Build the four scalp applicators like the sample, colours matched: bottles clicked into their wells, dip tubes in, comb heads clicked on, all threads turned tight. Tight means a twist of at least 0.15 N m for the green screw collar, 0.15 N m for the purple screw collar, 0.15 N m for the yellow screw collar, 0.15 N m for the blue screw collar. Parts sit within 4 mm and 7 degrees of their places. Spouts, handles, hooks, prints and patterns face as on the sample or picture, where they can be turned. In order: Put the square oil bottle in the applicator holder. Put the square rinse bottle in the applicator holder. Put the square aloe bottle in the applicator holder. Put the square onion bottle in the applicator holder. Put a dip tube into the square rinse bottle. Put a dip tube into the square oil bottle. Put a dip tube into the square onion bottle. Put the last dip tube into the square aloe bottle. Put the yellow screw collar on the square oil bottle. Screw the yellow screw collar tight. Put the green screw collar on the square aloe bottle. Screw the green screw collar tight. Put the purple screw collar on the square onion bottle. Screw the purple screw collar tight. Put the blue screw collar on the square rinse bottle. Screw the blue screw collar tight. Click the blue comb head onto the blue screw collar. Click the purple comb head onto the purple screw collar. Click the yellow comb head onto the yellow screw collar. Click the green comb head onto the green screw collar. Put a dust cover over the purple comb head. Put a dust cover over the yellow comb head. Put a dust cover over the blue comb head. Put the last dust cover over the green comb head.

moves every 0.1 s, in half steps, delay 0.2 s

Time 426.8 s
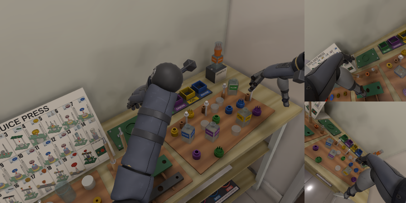C543 R581635388500600500433500575096t515488623i521606624m504606625r487607622l472604602e662554336 L485629373500600500567500426096t515512623i521394624m504394625r487393622l472396602e474615287

hold
B505500504
B518500512
B534501523
R489504508 L489508505 B544501530
L486510508 B545501531
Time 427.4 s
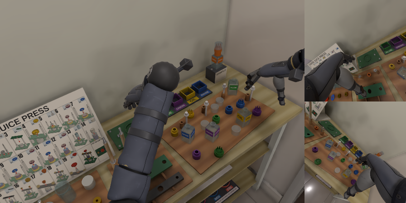C543 R576635390500600500432499573096t515488623i521606624m504606625r487607622l472604602e659554339 L481628374500600501568501427096t515512623i521394624m504394625r487393622l472396602e472615287

B537501525
B521500515
R513494488
L518488487
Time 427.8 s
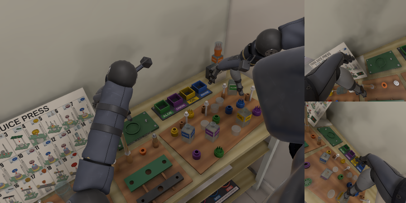C543 R549636405501600499426501567096t515488623i521606624m504606625r487607622l472604602e638554359 L455631380501600499574499433096t515512623i521394624m504394625r487393622l472396602e456616292

hold
hold
hold
L490508507
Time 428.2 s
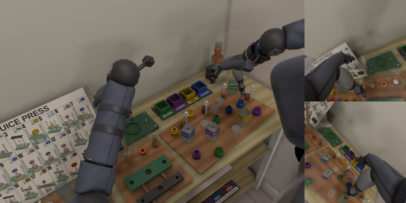C543 R552635403500600500426500567096t515488623i521606624m504606625r487607622l472604602e636554361 L458628378500600501574501433096t515512623i521394624m504394625r487393622l472396602e455615292

hold
R506496495
hold
hold
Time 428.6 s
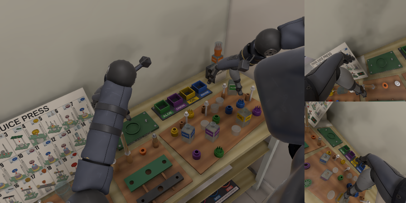C543 R550636404500600500426501567096t515488623i521606624m504606625r487607622l472604602e636554361 L456630379500600500574500433096t515512623i521394624m504394625r487393622l472396602e455616292

hold
Ri501500500r500489501l500498501
Ri502500500m501500500r500458494l502476507
Ri502500500m502500500r502437467l506446496
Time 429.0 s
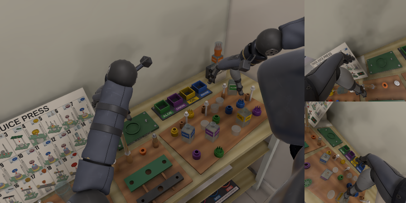C543 R550636404500600500426501567096t515488623i521606624m504606625r487606622l472604602e636554361 L456630379500600500574500433096t515512623i521394624m504394625r487393622l472396602e455615292

Rm502500500r503449447l507439468
Rr502476456l505461455
Rr501496479l501489465
Rl500501483
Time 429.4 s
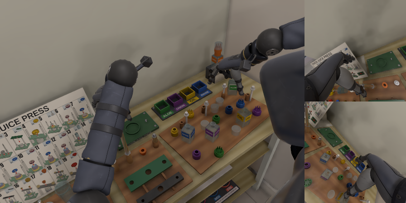C543 R550635404500600500426500567096t515488623i523606624m506606625r490540581l478542587e636554361 L457629379500600500574500433096t515512623i521394624m504394625r487393622l472396602e455615292

Rt500501500i501498501m500499500r500501495
R510506500500502500500t500509501i501488501m500491500r500501496l501500497 L489500491e487496492
R528516502500506500500t500511501i500486501m500488500 L470500482e469492478
R550530504500510500500t500514501i500488500m500488500 L448500469e453490462
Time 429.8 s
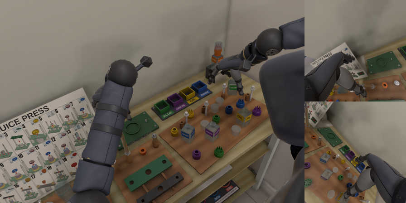C543 R551636404500600500426500567096t515489623i524604625m506606625r490540568l478539561e636554361 L456629379500600500574500433096t515512623i521394624m504394625r487393622l472396602e455615292

R571542506500516500500t500512500i500490499m500488500 L432498458e441484449
R577556508500518500500t500513500i500489500m500488500 L425498451e442490443
R573566509500518500500t500513500i500488500m500488500 L425498451e453500445
R557574508500518500500t500513500i500487500m500488500 L435500458e464504454
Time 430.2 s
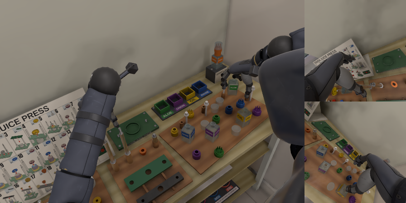C543 R563643405500600500433500574069t515505624i524587625m506590625r490540566l479539560e638552357 L445629372500600500574500433096t515512623i521394624m504394625r487393622l472396602e446613285

R541580505500518500500t500511500i500493500m500488500 L448500469
R523574501502516499500i500495500m500495500 L469502481
R510556500502512499500t500502500i500497500m500495500 L487500492
R503534500t500499500i500499500m500499500 L496500498
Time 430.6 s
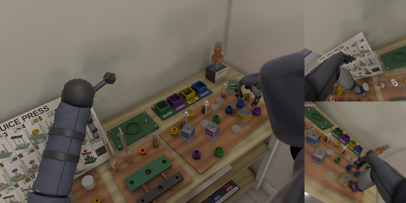C543 R574659406499600499443500582040t515520624i524574625m506574625r490540566l479539560e644561355 L432629364500600500574500433096t515512623i521394624m504394625r487393622l472396602e437614275

R500514500499502498500t501512498i499493499m500492498r500500498l500500498
Rt500501500i500499500m500499500r500500499l500500499
Rt501513497i499493499m500493498r500500498l500500499
R502500499t499495501i500503501m500503501r500500501l500500501
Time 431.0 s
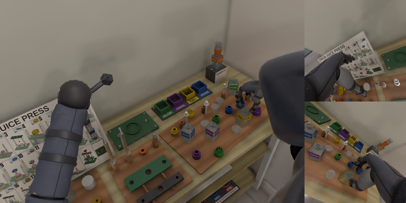C543 R574665407500600500446500584029t516526624i523569625m506569624r490540566l479539559e645569358 L431629363500600500574500433096t515512623i521394624m504394625r487393622l472396602e437614273

R503506500
R501518502
R500524500
R500524500
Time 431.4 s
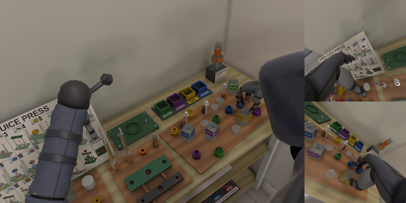C543 R575666407500600500446500584032t515524624i523571626m506571625r490540566l479539559e645569358 L431629363500600500574500433096t515512623i521394624m504394625r487393622l472396602e437614273

R500516500
hold
hold
R500500500t500502500i501497500m500499500
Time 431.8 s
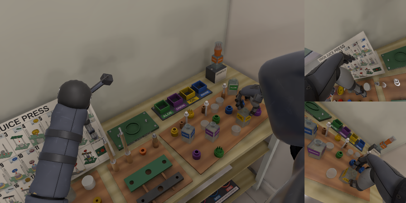C543 R574671407500600499446500584034t515522625i523571626m506572625r490540566l479539560e645572360 L431629363500600500574500433096t515512623i521394624m504394625r487393622l472396602e437614273

Rt500507500i500493500m500495500
hold
Rt500506500i500492499m500495500
Rt500501500i500492499m500499500
Rt501503499i500496499m500498499
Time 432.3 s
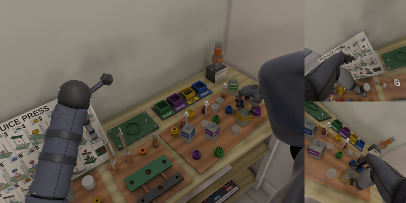C543 R574670407500600500446500584027t515526625i524567626m506569626r490540566l479539560e645572360 L431629363500600500574500433096t515512623i521394624m504394625r487393622l472396602e437614273

Rt502510497i499494498m500496498r500500498l500500499
Rt502517495i498492497m500493497r500500497l501500497
Rt502520494i498490497m500491497
R498488501r500500497l501501497
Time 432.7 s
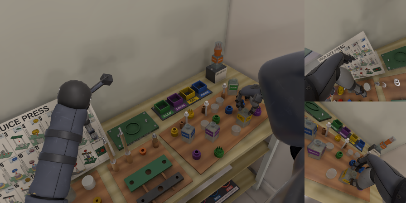C543 R574671407500600500446500584026t514526625i524565626m506568625r490540565l479539559e645572360 L431629363500600500574500433096t515512623i521394624m504394625r487393622l472396602e437614273

R496470505r500500497l501500498
R481454521l500500498
R457446543r500500497l500500498
R437454560502500499500 L500500500
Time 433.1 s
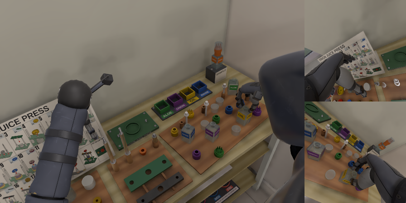C543 R574667408500600499446500584026t512526624i524565626m507569626r490540562l479540556e645570359 L431629363500600500574500433096t515512623i521394624m504394625r487393622l472396602e437614273

R426474571r500501497l500501498
R425490577
R425498577
R424500575r500501498l500501498
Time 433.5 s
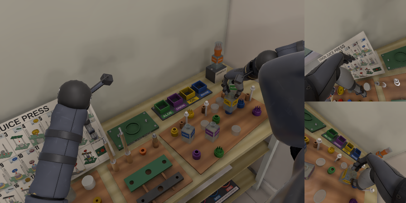C543 R560659421501600500446501584025t512527624i524565626m507569626r490540559l479540553e640574367 L431629363500600500574500433096t515512623i521394624m504394625r487393622l472396602e437614273

R424500575
R424500575
R424500575r499501499e426568544
R424502575503498500500e418558540
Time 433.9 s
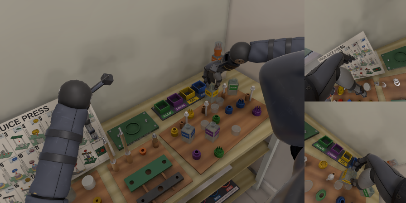C543 R544659437500600499446501584025t512527624i524565626m507569626r490541556l478541551e629592379 L431629363500600500574500433096t515512623i521394624m504394625r487393622l472396602e437614273

R425500574
R439502562
R454498546
R476498528
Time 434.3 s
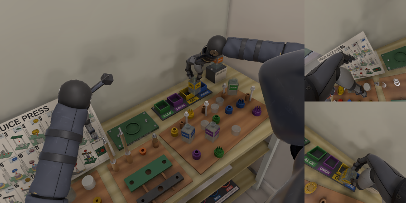C543 R528659452500600499445501583025t512527624i524565626m507569626r490542556l478541551e611606388 L431629363500600500574500433096t515512623i521394624m504394625r487393622l472396602e437614273

R491498511
hold
hold
hold
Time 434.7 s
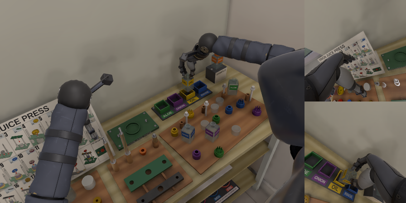C543 R523659457500600500445500583025t512527624i524565626m507569626r490542556l478541551e602609390 L431629363500600500574500433096t515512623i521394624m504394625r487393622l472396602e437614273

R499504498503504500500
R498508497506510501500
R498514497508512501500
R498520497508512501500
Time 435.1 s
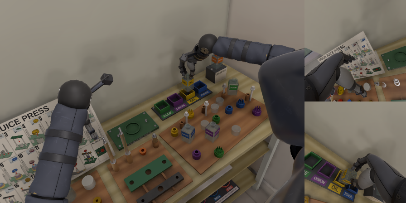C543 R523660457500600501447499585025t512527624i524565626m507569626r490542556l478541551e602609390 L431629363500600500574500433096t515512623i521394624m504394625r487393622l472396602e437614273

R498528497506508501500
R499534498
R500538500
R501538502
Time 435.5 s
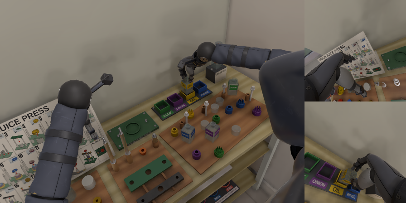C543 R522665457499600506453494588025t512527624i524565626m507569626r490542556l478541551e602611390 L431629363500600500574500433096t515512623i521394624m504394625r487393622l472396602e437614273

R500538500
R500540500
R500552497
R502560499
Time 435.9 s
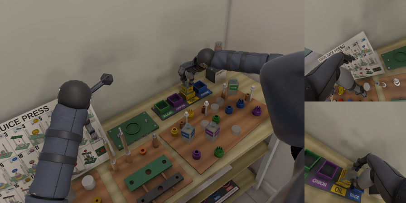C543 R522670457499600507453493588025t511527624i524565626m507569626r490542556l478541551e601614389 L431629363500600500574500433096t515512623i521394624m504394625r487393622l472396602e437614273

R501550502
R501534502496498498500
R501516502
R501502502
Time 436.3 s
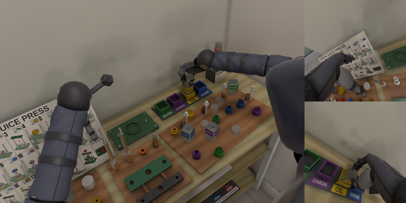C543 R522671457499600507454493588025t511528623i523566626m507571626r490542556l478541551e601615389 L432629362500600501574500433096t515512623i521394624m504394625r487393622l472396602e437614273

R500494500
R500490497
R500488497
hold
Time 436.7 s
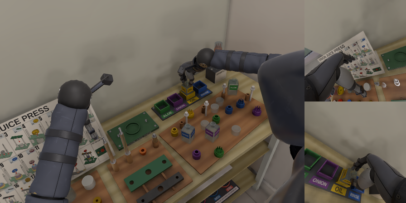C543 R522671457500600506453495588025t512528624i524565626m507570626r490542556l478541551e601614389 L431630363500600500574500433096t515512623i521394624m504394625r487393622l472396602e437614273

hold
R499488498t504516496i499491497m499490496r500501501
Rt504508498i499497498m499495497r500499502l500499501
R499486498t503498500i500503499m499500498r500499505l501498505
R500488497500500500500t502492501i501510501m500507502r500498509l501498508
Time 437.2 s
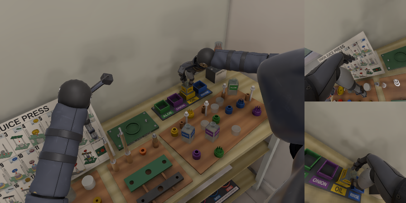C543 R522670457499600506453495588023t512528624i524563625m507567625r490542556l478541551e602614389 L431629364500600500574500433096t515512623i521394624m504394625r487393622l472396602e437614273

R499480491494500499500t501491501i501509501m500506502
R496470478489498498500i500504501
R495474442490494497500t500498500i500501500m500501500
R494486406496492498500e537480493
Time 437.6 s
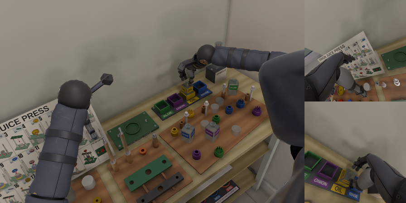C543 R522666456499600503453496588033t515523624i524571625m506571626r490540565l479539559e602613389 L431629363500600500574500433096t515512623i521394624m504394625r487393622l472396602e437614273

R491494385497492500500t500501500e542480489
R490496384498492501500
R488500385499490498500
R488500385499490498500
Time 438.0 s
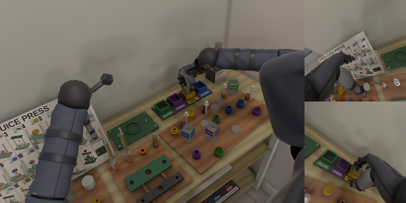C543 R520663436500600500448500585034t515522624i524571625m506571626r490540566l479539559e608609388 L431629363500600500574500433096t515512623i521394624m504394625r487393622l472396602e437614273

R488498385498490501500
R488496385498490501500
R489496387497490500500
R490500394499490498500
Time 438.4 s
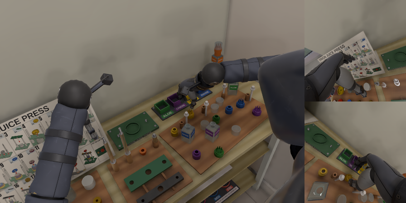C543 R518662412500600501442499582034t515523624i524571625m506571626r490540566l479539559e613608386 L431629363500600500574500433096t515512623i521394624m504394625r487393622l472396602e437614273

R491514423
R493524453498496501500
R498518480
R501508494
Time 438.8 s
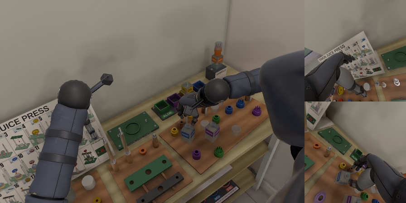C543 R516664393500600501438500578034t515523624i524571625m506571626r490540566l479539559e612611386 L431629363500600500574500433096t515512623i521394624m504394625r487393622l472396602e437614273

hold
hold
R500510500t500504500i500496500m500495500
R500520500t500505500i500495500
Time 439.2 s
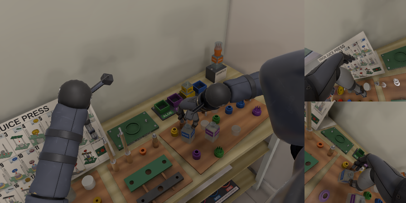C543 R516665391500600500437500578034t515523624i524571625m506571626r490540566l479539559e612612386 L431629363500600500574500433096t515512623i521394624m504394625r487393622l472396602e437614273

R500526500t500505500m500495500
R500522500t500505500i500495500m500494500
R500514500t500504500i500495500m500495500
Rt500504500i500495500m500494500
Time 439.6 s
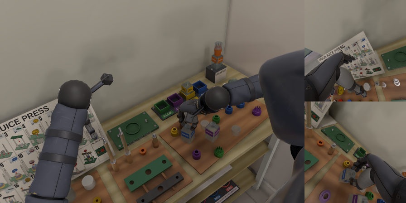C543 R516670391500600500437500578024t515527624i524566625m506566626r490540566l479539559e612613385 L431629363500600500574500433096t515512623i521394624m504394625r487393622l472396602e437614273

Rt500505500i500495500m500494500
Rt500505500i499500500m500499500
Rt500504499i499498500m500498499
R502500499t500510497i499495498m500495497r500500498l500500499
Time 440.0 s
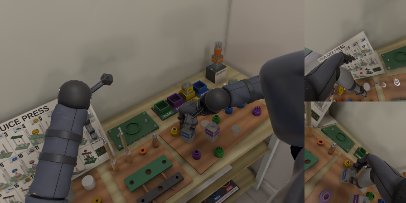C543 R516670391499600500437500578016t515530625i524561626m506560626r490540566l479539559e612614385 L431629363500600500574500433096t515512623i521394624m504394625r487393622l472396602e437614273

R502482499500502497500t501515495i499491497m500491496r500500497l500500497
R500456500502504499500t501517494i499491497m500491496l501500497e496482508
R500424503500508500500t502517494i498491497m500491496r500500497
R501406509500510500500r500500497l501501498
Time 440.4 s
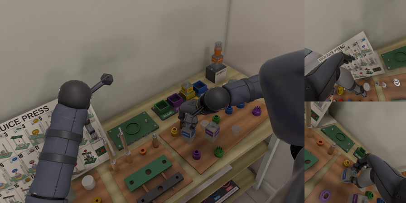C543 R516668391501600500438500578013t515532624i524561625m506560625r490540563l479539557e612614385 L431629363500600500574500433096t515512623i521394624m504394625r487393622l472396602e437614273

R506402525500512500500l500500498
R514410547500514500500r500500497l500500498
R523436572500514500500l500500498
R529462590500514500500r500501497l500501498
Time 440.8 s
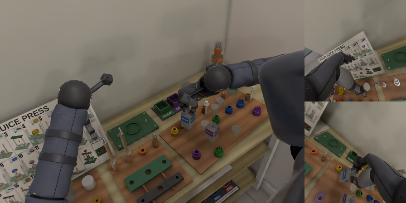C543 R517649395500600500444500583013t516532624i524561625m507560625r490540561l479540555e611608387 L431629363500600500574500433096t515512623i521394624m504394625r487393622l472396602e437614273

R530486599500512500500
R530502602500510500500
R531512604500510500500r500501499l500501499
R531512604502510499500
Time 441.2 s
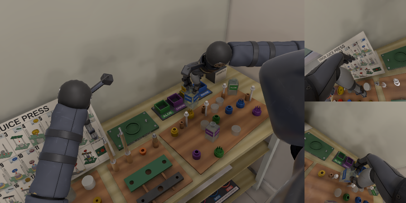C543 R523642414500600500452500588013t516532624i524561625m507560625r490541558l479540552e615602387 L431629363500600500574500433096t515512623i521394624m504394625r487393622l472396602e437614273

R530510602502510499500
R530512602502510499500i499491497r500501499l500501499
R531512601501510502500e487500507
R530514599501512502500
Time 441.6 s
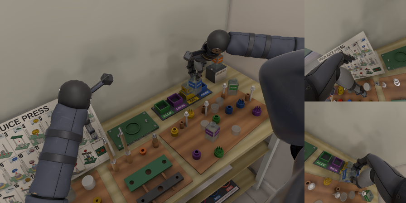C543 R529644436501600499459501591013t516532624i524561625m507560625r490542557l478541552e616602386 L431629363500600500574500433096t515512623i521394624m504394625r487393622l472396602e437614273

R528518593503512500500
R524526584502510499500
R520536569502510499500
R514544554502508499500
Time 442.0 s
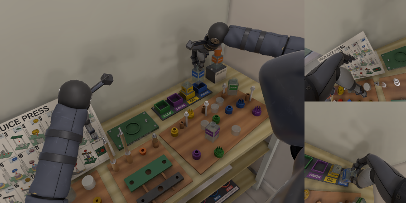C543 R535648457500600499466501594013t516532624i525560625m507560625r490542556l478542551e611604388 L431629363500600500574500433096t515512623i521394624m504394625r487393622l472396602e437614273

R509546533502508499500
R503540515
R502524503
hold
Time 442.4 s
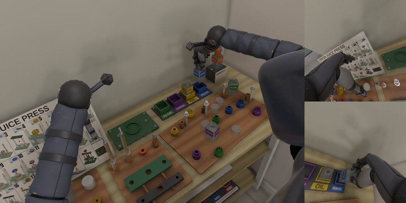C543 R538657467500600499472501596013t516532624i525560625m507560625r490542556l478542551e605608390 L431629363500600500574500433096t515512623i521394624m504394625r487393622l472396602e437614273

hold
hold
hold
hold
R500514500500506503500
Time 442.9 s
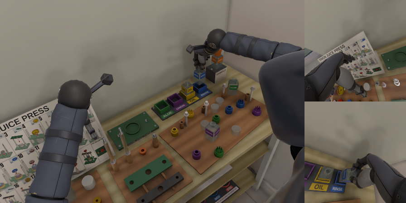C543 R538659467501600500472500596013t516532624i525560625m507560625r490542556l478542551e605609390 L431629363500600500574500433096t515512623i521394624m504394625r487393622l472396602e437614273

R500528500498510504500
R499536498
R499536498
R500538500
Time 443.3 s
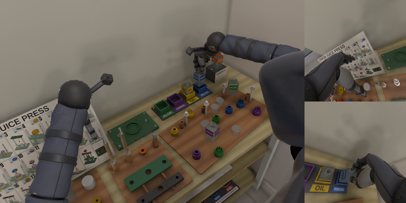C543 R538663467499600499476501597013t516532624i525560625m507560625r490542556l478542551e604610389 L431629363500600500574500433096t515512623i521394624m504394625r487393622l472396602e437614273

R502538499
R500540497
R499540498
R502556499
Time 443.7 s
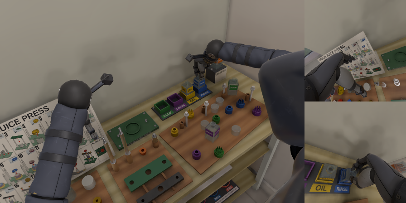C543 R538670468498600499476500597013t516532624i524560625m507560625r490542556l478542551e603613389 L431629363500600500574500433096t515512623i521394624m504394625r487393622l472396602e437614273

R501564502
R501554502
R500538500
R500522500498500497500
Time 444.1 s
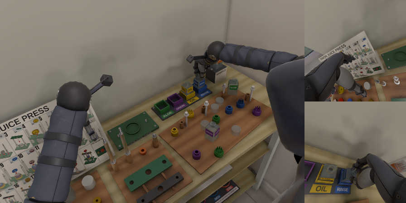C543 R538670467497600501477499597013t515532623i525560625m507560625r490542556l478542551e603614389 L432628361500600501574501433096t515512623i521394624m504394625r487393622l472396602e437614273

R500506500
R500498500
R500494500
hold
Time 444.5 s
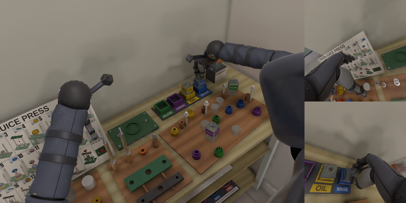C543 R538670467498600499477500597013t515532624i524560625m507560625r490542556l478542551e603613389 L431629363500600500574500433096t515512623i521394624m504394625r487393622l472396602e437614273

hold
R500492500t500509498i499496499m500496499
Rt500500499i500499500m500499500
R500492500t500499500i500501500m500502500
R500488497t500498500i500503500m500503500
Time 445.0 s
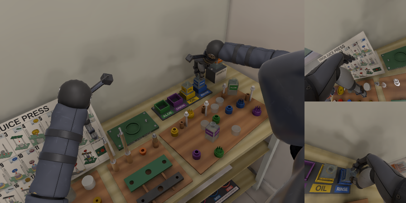C543 R538670467499600499477500597014t515531624i525560625m507560625r490542556l478542551e603613389 L431629363500600500574500433096t515512623i521394624m504394625r487393622l472396602e437614273

R505472496502502499500t500497500i500504500m500504500
R515460494500504497500t500493500i500509500m500510500r500499502l500499501
R547460483500512497500t500494500r500497503l501498505e543464494
R580470474499522498500i499506500r500499506l500499503
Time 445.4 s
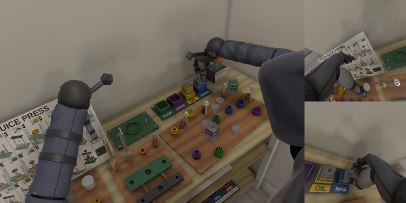C543 R539666467499600500478500597021t515528624i525564625m507564626r490542556l478542551e604612389 L431629363500600500574500433096t515512623i521394624m504394625r487393622l472396602e437614273

R601486466500526500500r500499504l501498506
R606498465500528500500t500499500r500500503
R606504465500528500500r500500502
R597510467498526501500r500500502l500500502
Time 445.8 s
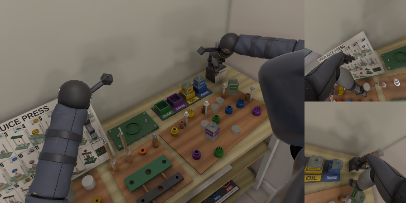C543 R556661462500600501493499600034t515523624i524571625m507572625r490540562l479540556e617603385 L431629363500600500574500433096t515512623i521394624m504394625r487393622l472396602e437614273

R571518476497518500500r500500502
R544524485499512498500r500500502
R520520493r500500502
hold
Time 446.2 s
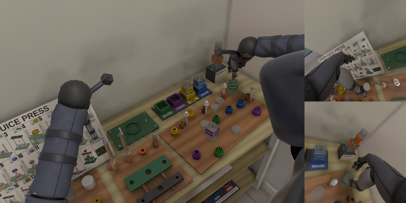C543 R574663456500600500510500600034t515523624i524571625m507572626r490540564l479539559e629592379 L431629363500600500574500433096t515512623i521394624m504394625r487393622l472396602e437614273

hold
hold
hold
hold
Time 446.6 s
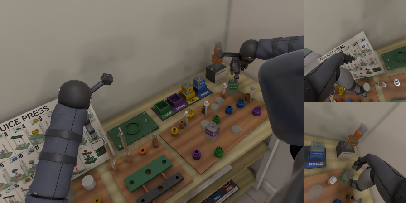C543 R576665455501600500511500599034t515523624i524571625m507572626r490540566l479539559e630591378 L431629363500600500574500433096t515512623i521394624m504394625r487393622l472396602e437614273

R500510500t500504500i500495500m500494500
R499522498
R499526498t500504500i500495500m500494500
R499522498t500504500i500495500m500494500
R499514498i500495500m500494500
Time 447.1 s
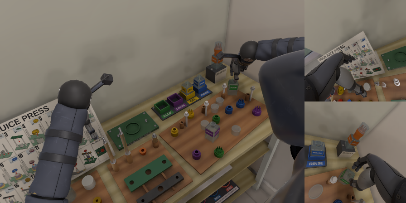C543 R576667455500600500511500599028t515525624i524568625m507567626r490540566l479539559e629592379 L431629363500600500574500433096t515512623i521394624m504394625r487393622l472396602e437614273

Rt500503500i500495500m500494500
R500502500498500501500t500504500i500495500m500494500
R500502500i500495500m499499500
Rt500499500
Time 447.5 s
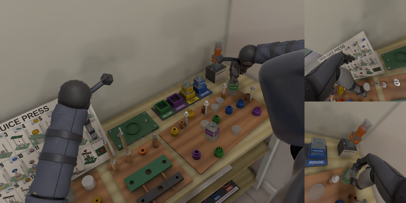C543 R576670455501600500511500599018t515528624i524562625m507561626r490540566l479539559e629594379 L431629363500600500574500433096t515512623i521394624m504394625r487393622l472396602e437614273

R499500498t500507498i499497499m499496498
R499482498500496500500t501513496i499495498m500492497r500500497l500500498
R499458498500492500500t502519494i498492497m500491496l501500497
R500426500500490500500r500500497
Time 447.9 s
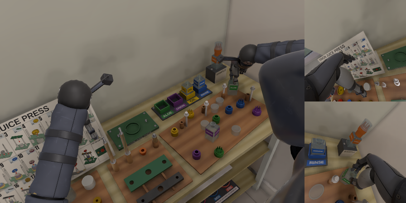C543 R576670455500600500511500599017t515528625i524559626m506560626r490540566l479539559e629594379 L431629363500600500574500433096t515512623i521394624m504394625r487393622l472396602e437614273

R499406498500486500500i498491497m499492497r500500497l501501497
R490398497500482500500r500500497
R475402496500478500500t501514496i499492497m500493497r500500497l500500498
R447422492500476500500r500500497l500500498
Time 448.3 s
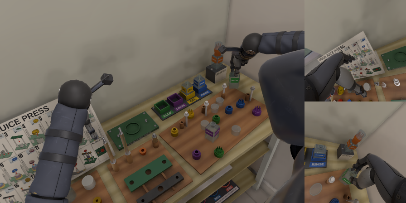C543 R575657455500600500504500600014t515530624i523560626m506558625r490540562l479539556e632588377 L431629363500600500574500433096t515512623i521394624m504394625r487393622l472396602e437614273

R422446485500476500500l500500498
R404476480500478500500t501515496r500501498l500501498
R399500480500480500500t501512497i499494498m499495498l500501498
R398514478500482500500r499501499
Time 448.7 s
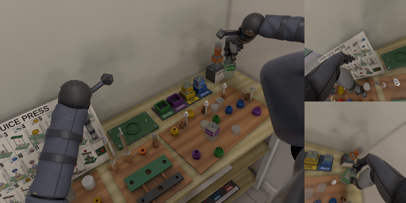C543 R565640453500600500487500599014t515530624i524559625m507558625r491540559l479540553e631588377 L431629363500600500574500433096t515512623i521394624m504394625r487393622l472396602e437614273

R399518480500482500500r499501499l500501499e442550532
R399520480500482500500e440544529
R398518478501482502500
R399518477501484502500r500501499
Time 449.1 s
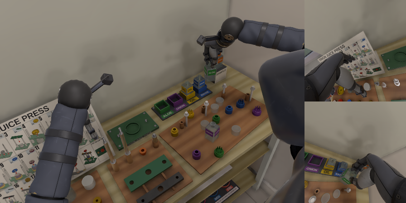C543 R544641449501600500473500596014t515530624i524559625m506558625r490541557l478541551e620599384 L431629363500600500574500433096t515512623i521394624m504394625r487393622l472396602e437614273

R400520478500484500500
R399520480500482500500
R399518480500482500500
R403520479501482502500
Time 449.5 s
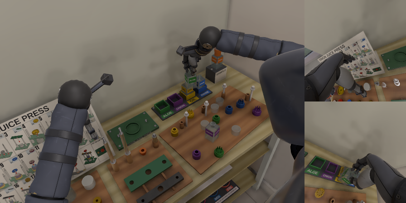C543 R522646444500600500461500592014t515530624i524559625m506558625r490542556l478542551e605608389 L431629363500600500574500433096t515512623i521394624m504394625r487393622l472396602e437613273

R409524480501484502500
R421530483500484500500
R435536485500484500500
R456538490501488502500
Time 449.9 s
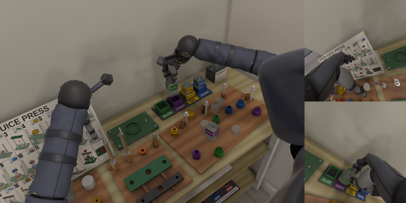C543 R501650440500600500449500586014t515530624i524559625m506558625r490542556l478542551e589615391 L431629363500600500574500433096t515512623i521394624m504394625r487393622l472396602e437613273

R476534495501492502500e487506499
R493522497e497504500
R499506498500498500500e500502500
hold
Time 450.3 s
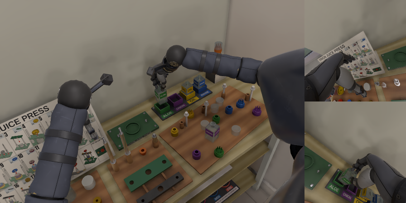C543 R491658437500600500441500581014t515530624i524559625m506558625r490542556l478542551e581618391 L431630363500600500574500433096t515512623i521394624m504394625r487393622l472396602e437614273

hold
R501510502500494503500
R502520503500490503500
R502530503500492503500
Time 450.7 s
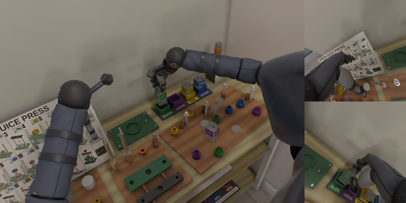C543 R491659437500600500441500580014t515530624i524559625m506558625r490542556l478542551e581618391 L431629363500600500574500433096t515512623i521394624m504394625r487393622l472396602e437614273

R500536500498494501500
R499540498
R500542500
R500542500
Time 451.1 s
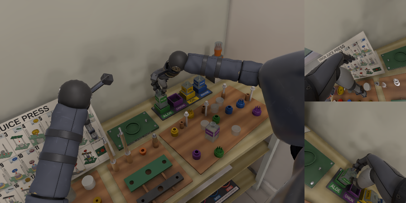C543 R491665438499600499436500577014t515530624i524559625m506558625r490542556l478542551e582620390 L431629363500600500574500433096t515512623i521394624m504394625r487393622l472396602e437614273

R502542499
R503552498t501513497r500501499
R503562500t501515496i498493498m500493497
R501552502t501516495i498492497
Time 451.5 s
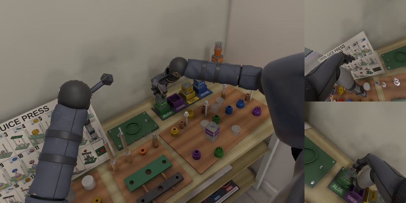C543 R490670438497600500435499576014t515530624i524559625m506557625r490542556l478542551e582623389 L432629362500600500574500433096t515512623i521394624m504394625r487393622l472396602e437614273

R501538502t502517495i498491497m500492496
R501520502
R503504500
R503498500
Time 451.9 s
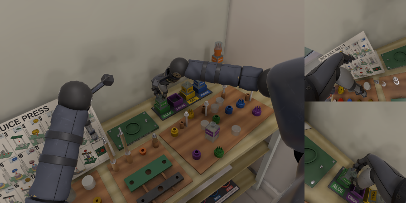C543 R490670438498600499435499576014t515530624i524559625m506558625r490543556l478542551e581623389 L432629362500600501574500433096t515512623i521394624m504394625r487393622l472396602e437614273

R502492499
hold
hold
R500492500t501513497i499493498m500494498
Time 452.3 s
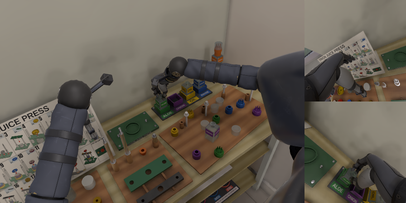C543 R491670438499600499435500576013t515530624i523560625m506558625r490543556l478542551e582623389 L431630363500600500574500433096t515512623i521394624m504394625r487393622l472396602e437614273

R500490500t500504499i500498499m500498499
Rt500499500i500501500m500501500
R500488500t500498500i500502500m500502500
R502474496502500499500t500497500i500503500m500503500
R509464489502498499500t500497500i500504500m500505500
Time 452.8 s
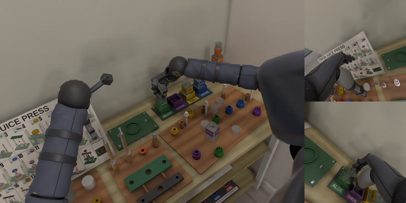C543 R491670438499600499436500576016t515529624i524560626m506559625r490543556l478542551e582623389 L431629363500600500574500433096t515512623i521394624m504394625r487393622l472396602e437614273

R529462469500490497500t500493500i500510500m500511500r500498504l500498504e544476505
R552466450500482497500t500496500i500508500r500499503l500499503
R567480436500478500500r500498507l501498506
R574496429500476500500r500499504
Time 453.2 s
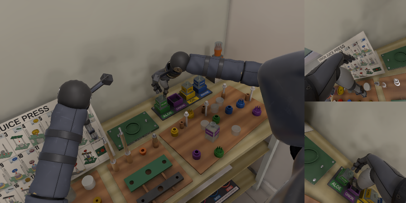C543 R493663435500600500433500574025t515525624i524566626m506565625r490542556l478541552e586620390 L431630363500600500574500433096t515512623i521394624m504394625r487393622l472396602e437614273

R576502428499476498500l500500503
R575504426497476500500r500500502l500500502
R575504426497474500500r500500502l500500502
R575504426499474498500r500500502
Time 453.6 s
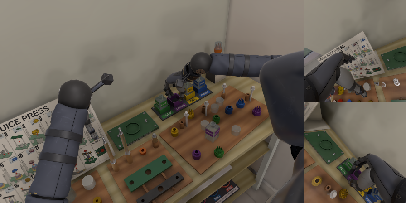C543 R508660421500600501422499563034t515522624i524571626m506571625r490540562l479539557e606613388 L431629363500600500574500433096t515512623i521394624m504394625r487393622l472396602e437614273

R576504428499476498500r500500502
R576504428497476500500
R573506430497476500500
R566510435497478500500
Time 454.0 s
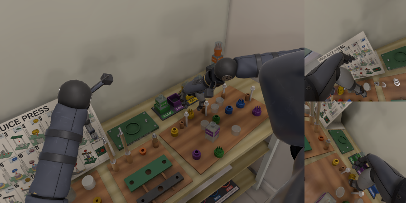C543 R524661406500600501412500548034t515522624i524571626m506571625r490540565l478539559e624600382 L431629363500600500574500433096t515512623i521394624m504394625r487393622l472396602e437614273

R548518450498484501500
R530524470500490500500
R513518488499494498500
hold
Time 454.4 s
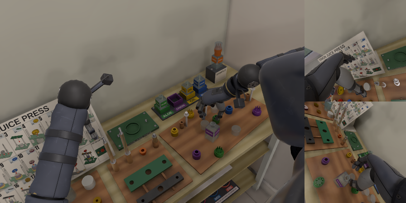C543 R538663393500600500406499534034t515522624i524571626m506571625r490540566l479539559e634583375 L431629363500600500574500433096t515512623i521394624m504394625r487393622l472396602e437614273

hold
hold
R499510498t500504500i500495500m500495500
R499522498t500505500i500494500
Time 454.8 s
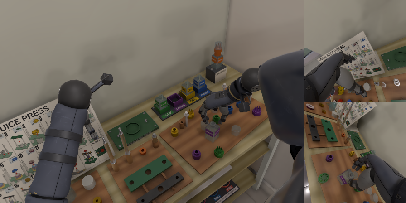C543 R540665391500600500405500531034t515522624i524571626m506571625r490540566l479539559e634582374 L431629363500600500574500433096t515512623i521394624m504394625r487393622l472396602e437614273

R500526500t500505500i500494500m500495500
R500522503t500504500i500494500m500495500
R500512500t500504500i500494500m500495500
Rt500504500i500494500m500494500
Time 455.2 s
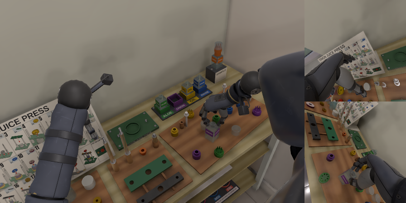C543 R539669391500600500405500531024t515527624i524566626m506566625r490540566l479539559e633584375 L431629363500600500574500433096t515512623i521394624m504394625r487393622l472396602e437614273

Rt500504500i500494500m500494500
Rt500499500i500498500m500494500
R500502500t500505499i499497499m500498499
R500498500t501513496i499495497m500497497r500500498l500500498
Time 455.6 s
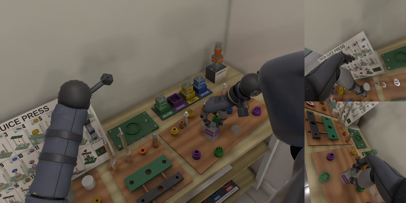C543 R539670391500600500405500531016t515529625i524560626m506560626r490540566l479539559e633585376 L431629363500600500574500433096t515512623i521394624m504394625r487393622l472396602e437614273

R500482500500502500500t502520494i498492497m500495496r500500497l501500497
R500458503500504500500m499493496
R492434516500508500500i498491497m499492497r500500497l501501497
R479424532500510500500i498490497r500500497
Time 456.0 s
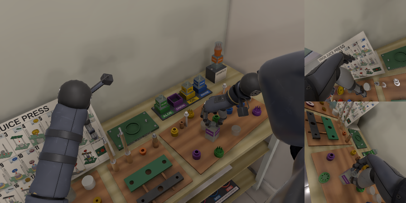C543 R539669391500600500405500532014t515531624i524559625m507560625r490540564l479539558e633585375 L431629363500600500574500433096t515512623i521394624m504394625r487393622l472396602e437614273

R465448557500510500500l500500498
R454480580500508500500r500500497l500500498
R448500592500508500500
R447506593500510500500r500501497l500501498e447580536
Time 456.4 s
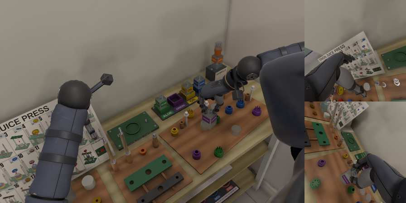C543 R535656398500600500407500538013t515532624i524559626m506559625r490540560l479540555e633584375 L431629363500600500574500433096t515512623i521394624m504394625r487393622l472396602e437614273

R445508592501510502500e436574534
R447506590503508500500e429566532
R447508590502508499500t501516495r499501499l500501499e422560529
R448508592502510499500e418548527
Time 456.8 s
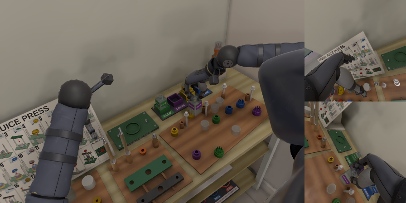C543 R524656418500600499410500543013t515532624i524559626m506559625r491541557l479541552e622601383 L431629363500600500574500433096t515512623i521394624m504394625r487393622l472396602e437614273

R448508592503510500500
R451506585503508500500r500501499l500500499
R461506565503506500500
R474504546
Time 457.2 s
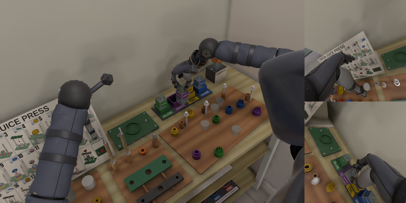C543 R513658437500600499413501549013t515532624i524559626m506559625r490542557l478542552e604612389 L431630363500600500574500433096t515512623i521394624m504394625r487393622l472396602e437614273

R489502525
R499500508502502499500
hold
hold
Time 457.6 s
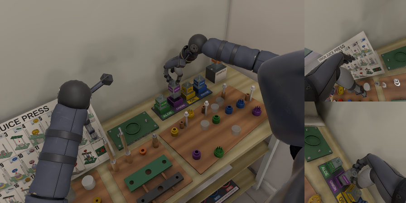C543 R506659447500600499414500551013t514532624i524559626m506559625r490542556l478542551e593615391 L431629363500600500574500433096t515512623i521394624m504394625r487393622l472396602e437614273

R500514500500504503500
R497528500498506504500
R499536498
R500536500498502501500
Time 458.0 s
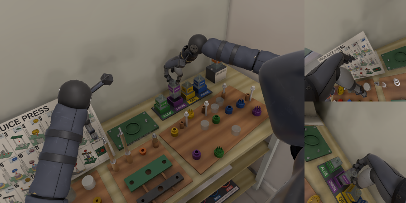C543 R506660447500600499415500553013t514532624i524559626m506559625r490542556l478542551e593616391 L431629363500600500574500433096t515512623i521394624m504394625r487393622l472396602e437614273

R500538500
R499538498
R502540499
R502540499
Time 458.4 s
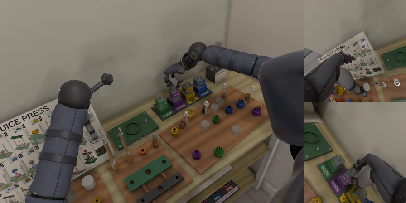C543 R506668447498600498416500554013t514532624i524559626m506559625r490542556l478542551e592619390 L431629363500600500574500433096t515512623i521394624m504394625r487393622l472396602e437614273

R502554499
R501564502
R500552500
R500538500
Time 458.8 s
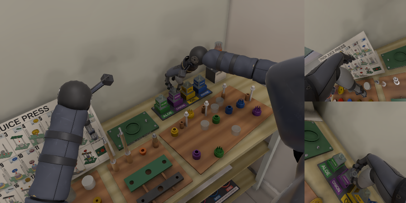C543 R506670447497600499416498555013t514531624i523559626m506559625r490542556l478542551e591620389 L432629362500600501574500433096t515512623i521394624m504394625r487393622l472396602e437614273

R500520500
R502506499
R502498499
R500494500
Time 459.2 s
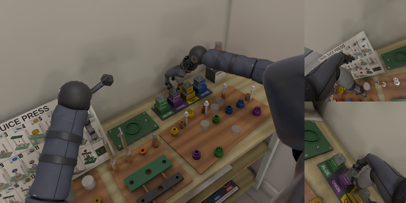C543 R506670447498600498416499555013t514531624i523558626m506559625r490542556l478542551e591620389 L431629363500600500574500433096t515512623i521394624m504394625r487393622l472396602e437614273

R499492498
hold
R499494498
hold
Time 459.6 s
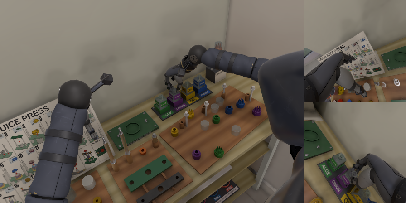C543 R506670447499600498416500554013t514531624i523558626m506559625r490542556l478542551e592620389 L431629363500600500574500433096t515512623i521394624m504394625r487393622l472396602e437614273

Rt502513496i499493497m500494497
Rt501504499i500498499m500498499
R500492500t500499500i500501500m500501500
Rt500498500i500502500m500502500
R502490499t500497500i499503500m500503500
R506482498502506499500t500497500i500504500m500504500
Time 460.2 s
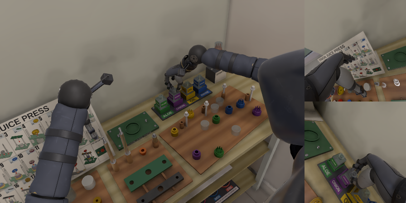C543 R506670447498600498416500554015t514529624i524559626m506560625r490542556l478542551e592620389 L431629363500600500574500433096t515512623i521394624m504394625r487393622l472396602e437614273

R519474499503514498500t500492500i500511500m500510500r500500503l500499504e522480504
R546474499503524498500t501495500r500499504l500499503
R576480499500530497500r500498507l501498506
R596488497499534498500i500502500m501502500r500500504l501500503
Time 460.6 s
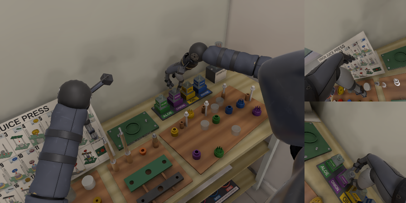C543 R508666447499600499419500558025t514525624i524565626m506565625r490542556l478541551e594617390 L431629363500600500574500433096t515512623i521394624m504394625r487393622l472396602e437614273

R605492498500534500500r500500504l500500503
R605496498500534500500r500500502l500500502
R603496499500534500500r500500502
R603496499500534500500r500500502
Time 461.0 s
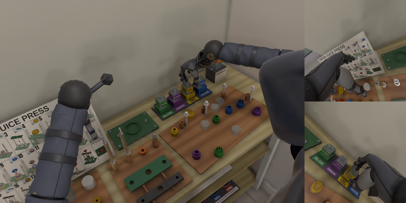C543 R527663447500600500435500576035t515522624i524571626m506571625r490541563l478540557e611611387 L431629363500600500574500433096t515512623i521394624m504394625r487393622l472396602e437614273

R603496499499534498500l501500501
R600498499497534500500r500499501
R590504499498532501500r500499501
R562512500500526500500l500499501
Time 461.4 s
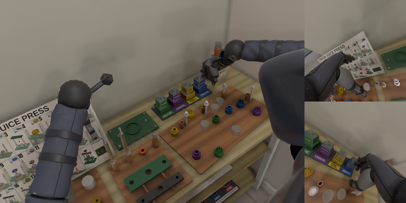C543 R549662447500600500456500590035t515522624i524571626m507571625r490541565l478540558e625598381 L431629363500600500574500433096t515512623i521394624m504394625r487393622l472396602e437614273

R532520499500518500500
R512516499499510498500
hold
hold
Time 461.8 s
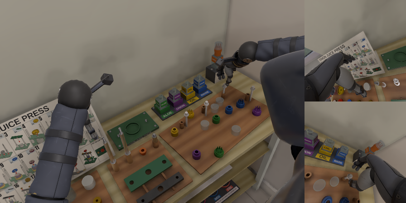C543 R563664447499600500475500597035t515522624i524571626m507571625r490540566l479539560e631590378 L431629363500600500574500433096t515512623i521394624m504394625r487393622l472396602e437614273

R500498500
R500500500t500504500i500495500m500495500
R500508500t500505500i500494500
R499516498t500505500i500494500m500495500
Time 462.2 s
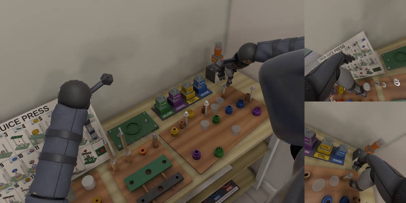C543 R563665447500600500476500597035t515522624i524571626m507571625r490540566l479539560e630590378 L431629363500600500574500433096t515512623i521394624m504394625r487393622l472396602e437614273

R499520498t500504500i500494500m500495500
R499518498t500504500i500494500m500495500
Rt500504500i500494500m500494500
R500504500t500504500i500494500m500494500
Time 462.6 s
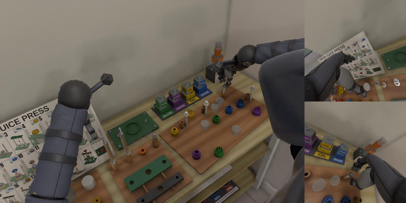C543 R563667447500600500476500597023t515527624i524564626m507565626r490540566l479539560e630591378 L431629363500600500574500433096t515512623i521394624m504394625r487393622l472396602e437614273

Rt500504500i500494500m500494500
Rt500504500i500494500m500494500
Rt500505500i500493500m500494500
Rt500503500m500494500
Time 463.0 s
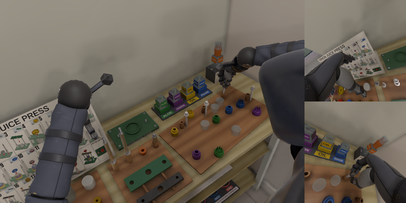C543 R563669447500600500476500597011t515532624i524557626m507558626r490540566l479539560e630592378 L431629363500600500574500433096t515512623i521394624m504394625r487393622l472396602e437614273

Rt500505498i499497498m499498498r500500499l500500499
Rt501510497i499497498m499498498r500500497l501500498
Rm499498497l501501497
R500496500i499497499m500496498r500500497
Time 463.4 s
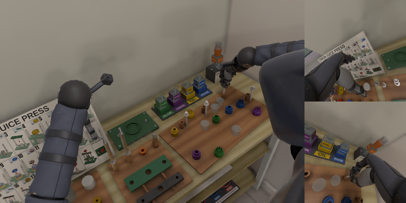C543 R563669447500600500476500597005t515533625i524552626m507553626r490540566l478539560e630592378 L431629363500600500574500433096t515512623i521394624m504394625r487393622l472396602e437614273

R500480500t500506498r500500497l501500497
R498460501r500500497l500500498
R490438507r500500497l500500498
R479422515r500501498l500501498
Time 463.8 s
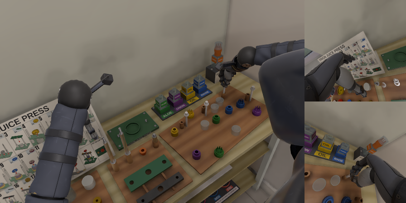C543 R563668447500600500476500597004t516535624i524553626m506555625r490540562l479539556e630591378 L431629363500600500574500433096t515512623i521394624m504394625r487393622l472396602e437614273

R462422530
R447432543500498500500
R439442552r499501499
R437446553e425554540
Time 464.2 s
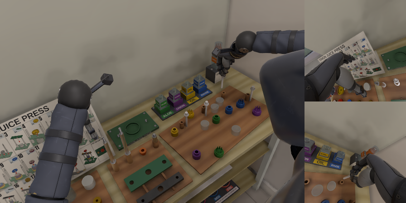C543 R559653451500600500476500597004t515535624i524552626m506555625r490541560l479540554e629592379 L431629363500600500574500433096t515512623i521394624m504394625r487393622l472396602e437614273

R436446551
R438448547r500501499
R453462537t500507498
R469474525
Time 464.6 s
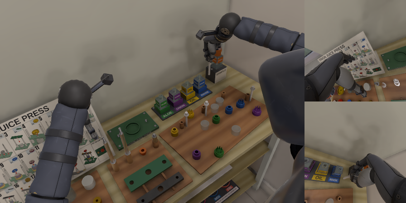C543 R545641462500600499475501597004t515535624i524552626m506555625r490541559l479540553e613604387 L431629363500600500574500433096t515512623i521394624m504394625r487393622l472396602e437614273

R487486512
hold
hold
hold
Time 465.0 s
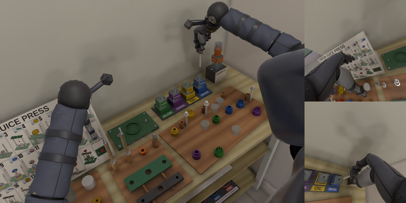C543 R538634468500600499475501597004t515535624i524552626m506555625r490542558l479540553e602606391 L431629363500600500574500433096t515512623i521394624m504394625r487393622l472396602e437614273

R500518500501500502500
R500538500502500503500
R500554500
R502556499502500503500
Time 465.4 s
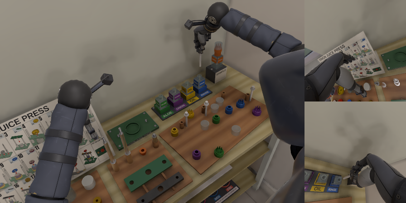C543 R538636468500600500475500597004t515535624i524552626m506555625r490542558l479540553e602606391 L431629363500600500574500433096t515512623i521394624m504394625r487393622l472396602e437614273

R500544497
R499528498
R499520498
R500526500
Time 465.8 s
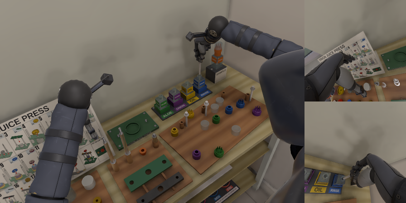C543 R538647468498600501475498597004t515535624i524552626m506555625r490542558l479540553e605610389 L431629363500600500574500433096t515512623i521394624m504394625r487393622l472396602e437614273

R500540500
R500554500
R500556500
R500550500
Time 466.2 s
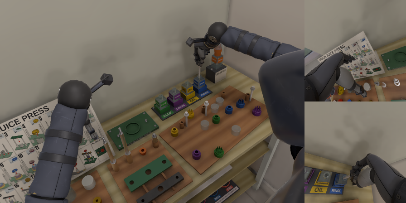C543 R538653468498600501475498597004t515535624i524552626m506555625r490542558l479540553e605612389 L431629363500600500574500433096t515512623i521394624m504394625r487393622l472396602e437614273

R500540497
R500530497
R500516500498500501500
hold
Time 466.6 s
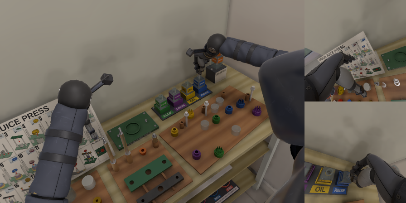C543 R538664467498600501475498597004t515535624i524552626m506555625r490542558l479540553e604615388 L431629363500600500574500433096t515512623i521394624m504394625r487393622l472396602e437614273

hold
hold
R500500500t500505499i500498500m500497499
R500498500t500502500i500499500m500499500
Rt500499500i500501500m500501500
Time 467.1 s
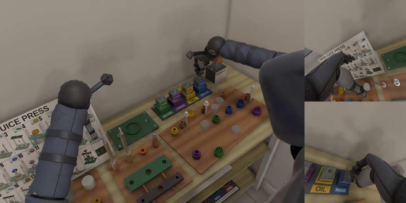C543 R538666467497600501475499597004t515535624i524552626m506554625r490542558l479540553e604616388 L431629363500600500574500433096t515512623i521394624m504394625r487393622l472396602e437614273

R502494499t500498500i500502500m500502500
R506480495500500497500t500497500i500504500m500503500
R517468490499500496500t500496500i500505500m500504500
R548472475499498496500t500493500i500512500m500510500r500500502l500500502e553462491
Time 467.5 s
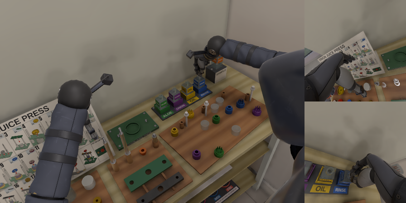C543 R538665467498600500475499597008t515533624i524554626m506556626r490542558l479540553e604616388 L431629363500600500574500433096t515512623i521394624m504394625r487393622l472396602e437614273

R577486459t500496500
R594498452m500506500r500497504
R596500448498498501500r500498504l500500502
R594500449
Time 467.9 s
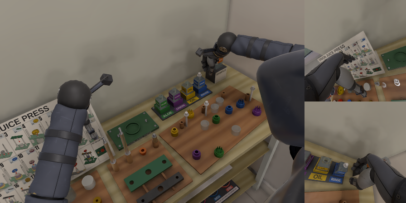C543 R550660461500600501474499597024t515527625i524565626m506566626r490542560l478540555e615608385 L431630363500600500574500433096t515512623i521394624m504394625r487393622l472396602e437614273

R591500449r500500502l500500502
R591502449499498498500r500500502l500500502
R594502449
R592502450498498501500e523410456
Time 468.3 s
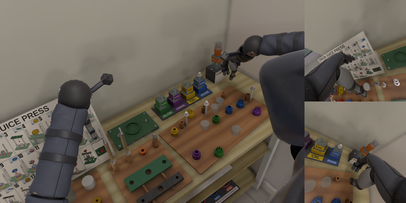C543 R570661451500600501473500596025t515527625i524566626m506566626r490540564l478540557e631587377 L431629363500600500574500433096t515512623i521394624m504394625r487393622l472396602e437614273

R588504454498498501500r500501501
R563516467l501499501
R533526481
R511520492
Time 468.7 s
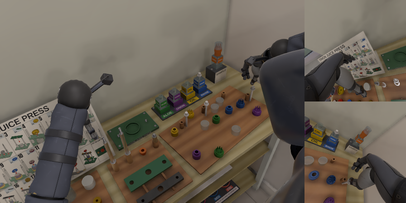C543 R589661441500600500472500596025t515527625i524566626m506566626r490540566l478540558e637567368 L431629363500600500574500433096t515512623i521394624m504394625r487393622l472396602e437613273

hold
hold
hold
hold
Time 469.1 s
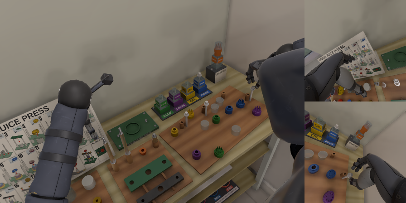C543 R592665439500600500472500596025t515527625i524566626m506566626r490541566l479539559e638566367 L431629363500600500574500433096t515512623i521394624m504394625r487393622l472396602e437614273

hold
R498510501t500506500i500493500m500494500
R498516501
R500518500i500493500m500494500
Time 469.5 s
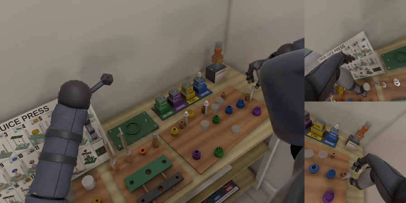C543 R592665439500600500472500596024t515527625i524566626m506566626r490541566l479539559e638566367 L431629363500600500574500433096t515512623i521394624m504394625r487393622l472396602e437614273

R501516502t500505500i500492500m500494500
R500510500t500505500i500493500m500494500
Rt500505500i499492499m500494500
Rt500501500m500494500
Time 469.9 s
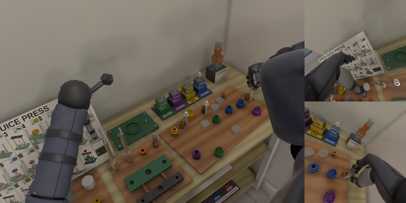C543 R592669439500600500472500596009t515534625i524557626m506558626r490541566l479539559e637569368 L431629363500600500574500433096t515512623i521394624m504394625r487393622l472396602e437614273

R500500500t500505498m500498498
Rt501511496i499496498m500497497r500500497l500500498
R500498500t501512496
R500478500i499495498m499496498r500500497l501500497
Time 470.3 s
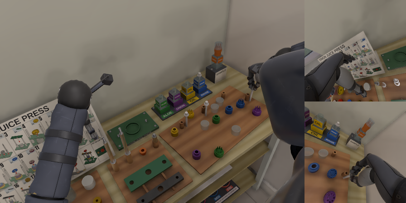C543 R592669439500600500472500596005t515534625i524553626m507555626r490541566l479539559e638570368 L431629363500600500574500433096t515512623i521394624m504394625r487393622l472396602e437614273

R500452500m499495498r500500497
R502424499r500500497l501501498
R494406499r500500497l500500498
R466414507500498500500
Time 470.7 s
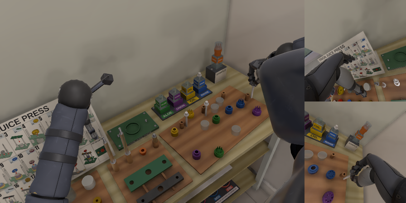C543 R592662440500600500472500596003t515537624i524552626m506556625r490540562l479539556e637566367 L431629363500600500574500433096t515512623i521394624m504394625r487393622l472396602e437614273

R433436517r500500497l500500498
R410460526500496500500
R399476531500496500500
R395482529500496500500r500501498l500501498
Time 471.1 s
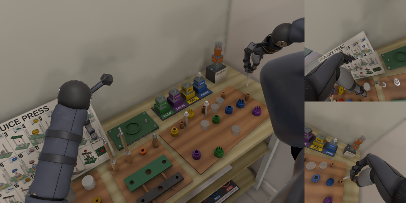C543 R582646442500600500471500596003t515537624i524552626m506556625r490540559l479540554e635557365 L431629363500600500574500433096t515512623i521394624m504394625r487393622l472396602e437614273

R397482528500496500500
R409482524
R426484521r499501499l500501499e464670539
R432484522501500502500e439654535
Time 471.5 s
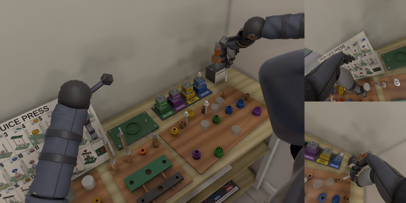C543 R560642447501600499467501595003t515537624i524552626m506556625r491541557l479541551e632575375 L431629363500600500574500433096t515512623i521394624m504394625r487393622l472396602e437613273

R413482523501498502500
R399482524502496499500r500502499
R392480524502496499500
R397480525502496499500
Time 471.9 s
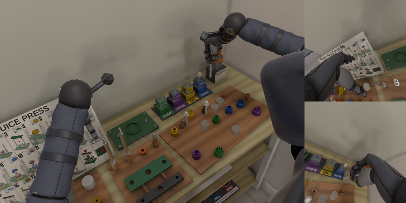C543 R544639452499600499467501594003t515537624i524552626m506556625r490542556l478542551e619608383 L432629363500600500574500433096t515512623i521394624m504394625r487393622l472396602e437614274

R420484519
R445488513501498502500
R475494506501498502500
R494498502
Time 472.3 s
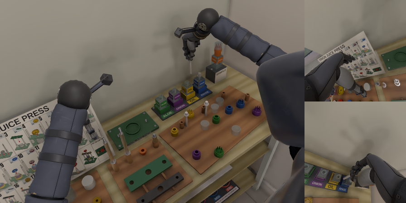C543 R524635457501600499464501593003t515537624i524552626m506556625r490543555l478542551e595616390 L431630363500600500574500433096t515512623i521394624m504394625r487393622l472396602e437614273

hold
hold
R502518499501500502500
R502538499502500503500
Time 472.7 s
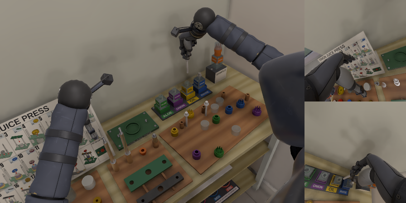C543 R522634457500600500463500593003t515537624i524552626m506556625r490543555l478542551e592616391 L431629363500600500574500433096t515512623i521394624m504394625r487393622l472396602e437614273

R502552499504500505500
R502554499502500506500
R500544497
R500530497
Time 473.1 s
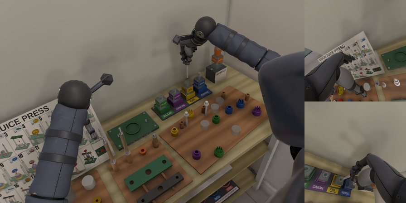C543 R522643457498600501463498593003t515537624i524552626m506556625r490543555l478542551e594619389 L431629363500600500574500433096t515512623i521394624m504394625r487393622l472396602e437614273

R499524498
R500524500
R500538500
R500554500
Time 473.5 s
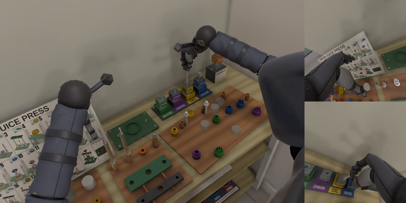C543 R522650457496600501463497593003t515537624i524552626m506556625r490543555l478542551e596622388 L431629363500600500574500433096t515512623i521394624m504394625r487393622l472396602e437614274

R500558500
R500550500
R500540497
R500530497
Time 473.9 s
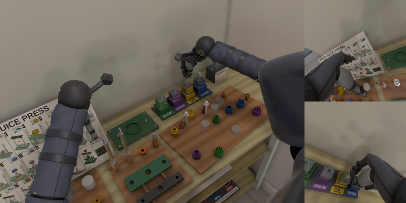C543 R522660457497600501464498593003t515537624i524552626m506556625r490543555l478542551e597625386 L431629363500600500574500433096t515512623i521394624m504394625r487393622l472396602e437614273

R500516500
R500504500
hold
hold
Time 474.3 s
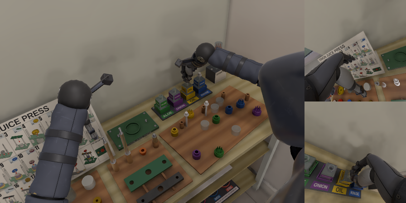C543 R522666457496600501464497593002t515537624i524552626m506556625r490543555l478542551e597627385 L431629363500600500574500433096t515512623i521394624m504394625r487393622l472396602e437614273

Rt501507498i499497499m500496498
R500498500t500502500i500499500m500499500
Rt500499500i500501500m500501500
R500494500t500498500i500502500m500502500
R503476493500500497500t500497500i500504500m500503500
R507460483499500496500t500496500i500505500m500504500
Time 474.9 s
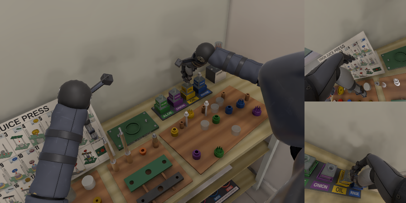C543 R522665457496600501464497593004t515535624i525553626m506556626r490543555l478542551e597627385 L431629363500600500574500433096t515512623i521394624m504394625r487393622l472396602e437614273

R520462453498500497500t500491500i499513500m500509500r500498504l500499504e539476499
R535476423498502497500t500494500i499511500l500499503e569472490
R544494404t500497500m500505500r500498507l501498506
R545508398i500502500l500500503
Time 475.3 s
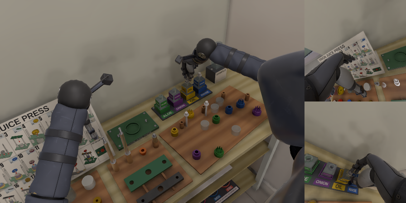C543 R524659453499600501464499593015t515531624i524559626m506562626r490543556l478541551e601625385 L431629363500600500574500433096t515512623i521394624m504394625r487393622l472396602e437614273

R543516399r500500502l500500503
R541520406497502500500r500500502l500500502
R530524429r500500502
R518528457
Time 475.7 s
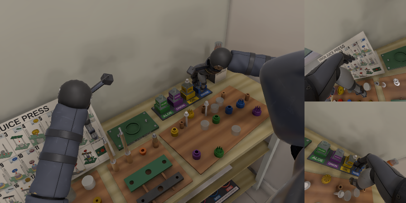C543 R534660432500600501465499594024t515528624i524567626m506566626r490541563l478540557e619617380 L431629363500600500574500433096t515512623i521394624m504394625r487393622l472396602e437614273

R508520480r500500502l501500501
hold
Rr500499501
Rl500499501
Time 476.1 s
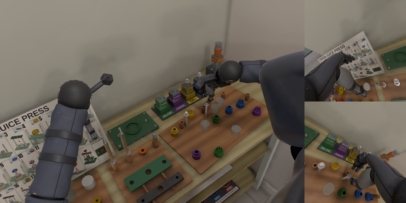C543 R538665421500600500465500594024t515528624i524567626m506566626r490541565l478540558e626611378 L431629363500600500574500433096t515512623i521394624m504394625r487393622l472396602e437614273

R500502500t500504500i500494500m500495500
R500508500t500505500i500493500
R500516500t500505500i500493500m500494500
R500520500t500505500i500493500m500494500
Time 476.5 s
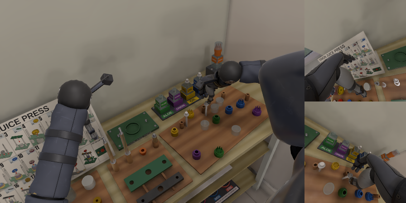C543 R538665421500600500465500594020t515529624i524564626m506564626r490540566l479539560e626611378 L431629363500600500574500433096t515512623i521394624m504394625r487393622l472396602e437614273

R502518499t500504500i500493500m500494500
R502510499t500504500i500493499m500494499
Rt500505500i500494499m500494499
Rt500503499i499497499m500499499
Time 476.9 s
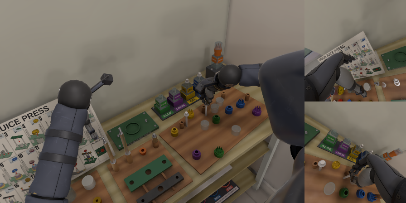C543 R538669421500600500465500594007t515535625i524555626m506557626r490540566l479539560e625613377 L431629363500600500574500433096t515512623i521394624m504394625r487393622l472396602e437614273

Rt501508497i499497498m500498498r500501498l500501498
Rt501510496i498497498m500497498r500500497l501500497
R500498500i499496499m500495498r500500497l501501497
R500482500500498500500i499495499r500500497l501501497
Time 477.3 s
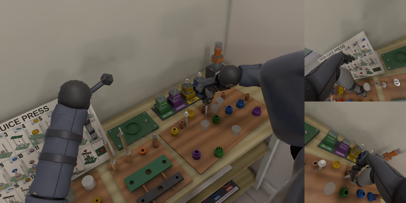C543 R538669421500600500465500594004t515536624i524553625m506556625r490540565l478539559e625613377 L431629363500600500574500433096t515512623i521394624m504394625r487393622l472396602e437614273

R498460501t501508498r500500497
R497434502500496500500r500500497l500500498
R490418507500494500500r500500497l500500498
R474416522500494500500
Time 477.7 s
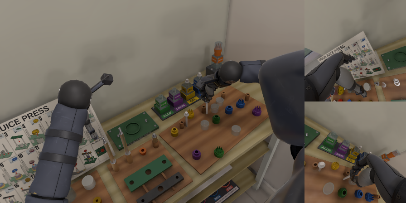C543 R538663422500600500464500593003t515536624i524553626m506556625r490540561l479540555e626611378 L431629363500600500574500433096t515512623i521394624m504394625r487393622l472396602e437614273

R456426534500494500500r500501497l500501498
R441442548500492500500
R433454554500492500500
R428462557500494500500r499501499l500501498
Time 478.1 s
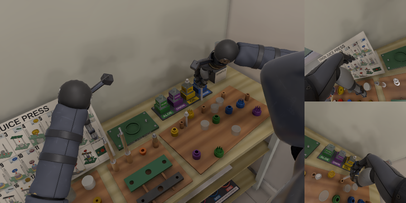C543 R532646427500600500460500592003t515536624i524552626m506556625r490541558l479541553e620612381 L431629363500600500574500433096t515512623i521394624m504394625r487393622l472396602e437614273

R428466557502494499500
R429468556502494499500
R433472554503496500500r500502499
R447480543501496502500
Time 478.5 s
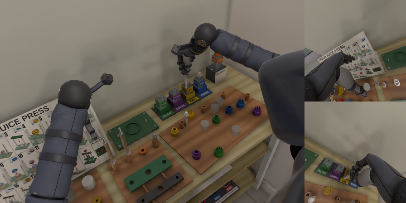C543 R516639439501600499455501589003t515536624i524552626m506556625r490542556l478542551e599620388 L431629363500600500574500433096t515512623i521394624m504394625r487393622l472396602e437614273

R467486529
R485492513
R496498505
hold
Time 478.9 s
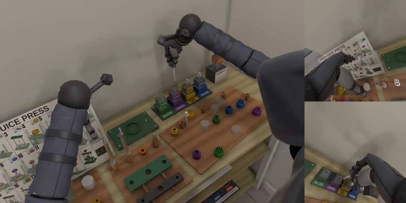C543 R506635447500600499452501588003t515536624i524552626m506556625r490543556l478542550e584619391 L431629363500600500574500433096t515512623i521394624m504394625r487393622l472396602e437614273

hold
R502518499502500503500
R502536499
R503552498502500506500
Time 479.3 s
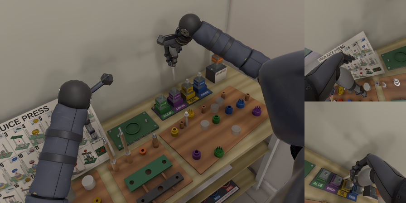C543 R506635447500600500453500588003t515536624i524552626m506556625r490543556l478542550e583618391 L431629363500600500574500433096t515512623i521394624m504394625r487393622l472396602e437614273

R503554498
R502544499
R500528500501500502500
R499522498
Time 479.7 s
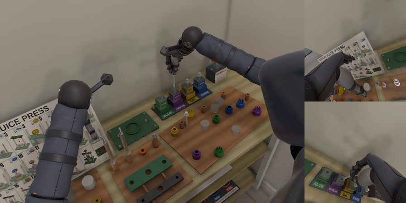C543 R507646447497600501453498588003t515536624i524552626m506556625r490543556l478542550e587623389 L431629363500600500574500433096t515512623i521394624m504394625r487393622l472396602e437614273

R500524500
R500538500e506506495
R502554499
R502556499t502509497
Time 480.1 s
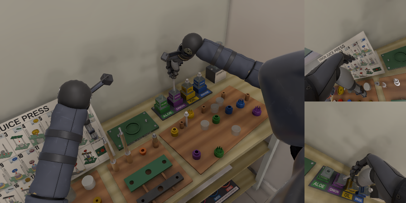C543 R506651447496600501453497588003t515536624i524552626m506556625r490543556l478542550e588625387 L431629363500600500574500433096t515512623i521394624m504394625r487393622l472396602e437614273

R500552500
R500540500
R499530498
R499516498
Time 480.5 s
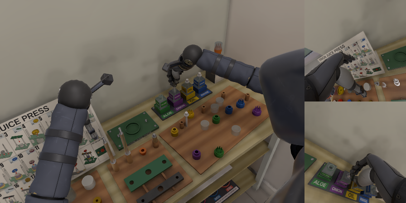C543 R507663447496600501453497588003t515537624i524553626m506556625r490543556l478542550e589628386 L431629363500600500574500433096t515512623i521394624m504394625r487393622l472396602e437613273

hold
hold
R500500500t501504499i499498499m500498499
Rt500499500i500499500m500499500
R500498500t500498500i500502500m500502500
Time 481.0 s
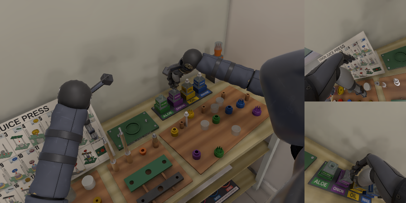C543 R506665447496600501453497588004t515536624i524553626m507556625r490543556l478542550e589630385 L431629363500600500574500433096t515512623i521394624m504394625r487393622l472396602e437613273

R502494499t500498500i500503500m500503500
R503476493498500497500t500497500i500504500m500504500
R504460482498498494500t500493500i500511500m500508500r500499502l500499501
R510462449499496496500t500493500i500511500m500508500r500496504l501498505
R519476414499494496500t500496500i499509500r500499505l500498504
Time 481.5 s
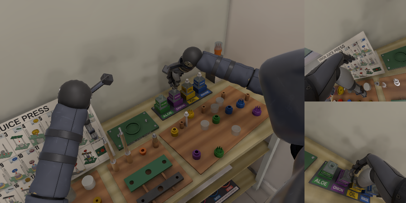C543 R507662446498600500453498588010t515533624i525556626m507559625r490543556l478542550e589629385 L431629363500600500574500433096t515512623i521394624m504394625r487393622l472396602e437613273

R525494395499494498500i499504500r500499503l501498506
R527506391499494498500r500501504
R526516392499492498500l501500504
R522520400498492501500r500501503l500500502e553494484
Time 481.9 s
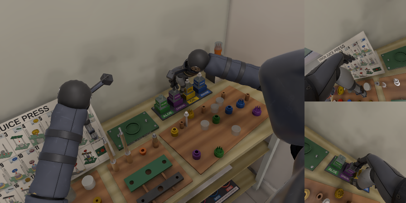C543 R511658428500600501449499586024t515527624i524567626m507567625r490541561l479539556e598628384 L431629363500600500574500433096t515512623i521394624m504394625r487393622l472396602e437613273

R516526424r500500502e538496487
R512528452497498500500l500500501
R505520479r500499501
R501508494i500499500r500499501
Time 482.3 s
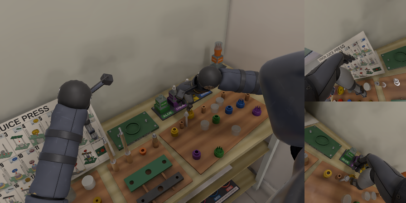C543 R516663410500600501446499584025t515527624i524567626m507567625r490541564l478539559e608628381 L431629363500600500574500433096t515512623i521394624m504394625r487393622l472396602e437614273

hold
hold
R500508500t500504500i500495500m500495500
R500516500t500505500i500494500
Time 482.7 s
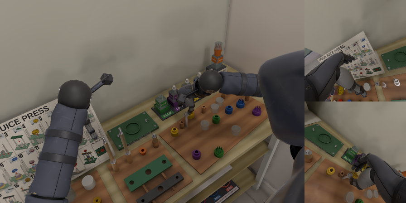C543 R516665408500600500445500584024t515527624i524566626m507567625r490540566l479539560e610628380 L431629363500600500574500433096t515512623i521394624m504394625r487393622l472396602e437614273

R499520498i500493500m500495500
R499518498t500504500i500493500m500494500
Rt500504500i500493500m500495500
R502504499t500504500i500493499m500494500
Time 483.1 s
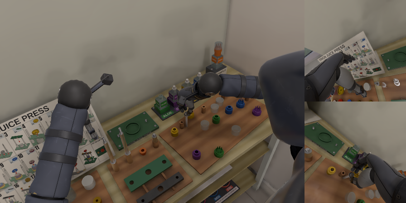C543 R516668408500600500445500584014t515532624i524560626m507561625r490540566l479539560e610629379 L431629363500600500574500433096t515512623i521394624m504394625r487393622l472396602e437614273

Rt500504500i500494499m500494500
Rt500501499i500498499m500499499
Rt500506498i499498499m500498498l500500499
R500498500t501510497i499497499m499497498r500500497l501500497
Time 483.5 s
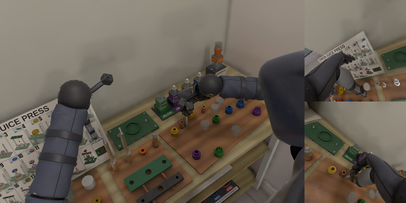C543 R516669408500600500445500584005t515534625i524553626m507556626r490540566l479539560e610629379 L431629363500600500574500433096t515512623i521394624m504394625r487393622l472396602e437614273

R500482500m499496498
R498460501500498500500i499496498r500500497
R495434504i499495498m500495498r500500497l501500497
R491414509
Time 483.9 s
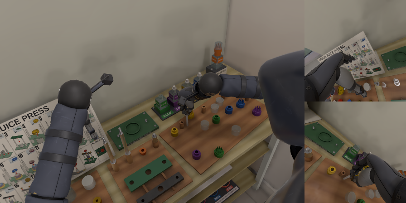C543 R516666408500600500445500584003t515537624i524553626m506557625r490540563l479539557e610629379 L431629363500600500574500433096t515512623i521394624m504394625r487393622l472396602e437614273

R479412525500498500500r500500497
R465420540r500500497l500500498
R453434554
R446444562
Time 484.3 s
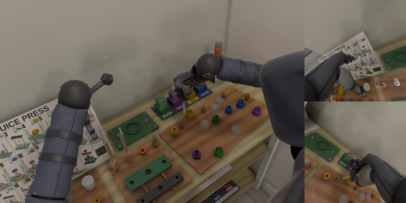C543 R513649412500600500444500583003t515536624i524552625m506556625r490540560l480539554e605625383 L431629363500600500574500433096t515512623i521394624m504394625r487393622l472396602e437614273

R443454564502498499500r500501498l500501499
R444460566
R446470562
R451476558501498502500i499497499r499501499l500501499
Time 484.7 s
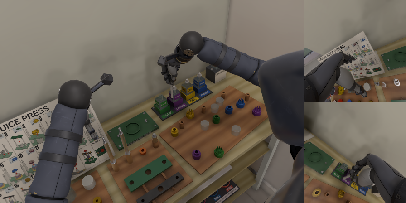C543 R501638425501600499443501582003t515536624i524552625m506556625r491540558l479540553e589624388 L431629363500600500574500433096t515512623i521394624m504394625r487393622l472396602e437614273

R461490545
R473502532
R486508515r500502499l500501499
hold
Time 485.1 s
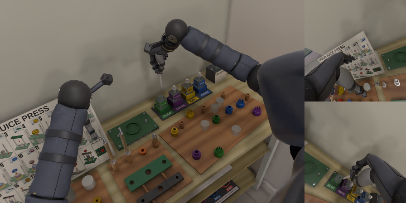C543 R491634436500600499442501581003t515536624i524552625m506556625r490541556l478541551e575620390 L431629363500600500574500433096t515512623i521394624m504394625r487393622l472396602e437614273

hold
hold
R503522500501500502500
R503546500501500504500
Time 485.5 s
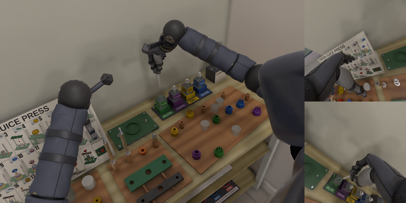C543 R490635437500600500442500581003t515536624i524552625m506556625r490543556l478542551e573620390 L431629363500600500574500433096t515512623i521394624m504394625r487393622l472396602e437614273

R503558500
R503554500500500503500
R502542499
R500532497e512508496
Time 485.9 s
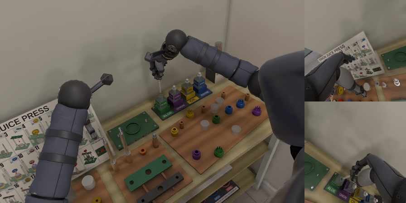C543 R491644437498600500442499581003t515536624i524552625m506556625r490543556l478542551e575624389 L431629363500600500574500433096t515512623i521394624m504394625r487393622l472396602e437614273

R499534498
R500546500
R500558500
R500564500
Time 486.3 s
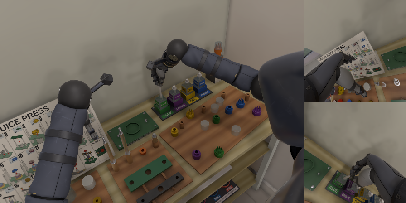C543 R491652437497600500442499581003t515536624i524552625m506556625r490543556l478542551e578626388 L431629363500600500574500433096t515512623i521394624m504394625r487393622l472396602e437614273

R499552498
R500536497
R502518499
hold
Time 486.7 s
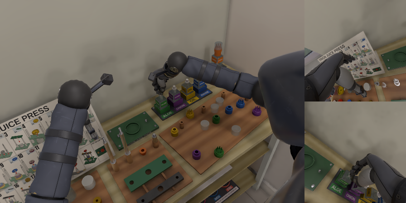C543 R491664437497600500442499581003t515536624i524552625m506556625r490543556l478542551e578631385 L431629363500600500574500433096t515512623i521394624m504394625r487393622l472396602e437614273

hold
Rt500506498i499497499
Rt500502500i500499500m500498500
R500498500t500499500i500501500m500501500
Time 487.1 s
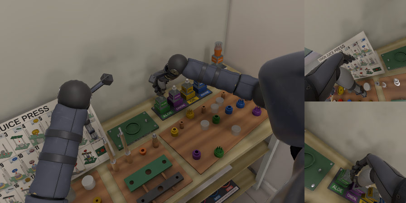C543 R491665437497600500442499582003t515536624i524552625m506556625r490543556l478542551e579632385 L431629363500600500574500433096t515512623i521394624m504394625r487393622l472396602e437614273

R500494500t500498500i500502500m500502500
R502478496t500497500i500504500m500504500
R504464485500498497500t500496500i500505500m500504500
R513470453501496494500t500488500i500515500m500511500r500498504l500498504
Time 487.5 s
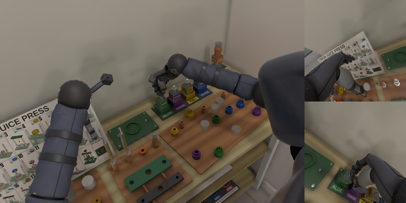C543 R491665437498600500442499582007t515534624i524554625m506558626r490543556l478542551e579632385 L431629363500600500574500433096t515512623i521394624m504394625r487393622l472396602e437614273

R524488421499494496500t500481500i500522500m500518500r500499504l500499503
R530510404499492498500t500485500r500498507l501498506
R530522402500492500500i499511500r500500504
R530530402500492500500r500500504l500500503e554512483
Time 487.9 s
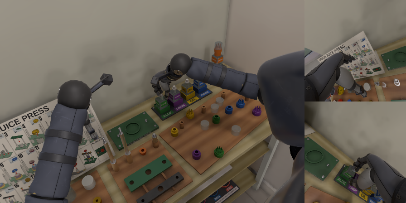C543 R494660425500600500439500580037t515520625i524572626m506573626r490542559l478541554e583631385 L431629363500600500574500433096t515512623i521394624m504394625r487393622l472396602e437614273

R528536406497492500500m500501499r500500502l500500502e551510482
R522550422497494500500r500500502l500500502e540514481
R517564441499494498500
R510560466r500499501
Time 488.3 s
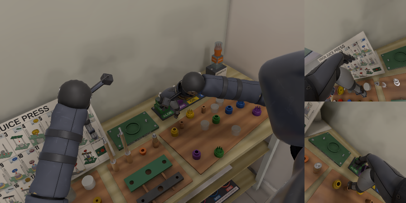C543 R501667405500600500435500576048t515515624i523578626m506578625r490541564l478540558e595634381 L431629363500600500574500433096t515512623i521394624m504394625r487393622l472396602e437614273

R504548485r500499501
R501526494
hold
R501500502
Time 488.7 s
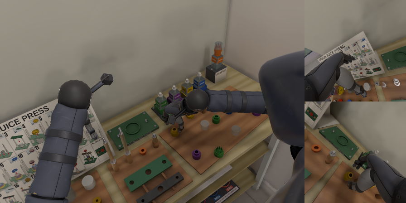C543 R503679399501600500434500575049t515515624i523578626m506578625r490540565l478540559e599638377 L431629363500600500574500433096t515512623i521394624m504394625r487393622l472396602e437614273

hold
R500502500t500504500i500495500m500496500
R498510501t500505500
R500520500t500505500i500495500m500496500
R500524500t500504500i500494500m500496500
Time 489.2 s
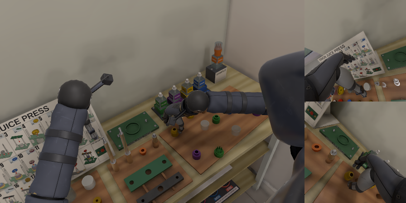C543 R503679399500600500434500575047t515516624i523578626m506578625r490540566l478540559e600638377 L431629363500600500574500433096t515512623i521394624m504394625r487393622l472396602e437614273

R499526498t500504500i500494500m500496500
R500526500t500504500i500494500m500496500
R502522499t500504500i500494500m500496500
R499512498t500504500i500494500m500496501
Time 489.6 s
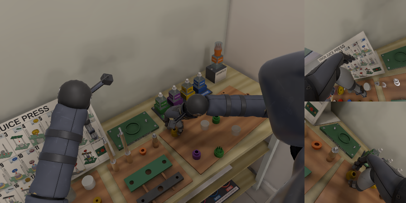C543 R502684399501600500434500575035t515521624i523570626m506572625r490540566l478540559e600640376 L431629363500600500574500433096t515512623i521394624m504394625r487393622l472396602e437614273

Rt500501500i500499500m500496501
Rt500499500m500495500
Rm500494499
Rt500505499i500496499m500498499
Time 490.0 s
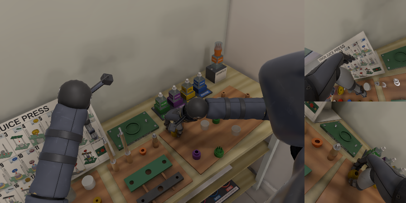C543 R502687399500600500434500575028t515524625i524565626m506567626r490540566l478540559e600641375 L431629363500600500574500433096t515512623i521394624m504394625r487393622l472396602e437614273

R502498499t501514497i499492498m500496498r500500498l501500499
R502480499500494500500t501521495i499490497m500494497r500500497l501500497
R501460504500486500500t501518496i499492498
R504440519500478500500t501516496r500500497
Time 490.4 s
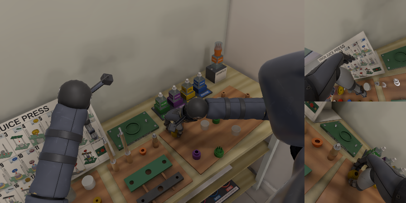C543 R502687399501600500434500575026t515524624i524564625m506565625r490540565l479540559e600641375 L431629363500600500574500433096t515512623i521394624m504394625r487393622l472396602e437614273

R513430538500470500500r500500497l500500498
R523440562500468500500t502517496i498491497m499492497l500500498
R530458582500468500500t502515496m499493497r500500497l500501498
R531468594498468501500t502516496l501501498
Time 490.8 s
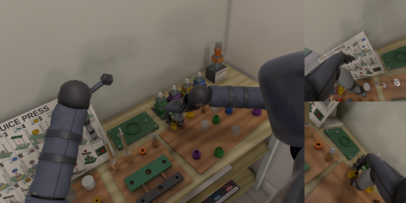C543 R504675403501600500423500564025t515525624i524564626m507565625r490540561l479540556e603633379 L431629363500600500574500433096t515512623i521394624m504394625r487393622l472396602e437614273

R532470595498468501500t502519495i499490497m500492497r500501497l500501498
R532472595500468500500t502521494i499489497m500491497l500501498
R531472594500468500500t502522494
R531472594500468500500r499501499l500501498
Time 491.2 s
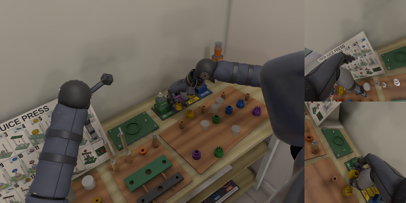C543 R510668421500600499410501544025t515525624i523564625m506565625r490540558l479541553e606623384 L431629363500600500574500433096t515512623i521394624m504394625r487393622l472396602e437614273

R533474593502468499500i498488496
R531474591502470499500
R529476585502470499500m500490496r500502499
R524480567502476499500
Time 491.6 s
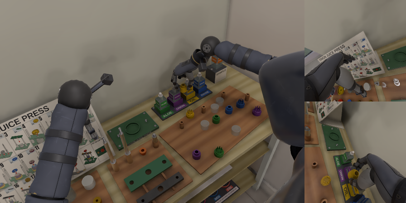C543 R517661442500600499402500522024t515526624i524564626m506565625r490542557l478542551e600620387 L431629363500600500574500433096t515512623i521394624m504394625r487393622l472396602e437614273

R516486545502484499500
R509494523502492499500
R505498506t502515496i498491498m499493498
hold
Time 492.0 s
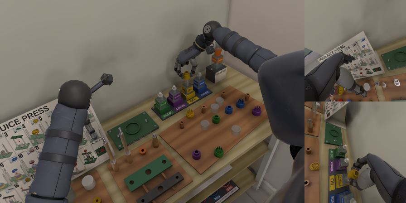C543 R521657456500600500400500504024t515525624i524564625m506565625r490543556l478542550e586616392 L431629363500600500574500433096t515512623i521394624m504394625r487393622l472396602e437614273

Ri498491497
R500502500
R500516497507500503500
R503530493512500506500
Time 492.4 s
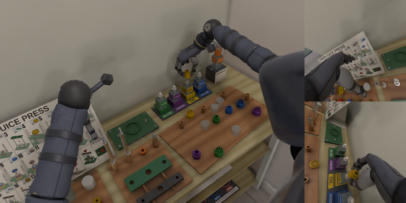C543 R522657457500600500400500503025t515525624i524564626m506565626r490543556l478542550e585615392 L431629363500600500574500433096t515512623i521394624m504394625r487393622l472396602e437614273

R505534489515500507500
R503530490512500506500
R501524494508500504500
R499514498
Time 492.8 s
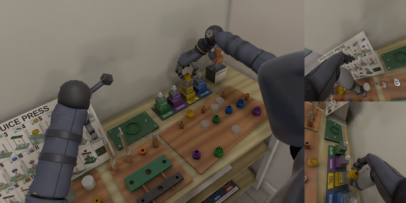C543 R522662456497600507400497503025t515525624i523564625m506565625r490543556l478542550e591619390 L431629363500600500574500433096t515512623i521394624m504394625r487393622l472396602e437614273

R498506501
R498504504
R497502507
R497502507497500500500t502517496
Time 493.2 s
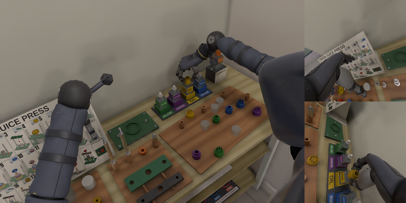C543 R522665456495599511400495503025t515525624i523564625m506565625r490543556l478542550e593621389 L431629363500600500574500433096t515512623i521394624m504394625r487393622l472396602e437614273

R497502507490500497500t502516496m501495498
R497500507484500495500
R498502504483500493500
R500502503485500493500t501517496m500494498
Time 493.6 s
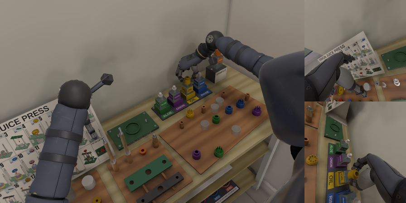C543 R522666457496600508400496503025t515525624i523564625m506565625r490543556l478542550e589620390 L431629363500600500574500433096t515512623i521394624m504394625r487393622l472396602e437614273

Rt501516496
R500500500
hold
hold
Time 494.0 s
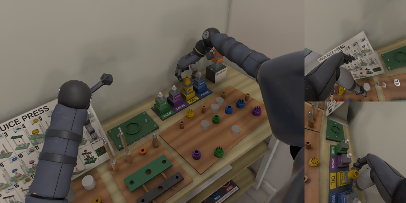C543 R521666458500600497400500503025t515525624i523564625m507565626r490543556l478542550e581617391 L431629363500600500574500433096t515512623i521394624m504394625r487393622l472396602e437614273

R500502500
R500504497503502500500
R500506497504504499500
R502504499
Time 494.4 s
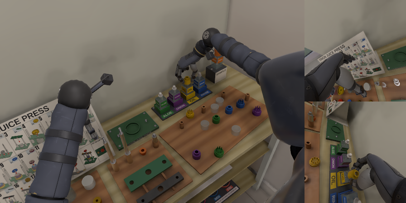C543 R522666457500600498400500503025t515525624i523564625m507565626r490543556l478542550e581617391 L431629363500600500574500433096t515512623i521394624m504394625r487393622l472396602e437614273

hold
Rt502516496
Rt502518495i499490497m499493497
Rt503520494i499489497m499492497
R503504500500504500500t503522493i498488496m499491496
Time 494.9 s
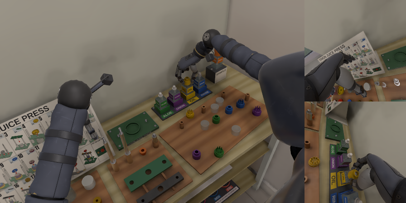C543 R522667457500600500400500505025t515525624i524564625m507565625r490543556l478542550e583619391 L431629363500600500574500433096t515512623i521394624m504394625r487393622l472396602e437614273

R501504502502528499500
R501504502502554499500
R503502500501572502500m500492497
R500504500501582502500
R499504498501588502500e526532478
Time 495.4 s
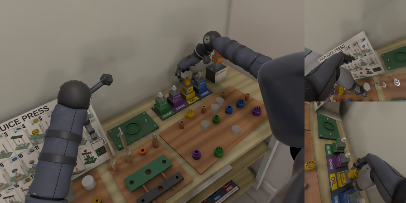C543 R522667457501600500403501524024t515525624i524564625m506565625r490543556l478542550e590621389 L431629363500600500574500433096t515512623i521394624m504394625r487393622l472396602e437614273

R499502498501592502500e492560471
R500502500500598500500e467562475
R500502500500604500500
R500502500500608500500
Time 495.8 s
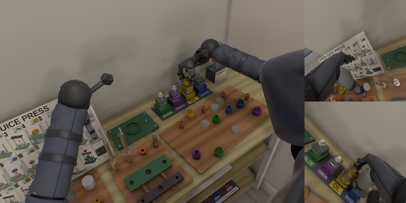C543 R522667457500600500435500576024t515526624i524564625m506565625r490543556l478542550e596627385 L431629363500600500574500433096t515512623i521394624m504394625r487393622l472396602e437613273

R500502500500610500500
R500502500500612500500
R499502498502612499500
R499500498502606499500
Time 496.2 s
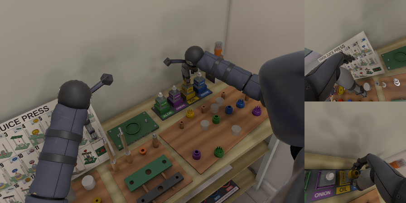C543 R522668457500600499507501600024t515526624i524564625m506565625r490543556l478542550e583634383 L431629363500600500574500433096t515512623i521394624m504394625r487393622l472396602e437614273

R499500498502588499500
R498500497499566498500
R498500497499536498500
hold
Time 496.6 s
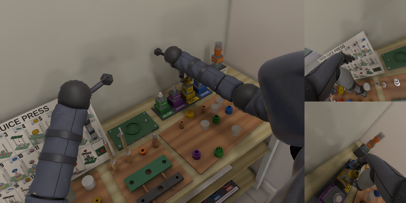C543 R522668458500600500572500569024t515526624i524564625m506565625r490543556l478542550e561631383 L431629363500600500574500433096t515512623i521394624m504394625r487393622l472396602e437614273

hold
R499500498t502518495i498488496m500491497
R499500498500498500500t501508499i499495499m500496499
R499500498500494500500t500499500i500501500m500501500
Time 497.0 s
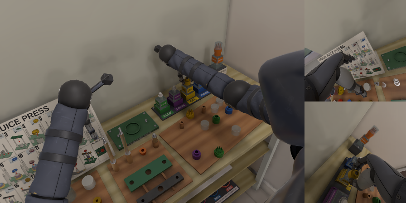C543 R522668457500600500582500557024t515526624i524564625m506565625r490543556l478542550e555628383 L431629363500600500574500433096t515512623i521394624m504394625r487393622l472396602e437614273

R499500498500488500500t500498500i500502500m500502500
R499500498500468500500t500497500i500503500m500503500
R499500498498446501500
R500500500498420501500t500499500e592528500
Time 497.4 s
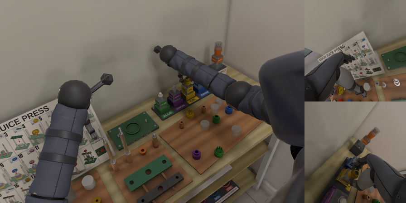C543 R522668457501600500578500562029t515524624i524567626m506568625r490543556l478542550e556629383 L431629363500600500574500433096t515512623i521394624m504394625r487393622l472396602e437614273

R501498502500402500500t500501500
R502498499500394500500
R502498499498392501500i500502500m500501500r500499502l500499501
R500498500498392501500r500498504l500499503
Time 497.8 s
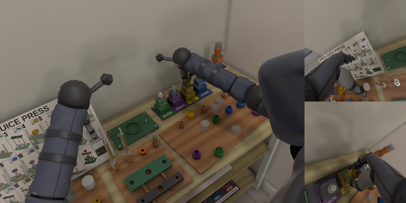C543 R522668457501600500527500596031t515523624i524569626m506569626r490543556l478542550e573635383 L431629363500600500574500433096t515512623i521394624m504394625r487393622l472396602e437614273

R500498500500394503500r500499504l500499503
R501498502500400503500r500499503l501498505e550468511
R502498503501406502500
R501498504501410502500r500500502l500500503
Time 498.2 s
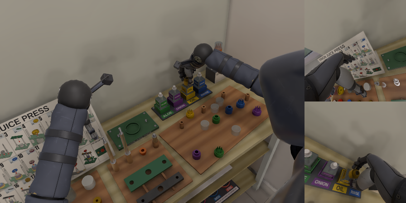C543 R522668457501600499451501587032t515524624i524570626m506570626r490542560l478541553e591633383 L431629363500600500574500433096t515512623i521394624m504394625r487393622l472396602e437614273

R501500502498410501500r500500502l500500503
R501498502498414501500l500500502
R500500500500422500500r500500502
R499500498500438500500r500500502l501500501
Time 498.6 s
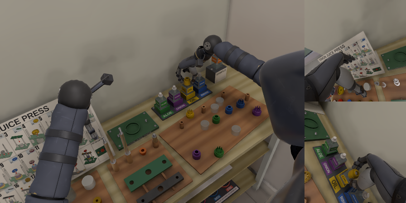C543 R522667457500600500408501538032t515524624i524571626m506570626r490541562l478539558e592627386 L431629363500600500574500433096t515512623i521394624m504394625r487393622l472396602e437614273

R499498498500466500500r500500502
R500498500
Rr500499501
Rr500499501
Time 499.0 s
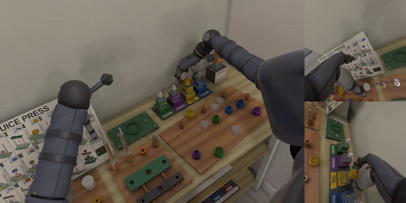C543 R522667457500600500400500503032t515523624i524571626m506570626r490541564l479539559e581622390 L431629363500600500574500433096t515512623i521394624m504394625r487393622l472396602e437614273

Rt500504500i500494500m500494500r500499501l500500501
R500500500500502500500
R500500500500512500500t500499500i500494500m500494500
R500500500500534500500t500502499i500498499m500498499
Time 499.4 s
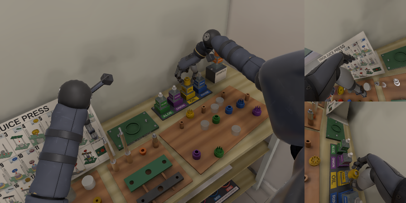C543 R522667457500600500400500504029t515524624i524568626m506568626r490540566l479539559e581621390 L431629363500600500574500433096t515512623i521394624m504394625r487393622l472396602e437614273

R500500500500558500500t501511498i499495499m500495498r500500499l500500498
R500500497500580500500t502520495i499492497m500493496r500500497e549548469
R499498498501594502500t502523494i498490497m500490496l501500497e517568458
R500498500501600502500r500500497e485574456
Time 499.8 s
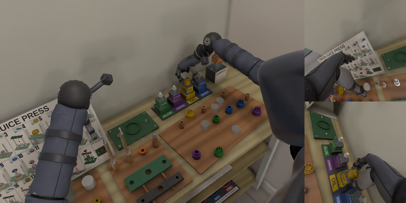C543 R522668457501600499406501534026t515525624i524565626m506566626r490540565l479539559e587625388 L431629363500600500574500433096t515512623i521394624m504394625r487393622l472396602e437614273

R500498500503604500500t503521494i498489497m499488496r500500497l501501497
R500498500502608499500r500500497
R500498500500610500500t504521494r500500497l500500498
R500498500500610500500r500500497l500500498
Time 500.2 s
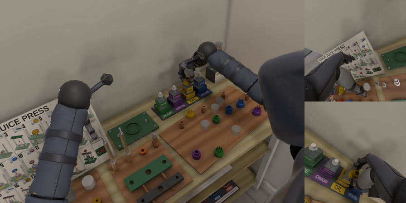C543 R522668457500600500453500588024t514526624i524565625m506566625r490540561l479540556e588638380 L431630363500600500574500433096t515512623i521394624m504394625r487393622l472396602e437614273

R500498500500610500500
R499498498502610499500m500490496r500501498l500501498
R499498498500608497500
R497496500499594498500
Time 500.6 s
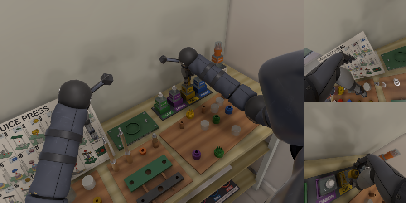C543 R522668457499600500531501595024t516526624i524565626m506565625r490540558l479540553e573641378 L431629363500600500574500433096t515512623i521394624m504394625r487393622l472396602e437614273

R499496498499574498500t502522494r499501499l500501499
R498496497499544498500
hold
Rr500501499l500500499
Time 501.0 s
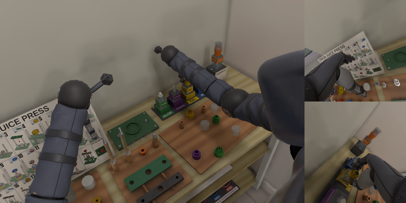C543 R522668457500600500581500559024t515526624i524565626m506565626r490541557l478541552e553633379 L431629363500600500574500433096t515512623i521394624m504394625r487393622l472396602e437614273

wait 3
Rt501512497i499493498m500494498
R499496498500498500500t500501500i500499500m500499500
R500498500500496500500t500498500i500501500m500501500
R500498500500488500500t500497500i500502500m500502500
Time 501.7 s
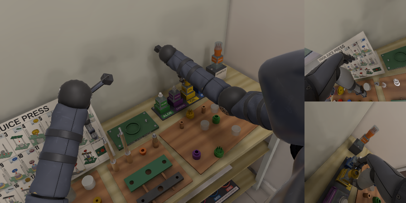C543 R522668457500600500582500557025t515526624i524566626m506566626r490542556l478542551e550631379 L431629363500600500574500433096t515512623i521394624m504394625r487393622l472396602e437614273

R499498498500468500500t500497500i500503500m500503500
R502500499500444500500t500497500i500503500
R502502499500420500500t500498500m500502499
R502500499500402500500i500502500r500500501l500500501e600536494
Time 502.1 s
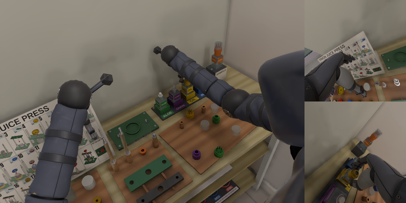C543 R521668457500600500571500570032t515523625i524569626m506570626r490542556l478542551e553634379 L431629363500600500574500433096t515512623i521394624m504394625r487393622l472396602e437614273

R502500499500394500500t500501500r500500503l500499504
R502500499500392500500i500500499m501500500r500499503l500499503
R500500500498392501500m500499500r500498507l501498505
R501500502498394501500m500499500r500500504l501500503
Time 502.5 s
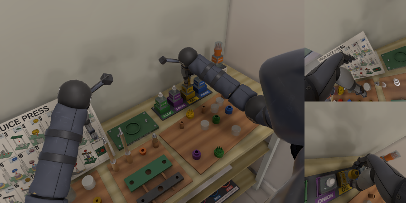C543 R522668457501600500507500600034t515522625i524571626m506571625r490542558l478541553e572641378 L431629363500600500574500433096t515512623i521394624m504394625r487393622l472396602e437613273

R501502502498396501500r500500503l500500503
R503500500498396501500r500500502l500500502
R501500502498398501500r500500502
R501498502498402501500r500500502
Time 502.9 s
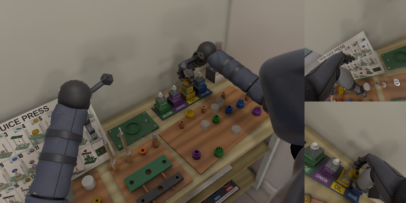C543 R522668457501600500435501576033t515523625i524570625m506570625r490541563l478540557e587638380 L431629363500600500574500433096t515512623i521394624m504394625r487393622l472396602e437613273

R501500502498412501500r500500502l501500501
R500498500500426503500
R499498498501452502500
R499498498500480500500l500499501
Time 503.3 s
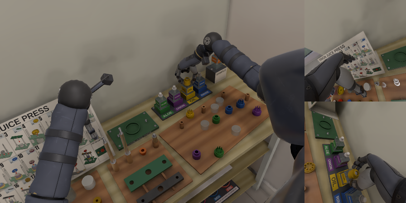C543 R522668457500600500402500518033t515523625i524570625m506570625r490541565l479540559e583629386 L431629363500600500574500433096t515512623i521394624m504394625r487393622l472396602e437613273

hold
R502500499500500500500
Rt500501500
R501500502t500503500i500499500m500498500
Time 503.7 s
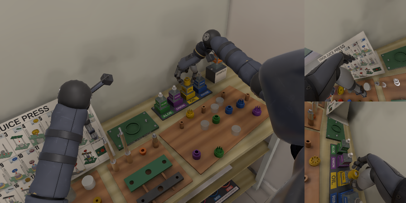C543 R522667457500600500400500503033t515523625i524570625m506570625r490541566l479539560e577624388 L431629363500600500574500433096t515512623i521394624m504394625r487393622l472396602e437613273

Rt500506500i500496500m500495500
R500500500500504500500m500495500
R500500500500524500500t500500499i500496501m500495500
R500500500502548499500i500496500m500500499
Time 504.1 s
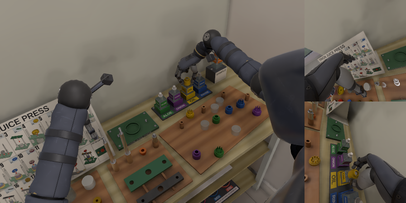C543 R522668457500600500400500503029t515525625i524568625m506567626r490541566l478539560e577624388 L431629363500600500574500433096t515512623i521394624m504394625r487393622l472396602e437613273

R499500498500572500500t500503499i499500500m500498499e543556467
R499500498500590500500t501513498i499497499m500495498r500500499l500500499e521568458
R500500500501602502500t502520495i499494498m500491497r500500497l501500497
R500498500501608502500t503524493i499490497m500488496
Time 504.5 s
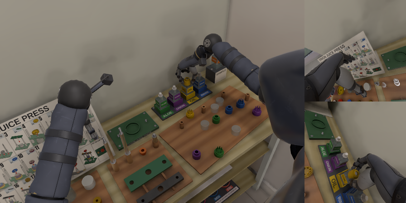C543 R522668457500600500409501542028t515524624i524566626m506567625r490541566l478539560e584632384 L431629363500600500574500433096t515512623i521394624m504394625r487393622l472396602e437614273

R497498500501610502500r500500497l501501497e468534473
R498498501500610500500t502521494i498490497r500500497l501501497
R498498501500610500500
R497498500502610499500r500500497l500500498
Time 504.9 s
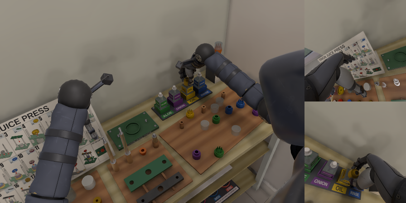C543 R522668457499600500466500594024t515527624i524566625m507566625r490541563l479539556e583642377 L431629363500600500574500433096t515512623i521394624m504394625r487393622l472396602e437614273

R498498501500610497500t502522493r500500497l500500498
R498498501499610498500
R499498498499598498500r500501497l500501498
R499496498500580497500
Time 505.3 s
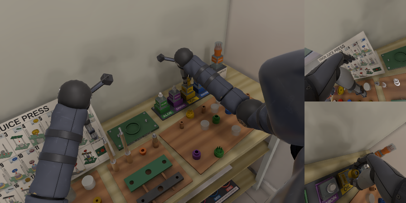C543 R522668457499600500544501590024t515527624i524565625m507566626r490540559l479540553e565643375 L431629363500600500574500433096t515512623i521394624m504394625r487393622l472396602e437613273

R499496498500552497500
R499496498500524500500
R499496498500506500500t503522494m499488495r499501499l500501499
hold
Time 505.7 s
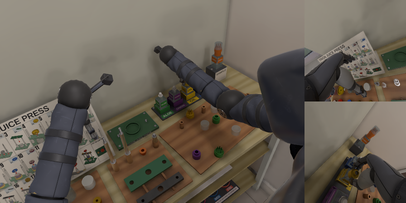C543 R522668457500600500582500557024t515527624i524566625m507566626r490541557l479541552e549633377 L431630363500600500574500433096t515512623i521394624m504394625r487393622l472396602e437613273

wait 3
R499494498
hold
hold
Rt502515496i499493498m500491497r500501500
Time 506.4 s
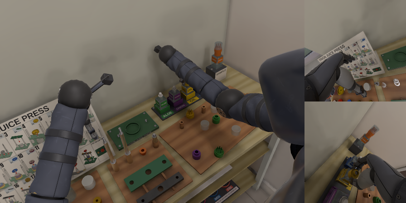C543 R522668457500600500582500557024t515527624i524566625m506566626r490542556l478542551e548632378 L431629363500600500574500433096t515512623i521394624m504394625r487393622l472396602e437613273

R499494498500498500500t500504499i500498499m500497499r500501500
R499494498500494500500t500499500i500501500m500501500r500499500
R499496498500488500500t500498500i500502500m500502500r500499500
R500496500500470500500t500497500i500503500m500503500
R502500499500446500500t500497500i500503500m500502499
R502502499500420500500e582552490
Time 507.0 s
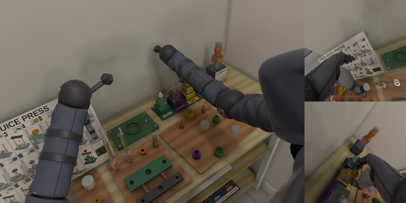C543 R522668457500600500580500560028t515525625i524568625m506569626r490542556l478542551e549633378 L431629363500600500574500433096t515512623i521394624m504394625r487393622l472396602e437613273

R502502499500402500500i499500500
R502500499500394500500i500499500r500500501l500499501
R502500499500392500500r500498503
R500500500498392501500r500499506l501498505
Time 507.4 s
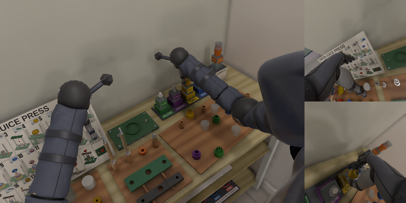C543 R521668457500600500537500593033t515523625i524571625m506571625r490542556l478542551e564642376 L431630363500600500574500433096t515512623i521394624m504394625r487393622l472396602e437614273

R501500502498392501500r500499504l501499504
R503502500498392501500t500501500r500500503l501498504
R503502500498392501500r500500502l500500504
R501500502498392501500r500500502l500500504
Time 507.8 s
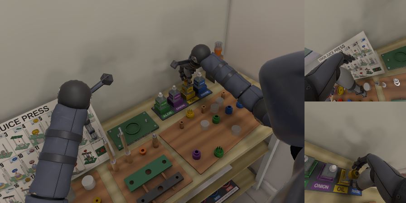C543 R521668457501600500459501591033t515523625i524570625m506571625r490540561l479540555e581643377 L431629363500600500574500433096t515512623i521394624m504394625r487393622l472396602e437614273

R501498502498396501500r500500502
R501500502498410501500r500500502
R500500500500430503500r500500502
R500498500501460502500
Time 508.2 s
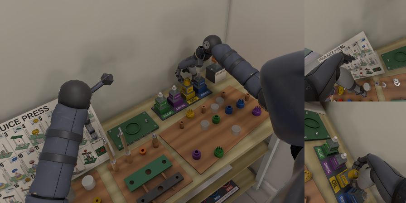C543 R522668457501600500407501536032t515523625i524570625m506571625r490540564l478539559e582633384 L431629363500600500574500433096t515512623i521394624m504394625r487393622l472396602e437614273

R500498500500486500500r500500501
hold
R500500500500500500500
hold
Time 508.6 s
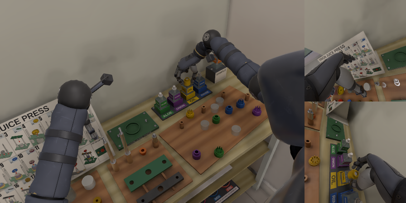C543 R522668457500600500400500503032t515523625i524570625m506571625r490540566l479539560e576626388 L431629363500600500574500433096t515512623i521394624m504394625r487393622l472396602e437614273

Rt500505500i500496500m501496500
R500500500500502500500t500503500i500495500m501495500
R500500500500508500500t500501500i500495500m500495500
R500500500500530500500i500495500m500495500
R500500500500556500500t500507498i499498499m500498499
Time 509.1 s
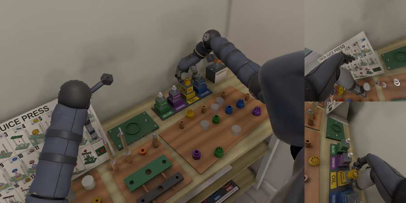C543 R522668457500600500400500504028t515524625i524566626m507567625r490540566l479539560e576626388 L431629363500600500574500433096t515512623i521394624m504394625r487393622l472396602e437614273

R502500499500580500500t501517496i499495498m500496498r500501498l500500498
R502500499500594500500t503524493i498492497m499492496r500500497l501500497
R499498498501602502500t503524493i498490497m499490496e515546467
R497498500501604502500t503522494i498489497r500500497l501501497
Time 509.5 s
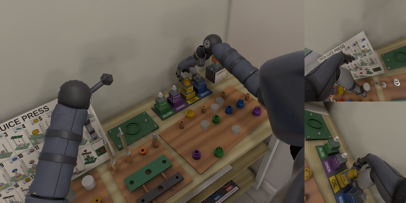C543 R522668457501600500412501548025t514526624i524565625m507566625r490541565l478539559e583633383 L431629363500600500574500433096t515512623i521394624m504394625r487393622l472396602e437614273

R497498500501606502500t503521494r500500497
R497498500500608500500l500500498
R498498501500610500500r500500497l500500498
R498498501500610500500
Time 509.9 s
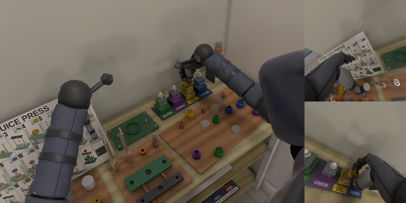C543 R522668457500600500470500595024t515527624i524566625m506566625r490540561l479540555e583642377 L431629363500600500574500433096t515512623i521394624m504394625r487393622l472396602e437614273

R499498498502610499500r500501497l500501498
R499498498499610498500
R499496498499596498500
R499496498499576498500r500501499l500501498
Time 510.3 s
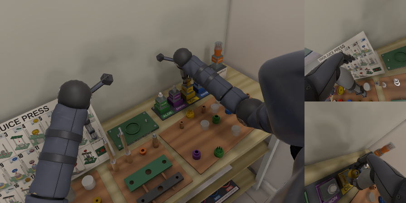C543 R522668457499600501548500588024t515527624i524566625m506566625r490541558l479541553e565642376 L431629363500600500574500433096t515512623i521394624m504394625r487393622l472396602e437614273

R499496498499546498500
R499496498499518498500
Rr499501499
R499496498500500500500
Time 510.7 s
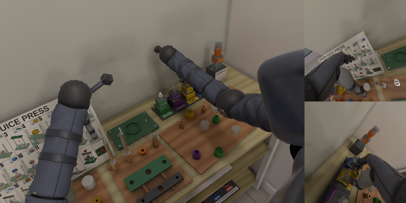C543 R522668457500600500582500557024t515527624i524566625m506566625r490542557l478542551e549632378 L431629363500600500574500433096t515512623i521394624m504394625r487393622l472396602e437614273

Rt502518495i499490497m500491497
Rt501508498i499496499m500496499
R499496498500498500500t500499500i500501500m500501500r501499501
R499496498500496500500t500498500i500502500m500502500
R499498498500492500500t500497500i500503500m500503500
R500500497500472500500t500497500
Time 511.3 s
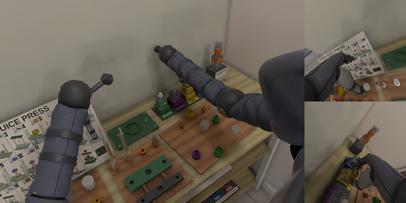C543 R522668457500600500582500557027t515526624i524567626m506568626r490542556l478542551e549632378 L431629363500600500574500433096t515512623i521394624m504394625r487393622l472396602e437614273

R502500499500450500500m500501499
R503500500500424500500e576546492
R500502500500404500500
R502502499500394500500r500499502l500499502
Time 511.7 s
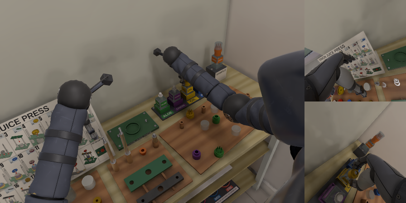C543 R521668457500600500564500577033t514523624i524570626m506570625r491541557l478542551e554637377 L431629363500600500574500433096t515512623i521394624m504394625r487393622l472396602e437614273

R502500499497392500500l500499503
R500500500498392501500t500501500r499499506l501498506
R500500500498392501500r499500504l500499504
R503500500500392500500r500500503
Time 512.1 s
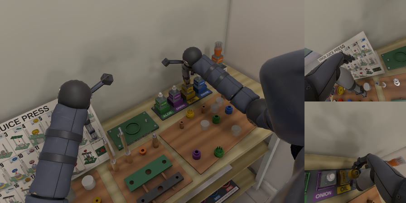C543 R522668457501600499492501600033t514522624i524570626m506570625r491540559l478541553e573643376 L431629363500600500574500433096t515512623i521394624m504394625r487393622l472396602e437613273

R504500502498394501500r500500502l500500502
R501500502498394501500r500500502
R500500503498396501500r500500502
R500500500500408503500r500500502l500500502
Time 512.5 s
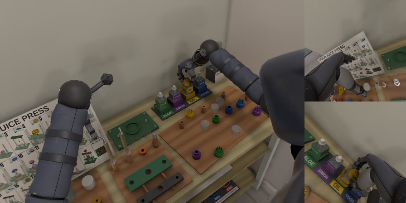C543 R522668457502600500423501564032t515523624i524570626m506570625r490540563l478540557e585639379 L431629363500600500574500433096t515512623i521394624m504394625r487393622l472396602e437614273

R500498500500424503500r500500502
R500498500498452501500
R500498500500480500500l501499500
hold
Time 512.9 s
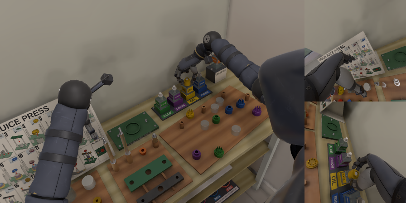C543 R522668457500600500400500507032t515523624i524570626m506570625r490540566l478540559e579628387 L431629363500600500574500433096t515512623i521394624m504394625r487393622l472396602e437614273

R500500500500500500500t501500500
hold
hold
Rt500501500
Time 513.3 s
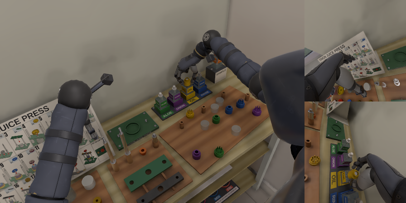C543 R522668457500600500400500503032t515523625i524570626m506570625r490540566l479539559e576625388 L431629363500600500574500433096t515512623i521394624m504394625r487393622l472396602e437613273

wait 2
R502502499
Rt499501500
R500502500
hold
R500500500
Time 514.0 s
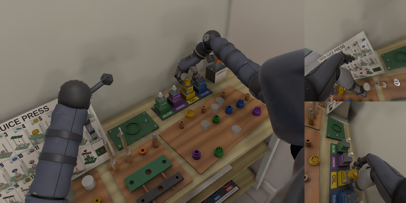C543 R522668457500600500400500503032t515523625i524570626m506570625r490540566l479539559e576625388 L431629363500600500574500433096t515512623i521394624m504394625r487393622l472396602e437613273

Rt500501500i500494500m501496501
R500500500500502500500
R500500500500512500500i500494500m500495500
R500500500500534500500i500499500m500494500
R502500499500560500500m500494500
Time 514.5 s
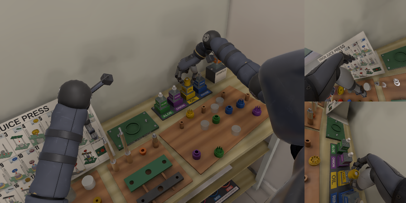C543 R522668457500600500400500505029t515523625i524566626m507567626r490540566l479539559e576625388 L431629363500600500574500433096t515512623i521394624m504394625r487393622l472396602e437613273

R502500499500582500500t501507499i499495499m500498499e542558462
R502500499500598500500t502515497i499491498m499495497r500500497l500501498e518564457
R502500499500606500500t503522494i498487496m499490495l501500497
R500498500503608500500t503522494m499488495r500500497l501500497
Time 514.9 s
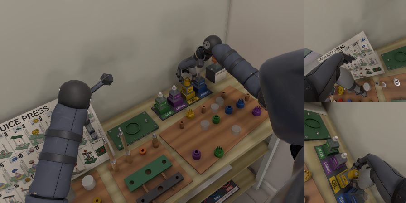C543 R522668457500600499414501550026t514524625i524565626m507566626r490540566l479539559e583634383 L431629363500600500574500433096t515512623i521394624m504394625r487393622l472396602e437614273

R500498500503610500500t503522494i498486496m500487495r500500497l501500498
R500498500502610499500r500500497l500500498
R499498498500610500500t503522493m500488495r500500497l500500498
R499498498500610500500r500500497l500500498
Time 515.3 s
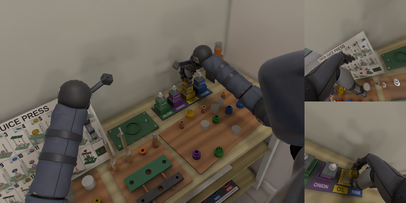C543 R522669457499600500475500597024t514526625i524564626m506565626r490540562l479539556e580644376 L431629363500600500574500433096t515512623i521394624m504394625r487393622l472396602e437614273

R499498498500610497500
R499498498500606497500r500501497l500501498
R499496498499590498500
R498496497499568498500
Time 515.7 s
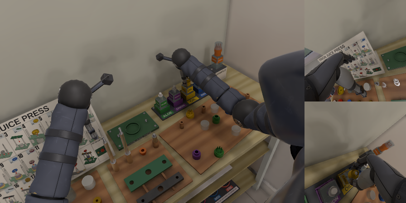C543 R522669458499600500553500585024t514526624i525564626m507565626r490540559l479539553e562642375 L431629363500600500574500433096t515512623i521394624m504394625r487393622l472396602e437614274

R498496497499538498500
Rt504522493r499501499l500501499
hold
hold
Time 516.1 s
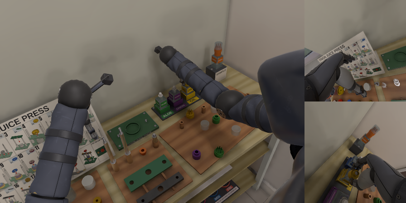C543 R522669458500600500582500557024t514526624i525564626m507565626r491541557l479540552e548633377 L431629363500600500574500433096t515512623i521394624m504394625r487393622l472396602e437614273

Rt503516496i498490497m499491497
R499496498500498500500t501505499i499497499m500497499
R499496498500496500500t500499500i500501500m500501500
R499496498500488500500t500498500i500502500m500502500
R499498498500468500500t500497500i500503500m500503500
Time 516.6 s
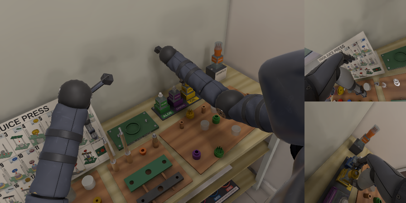C543 R522669457500600500582500557026t515525624i525565626m506566626r490541556l478541551e548632377 L431629363500600500574500433096t515512623i521394624m504394625r487393622l472396602e437614273

R499500498500444500500t500496500i500503500m500503500
R502500499500420500500t500498500m500503499
R502500499499402498500e593544492
R502500499499394498500t500501500i500504499r500500502l500499502
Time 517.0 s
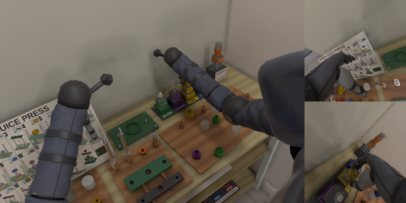C543 R521669457500600500561500579033t514522624i525568626m506570626r490541556l478541551e554638376 L431629363500600500574500433096t515512623i521394624m504394625r487393622l472396602e437614273

R502500499498392501500i499502499m500499500r501497503l501497503
R501500502498392501500t500501500m500499500r500499506l501499505
R501500502498392501500l500499503
R501502502498392501500r500500503l500499503
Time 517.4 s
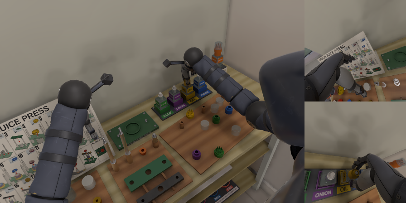C543 R522669457501600500488500599034t514522624i524571626m506571625r490540559l479539554e573645375 L431629363500600500574500433096t515512623i521394624m504394625r487393622l472396602e437614273

R503502500498392501500t501501500i500499500r500500502l500500502
R503500500498392501500r500500502l501500502
R501498502498396501500r500500502
R500498500500410503500r500500502l500500502
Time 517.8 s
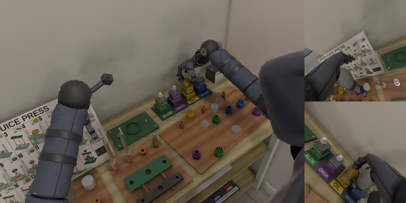C543 R522669457501600500420501561033t515523624i524571625m506571625r490540563l478539557e584640379 L431629363500600500574500433096t515512623i521394624m504394625r487393622l472396602e437614273

R500498500500430503500
R499500498498460501500
R500498500500486500500
hold
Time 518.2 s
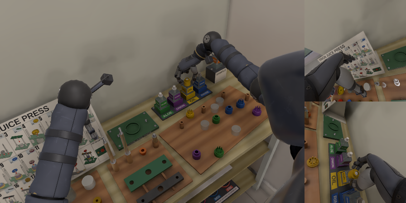C543 R522669457500600500400500506033t515523624i524570625m506571625r490540565l478539559e577628387 L431629363500600500574500433096t515512623i521394624m504394625r487393622l472396602e437614273

hold
R500500500500502500500t500504500i500495500m500496500
R500502500500508500500t500505500m500495500
R500500500500526500500t499500500i500494500m500495500
R500500500500548500500t500499500m500495500
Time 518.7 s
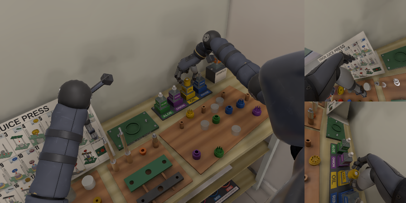C543 R522668457500600500400500503031t515523624i524569626m506570625r490540566l478539560e576626388 L431629363500600500574500433096t515512623i521394624m504394625r487393622l472396602e437614273

R500500500500570500500t501508498i499497499m500498499
R502500499500586500500t503521495i498492498m499493497r500501498l501501498
R502500499501592502500t504531489i498487495m499488494r500500497e521548465
R500498500501592502500t504531489i498485495m499486494l501501497
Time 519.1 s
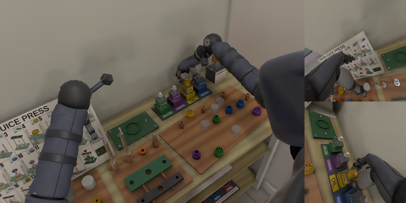C543 R522669457500600500406500535027t515524624i524565626m506566626r490540566l478539560e582633384 L431629363500600500574500433096t515512623i521394624m504394625r487393622l472396602e437614273

R497498500500594500500i497483494m500485493r500500497
R497498500500592500500t503530489r500500497l501500498
R498496501501578502500m500485494r500500497l500500498
R500496500502562499500r500500497l500500498
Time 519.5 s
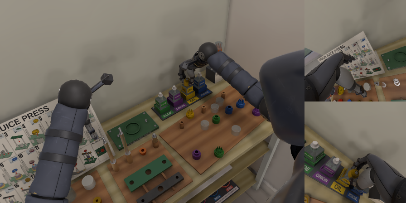C543 R522669457500600500449501586024t515527624i524565625m506566625r490540562l479540557e583642377 L431629363500600500574500433096t515512623i521394624m504394625r487393622l472396602e437614273

R503496500502536499500t509531489i498485495l500500498
R503496500m499483493r500501497l500501498
Rt512531488l500501498
hold
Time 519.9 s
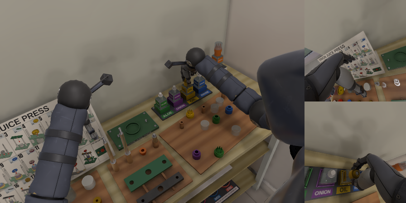C543 R521669457500600500491500600023t509527624i524563625m507567626r490540559l479540554e576644375 L431630363500600500574500433096t515512623i521394624m504394625r487393622l472396602e437614273

Rt513531488r499501499l500501498
hold
hold
R500496500t514531488m498482492r500502499e517484513
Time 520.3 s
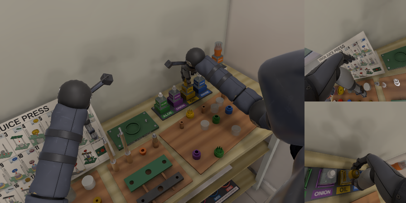C543 R522669457500600500491500600023t510527624i525563625m508567626r490541557l478541552e576644375 L431629363500600500574500433096t515512623i521394624m504394625r487393622l472396602e437614273

Re536470526
Re542462531
Re538458529
Re536454529
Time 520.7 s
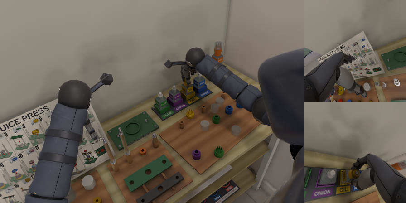C543 R521669457500600500491500600023t514527624i525563625m507567626r490543556l478542551e580641378 L431629363500600500574500433096t515512623i521394624m504394625r487393622l472396602e437614273

Re532454527
Re528454524
Re525452524
Re521452522
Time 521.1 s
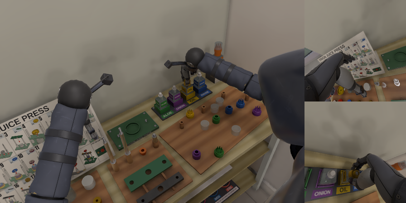C543 R521669457501600500491500600023t517527624i525563625m507567625r490543556l478542551e587632384 L431629363500600500574500433096t515512623i521394624m504394625r487393622l472396602e437614273

Re517452520
Rt506531488e514450519
Re510454517
Re506458515
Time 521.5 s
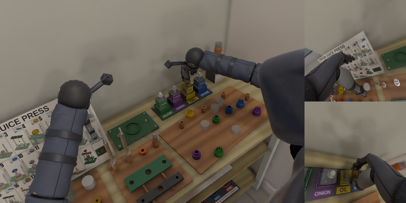C543 R522669457500600500491500600023t517527624i525563625m507567625r490543556l478542551e592623388 L431629363500600500574500433096t515512623i521394624m504394625r487393622l472396602e437613273

Re505458514
Re501462512
hold
Re498488504
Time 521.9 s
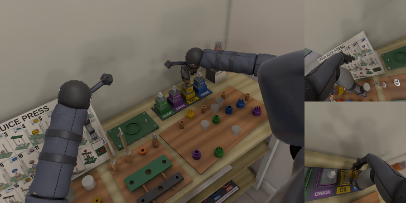C543 R522669457500600500492500600023t517527624i525563625m507567625r490543556l478542551e594613391 L431630363500600500574500433096t515512623i521394624m504394625r487393622l472396602e437614273

hold
hold
hold
Rt503516496i498493498m499491497
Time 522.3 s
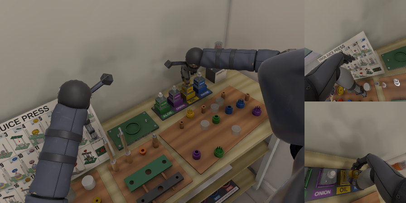C543 R522669457500600500492500600023t517527624i525563625m507567625r490543556l478542551e594610392 L431629363500600500574500433096t515512623i521394624m504394625r487393622l472396602e437613273

R502494499t499500500i500499500m500499500
Rt500499500i500501500m500501500
R502490499500500500500t501498500i500503500m500503500
R502478496500494500500t501497499i500504499m500504499
R504464492500486500500t500494500i500509500m500507500r500499502l500499501
R510454480500476500500t499490500i499514500m500509500r500496504l501498505
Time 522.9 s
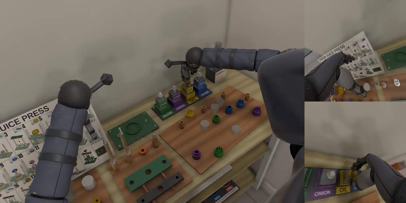C543 R522668457500600500492500600028t517524625i525565626m507569626r490543556l478542551e594610392 L431630363500600500574500433096t515512623i521394624m504394625r487393622l472396602e437613273

R519454464498468501500t499493500i499510500r500499505l500499504
R532466445498464501500t499496500r500499503l501498504
R540482429499464498500t499499500r500501504l500499504
R546496417499464498500l501499504
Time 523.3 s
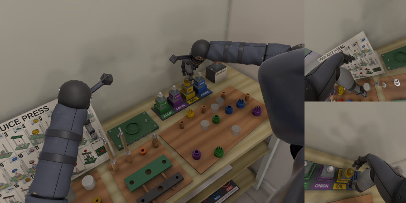C543 R524659453500600500476500597047t516516624i524578625m507578626r490540560l478540554e602605391 L431630363500600500574500433096t515512623i521394624m504394625r487393622l472396602e437613273

R550504412498464501500r500501503
R550510409498462501500r500500502
R550512409497462500500l500500501
R548518416497464500500r500499501
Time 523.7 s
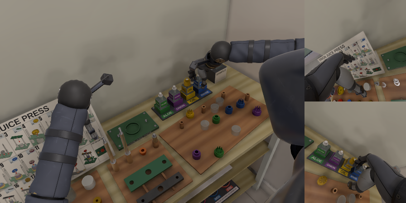C543 R534657437500600501451500587049t515515624i524579625m507579626r490541564l479539559e620598385 L431629363500600500574500433096t515512623i521394624m504394625r487393622l472396602e437614273

R542524428498466501500r500499501
R532536442500466500500
R524548455500468500500
R516560471497470500500
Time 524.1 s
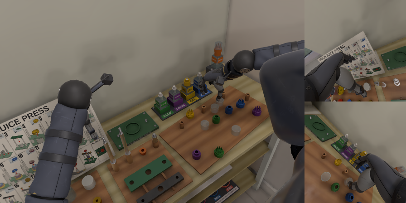C543 R544661420500600500430500571049t515515624i524579625m507579626r490541565l479539559e633588376 L431629363500600500574500433096t515512623i521394624m504394625r487393622l472396602e437613273

R510564483497472500500
R506558491500478500500
R502546496500484500500
R502526499500490500500
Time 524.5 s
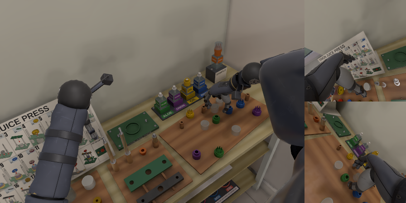C543 R548673413500600500416500554049t515515624i524579625m507579626r490540566l479539560e634587375 L431629363500600500574500433096t515512623i521394624m504394625r487393622l472396602e437613273

R500508500
hold
hold
hold
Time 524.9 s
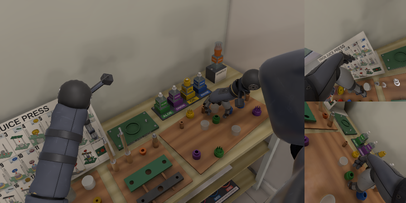C543 R548679412500600500411500547049t515515624i524579625m507579626r490540566l479539560e632589376 L431629363500600500574500433096t515512623i521394624m504394625r487393622l472396602e437613273

R500510500t500504500i500496500m500495499
R500520500t500505500i500495500m500494499
R499526498t500505500
R499526498t500504500i500496500m500495500
R499524498t500504500i500496500m500496500
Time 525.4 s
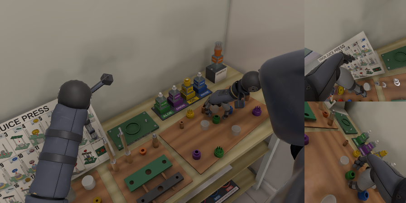C543 R548682412500600500412500547041t515518624i524575625m507574625r490540566l479539560e632590377 L431629363500600500574500433096t515512623i521394624m504394625r487393622l472396602e437613273

R500520500t500504500i500496500m500496500
R502512499t500504500i500496500m500496500
Rt500504500i500496500m500496500
R500500500t500504500i500496500m500496500
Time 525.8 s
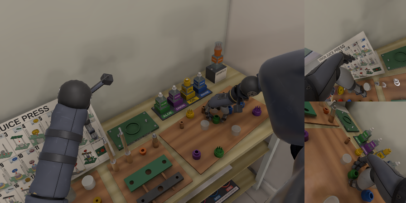C543 R548686412500600500412500547032t515523624i524570625m507569625r490540566l479539560e630592378 L431629363500600500574500433096t515512623i521394624m504394625r487393622l472396602e437613273

Rt499500500i500496500m500501500
Ri500496500
R500496500t500505499i499499500m500498500
R498480501500492500500t501514497i499497499m499494498r500500498l500501498
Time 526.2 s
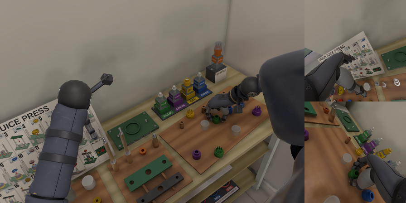C543 R548687412500600500412500547028t515524625i524566625m507568625r490540566l479539560e630593378 L431629363500600500574500433096t515512623i521394624m504394625r487393622l472396602e437613273

R495458504500484500500t502515496i499496498m499493498r500500497l501500497
R486440508500476500500t501512497l501501497
R471430514500468500500t501512497i499494498m500493498r500500497l501501497
R451434521500462500500t501514496i499492498m500492497r500500497
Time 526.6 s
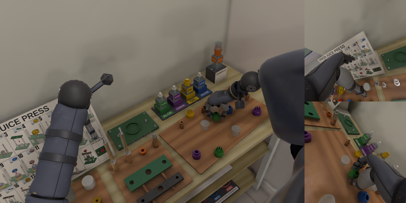C543 R547681413500600500408500540025t515527624i524566625m506567625r490540563l479539557e631591377 L431629363500600500574500433096t515512623i521394624m504394625r487393622l472396602e437613273

R434446525500460500500t501515496l500500498
R419462534499460498500t501516496m500491497r500500497l500500498e439544542
R409472541499462498500t501517495i498492498l500500498e416552548
R401474544500462500500t501519495i498491498m500490497r500501497l500501498e399552548
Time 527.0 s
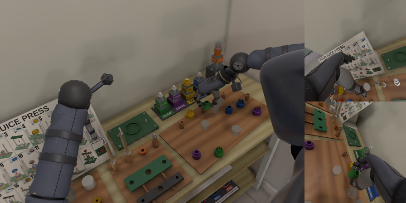C543 R536668417500600500401500513025t515527624i524566625m506567625r490540560l479540555e628594380 L431629363500600500574500433096t515512623i521394624m504394625r487393622l472396602e437613273

R402478542500462500500t502521494i498490498l500501498e390546543
R403476543503462500500i499490497m500490496e378532539
R403478543502464499500m500489496r499501499l500501499
R405478542502464499500t501520494
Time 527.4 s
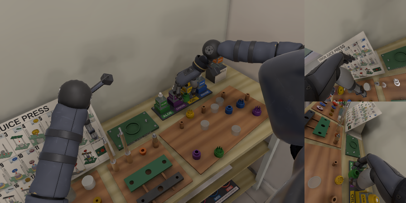C543 R515663426500600499401500485024t515527624i524566625m506567625r490541557l478541552e607604390 L431629363500600500574500433096t515512623i521394624m504394625r487393622l472396602e437614273

R409480539502466499500
R429484532502472499500r500501499
R449488522500480500500
R475492513
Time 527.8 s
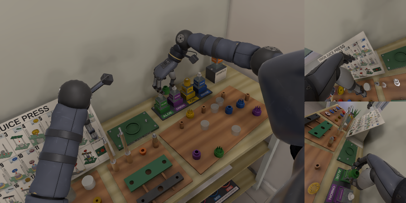C543 R495658435500600499409500459024t515527624i524565625m506567625r490542557l478542551e576607394 L431629363500600500574500433096t515512623i521394624m504394625r487393622l472396602e437614273

R494496505503498500500
hold
hold
hold
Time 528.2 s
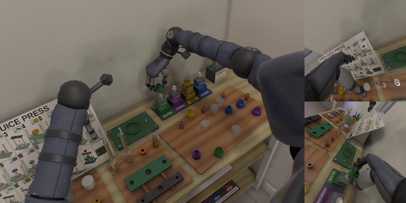C543 R490657437500600500412500453024t515527624i524565625m506567625r490542556l478542551e561605393 L431629363500600500574500433096t515512623i521394624m504394625r487393622l472396602e437614273

hold
R502510499504500502500
R505520496507500507500
R507526493513500511500
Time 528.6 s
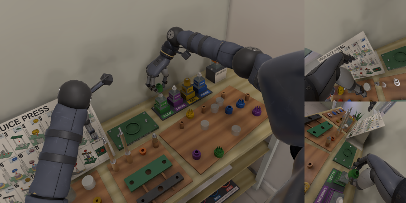C543 R490657437500600501411500453024t515527624i524565625m506567625r490542556l478542551e562605393 L431629363500600500574500433096t515512623i521394624m504394625r487393622l472396602e437614273

R505528494514500512500
R505526494513500511500
R503522493510500510500
R501516494
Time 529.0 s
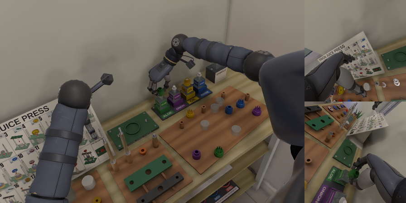C543 R491663436493599509412498453024t515527624i524565625m506567625r490542556l478542551e571610393 L431629363500600500574500433096t515512623i521394624m504394625r487393622l472396602e437614273

R502510499
R498504501
R495502504
R495502504
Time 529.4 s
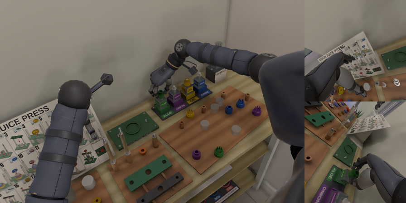C543 R491665436489599513412496453024t515527624i524565625m506567625r490542556l478542551e575612393 L431629363500600500574500433096t515512623i521394624m504394625r487393622l472396602e437614273

R495502506
R495502506494500495500
R495500506486500491500
R495502504485500489500
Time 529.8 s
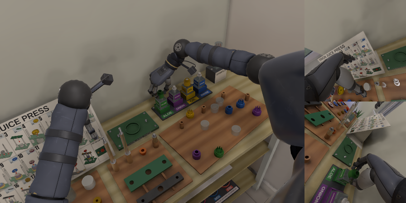C543 R491666437490599512412496453024t515527624i524565625m506567625r490542556l478542551e573612393 L431629363500600500574500433096t515512623i521394624m504394625r487393622l472396602e437614273

R497504502487500489500
hold
hold
hold
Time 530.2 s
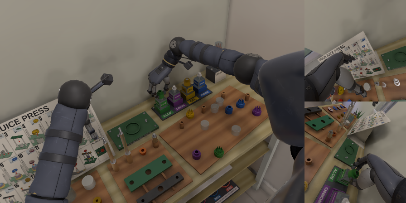C543 R490667437497600502411498454024t516527624i524565625m506566625r490542556l478542551e563611392 L431629363500600500574500433096t515512623i521394624m504394625r487393622l472396602e437614273

R497502500499500498500
R497504500498502497500
R497504500498502497500
R497506500498502497500
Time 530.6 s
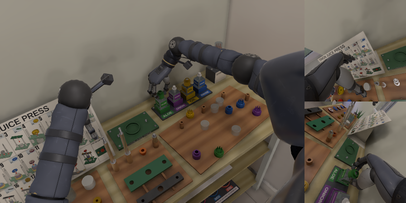C543 R490667437498600501411499454024t516527624i524565625m506566625r490542556l478542551e561610392 L431629363500600500574500433096t515512623i521394624m504394625r487393622l472396602e437614273

hold
hold
R498506501500526500500
R498506501500550500500e578506512
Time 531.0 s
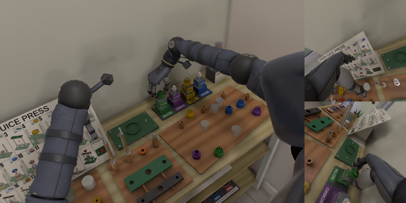C543 R490667437500600500411500455024t516526624i524565625m506566625r490542556l478542551e560610392 L431629363500600500574500433096t515512623i521394624m504394625r487393622l472396602e437614273

R498504501500568500500
R498506501500578500500
R498504501500580503500
R500504500500576503500
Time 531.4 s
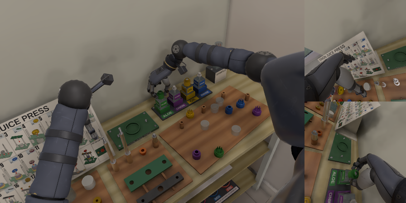C543 R490667437501600500400501491024t516526624i524565625m506565624r490542556l478542551e572610393 L431629363500600500574500433096t515512623i521394624m504394625r487393622l472396602e437614273

R499504498500572503500
R497504500500572500500
R497504500500574500500
R497504500500576500500
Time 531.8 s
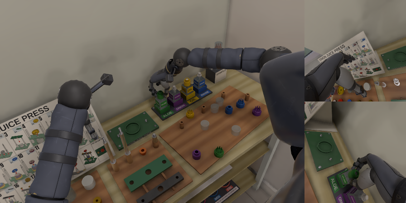C543 R490667437500600500410500544024t514526624i524564624m506565625r490542556l478542551e583608394 L431629363500600500574500433096t515512623i521394624m504394625r487393622l472396602e437614273

R497504500500586500500
R498504501500594500500
R500504500501600502500
R499504498500600500500
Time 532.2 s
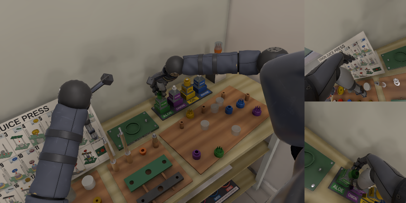C543 R490668437500600499451501587024t514526624i524564624m506566625r490542556l478542551e581608394 L431629363500600500574500433096t515512623i521394624m504394625r487393622l472396602e437614273

R499504498500600500500t504522493i498492498r500501500e409512487
R499504498500600500500
R499504498502600499500
R499504498500598497500
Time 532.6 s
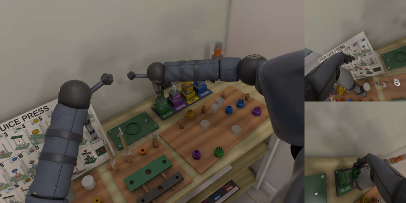C543 R490668437499600500521500598024t513527624i524565625m506566625r490543556l478542551e566612392 L431629363500600500574500433096t515512623i521394624m504394625r487393622l472396602e437613273

R499504498499584498500
R499504498500562500500
R500502497500534500500t504520494i498490497m500489496
hold
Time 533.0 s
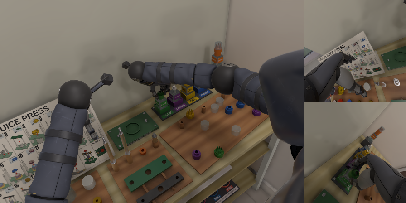C543 R490668437500600500575500566024t514527624i524565625m506567625r490543556l478542551e545613386 L431629363500600500574500433096t515512623i521394624m504394625r487393622l472396602e437613273

hold
hold
Rt502514496i499493498m500492497
Rt500504499i500498499m500498499
R499502498500496500500t500499500i500501500m500501500
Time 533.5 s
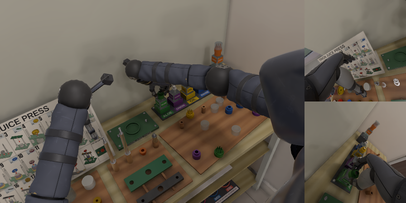C543 R490668437500600500581500558024t515527624i524566625m506567625r490543556l478542551e540612383 L431629363500600500574500433096t515512623i521394624m504394625r487393622l472396602e437613273

R497502500500488500500t500498500i500502500m500502500
R498502501500470500500t500497500i499502500m500502500e536500519
R500500500500450500500
R500498500500428500500
R500498500500410500500
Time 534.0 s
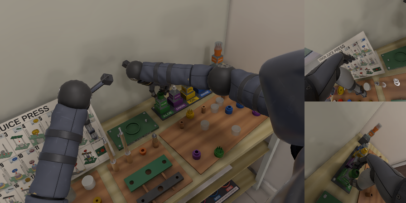C543 R490668437500600500574500567030t515525624i524569625m506570625r490543556l478542551e543612385 L431629363500600500574500433096t515512623i521394624m504394625r487393622l472396602e437614273

R502498499499404498500e600490529
R502496499497402500500
R500498500498402501500r500499502l500499501
R500500500498402501500r500498503l501498502
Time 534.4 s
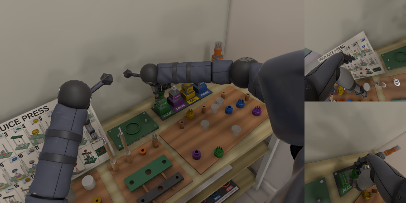C543 R490668437501600500522500597031t515524624i523569625m506570625r490543556l478542551e562612392 L431629363500600500574500433096t515512623i521394624m504394625r487393622l472396602e437614273

R500500500500402500500i501501500r500498504l500499502e568484505
R501498502501404502500r500497503l500499502
R501496502500414503500r500498503l500499505e537478503
R502498503498424501500r500499503
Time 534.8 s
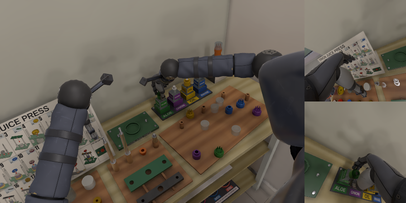C543 R490668437501600500452501588032t515523624i523569625m506570625r490541559l478540553e579609394 L431629363500600500574500433096t515512623i521394624m504394625r487393622l472396602e437614273

R501498504500428500500
R500500503500430500500r500500502l501500502
R498500501500430500500r500500502
R501500502500426500500
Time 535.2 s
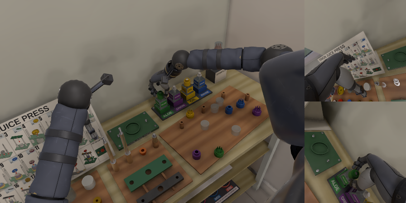C543 R490668437501600500411501546032t515523624i524570625m506570625r490539563l478539558e583607394 L431629363500600500574500433096t515512623i521394624m504394625r487393622l472396602e437614273

R500502500500420500500r500501501l500500501
R499502498500418500500r500501501
R497500500500426500500r500501501
R499500498500442500500
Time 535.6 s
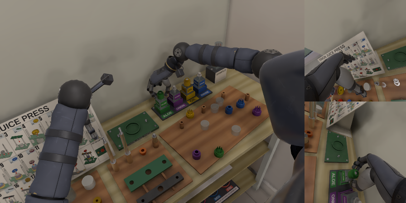C543 R490668437500600500400500493032t515523624i524570625m506570625r490539565l479539559e575610394 L431629363500600500574500433096t515512623i521394624m504394625r487393622l472396602e437614273

R502498499500468500500
Rt499501500
hold
hold
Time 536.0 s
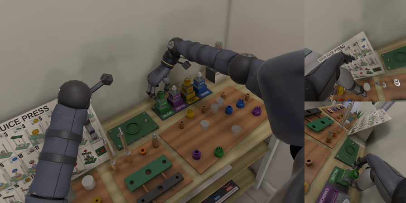C543 R490668437499600499412499453033t515522624i524570625m506570625r490540566l479539560e558609391 L431629363500600500574500433096t515512623i521394624m504394625r487393622l472396602e437614273

hold
R497500500502502499500t500501500i500499500m500499500
R500500500502508499500t500505500i500496500m500496500
R500500500500528500500t501500500
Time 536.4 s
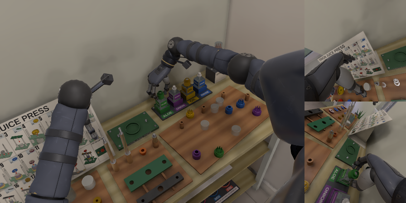C543 R490668437499600500412499453032t515523624i524570625m506570625r490540566l479539560e558609391 L431629363500600500574500433096t515512623i521394624m504394625r487393622l472396602e437614273

R500500500500550500500t500499500i500496500m500496500e578506512
R500500500500566500500t500499500i500496500m500496500
R502500499501576502500i500496500m500496500
R500498497500580503500t501505499i499499499m500499499
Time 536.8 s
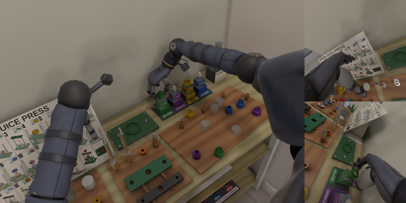C543 R490668437501600500404501471029t515523624i524567625m506566625r490540566l479539560e567610393 L431629363500600500574500433096t515512623i521394624m504394625r487393622l472396602e437614273

R500498497500576503500t501514497i499496498m500496498r500500498l500500498
R500500500501572502500t502521494i498493497m500491496r500500497l501500497
R498498501501572502500t502521495i499491498m499489496
R498498501498572501500m499488496r500500497l501501497
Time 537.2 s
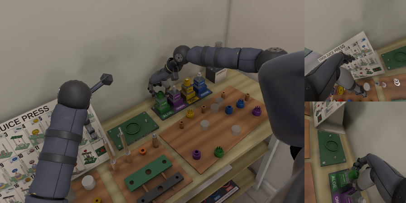C543 R490668437501600500403501526027t515524624i524565625m506566625r490540565l479539559e582608394 L431629363500600500574500433096t515512623i521394624m504394625r487393622l472396602e437614273

R498498501498576501500i499491498r500500497
R498498501500586500500l500500498
R500498500501596502500t502519494r500500497l500500498
R499498498501600502500e436510497
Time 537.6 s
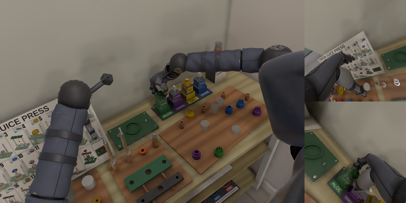C543 R490668437500600499430501572024t515526624i524564625m506566625r490540561l479540555e583607394 L431629363500600500574500433096t515512623i521394624m504394625r487393622l472396602e437614273

R499498498500600500500m500488495r500501497l500501498
R499498498499600498500
R499498498499600498500
R499498498500600500500r499501499l500501498e395504475
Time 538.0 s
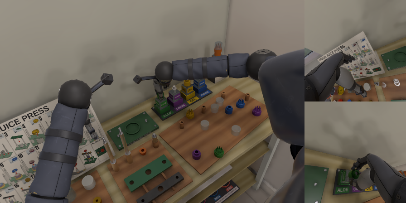C543 R490668437499600500493500600024t515526624i524564625m506566625r490540558l479540553e571610393 L431629363500600500574500433096t515512623i521394624m504394625r487393622l472396602e437614273

R499498498500598500500
R500498497499584498500
R499498496499562498500t502519495r500501499
R499498496499534498500
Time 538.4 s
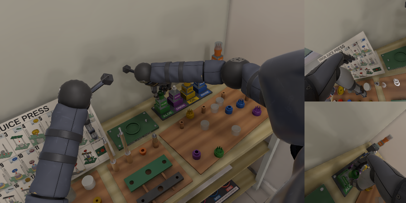C543 R490668438499600501561500579024t514526624i524564625m506566625r490542557l478541551e550611388 L431629363500600500574500433096t515512623i521394624m504394625r487393622l472396602e437614273

hold
R499498496498502501500
hold
hold
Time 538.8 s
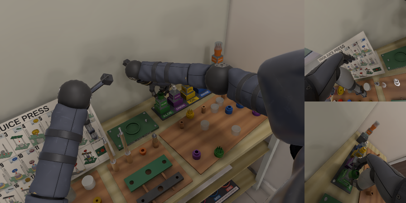C543 R490668438501600501581499558024t514526624i524564625m506566625r490542556l478542551e540611384 L431629363500600500574500433096t515512623i521394624m504394625r487393622l472396602e437614273

Rt501513496i499494498m500491496
R498498497t500504499i500498499m500497499
R498498497500496500500t500499500i500501500m500501500
R498498497500488500500t500498500i500502500m500502500
R498498497497470500500t500497500i500503500m500502500
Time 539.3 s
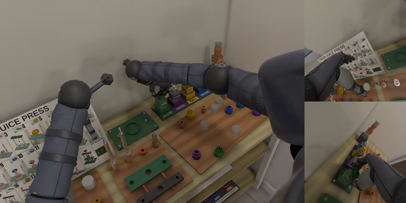C543 R490668437500600500581500558026t514525624i525565625m506567626r490542556l478542551e540611384 L431629363500600500574500433096t515512623i521394624m504394625r487393622l472396602e437614273

R499498498497450500500t500497500
R502500499500426500500t500499500e585498535
R502502499500410500500
R502500499500404500500m500499499
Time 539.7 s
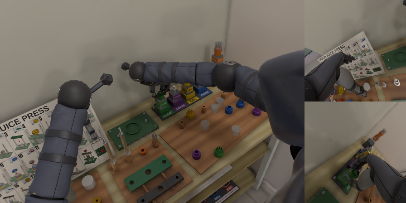C543 R490668437500600500562500579032t514523624i525568625m506570626r490542556l478542551e547612387 L431629363500600500574500433096t515512623i521394624m504394625r487393622l472396602e437614273

R502500499500402500500
R500500500500402500500e592486515
R500500500498402501500i499501500m500501500r500499502l500499502
R500498500498402501500r500500503l500499504
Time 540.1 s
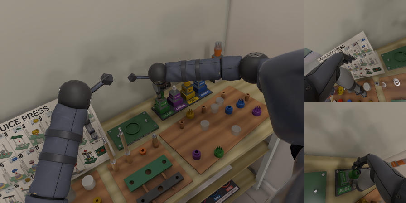C543 R490668437501600500495500600031t514523624i525568625m506569625r490542556l478542551e567610393 L431629363500600500574500433096t515512623i521394624m504394625r487393622l472396602e437614273

R502500499500404500500t501500500i499502500r500499503l500499503e552482504
R501498502500414500500r500499506l501499505
R500498503498426501500
R500498503498430501500r500499505l501499504
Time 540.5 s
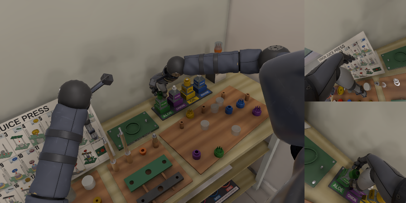C543 R490668437501600500431500572033t514523624i524570625m506570625r490542559l478540554e582607394 L431629363500600500574500433096t515512623i521394624m504394625r487393622l472396602e437614273

R501500502500430500500r500500502
R501500502500430500500r500500502l500500502
R501502502500428500500l500500501
R500500500500420500500
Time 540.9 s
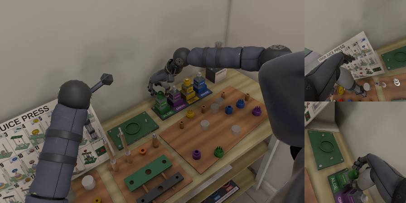C543 R490668437501600500404501528033t515523624i524570625m506570625r490540565l479539558e583607394 L431629363500600500574500433096t515512623i521394624m504394625r487393622l472396602e437614273

R499500498500418500500
R499500498500426500500
R499500498502440499500
R500500500502466499500
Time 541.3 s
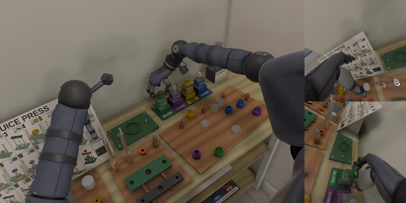C543 R490668437500600500404500473033t515523624i524570625m506570625r490541566l479539559e571610393 L431629363500600500574500433096t515512623i521394624m504394625r487393622l472396602e437614273

hold
Rt500501500
hold
Rt500504500i500496500m500495500
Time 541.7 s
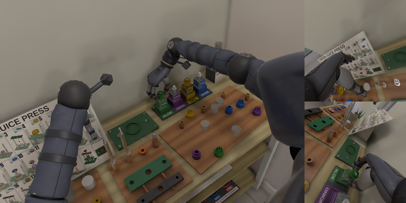C543 R490668437500600500412500453033t515522624i524570625m506570625r490541566l479539559e558609391 L431629363500600500574500433096t515512623i521394624m504394625r487393622l472396602e437614273

R500498500500502500500
R500498500500510500500t500504500i500496500m500495500
R499500498500530500500t500499500i500496500m500495500e553500511
R500500500500550500500i500496500m501500500
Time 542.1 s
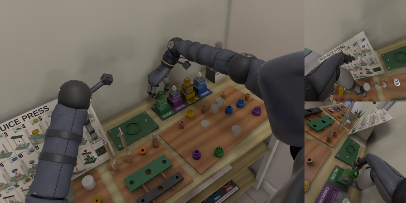C543 R490668437500600500411500454028t515524624i524567625m506567625r490541566l479539559e558609392 L431629363500600500574500433096t515512623i521394624m504394625r487393622l472396602e437614273

R502500499500568500500t501505499i500499500m500498499
R502500499501578502500t501515497i499497499m500495498r500500498l500500498
R502500499501578502500t502522494i499493497m499490496r500500497l501500497
R499498498500572503500t503522494i498490497m500489496
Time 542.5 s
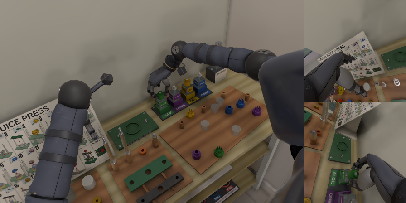C543 R490668437501600500400501493027t515523624i524566626m506566625r490541566l479539559e572609394 L431629363500600500574500433096t515512623i521394624m504394625r487393622l472396602e437614273

R497498500500570503500m500488495r500500497l501501497
R496498498500570503500r500500497
R498498497501570502500l500500498
R498498497500572500500r500500497l500500498
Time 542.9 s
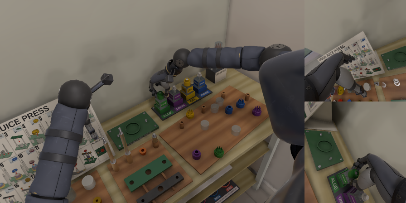C543 R490668437500600500410500544025t514526624i523565625m506565625r490541562l479540556e583606394 L431629363500600500574500433096t515512623i521394624m504394625r487393622l472396602e437614273

R496498498500584500500
R496498498500594500500i499490497r500501497l500501498
R496498498500600500500e436510497
R496498498500602500500
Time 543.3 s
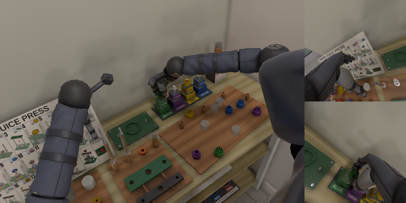C543 R491669437500600500449500586025t514526624i523565625m506565625r490540559l479540553e581606395 L431629363500600500574500433096t515512623i521394624m504394625r487393622l472396602e437614273

R496496498500602500500t504521494r499501499l500501499
R496498498500600500500
R497498500500600500500e395504475
R496496498500598500500r500501499
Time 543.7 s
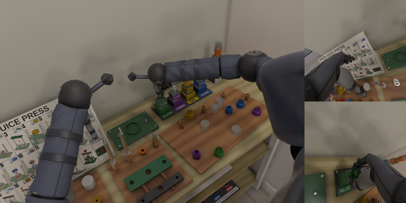C543 R491669437499600500519500598025t514526624i524565625m506565625r490542557l478541552e566609393 L431629363500600500574500433096t515512623i521394624m504394625r487393622l472396602e437614274

R496498498499584498500
R498498497499566498500
R498496497499538498500
hold
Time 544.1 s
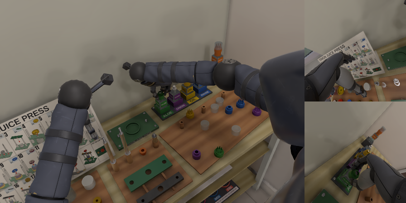C543 R490669437500600500574500567025t513526624i524565625m506566625r490543556l478542551e546610387 L431629363500600500574500433096t515512623i521394624m504394625r487393622l472396602e437614273

Rt506521494
R498498497500502500500
hold
hold
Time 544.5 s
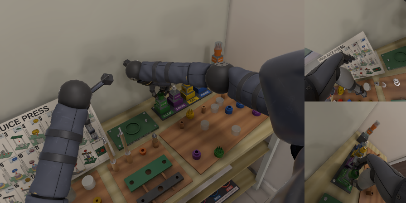C543 R490669437500600500581500559025t514526624i524565625m506566625r490543556l478542551e540610384 L431629363500600500574500433096t515512623i521394624m504394625r487393622l472396602e437614273

R496498498497500500500t504516496i498493498m499491497
R497496500497498500500t501505499i499497499m500497499
R496496498498494501500t500499500i500501500m500501500
R498498497498490501500t500498500i501502500m501502500
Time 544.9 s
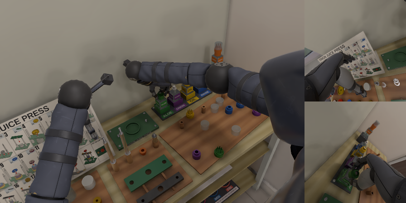C543 R490669437500600501581499558025t514526624i524565625m506566626r490543556l478542551e540610384 L431629363500600500574500433096t515512623i521394624m504394625r487393622l472396602e437614273

R499498498497472500500t500497500i500502500m500502500
R499500498499450498500m500501499
R500500497499426498500t500499500i500501500
R502500499499410498500e596492534
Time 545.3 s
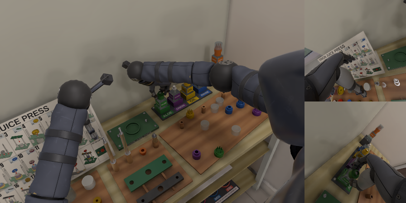C543 R490668437500600500571500570031t514524624i524568625m506570626r490543556l478542551e543610386 L431629363500600500574500433096t515512623i521394624m504394625r487393622l472396602e437614273

R502500499500404500500
R500500497498402501500i500501500m500501500r500499502l500499501
R500500497497402500500t501500500r500499504e589486514
R500500497499402498500l501498505
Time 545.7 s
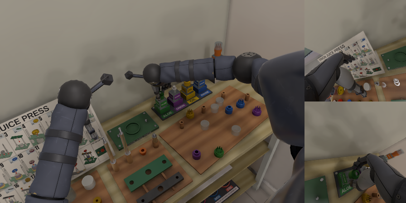C543 R490668437500600501514499599032t514523624i524569625m506570625r490543556l478542551e562609392 L431629363500600500574500433096t515512623i521394624m504394625r487393622l472396602e437614273

R500500500500404500500i500501500r500499506l501499504
R500500500498408501500e551484502
R501498502498416501500r500499505l500500502
R500498503500424503500r500500502
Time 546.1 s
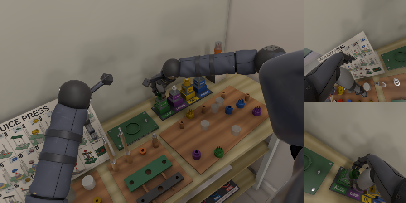C543 R490669437501600500445501584033t515523624i524570625m506571625r490541562l479540556e579607394 L431629363500600500574500433096t515512623i521394624m504394625r487393622l472396602e437614273

R500500503498430501500r500500502l500500502
R500500503500432500500
R500500500500432500500l500500502
R501500502500430500500
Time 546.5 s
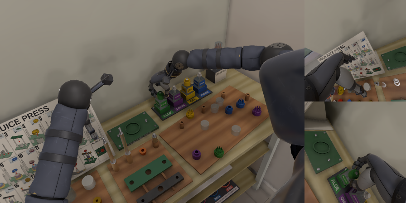C543 R490668437501600500409501542033t515523624i524570625m506571625r490541565l478540558e583605395 L431629363500600500574500433096t515512623i521394624m504394625r487393622l472396602e437613273

R500500500500424500500l501500501
R500500500500420500500
R499500498500426500500
R499500498500436500500
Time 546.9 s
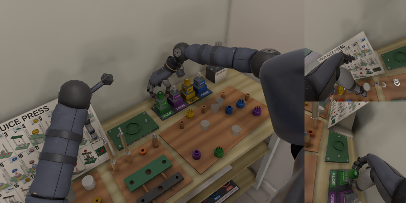C543 R490668437500600500400500490033t515523624i524570625m506571625r490540566l479539559e576609394 L431629363500600500574500433096t515512623i521394624m504394625r487393622l472396602e437613273

R500500500502458499500
R502500499
Rt500501500
R503500500t500502500
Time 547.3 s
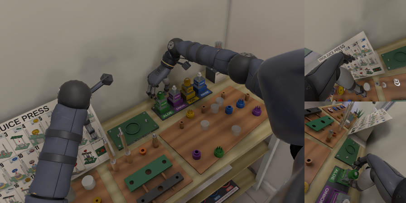C543 R490668437500600500412500453034t515522624i524570625m506571625r490541566l479540559e558609391 L431629363500600500574500433096t515512623i521394624m504394625r487393622l472396602e437613273

Rt500502500i499497500m500498500
Rt500504500i499495500m500495500
R500500500500506500500t500504500i500495500
R500500500500524500500t500499500i500495500m500495500e543502511
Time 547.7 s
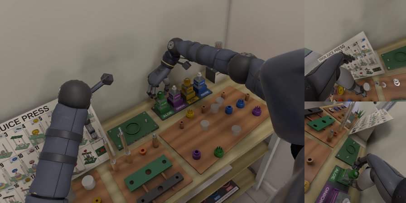C543 R490668437500600500412500453031t515523624i524569625m506570625r490541566l479540559e558609391 L431629363500600500574500433096t515512623i521394624m504394625r487393622l472396602e437613273

R500500500500544500500i500499500m500495500
R500500500500564500500m500495500
R501498502501576502500t501509499i499497499m500498499e590486509
R502500499501578502500t502518496i499492498m500495497r500500497l500500498
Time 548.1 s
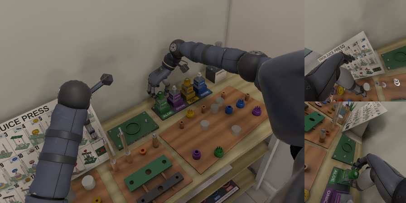C543 R490668437501600500403501474028t515522624i524565626m506565626r490541566l479540559e566609393 L431629363500600500574500433096t515512623i521394624m504394625r487393622l472396602e437614273

R502498499500574503500t502525493i499489496m500491495
R499498498500570503500t502522494r500500497l501500497
R499498498501570502500i498488497m500489496r500500497
R499496498501570502500r500500497l501500498
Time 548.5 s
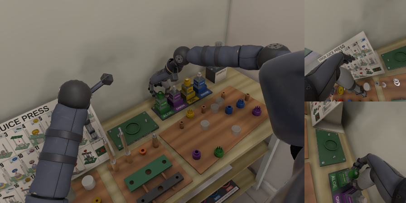C543 R490669437501600500404501529025t514526624i524565625m506565625r490540564l479540557e581606395 L431629363500600500574500433096t515512623i521394624m504394625r487393622l472396602e437614273

R497496500501572502500t504521494r500500497l500500498
R497498500500580500500
R496498498500592500500t505521494m499488495r500500497l500500498
R497498500500598500500
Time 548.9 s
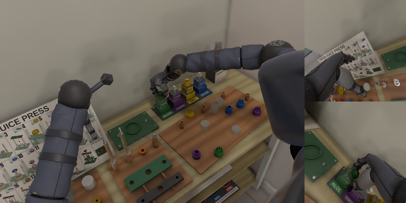C543 R490669437500600500431500573024t514526624i524564626m507566626r490540560l479540555e583603395 L431629363500600500574500433096t515512623i521394624m504394625r487393622l472396602e437614273

R497498500500600500500i498488496r500501497l500501498
R496498498500600500500
R496498498500602500500e404510483
R496496498500602500500r499501499l500501499
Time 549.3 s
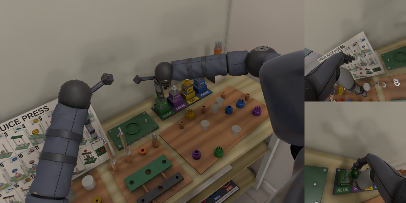C543 R491669437499600500495500600024t515526624i524564626m506565625r490541557l479540552e572607394 L431629363500600500574500433096t515512623i521394624m504394625r487393622l472396602e437614274

R496496498500600497500
R496498498499588498500
R498496497499572498500r500502499
R498496497500546500500
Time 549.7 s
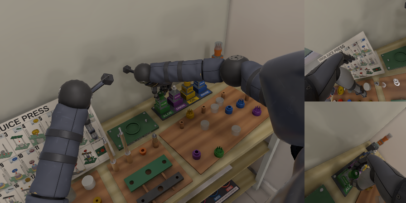C543 R491669437500600500562500578024t514526624i523564626m506565625r490542556l478541551e552609390 L431629363500600500574500433096t515512623i521394624m504394625r487393622l472396602e437614274

R498498497500520500500
hold
hold
Rt504519495i499489497m500490496
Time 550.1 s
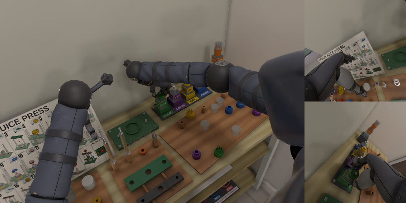C543 R491669437500600501581500558024t514526624i524564626m506565625r490543556l478542551e540610384 L431629363500600500574500433096t515512623i521394624m504394625r487393622l472396602e437614273

R496496498499498498500t502509498i499495498m500495498
R496496498499496498500t500499500i500501500m500501500
R496498498497490500500t500498500i500502500m500502500
R496498498498470501500t500497500i500502500m500502500
R498498497500448500500t500497500i500502500m500502500e561494530
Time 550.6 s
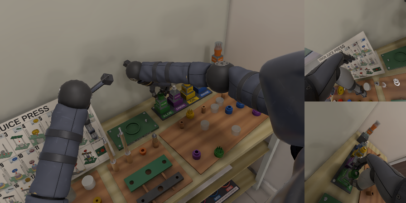C543 R490669437500600501580499559026t514525624i524566626m506566626r490543556l478542551e540610384 L431629363500600500574500433096t515512623i521394624m504394625r487393622l472396602e437614273

R500500497499426498500t500499500m500501499
R500500500497412500500
R502500499497404500500
R500500497500402500500e597486521
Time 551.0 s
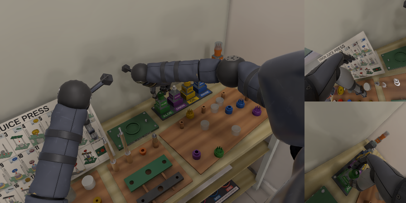C543 R490669437500600501555499584032t514522624i524568626m506570626r490543556l478542551e552609390 L431629363500600500574500433096t515512623i521394624m504394625r487393622l472396602e437614273

R500500497500402500500i500502500r500499502l500499501
R500498500500402500500r500498504
R500498500500404500500r500499504l501497503
R500498500498408501500l501499505e551484502
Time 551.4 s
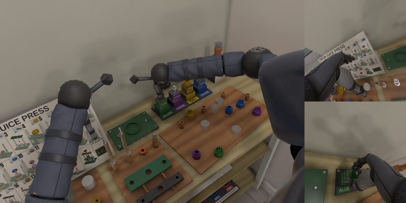C543 R490669437501600500486500599032t514523624i524569626m506570625r490543556l478541551e571606394 L431629363500600500574500433096t515512623i521394624m504394625r487393622l472396602e437614273

R501500502498416501500t501501500r500498504
R501498504500426500500r500498504l500500503e514486502
R500500503500432500500l500500502
R500498503498434501500r500500502l500500502
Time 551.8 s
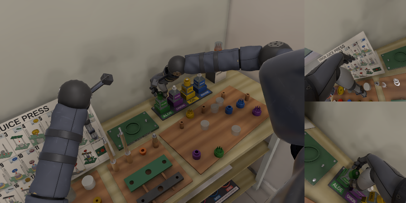C543 R490669437501600500427501569033t514523624i524570626m506570625r490541561l479539556e582604395 L431629363500600500574500433096t515512623i521394624m504394625r487393622l472396602e437613273

R501500502498434501500r500500502
R501500502500432500500
R500500500500424500500l501500501
R499502498500420500500
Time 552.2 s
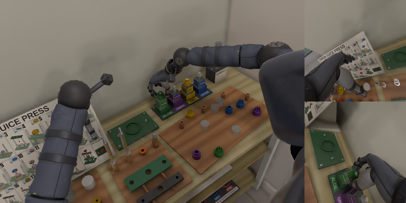C543 R490669437500600499403501526033t515523624i524570626m506570625r490540564l478539559e581605395 L431629363500600500574500433096t515512623i521394624m504394625r487393622l472396602e437614273

R499502498500424500500
R499500498502434499500r500500501
R499498498502456499500
R502498499502480499500
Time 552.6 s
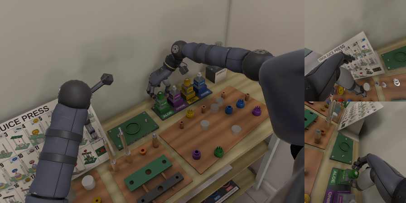C543 R490669437500600499404500471032t515523624i524570626m506570625r490540565l479539559e567609393 L431629363500600500574500433096t515512623i521394624m504394625r487393622l472396602e437614273

Rt499501500
hold
hold
hold
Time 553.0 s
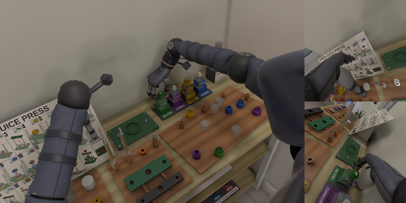C543 R490669437500600500412500453033t515523624i524570626m506570625r490540566l479539559e558608392 L431629363500600500574500433096t515512623i521394624m504394625r487393622l472396602e437614273

R497500500500502500500t500505500i500493499m500496500
R500500500500508500500
R501500502500530500500t500501500i500494500m500496500
R500500500500550500500i499500500m500496500
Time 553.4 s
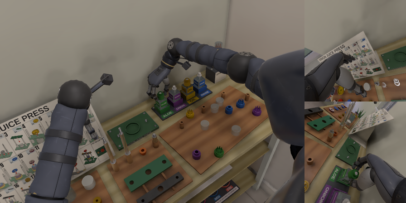C543 R490669437500600500412500453031t515523625i524569626m506569625r490540566l479539559e558608392 L431629363500600500574500433096t515512623i521394624m504394625r487393622l472396602e437614273

R502500499501566502500i499500500m500495500
R502500499501576502500t501508498i499496499m500498499e586486509
R499498498500578503500t502520495i499489497m500494497r500501498l500500498
R499498498500574503500t503530490i498484495m499488494r500500497
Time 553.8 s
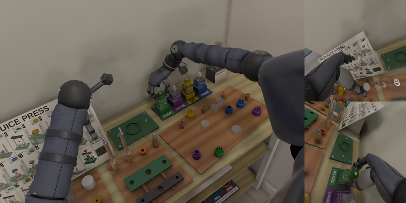C543 R490669437501600500401501484028t514523625i524566626m506565626r490540566l479539559e572609394 L431629363500600500574500433096t515512623i521394624m504394625r487393622l472396602e437614273

R499498498500570503500r500500497l501500497
R499498498498570501500t505530490i498485495m499487495r500500497e514498499
R498496497500572500500t506531489i498484495m500486494r500500497l501500498e504524495
R497496500500576500500r500500497l500500498e490536493
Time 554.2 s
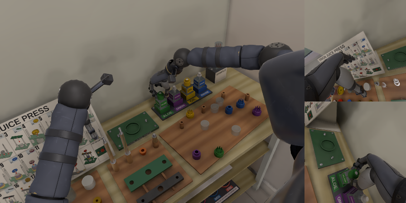C543 R490669437500600500407500537024t513526624i524564625m506565625r490540564l479539557e583605395 L431629363500600500574500433096t515512623i521394624m504394625r487393622l472396602e437614273

R497498500500586500500r500500497l500500498
R496496498500596500500
R496496498501590502500r500501497l500501498
R496496498501572502500
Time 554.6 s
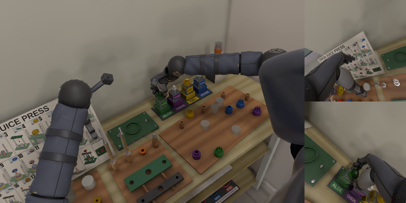C543 R490669437500600499441501581023t513526624i525564626m506565625r490540560l479539555e581610394 L431629363500600500574500433096t515512623i521394624m504394625r487393622l472396602e437613273

R496496498500544500500
Rt508531489r499501499l500501498
hold
R499496498499502498500
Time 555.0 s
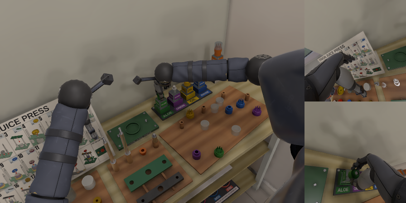C543 R490669437499600500489500599023t512526624i525564626m506565625r490541558l479540553e572613393 L431629363500600500574500433096t515512623i521394624m504394625r487393622l472396602e437614273

Ri496484494r500501499l500501499
R496496498
R496496498500502500500
R498496497500514500500
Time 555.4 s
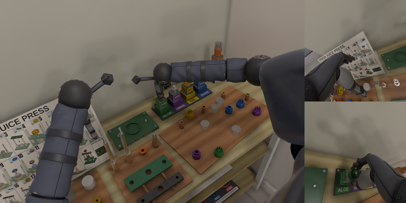C543 R491669437500600500491500600023t513526624i525564626m506565625r490541557l478541551e571613393 L431629363500600500574500433096t515512623i521394624m504394625r487393622l472396602e437614273

R498496497500528500500
R496496498498546501500
R496496498498558501500e441500491
R496496498499556498500t510531489r500501499
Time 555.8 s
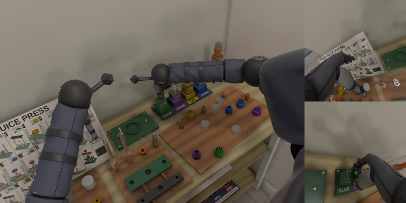C543 R490669437500600501500499600024t513526624i523564626m506565625r490542556l478542551e569614392 L431629363500600500574500433096t515512623i521394624m504394625r487393622l472396602e437614273

R499496498499546498500
R499496498499530498500t514530489m499484493
hold
R500496497
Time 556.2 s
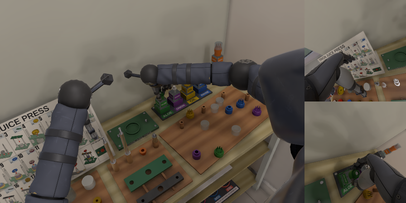C543 R490669437500600500536500593023t509527624i524564625m506566625r490543556l478542551e559614390 L431629363500600500574500433096t515512623i521394624m504394625r487393622l472396602e437613273

R502496496
Rt509526491i498487495m501486494
Rt504511498i499494499m500494498
Rt500499500i500501500m499500500
R500496497500498500500t500498500i499502500m499501500
R500498497500492500500t500497500i499503500m500502500
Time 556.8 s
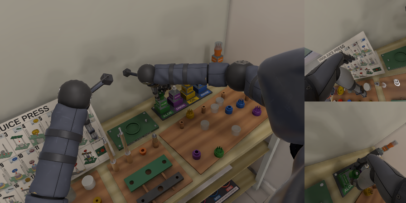C543 R490669437500600500541500591024t513527624i524563625m506567625r490543555l478542550e557614389 L431630363500600500574500433096t515512623i521394624m504394625r487393622l472396602e437613273

R503498498500476500500t500496500i500503500m500503500
R503500498500458500500
R502500499500436500500i500502499m500502499
R500502500499416498500t501499500m501499500r500498502l500499502e573486516
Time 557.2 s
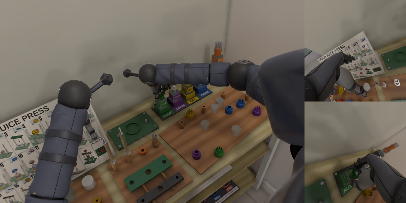C543 R490669437500600500533500594031t513524624i524568626m505570626r490543555l478542550e559614390 L431629363500600500574500433096t515512623i521394624m504394625r487393622l472396602e437613273

R502502499499408498500t502501500i500502500m501499500r500499503l500499503
R502500499498406501500m501499500r500498507l501498506
R502500499498406501500l501499503
R500500500500406500500t501501500l501497504e547478503
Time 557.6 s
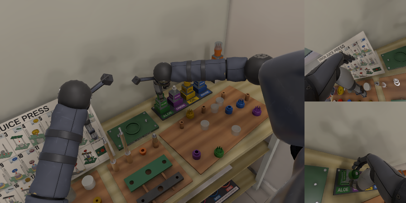C543 R490669437501600500478500598034t513522624i524570625m505571626r490541557l478541552e574612393 L431629363500600500574500433096t515512623i521394624m504394625r487393622l472396602e437614273

R501500502500414500500r500500502l501498503
R501498502498424501500r500500502
R500498503498430501500r500500502
R500498503500436500500r500500502l500501501
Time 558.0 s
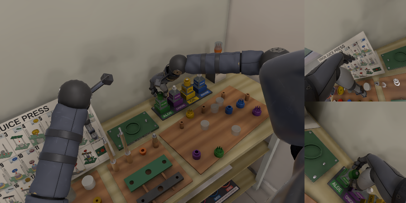C543 R490669437501600500422501562033t515523624i524570626m506570625r490540563l479538557e583609394 L431629363500600500574500433096t515512623i521394624m504394625r487393622l472396602e437614273

R500500500501448502500
R499500498501470502500l500501501
hold
R500500500500498500500
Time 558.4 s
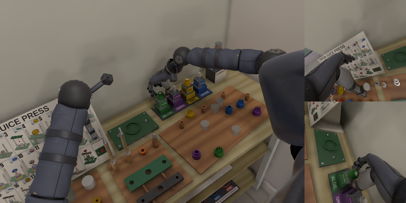C543 R490669437500600500402500521033t515522624i524570626m506570625r490540565l479539559e581610394 L431629363500600500574500433096t515512623i521394624m504394625r487393622l472396602e437614273

R500500500t500501500
hold
Ri500494500m500495500
R500500500500502500500
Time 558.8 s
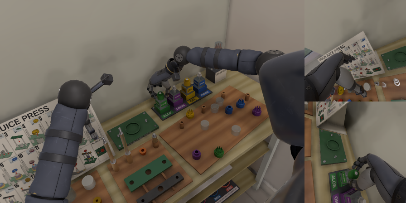C543 R490669437500600500401500516033t515522624i524570626m506570625r490540566l479539560e580610394 L431629363500600500574500433096t515512623i521394624m504394625r487393622l472396602e437614273

R500498500500512500500i500494500m500495500
R500498500500536500500i500494500m500495500
R499500498500556500500t500502500i500498500m500499500
R500500497500568500500t501514497i499494498m500495498r500500499l500500499e513504498
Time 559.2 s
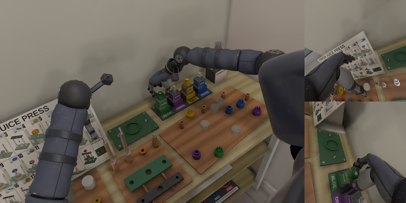C543 R490669437500600500403500523028t515522624i524565626m506566626r490540566l479539560e581610394 L431629363500600500574500433096t515512623i521394624m504394625r487393622l472396602e437614273

R502500499500574500500t503526493i498489496m500490495r500500497l500500497e503526493
R500500500501582502500t503523493i498490496l501500497e488548487
R500498503501594502500m499487494r500500497e467550485
R504498505500600500500t508524492i498490496m499484493r500500497l501501498
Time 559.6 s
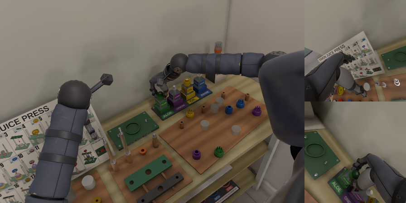C543 R490669437501600500426501567024t513526624i524562625m506567626r490540564l479539558e583611393 L431629363500600500574500433096t515512623i521394624m504394625r487393622l472396602e437614273

R504498505500588500500t511526491i497490496m499481492l500500498
R506496505502566499500t509526491m499479491r500500497l500500498
R511496505502536499500t505525491i498492497m498477490r500500497l500500498
R516496505t499519493i499492498m498475489l500501498 L507496500
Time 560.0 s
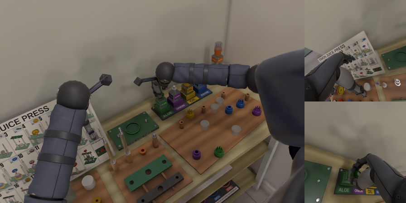C543 R488669436499600499481500598015t518533622i523556623m507568626r490540561l479540555e574620390 L430630363500600500574500433096t515512623i521394624m504394625r487393622l472396602e437613273

Rt497517493i499492498m498480493r500501498l500501498
R519498499i499491497m498482493l500501498
Rt495515494i498490497m497481493r499501498
Ri498489496m498480491r499501499l500501499
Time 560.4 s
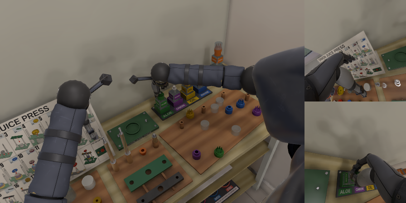C543 R488669437499600500490500599001t524544620i523554623m508564626r490541558l479540552e570620390 L430630364501600500574500433096t515512623i521394624m504394625r487393622l472396602e437613273

R518500497500508497500t495516493i498488496m498479491
R518500497499522498500r500502499
R518500497498538497500t496517492i498487495m498478491
R518500497499552496500 L504496495
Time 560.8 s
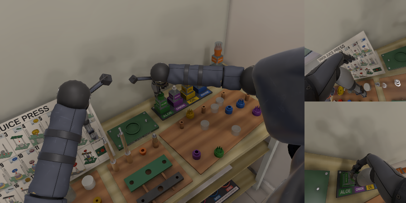C543 R488669437499600501494499600000t523544620i523552624m507565627r490542557l478542551e570620390 L431630364501600500574500433096t515512623i521394624m504394625r487393622l472396602e437613273

R519502496499560496500
R517502493499554498500t495515493i497488495m501476489
R516502491498538497500
R515502489498520497500i496487494
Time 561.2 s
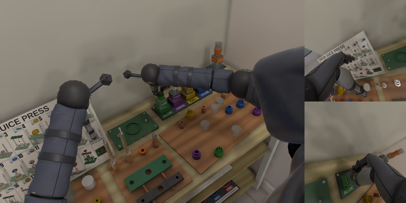C543 R488668438499600501530499596000t525547620i524552625m503565628r490543556l478542551e560621388 L430630364500600500574500433096t515512623i521394624m504394625r487393622l472396602e437614273

Ri496487494m501475489
Rt494515492
R512502486
R509502486496506498500t493515493i496486494
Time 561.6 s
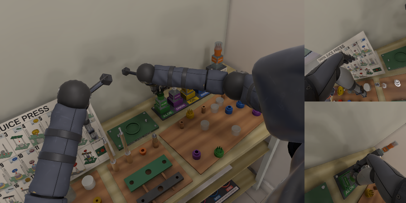C543 R489668439499600501541499591000t526548619i523552625m510563627r490543556l478542551e556621386 L431630364500600500574500433096t515512623i521394624m504394625r487393622l472396602e437614273

R509502486496520498500e483494497
R509502486496536498500
R511502485496552498500i498482492m493477489
R509502481497558500500t494514493
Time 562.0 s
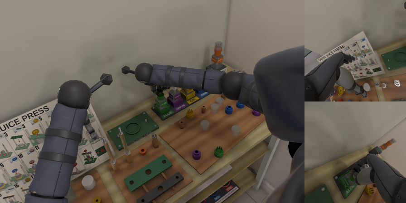C543 R489668439499600501550499586000t525550619i521554626m511561627r490543556l478542551e553621386 L431630364500600500574500433096t515512623i521394624m504394625r487393622l472396602e437614273

R506502478497550500500i499485493m494479490 L504494492
R505502476496536498500t495516492i499485494m494479490
R506502474496520498500
R502500472i501484493m500478489
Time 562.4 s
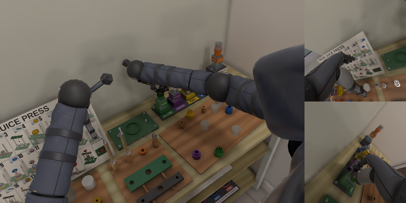C543 R489669440499600502578499562000t524549620i519551625m507561628r490543556l478542551e541618382 L431630364500600500574499433096t515512623i521394624m504394625r487393622l472396602e437614273

hold
R493500473 L499496488
R490500475 L497496490
hold
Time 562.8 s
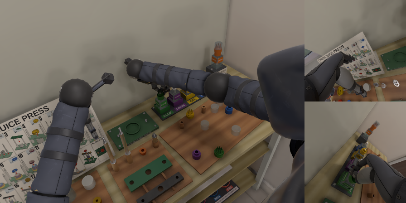C543 R491669440500600502582499557000t529550619i522552625m510557627r490543556l478542551e539617381 L432630364500600500574500433096t515512623i521394624m504394625r487393622l472396602e437614274

R489500478496496501500t491512494i497486494m495483491
Rt489500499i499496497m495491494r500498502l501499502
R488500479496494501500t487482504i501510499m497504497r500498506l500499503
R489500478497492500500t488472505i502518500m497511498l501498507
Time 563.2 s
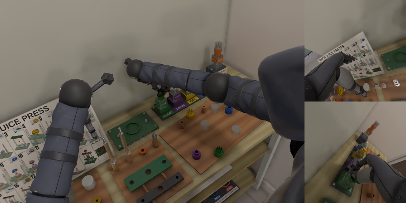C543 R491669440500600501582499557000t530551619i522553626m511558627r490543556l478542551e539617381 L431630364500600500574500433096t515512623i521394624m504394625r487393622l472396602e437614273

R493500480497482500500t488471506i501515500m499511498r500499504l500499504
R495502484497462500500t483466507m499509499r500500502 L502498496
R493506483496436501500t480464507m499504500r500500502l500500502
R495508484497414500500t477464505m499500501r500500502e598518533
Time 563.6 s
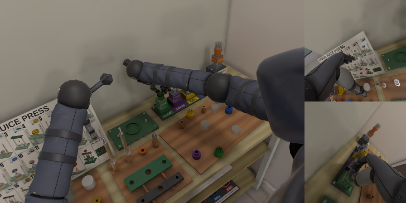C543 R491668439500600502577499564009t530546617i523569625m507569625r490541562l479540557e540617381 L431629363500600500574500433096t515512623i521394624m504394625r487393622l472396602e437614273

R501504494499402498500t486485500r500500502
R503502500497396500500t501505500r500500502l500500501
R503502500497396500500t506512500m500499500 L502500503
R500500497498396501500t506511500
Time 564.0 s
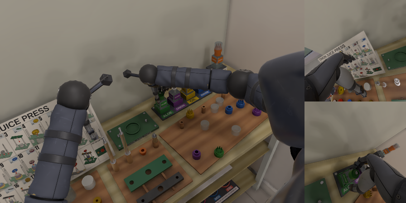C543 R490669437501600500525500597046t508510624i523570625m506571625r490541564l478539559e558621387 L431629363500600500574500433096t515512623i521394624m504394625r487393622l472396602e437614273

R496500495500396500500t503506500e583480512 L499500498
R496498498500398500500
R497498500498402501500
R500498500500410503500e527476507
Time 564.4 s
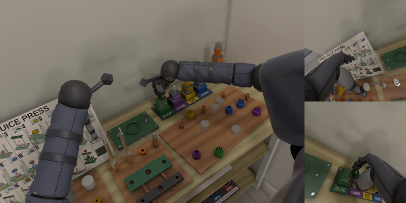C543 R490669437501600500453500588033t514522624i523570625m506571625r490541565l478539559e577619391 L431629363500600500574500433096t515512623i521394624m504394625r487393622l472396602e437614274

R501500502500418503500
R500498503500426503500 L499500498
R498498501501432502500
R498498501501452502500
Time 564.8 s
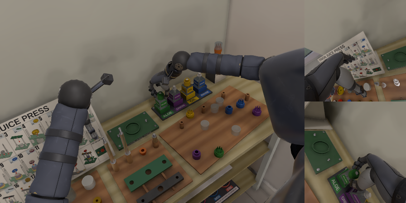C543 R490669437501600500410501543033t515523624i523570625m506570625r490541565l478539559e583615392 L431629363500600500574500433096t515512623i521394624m504394625r487393622l472396602e437613273

hold
R500498500500496500500t500501500
hold
Rm500499500
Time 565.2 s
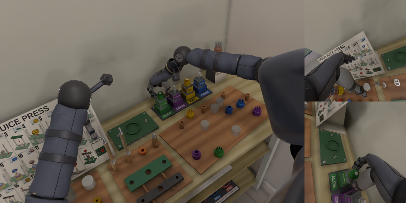C543 R490669437500600500401500517033t515522624i523570625m506570625r490541566l478539559e580615392 L431630363500600500574500433096t515512623i521394624m504394625r487393622l472396602e437614273

Rt500505500i500496500m500495500
R500500500500504500500m500495500
R500500500500520500500t501500500i500496500m500495500
R500500500500544500500t500499500i500496500
R500500500500564500500i500496500m500499499e519504499
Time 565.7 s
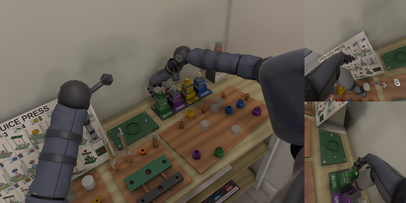C543 R490669437500600500402500518029t515524625i523567625m506567626r490541566l478539559e580615392 L431629363500600500574500433096t515512623i521394624m504394625r487393622l472396602e437614273

R499500498500574500500t500502500i500501500m500498499e509524491
R500500500501582502500t501515497i499496499m500492497r500500499l501500499e490548483
R501500502501594502500t502526492i499490496m499487495r500500497l501500497
R501500502500602500500t504532489i498485495m499483493
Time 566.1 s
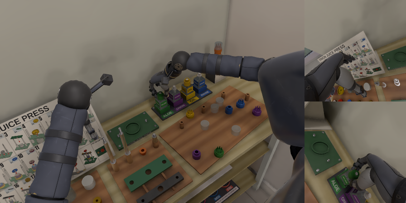C543 R490669437501600500417501556028t515523625i524565625m506567626r490541566l478539559e583617392 L431630363500600500574500433096t515512623i521394624m504394625r487393622l472396602e437614273

R500498500500592500500t504530489r500500497
R500496500501574502500m499481492r500500497l500500498
R501496502502544499500t508530489l501500498
R503498500502518499500t510530489r500500497l501501498
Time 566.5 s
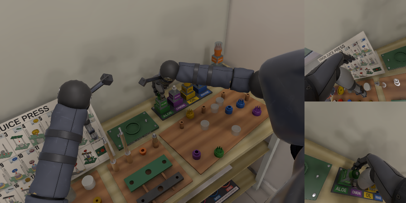C543 R490669437500600499471501596024t511527624i524563625m506567626r490541562l479539556e575624388 L431630363500600500574500433096t515512623i521394624m504394625r487393622l472396602e437614273

Rl500501498
Rt510530489i498489496r500501497l500500498
R506498501m499480491l500500498
L502498499
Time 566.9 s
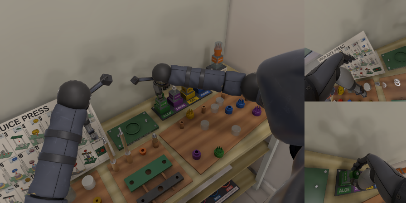C543 R489669437500600501490499599022t511527624i523562624m506567626r490540559l479540554e570625387 L431630363500600500574500433096t515512623i521394624m504394625r487393622l472396602e437614273

R506498501499502498500r499501498l500501499
R506498501499516498500
R506498501500532500500
R506498501500548500500t510529489r500501499l500501499
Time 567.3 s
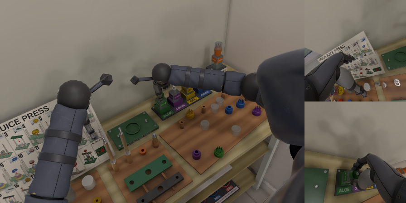C543 R489669437500600500491500600023t512527624i523562624m506567626r490542557l479541552e570625387 L431630363500600500574500433096t515512623i521394624m504394625r487393622l472396602e437614273

R507498500500558500500
R506498498500556500500
R509498499499546498500m499478490r500501500
R512498496499528498500t500521492m498477489
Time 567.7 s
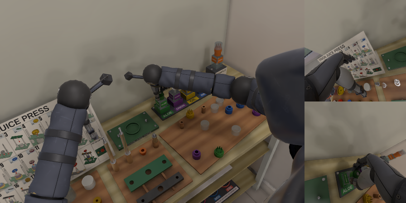C543 R489669437499600501525500597019t517530623i523560624m507568626r490543556l478542551e561626386 L431630363500600500574500433096t515512623i521394624m504394625r487393622l472396602e437613273

Rt495518492i499492497m498480492
Rt494510496i499493498m498481493
R512496486i499493498
Rt493510496m499480493
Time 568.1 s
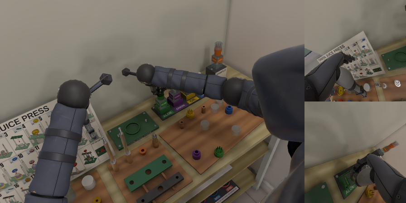C543 R488669439499600501541499591000t525548618i522554622m506565625r490543556l478542551e554626384 L430630364500600500574500433096t515512623i521394624m504394625r487393622l472396602e437613273

R511498487497502500500t493511495i499491497m499479492
R512498486497516500500
R511498485497530500500t493511495i498490496m498479491
R509500486497546500500
R509500486497558500500t493512494m496478490
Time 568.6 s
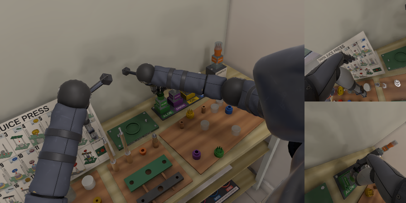C543 R489669439499600501545499589000t526549618i524554624m509564627r490543556l478542551e553625384 L431630364500600500574500433096t515512623i521394624m504394625r487393622l472396602e437613273

R507500483496554498500m499478490
R506500481496544498500
R502500479497526500500i498490496
R499500478497510500500i498489496 L501496492
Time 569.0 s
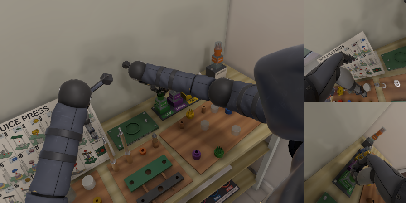C543 R490669440500600501574500567000t526550618i523553623m503562627r490543556l478542551e541622380 L431630364500600500574500433096t515512623i521394624m504394625r487393622l472396602e437613274

Rt492512494
R496502478
hold
L500496490
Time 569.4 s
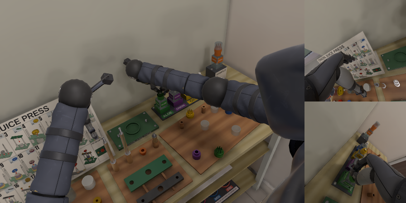C543 R491669440500600501582499558000t527550618i522553624m506561627r490543556l478542551e537619379 L431630364500600500574500433096t515512623i521394624m504394625r487393622l472396602e437614274

Rt495511495
Rt493504498i499495497m499486493r500499502l500499501
R495502479496496501500t490488504i501506500m500499497r500496504l501498505 L500496493
R498502480496494501500t488475506i501515501m500508498r500498508 L501496494
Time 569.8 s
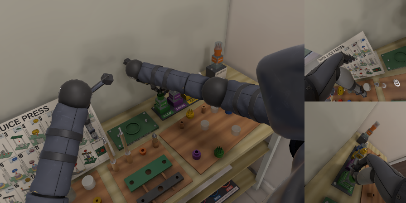C543 R491669440500600502582499558000t527551618i522553624m506561627r490543556l478542551e537619379 L431630364500600500574500433096t515512623i521394624m504394625r487393622l472396602e437614273

R498500480497490500500t487471507i501517502m500509499r500499505l501498507
R496500481497470500500t485465507i501511501m500509500r500500503e539518513
R491504481496448501500t483462506m500504500r500500502e562524521
R492506479496422501500t478459505r500500502
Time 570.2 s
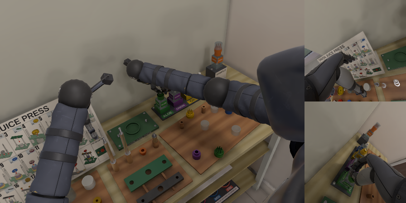C543 R491668440501600502579498562006t529547618i523569625m506569625r490540563l479539557e538620379 L431630364500600500574500433096t515512623i521394624m504394625r487393622l472396602e437614273

R492508476496404498500t475456504m500499500r500500502
R499514478496396495500t476458503r500500502
R502504496498394501500t495497500
R500504500498394501500t507516501e601490520
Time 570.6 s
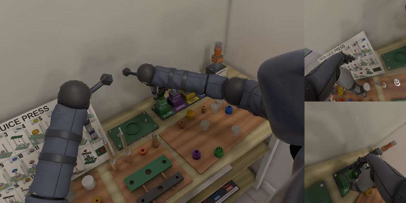C543 R490669437501600501533499594048t509508624i524570625m506571625r490540565l479539559e554625384 L431630363500600500574500433096t515512623i521394624m504394625r487393622l472396602e437614273

R501502502498396501500t509521501 L502500503
R500500497497396500500t507514500 L499500498
R499498496500396500500
R498498497501402502500e540472511 L499500498
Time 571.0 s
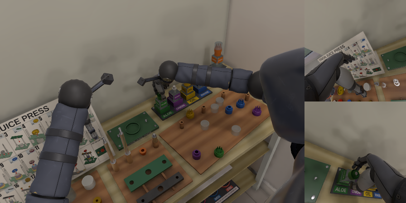C543 R490669438501600500460501592036t513519624i524570625m506570625r490540566l479539559e575624388 L431629363500600500574500433096t515512623i521394624m504394625r487393622l472396602e437613273

R500500500500412503500
R500498503498420501500
R500498503498430501500
R497496500500448503500
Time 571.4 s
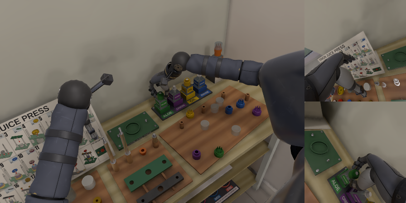C543 R490669437501600500411501546033t515523624i524570625m506570625r490540566l479539559e583620390 L431629363500600500574500433096t515512623i521394624m504394625r487393622l472396602e437614273

R499498498501472502500
R500500500501492502500
hold
hold
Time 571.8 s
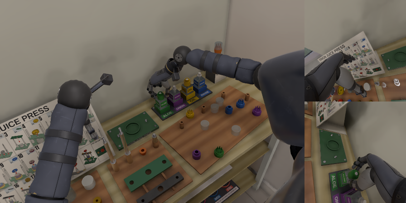C543 R490669437500600500401500516033t515522624i524570625m506570625r490540566l479539559e579619391 L431629363500600500574500433096t515512623i521394624m504394625r487393622l472396602e437614273

R500500500500502500500t500498500i500496500m500495500
R500500500500508500500
R500500500500530500500i500496500m500495500
R500500500500554500500i500496500m500495500
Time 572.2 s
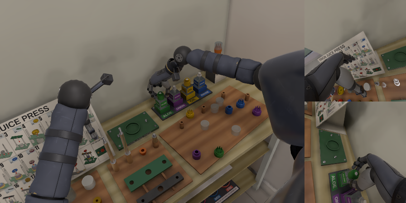C543 R490669437500600500402500518032t515522624i524569625m506568625r490540566l479539559e579619391 L431629363500600500574500433096t515512623i521394624m504394625r487393622l472396602e437614273

R502500499500572500500i500496500m500495500e514520492
R499498498500582500500i500496500m500500499e495546479
R500498500500592500500t500503500i499499500m500497499e474554474
R503500500500602500500t501513498i499496499m500492497r500500498l500501499
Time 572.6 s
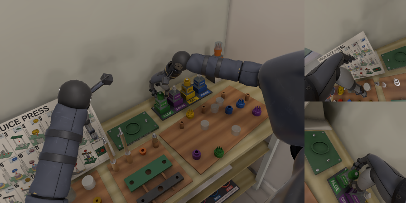C543 R490669437500600500417500556029t515521624i524564625m506565626r490540566l479539559e582621390 L431629363500600500574500433096t515512623i521394624m504394625r487393622l472396602e437614273

R503500500500598500500t502523494i498491497m499486495r500500497l500500497
R502498499502584499500t503529490i498486494m499482492l501500497
R503498500502558499500t505527491i498487495r500500497l501501497
R504498499502528499500t508528491i498487496m499479491r500500497l501501498
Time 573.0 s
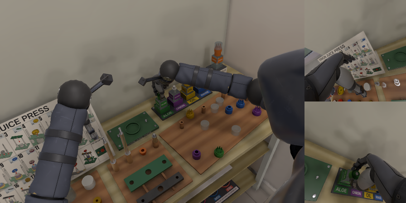C543 R489669437499600499472500596024t512526623i524562625m506566626r490540564l479539557e574630386 L431629363500600500574500433096t515512623i521394624m504394625r487393622l472396602e437614273

Rt511528491l500500498
Ri497489496r500500497l500500498
Rt512529490l500500498
hold
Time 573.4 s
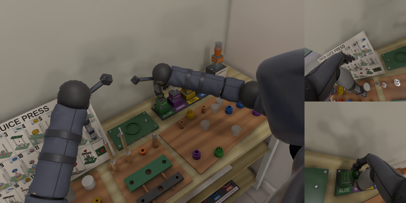C543 R489669437500600501490499599022t510526623i525560625m507567626r490540561l479540555e568631384 L431630363500600500574500433096t515512623i521394624m504394625r487393622l472396602e437614273

Rt507527490m499478490r500501498l500501498
R507498500499510498500
R507498500497526500500
R507498500497542500500r499501498l500501499
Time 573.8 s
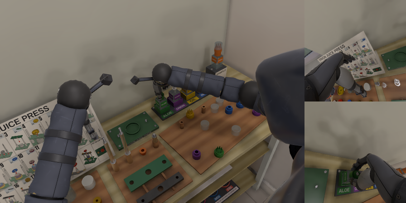C543 R489669437500600501490499600021t515527624i524560625m508567626r490541558l479540552e568631384 L431630363500600500574500433096t515512623i521394624m504394625r487393622l472396602e437614273

R507498500499556498500
R509500499499558498500
R510498497499552498500m496477489r500502499
R513498493499536498500t499519493m496476488
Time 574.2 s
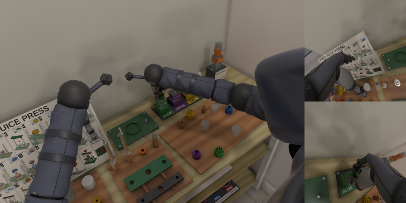C543 R488669438499600500521500598016t519532623i523557624m509567626r490542556l478542551e560631383 L431630363500600500574500433096t515512623i521394624m504394625r487393622l472396602e437614273

R514498492499518498500t496516493i499493497m497481492
Rt495511496i499492498m497479492
hold
R514498485t495509497i499492498m497479492
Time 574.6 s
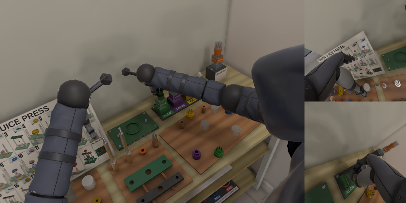C543 R488669439499600501541500591000t524547617i522552622m509564625r490543556l478542551e553630381 L430630364500600500574500433096t515512623i521394624m504394625r487393622l472396602e437614273

Rt494506498i499495498m497481492r500500501
R514500485498500497500t493494502i500505500m498492495r500499502l501498502
R514500485496498498500t491480505i502515502m498503498r500498505l500499505
R514500485496496498500t491475506i502519503m499507499r500497508l500498505
R512500486496492498500t488471506i500515502m499508499l500499504
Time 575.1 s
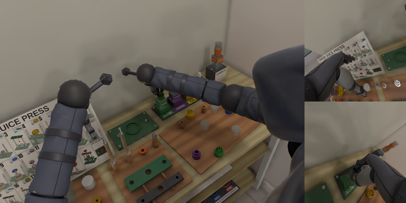C543 R488669439499600502541499591000t524547618i523552623m508564627r490543557l478541551e553630381 L431630364500600500574500433096t515512623i521394624m504394625r487393622l472396602e437614273

R507502485498488497500t485468506m499506500r500499505l500500502e516500505
R507506485498482497500t483465505i499502500m499502500l501500502
R505502496499474498500t488485500
R500502500497464500500t499503500m500499500l500500502 L500500500
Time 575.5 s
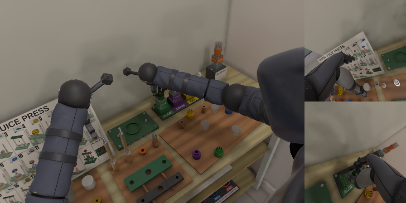C543 R490668438500600501537500593032t520525624i524571626m507572625r490540565l478539557e555630381 L431630364500600500574500433096t515512623i521394624m504394625r487393622l472396602e437614274

R497502500498452501500t503511500l500500502
R497500500500452500500
R499498498500460500500
R502498499500472500500
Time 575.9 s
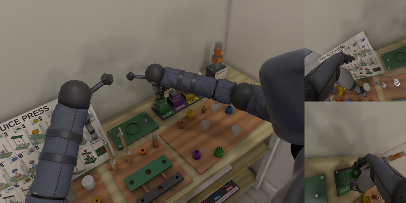C543 R490669437500600500512500599040t512516625i523571626m506572625r490540566l478539559e563631383 L431630363500600500574500433096t515512623i521394624m504394625r487393622l472396602e437614273

Rt501501500
R501500502 L501500502
hold
hold
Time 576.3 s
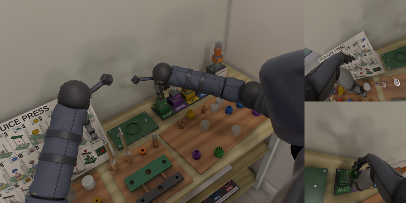C543 R490669437500600500490500600035t515521624i523571626m506571625r490540566l478539560e568631384 L431629363500600500574500433096t515512623i521394624m504394625r487393622l472396602e437614273

R502500499t500505500i500494500m500495500
R503500500
Rt500505500i500494500m500495500
Rt499500500i500496500m500500499
R502498499500506500500t501514497i499493498m500494498r500500499l501500499
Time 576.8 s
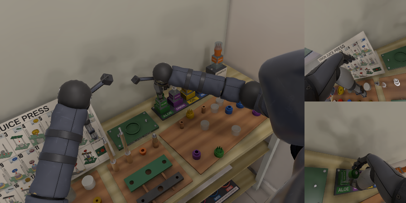C543 R490669437500600500491500600028t515525625i523567626m506569626r490540566l478539560e568631384 L431629363500600500574500433096t515512623i521394624m504394625r487393622l472396602e437614273

R502498499500514500500t502528491i498487496m499487495r500500497l501500497
R500500500500526500500t503533487i498484494m499484494
R501498502500534500500t503525491i498487495m500487495r500500497l501500497
R503498500500540500500t505528489i498486495m500486494r500500497l501500498
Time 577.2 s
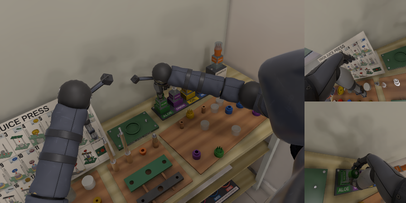C543 R490669437500600500495500600025t515527624i524565626m506567625r490540565l479539559e567631384 L431629363500600500574500433096t515512623i521394624m504394625r487393622l472396602e437614273

R503498500500542500500t507532487i497485494m500484493l500500498e462492495
R503498500500540500500t509535485i497483494m499482493r500500497l500500498
R504498499500534500500m498482492l500500498
R504498499502520499500t513535485m498481492r500501497l500501498
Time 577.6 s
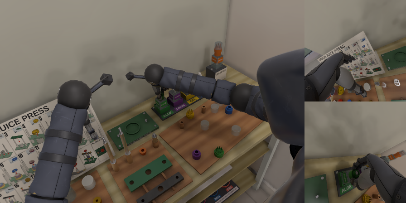C543 R490669437500600500522500597023t510528624i524564625m507567625r490540561l479539555e560631383 L431630363500600500574500433096t515512623i521394624m504394625r487393622l472396602e437614273

Rt515535485l500501498
hold
Rt517535484r500501499l500501498
Rt513527490i497488496m499485494l500501499
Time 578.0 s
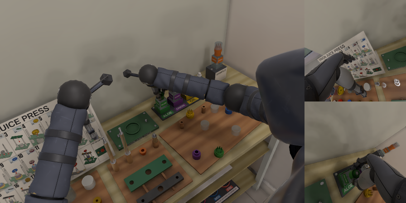C543 R490669437500600501536499593022t508528623i525563625m507568625r490540558l479540553e555630382 L431630363500600500574500433096t515512623i521394624m504394625r487393622l472396602e437614273

R504496499t504510498i499496499m499495498l500500501
Rt500499500i500501500m500501500r500499501l500499501
R504494499t500498500i500502500m500502500
R504492499t500497500i500503500m500503500
R502480499498494501500t500497500i500503500m500504500
R499466498498486501500t504488500i500513500m500511500r500500502l500500502
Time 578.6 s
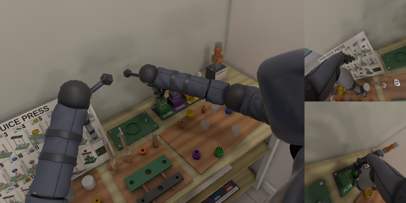C543 R490669437500600500537499593027t508526624i526565625m507569625r491540558l478540552e555630382 L431630363500600500574500433096t515512623i521394624m504394625r487393622l472396602e437614273

R500446500500476500500t505490501i498513500m500508500r499501505l500500503
R500432497500466500500t505493501i498509500m499504500l501499503
R504430492500462500500t504499500i499502500r500499503l500500502
R507440485500462500500r500499503l500500502
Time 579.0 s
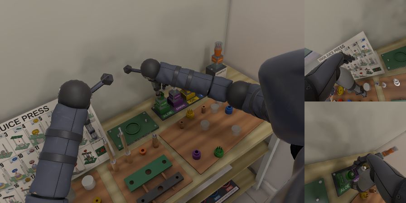C543 R490662437500600500528500596046t511516624i525576625m507578625r490540560l478540554e558628384 L431629363500600500574500433096t515512623i521394624m504394625r487393622l472396602e437614274

R511454475499464498500r500500502l500500502
R516468464499464498500r500500502
R522484449500462500500l501500502e562500507
R528496440500462500500r500500501
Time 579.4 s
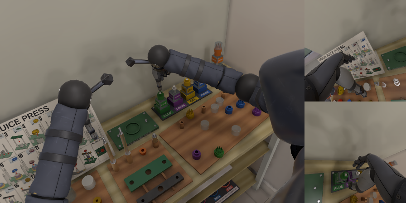C543 R492649434500600500500500600048t515515624i524578625m506578625r490540564l478540557e566625387 L431629363500600500574500433096t515512623i521394624m504394625r487393622l472396602e437614273

R531504433498464501500
R531510430498464501500l500499501
R532514428499462498500
R532514428499462498500
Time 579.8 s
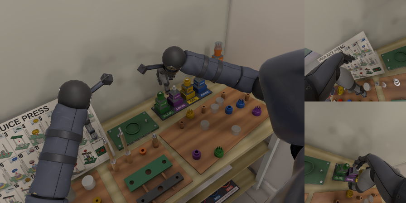C543 R497647422500600501473499596048t515515624i524578625m506578625r490540566l479540559e580626388 L431629363500600500574500433096t515512623i521394624m504394625r487393622l472396602e437614273

R532512428498464501500
R533512427498464501500
R534512428499462498500
R533512429499462498500
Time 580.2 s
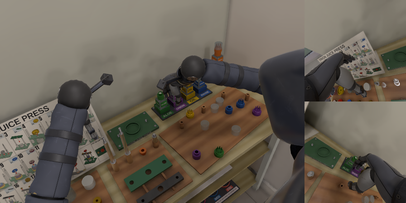C543 R504650407500600501448499585048t515515624i524578625m506578625r490540566l478539560e594627386 L431629363500600500574500433096t515512623i521394624m504394625r487393622l472396602e437614273

R530512429498464501500e561468493
R530512429498464501500
R533514429499462498500
R531516433499462498500
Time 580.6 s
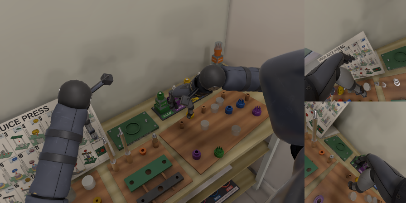C543 R511652391500600500426500568048t515515624i524578625m506578625r490540566l478539560e608622383 L431629363500600500574500433096t515512623i521394624m504394625r487393622l472396602e437614273

R527522441498464501500
R522528452498466501500
R517536463500468500500
R512542472500468500500
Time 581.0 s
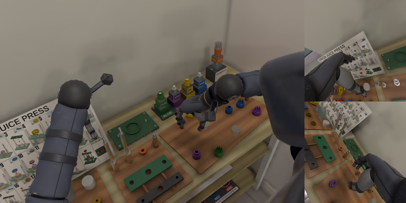C543 R518656377500600500411500545048t515515624i524578625m506578625r490540566l478539560e619614381 L431629363500600500574500433096t515512623i521394624m504394625r487393622l472396602e437614274

R509548481500470500500
R505552489500472500500
R504556495499472498500
R502556499499474498500
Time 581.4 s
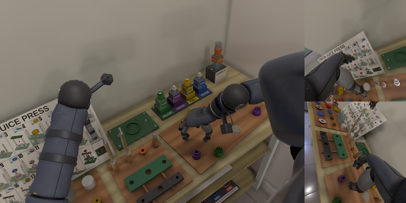C543 R521665371500600500403500523048t515515624i524578625m506578625r490540566l478539560e624610380 L431629363500600500574500433096t515512623i521394624m504394625r487393622l472396602e437614274

R500548500500478500500
R500536500500482500500
R500520500
hold
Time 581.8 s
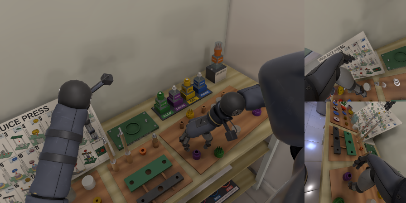C543 R521676370500600500400500504048t515515624i524578625m506578625r490540566l478539560e623613379 L431629363500600500574500433096t515512623i521394624m504394625r487393622l472396602e437614274

hold
hold
hold
R500510500t500504500i500496500m500496500
R500520500t500505500i500495500m500495500
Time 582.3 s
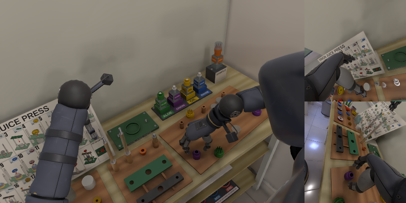C543 R521679370501600500400501500048t515515624i524578625m506578625r490540566l478539560e623614379 L431629363500600500574500433096t515512623i521394624m504394625r487393622l472396602e437614274

R502526499i500495500m500495500
R502526499t500504500i500495500m500495500
R500526500i500495500m500495500
R499522498t500503500i500495500m500495500
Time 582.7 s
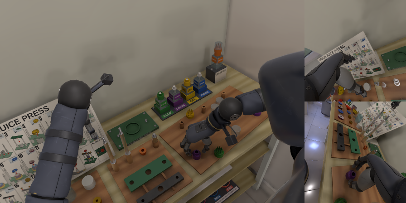C543 R521683370501600500400501500039t515520624i524573625m506573625r490540566l478539560e623616378 L431629363500600500574500433096t515512623i521394624m504394625r487393622l472396602e437614274

R500512500t500503500i500495500m500495500
Rt500503500i500495500m500495500
Rt500504500i500495500m500495500
Rt500499500i500495500m500499500
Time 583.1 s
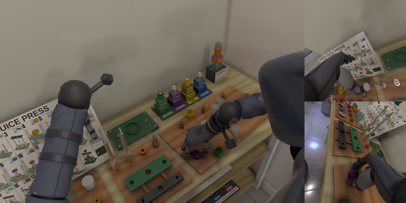C543 R521687370500600500400500500029t515523624i524567625m506567625r490540566l478539560e622619378 L431629363500600500574500433096t515512623i521394624m504394625r487393622l472396602e437614274

Rt500504499i499498499m500498499
R500498500500498500500t501513497i499495498m500495497r500501498l501501498
R499482506t502521494i498493497m500491496r500500497
R497466517500498500500t502522494i498491497m500490496l501500497
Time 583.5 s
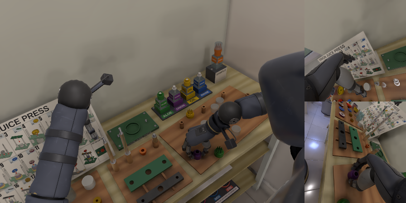C543 R521687370501600500400501500027t515523624i524564625m506565625r490540566l478539560e622618378 L431629363500600500574500433096t515512623i521394624m504394625r487393622l472396602e437614274

R491458546500494500500i498490497r500500497l501500497
R485462575500490500500t502520495r500500497
R481466593500488500500r500500497l500500498
R482468597500486500500r500500497l500500498
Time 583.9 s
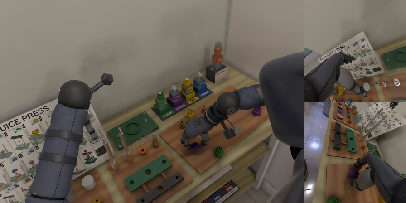C543 R520680377500600500400500496025t515525624i523564625m506564625r490540562l479539556e622615379 L431629363500600500574500433096t515512623i521394624m504394625r487393622l472396602e437614274

R482468597500486500500
R480468596500486500500r500501497l500501498
R480468596500486500500
R480470596502486499500
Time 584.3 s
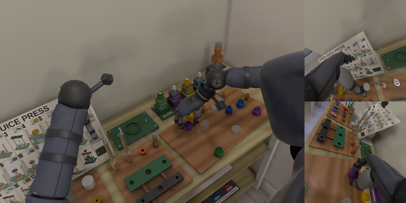C543 R516673397500600500401500486025t515525624i523564625m506565625r490540559l479540554e616615382 L431629363500600500574500433096t515512623i521394624m504394625r487393622l472396602e437614274

R482470597502486499500i499490497r499501499l500501499
R482470597502488499500
R483468596502488499500
R483470596500486500500r500501499l500501499
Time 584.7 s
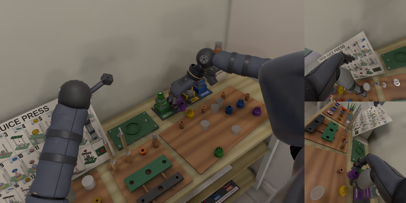C543 R512666418500600500403500476024t515525624i524564625m506565625r490541557l478541552e604620386 L431629363500600500574500433096t515512623i521394624m504394625r487393622l472396602e437614274

R483472592500488500500
R483474586502488499500
R489478570503490498500
R492484550502494499500
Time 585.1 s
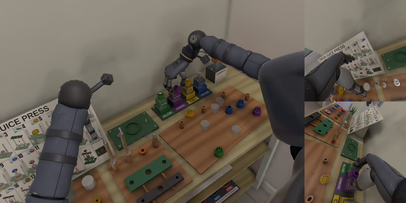C543 R508660438500600499406499467024t515525624i524564625m506565625r490542556l478542551e584618391 L431629363500600500574500433096t515512623i521394624m504394625r487393622l472396602e437614274

R497492527502498499500
R500496510
hold
hold
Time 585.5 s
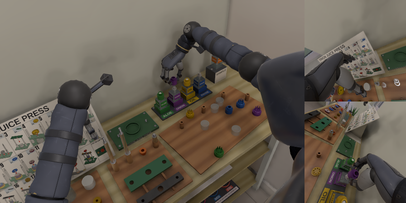C543 R506657447500600499407500463024t515525624i524564625m506565625r490542556l478542551e567610393 L431629363500600500574500433096t515512623i521394624m504394625r487393622l472396602e437614274

R502510499504500502500
R502518496508500504500
R503526493512500506500
R504528495512500506500
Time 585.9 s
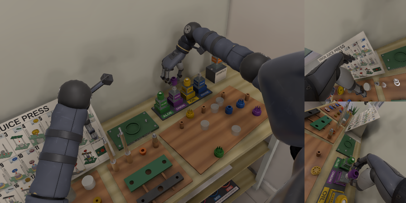C543 R506658447499600502407500463024t515525624i524564625m506565625r490542556l478542551e568611393 L431629363500600500574500433096t515512623i521394624m504394625r487393622l472396602e437614274

R503526493511500505500
R501520494509500506500
R500516497
R502510499
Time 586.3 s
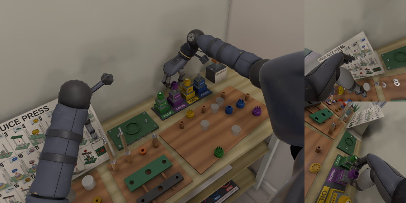C543 R506664446495599510407500463024t515525624i524564625m506565625r490542556l478542551e576617392 L431629363500600500574500433096t515512623i521394624m504394625r487393622l472396602e437614274

R498506501
R498502504
R496500505
R497502507499500498500
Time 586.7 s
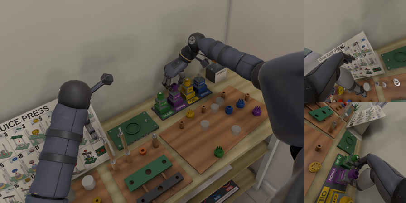C543 R506665446494599511407499463024t515525624i524564625m506564625r490542556l478542551e578618391 L431629363500600500574500433096t515512623i521394624m504394625r487393622l472396602e437614274

R497502507493500493500
R497502507486500491500
R496502505484500492500
R497502502487500492500
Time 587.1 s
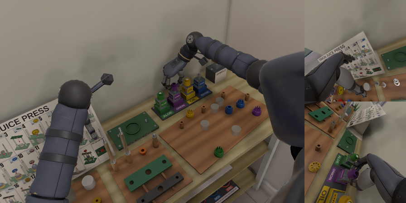C543 R506666447497600507407500463024t515525624i524564625m506565625r490542556l478542551e573617392 L431629363500600500574500433096t515512623i521394624m504394625r487393622l472396602e437614274

R498502501492500496500
hold
hold
hold
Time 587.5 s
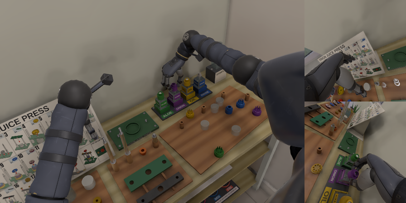C543 R506666447501600499407500463024t515525624i524564625m507564625r490542556l478542551e562611392 L431629363500600500574500433096t515512623i521394624m504394625r487393622l472396602e437614274

R500500500
R502502499
R502506499501504502500
R502508499
R502504499501502502500
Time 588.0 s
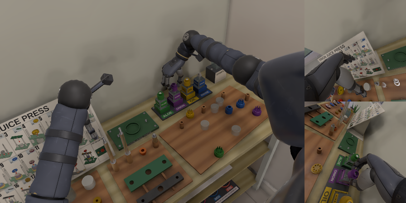C543 R506667447501600499407501463024t515525624i524564625m506564625r490542556l478542551e562612392 L431629363500600500574500433096t515512623i521394624m504394625r487393622l472396602e437614274

hold
hold
hold
R501504502502526499500
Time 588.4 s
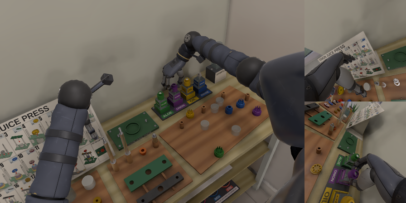C543 R506667447500600500407500464024t515525624i524564625m506564625r490542556l478542551e565614392 L431629363500600500574500433096t515512623i521394624m504394625r487393622l472396602e437614274

R501506502502556499500e591534496
R503504500500574500500t501521494m499492498r500501500
R500504500500584503500
R500504500500588503500
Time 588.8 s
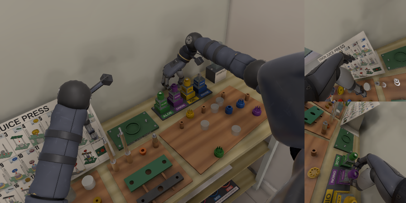C543 R506667447501600501402501483024t515525624i524564625m506564625r490542556l478542551e574617391 L431629363500600500574500433096t515512623i521394624m504394625r487393622l472396602e437614274

R499504498501586502500e551522485
R499504498501586502500e519544479
R499504498500592500500e489562471
R499504498500600500500
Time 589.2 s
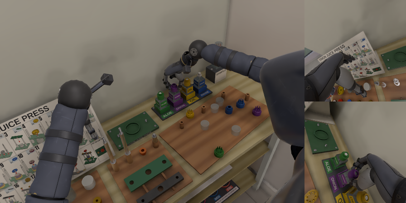C543 R506667447500600500410500543024t514525624i524564625m506565625r490543556l478542551e590621389 L431629363500600500574500433096t515512623i521394624m504394625r487393622l472396602e437614273

R500504500500606500500t504520494m500490496
R499504498500610500500
R497502500500612500500
R497502500500612500500
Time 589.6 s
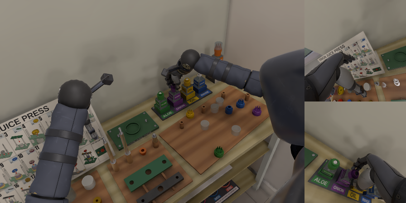C543 R506668447500600500459500591024t513526624i524564625m506565626r490543556l478542551e585631385 L431629363500600500574500433096t515512623i521394624m504394625r487393622l472396602e437614274

R499502498502610499500
R499502498500610497500
R496502498499596498500
R496502498499578498500
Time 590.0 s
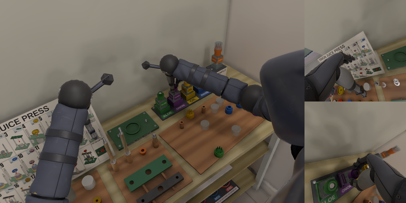C543 R506668448499600500538500592024t514526624i524564625m506565625r490543556l478542551e565634382 L431629363500600500574500433096t515512623i521394624m504394625r487393622l472396602e437614274

R498502497500548500500
hold
hold
Rt504517496i498491498m500491497
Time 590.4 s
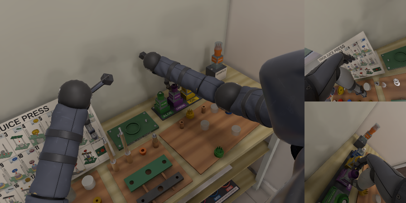C543 R506668447500600500582500558024t514526624i524564625m506565625r490543556l478542551e547627380 L431629363500600500574500433096t515512623i521394624m504394625r487393622l472396602e437614274

R497502500499498498500t501507499i499496499m500496499
R497502500499494498500t500499500i500501500m500501500
R496502498500488500500t499498500i500502500m500502500
R497502500500468500500t500497500i500502500m500503500
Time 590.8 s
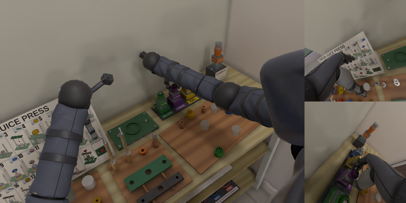C543 R506668447500600500582500557025t514526624i524565625m506565625r490543556l478542551e546627380 L431629363500600500574500433096t515512623i521394624m504394625r487393622l472396602e437614273

R498500501500444500500
R500498500500420500500t500500499e593532512
R502498499498402501500t500501500
R502498499497392500500
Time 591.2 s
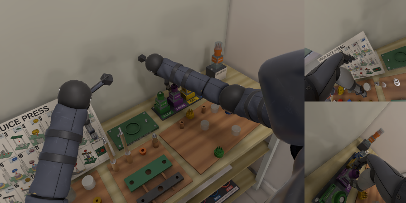C543 R506668447500600500567500574031t514523624i524568626m505569626r490543556l478542551e553631381 L431629363500600500574500433096t515512623i521394624m504394625r487393622l472396602e437614273

R502496499500390500500
R500498500500392500500i500502500m500501500r500499501l500499501
R500498500500392500500r500499502
R501498502498398501500r500499504l500500502
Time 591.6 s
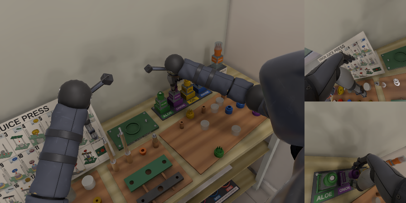C543 R506668447501600500497500600030t514524624i524568626m505569626r490543556l478542551e576634383 L431629363500600500574500433096t515512623i521394624m504394625r487393622l472396602e437614274

R501500502498404501500i500501500r500499504l500500503e541464515
R502500503498406501500t501500501m501500500r500499504l501498505
R504498505498408501500r500499505
R501498504498410501500t501500500r500499503
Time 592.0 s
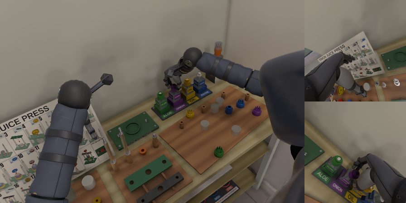C543 R506668447501600500429501570031t514524624i524570626m505570626r490541560l478542553e588629386 L431629363500600500574500433096t515512623i521394624m504394625r487393622l472396602e437614274

R500500503498408501500r500500502l501499502
R498500501500408500500r500500502l500500502
R499500498500418500500
R499498498500434500500r500500501l500500501
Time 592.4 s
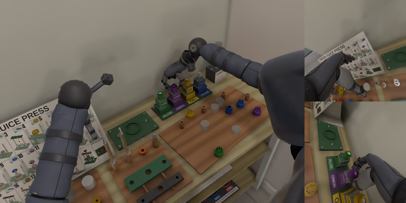C543 R506668447501600499401501511032t515524624i524570626m506570626r490540564l479539557e581624389 L431629363500600500574500433096t515512623i521394624m504394625r487393622l472396602e437614274

R500498497500458500500
hold
hold
hold
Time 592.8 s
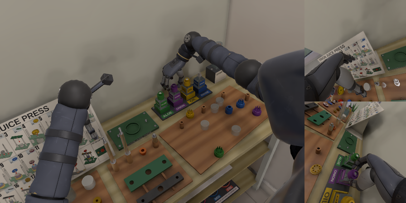C543 R506667447500600499407500463033t515522624i524570626m506570626r490540566l478539559e563614391 L431629363500600500574500433096t515512623i521394624m504394625r487393622l472396602e437614274

R501500502500502500500t500501500i500497500m500496500
R500500500500508500500i499494500m500494499
R500502500502530499500t499500500m500494499
R501502502502556499500i500494500m500494500
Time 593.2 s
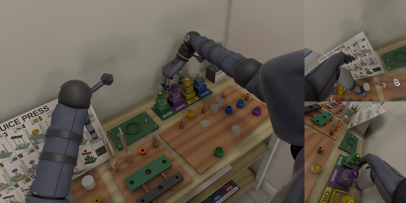C543 R506667447500600500407500462032t515523624i524569626m506569626r490540566l479539559e563614391 L431629363500600500574500433096t515512623i521394624m504394625r487393622l472396602e437614274

R503500500501578502500i500499500m500498500
R502500499500592503500t501509499i499496499m500497499e586556475
R500500497501600502500t503517496i499492497m499493496r500500497l501500498e553566464
R500498500501604502500t503522494i498489496m499489495e514574455
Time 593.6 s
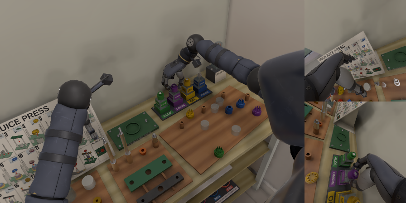C543 R506668447501600500400501498028t514522624i524565626m507565626r490540566l479539559e577623389 L431629363500600500574500433096t515512623i521394624m504394625r487393622l472396602e437614273

R500498500501606502500r500500497l501500497
R500498500501606502500t503521494i498488496m500488495r500500497
R500498500502606499500l501500498
R499498498500610500500r500500497l500500498
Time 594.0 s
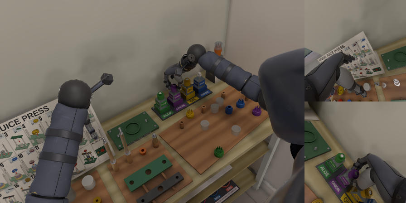C543 R506668447500600499425501566024t514525624i524564625m506565625r490540563l479539557e584636381 L431629363500600500574500433096t515512623i521394624m504394625r487393622l472396602e437614274

R499496498500612500500
R499496498502612499500t502520494r500500497l500500498
R499496498500610497500
R499496498500610497500t502521494r500501498l500501498
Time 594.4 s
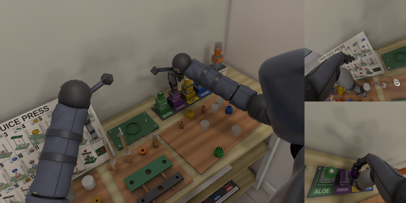C543 R506668447499600499495501600024t514525624i524564625m506565625r490540560l479539554e572641378 L431629363500600500574500433096t515512623i521394624m504394625r487393622l472396602e437614274

R498496497500600497500
R498496497500582497500
R498496497500552500500r499501499l500501499
R498496497500524500500
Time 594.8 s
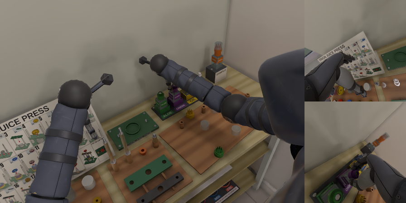C543 R506668448499600500567500574024t513525624i524564625m507565625r491541557l479540552e550635376 L431629363500600500574500433096t515512623i521394624m504394625r487393622l472396602e437614273

R498496497499506498500
Rt504521494r500501499l500501499
Rt504520495i498489497m499489496
Rt502510498i499495499m500494498
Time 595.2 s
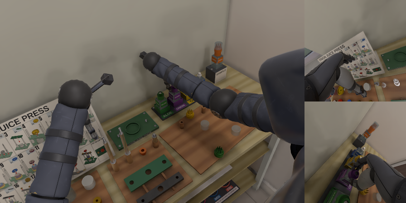C543 R506668448500600500583500556024t513525624i524564625m507565625r490542557l478541551e543630376 L431629363500600500574500433096t515512623i521394624m504394625r487393622l472396602e437614273

Rt499500500i500500499m501500500r500499501l500499501
R496496498500496500500t499498500i500501500m500501500
R496496498500492500500t499497500i500502500m500502500
R499498498500476500500t500497500i500502500m500502499
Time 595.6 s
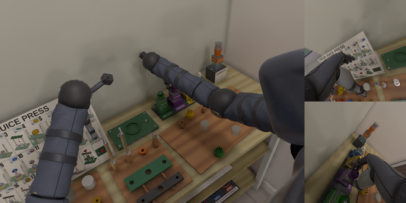C543 R506668447500600500583500556026t514525624i524565626m507566626r490542556l478541551e542629376 L431629363500600500574500433096t515512623i521394624m504394625r487393622l472396602e437614273

R499500498500454500500t500499500m500501499
R500500500500430500500
R502500499500408500500e597546504
R502500499499394498500
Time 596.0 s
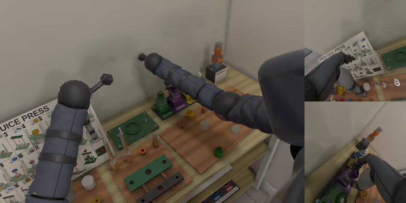C543 R506668447500600500571500571032t513522624i524568626m507570626r490541557l478541552e547634376 L431629363500600500574500433096t515512623i521394624m504394625r487393622l472396602e437614273

R502500499499390498500
R500500500498392501500i500502500m500501500r500500501
R500500500498392501500r500500502l501500502
R501500502498392501500t501500500l501499503
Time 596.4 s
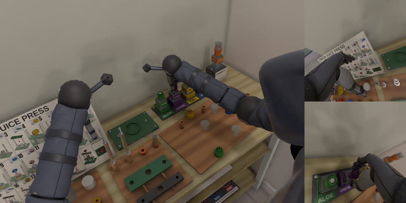C543 R506668447501600500505500600032t513523624i524568625m506570625r490541557l478541552e568641377 L431629363500600500574500433096t515512623i521394624m504394625r487393622l472396602e437614273

R503500500498396501500r500498503
R504500502498398501500t501501500r500498503l500500503
R502500503498400501500r500498503l500500503e506458528
R501500504498402501500i499500500r500500502l500500503
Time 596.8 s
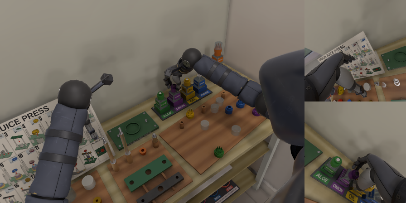C543 R506668447501600500432501574033t514523624i524570626m507571625r490541559l478540554e582638380 L431629363500600500574500433096t515512623i521394624m504394625r487393622l472396602e437614273

R500500503498402501500t501500500r500500502
R500500500498404501500r500500502l500500502
R500498500498418501500r500500502
R500498500500436500500l501500501
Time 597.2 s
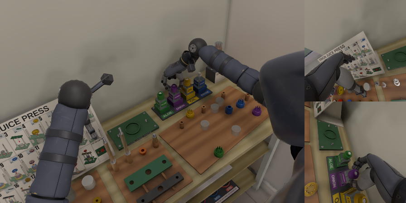C543 R506668447501600500400501510033t515523624i524570626m507571625r490539563l478540558e577629386 L431629363500600500574500433096t515512623i521394624m504394625r487393622l472396602e437614274

R499498498500460500500r500501501
Rr500501501l501499501
hold
R503500500
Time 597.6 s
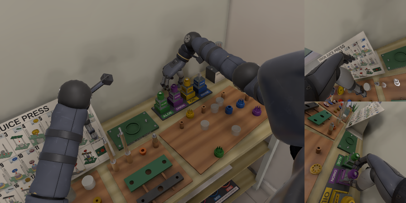C543 R506668447500600500407500463033t515522624i523570626m507571625r490539565l479540559e561616390 L431629363500600500574500433096t515512623i521394624m504394625r487393622l472396602e437614274

Ri500496500m500496500
R500500500502502499500t499500500i500495500m500495500
R500500500502508499500t500499500i500495500m500495500
R500500500500528500500i500494500m500495500
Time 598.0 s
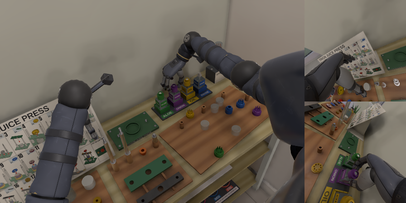C543 R506668447500600500408500462032t515523624i523569626m507570625r490540566l479539560e561615390 L431629363500600500574500433096t515512623i521394624m504394625r487393622l472396602e437614274

R501500502500550500500i500499500m500495500
R503500500501574502500m500497500
R502500499501592502500t500508499i500496499m500497498l500500499e574574466
R500500497501602502500t501516497i499491498m499493497r500501498l500500497e547576456
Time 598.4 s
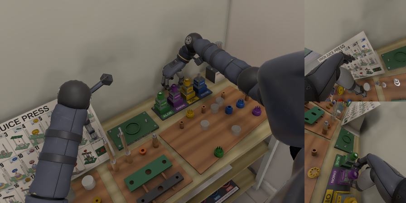C543 R505668447501600500402501481028t515521624i524564626m507564626r490540566l479539560e569623389 L431629363500600500574500433096t515512623i521394624m504394625r487393622l472396602e437614274

R502500499501606502500t502522494i498488496m499489495r500500497
R500500500501606502500r500500497l501500497
R500500500501608502500t503521494i498487496m500487495r500500497l501501497e482538471
R500498500500610500500r500500497
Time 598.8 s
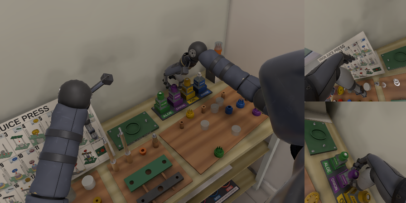C543 R506668447501600500413501550025t514525624i524564626m506565626r490540564l479539558e581637381 L431629363500600500574500433096t515512623i521394624m504394625r487393622l472396602e437614274

R500498500500610500500r500500497l500500498
R499498498502610499500r500500497l500500498
R499498498502612499500
R499498498500612497500
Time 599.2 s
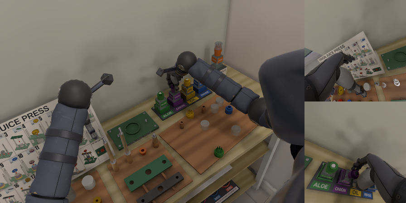C543 R506668448499600499475501597025t515525624i524563626m507565626r490540560l479540554e573643376 L431629363500600500574500433096t515512623i521394624m504394625r487393622l472396602e437614274

R498498497499610498500i498488496r499501498l500501498
R498498497500598497500
R498498497500582497500
R496496495499554498500t503521494r500501499l500501499
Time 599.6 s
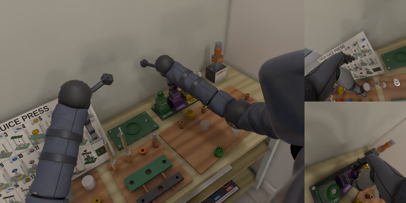C543 R506668448499600500553501585024t515525624i524563626m507565626r490540558l479540553e552640374 L431629363500600500574500433096t515512623i521394624m504394625r487393622l472396602e437614274

R496496495499524498500
hold
Rr500502499
Rt503520495r500501500
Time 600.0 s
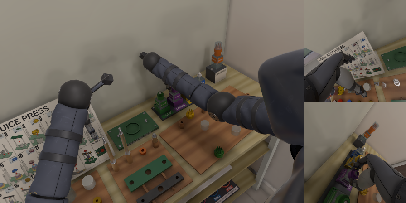C543 R506668448500600500583500556024t515525624i524563626m507565626r490541556l478541551e540631374 L431630363500600500574500433096t515512623i521394624m504394625r487393622l472396602e437614274

Rt501510498i499494498m499494498
R496498498500498500500t500499500i500501500m500501500r500499500
R496498498500494500500t500498500i500502500m500502500r500499500
R498498497498492501500t500497500i500503500m500502500
R498498497498478501500t500496500i500503500m500503500
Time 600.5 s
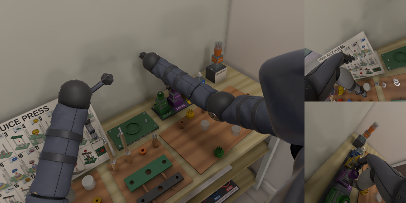C543 R506668448500600501582500557027t514524624i524565626m507566626r490542556l478541551e540631374 L431629363500600500574500433096t515512623i521394624m504394625r487393622l472396602e437614274

R499498498499454498500t500498500e547536500
R500500500499428498500t500501500m500501499
R500502500500406500500
R502500499500396500500
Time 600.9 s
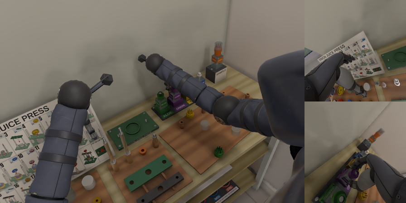C543 R506668447500600500566500575034t514521624i525568626m507570626r490541556l478541551e545635374 L431630363500600500574500433096t515512623i521394624m504394625r487393622l472396602e437614273

R502500499500392500500
R500500500500392500500i500502500m500501500r500500502l500499501e598506513
R501500502500392500500l500499503
R501500502498390501500t500501500r500499505
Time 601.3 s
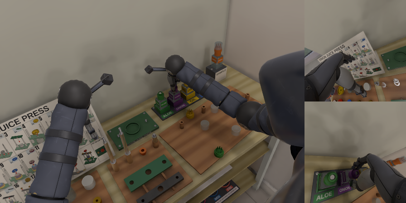C543 R506668447501600500495500600032t515522624i525568626m507570626r490541556l478541551e565644374 L431629363500600500574500433096t515512623i521394624m504394625r487393622l472396602e437614274

R501500502498390501500i499501499l501499506
R501498502498394501500l501499504
R502498503498396501500m500499499r500500502l500500503
R502500503498398501500r500500502l500500502
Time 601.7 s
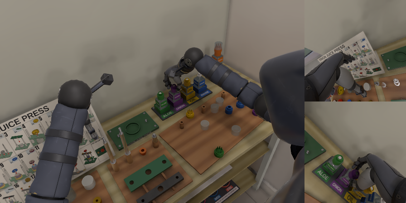C543 R506668447501600500425501566033t515523624i524570625m507571626r490540561l478540556e580640379 L431629363500600500574500433096t515512623i521394624m504394625r487393622l472396602e437614273

R501500502498402501500r500500502
R498500501498410501500r500500502
R498498501500422500500r500500502l500500501
R500498500500438500500r500500502
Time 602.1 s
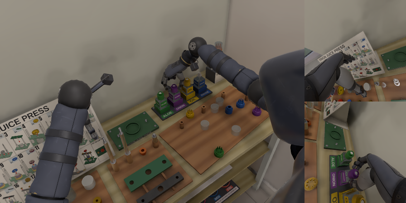C543 R506668447500600500400500498033t515523624i524571625m507570625r490540563l478540558e575630385 L431629363500600500574500433096t515512623i521394624m504394625r487393622l472396602e437614273

R500498497500464500500
hold
hold
hold
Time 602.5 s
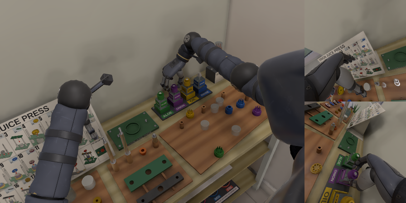C543 R506668447500600500407500462033t515522624i524571625m507570625r490540566l478540559e561617390 L431630363500600500574500433096t515512623i521394624m504394625r487393622l472396602e437614273

Rt500504500i500497500m500497500
R500500500500508500500t500505500i500496500m500496500
R500500500500530500500t501500500
R500500500500552500500t500499500i500496501m500496501
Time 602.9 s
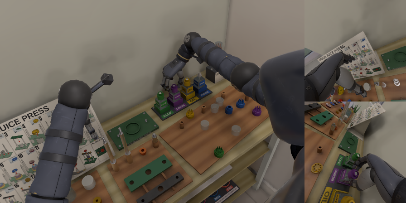C543 R506668447500600500407500463031t515524624i524569625m507569625r490540566l478540559e561616390 L431629363500600500574500433096t515512623i521394624m504394625r487393622l472396602e437614273

R500500500500576500500i500496501m500496501
R500500500500594500500i500495500m500501500e574572466
R500500497501602502500t501504499i500497499m500498499e548572458
R502498499501604502500t501513497i499495498m499494497r500500499l501500499
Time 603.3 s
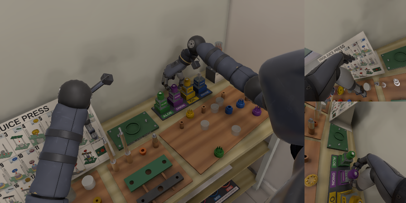C543 R506668447501600500400501506028t514522625i524565626m507565626r490540566l478540559e572628387 L431629363500600500574500433096t515512623i521394624m504394625r487393622l472396602e437614273

R500498500501606502500t502520495i498491497m499489496r500500497l501500497e504548465
R498498501501610502500t502521494i498489496m499488495
R500496500501610502500m500488495r500500497
R500496500500610500500r500500497l500500498
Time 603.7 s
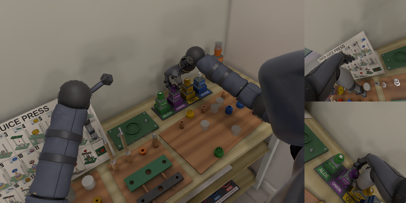C543 R506669447500600500432500574025t515526624i524564625m506566625r490540564l479540557e579641378 L431630363500600500574500433096t515512623i521394624m504394625r487393622l472396602e437614273

R500496500502610499500l500500498
R500496500502612499500r500500497l500501498
R500496500500612500500
R499496498499610498500r500501497l500501498
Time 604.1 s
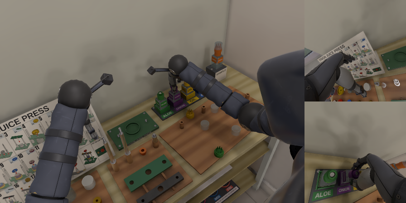C543 R506669447499600500507500600024t515526624i524564625m507566625r490540561l479540555e567645374 L431629363500600500574500433096t515512623i521394624m504394625r487393622l472396602e437614274

R500496497500596497500
R500496497500578497500
R499494496499550498500t501519495r499501498l500501498
R499494496500522500500t501518495i498491497
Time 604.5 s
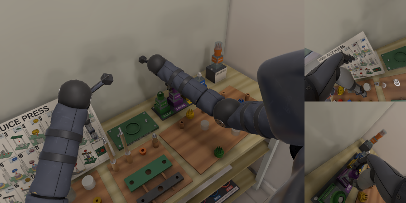C543 R506669448500600500573500569024t515526624i524564625m507566625r491541558l478541553e546637373 L431630364500600500574500433096t515512623i521394624m504394625r487393622l472396602e437614274

Rt501519495i498490497m499487495r499501499
Rr500502499
Rt501518495i499491497m499489496r500501500
Rt500508498i499496499m500495498
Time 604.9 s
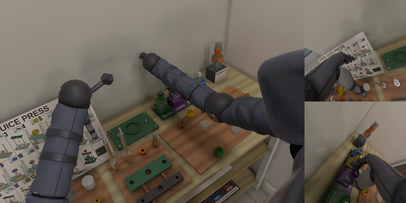C543 R506669448500600500583500556024t515526624i524564625m507566625r490542556l478542551e540631373 L431630364500600500574500433096t515512623i521394624m504394625r487393622l472396602e437614274

Rt500499500i499500500m501500500r500499500
R499496498500494500500t500498500i500502500m500501500
R499496498499490498500t500497500i500502500m500502500
R499496498497474500500
R499500498498452501500
R500502500500426500500t500501500m500500499e576554496
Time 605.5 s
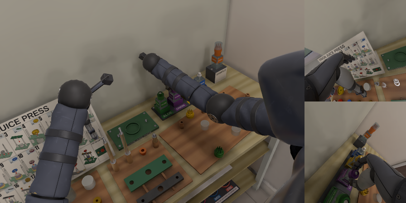C543 R506668447500600501581499559029t515524624i524567626m507569626r490542556l478542551e540632373 L431629363500600500574500433096t515512623i521394624m504394625r487393622l472396602e437614274

R502502499500404500500t500501500i500500499
R502500499500394500500
R502500499500392500500i500502500m500501500r500499502l500499501
R500500500499390498500
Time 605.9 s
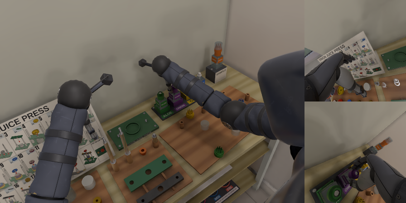C543 R506669447500600500542500591030t515523624i524567625m507569625r490542556l478542551e554642373 L431629363500600500574500433096t515512623i521394624m504394625r487393622l472396602e437614274

R500500500497390500500r500500503l500499501
R501500502498392501500i500501500r500500504l501499505
R501500502500392503500m499500500l501499505
R501500502498394501500r500499506l500499503
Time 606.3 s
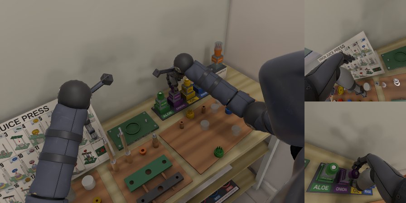C543 R506669447502600500463501593031t515524624i524569625m507570625r490541558l478541552e573645375 L431629363500600500574500433096t515512623i521394624m504394625r487393622l472396602e437614274

R501498502498396501500l500500502
R500498503498398501500r500499503l500500502
R500500503498402501500
R498498501498410501500r500500501
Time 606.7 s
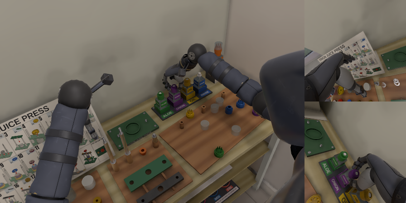C543 R506669447501600501408501540032t515523624i524570625m506570625r490540564l478540556e579637381 L431629363500600500574500433096t515512623i521394624m504394625r487393622l472396602e437614274

R500498500498426501500l501500501
R500498500500442500500
R500498497500464500500
hold
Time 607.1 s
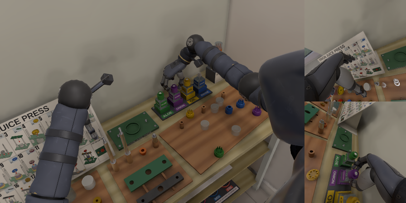C543 R506669447500600500403500477032t515523624i524570625m506570625r490540565l478540558e566623388 L431629363500600500574500433096t515512623i521394624m504394625r487393622l472396602e437614274

Rt500501500l500499500
hold
Rt500500501i500496500m500496500l500500501
R500500500502504499500t500499500m500495500l500500501
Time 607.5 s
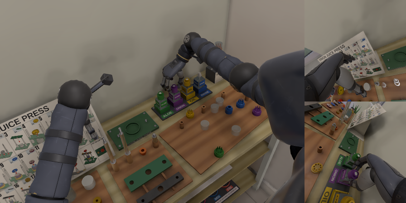C543 R506668447499600500408499462033t515523624i524570625m506570625r490540566l479540559e560617390 L431629363500600500574500433096t515512623i521394624m504394625r487393622l472396602e437614274

R500500500502510499500i500496500m500495500
R501502502500530500500i500495500m500495500
R501500502498554501500m500495500
R503500500500576500500t501506499i499498499m500498499
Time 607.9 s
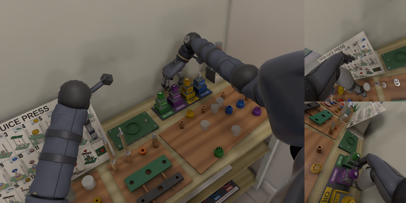C543 R506668447500600501406500465029t515522624i524566625m506566625r490540566l479539560e562619389 L431629363500600500574500433096t515512623i521394624m504394625r487393622l472396602e437614274

R503500500500592500500t502519495i498493497m500492496r500501498l500500498
R502500499501602502500t503530490i498487495m499487493r500500497l501500497
R499498498501604502500t503532489i498484495m499484493
R499498498501604502500i498483494m499483492r500500497l501501497e509542469
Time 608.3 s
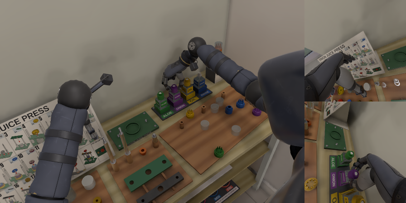C543 R506669447501600500401501515026t515524624i524565625m506565625r490540565l479539559e575632384 L431629363500600500574500433096t515512623i521394624m504394625r487393622l472396602e437614273

R499496498501606502500r500500497
R499496498501608502500l500500498
R497496500500608500500m500483493r500500497l500500498
R497496500502608499500
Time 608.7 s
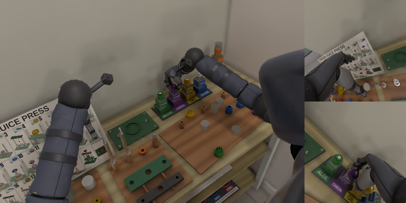C543 R506669447500600499440500580023t514526624i525564625m505565625r490540561l479540555e579642378 L431629363500600500574500433096t515512623i521394624m504394625r487393622l472396602e437614274

R497496500502606499500r500501497l500501498
R499494498502594499500
R499494498499576498500
R499494498499546498500r499501499l500501498
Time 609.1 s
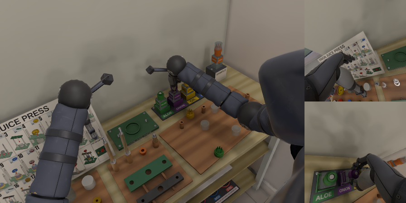C543 R506669447499600500514500599023t514526624i525563625m505564625r490540559l479540553e564644374 L431629363500600500574500433096t515512623i521394624m504394625r487393622l472396602e437614274

hold
R498494497502504499500
Rt507531489r500501499
hold
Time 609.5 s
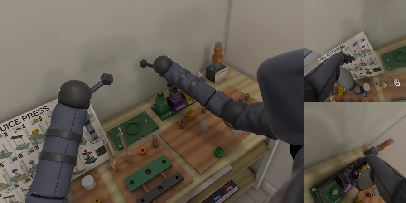C543 R506669448500600500548500588023t513526624i525563625m505565625r490542557l478541551e553641373 L431630363500600500574500433096t515512623i521394624m504394625r487393622l472396602e437614274

hold
R499494498500520500500t507532488i496484494m500482491r500501499
R499494498500542500500
R499496498500552500500t507533487i496483494
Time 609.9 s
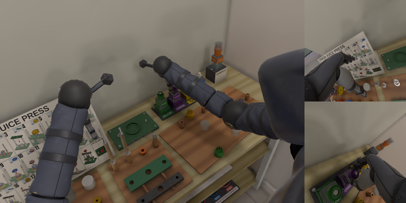C543 R506669447500600500548500587023t513526624i525563625m505565626r490542556l478541551e553641373 L431629363500600500574500433096t515512623i521394624m504394625r487393622l472396602e437614274

R498494497500550500500
R499494496500532500500
L500498497
Rt511532487i496483493m501480490
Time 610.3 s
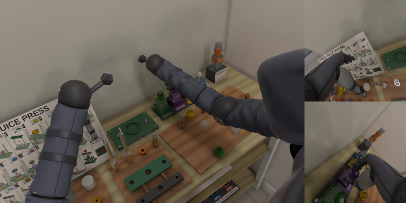C543 R506669448500600500574500567023t511527624i524563625m504565626r490543556l478541551e544634374 L431630363500600500574500433096t515512623i521394624m504394625r487393622l472396602e437614274

hold
hold
Re513490515
Re525484524
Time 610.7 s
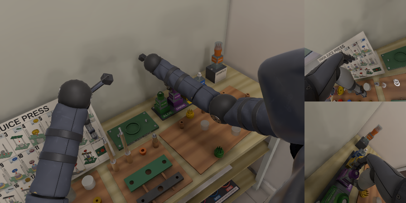C543 R506669448500600500577500563023t511527623i524564625m507566626r490543556l478541551e542633374 L431629364500600500574500433096t515512623i521394624m504394625r487393622l472396602e437614273

Rt512532487e527480527
Re524478527
Re522476526
Re519474523
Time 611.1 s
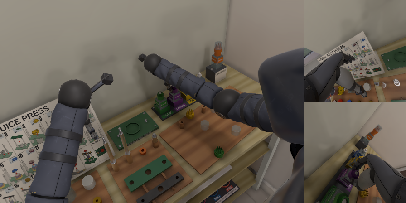C543 R506669448500600500577500563023t512527624i524564625m507566626r490543556l478541551e546631378 L431629364500600500574500433096t515512623i521394624m504394625r487393622l472396602e437614273

Re518472521
Re515470521
Re512470521
R496496498t512533487e511466519
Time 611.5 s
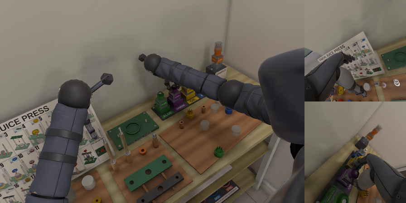C543 R506669447501600500577499564023t512527624i524564625m507566625r490543556l478541551e551626383 L431629364500600500574500433096t515512623i521394624m504394625r487393622l472396602e437613273

Re510464517
Re506466515
R499496498
hold
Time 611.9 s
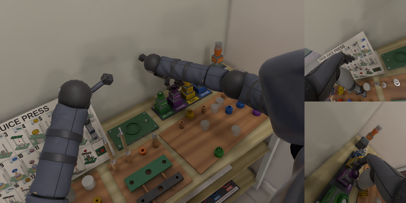C543 R506669447501600500577499563023t512527624i524564625m507566625r490543556l478541551e554619387 L431629363500600500574500433096t515512623i521394624m504394625r487393622l472396602e437614273

Rt513533486
hold
hold
R496494498t506518495i499491497m499489496
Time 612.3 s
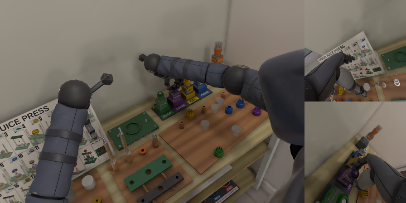C543 R506669447501600500577500564023t513527624i524564625m507566625r490543556l478541551e555617388 L431629363500600500574500433096t515512623i521394624m504394625r487393622l472396602e437614273

Rt499500500i500499500m500499500
R498492497t499498500i500501500m500501500
R499488498t499497500i499502500m500502500
R505472496501500502500t500497499i499503499m500503499
R516460491500496500500t500493500i499507500m500506499r500499502l500499501
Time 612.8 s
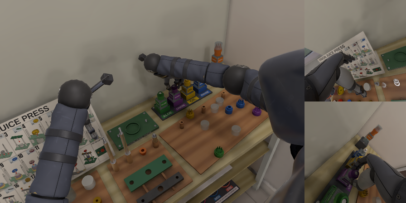C543 R506669447501600500577500563027t513525624i524566626m507568626r490543556l478541551e554617388 L431629363500600500574500433096t515512623i521394624m504394625r487393622l472396602e437614273

R550472481500486500500t501491500i500512500m499510499r500497503l500498505e584496521
R584494469500476500500t502493501i500509501m499508500r500498506l500499504
R603512462498470501500i500505500m499504500r500499504l500499503
R605522461497468500500i500501500l501499504
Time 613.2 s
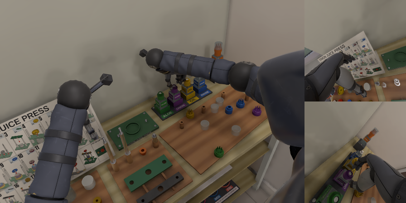C543 R510662445500600500574500567041t513519624i523573625m507574625r490542557l478540552e563615391 L431630363500600500574500433096t515512623i521394624m504394625r487393622l472396602e437614273

R604528459499468498500r500500502l501499504
R600528457500468500500r500500502l501500504
R601528459500468500500r500500502
R603528458497468500500r500500502
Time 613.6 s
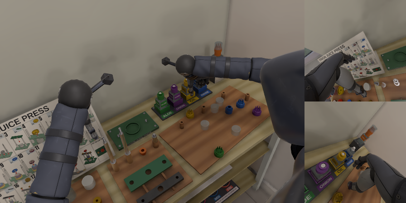C543 R532666437500600500557500582049t515515624i523578626m506578625r490541562l479539557e594616390 L431629363500600500574500433096t515512623i521394624m504394625r487393622l472396602e437614274

R601530459497468500500r500500502
R593530462500470500500r500500502
R568532471500480500500
R540532483497488500500
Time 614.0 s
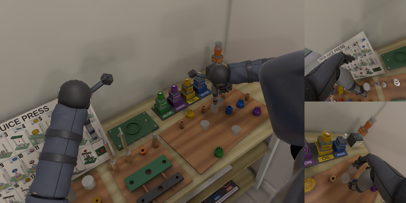C543 R554673429500600500537500593049t515515624i523578626m506578625r490540565l479539560e620604383 L431629363500600500574500433096t515512623i521394624m504394625r487393622l472396602e437614273

R515522494
R504508499
hold
hold
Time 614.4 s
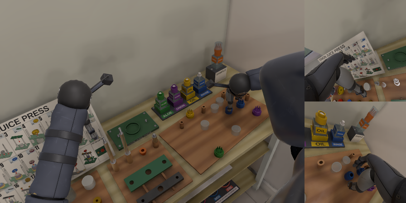C543 R564679425500600500526500597049t515515624i523578626m506578625r490540566l479539560e628596379 L431629363500600500574500433096t515512623i521394624m504394625r487393622l472396602e437614273

R500510500t500504500i500496500m500496500
R500522500t500505500i500495500m500495500
R500528500t500505500i500495500m500495500
R501526502t500505500i500495500m500495500
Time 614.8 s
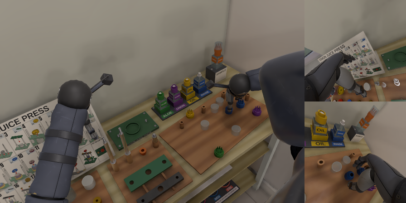C543 R564679424500600499526500596048t515515624i523578626m506578625r490540566l479539560e628597380 L431629363500600500574500433096t515512623i521394624m504394625r487393622l472396602e437614273

R500524500t500504500i500495500m500495500
R499522498t500504500i500494500m500495500
Rt500504500i500494500m500495500
R500504500t500505500i500494500m500495500
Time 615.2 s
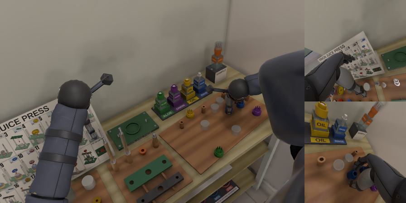C543 R564685425500600499526501596035t515521625i523571626m506571625r490540566l479539560e626600380 L431629363500600500574500433096t515512623i521394624m504394625r487393622l472396602e437614273

Rt500505500i500494500m500495500
Rt500504499i500498499m500498499
Rt501512497i499495498m500496498r500500498l500500498
R500498500500498500500t502521494i499492497m500492496r500500497
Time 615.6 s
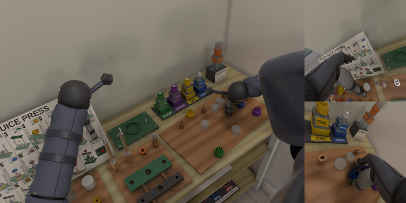C543 R564687424500600499526500596027t515524625i524565626m506566626r490540566l479539560e626601380 L431629363500600500574500433096t515512623i521394624m504394625r487393622l472396602e437614273

R500482500500492500500t502522493i499489497m500490496l501500497
R500464500502484499500t502522493i499488496m499489496r500500497
R501442502503474500500t502521494r500500497l501501497
R500428500501466502500
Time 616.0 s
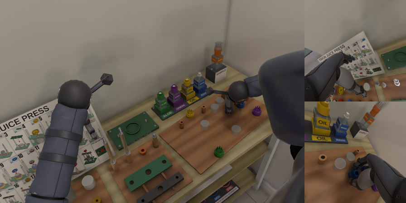C543 R564686424500600499524501597025t515526624i524565625m507566625r490540563l479539558e627599380 L431629363500600500574500433096t515512623i521394624m504394625r487393622l472396602e437614273

R496422505498462501500r500500497l500500498
R492428513499460498500i497489497l500500498
R486434525500462500500r500501497l500500498
R479440532500462500500
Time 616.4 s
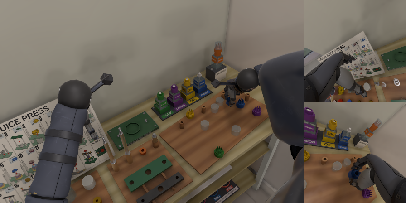C543 R564672425500600500501500600024t515526624i525564625m506565625r490540560l479540555e632588376 L431629363500600500574500433096t515512623i521394624m504394625r487393622l472396602e437614273

R475446543500462500500l500501498
R469452552500460500500
R465458557500460500500r499501499
R463460559500462500500
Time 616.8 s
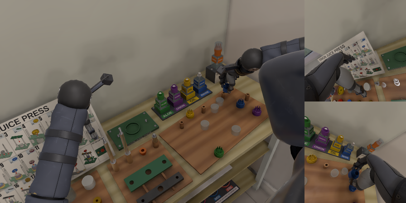C543 R560659432500600500473500596024t515526624i523565625m505565625r491541557l479540552e634582374 L431629363500600500574500433096t515512623i521394624m504394625r487393622l472396602e437614273

R463460561500462500500
R463460561502460499500r500501499l500501499
R465460560502460499500e453546534
R465460560502462499500
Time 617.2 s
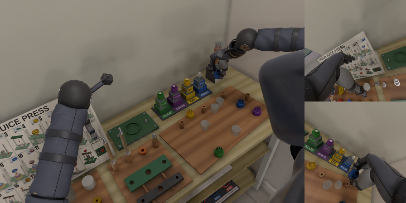C543 R552650444500600499447501585024t515526624i523565625m505565625r490542557l478541551e630590378 L431629363500600500574500433096t515512623i521394624m504394625r487393622l472396602e437614273

R463462559502462499500
R467470553500462500500
R473482544500464500500
R479496535502466499500
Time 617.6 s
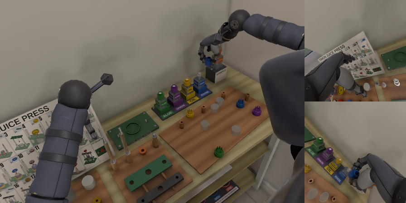C543 R544641457500600500425500566024t515526624i523565625m505565625r490543556l478542551e618600386 L431629363500600500574500433096t515512623i521394624m504394625r487393622l472396602e437614273

R484510526502470499500
R490518520502472499500
R492526513502474499500
R493532507502476499500
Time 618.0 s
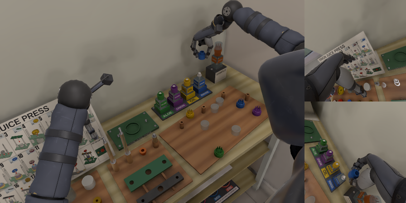C543 R539640465500600499411500545024t515526624i523565625m505565625r490543556l478542551e603604391 L431629363500600500574500433096t515512623i521394624m504394625r487393622l472396602e437614273

R498536504502480499500
R501538502500482500500
R500538500500482500500
R500538500500480500500
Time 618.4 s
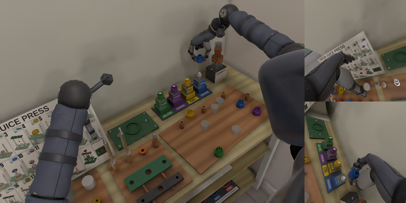C543 R537646467500600500404500529024t515526624i523565625m505565625r490543556l478542551e595606393 L431629363500600500574500433096t515512623i521394624m504394625r487393622l472396602e437614273

R500536500500482500500
R500530500500486500500
R499516498500492500500
R502504499
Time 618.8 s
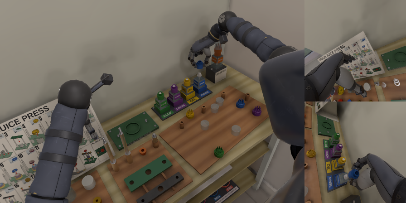C543 R537655468500600500401500515024t515526624i523565625m505565625r490543556l478542551e588608394 L431629363500600500574500433096t515512623i521394624m504394625r487393622l472396602e437614273

hold
hold
R500516497507500503500t501521494m501490497
R501530492512500503500
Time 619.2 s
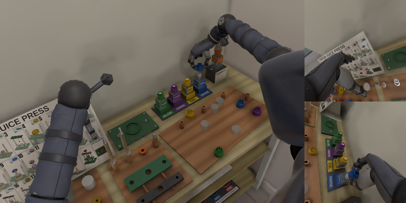C543 R538657467500600500401500511024t515526624i523565625m505565625r490543556l478542551e586608394 L431629363500600500574500433096t515512623i521394624m504394625r487393622l472396602e437614273

R505536489515500504500
R503532490514500505500
R503524493510500503500
R499512498504500502500
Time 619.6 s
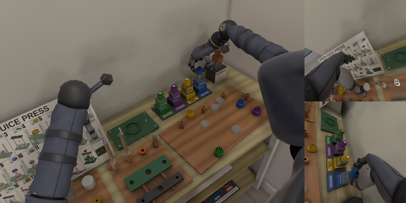C543 R538662466498600507401497511024t514526624i523565625m507566626r490543556l478542551e594613391 L431629363500600500574500433096t515512623i521394624m504394625r487393622l472396602e437614273

R498504501
R498504504
R499504506
R497504507497500500500
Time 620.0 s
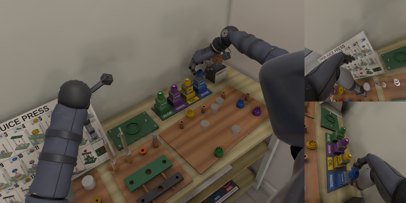C543 R538665466496599512401495511024t514526624i523564625m507566626r490543556l478542551e597615390 L431629363500600500574500433096t515512623i521394624m504394625r487393622l472396602e437614273

R499502508490500497500
R497500507484500495500
R498500504482500496500
R498502501485500496500
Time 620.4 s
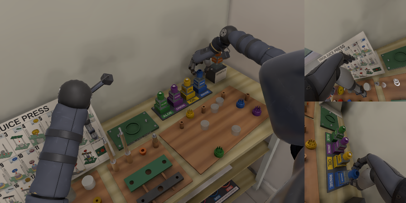C543 R538666467497600508401496511024t514526624i523564625m507566626r490543556l478542551e592614391 L431629363500600500574500433096t515512623i521394624m504394625r487393622l472396602e437614273

Rt503522493m499489495
hold
hold
R500502500
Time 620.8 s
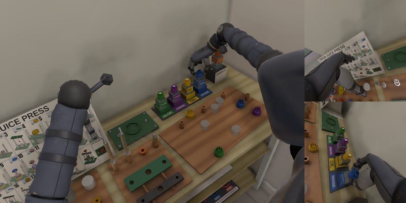C543 R537666467499600498401500512024t514526624i523564625m507566626r490543556l478542551e581610394 L431629363500600500574500433096t515512623i521394624m504394625r487393622l472396602e437614273

R500504500502502499500
R499506498503504498500
hold
R502502499
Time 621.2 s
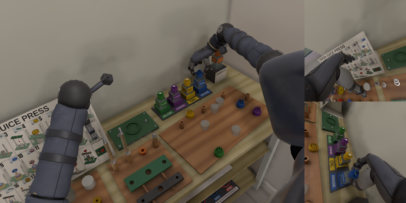C543 R537667467500600498401500512024t515526624i523564625m507565625r490543556l478542551e582611393 L431629363500600500574500433096t515512623i521394624m504394625r487393622l472396602e437614273

R500502500501500502500
hold
hold
R501502502500526500500
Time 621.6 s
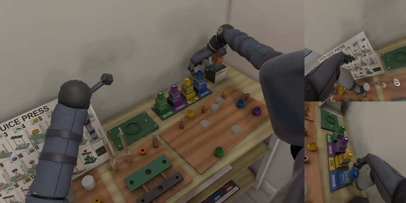C543 R537667467500600500401500513024t515526624i523564625m506565625r490543556l478542551e584612393 L431629363500600500574500433096t515512623i521394624m504394625r487393622l472396602e437614273

R501500502502552499500e584514483
R502500499502568499500t502522494m499491497
R500500500501572502500
R500500500500574503500
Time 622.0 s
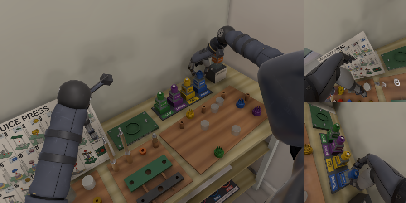C543 R537667467501600500405501531024t515525624i523564625m506565625r490543556l478542551e593614391 L431629363500600500574500433096t515512623i521394624m504394625r487393622l472396602e437614273

R499500498501574502500
R499500498501574502500e513516491
R499500498501580502500e490540490
R499500498498594501500
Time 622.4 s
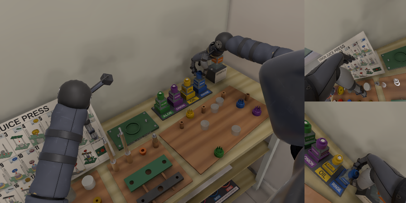C543 R538668467501600500434500575024t515526624i523564625m506565625r490543556l478542551e604613389 L431629363500600500574500433096t515512623i521394624m504394625r487393622l472396602e437614273

R499500498500602500500
R497500500500606500500
R499500498500606500500
R499500498500606500500
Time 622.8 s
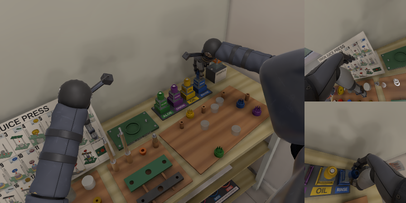C543 R538668467500600500493500600024t515526624i523565626m506565625r490543556l478542551e599620388 L431629363500600500574500433096t515512623i521394624m504394625r487393622l472396602e437614273

R499500498500598500500
R499498498499582498500
R498498497499558498500
R498498497499528498500
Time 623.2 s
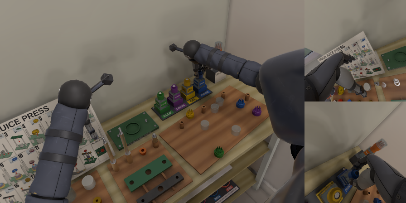C543 R538668468499600501563500577024t514526624i523564625m506565625r490543556l478542551e579623389 L431629363500600500574500433096t515512623i521394624m504394625r487393622l472396602e437614273

hold
hold
hold
Rt502512497i499493498m500494498
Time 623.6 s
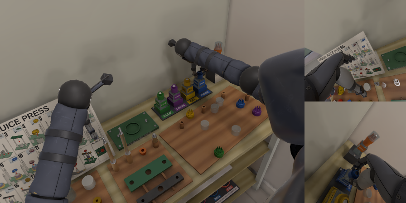C543 R538668468501600500581499558024t514526624i523565626m506565625r490543556l478542551e568621389 L431629363500600500574500433096t515512623i521394624m504394625r487393622l472396602e437614273

R498498497498498501500t500501500i500499500m500499500
R499498498498496501500t500498500i500501500m500501500
R499500498500490500500t500497500i500502500m500502500
R499500498500470500500t500497500i500503500m500503500
R499500498500446500500
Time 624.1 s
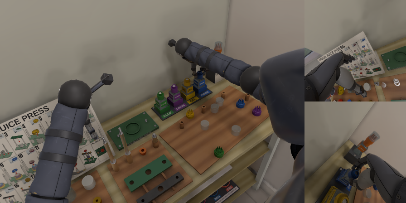C543 R538668468500600500580500560028t514524625i524567626m505567626r490543556l478542551e569621390 L431629363500600500574500433096t515512623i521394624m504394625r487393622l472396602e437614273

R500498500500422500500m500502500e598504498
R502498499498406501500m500501499
R502498499498398501500i500501499
R502498499498396501500t500501500r500497503l500499501
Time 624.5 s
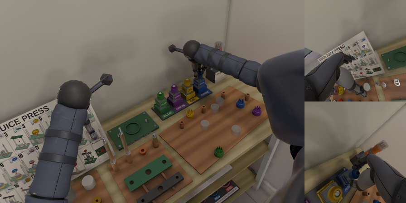C543 R537668467501600500545500589033t514522625i524569626m505571626r490543556l478542551e582623389 L431630363500600500574500433096t515512623i521394624m504394625r487393622l472396602e437614273

R502498499500398500500t501501500m501500500r500498506l501498505
R500498500500402500500i500501500r500499505l501497505e551472495
R501498502500408503500r500500503l501499506
R502498503500416503500r500500502
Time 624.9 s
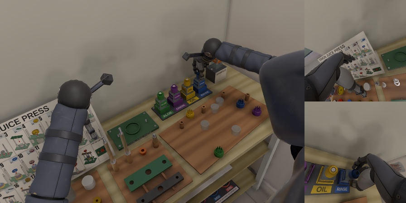C543 R537667467501600500472501596033t515523625i524570625m506571625r490540560l478540553e600619387 L431629363500600500574500433096t515512623i521394624m504394625r487393622l472396602e437614273

R502500503500420500500r500500502l500500503
R501500502500422500500r500500502
R501500502500422500500r500500502
R501500502500426500500r500500502l500500501
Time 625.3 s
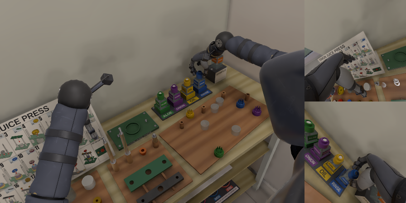C543 R538667467501600500421501562033t515523625i524570625m506571625r490541563l479539558e602617388 L431629363500600500574500433096t515512623i521394624m504394625r487393622l472396602e437614273

R500500500500434500500r500500502
R499500498500454500500
R498498497500478500500
Rt500501500
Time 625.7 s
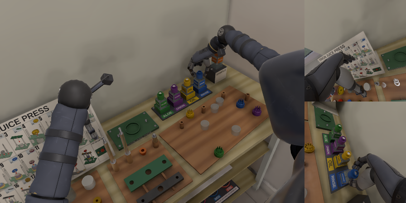C543 R537667468499600500401499516033t515523625i524570625m506571625r490540565l478539559e587615392 L431629363500600500574500433096t515512623i521394624m504394625r487393622l472396602e437614273

hold
Rt500502500m500499500
Rt500506500i500496500m500495500
R500500500499504498500
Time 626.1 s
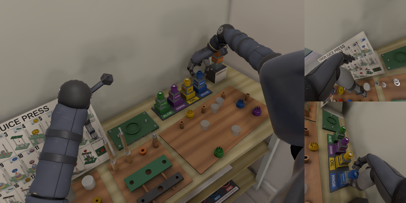C543 R537667467499600500401499511033t515523625i524570625m506571625r490540566l478539559e582613393 L431629363500600500574500433096t515512623i521394624m504394625r487393622l472396602e437614273

R501500502500520500500t500501500i500496500m500495500
R501500502502544499500i500496500m500499500
R502500499502562499500t500500499i500496500
R500500497501572502500t501508499i500499500m500497499
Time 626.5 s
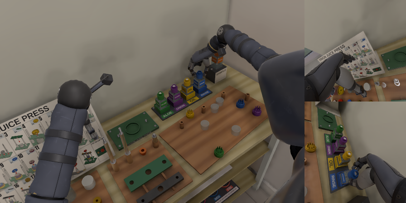C543 R537667468500600500402500521028t515524625i524567625m506566626r490540566l478539559e585614392 L431629363500600500574500433096t515512623i521394624m504394625r487393622l472396602e437614273

R499500498501576502500t502516496i499496498m500493497r500500498l501500498
R499500498500578503500t502523494i498492497m499489496r500500497
R497500500500582503500t502523493i498490497m499488495l501500497e512524486
R497498500501588502500r500500497e488542487
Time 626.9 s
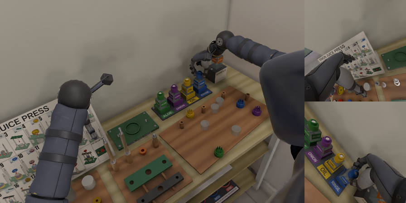C543 R538667467501600500426501567026t515526624i524566625m507567625r490540565l479539559e601617388 L431629363500600500574500433096t515512623i521394624m504394625r487393622l472396602e437614273

R497498500501594502500r500500497l501500497
R497498500501600502500
R498498501500604500500r500500497l500500498
R498498501500606500500l500500498
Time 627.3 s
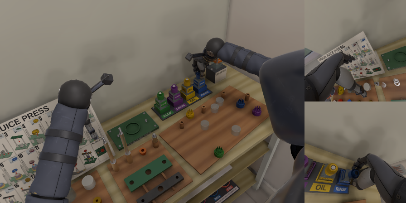C543 R538668467500600500482500598025t514527624i523566625m506566625r490540561l479539555e601623386 L431629363500600500574500433096t515512623i521394624m504394625r487393622l472396602e437614273

R498498501500606500500
R497498500500600500500r500501498l500501498
R499498498499584498500
R499496498499560498500
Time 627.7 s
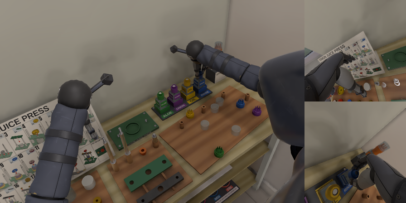C543 R538668467499600500555500584025t514526624i523565625m506566625r490540559l479539553e583627387 L431629363500600500574500433096t515512623i521394624m504394625r487393622l472396602e437614273

R499496498499532498500t504522493r499501499l500501499
hold
hold
Rt503518495i499492498m500490497r500501499
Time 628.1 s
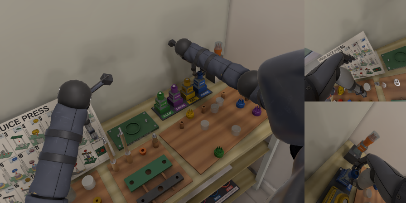C543 R538668467501600500581499558024t514527624i523565625m506566625r490541557l478541552e567624388 L431629363500600500574500433096t515512623i521394624m504394625r487393622l472396602e437614273

R499498498500498500500t501508498i500496499m500496498
R499498498500494500500t500499500i500501500m500501500r500499500
R499498498498488501500t499498500i500502500m500502500r500499501
R499498498498470501500t499497500i500503500m500503500
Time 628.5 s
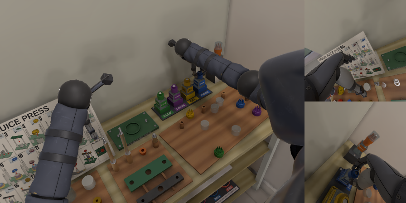C543 R538668467501600500581499559026t515526624i524566625m506567625r490542556l478541551e567623388 L431629363500600500574500433096t515512623i521394624m504394625r487393622l472396602e437614273

R499498498500448500500
R502500499500424500500t500498500e594514496
R502502499500406500500
R502502499500398500500r500500501l500499501
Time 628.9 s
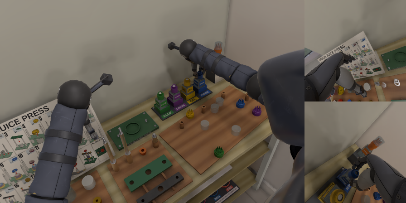C543 R537667467500600500560500580032t514523624i524569625m506570626r490541557l478541551e574626388 L431629363500600500574500433096t515512623i521394624m504394625r487393622l472396602e437614273

R500500500498396501500r500499504
R500498500497398500500t501500500l500499505
R500498500500400500500r500501505
R502500499501406502500i500501500r500500505e534470505
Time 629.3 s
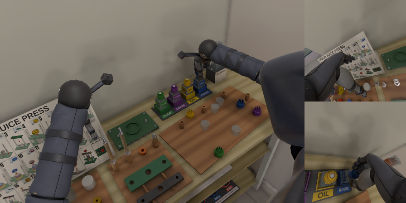C543 R537668467501600500490500600032t514523624i524570625m506570625r490540559l478540552e595626386 L431629363500600500574500433096t515512623i521394624m504394625r487393622l472396602e437614274

R503500500498414501500r500500504
R504500502498418501500l500500502
R501502502498418501500r500500502
R501502502500418500500r500500501
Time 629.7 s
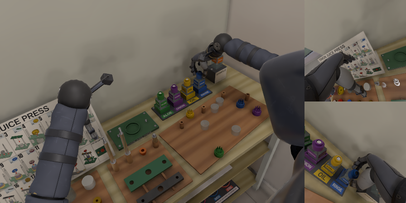C543 R538667467501600500430501572033t515523624i524570625m506570625r490540565l478540557e602620387 L431629363500600500574500433096t515512623i521394624m504394625r487393622l472396602e437614273

R498500501500426500500l501500501
R497500500500436500500
R499498498500458500500
R500498497t500501500l500499501
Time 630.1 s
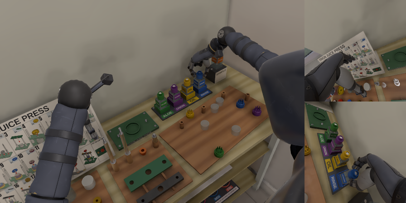C543 R537668468500600500403500524033t515523624i524571625m506570625r490540566l478540558e590618390 L431629363500600500574500433096t515512623i521394624m504394625r487393622l472396602e437614273

hold
hold
hold
hold
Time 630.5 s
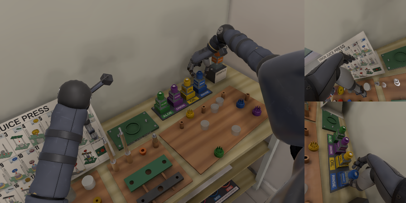C543 R537667467500600500401500511033t515523624i524571625m506570625r490540566l478539559e581614393 L431629363500600500574500433096t515512623i521394624m504394625r487393622l472396602e437614273

Rt500505500i500495500m500495500
R500500500500508500500t500501500
R501500502502530499500i500495500m500495500
R501500502502552499500i500495500
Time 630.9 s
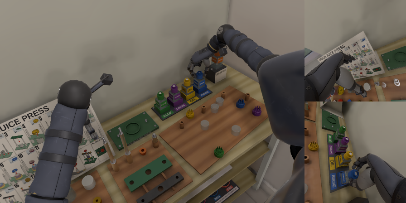C543 R537667467500600500401500512030t515524625i524568625m506568626r490540566l478539559e582614393 L431629363500600500574500433096t515512623i521394624m504394625r487393622l472396602e437614273

R502500499500570500500t500503500i500499500
R500500497501580502500t501511498i499496499m500496498r500500499l501500499
R498500497501586502500t502519495i498492497m500492496r500500497l501500497e544530475
R496498498501590502500t503522493i498489496m500489495e506552474
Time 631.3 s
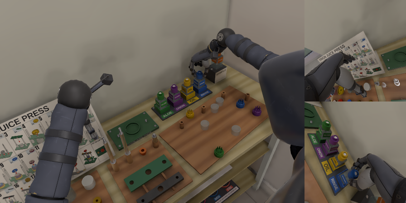C543 R538668467501600500414501551027t515524625i524566626m506566626r490540566l478539559e594620389 L431629363500600500574500433096t515512623i521394624m504394625r487393622l472396602e437614273

R497498500500594503500t503520494r500500497l501500497e475560476
R498498501501600502500t503521494i498489497m500487496r500500497l501501497
R497498500501604502500
R499496498500606500500i498489497r500500497l500500498
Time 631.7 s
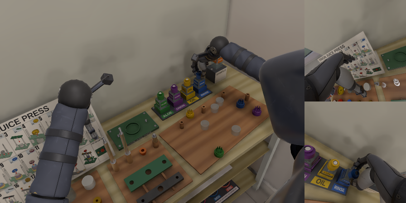C543 R538668467500600499463501593024t514526624i524565625m506566625r490540563l479539556e598629384 L431629363500600500574500433096t515512623i521394624m504394625r487393622l472396602e437614274

R499498498500606500500m499488495r500500497l500500498
R497498500500606500500
R497496500500600500500
R498496497499584498500t504522494r500501498l500501499
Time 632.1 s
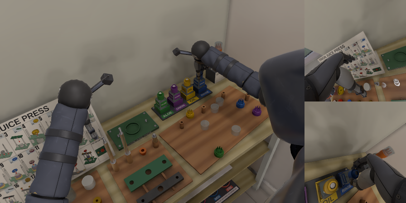C543 R538668468499600500538500592024t514526624i524565625m506565626r490540559l479540553e584633384 L431629363500600500574500433096t515512623i521394624m504394625r487393622l472396602e437614273

R498496497499560498500
R498496497499530498500
R498496497499510498500r499501499l500501499
hold
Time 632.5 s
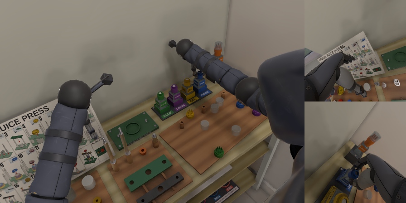C543 R538668468500600500580500560024t515526624i524565625m505565626r491541557l479541552e565628385 L431629363500600500574500433096t515512623i521394624m504394625r487393622l472396602e437614273

hold
Rt502521493r500502499
hold
R496494498
R495492496
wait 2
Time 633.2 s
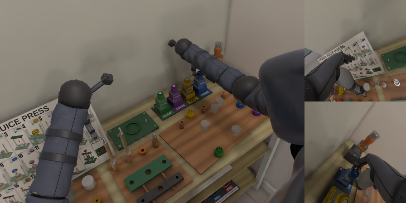C543 R538668467500600500581500558024t515527624i524565626m505566626r490543556l478541551e563627386 L431629364500600500574500433096t515512623i521394624m504394625r487393622l472396602e437614273

Rt502519494
Rt501509498i499494499m500494498
R496494498501498502500t500499500i500501500m500500501
R496494498501494502500t500498500i500502500m500501500
R498494497500488500500t500497500i500502500m500502500
R499496498500470500500t500496500i500502500m500502499
R500500500500448500500t500498500
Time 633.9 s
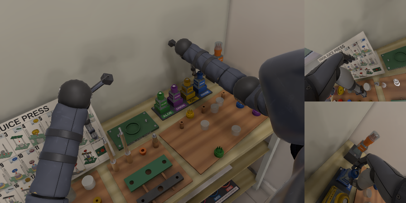C543 R537668467500600500580500560028t515526624i524568626m505568627r490543556l478541551e564627386 L431629363500600500574500433096t515512623i521394624m504394625r487393622l472396602e437614273

R500502500497424500500i500501499m500501499
R502500499497406500500m500500499e602518490
R502500499500398500500
R500500497500396500500i500501500r500499501l500499501
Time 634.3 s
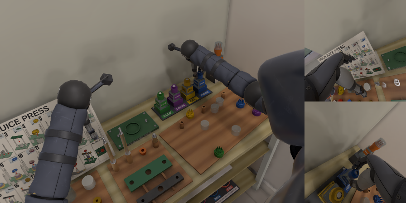C543 R537668467500600500553500585033t515523624i524570626m505571626r490543556l478541551e575632384 L431629363500600500574500433096t515512623i521394624m504394625r487393622l472396602e437614273

R500500500498396501500m501500500r500499502l501498503
R500500500498398501500r500498506l500498505
R503500500498402501500e536470509
R503500500498408501500i499500500r500499503
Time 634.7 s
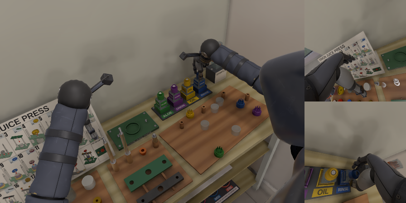C543 R537668467501600500480501598033t515523624i524571625m505571625r490542557l478540552e594632383 L431629363500600500574500433096t515512623i521394624m504394625r487393622l472396602e437614273

R502498503500412503500r500500502l501500502
R501500502498410501500r500500502
R501500502500416500500l501500502
R500500500500426500500r500500502l500500502
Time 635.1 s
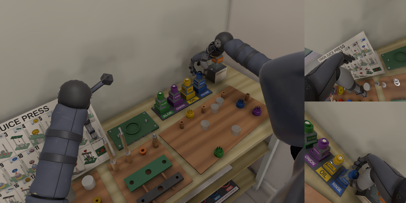C543 R537667467501600500422501563033t515523624i523571625m506571625r490541562l478539556e596626386 L431629363500600500574500433096t515512623i521394624m504394625r487393622l472396602e437614273

R499500498500444500500r500500502
R498498497500470500500
Rt500501500r500499501l500500501
Rt500502500
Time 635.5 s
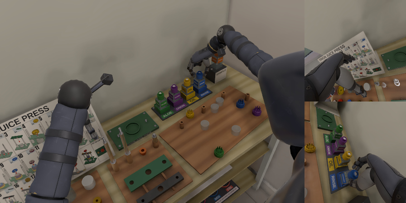C543 R537667467500600500401500515034t515522624i523571625m506571625r490541565l479539559e581617392 L431629363500600500574500433096t515512623i521394624m504394625r487393622l472396602e437614274

hold
Rt500502500
hold
R501502502
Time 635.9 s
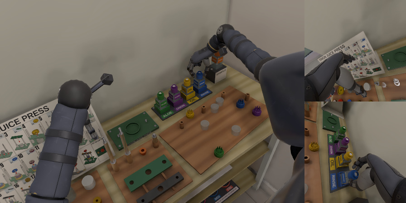C543 R537667467500600500401500511034t515523624i523571625m506571625r490540566l478539560e580615392 L431629363500600500574500433096t515512623i521394624m504394625r487393622l472396602e437614274

hold
Rt499502500
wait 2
R500502500500502500500i500498500m500497500
R500502500500508500500t500501500i500495500m500495500
R501500502500530500500m500495500
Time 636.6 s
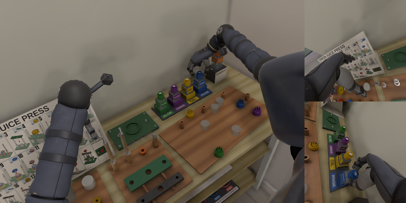C543 R537668467500600500401500511033t515523625i523571625m506571625r490540566l478539560e579615392 L431629363500600500574500433096t515512623i521394624m504394625r487393622l472396602e437614274

R500500500500552500500i500495500m500495500
R499500498501574502500i500495500m500495500e566564462
R498500497501588502500t501506499i500499500m500498499e537574456
R499498498501596502500t502515496i500496498m500495497r500501498l501500498e503578453
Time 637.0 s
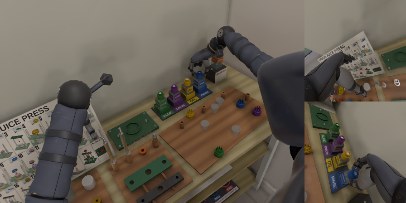C543 R537668468501600499405501531028t515523625i523566625m506566626r490540566l478539560e587621389 L431629363500600500574500433096t515512623i521394624m504394625r487393622l472396602e437614274

R500498500500602500500t503522494i499493497m500491495r500500497
R500498500500606500500t503522494i499491497m499488495r500500497l501501497
R500498500502606499500m499487495r500500497
R500496500502606499500r500500497l501500498
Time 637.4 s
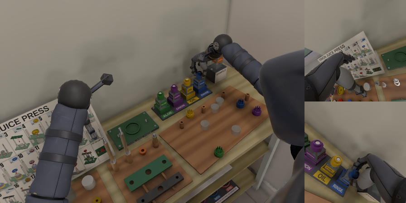C543 R537668467500600499446501584025t515526624i524565625m507566625r490540564l479539558e591636381 L431629363500600500574500433096t515512623i521394624m504394625r487393622l472396602e437614273

R498496501502606499500i498491497r500500497l500500498
R497496500500606500500t501520494r500500497l500500498
R499496498500604500500
R499496498500592497500r500501497l500501498
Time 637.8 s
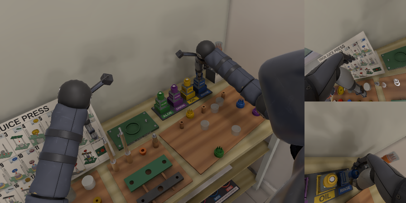C543 R537668468500600500520500598024t516526624i524565625m506566625r490540561l479540555e579639380 L431629363500600500574500433096t515512623i521394624m504394625r487393622l472396602e437614273

R498496497500574497500
R498494497499544498500
Rr499501499l500501498
R499496496500504500500
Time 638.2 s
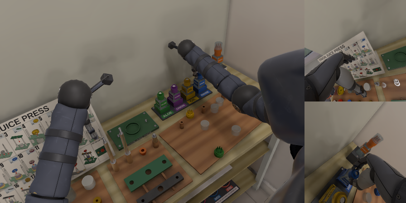C543 R538669468500600500577500564024t515526624i524565625m506566625r490541557l479541553e561632382 L431629363500600500574500433096t515512623i521394624m504394625r487393622l472396602e437614274

hold
Rr500502499
Rt501517495i499492498m500489496r500501499
Rt500507498i499497499m500495498
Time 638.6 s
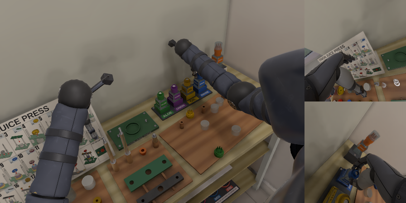C543 R537669468500600500582500558024t515527624i524565625m506566625r490542556l478542551e558630383 L431629363500600500574500433096t515512623i521394624m504394625r487393622l472396602e437614273

R499496498500496500500t500499500i500501500m500501500r500499501
R499496498498494501500t500498500i500502500m500502500
R499496498498490501500t500497500i500502500m500502500
R499498498500474500500
R499500498499452498500t500499500i500501500
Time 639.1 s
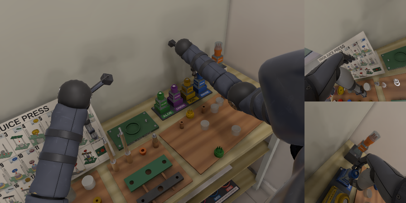C543 R537668468500600500580500560029t515525624i524568625m506569626r490542557l478542551e559630383 L431629363500600500574500433096t515512623i521394624m504394625r487393622l472396602e437614273

R502500499499428498500
R502500499500408500500
R502500499498398501500
R500500500498396501500m500501499r500499502l500500502
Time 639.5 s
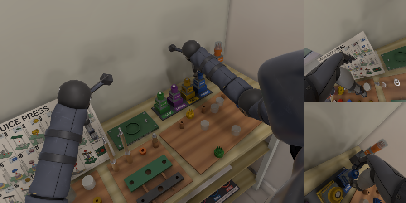C543 R537668467501600500549500587031t515523624i524569625m506570626r490542557l478542551e568636381 L431629363500600500574500433096t515512623i521394624m504394625r487393622l472396602e437614273

R500500500500398500500i500501500l500499503
R500500500500398500500r500499506
R500500500498398501500l501498505
R503500500498400501500r500500503l500500503
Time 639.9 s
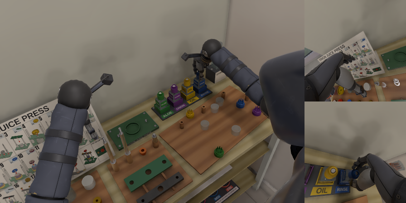C543 R537668467501600500475500597032t515523624i524569625m506571625r490541559l478541553e585640379 L431629363500600500574500433096t515512623i521394624m504394625r487393622l472396602e437614273

R501500502498402501500r500500502l500500503
R501500502497402502500r500500502l500500502
R500500500498412501500
R500498500501428502500r500500502
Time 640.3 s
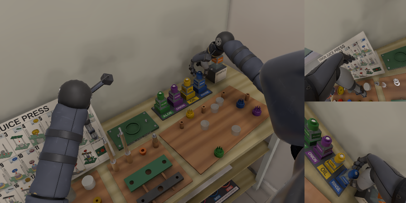C543 R537668467501600500417501555032t515523624i524570625m506571625r490540563l478540557e589632383 L431629363500600500574500433096t515512623i521394624m504394625r487393622l472396602e437614273

R499498498500450500500l501500501
R499498498500474500500
Rl500499501
hold
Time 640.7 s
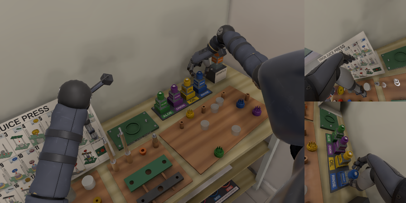C543 R537668467500600500401500512033t515523624i524570625m506571625r490540566l479540559e579618391 L431629363500600500574500433096t515512623i521394624m504394625r487393622l472396602e437614273

hold
R500500500500504500500t499500500i500496500m501496500
R500500500500510500500t499500500l501500500
R501500502500530500500t499500500i500496500m500496500
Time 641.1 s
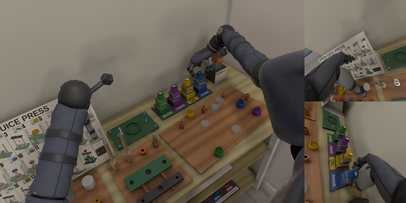C543 R537668467500600500401500511033t515523624i524570625m506571625r490540566l478539559e577616392 L431629363500600500574500433096t515512623i521394624m504394625r487393622l472396602e437614273

R500500500500552500500t501500500i500496500m500496500
R499500498500574500500i500495500m500496500e547578456
R502500499501590502500t501500500m500496500
R502500499501600502500t500507499i499498499m500498499
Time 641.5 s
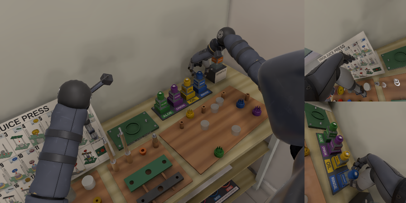C543 R537668467501600500407501538028t515522624i524565625m506566625r490540566l479539559e584625388 L431629363500600500574500433096t515512623i521394624m504394625r487393622l472396602e437614273

R500500500500600500500t501515497i498494498m499494497r500500497l500500498e502544469
R500500500500602500500t502522494i498491496m499490495
R500498500500604500500i498490497m499489496r500500497l501500497
R500498500502604499500i498489497m500488496r500500497l501501497
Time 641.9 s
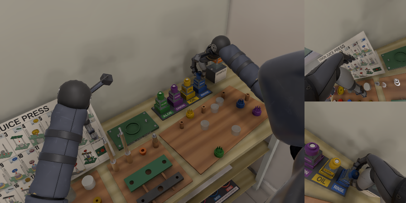C543 R537668467500600499455501589025t515525624i524564625m506566625r490540564l479539558e589637380 L431629363500600500574500433096t515512623i521394624m504394625r487393622l472396602e437614273

R500498500502604499500t501519495r500500497
R502498499502606499500r500500497l500500498
R500498497500604500500r500500497l500500498
R500496497500592500500
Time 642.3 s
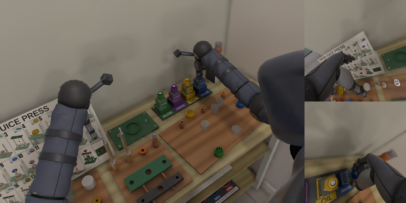C543 R537669468500600500529500596024t516526624i523564625m507566625r490540561l479540555e577641378 L431629363500600500574500433096t515512623i521394624m504394625r487393622l472396602e437614274

R499496496499574498500r500501497l500501498
R499496496499544498500
hold
Rt500518495r499501499l500501499
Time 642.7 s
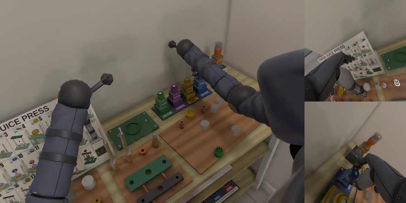C543 R537669468500600500579500561024t516526624i524564626m507566626r490541558l479540553e559633381 L431630364500600500574500433096t515512623i521394624m504394625r487393622l472396602e437614274

R499496496500500500500
hold
Rr500502499l500501499
Rt500516496i499490497m499489496r500501499
Rt500507499i500496499m500495499
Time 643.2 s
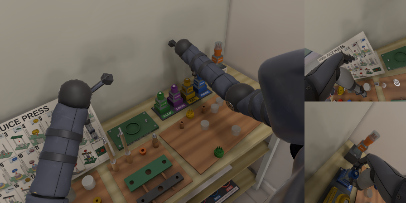C543 R537669468500600501581499558024t516526624i524564626m507566626r490543556l478542551e557631382 L431629364500600500574500433096t515512623i521394624m504394625r487393622l472396602e437614274

R499496496497498500500t500499500i500501500m500501500r500499501l500499501
R498498497497494500500t500498500i499502500m500502500r500499501
R498498497498490501500t500497500i499503500m500503500
R500498497498474501500t500497500
R502500499500452500500t500499499m500501499
R500500500500426500500t500500499
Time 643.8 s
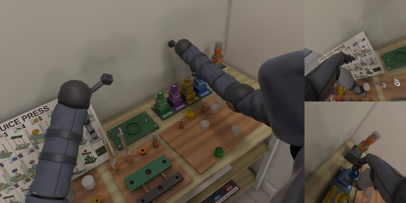C543 R537668467500600500579500561030t516524624i524568626m507570626r490542557l478541552e557631382 L431629363500600500574500433096t515512623i521394624m504394625r487393622l472396602e437614273

R500500500498408501500t500501500e588538485
R502500499498400501500
R502500499500396500500i500503499r500499502l501499502
R500500500500396500500t499500500r500499504l501498503
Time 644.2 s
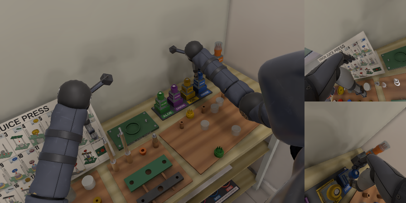C543 R537668467500600500540500591031t516523624i523568626m507571625r490542557l478541552e571640379 L431629363500600500574500433096t515512623i521394624m504394625r487393622l472396602e437614273

R500500500500396500500i500502500r500499504
R500500500498396501500r500500504l501499503
R501500502498398501500r500500504l501499502
R501500502498400501500r500500504l500500502
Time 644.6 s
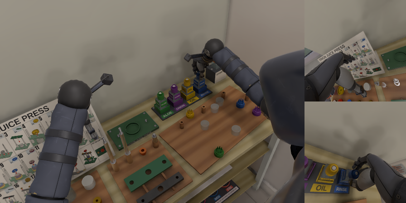C543 R537668467501600500466500594033t515524624i523571625m507571625r490540560l478539554e587640379 L431629363500600500574500433096t515512623i521394624m504394625r487393622l472396602e437614273

R501500502498400501500r500500502l500500502
R500498503498412501500r500500502
R498498501498430501500l501500502
R498498497500452500500
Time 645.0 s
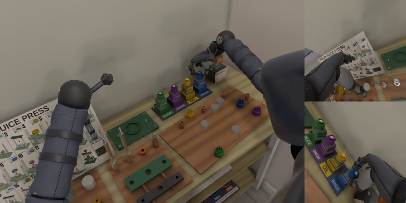C543 R538669467501600500411501546033t515523624i523571626m507571625r490540564l478539557e586629386 L431629363500600500574500433096t515512623i521394624m504394625r487393622l472396602e437614273

hold
R502500499500494500500
Rt499502501
hold
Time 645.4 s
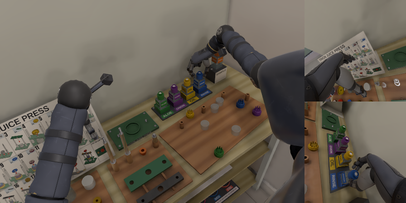C543 R537668467500600500401500511034t515522624i523571626m507571625r490540566l479539559e577617392 L431629363500600500574500433096t515512623i521394624m504394625r487393622l472396602e437614273

Rt500501500
R500500500500502500500i500494500m500495500l500500501
R500500500500504500500
R501500502502516499500i500494500m500495500
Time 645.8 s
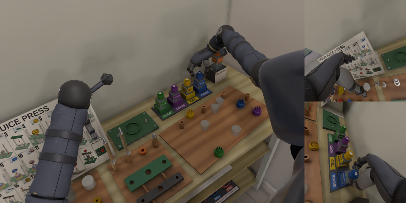C543 R537668467500600500401500511033t515523625i523571626m507571625r490540566l479539559e576616392 L431629363500600500574500433096t515512623i521394624m504394625r487393622l472396602e437614273

R500500500502536499500i500494500m500495500
R500500500501560502500i500498500m500499500
R502500499501578502500t501514497i499493498m499495498r500500499l500501499
R502498499501590502500t503527492i498488495m499489495r500500497l501500497
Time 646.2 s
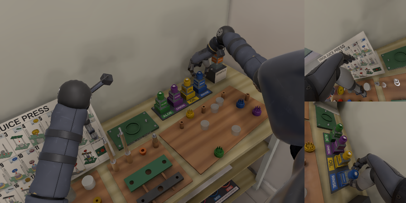C543 R537668467501600500403501524028t515522624i524565626m507566626r490540566l479539560e581623389 L431629363500600500574500433096t515512623i521394624m504394625r487393622l472396602e437614273

R500498500501594502500t504534487i497483493m499484492e523548466
R499498498501594502500t504532488r500500497l501500497
R497496500501594502500t504532488i497481493m499483492r500500497l501500497
R497496500500594500500
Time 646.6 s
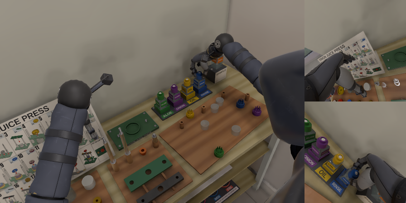C543 R537669467501600500435500576024t515526624i524564625m506565625r490540563l479539557e590635381 L431629363500600500574500433096t515512623i521394624m504394625r487393622l472396602e437614273

R499496498500594500500r500500497l500500498
R499496498500594500500
R499494498500594500500r500501497l500500498
R499494498500586500500
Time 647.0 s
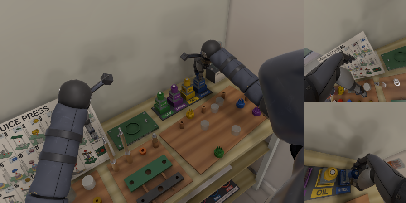C543 R537669467500600500498500600023t514526624i524564625m505565625r490540560l479539555e583640379 L431629363500600500574500433096t515512623i521394624m504394625r487393622l472396602e437614273

R499494498500570500500
R498494497500548497500r499501498l500501499
hold
R498494497500506500500
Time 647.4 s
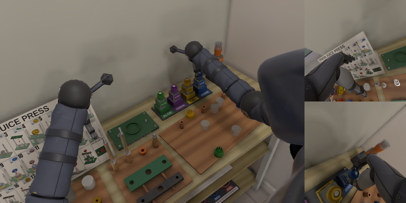C543 R538669468499600500556500583023t514526624i524564625m505565625r491541558l479539553e568637380 L431629363500600500574500433096t515512623i521394624m504394625r487393622l472396602e437614274

hold
Rr500502499l500501499
hold
hold
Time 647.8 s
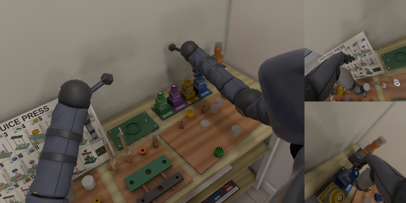C543 R538669468500600500564500577023t514526624i524564625m505565625r490543556l478541551e565636381 L431629364500600500574500433096t515512623i521394624m504394625r487393622l472396602e437614274

Rt503517496i498490497m500491497r500499500
R498494497500496500500t501500500i500499500m500499500l500499501
R498494497500494500500t500498500i500501500m500501500
R499494498498488501500t500497500i500502500m500502500
R499496498498472501500t500497499i500503499m500503499
R500500497499452498500t500497499i500503499m500503499
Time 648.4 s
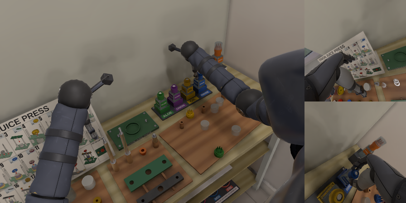C543 R537669468500600501562500579028t514524624i524566626m505568626r490542556l478540552e565636380 L431629363500600500574500433096t515512623i521394624m504394625r487393622l472396602e437614273

R500502497499430498500t500498500
R502502499500414500500i500501500
R500500500498408501500t500500501i500502500m500499500r500498502l501500502
R500500500498406501500t501501500i500501500m501499500r500499506l501499505
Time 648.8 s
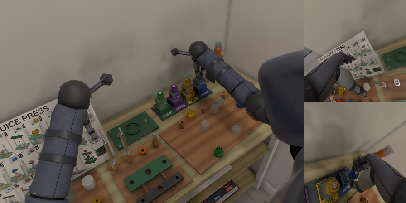C543 R537668467501600500525500597034t514521623i524569625m505571625r490542556l478540552e574640379 L431629363500600500574500433096t515512623i521394624m504394625r487393622l472396602e437614273

R501500502500406500500t501502500r500499505
R503500500500410500500
R503500500498422501500r500500502l500500502
R500498500500440503500r500500502
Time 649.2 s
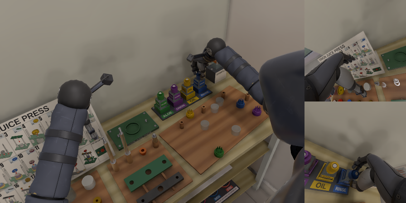C543 R537668467501600500458500591033t514522624i524570625m506570625r490540561l478539556e587639379 L431629363500600500574500433096t515512623i521394624m504394625r487393622l472396602e437614273

R500500500500466503500r500500502l501500502
Rr500500502l501500502
R500500500500498500500r500500502
Rr500500502
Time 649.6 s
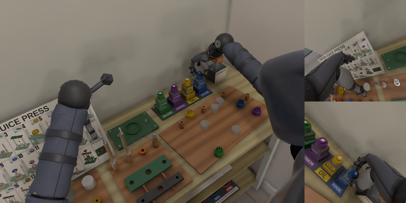C543 R537668467500600500428500570033t515523624i524570625m506570625r490540563l479539558e590635382 L431629363500600500574500433096t515512623i521394624m504394625r487393622l472396602e437614273

Rt500503500i499497500m500496500
R499500498500502500500t500499500i499496500m500495500
R499500498500508500500i500496500
R500500500500524500500i500496500
R500500500500542500500i500496500m500501500
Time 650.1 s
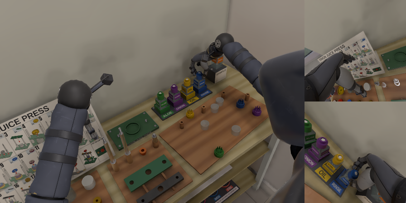C543 R537668467500600500429500570030t515523624i524568625m506567625r490540566l479539559e590634382 L431629363500600500574500433096t515512623i521394624m504394625r487393622l472396602e437614273

R502500499500562500500i500496500
R502498499500574500500t501505500i500499500m500497499
R500498500500570500500t502516497i499493498m500491497r500500498l500501498
R500498500500554500500t503527492i498488495m499485494r500500497l501500497
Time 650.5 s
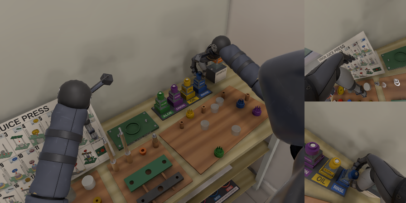C543 R537668467500600500452500588029t515522624i524565625m506567625r490540566l479539559e589637380 L431629363500600500574500433096t515512623i521394624m504394625r487393622l472396602e437614273

R502498499502530499500t503526491i498487495m499485494
R502498499502512499500t503527491m499484494r500500497l501500497
Rt504529489i497487495m499483492r500500497
Rl500500498
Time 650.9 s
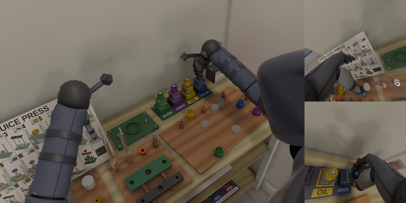C543 R537669467500600500489500599023t514526624i524562624m506567625r490540563l479539557e584640379 L431630363500600500574500433096t515512623i521394624m504394625r487393622l472396602e437614273

Rm499482492r500500497l500500498
Rl500500498
R504498499500502500500t505530488i498486495r500501497l500501498
R504498499500520500500t505531488m500481492l500501498
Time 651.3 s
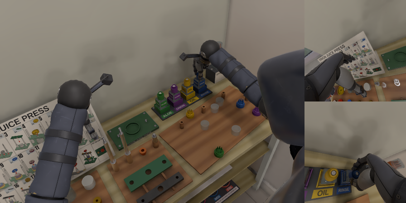C543 R537669467500600500490500600023t514527623i523563624m506567625r490540560l479539554e584640379 L431629363500600500574500433096t515512623i521394624m504394625r487393622l472396602e437614273

R503498500500540500500i498485495
R503498500500552500500r499501499l500501499
R504498499500550500500
R504498499500532500500
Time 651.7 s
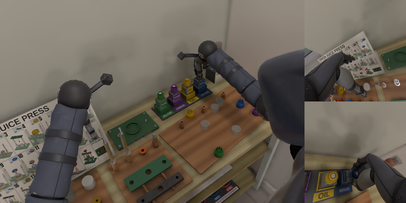C543 R537669467500600500504500600023t513527624i524562625m507567625r490541557l479540552e581640379 L431629363500600500574500433096t515512623i521394624m504394625r487393622l472396602e437614273

Rt510531488i497487495m498479491r500502499l500501499
hold
Rt512531487m498479490
Re508494504
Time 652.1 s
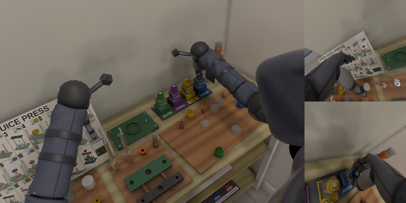C543 R537669468500600500527500596022t509527623i524561625m507568626r490542556l478541551e575640379 L431630363500600500574500433096t515512623i521394624m504394625r487393622l472396602e437614273

Rt513531487e524484512
Re536474519
Re538468522
Re538464522
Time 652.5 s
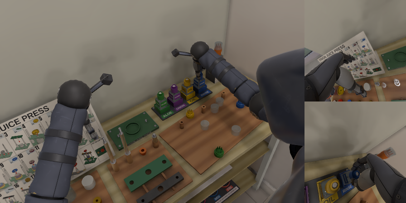C543 R537669468500600500527500596023t510527623i524561625m507567625r490543556l478542550e577639380 L431630363500600500574500433096t515512623i521394624m504394625r487393622l472396602e437614273

R503498498t513532487e535462521
Re531460522
Re527458520
Re524456520
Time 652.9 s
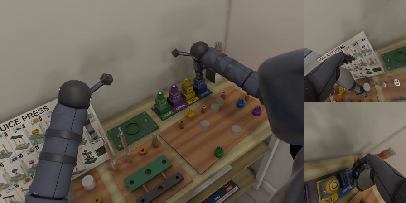C543 R537669468500600501527499596023t511527623i524562625m507567625r490543556l478542550e585632384 L431630363500600500574500433096t515512623i521394624m504394625r487393622l472396602e437614273

Rt514532487e520456518
Re517458517
Re515458514
Rt500523490i498487495m498478489e512458513
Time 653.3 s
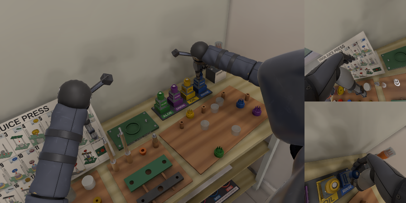C543 R537669468500600501527499596023t514527623i524562625m507567625r490543556l478542550e590623388 L431629363500600500574500433096t515512623i521394624m504394625r487393622l472396602e437614273

Rt492512495i498486495m498480492e511460512
Rt491508497m498482493e510464510
Rt492509497i498486495m498481493e510460510
Rt492510496i498485495m499480492
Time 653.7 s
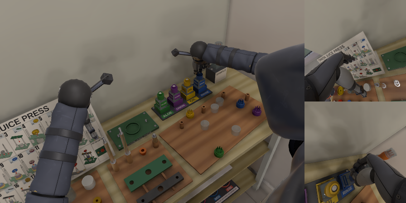C543 R537669469500600501528499596000t528550615i522557623m507562624r490543556l478542550e592615391 L431630364500600500574500433096t515512623i521394624m504394625r487393622l472396602e437614273

Rt492511495i498484494m500479491
Rt492512494i498483493
Rt493513494m502478490
Ri498483493
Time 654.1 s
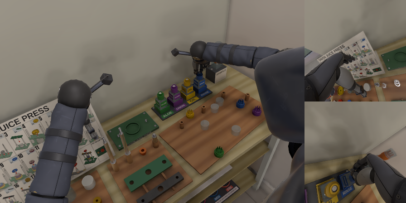C543 R536669469500600501528499596000t527551617i522556625m503561626r490543556l478542550e592610393 L431630364500600500574500433096t515512623i521394624m504394625r487393622l472396602e437614273

Rt495513494
R504498485t494505497i499489495m501485492r500499501l500499501
Rt490485504i501505499m501501497r500498504l500499503
R504496485t488468507i501519501m500515499r500499506l501497506
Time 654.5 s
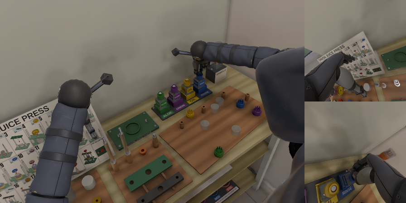C543 R537668469500600501528499596000t529551617i523556625m506561626r490543556l478542550e593610393 L431630364500600500574500433096t515512623i521394624m504394625r487393622l472396602e437614274

R502494486t487463508i500521501m500517500r500498508l501498505
R507480485t485457507m500516500
R512468489t483466501m500506500l500500502
R525456484498492501500t494491500r500500502
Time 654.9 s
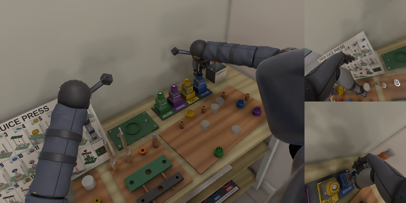C543 R537667468500600500528500596035t522525624i524575626m506575625r490541563l478539556e592609393 L431629363500600500574500433096t515512623i521394624m504394625r487393622l472396602e437614274

R544460466498482501500t500504500m500499500l500500502
R562484445500476500500t503510501e602462473
R571512434500472500500t503507500l501500502
R577532432497470500500 L500498497
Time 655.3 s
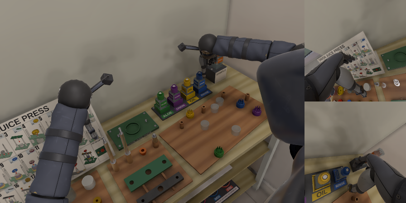C543 R544659463500600501520499598053t513510624i524578626m506579625r490540566l478539558e602605391 L431630364500600500574500433096t515512623i521394624m504394625r487393622l472396602e437614274

R578536434497470500500
R579536435498472501500
R578534434498472501500 L500500500
R576534435498472501500
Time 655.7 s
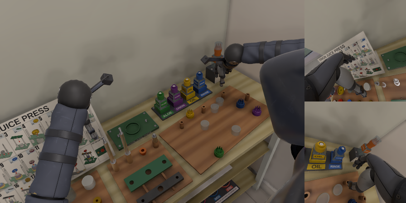C543 R560665448501600501499499600048t515515624i524578626m506579625r490540566l479539560e624596382 L431629363500600500574500433096t515512623i521394624m504394625r487393622l472396602e437614273

R571536438500474500500
R553538454500480500500
R532538472497488500500
R513526488497494500500
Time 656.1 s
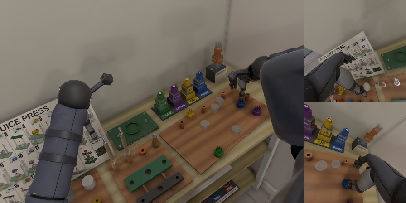C543 R576673435500600501480499598048t515515624i524578626m506579625r490540566l479539560e636583372 L431629363500600500574500433096t515512623i521394624m504394625r487393622l472396602e437614273

hold
hold
hold
hold
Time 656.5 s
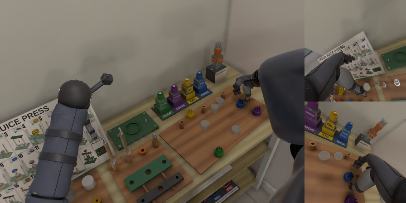C543 R578677433500600500476500597048t515515624i524578626m506579625r490540566l479539560e637581371 L431629363500600500574500433096t515512623i521394624m504394625r487393622l472396602e437614273

R500512500t500502500i500497500m500498500
R500522500t500504500i500494500m500495500
R500528500t500504500
R500524500t500504500i500494500m500495500
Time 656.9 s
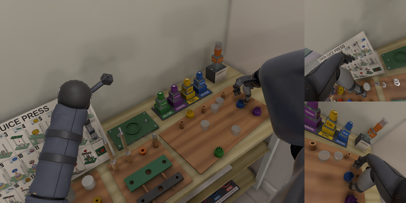C543 R579679433500600500476500597046t515516624i524577626m506578625r490540566l479539560e637582371 L431629363500600500574500433096t515512623i521394624m504394625r487393622l472396602e437614273

R500514500t500504500i500494500m500495500
Rt500504500i500494500m500495500
Rt500504500i500494500m500495500
Rt500504500i500494500m500495500
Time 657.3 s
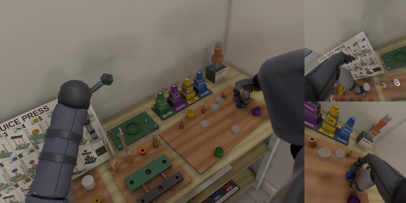C543 R579683433500600500476500597034t515521624i524569626m506571625r490540566l479539560e636584373 L431629363500600500574500433096t515512623i521394624m504394625r487393622l472396602e437614273

Rt500504500i500494500m500495500
Rt500504500i500494500m500495500
Rt500504500i500494500m500495500
Rt500504500i500494499m500495500
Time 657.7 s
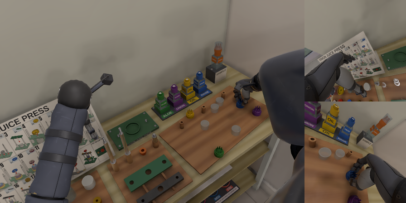C543 R579683433500600500476500597023t515526624i524561626m506565625r490540566l479539560e636584373 L431629363500600500574500433096t515512623i521394624m504394625r487393622l472396602e437614273

Rt500505500i500493499m500495500
R500496500t500501500i500496500m500499500
R495480504t500508498i499497499m500497498r500500499l500500499
R488462511t501515496i498495498m500495497r500500497l500500497
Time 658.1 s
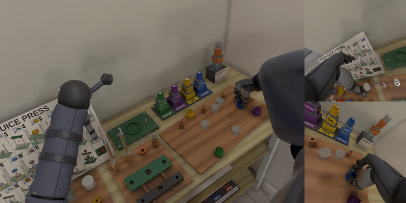C543 R579683433500600500476500597017t515527625i524556626m506561626r490540566l479539560e636584373 L431629363500600500574500433096t515512623i521394624m504394625r487393622l472396602e437614273

R467450529t502520494i498492496m499492496
R447446546500502500500t502518494r500500497l501500497
R432446557t502518494i498490496m499491496r500500497l501501497
R429448559t502518495
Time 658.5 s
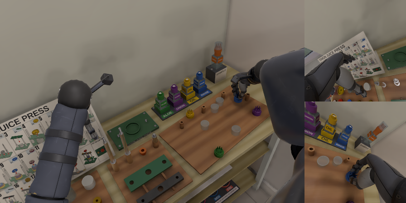C543 R574675437500600500476500597014t515529624i524556626m506561625r490540563l479539557e636584373 L431629363500600500574500433096t515512623i521394624m504394625r487393622l472396602e437614273

R429448559r500500497l500500498
R430448560502502499500r500500497l500500498
R430448560
R429448559r500501497l500501498e435532537
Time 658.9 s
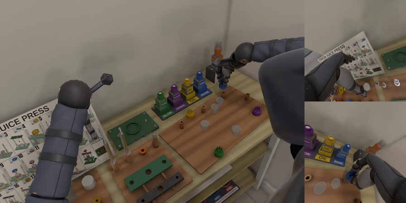C543 R559663450500600499476501597014t515530624i524556626m506561625r490540560l479540554e629592379 L431629363500600500574500433096t515512623i521394624m504394625r487393622l472396602e437614273

R431448558e430524536
R436450554503502500500e427514536
R449462542e438510527
R465472530i498489496r499501499l500501499
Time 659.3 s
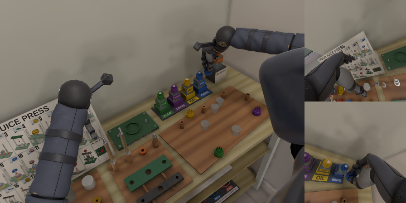C543 R544653462500600499477501597014t515530624i524556626m506561625r490541557l479541552e615599387 L431629363500600500574500433096t515512623i521394624m504394625r487393622l472396602e437613273

R483486515500500500500
R495496504
Rr500502499
hold
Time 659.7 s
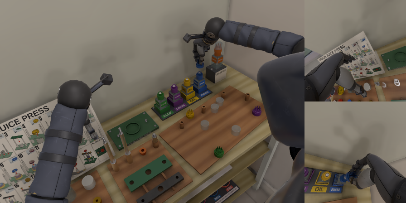C543 R537648467500600499478501597014t515529624i525556626m506560625r490542556l478542551e605601391 L431629363500600500574500433096t515512623i521394624m504394625r487393622l472396602e437614274

R500502500503500500500
R500510497507500503500
R503520493511498505500
R504528492516498505500
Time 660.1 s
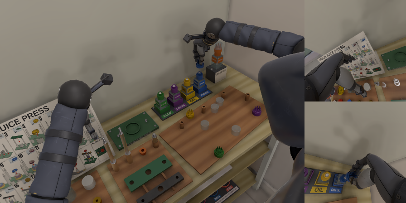C543 R537648468500600501478499597014t515529624i525556626m506560625r490543556l478542551e605601391 L431629363500600500574500433096t515512623i521394624m504394625r487393622l472396602e437614274

R503530490517498507500
R503528490516498505500
R501524492514498505500
R501518494
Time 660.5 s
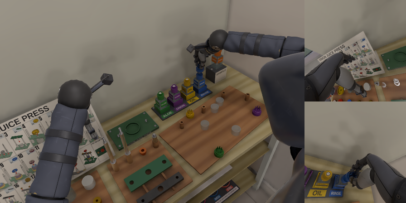C543 R538654466496599512477487596014t515529624i525556626m506560625r490543556l478542551e610602389 L431629363500600500574500433096t515512623i521394624m504394625r487393622l472396602e437614274

R500512497
R498504501
R498502504
R497502507
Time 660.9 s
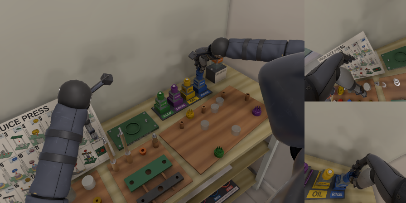C543 R538657466494598517476482596014t515529624i525556626m506560625r490543556l478542551e613603388 L431629363500600500574500433096t515512623i521394624m504394625r487393622l472396602e437614274

R499502508
R498502511490500497500
R498502511482500496500
R497506507482500496500
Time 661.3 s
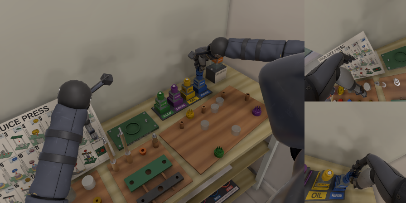C543 R538658467494599516476483596014t515529624i525556626m506560625r490543556l478542551e611603388 L431629363500600500574500433096t515512623i521394624m504394625r487393622l472396602e437614274

R500510503485500496500
R500510500
R500510500
hold
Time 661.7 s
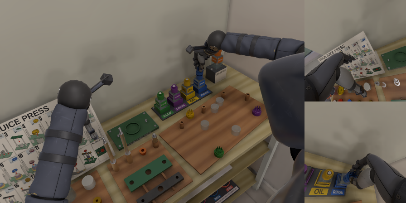C543 R537658468497600504476496597014t515529624i525556626m506560625r490543556l478542551e607604390 L431629363500600500574500433096t515512623i521394624m504394625r487393622l472396602e437614274

Ri497489496m500492497
Rt502514496i497492497m500494498
R500508497498500497500t500505499i499497499m500498499
R500508497495500496500t500499500i500501500m500501500
R499512498495500496500
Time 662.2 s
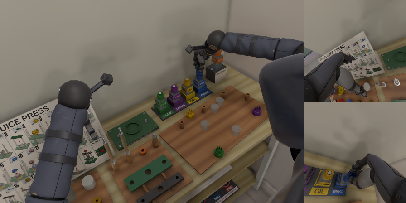C543 R537658468497600504476496597014t515529624i525556626m506560625r490543556l478542551e606604390 L431629363500600500574500433096t515512623i521394624m504394625r487393622l472396602e437614274

R499518498495500496500
R500532497
R500544497
R503554498
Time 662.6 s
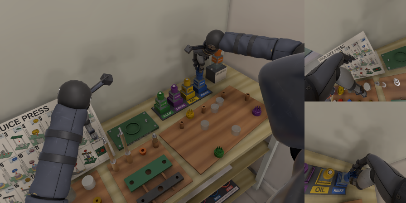C543 R537659467499600501476499597017t515527625i525557626m506562625r490543556l478542551e605604391 L431629363500600500574500433096t515512623i521394624m504394625r487393622l472396602e437614274

R504562499t500504500i499498500m501501501r500497510l501497508
R504544499t500510498i498495498m501497499r500497509
R504520495m501498501r500498506l501499505
R503504498i498494498
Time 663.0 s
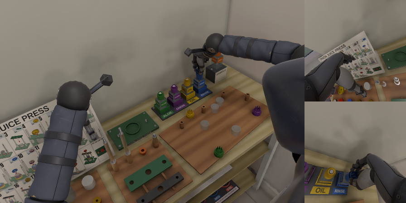C543 R537662468498600502476497597021t515524625i525558626m505562623r490542557l478541552e604606391 L431629362500600501574500433096t515512623i521394624m504394625r487393622l472396602e437614274

R503492498r500500499l500501499
R503490498t500512497i498493498m500496500r500501499l500500499
Rt500513497i498491497m500495499r500501498l500500499
Rt500507498i499494498m500496499
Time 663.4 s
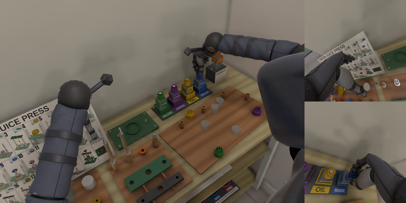C543 R537661468500600500476500597021t516526625i525559626m506563624r490540563l479540557e604605391 L431630363500600500574500433096t515512623i521394624m504394625r487393622l472396602e437614274

Rt500507498m500494497
Rt500506499i499496499m500495498
R502498499t500502500i499499500m500499500
Rt500499500i500501500m500501500
R502496499t500498500i500502500m500503500
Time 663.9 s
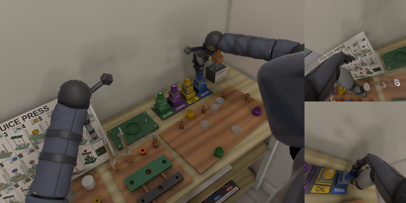C543 R537660467500600500476500597017t516529624i525557626m506564625r490541562l479540556e604605391 L431629363500600500574500433096t515512623i521394624m504394625r487393622l472396602e437614274

R502494499t500497500i500503500m500504500
R502478499t500496500i500504500m500505500
R506462495t500492500i499515499m500508500r500500502l500500502
R525454477t500495500i499513499m500505500r500499503
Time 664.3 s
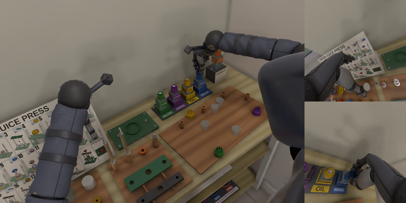C543 R537659467500600500476500597022t516526624i525560626m507567625r490541562l479540556e604605391 L431629363500600500574500433096t515512623i521394624m504394625r487393622l472396602e437614274

R547462456m500503500r500499503
R565490443r500500502l500500501
R572518436l500500501
R573534434r500500501
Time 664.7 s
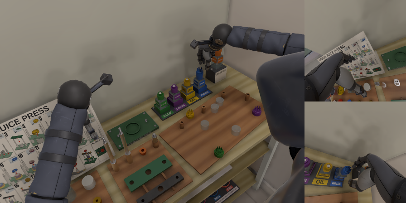C543 R544651461500600501476499597037t515521624i524573625m507573625r490540565l478540558e612601388 L431629363500600500574500433096t515512623i521394624m504394625r487393622l472396602e437614274

R572536436
R572536436
R573536434
R573534434
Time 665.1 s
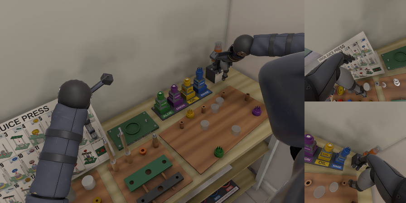C543 R560658448500600501476499597038t515521624i524573625m507573625r490540566l478540559e629592379 L431629363500600500574500433096t515512623i521394624m504394625r487393622l472396602e437614274

R572534436
R572534436e534458455
R572536436e533464454
R569536438
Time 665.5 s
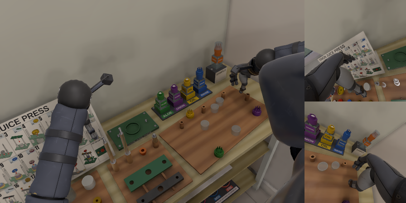C543 R576666434500600501476499597038t515521624i524573625m507573625r490540566l478540559e639580369 L431629363500600500574500433096t515512623i521394624m504394625r487393622l472396602e437614274

R565540443
R545538460
R525534477
R510520490
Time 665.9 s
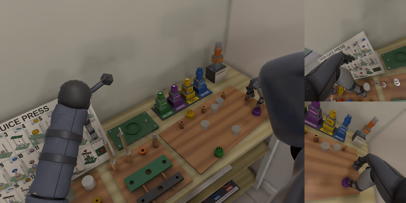C543 R590674421500600501476499597038t515521624i524573625m507573625r490540566l478540559e645574360 L431629363500600500574500433096t515512623i521394624m504394625r487393622l472396602e437614274

hold
R500500500
hold
R500502500t500504500i500497500m500496500
R500512500t500505500i500496500m500495500
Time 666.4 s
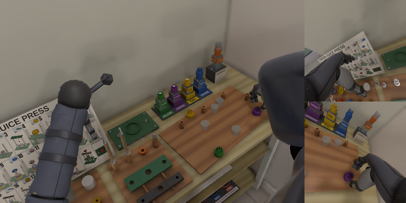C543 R592677419500600500476500597038t515521624i524573625m507573625r490540566l478540559e645575360 L431629363500600500574500433096t515512623i521394624m504394625r487393622l472396602e437614274

R501522502t500505500i500496500
R501524502t499504500i500496500m500495500
R500522500t499504500i500496500m500495500
R500514500t500504500i500496500m500495500
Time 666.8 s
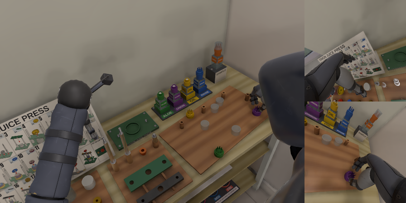C543 R592680420500600500476500597028t516526624i524569625m507568625r490540566l478540559e645576361 L431629363500600500574500433096t515512623i521394624m504394625r487393622l472396602e437614274

Rt500504500i500496500m500495500
Rt500504500i500496500m500495500
Rt500499500i500496500m500501500
Ri500496500
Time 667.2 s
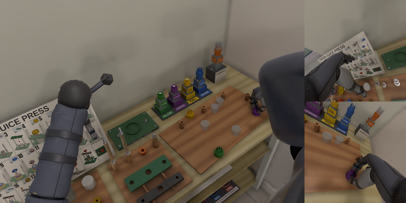C543 R592683420500600500476500597020t515529625i524565625m507563626r490540566l478540559e644578362 L431629363500600500574500433096t515512623i521394624m504394625r487393622l472396602e437614274

R499496498i500496500m500501499
R494482502i500496500
R482464506i500495500
R455458516i500495500
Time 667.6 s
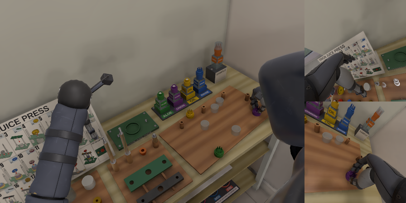C543 R592682419500600500476500597019t515528625i524560625m507564625r490540566l478540559e644578362 L431629363500600500574500433096t515512623i521394624m504394625r487393622l472396602e437614274

R426460524i500495500
R408464530500502500500i500495500
R405466532t500504499i500499499m500499500
R405466532t501511498i499497499m499496499r500500499l501500499
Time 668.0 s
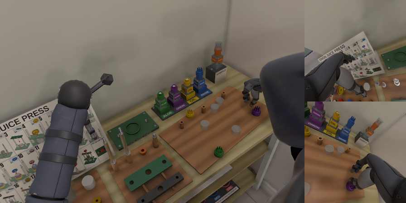C543 R581674423500600500476500597016t515528625i524554625m507564625r490540566l478540559e643577364 L431629363500600500574500433096t515512623i521394624m504394625r487393622l472396602e437614274

R406466531t500506500i500498500m500496500r500500501l501500501
R405466529500502500500m500496501
R405466532t499501501m500497501r500500501
R405468532t500504500m500495500
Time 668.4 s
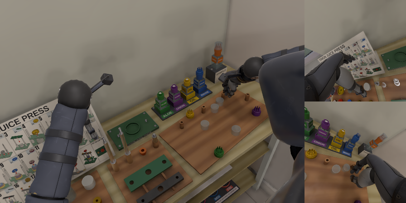C543 R560667430500600500477500597005t515536624i523551625m506560625r490540566l479539559e635586373 L431629363500600500574500433096t515512623i521394624m504394625r487393622l472396602e437614274

R404468530t500505500m500494500
R404466530t500505500m500495500e426532544
R405466529500502500500t500504500m500495500
R406466531t500503499i500498499m500498499r500500499
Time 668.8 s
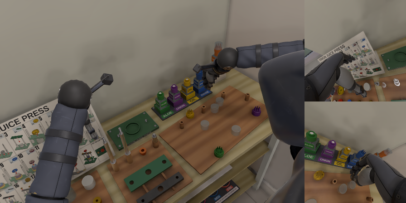C543 R540660436500600499478501597000t515539624i524550625m506554626r490540567l479539560e622596383 L431629363500600500574500433096t515512623i521394624m504394625r487393622l472396602e437614274

R406468531t501510496i499495498m500495497r500500498l500500498
R406466531503502500500t502516494i498492497m499493496r500500497l500500497
R411468527t501508498i499497499m500497499r500500497l501500497
R431476520t500502500i499499500m500499500r500500497l501500497
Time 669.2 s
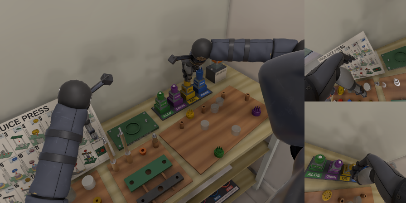C543 R519652443500600499479501598000t515542624i524550625m506551624r490540565l479540559e604602391 L431629363500600500574500433096t515512623i521394624m504394625r487393622l472396602e437614273

R453482514r500500497l500500498
R479490508l500500498
Rr500501498l500501499
R501500502
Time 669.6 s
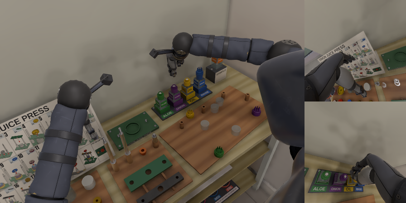C543 R506648447500600500479500598000t515542624i524550626m507551625r490540561l479540556e588603395 L431629363500600500574500433096t515512623i521394624m504394625r487393622l472396602e437614273

hold
R502502499
R517504493t500497499i500504500m500504500r499500501l500499501
R538508487t500487501i502514501m500515501r500499503l500500502e541492495
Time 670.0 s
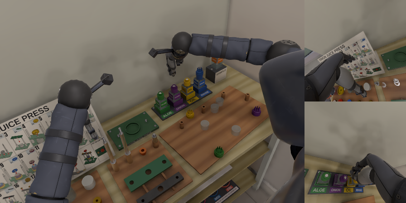C543 R506648447500600500479500598000t515542624i524550626m507551625r490541560l479541555e587603395 L431629363500600500574500433096t515512623i521394624m504394625r487393622l472396602e437614273

R565516480t500480501i502519501m501521501r500498504l500500502e566490489
R583524472t500482500i500519499m500518500l500500502e588486481
R593530467i499511499r500500502e593486475
R595528468l500500502
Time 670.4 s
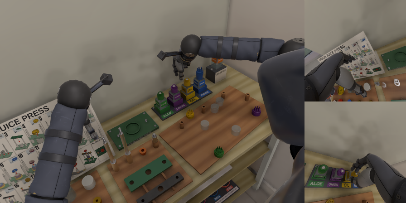C543 R516650444500600501479499598024t515527625i525565626m507568626r490539564l479540557e595602394 L431629363500600500574500433096t515512623i521394624m504394625r487393622l472396602e437614273

R595528468497498500500r500501501
R594528469r500501501l500500501
R594528469500498500500l500499501
R594528469
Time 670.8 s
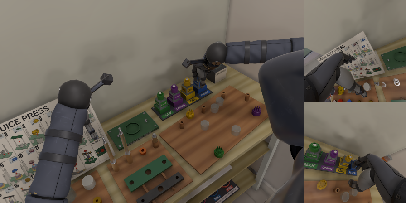C543 R536657438500600500479500598038t515521624i524573625m507574625r490540565l479540559e615598387 L431629363500600500574500433096t515512623i521394624m504394625r487393622l472396602e437614274

R594528469
R594528469
R593530467
R593528467
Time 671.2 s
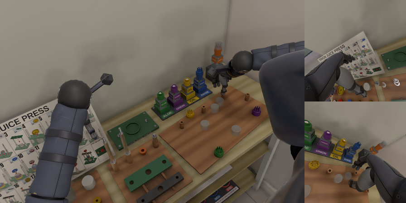C543 R556663431500600501478499598038t515520624i524573625m507574625r490540566l478539559e631590377 L431629363500600500574500433096t515512623i521394624m504394625r487393622l472396602e437614273

R595528468497498500500
R594528469e535460453
R591530469e532468452
R583530472
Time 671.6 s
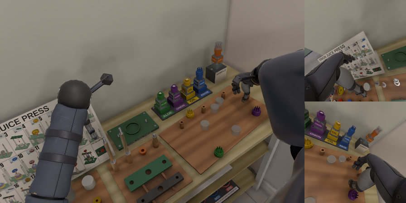C543 R577669424500600500478500597038t515520624i524573625m507574625r490540566l478539559e641580367 L431629363500600500574500433096t515512623i521394624m504394625r487393622l472396602e437614273

R559534479
R530532490
R510522497
R504508499
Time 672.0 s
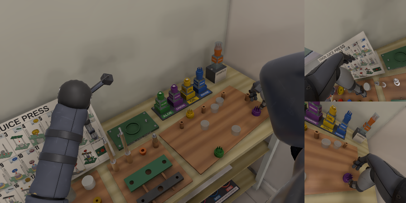C543 R592676419500600500478500597038t515520624i524573625m507574625r490540566l478539559e646575359 L431629363500600500574500433096t515512623i521394624m504394625r487393622l472396602e437614274

hold
hold
hold
R498512501
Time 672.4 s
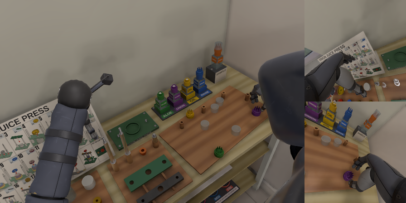C543 R592678419500600500478500597038t515520624i524573625m507574625r490540566l478539559e646576359 L431629363500600500574500433096t515512623i521394624m504394625r487393622l472396602e437614274

R496522501
R496526501
R497522500
R502514499
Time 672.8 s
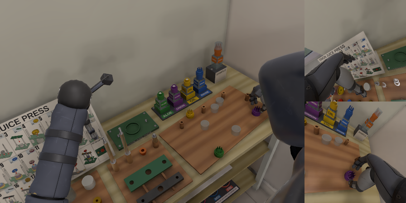C543 R592681419500600500478500597038t515520624i524573625m507574625r490540566l478539559e645577361 L431629363500600500574500433096t515512623i521394624m504394625r487393622l472396602e437614274

hold
R500500500
hold
Rt500503500i500496500m500496500
Rt500504500i500495500
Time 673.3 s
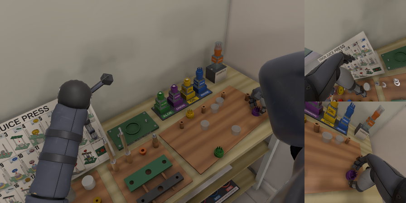C543 R592683419500600500478500597038t515520624i524573625m507574625r490540566l478539559e644579362 L431629363500600500574500433096t515512623i521394624m504394625r487393622l472396602e437614274

Ri500495500m500495500
Rt500504500i500495500m500495500
Ri500495500
Rt500503500i500495500m500495500
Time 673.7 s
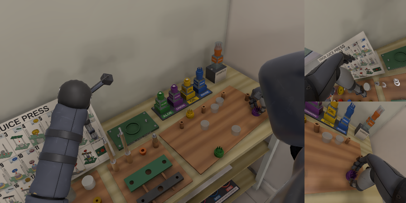C543 R592683419500600500478500597030t515524624i524568625m507569625r490540566l478539559e644579362 L431629363500600500574500433096t515512623i521394624m504394625r487393622l472396602e437614274

Rt500503500i500495500m500495500
Rt500503500i500495500m500495500
Rt500504500i500495500m500495500
Rt500499500i500494500m499500500
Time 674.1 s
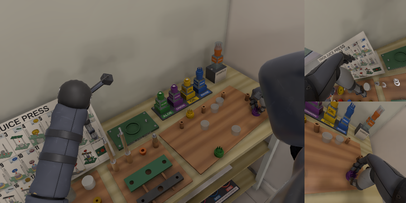C543 R592683419500600500478500597020t515527624i524562626m507563625r490540566l478539559e644579362 L431629363500600500574500433096t515512623i521394624m504394625r487393622l472396602e437614274

Ri499494500m500501500
R500500500500498500500t500502499i499499499m500498499
Rt501509499i499499499m500495499r500500499l501500499
Rt501515497i499498498m500493498r500500497l501500497
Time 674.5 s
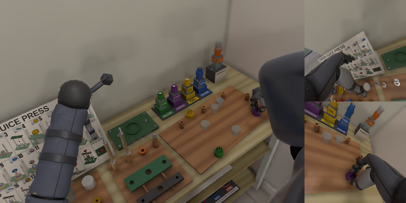C543 R592683419500600500478500597019t515526624i524556626m506563626r490540566l478539559e644579362 L431629363500600500574500433096t515512623i521394624m504394625r487393622l472396602e437614274

R499498498t501514497i499495499
R493482500i499494498m499492497r500500497
R484466505r500500497l500500498
R456458515l500500498
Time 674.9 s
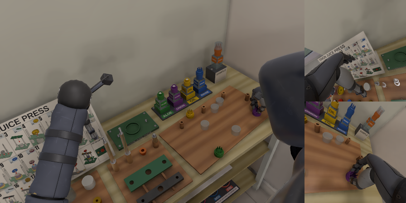C543 R592683419500600500477500597015t515529624i524557626m507562626r490540563l479539557e645579362 L431629363500600500574500433096t515512623i521394624m504394625r487393622l472396602e437614274

R426460524500498500500r500500497l501501498
R409464531500496500500r500500497l501501498
R406466534500494500500
R405466532r499501498l500500498
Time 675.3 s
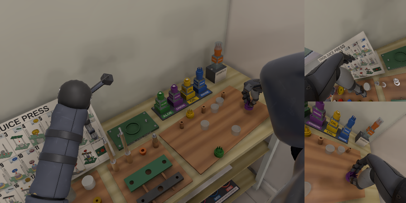C543 R580674423500600500476500597015t515529624i524557625m506561626r491540560l479540554e643578364 L431629363500600500574500433096t515512623i521394624m504394625r487393622l472396602e437614274

R404466530503496500500
R406466531503496500500
R405466532500496500500r500501499l500501499
R405466532500496500500
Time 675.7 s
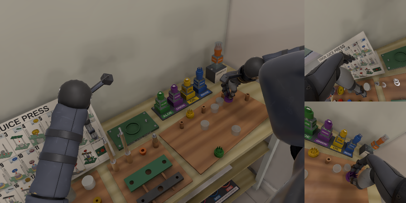C543 R560667430500600500472500596015t515529624i524557625m506561626r490541558l479540552e636586373 L431629363500600500574500433096t515512623i521394624m504394625r487393622l472396602e437614274

R405466532
R406466531503496500500r500501499l500501499e430530543
R406466531
R406464531500496500500
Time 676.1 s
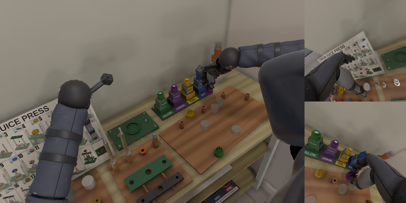C543 R540660436500600500470500595015t515529624i524557625m506561626r490542557l478541552e624595383 L431629363500600500574500433096t515512623i521394624m504394625r487393622l472396602e437614274

R406468531500496500500
R408468530500496500500
R414468528500496500500t501513496m500492496r499501500
R432474522503496500500
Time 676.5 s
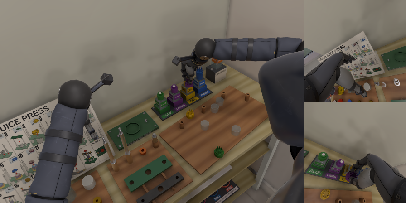C543 R520653443500600500467500594015t515529624i524557625m506561626r490542556l478542551e606600391 L431629363500600500574500433096t515512623i521394624m504394625r487393622l472396602e437614274

R452482515503498500500
R477492506t501514496
R494496502
hold
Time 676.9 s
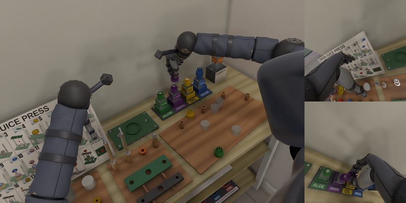C543 R506648447500600500465500594015t515529624i524557625m506561625r489543556l478542551e591602394 L431629363500600500574500433096t515512623i521394624m504394625r487393622l472396602e437614274

hold
hold
hold
R502510496507502503500
R503522493514502505500
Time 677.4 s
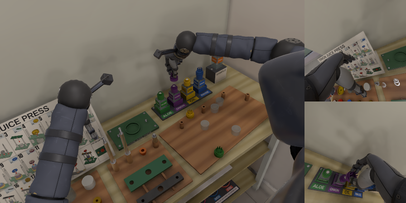C543 R506648447500600500465500594015t515529624i524557625m506561625r489543556l478542551e590602394 L431629363500600500574500433096t515512623i521394624m504394625r487393622l472396602e437614274

R503528490517504507500
R503530490517504507500
R501528492516504508500
R501524492515504507500
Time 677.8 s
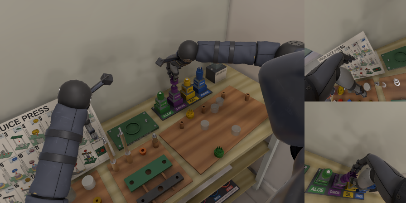C543 R506653446496599510467489594015t515529624i524557625m506561625r489543556l478542551e593604394 L431629363500600500574500433096t515512623i521394624m504394625r487393622l472396602e437614274

R501518494
R499512498
hold
R498500504
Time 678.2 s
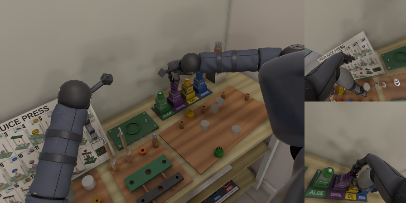C543 R507657446493598518470481593015t515529624i524557625m506561625r489543556l478542551e596607393 L431629363500600500574500433096t515512623i521394624m504394625r487393622l472396602e437614274

R496500505t500514496i499494498m500491496
R496502508e492494503
R496502508492500496500
R496502508484500492500t500513497i499495499m499492497
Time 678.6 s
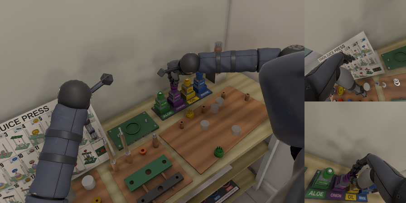C543 R506658446493598518470481593015t515529624i524557625m506561625r489543556l478542551e595607393 L431629363500600500574500433096t515512623i521394624m504394625r487393622l472396602e437614274

R496506505483500490500t500512497
R500512503487500492500
R500510500492500496500t501513497i499495498
Rt501515496i499494497m500491496
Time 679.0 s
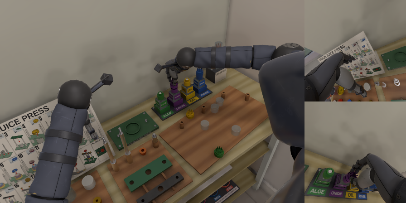C543 R505658447499600508469491595015t514529624i524557626m506561625r489543556l478542551e591606394 L431629363500600500574500433096t515512623i521394624m504394625r487393622l472396602e437614274

R502508499t501516495i498493497m500490495
Rt501517495
Rt501513496i499495498m500492496
R502508499497500500500t500504499i500498499m500497499
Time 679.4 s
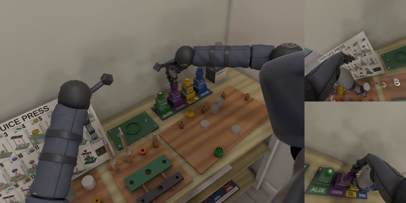C543 R505658447499600506469494595014t514529624i524556625m506561625r489543556l478542551e590606394 L431629363500600500574500433096t515512623i521394624m504394625r487393622l472396602e437614273

R502508499494500499500t500499500i501500500m500500501
R502508499492500499500m500500501
R502510499492500499500m500499500
R503512500494500499500
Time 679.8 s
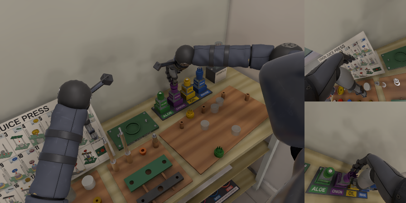C543 R505658447499600504469496595017t514528624i524557625m506562626r489543556l478542551e590606394 L431629363500600500574500433096t515512623i521394624m504394625r487393622l472396602e437614274

R504520499t500501500i499499500
R503534498497500500500
R503548498t500502500
R504558499
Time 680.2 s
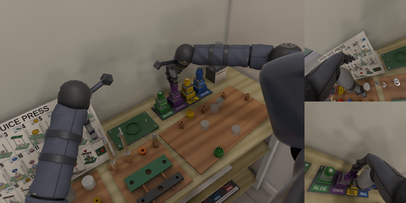C543 R505659447499600501469499595017t514528624i524557626m506562625r489543556l478542551e589606394 L431629363500600500574500433096t515512623i521394624m504394625r487393622l472396602e437614274

R503556498m500497500
R506544498t502509499i499496499m500497500r501497509l501497508
R506524498t501511498m500497500r501498508l501497507
R506508498r500499505l501498505
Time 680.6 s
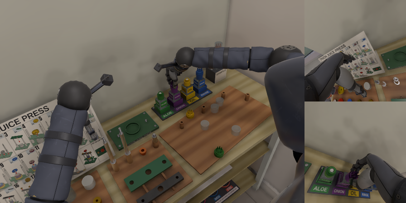C543 R505662448498600502469497595021t515524625i524558626m506562623r489543556l478542551e588607394 L431629362500600501574500433096t515512623i521394624m504394625r487393622l472396602e437614273

R505494496t501513497i499494498m500496500
R505494496i498493498r500500498l500501499
Rt500509498l500501498
R504500499t499506499i499495498m500494498
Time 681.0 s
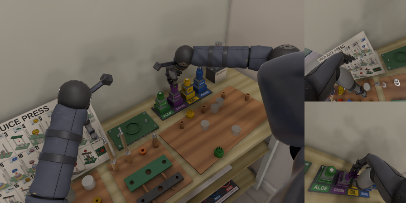C543 R505661447500600500469500595017t516528624i524558626m506563625r490541563l479539557e589607394 L431630363500600500574500433096t515512623i521394624m504394625r487393622l472396602e437614273

Ri499494498
Ri499495498
Rt500502500i499499500m500498500
R504498499t500499500i500501500m500501500
Rt500498500i500503500m500503500
R503494500t500497500i500503500m500504500
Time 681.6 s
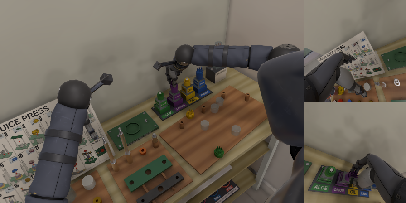C543 R505660447500600500469500595017t516529625i524558626m506564626r490541562l479540556e589607394 L431629363500600500574500433096t515512623i521394624m504394625r487393622l472396602e437614274

R503476498500498500500t500495500i499504500m500505500
R506458491t500491500i499516499m500508500r500500502l500500502
R519450469500494500500t499495500i500513500m500506500e536472499
R535456443500492500500
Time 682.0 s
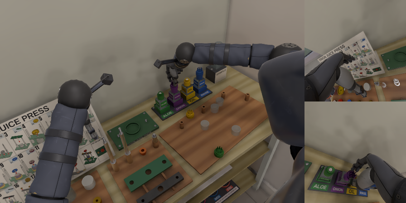C543 R506657447500600500468500595026t516525625i524562626m506569626r490541562l479540556e590606394 L431629363500600500574500433096t515512623i521394624m504394625r487393622l472396602e437614274

R546490427500492500500i500501500r500500502l500500502
R550532422500492500500
R544564431499494498500r500500502
R534576445499494498500l500499501
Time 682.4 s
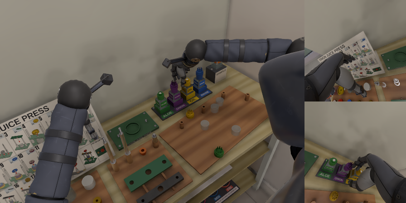C543 R514652435500600501463499593038t515521625i524574626m506573626r490541564l478540558e600601392 L431629363500600500574500433096t515512623i521394624m504394625r487393622l472396602e437614274

R522582462498494501500
R514582475498494501500
R508570487
R504554495500496500500l501500500
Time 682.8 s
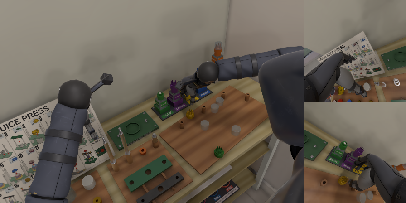C543 R521668424500600500459500591038t515521625i524573626m506573626r490541566l478539560e609603389 L431629363500600500574500433096t515512623i521394624m504394625r487393622l472396602e437614274

R500530497
hold
hold
hold
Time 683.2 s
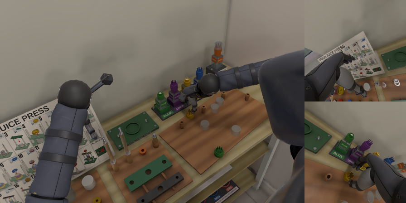C543 R521678423500600500457500590038t515521625i524573626m506573626r490541566l479539560e609607388 L431629363500600500574500433096t515512623i521394624m504394625r487393622l472396602e437614273

hold
R500510500
R500522500
R500526500
R500524500e494502502
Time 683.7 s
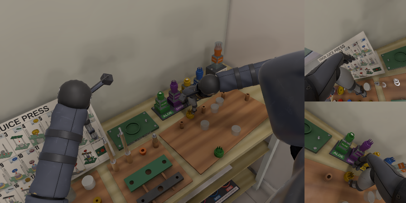C543 R521679423500600500457500590038t515521625i524573626m506573626r490541566l479539560e609607388 L431629363500600500574500433096t515512623i521394624m504394625r487393622l472396602e437614273

R502514499
hold
hold
R500500500
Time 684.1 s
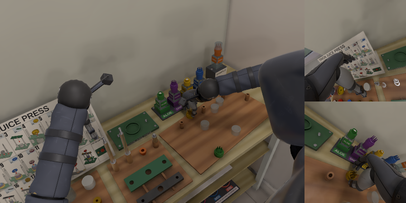C543 R521683423500600500457500590038t515521625i524573626m506573626r490541566l479539560e608608389 L431629363500600500574500433096t515512623i521394624m504394625r487393622l472396602e437614273

Rt500505500i500495500m500495500
Rt500506500i500494500m500494500
Rt500506500i500494500m500494500
Rt500505500i500494500m500494500
Rt500505500i500494500m500494500
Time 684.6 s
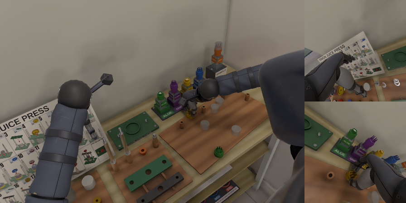C543 R521683423500600500457500590029t515525625i524568626m506569626r490541566l479539560e608608389 L431629363500600500574500433096t515512623i521394624m504394625r487393622l472396602e437614273

Rt500505500i500494500m500494500
Rt500505500i500494500m500494500
Rt500500499i500493499m500499499
Rt500504499i500498499m500497499
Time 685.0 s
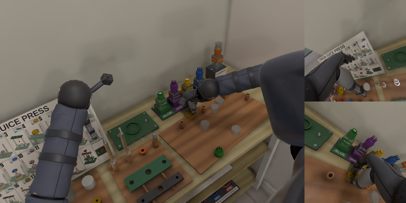C543 R521683423500600500457500590018t515529625i524562626m506563626r490541566l479539560e608608389 L431629363500600500574500433096t515512623i521394624m504394625r487393622l472396602e437614273

Rt501511497i499497499m500495498r500500499l500500499
Rt501518495i499496498m500492497r500500497l500500497
Rt501516496
R500498500t501514496i499495498r500500497l501500497
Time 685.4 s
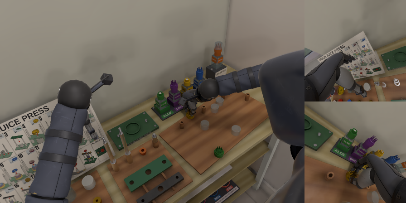C543 R521683423500600500457500590016t515530625i524559626m506563626r490541565l479539559e608608389 L431629363500600500574500433096t515512623i521394624m504394625r487393622l472396602e437614273

R500482503m500491496r500500497l501501498
R499460506500496500500l501501498
R500434517500492500500r500500497l500500498
R501418532500492500500
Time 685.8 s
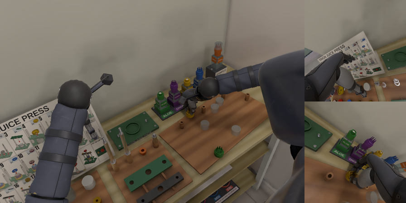C543 R521681423500600500457500590015t515531625i524559625m506563626r491541561l479540556e608608389 L431629363500600500574500433096t515512623i521394624m504394625r487393622l472396602e437614273

R503416552500490500500r499500497l500500498
R501426566500490500500
R502436578500490500500
R501444583500490500500r500501498l500501499
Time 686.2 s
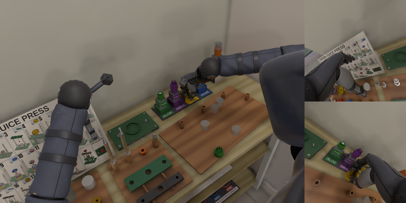C543 R522664432500600500451500587015t515531625i524559625m506563626r490540558l479540553e611602389 L431629363500600500574500433096t515512623i521394624m504394625r487393622l472396602e437614273

R502448585502492499500t501514496m500490496l500501499
R502452580502492499500t501516495i499494498m499489495l500501499
R503464565500494500500t501517495i499493498m499488495r500502499l500501499
R500476544500496500500t501518494m499488494
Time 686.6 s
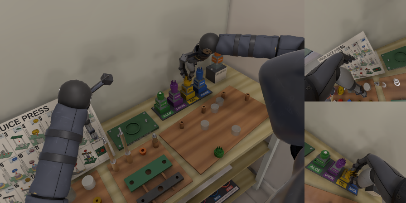C543 R522652449500600500445500584015t515531625i524559625m506563626r490541557l478541552e607600390 L431629363500600500574500433096t515512623i521394624m504394625r487393622l472396602e437614273

R501488522
R502496506502498499500
hold
hold
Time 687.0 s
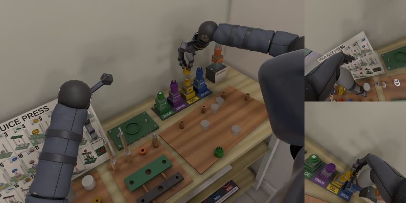C543 R522648457500600500443500582015t515532624i524559625m506563626r490543556l478542551e602600392 L431629363500600500574500433096t515512623i521394624m504394625r487393622l472396602e437614273

hold
hold
R500504497503506500500
R499508496507512503500
R501512494508516504500
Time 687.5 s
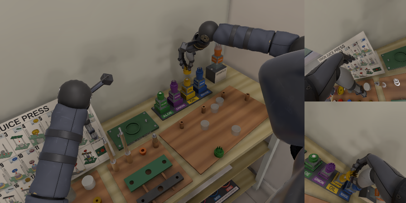C543 R522648457500600500442500582015t515532624i524559625m506563626r490543556l478542551e602600392 L431629363500600500574500433096t515512623i521394624m504394625r487393622l472396602e437614273

R501514494508516504500e504500499
R499514496507518503500e506496498
R499514496508518504500
R501514494508518504500
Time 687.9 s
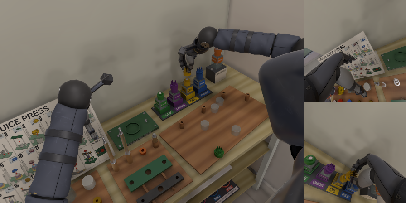C543 R522651457498600505451495587015t515532624i524559625m506563626r490543556l478542551e604600391 L431629363500600500574500433096t515512623i521394624m504394625r487393622l472396602e437614273

R503516493508518504500
R501514494508518504500
R501514494508516504500
R499512496507514503500
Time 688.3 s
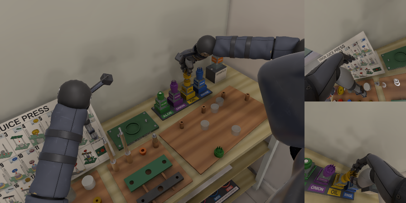C543 R522654456497599511464488593015t515532624i524559625m506563626r490543556l478542551e605601391 L431629363500600500574500433096t515512623i521394624m504394625r487393622l472396602e437614274

R499510496505512504500
R499510496502508503500
R500510497
R498506501
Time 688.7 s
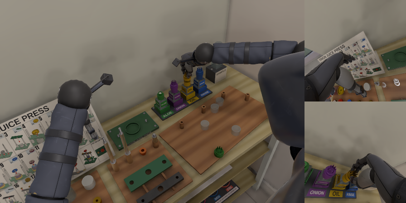C543 R522656455495598517475483595015t515532624i524559625m506563626r490543556l478542551e604602391 L431629363500600500574500433096t515512623i521394624m504394625r487393622l472396602e437614274

R498502504
R497500507
R499500508499500498500
R497502510492500496500
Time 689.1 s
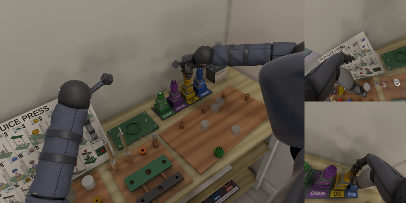C543 R522658455495598517476482595015t515532624i524559625m505563626r490543556l478542551e604603391 L431629363500600500574500433096t515512623i521394624m504394625r487393622l472396602e437614274

R497502510484500495500
R497506507483500493500
R498510504485500493500
R500510500t502517495i498492497m500487494
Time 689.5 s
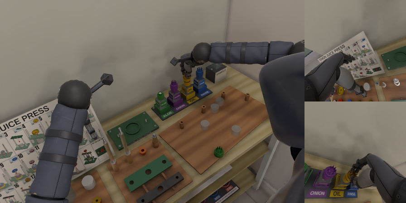C543 R522658457498599511476489596015t515532624i524559625m505563626r490543556l478542551e601603392 L431629363500600500574500433096t515512623i521394624m504394625r487393622l472396602e437614274

hold
hold
R502510499496500501500t501509498i499496499m500493497
R500510500493500500500t500501500i501500500m500500501
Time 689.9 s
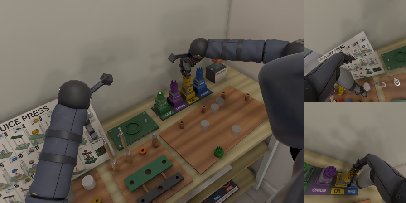C543 R521658457500600505475496597015t515532624i524559625m506563626r490543556l478542551e599603393 L431629363500600500574500433096t515512623i521394624m504394625r487393622l472396602e437614274

R500514500t500501500i500501500m500501500
R501522502494500499500t500501500
R503536500
R503548500i500499500
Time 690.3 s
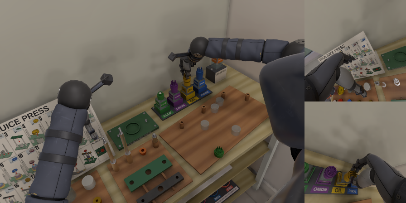C543 R521659457500600502475498597016t515531625i525560625m505564626r490543556l478542551e598603393 L431629363500600500574500433096t515512623i521394624m504394625r487393622l472396602e437614274

R506558501m500500501
R506564501t501504499i499499500m501500500r500497510l501497509
R502544503t501510498i499496499m501496499r500498509l501498507
R504526499r500499506
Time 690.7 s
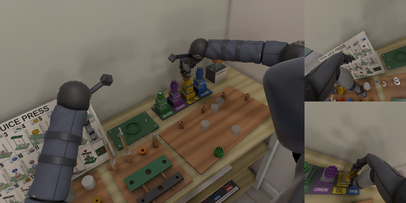C543 R521661457499600501476498597019t515529625i525560625m505565625r490543556l478542551e597604393 L431629362500600501574500433096t515512623i521394624m504394625r487393622l472396602e437614274

R504510499t501513497r500501500l500501500
R504498499l500500499
R503496500m500496499r500500499
Rt500510498i499497499r500500499l500500499
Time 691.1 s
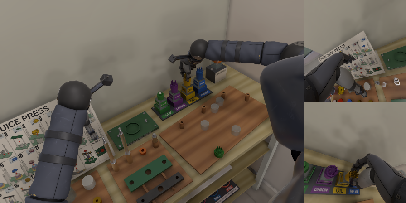C543 R521661457499600501475499597020t515527625i524559625m506565625r490541564l479540558e597604393 L431629363500600500574500433096t515512623i521394624m504394625r487393622l472396602e437614274

Rt500508498
hold
Rt500506499m500497499
R502500499t500502500i500499500m500499500
R502498499t500499500i500501500m500501500
Rt500498500i500502500m500502500
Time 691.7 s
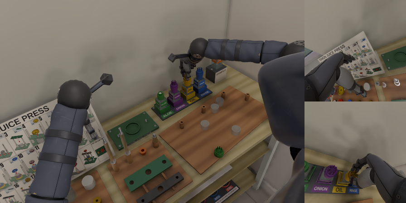C543 R521660457500600500475500597018t515529625i524559625m506565625r490541563l478540557e597604393 L431629363500600500574500433096t515512623i521394624m504394625r487393622l472396602e437614274

R502494499500498500500t500497500i500504500m500504500
R502480499500492500500t500496500i500505500m500505500
R503464493500486500500t500492500i500512500m500508500r500500502l500500501
R505454476500476500500m500505500l500500502
R510454456500468500500t500496499l500499502
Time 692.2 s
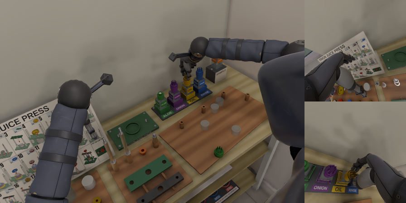C543 R522659457500600500473500596025t515526625i524563625m506569626r490541563l478540557e598603393 L431629363500600500574500433096t515512623i521394624m504394625r487393622l472396602e437614274

R515468435500464500500r500500502l500500501
R518486420500464500500l501500501e567472476
R522502408498464501500r500499501
R523510399498462501500
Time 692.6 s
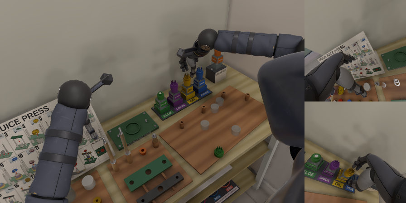C543 R524650449500600500453500588038t515520624i524573625m506574626r490541565l478539559e608599390 L431629363500600500574500433096t515512623i521394624m504394625r487393622l472396602e437614274

R525516395499462498500
R525516395499464498500
R524516396497464500500
R524514396498464501500
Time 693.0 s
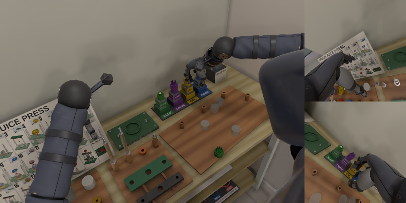C543 R529651428500600501431499572038t515520624i524573625m506574626r490540566l479539559e621594384 L431629363500600500574500433096t515512623i521394624m504394625r487393622l472396602e437614274

R525514395498462501500
R525514395497462500500
R524516396497464500500
R522516398499464498500
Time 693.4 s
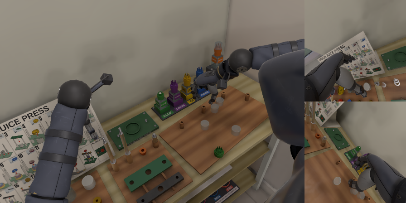C543 R534654406500600501414499551038t515520624i524573625m506574626r490540566l479539559e632589377 L431629363500600500574500433096t515512623i521394624m504394625r487393622l472396602e437614273

R522520405500464500500
R519528414498464501500
R515538432497466500500
R512550449499468498500
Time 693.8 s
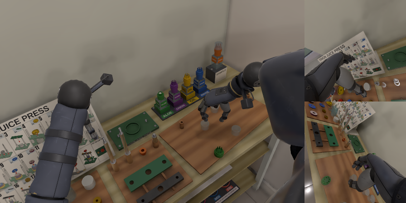C543 R539658384500600501404500527038t515520624i524573625m506574626r490540566l479539559e638584371 L431629363500600500574500433096t515512623i521394624m504394625r487393622l472396602e437614273

R507560465500470500500
R505566479500472500500
R502560489499476498500
R502546496500482500500
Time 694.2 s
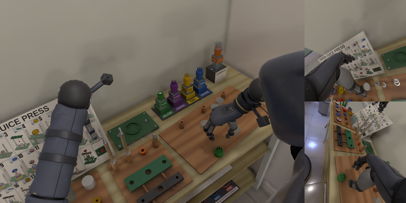C543 R542668373500600501400500503038t515520624i524573625m506574626r490540566l479539559e637584371 L431629363500600500574500433096t515512623i521394624m504394625r487393622l472396602e437614273

R502526499
R500508500500498500500
hold
hold
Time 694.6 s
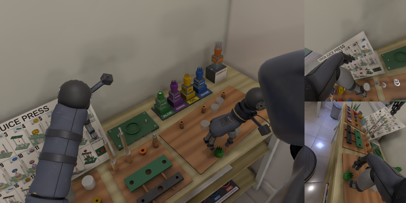C543 R542678371500600500401500489038t515520624i524573625m506574626r490540566l479539559e634588375 L431629363500600500574500433096t515512623i521394624m504394625r487393622l472396602e437614273

R500510500
R500522500
R499526498
R499522498
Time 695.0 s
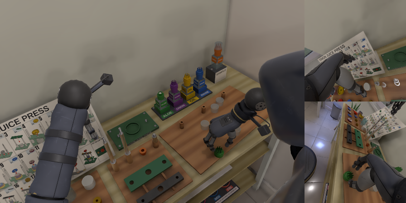C543 R542678372500600500401500489038t515520624i524573625m506574626r490540566l479539559e634589375 L431629363500600500574500433096t515512623i521394624m504394625r487393622l472396602e437614273

R500514500
hold
hold
hold
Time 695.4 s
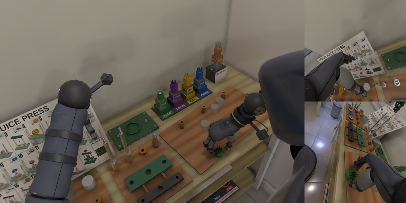C543 R542683372500600500401500490038t515520624i524573625m506574626r490540566l479539559e632591376 L431629363500600500574500433096t515512623i521394624m504394625r487393622l472396602e437614273

Rt500504500i500495500m500494500
hold
Ri500495500m500494499
Rt499503500i499495500m500494499
Rt499503500i500495500m500495500
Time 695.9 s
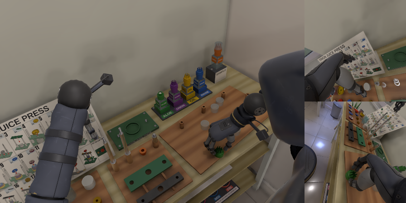C543 R542683371500600500401500490030t516524624i524569625m506568626r490540566l479539559e632591377 L431629363500600500574500433096t515512623i521394624m504394625r487393622l472396602e437614273

Rt500503500i500495500m500496500
Rt500504500i500495500m500496500
Rt500504500i500495500m500495500
Rt500504500i500495500m500495500
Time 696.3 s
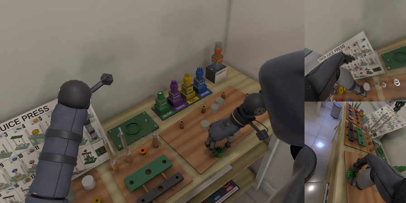C543 R542683371500600500401500490022t515527624i524563625m506563625r490540566l479539559e632591377 L431629363500600500574500433096t515512623i521394624m504394625r487393622l472396602e437614273

Rt500499500m500501500
Rt501507498i499498499m500497498
Rt501514496i499495498m500494497r500500497l500500498
Ri499496498
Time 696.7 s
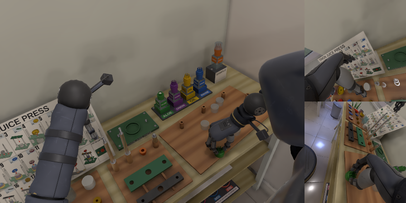C543 R542683371500600500401500490019t515527625i524559626m506561626r490540566l479539559e632591376 L431629363500600500574500433096t515512623i521394624m504394625r487393622l472396602e437614273

Rt501512497i499495498r500500497l500500497
R498490501r500500497
R493472507500502500500t501512497r500500497l501501498
R478458528500508500500r500500497l501501498
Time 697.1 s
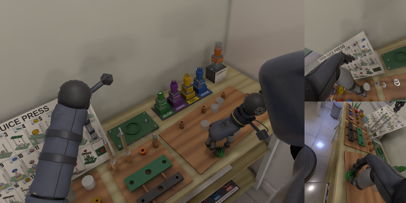C543 R542683372500600500401500490016t515529624i524559625m507561625r490540563l479540557e632591376 L431629363500600500574500433096t515512623i521394624m504394625r487393622l472396602e437614273

R458454555500516500500t501512497i499494498m499493497r500500497l500501498
R442458574500522500500l500500498
R435462581500524500500t501513497r499501498l500500498
R434462583500524500500l500500498
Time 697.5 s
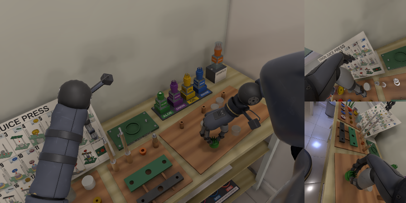C543 R536674379500600500400500497016t515529624i524559625m506561625r491540559l479541554e632591377 L431629363500600500574500433096t515512623i521394624m504394625r487393622l472396602e437614273

R435462581500524500500m500492496r500501498e453524531
R435462581501524502500t501514496i498494498r500501499l500501499e451518531
R435462581501524502500i498493498m500491496r500501499l500501499e443516531
R437462580500526500500t501515495r500502499
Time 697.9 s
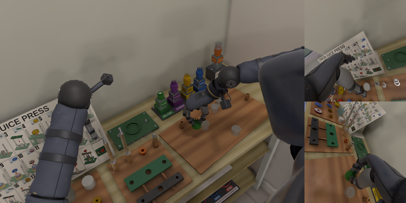C543 R522667397500600500401501515015t515530624i524559625m506561625r490541557l478541552e623597383 L431629363500600500574500433096t515512623i521394624m504394625r487393622l472396602e437614273

R437462583502526499500
R437462583503524500500
R435462581503524500500
R437464580500524500500
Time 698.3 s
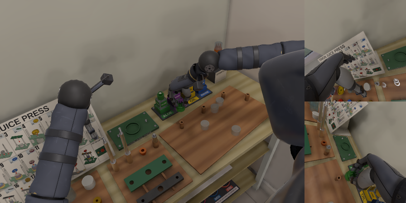C543 R508659415500600499406501533015t515530624i524559625m506561625r490543556l478542551e610600389 L431629363500600500574500433096t515512623i521394624m504394625r487393622l472396602e437614273

R439464579501524502500
R446468569503520500500
R460476551503516500500e445492510
R475484530502510499500
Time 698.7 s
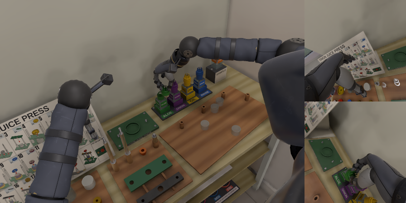C543 R495651431500600499413500549015t515531624i524559625m506561625r490543556l478542551e594602394 L431629363500600500574500433096t515512623i521394624m504394625r487393622l472396602e437614273

hold
hold
R503500500501500502500
hold
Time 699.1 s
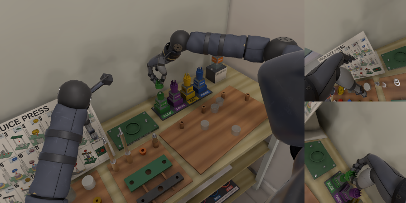C543 R490648437501600500416501554015t515531624i524559625m506561625r490543556l478542551e585601395 L431629363500600500574500433096t515512623i521394624m504394625r487393622l472396602e437614273

R500500500
R499504498503500500500
R500510497507502503500
R504518495512502503500
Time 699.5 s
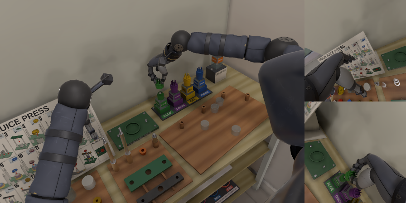C543 R490648437500600500416500554015t515531624i524559625m506561625r490543556l478542551e586601395 L431629363500600500574500433096t515512623i521394624m504394625r487393622l472396602e437614274

R505522494515502507500
R504524492516502508500
R504522492516502508500
R504522492515502507500
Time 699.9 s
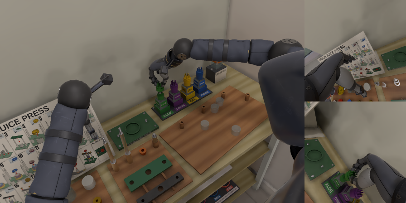C543 R491652437496600509417492555015t515531624i524559625m506561625r490543556l478542551e589603395 L431629363500600500574500433096t515512623i521394624m504394625r487393622l472396602e437614273

R503518493514500505500
R501514494508500504500
R500512497504500502500
R500506500
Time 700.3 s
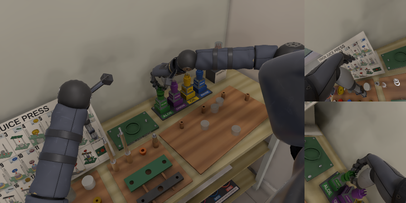C543 R491656436492598519418482554015t515531624i524559625m506561625r490543556l478542551e593605394 L431629363500600500574500433096t515512623i521394624m504394625r487393622l472396602e437614274

R497504502
R496502505t500514496
R496500505
R495502506495500496500
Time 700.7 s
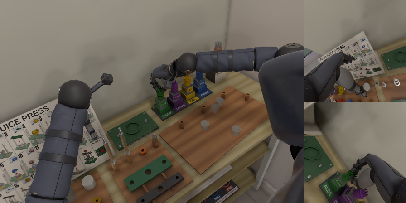C543 R491658436491597520418481554015t515530624i524559625m506561625r490543556l478542551e593606393 L431629363500600500574500433096t515512623i521394624m504394625r487393622l472396602e437614274

R494502509489500491500
R496504508485500489500
R496510505486500491500
R498512501490500493500
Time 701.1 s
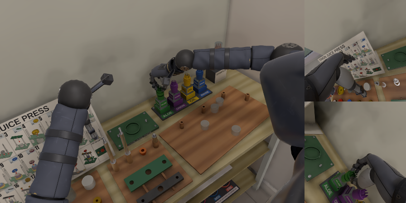C543 R490658437495599515418488555015t515530624i524559625m506560625r490543556l478542551e590606394 L431629363500600500574500433096t515512623i521394624m504394625r487393622l472396602e437614274

hold
hold
hold
R503510500497500500500
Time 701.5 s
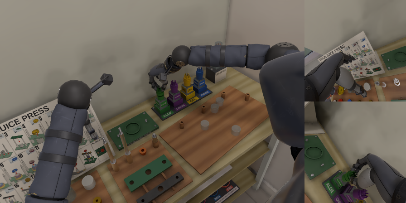C543 R490658437499600509417494556015t514530624i524559625m506561625r490543556l478542551e587605394 L431629363500600500574500433096t515512623i521394624m504394625r487393622l472396602e437614273

R503510500494500499500t501512497i499495498m500492497
R501510502492500499500m500493497
R500510500492500499500
R502510499492500499500
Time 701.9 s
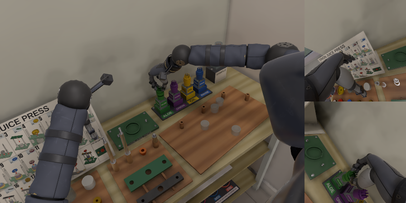C543 R490658437499600507417495556015t514530624i524559625m506561625r490543556l478542551e587605394 L431629363500600500574500433096t515512623i521394624m504394625r487393622l472396602e437614273

R502512499493500497500t501513496m500491496
R502516499493500497500t502515496i499494498
R502524499i498493498m500490496
R503538498496500498500t502518494i498492497m499489495
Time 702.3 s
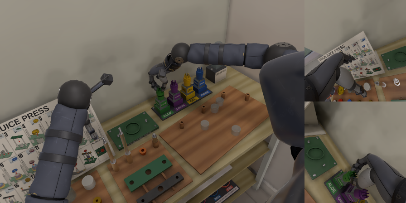C543 R490658437499600502417498556015t514530624i524559625m506561625r490543556l478542551e585605395 L431629363500600500574500433096t515512623i521394624m504394625r487393622l472396602e437614273

R503552498t503518494i498491497
R503564498t503519494m500490497e493514497
R503564500t504523492i498490496m500488496
R504550499
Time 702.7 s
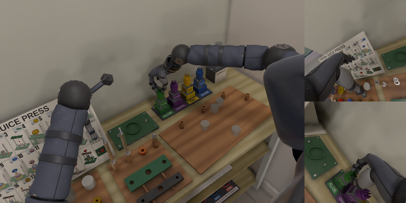C543 R490660437498600502417498556015t513529624i523557624m505560623r490543556l478542551e584606394 L432629362500600501574500433096t515512623i521394624m504394625r487393622l472396602e437614273

R504534499r499500501l500500501
R504518499t505526491i498491496m500488497
R504506499
R503504498r500500501
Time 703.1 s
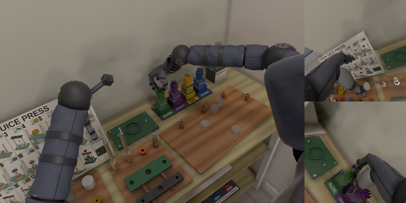C543 R490660437499600502417498556015t513529624i523556624m505560623r490543556l478542551e584606394 L431629363500600500574500433096t515512623i521394624m504394625r487393622l472396602e437614273

Rt504527490m500487495
Ri498490496r500500499
Rt504523492i498492497m500488495l501500499
Rt503516495i499495498m500492497l500500499
R502506499t501506499i500498499m500497499r500500501l500501500
R502504499t500499500i500501500m500501500l500500501
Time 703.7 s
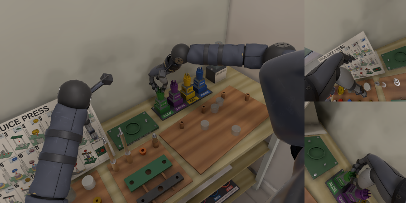C543 R490660437499600501417499556014t513529624i523556624m505561624r490542557l478542551e585605395 L431629363500600500574500433096t515512623i521394624m504394625r487393622l472396602e437614273

Rt500498500i500502500m500502500
R502498499t500497500i500503500m500504500
R503482498t500496500i500504500m500504500
R506462495500502500500t501489500i501516501m500513501r500498503l500500501
R526454481500508500500t501486500i500522501m500516501r500499504l501497503
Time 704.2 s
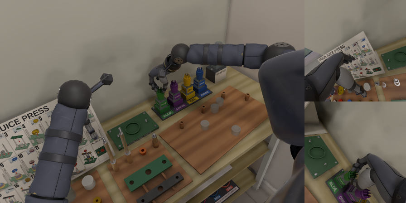C543 R490660437500600500417500556021t513527624i524560624m505564624r490542558l478542552e585605395 L431629363500600500574500433096t515512623i521394624m504394625r487393622l472396602e437614273

R550462464500512500500t501489500i500517500r500500504l501499503
R568490451500516500500i499507500m501507500r500500504
R576520445498520501500t501498500m501502500r500500502l500500502
R578536444498520501500t501500500r500500502
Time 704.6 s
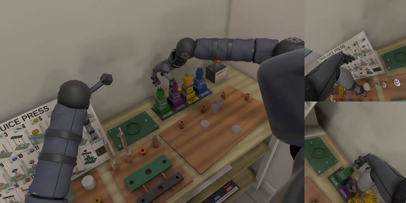C543 R497652432500600501421500561052t514513624i524581625m505580625r490541562l478540555e592602394 L431629363500600500574500433096t515512623i521394624m504394625r487393622l472396602e437614273

R577538442500520500500r500500502l500500502
R577538442499520498500l500500502
R577538442497520500500
R577538442498520501500r500499501
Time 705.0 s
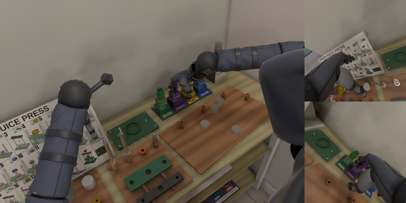C543 R514659420500600501431499573053t515513624i524580625m506581625r490541565l478540557e609601390 L431629363500600500574500433096t515512623i521394624m504394625r487393622l472396602e437614273

R572542446500518500500l501500501
R558556458499514498500
R542566469499510498500
R523562484499506498500l500499501
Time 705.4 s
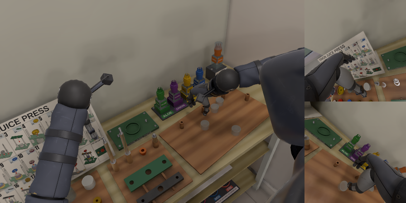C543 R530668408500600501442499581053t515513624i524580625m506581625r490540566l478540559e622598384 L431629363500600500574500433096t515512623i521394624m504394625r487393622l472396602e437614273

R509548491
R500526497
R500508500
hold
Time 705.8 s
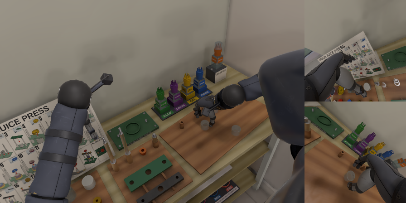C543 R534679405500600500445500584053t515513624i524580625m506581625r490540566l478539560e623599383 L431629363500600500574500433096t515512623i521394624m504394625r487393622l472396602e437614273

hold
R500514500t500505500i500495500m500495500
R500528500e492504506
R502532499t500505500i500495500m500495500
R498526501t500504500i500495500m500495500
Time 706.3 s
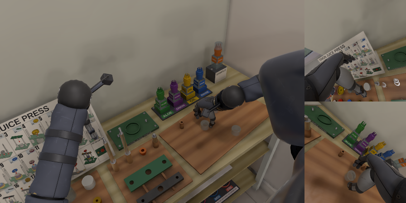C543 R534681405501600500445500584051t515514624i524579625m506580625r490540566l478539560e622600383 L431629363500600500574500433096t515512623i521394624m504394625r487393622l472396602e437614273

R500518500t500504500i500495500m500495500
Ri500495500m500495500
Rt500503500i500495500m500495500
Rt500504500i500495500m500495500
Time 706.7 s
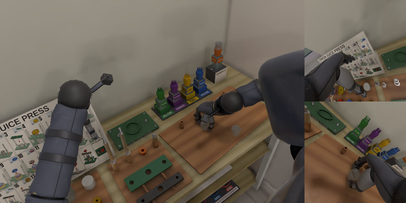C543 R534686405501600500445500584038t515520624i524572625m506573625r490540566l478539560e620602384 L431629363500600500574500433096t515512623i521394624m504394625r487393622l472396602e437614273

Ri500495500m500495500
Rt500499500i500494500m500500499
R502500499t500506499i500497499m500497499l501500499
R500496500t501514497i499496498m500495498r500500497l501500497
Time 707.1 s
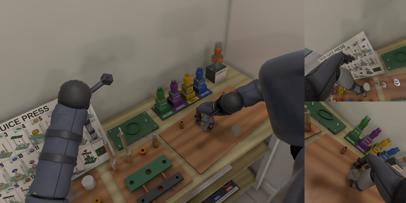C543 R534686405501600500445500584032t515521624i524567626m506568626r490540566l478539560e620602384 L431629363500600500574500433096t515512623i521394624m504394625r487393622l472396602e437614273

R498480501500502500500t502517496i499496498m500493498
R494456509t501513498m500495498r500500497l501500497
R483434527501504502500t501512498i499494499m500493498r500500497l501500497
R471420546
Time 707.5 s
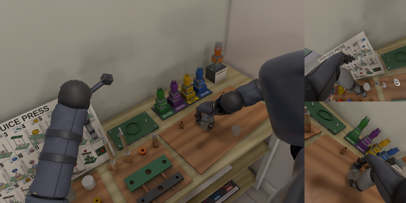C543 R534685405501600500446500584030t515523624i524567625m506568625r490540564l479539558e621601384 L431629363500600500574500433096t515512623i521394624m504394625r487393622l472396602e437614273

R460422561500504500500t501513498r500500497l500500498
R452430570t501513497i499493498r500500497l500500498
R448440578500504500500t501514497l500501498
R446444579500504500500r500501498l500501498
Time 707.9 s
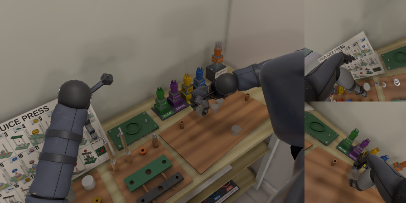C543 R529670414500600500448500585030t515523624i524566625m507567625r490540561l479539555e619599385 L431629363500600500574500433096t515512623i521394624m504394625r487393622l472396602e437614273

R448448578500504500500m499492497r500501498e440502526
R448450578502504499500t501515496l500501499e439496525
R451454575503504500500r500501499l500501499
R455464567t501517496i499492498m500492497
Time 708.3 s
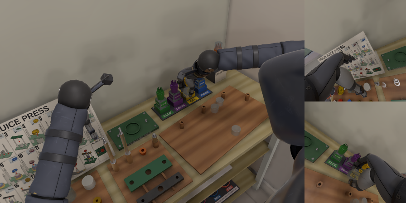C543 R517657430500600499450501586029t515523624i524566625m507567625r490540558l479540552e608600390 L431629363500600500574500433096t515512623i521394624m504394625r487393622l472396602e437614273

R466480555500504500500m500491497r499501499l500501499
R475494540r499501499
R485500521
hold
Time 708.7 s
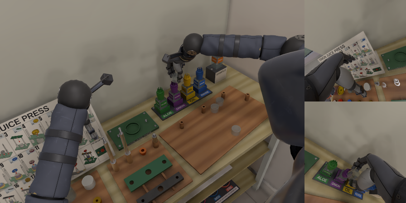C543 R508650445500600499452501588029t515523624i524566625m506567625r490541557l478541551e595600394 L431629363500600500574500433096t515512623i521394624m504394625r487393622l472396602e437614273

R502500499
hold
hold
hold
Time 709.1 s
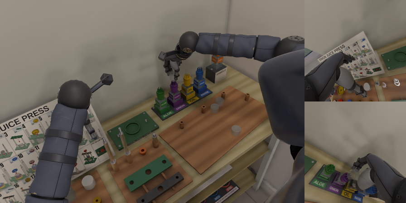C543 R506650447500600500452500588029t515523624i524566625m506567625r490542556l478542551e592601394 L431629363500600500574500433096t515512623i521394624m504394625r487393622l472396602e437614273

R500508497504500502500
R502516496511500505500
R504522495514500505500
R503526493513500508500
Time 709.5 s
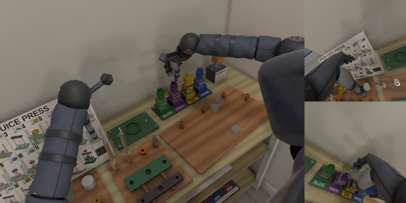C543 R506651447499600502452498588029t515523624i524566625m506567625r490542556l478542551e593601394 L431629363500600500574500433096t515512623i521394624m504394625r487393622l472396602e437614273

R501524494512500506500
R501520494509500506500
R499514496505500504500
R500512497
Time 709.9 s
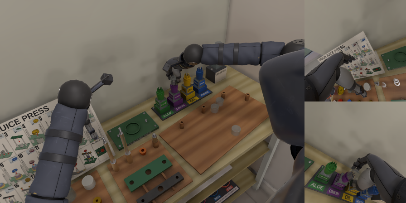C543 R506656447495599511453488587029t515523624i524566625m506567625r490542556l478542551e597603393 L431629363500600500574500433096t515512623i521394624m504394625r487393622l472396602e437614273

R498506501
R498504504
R496502505
R497502507499500498500
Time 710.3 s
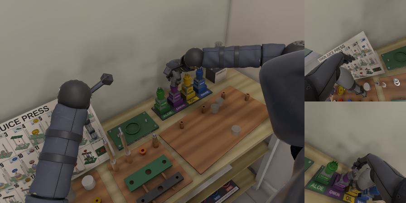C543 R506658446493599513453486587029t515523624i524566625m506567625r490542556l478542551e597604393 L431629363500600500574500433096t515512623i521394624m504394625r487393622l472396602e437614273

R496504508492500496500
R496504508484500492500
R497504510483500490500
R496504505487500492500
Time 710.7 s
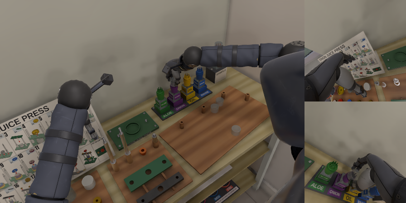C543 R506658447496600509453490588029t515522624i524565625m506566625r490542556l478542551e596604393 L431629363500600500574500433096t515512623i521394624m504394625r487393622l472396602e437614273

R498502501
R500502500497500500500
hold
Rt502518496m500492497r500501500
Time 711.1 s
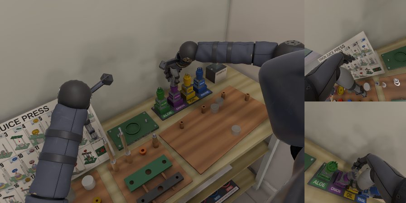C543 R506659448500600501452499588029t515522624i524565625m506566625r490542556l478542551e592604394 L431629363500600500574500433096t515512623i521394624m504394625r487393622l472396602e437614273

hold
R500510500
R500518497
R500510497
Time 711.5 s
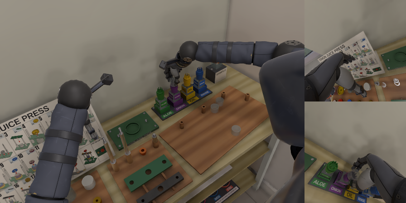C543 R506659448500600500452500588029t515522624i524565625m506567625r490543556l478542551e591604394 L431629363500600500574500433096t515512623i521394624m504394625r487393622l472396602e437614273

R500500500
R500500500
hold
hold
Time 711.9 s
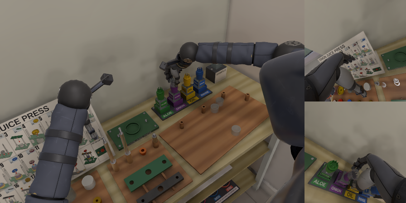C543 R506660448500600500452500588029t515523624i524566625m506567625r490543556l478542551e592604394 L431629363500600500574500433096t515512623i521394624m504394625r487393622l472396602e437614273

R500498500t502513497i499494498m500494498
Rt501505499i500498499m500498499
R499496498t500499500i500501500m500501500
R499492498t500498500i500502500m500502500
R500476500t500497500i500503500m500503500
R503458498t500496500i500504500m500504500
R517442493t500490500i500512500m500511500r500499502l500499504e520474500
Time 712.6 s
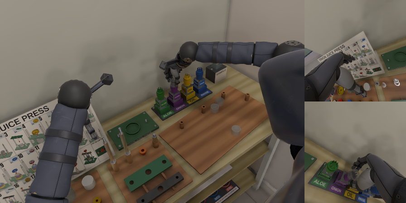C543 R506659447500600500452500588033t515521624i524568625m506569625r490543556l478542551e592604394 L431629363500600500574500433096t515512623i521394624m504394625r487393622l472396602e437614273

R537442483t500493500r500498506l500499503e539470496
R560476474t500496500r500499504l501498506e567476486
R577518466l500499503e578490478
R585542463r500500502l500500503
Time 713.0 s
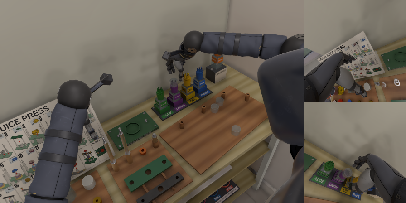C543 R511648445500600501452499588052t515513624i524579625m506580625r490541560l478541554e596599394 L431629363500600500574500433096t515512623i521394624m504394625r487393622l472396602e437613273

R583546465l500500502
R582548463498498501500r500500502
R581550461r500500502
R579550465r500500502l501500501
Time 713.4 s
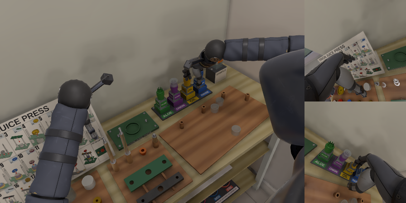C543 R529656438500600501452499588053t515513624i524580625m506581625r490541562l478540558e614597388 L431629363500600500574500433096t515512623i521394624m504394625r487393622l472396602e437614273

R573554467499500498500r500500502
R559564472l501500501
R540570481r500499501
R522562489500498500500r500499501
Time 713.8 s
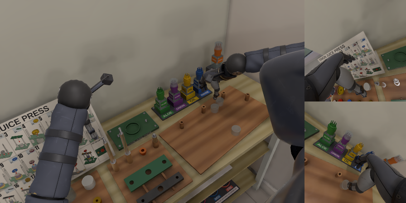C543 R545668430500600500452500588053t515513624i524580625m506581625r490541565l479540559e627593381 L431629363500600500574500433096t515512623i521394624m504394625r487393622l472396602e437614273

R509546496
R502524499
hold
hold
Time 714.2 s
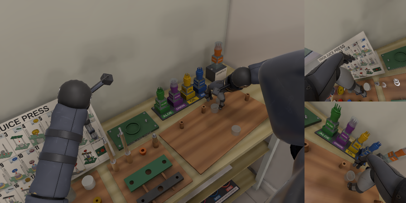C543 R549679428500600500451500587053t515513624i524580625m506581625r490540566l479540559e628594380 L431629363500600500574500433096t515512623i521394624m504394625r487393622l472396602e437614273

hold
hold
R500514500t500505500i499496500m500496500
R500528500i499495500m500495500
R500532500t500505500i500495500m500495500
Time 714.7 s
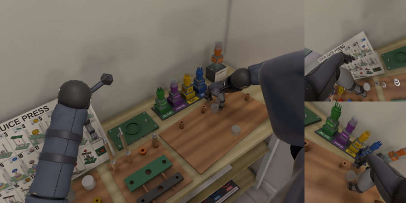C543 R549680428500600500451500587053t515513624i524580625m506581625r490540566l479540559e628594380 L431629363500600500574500433096t515512623i521394624m504394625r487393622l472396602e437614273

R500528500t500504500i500495500m500495500
R500516500t500504500i500495500m500495500
Rt500504500i500495500m500495500
R499500498t500504500i500495500m500495500
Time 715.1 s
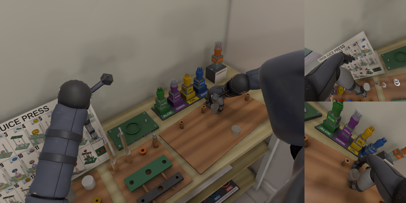C543 R549686429500600500451500587040t515519624i524574625m506574625r490540566l479540559e626596381 L431629363500600500574500433096t515512623i521394624m504394625r487393622l472396602e437614273

Rt500504500i500495500m500495500
Rt500504500i500495500m500495500
Rt500499500i500495500m500501500
Rt500507499i500498499m500498499
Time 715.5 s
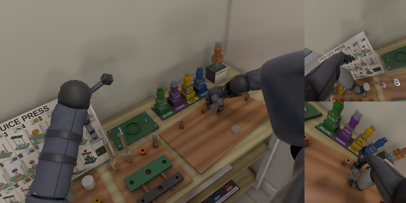C543 R549686428500600500451500587032t515522625i524568625m506569625r490540566l479540559e626597381 L431629363500600500574500433096t515512623i521394624m504394625r487393622l472396602e437614273

R500498500t501514497i499496499m500495498r500500497l500500498
R501482502500502500500t502518496i499495498m500493498
R498460504t501512497i499495498m500494498r500500497l501500497
R489436513500504500500t501512497i499493498m500493498r500500497
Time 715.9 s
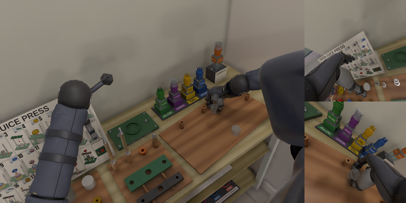C543 R549686428500600500451500587030t515523624i524567625m506568625r490540564l479540558e626597381 L431629363500600500574500433096t515512623i521394624m504394625r487393622l472396602e437614273

R479422522500506500500l501501498
R467418533500506500500t501513497r500500497l500500498
R457424543500506500500t501514497m500493498r500500497l500500498
R450432554500506500500l500500498
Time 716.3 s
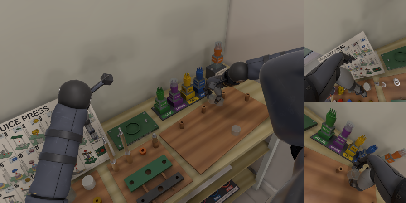C543 R546672432500600500454500589029t515523624i524567625m506568625r490540561l479540555e627594380 L431629363500600500574500433096t515512623i521394624m504394625r487393622l472396602e437614273

R446440559500508500500r500501497l500501498e449508532
R445448560500508500500t502515497m499492498l500501498e442508532
R445450560502506499500i499493499l500501498
R448460555500506500500m500492497r500501499
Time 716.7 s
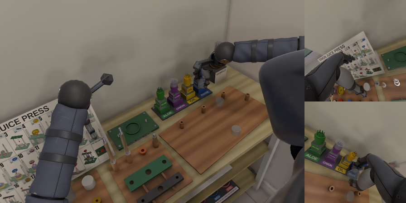C543 R535658443500600500459500591029t515523624i524567625m506568625r490540558l479541553e619596385 L431629363500600500574500433096t515512623i521394624m504394625r487393622l472396602e437614273

R450464551500506500500t501516496i499492498l500501499
R462482540r499502499
R474496529502504499500
R488502514t501517496i499492498
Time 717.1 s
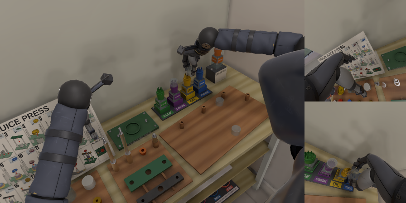C543 R524650455500600499462501593029t516524624i524567625m506568625r490541557l478542551e605598391 L431629363500600500574500433096t515512623i521394624m504394625r487393622l472396602e437614273

R496498505m499492497
R500498500501500502500t501518496
hold
R502502499
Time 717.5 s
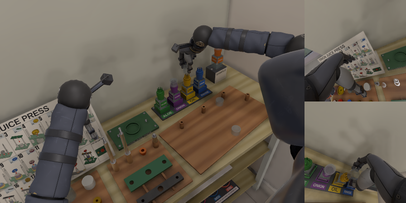C543 R522650458501600500464500593029t516524624i524567625m506568625r490543556l478542551e600599393 L431629363500600500574500433096t515512623i521394624m504394625r487393622l472396602e437614273

R502508499504500502500
R502516496510500503500
R504524492512500506500
R503528490513500508500
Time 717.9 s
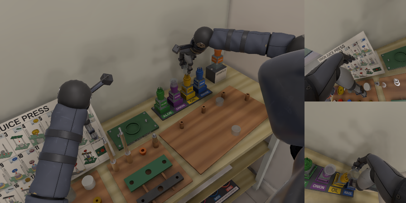C543 R522651457499600502464498593029t516524624i524567625m506568625r490543556l478542551e601599393 L431629363500600500574500433096t515512623i521394624m504394625r487393622l472396602e437614273

R501526492512500506500
R500520493509498506500
R500514497
R502510499503500500500
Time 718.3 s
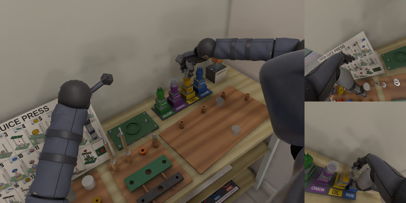C543 R522656456495599511464488592029t516524624i524567625m506568625r490543556l478542551e605601391 L431629363500600500574500433096t515512623i521394624m504394625r487393622l472396602e437614273

R498506501
R498504504500500500500
R497502507
R497502507497500500500
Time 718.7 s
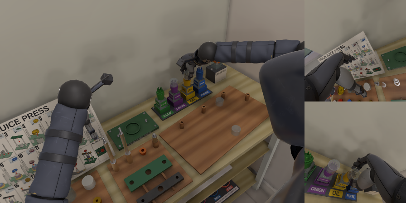C543 R522658456494599513464486592029t515524624i524567625m506568625r490543556l478542551e606602391 L431629363500600500574500433096t515512623i521394624m504394625r487393622l472396602e437614273

R499502508490500497500
R497502510484500495500
R497504507483500493500
R498504504486500495500
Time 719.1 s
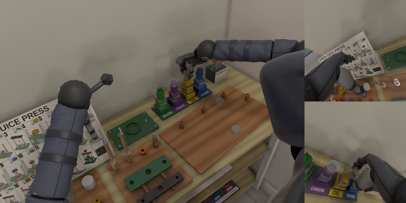C543 R522658457495600508464491593029t515524624i524567625m506567625r490543556l478542551e604602391 L431629363500600500574500433096t515512623i521394624m504394625r487393622l472396602e437614273

R498502501492500496500
hold
hold
R499510498
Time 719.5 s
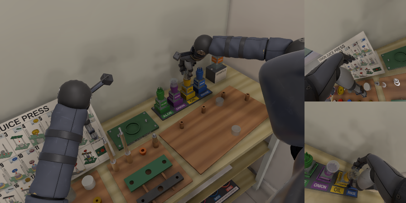C543 R522659458499600499463500593029t515524624i524566625m506567625r490543556l478542551e600602392 L431629363500600500574500433096t515512623i521394624m504394625r487393622l472396602e437614273

R500518497
R502512499502500499500
R502500499
R500500500
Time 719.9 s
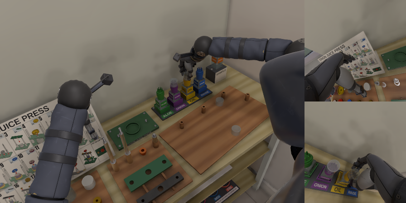C543 R522660457499600500463500593028t515524624i524566625m506567625r490543556l478542551e600602392 L431629363500600500574500433096t515512623i521394624m504394625r487393622l472396602e437614273

Rt501517495i498491497m501492497
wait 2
R500498500t500513497i499493498m500494498
Rt500505500i500498500m500498500
Rt500499500i500501500m500501500
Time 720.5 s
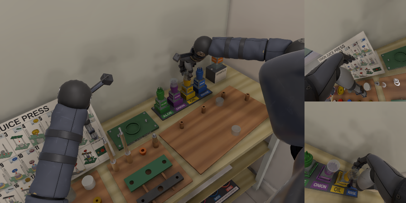C543 R522660457499600500463500593029t515524624i523567625m507568625r490543556l478542551e600602392 L431629363500600500574500433096t515512623i521394624m504394625r487393622l472396602e437614273

R500492500t500498500i500502500m500502500
R500476500t500497500i500503500m500503500
R503456498t500496500i500504500m500504500e508478501
R521442488499496498500t500491500i500511500m500510500r500500503l501498502
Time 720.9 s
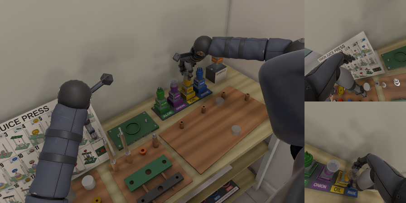C543 R522659457499600500463500593033t515522624i524568625m507569625r490543556l478542551e600602392 L431629363500600500574500433096t515512623i521394624m504394625r487393622l472396602e437614273

R541446475499490498500t500493500i500510500m500509500r500499504l500499502
R561486465500484500500r500498507l501498506
R575532458500480500500i500503500r500499504l500499503
R582556456500478500500r500500504l501498503
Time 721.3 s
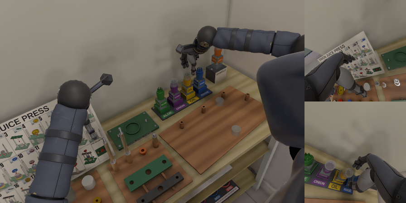C543 R526649455500600500460500592049t515514625i524578625m507578625r490542558l478541552e606597391 L431629363500600500574500433096t515512623i521394624m504394625r487393622l472396602e437614274

R580560457500478500500r500500502l501499503
R577560456500480500500r500500502
R574562456497480500500r500500502
R560568467497484500500
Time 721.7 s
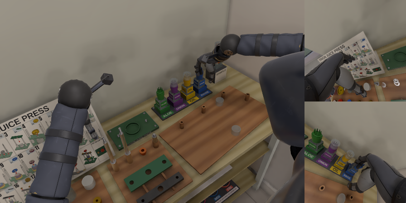C543 R543658446500600501447499584053t515513624i524581625m507580625r490541564l479539557e623594383 L431629363500600500574500433096t515512623i521394624m504394625r487393622l472396602e437614274

R542576477500488500500r500499501l500501501
R522568486500494500500
R508550494
R500526497
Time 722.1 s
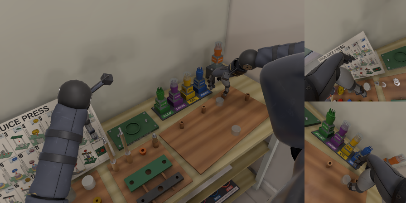C543 R556673439500600500437500578053t515513624i524581625m507580625r490541566l479539559e630592378 L431629363500600500574500433096t515512623i521394624m504394625r487393622l472396602e437614274

hold
R500500500500500500500
R500500500
hold
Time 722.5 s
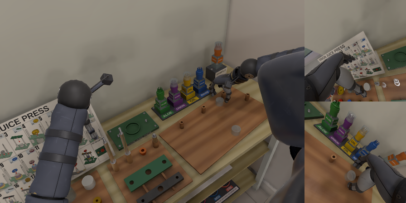C543 R557680438500600500436500577053t515513624i524581625m507580625r490540566l479539560e629593379 L431629363500600500574500433096t515512623i521394624m504394625r487393622l472396602e437614274

R500502500t500504500i500496500m500496500
R500512500t500505500i500495500m500495500
R500526500i500495500m500495500
R500532500t500504500i500495500m500495500
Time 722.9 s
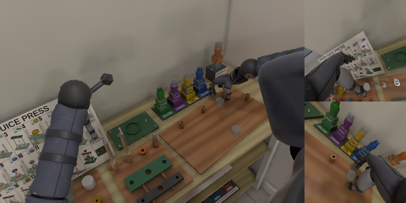C543 R557680438500600500436500577050t515514625i524579625m507578625r490540566l479539560e629593379 L431629363500600500574500433096t515512623i521394624m504394625r487393622l472396602e437614274

R500528500t500504500i500495500m500495500
R500516500t500504500i500495500m500495500
Rt500505500i500495500m500495500
Rt500505500i500495500m500495500
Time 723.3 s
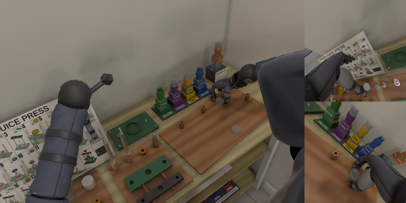C543 R557686438500600500436500577038t515519625i524572625m507572625r490540566l479539560e627595380 L431629363500600500574500433096t515512623i521394624m504394625r487393622l472396602e437614274

Rt500505500i500495500m500495500
Rt500500499i500495500m499500500
Rt500505499i500499500m500498499
Rt501513497i499497499m500495498r500501498l500500498
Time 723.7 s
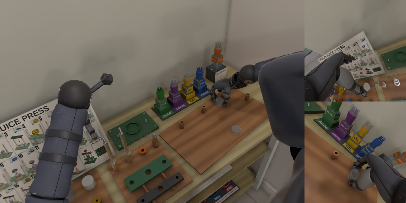C543 R557686438500600500436500577031t515522625i524567626m507568626r490540566l479539560e627595380 L431629363500600500574500433096t515512623i521394624m504394625r487393622l472396602e437614274

R500496500t502518496i499495498m500493497r500500497
R500478500500504500500t501513497m500494498l501500497
R498454504500510500500m500493498r500500497
R492424513500516500500t501513498i499493499r500500497l501501498
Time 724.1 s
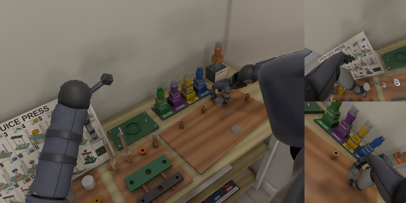C543 R557686438500600500436500577029t515524624i524568625m506568625r490540564l479539558e627595380 L431629363500600500574500433096t515512623i521394624m504394625r487393622l472396602e437614274

R485406523500522500500l500500498
R474404539500524500500t501514497i499493498r500500497l500500498
R466412555500524500500m499493498l500500498
R456426569500524500500r500501497l500501498
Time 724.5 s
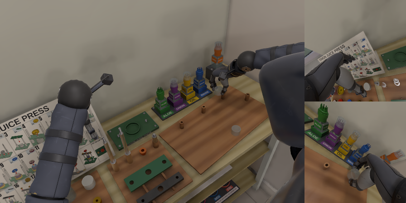C543 R554669442500600500447500585029t515524625i524567626m507568625r490540561l479540555e629592379 L431629363500600500574500433096t515512623i521394624m504394625r487393622l472396602e437614274

R451438575500522500500m499492497l500501498e438516540
R451448575500522500500t501515496m500492497r500501498l500501498e427510543
R453456571502522499500t501516496i499492498r500501498e424510538
R464476556502518499500t501518495m500491497l500501499
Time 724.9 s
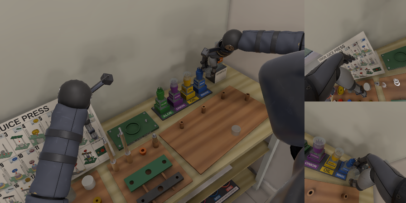C543 R545654457500600499462500593029t515524624i524567625m506568625r490541558l478541552e620595385 L431629363500600500574500433096t515512623i521394624m504394625r487393622l472396602e437614274

R475496538502514499500r500501499
R488502521r500502499
R496500508502504499500
hold
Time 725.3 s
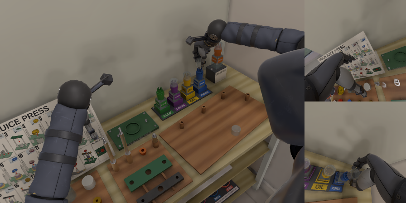C543 R538650467500600500474500596029t515524624i524567625m506568625r490542556l478542551e607597391 L431629363500600500574500433096t515512623i521394624m504394625r487393622l472396602e437614273

R500500497501500502500
hold
hold
R500508497503500500500
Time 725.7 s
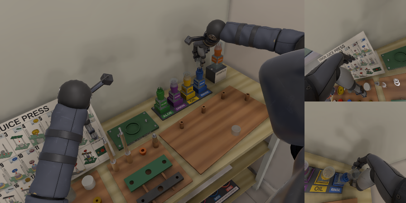C543 R538650468500600500475500597029t515524624i524567625m506568625r490543556l478542551e605598391 L431629363500600500574500433096t515512623i521394624m504394625r487393622l472396602e437614273

R501518494508500501500
R501526492512500503500
R501526492514500502500
R503524493512500503500
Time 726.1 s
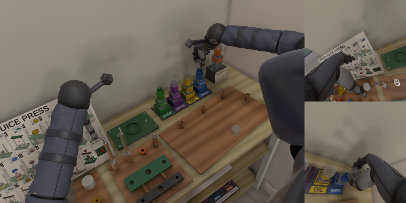C543 R538653467499600504475496597029t515524624i524567625m506568625r490543556l478542551e607598391 L431629363500600500574500433096t515512623i521394624m504394625r487393622l472396602e437614273

R501520494510500503500
R502516496506500501500
R499510498
R498506501
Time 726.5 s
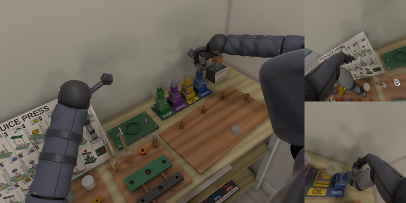C543 R538657466497599512475487596029t515524624i524567625m506568625r490543556l478542551e610599389 L431629363500600500574500433096t515512623i521394624m504394625r487393622l472396602e437614273

R498502504
R498502504
R497502507497500500500
R497504510490500497500
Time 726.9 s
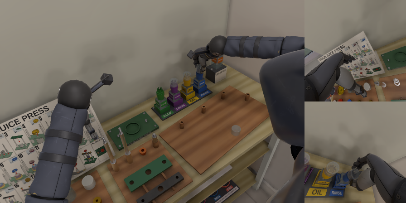C543 R538658467497599513475487596029t515524624i524567625m506568625r490543556l478542551e610600389 L431629363500600500574500433096t515512623i521394624m504394625r487393622l472396602e437614273

R497504510484500495500
R497504507482500496500
R500504503485500496500
hold
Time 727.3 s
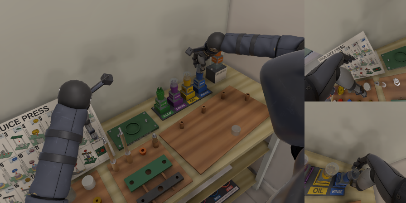C543 R538659468500600505475496597029t515523624i524566625m506567625r490543556l478542551e607600391 L431629363500600500574500433096t515512623i521394624m504394625r487393622l472396602e437614273

R500502500497500500500
R500502500
hold
R500504500
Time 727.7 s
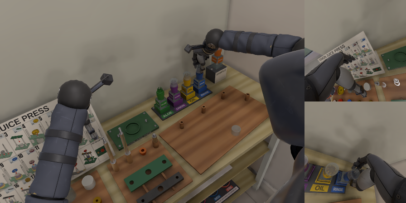C543 R538659468501600499475501597028t515524624i524567625m506567625r490543556l478542551e604600391 L431629363500600500574500433096t515512623i521394624m504394625r487393622l472396602e437614273

R502512499
R500518497
R500510497
R500500497500500500500
hold
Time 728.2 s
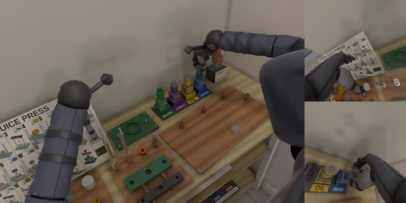C543 R538660467501600499475501597028t515524624i524567625m506567625r490543556l478542551e604601391 L431629363500600500574500433096t515512623i521394624m504394625r487393622l472396602e437614273

hold
hold
R500500500t501513497i499493498m500493498
R500498500t500504499i500498499m500498499
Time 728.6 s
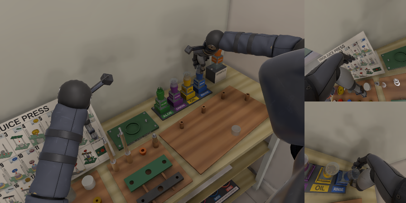C543 R538660467500600500475500597029t515524624i524567625m506568625r490543556l478542551e604601391 L431629363500600500574500433096t515512623i521394624m504394625r487393622l472396602e437614273

Rt500499500i500501500m500501500
R499492498t500498500i500502500m500502500
R499472498t500497500i500503500m500503500
R502452496501498502500t500496500i500504500m500504500
R510438476501492502500t500491500i500511500m500511500r500498504l501498502
R520440449500484500500l500499502
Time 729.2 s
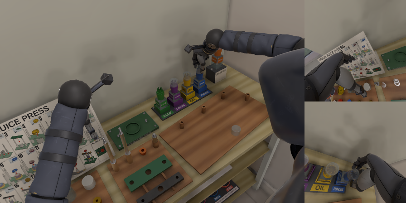C543 R538658467501600499475501597034t515521624i524569625m506570625r490543556l478542551e605600391 L431629363500600500574500433096t515512623i521394624m504394625r487393622l472396602e437614273

R528476423500476500500r500498507l501498505
R535520408500470500500m500502500r500500504l500500504
R536544400499466498500r500500503l500499503
R536548400498466501500r500500502l500500502
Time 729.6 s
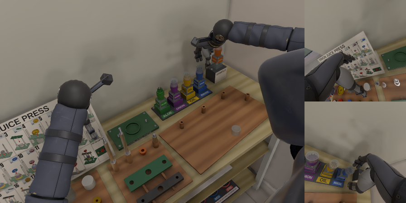C543 R541647458500600501464499593052t515513624i524580625m506581625r490541560l478540554e615595387 L431629363500600500574500433096t515512623i521394624m504394625r487393622l472396602e437614273

R533548399498466501500
R535546398497466500500r500500502l500500502
R535546398497466500500e548472458
R536546400498468501500r500500502e544476456
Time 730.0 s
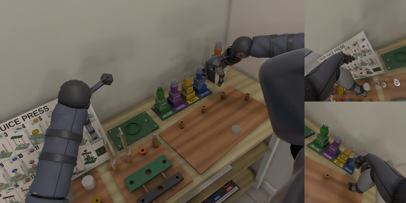C543 R549657437500600501443499582054t515512624i524580625m506581625r490541564l478540557e631590377 L431629363500600500574500433096t515512623i521394624m504394625r487393622l472396602e437614273

R536546400498468501500r500499501l501500501e537474459
R536546400500466500500
R534546401500466500500
R530546409497470500500
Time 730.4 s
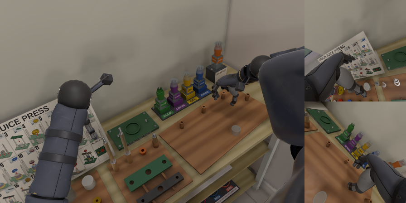C543 R557667415500600500425500566054t515512624i524580625m506581625r490541566l478540559e640584368 L431629363500600500574500433096t515512623i521394624m504394625r487393622l472396602e437614273

R522546435497478500500
R513542461500488500500
R504526482500494500500
R501508494
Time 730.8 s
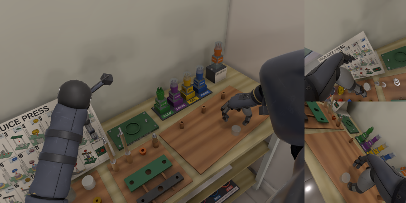C543 R563676397500600500412500548054t515512624i524580625m506581625r490540566l479540559e644580364 L431629363500600500574500433096t515512623i521394624m504394625r487393622l472396602e437614273

hold
hold
R500512500t500505500i499496500m500496500
R501526502i499495500m500495500
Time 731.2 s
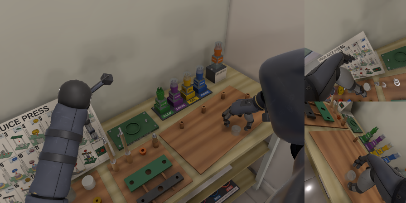C543 R564680395500600500411500546054t515512624i524580625m506581625r490540566l479540559e643581364 L431629363500600500574500433096t515512623i521394624m504394625r487393622l472396602e437614273

R501532502t500505500m500495500
R500528500t500504500i500496500m500495500
R499516498t500504500i500496500m500495500
Ri500496500m500495500
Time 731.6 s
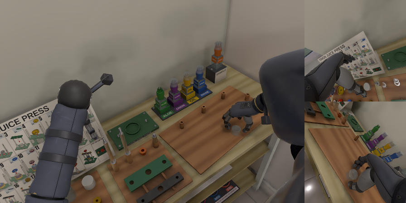C543 R564684395500600500411500546045t515517624i523576625m506577625r490540566l479540559e643583365 L431629363500600500574500433096t515512623i521394624m504394625r487393622l472396602e437614273

Rt500504500i500496500m500495500
R500500500t500504500i500496500m500495500
Ri500496500m500495500
Rt500499500i500496500m500499500
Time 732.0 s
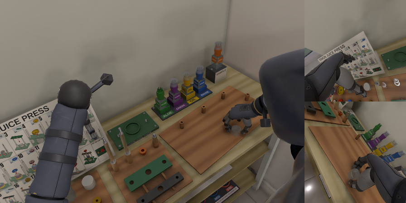C543 R564686395500600500411500546035t515521624i523571625m506571625r490540566l479540559e642585366 L431629363500600500574500433096t515512623i521394624m504394625r487393622l472396602e437614273

Ri500496500
R500496500i500496500
R498480501500504500500t500504500i501500500m500498499
R495460504500506500500t501511498i500498499m500495498r500500498l500500499
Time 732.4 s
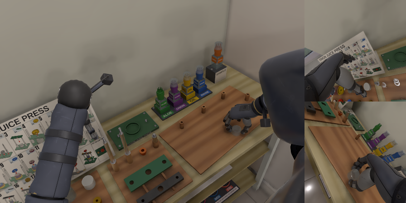C543 R564686395500600500411500546033t515520624i523567625m506569626r490540566l479540559e642585366 L431629363500600500574500433096t515512623i521394624m504394625r487393622l472396602e437614273

R479438512500510500500t501512498m500495498r500500497l500500497
R462424523500514500500i499496499m500494498
R442430532500516500500t501511498i499494499r500500497
R429444542500516500500r500500497l501501498
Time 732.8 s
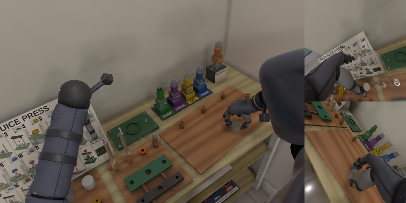C543 R562678396500600500413500550030t515523624i524567625m506568625r491540564l479540558e643582364 L431629363500600500574500433096t515512623i521394624m504394625r487393622l472396602e437614273

R416458548500516500500t501512498m500493498l501501498
R413468551500516500500r500500497l500501498
R412474552500514500500
R412476552500514500500r499500497l500500498
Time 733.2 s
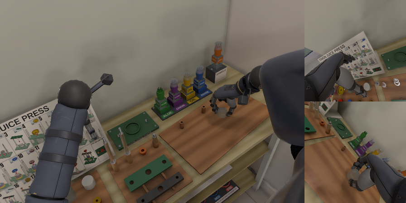C543 R548666404500600500420500560029t515523624i524566625m506567625r491540561l479540555e638586370 L431629363500600500574500433096t515512623i521394624m504394625r487393622l472396602e437614273

R410474550501514502500
R412476549503514500500t501513497i499494498r500501498l500501498
R413476551503514500500t501514497m500493498l500501498e415518547
R413476551500514500500i499493498e412514542
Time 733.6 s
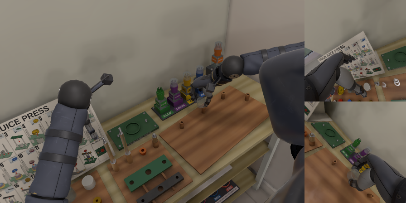C543 R529660415500600499427501568029t515523624i524566625m506567625r490540558l479541553e624594383 L431629363500600500574500433096t515512623i521394624m504394625r487393622l472396602e437614273

R412472552501514502500t501516496m500492497r499502499e410512536
R412476549502514499500t501517496i499492498m500491497
R415476549503512500500
R420478546501512502500
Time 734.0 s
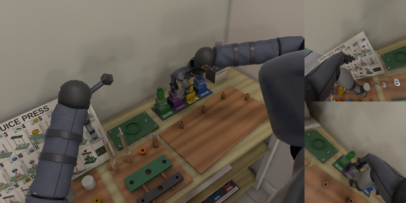C543 R510655426500600499434501575029t515523624i524566625m506567625r490541557l478542551e605598392 L431629363500600500574500433096t515512623i521394624m504394625r487393622l472396602e437614273

R437482536501510502500
R456488525502508499500
R479494512
R495496504
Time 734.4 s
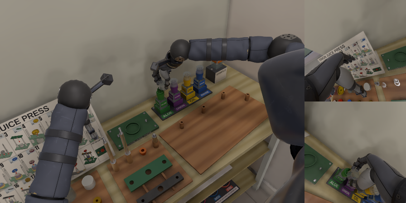C543 R493651435500600499441500580029t515523624i524566625m506567625r490542556l478542551e586599395 L431629363500600500574500433096t515512623i521394624m504394625r487393622l472396602e437614273

R503498500501500502500
hold
R500502500
R499508498504500502500
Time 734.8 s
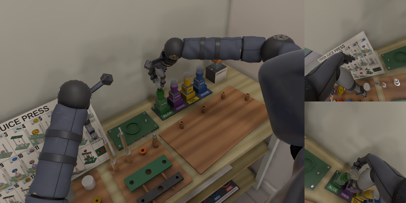C543 R490650437500600500442500582029t515523624i524566625m506567625r490542556l478542551e583599396 L431629363500600500574500433096t515512623i521394624m504394625r487393622l472396602e437614273

R502516496508500504500
R504524495512500506500
R505526494515500507500
R504526495513500508500
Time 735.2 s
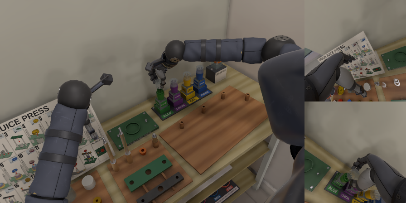C543 R490652437499600503442497582029t515523624i524566625m506567625r490542556l478542551e584600395 L431629363500600500574500433096t515512623i521394624m504394625r487393622l472396602e437614273

R502520496509500506500
R500514497e504500499
R499510498503500500500
R498506501t502517496i498492498r500501500
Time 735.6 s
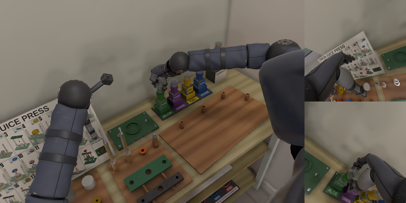C543 R491657436494599512443487581029t515523624i524566625m506567625r490542556l478542551e587603395 L431629363500600500574500433096t515512623i521394624m504394625r487393622l472396602e437614273

R500504503
R496504505
R496504508497500500500
R496504508491500494500
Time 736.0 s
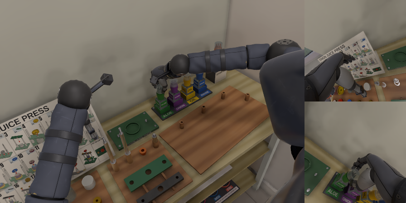C543 R491658437493599513443485581029t515523624i524566625m506567625r490543556l478542551e587603395 L431629363500600500574500433096t515512623i521394624m504394625r487393622l472396602e437614273

R494504509486500491500
R495504506485500489500
R498504504489500491500
R500504503494500495500
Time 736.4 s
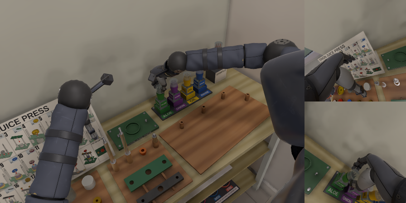C543 R490658437497600507442492581029t516522624i523565625m506566625r490543556l478542551e584603395 L431629363500600500574500433096t515512623i521394624m504394625r487393622l472396602e437614273

hold
hold
R500512500498500501500
R502520499
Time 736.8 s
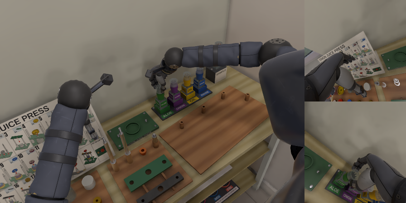C543 R490659438501600502442499582029t516522624i523565625m506566625r490543556l478542551e581602395 L431629363500600500574500433096t515512623i521394624m504394625r487393622l472396602e437614273

R502512499
R502502499
R500502500
R500502500
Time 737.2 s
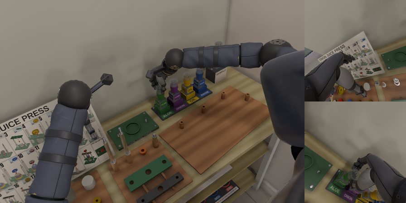C543 R490660437500600501442499582029t516522624i523566625m506566625r490543556l478542551e582603395 L431629363500600500574500433096t515512623i521394624m504394625r487393622l472396602e437614273

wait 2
R500500500t500513497i499494498m500494498
Rt500505499i500498499m500498499
R500498500t500499500i500501500m500501500
R500494500t500498500i500502500m500502500
R500478500500506500500t500497500i500503500m500503500
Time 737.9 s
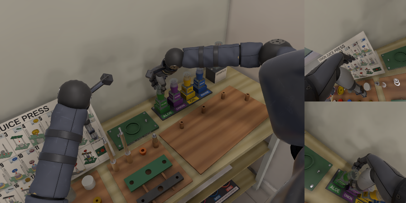C543 R490660438501600501442500582030t516522624i523566625m506567625r490543556l478542551e582602395 L431629363500600500574500433096t515512623i521394624m504394625r487393622l472396602e437614273

R503460498498514501500t500496500i500504500m500504500
R521448492498524501500t500489500i500513500m500513500r500498503l501498502
R544448485500530500500i500515500m500514500r500497504l501497503
R571466478500534500500r500498507l500498505e555476497
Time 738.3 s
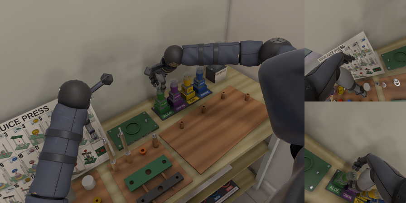C543 R490655437500600500446500584036t515519624i524569625m506570625r490543556l478542551e582601395 L431629363500600500574500433096t515512623i521394624m504394625r487393622l472396602e437614273

R592488473500534500500i500505500
R599500470498534501500r500500504l500500502
R599502470498534501500r500500502l501500502
R598502468499532498500r500500502
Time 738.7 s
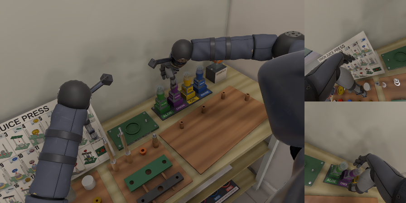C543 R504648433500600501468499595060t515509624i524584625m506584625r490540563l478539556e592597395 L431629363500600500574500433096t515512623i521394624m504394625r487393622l472396602e437614273

R592502470499530498500r500500502
R572502477499524498500l500500502
R550502484499516498500
R526502491499508498500
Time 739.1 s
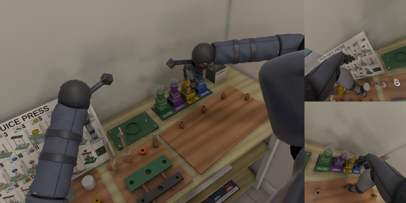C543 R525648427500600500491500600061t515509624i524584625m506584625r490540565l479539558e608596391 L431629363500600500574500433096t515512623i521394624m504394625r487393622l472396602e437614274

hold
hold
hold
hold
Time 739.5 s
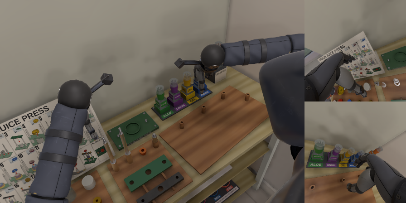C543 R532648425500600500499500600061t515509624i524584625m506584625r490540566l478539559e613595389 L431629363500600500574500433096t515512623i521394624m504394625r487393622l472396602e437614274

hold
hold
hold
hold
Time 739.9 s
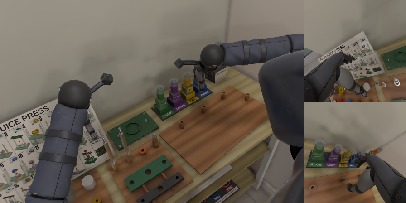C543 R532648425500600500499500600061t515509624i524584625m506584625r490540566l478539559e612595389 L431629363500600500574500433096t515512623i521394624m504394625r487393622l472396602e437614273

hold
hold
hold
hold
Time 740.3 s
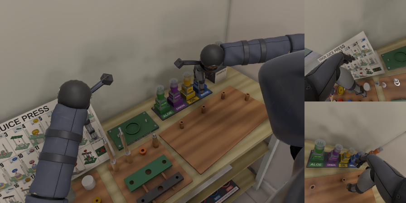C543 R532648425500600500499500600061t515509624i524584625m506584625r490540566l478539559e612595389 L431629363500600500574500433096t515512623i521394624m504394625r487393622l472396602e437614273

done
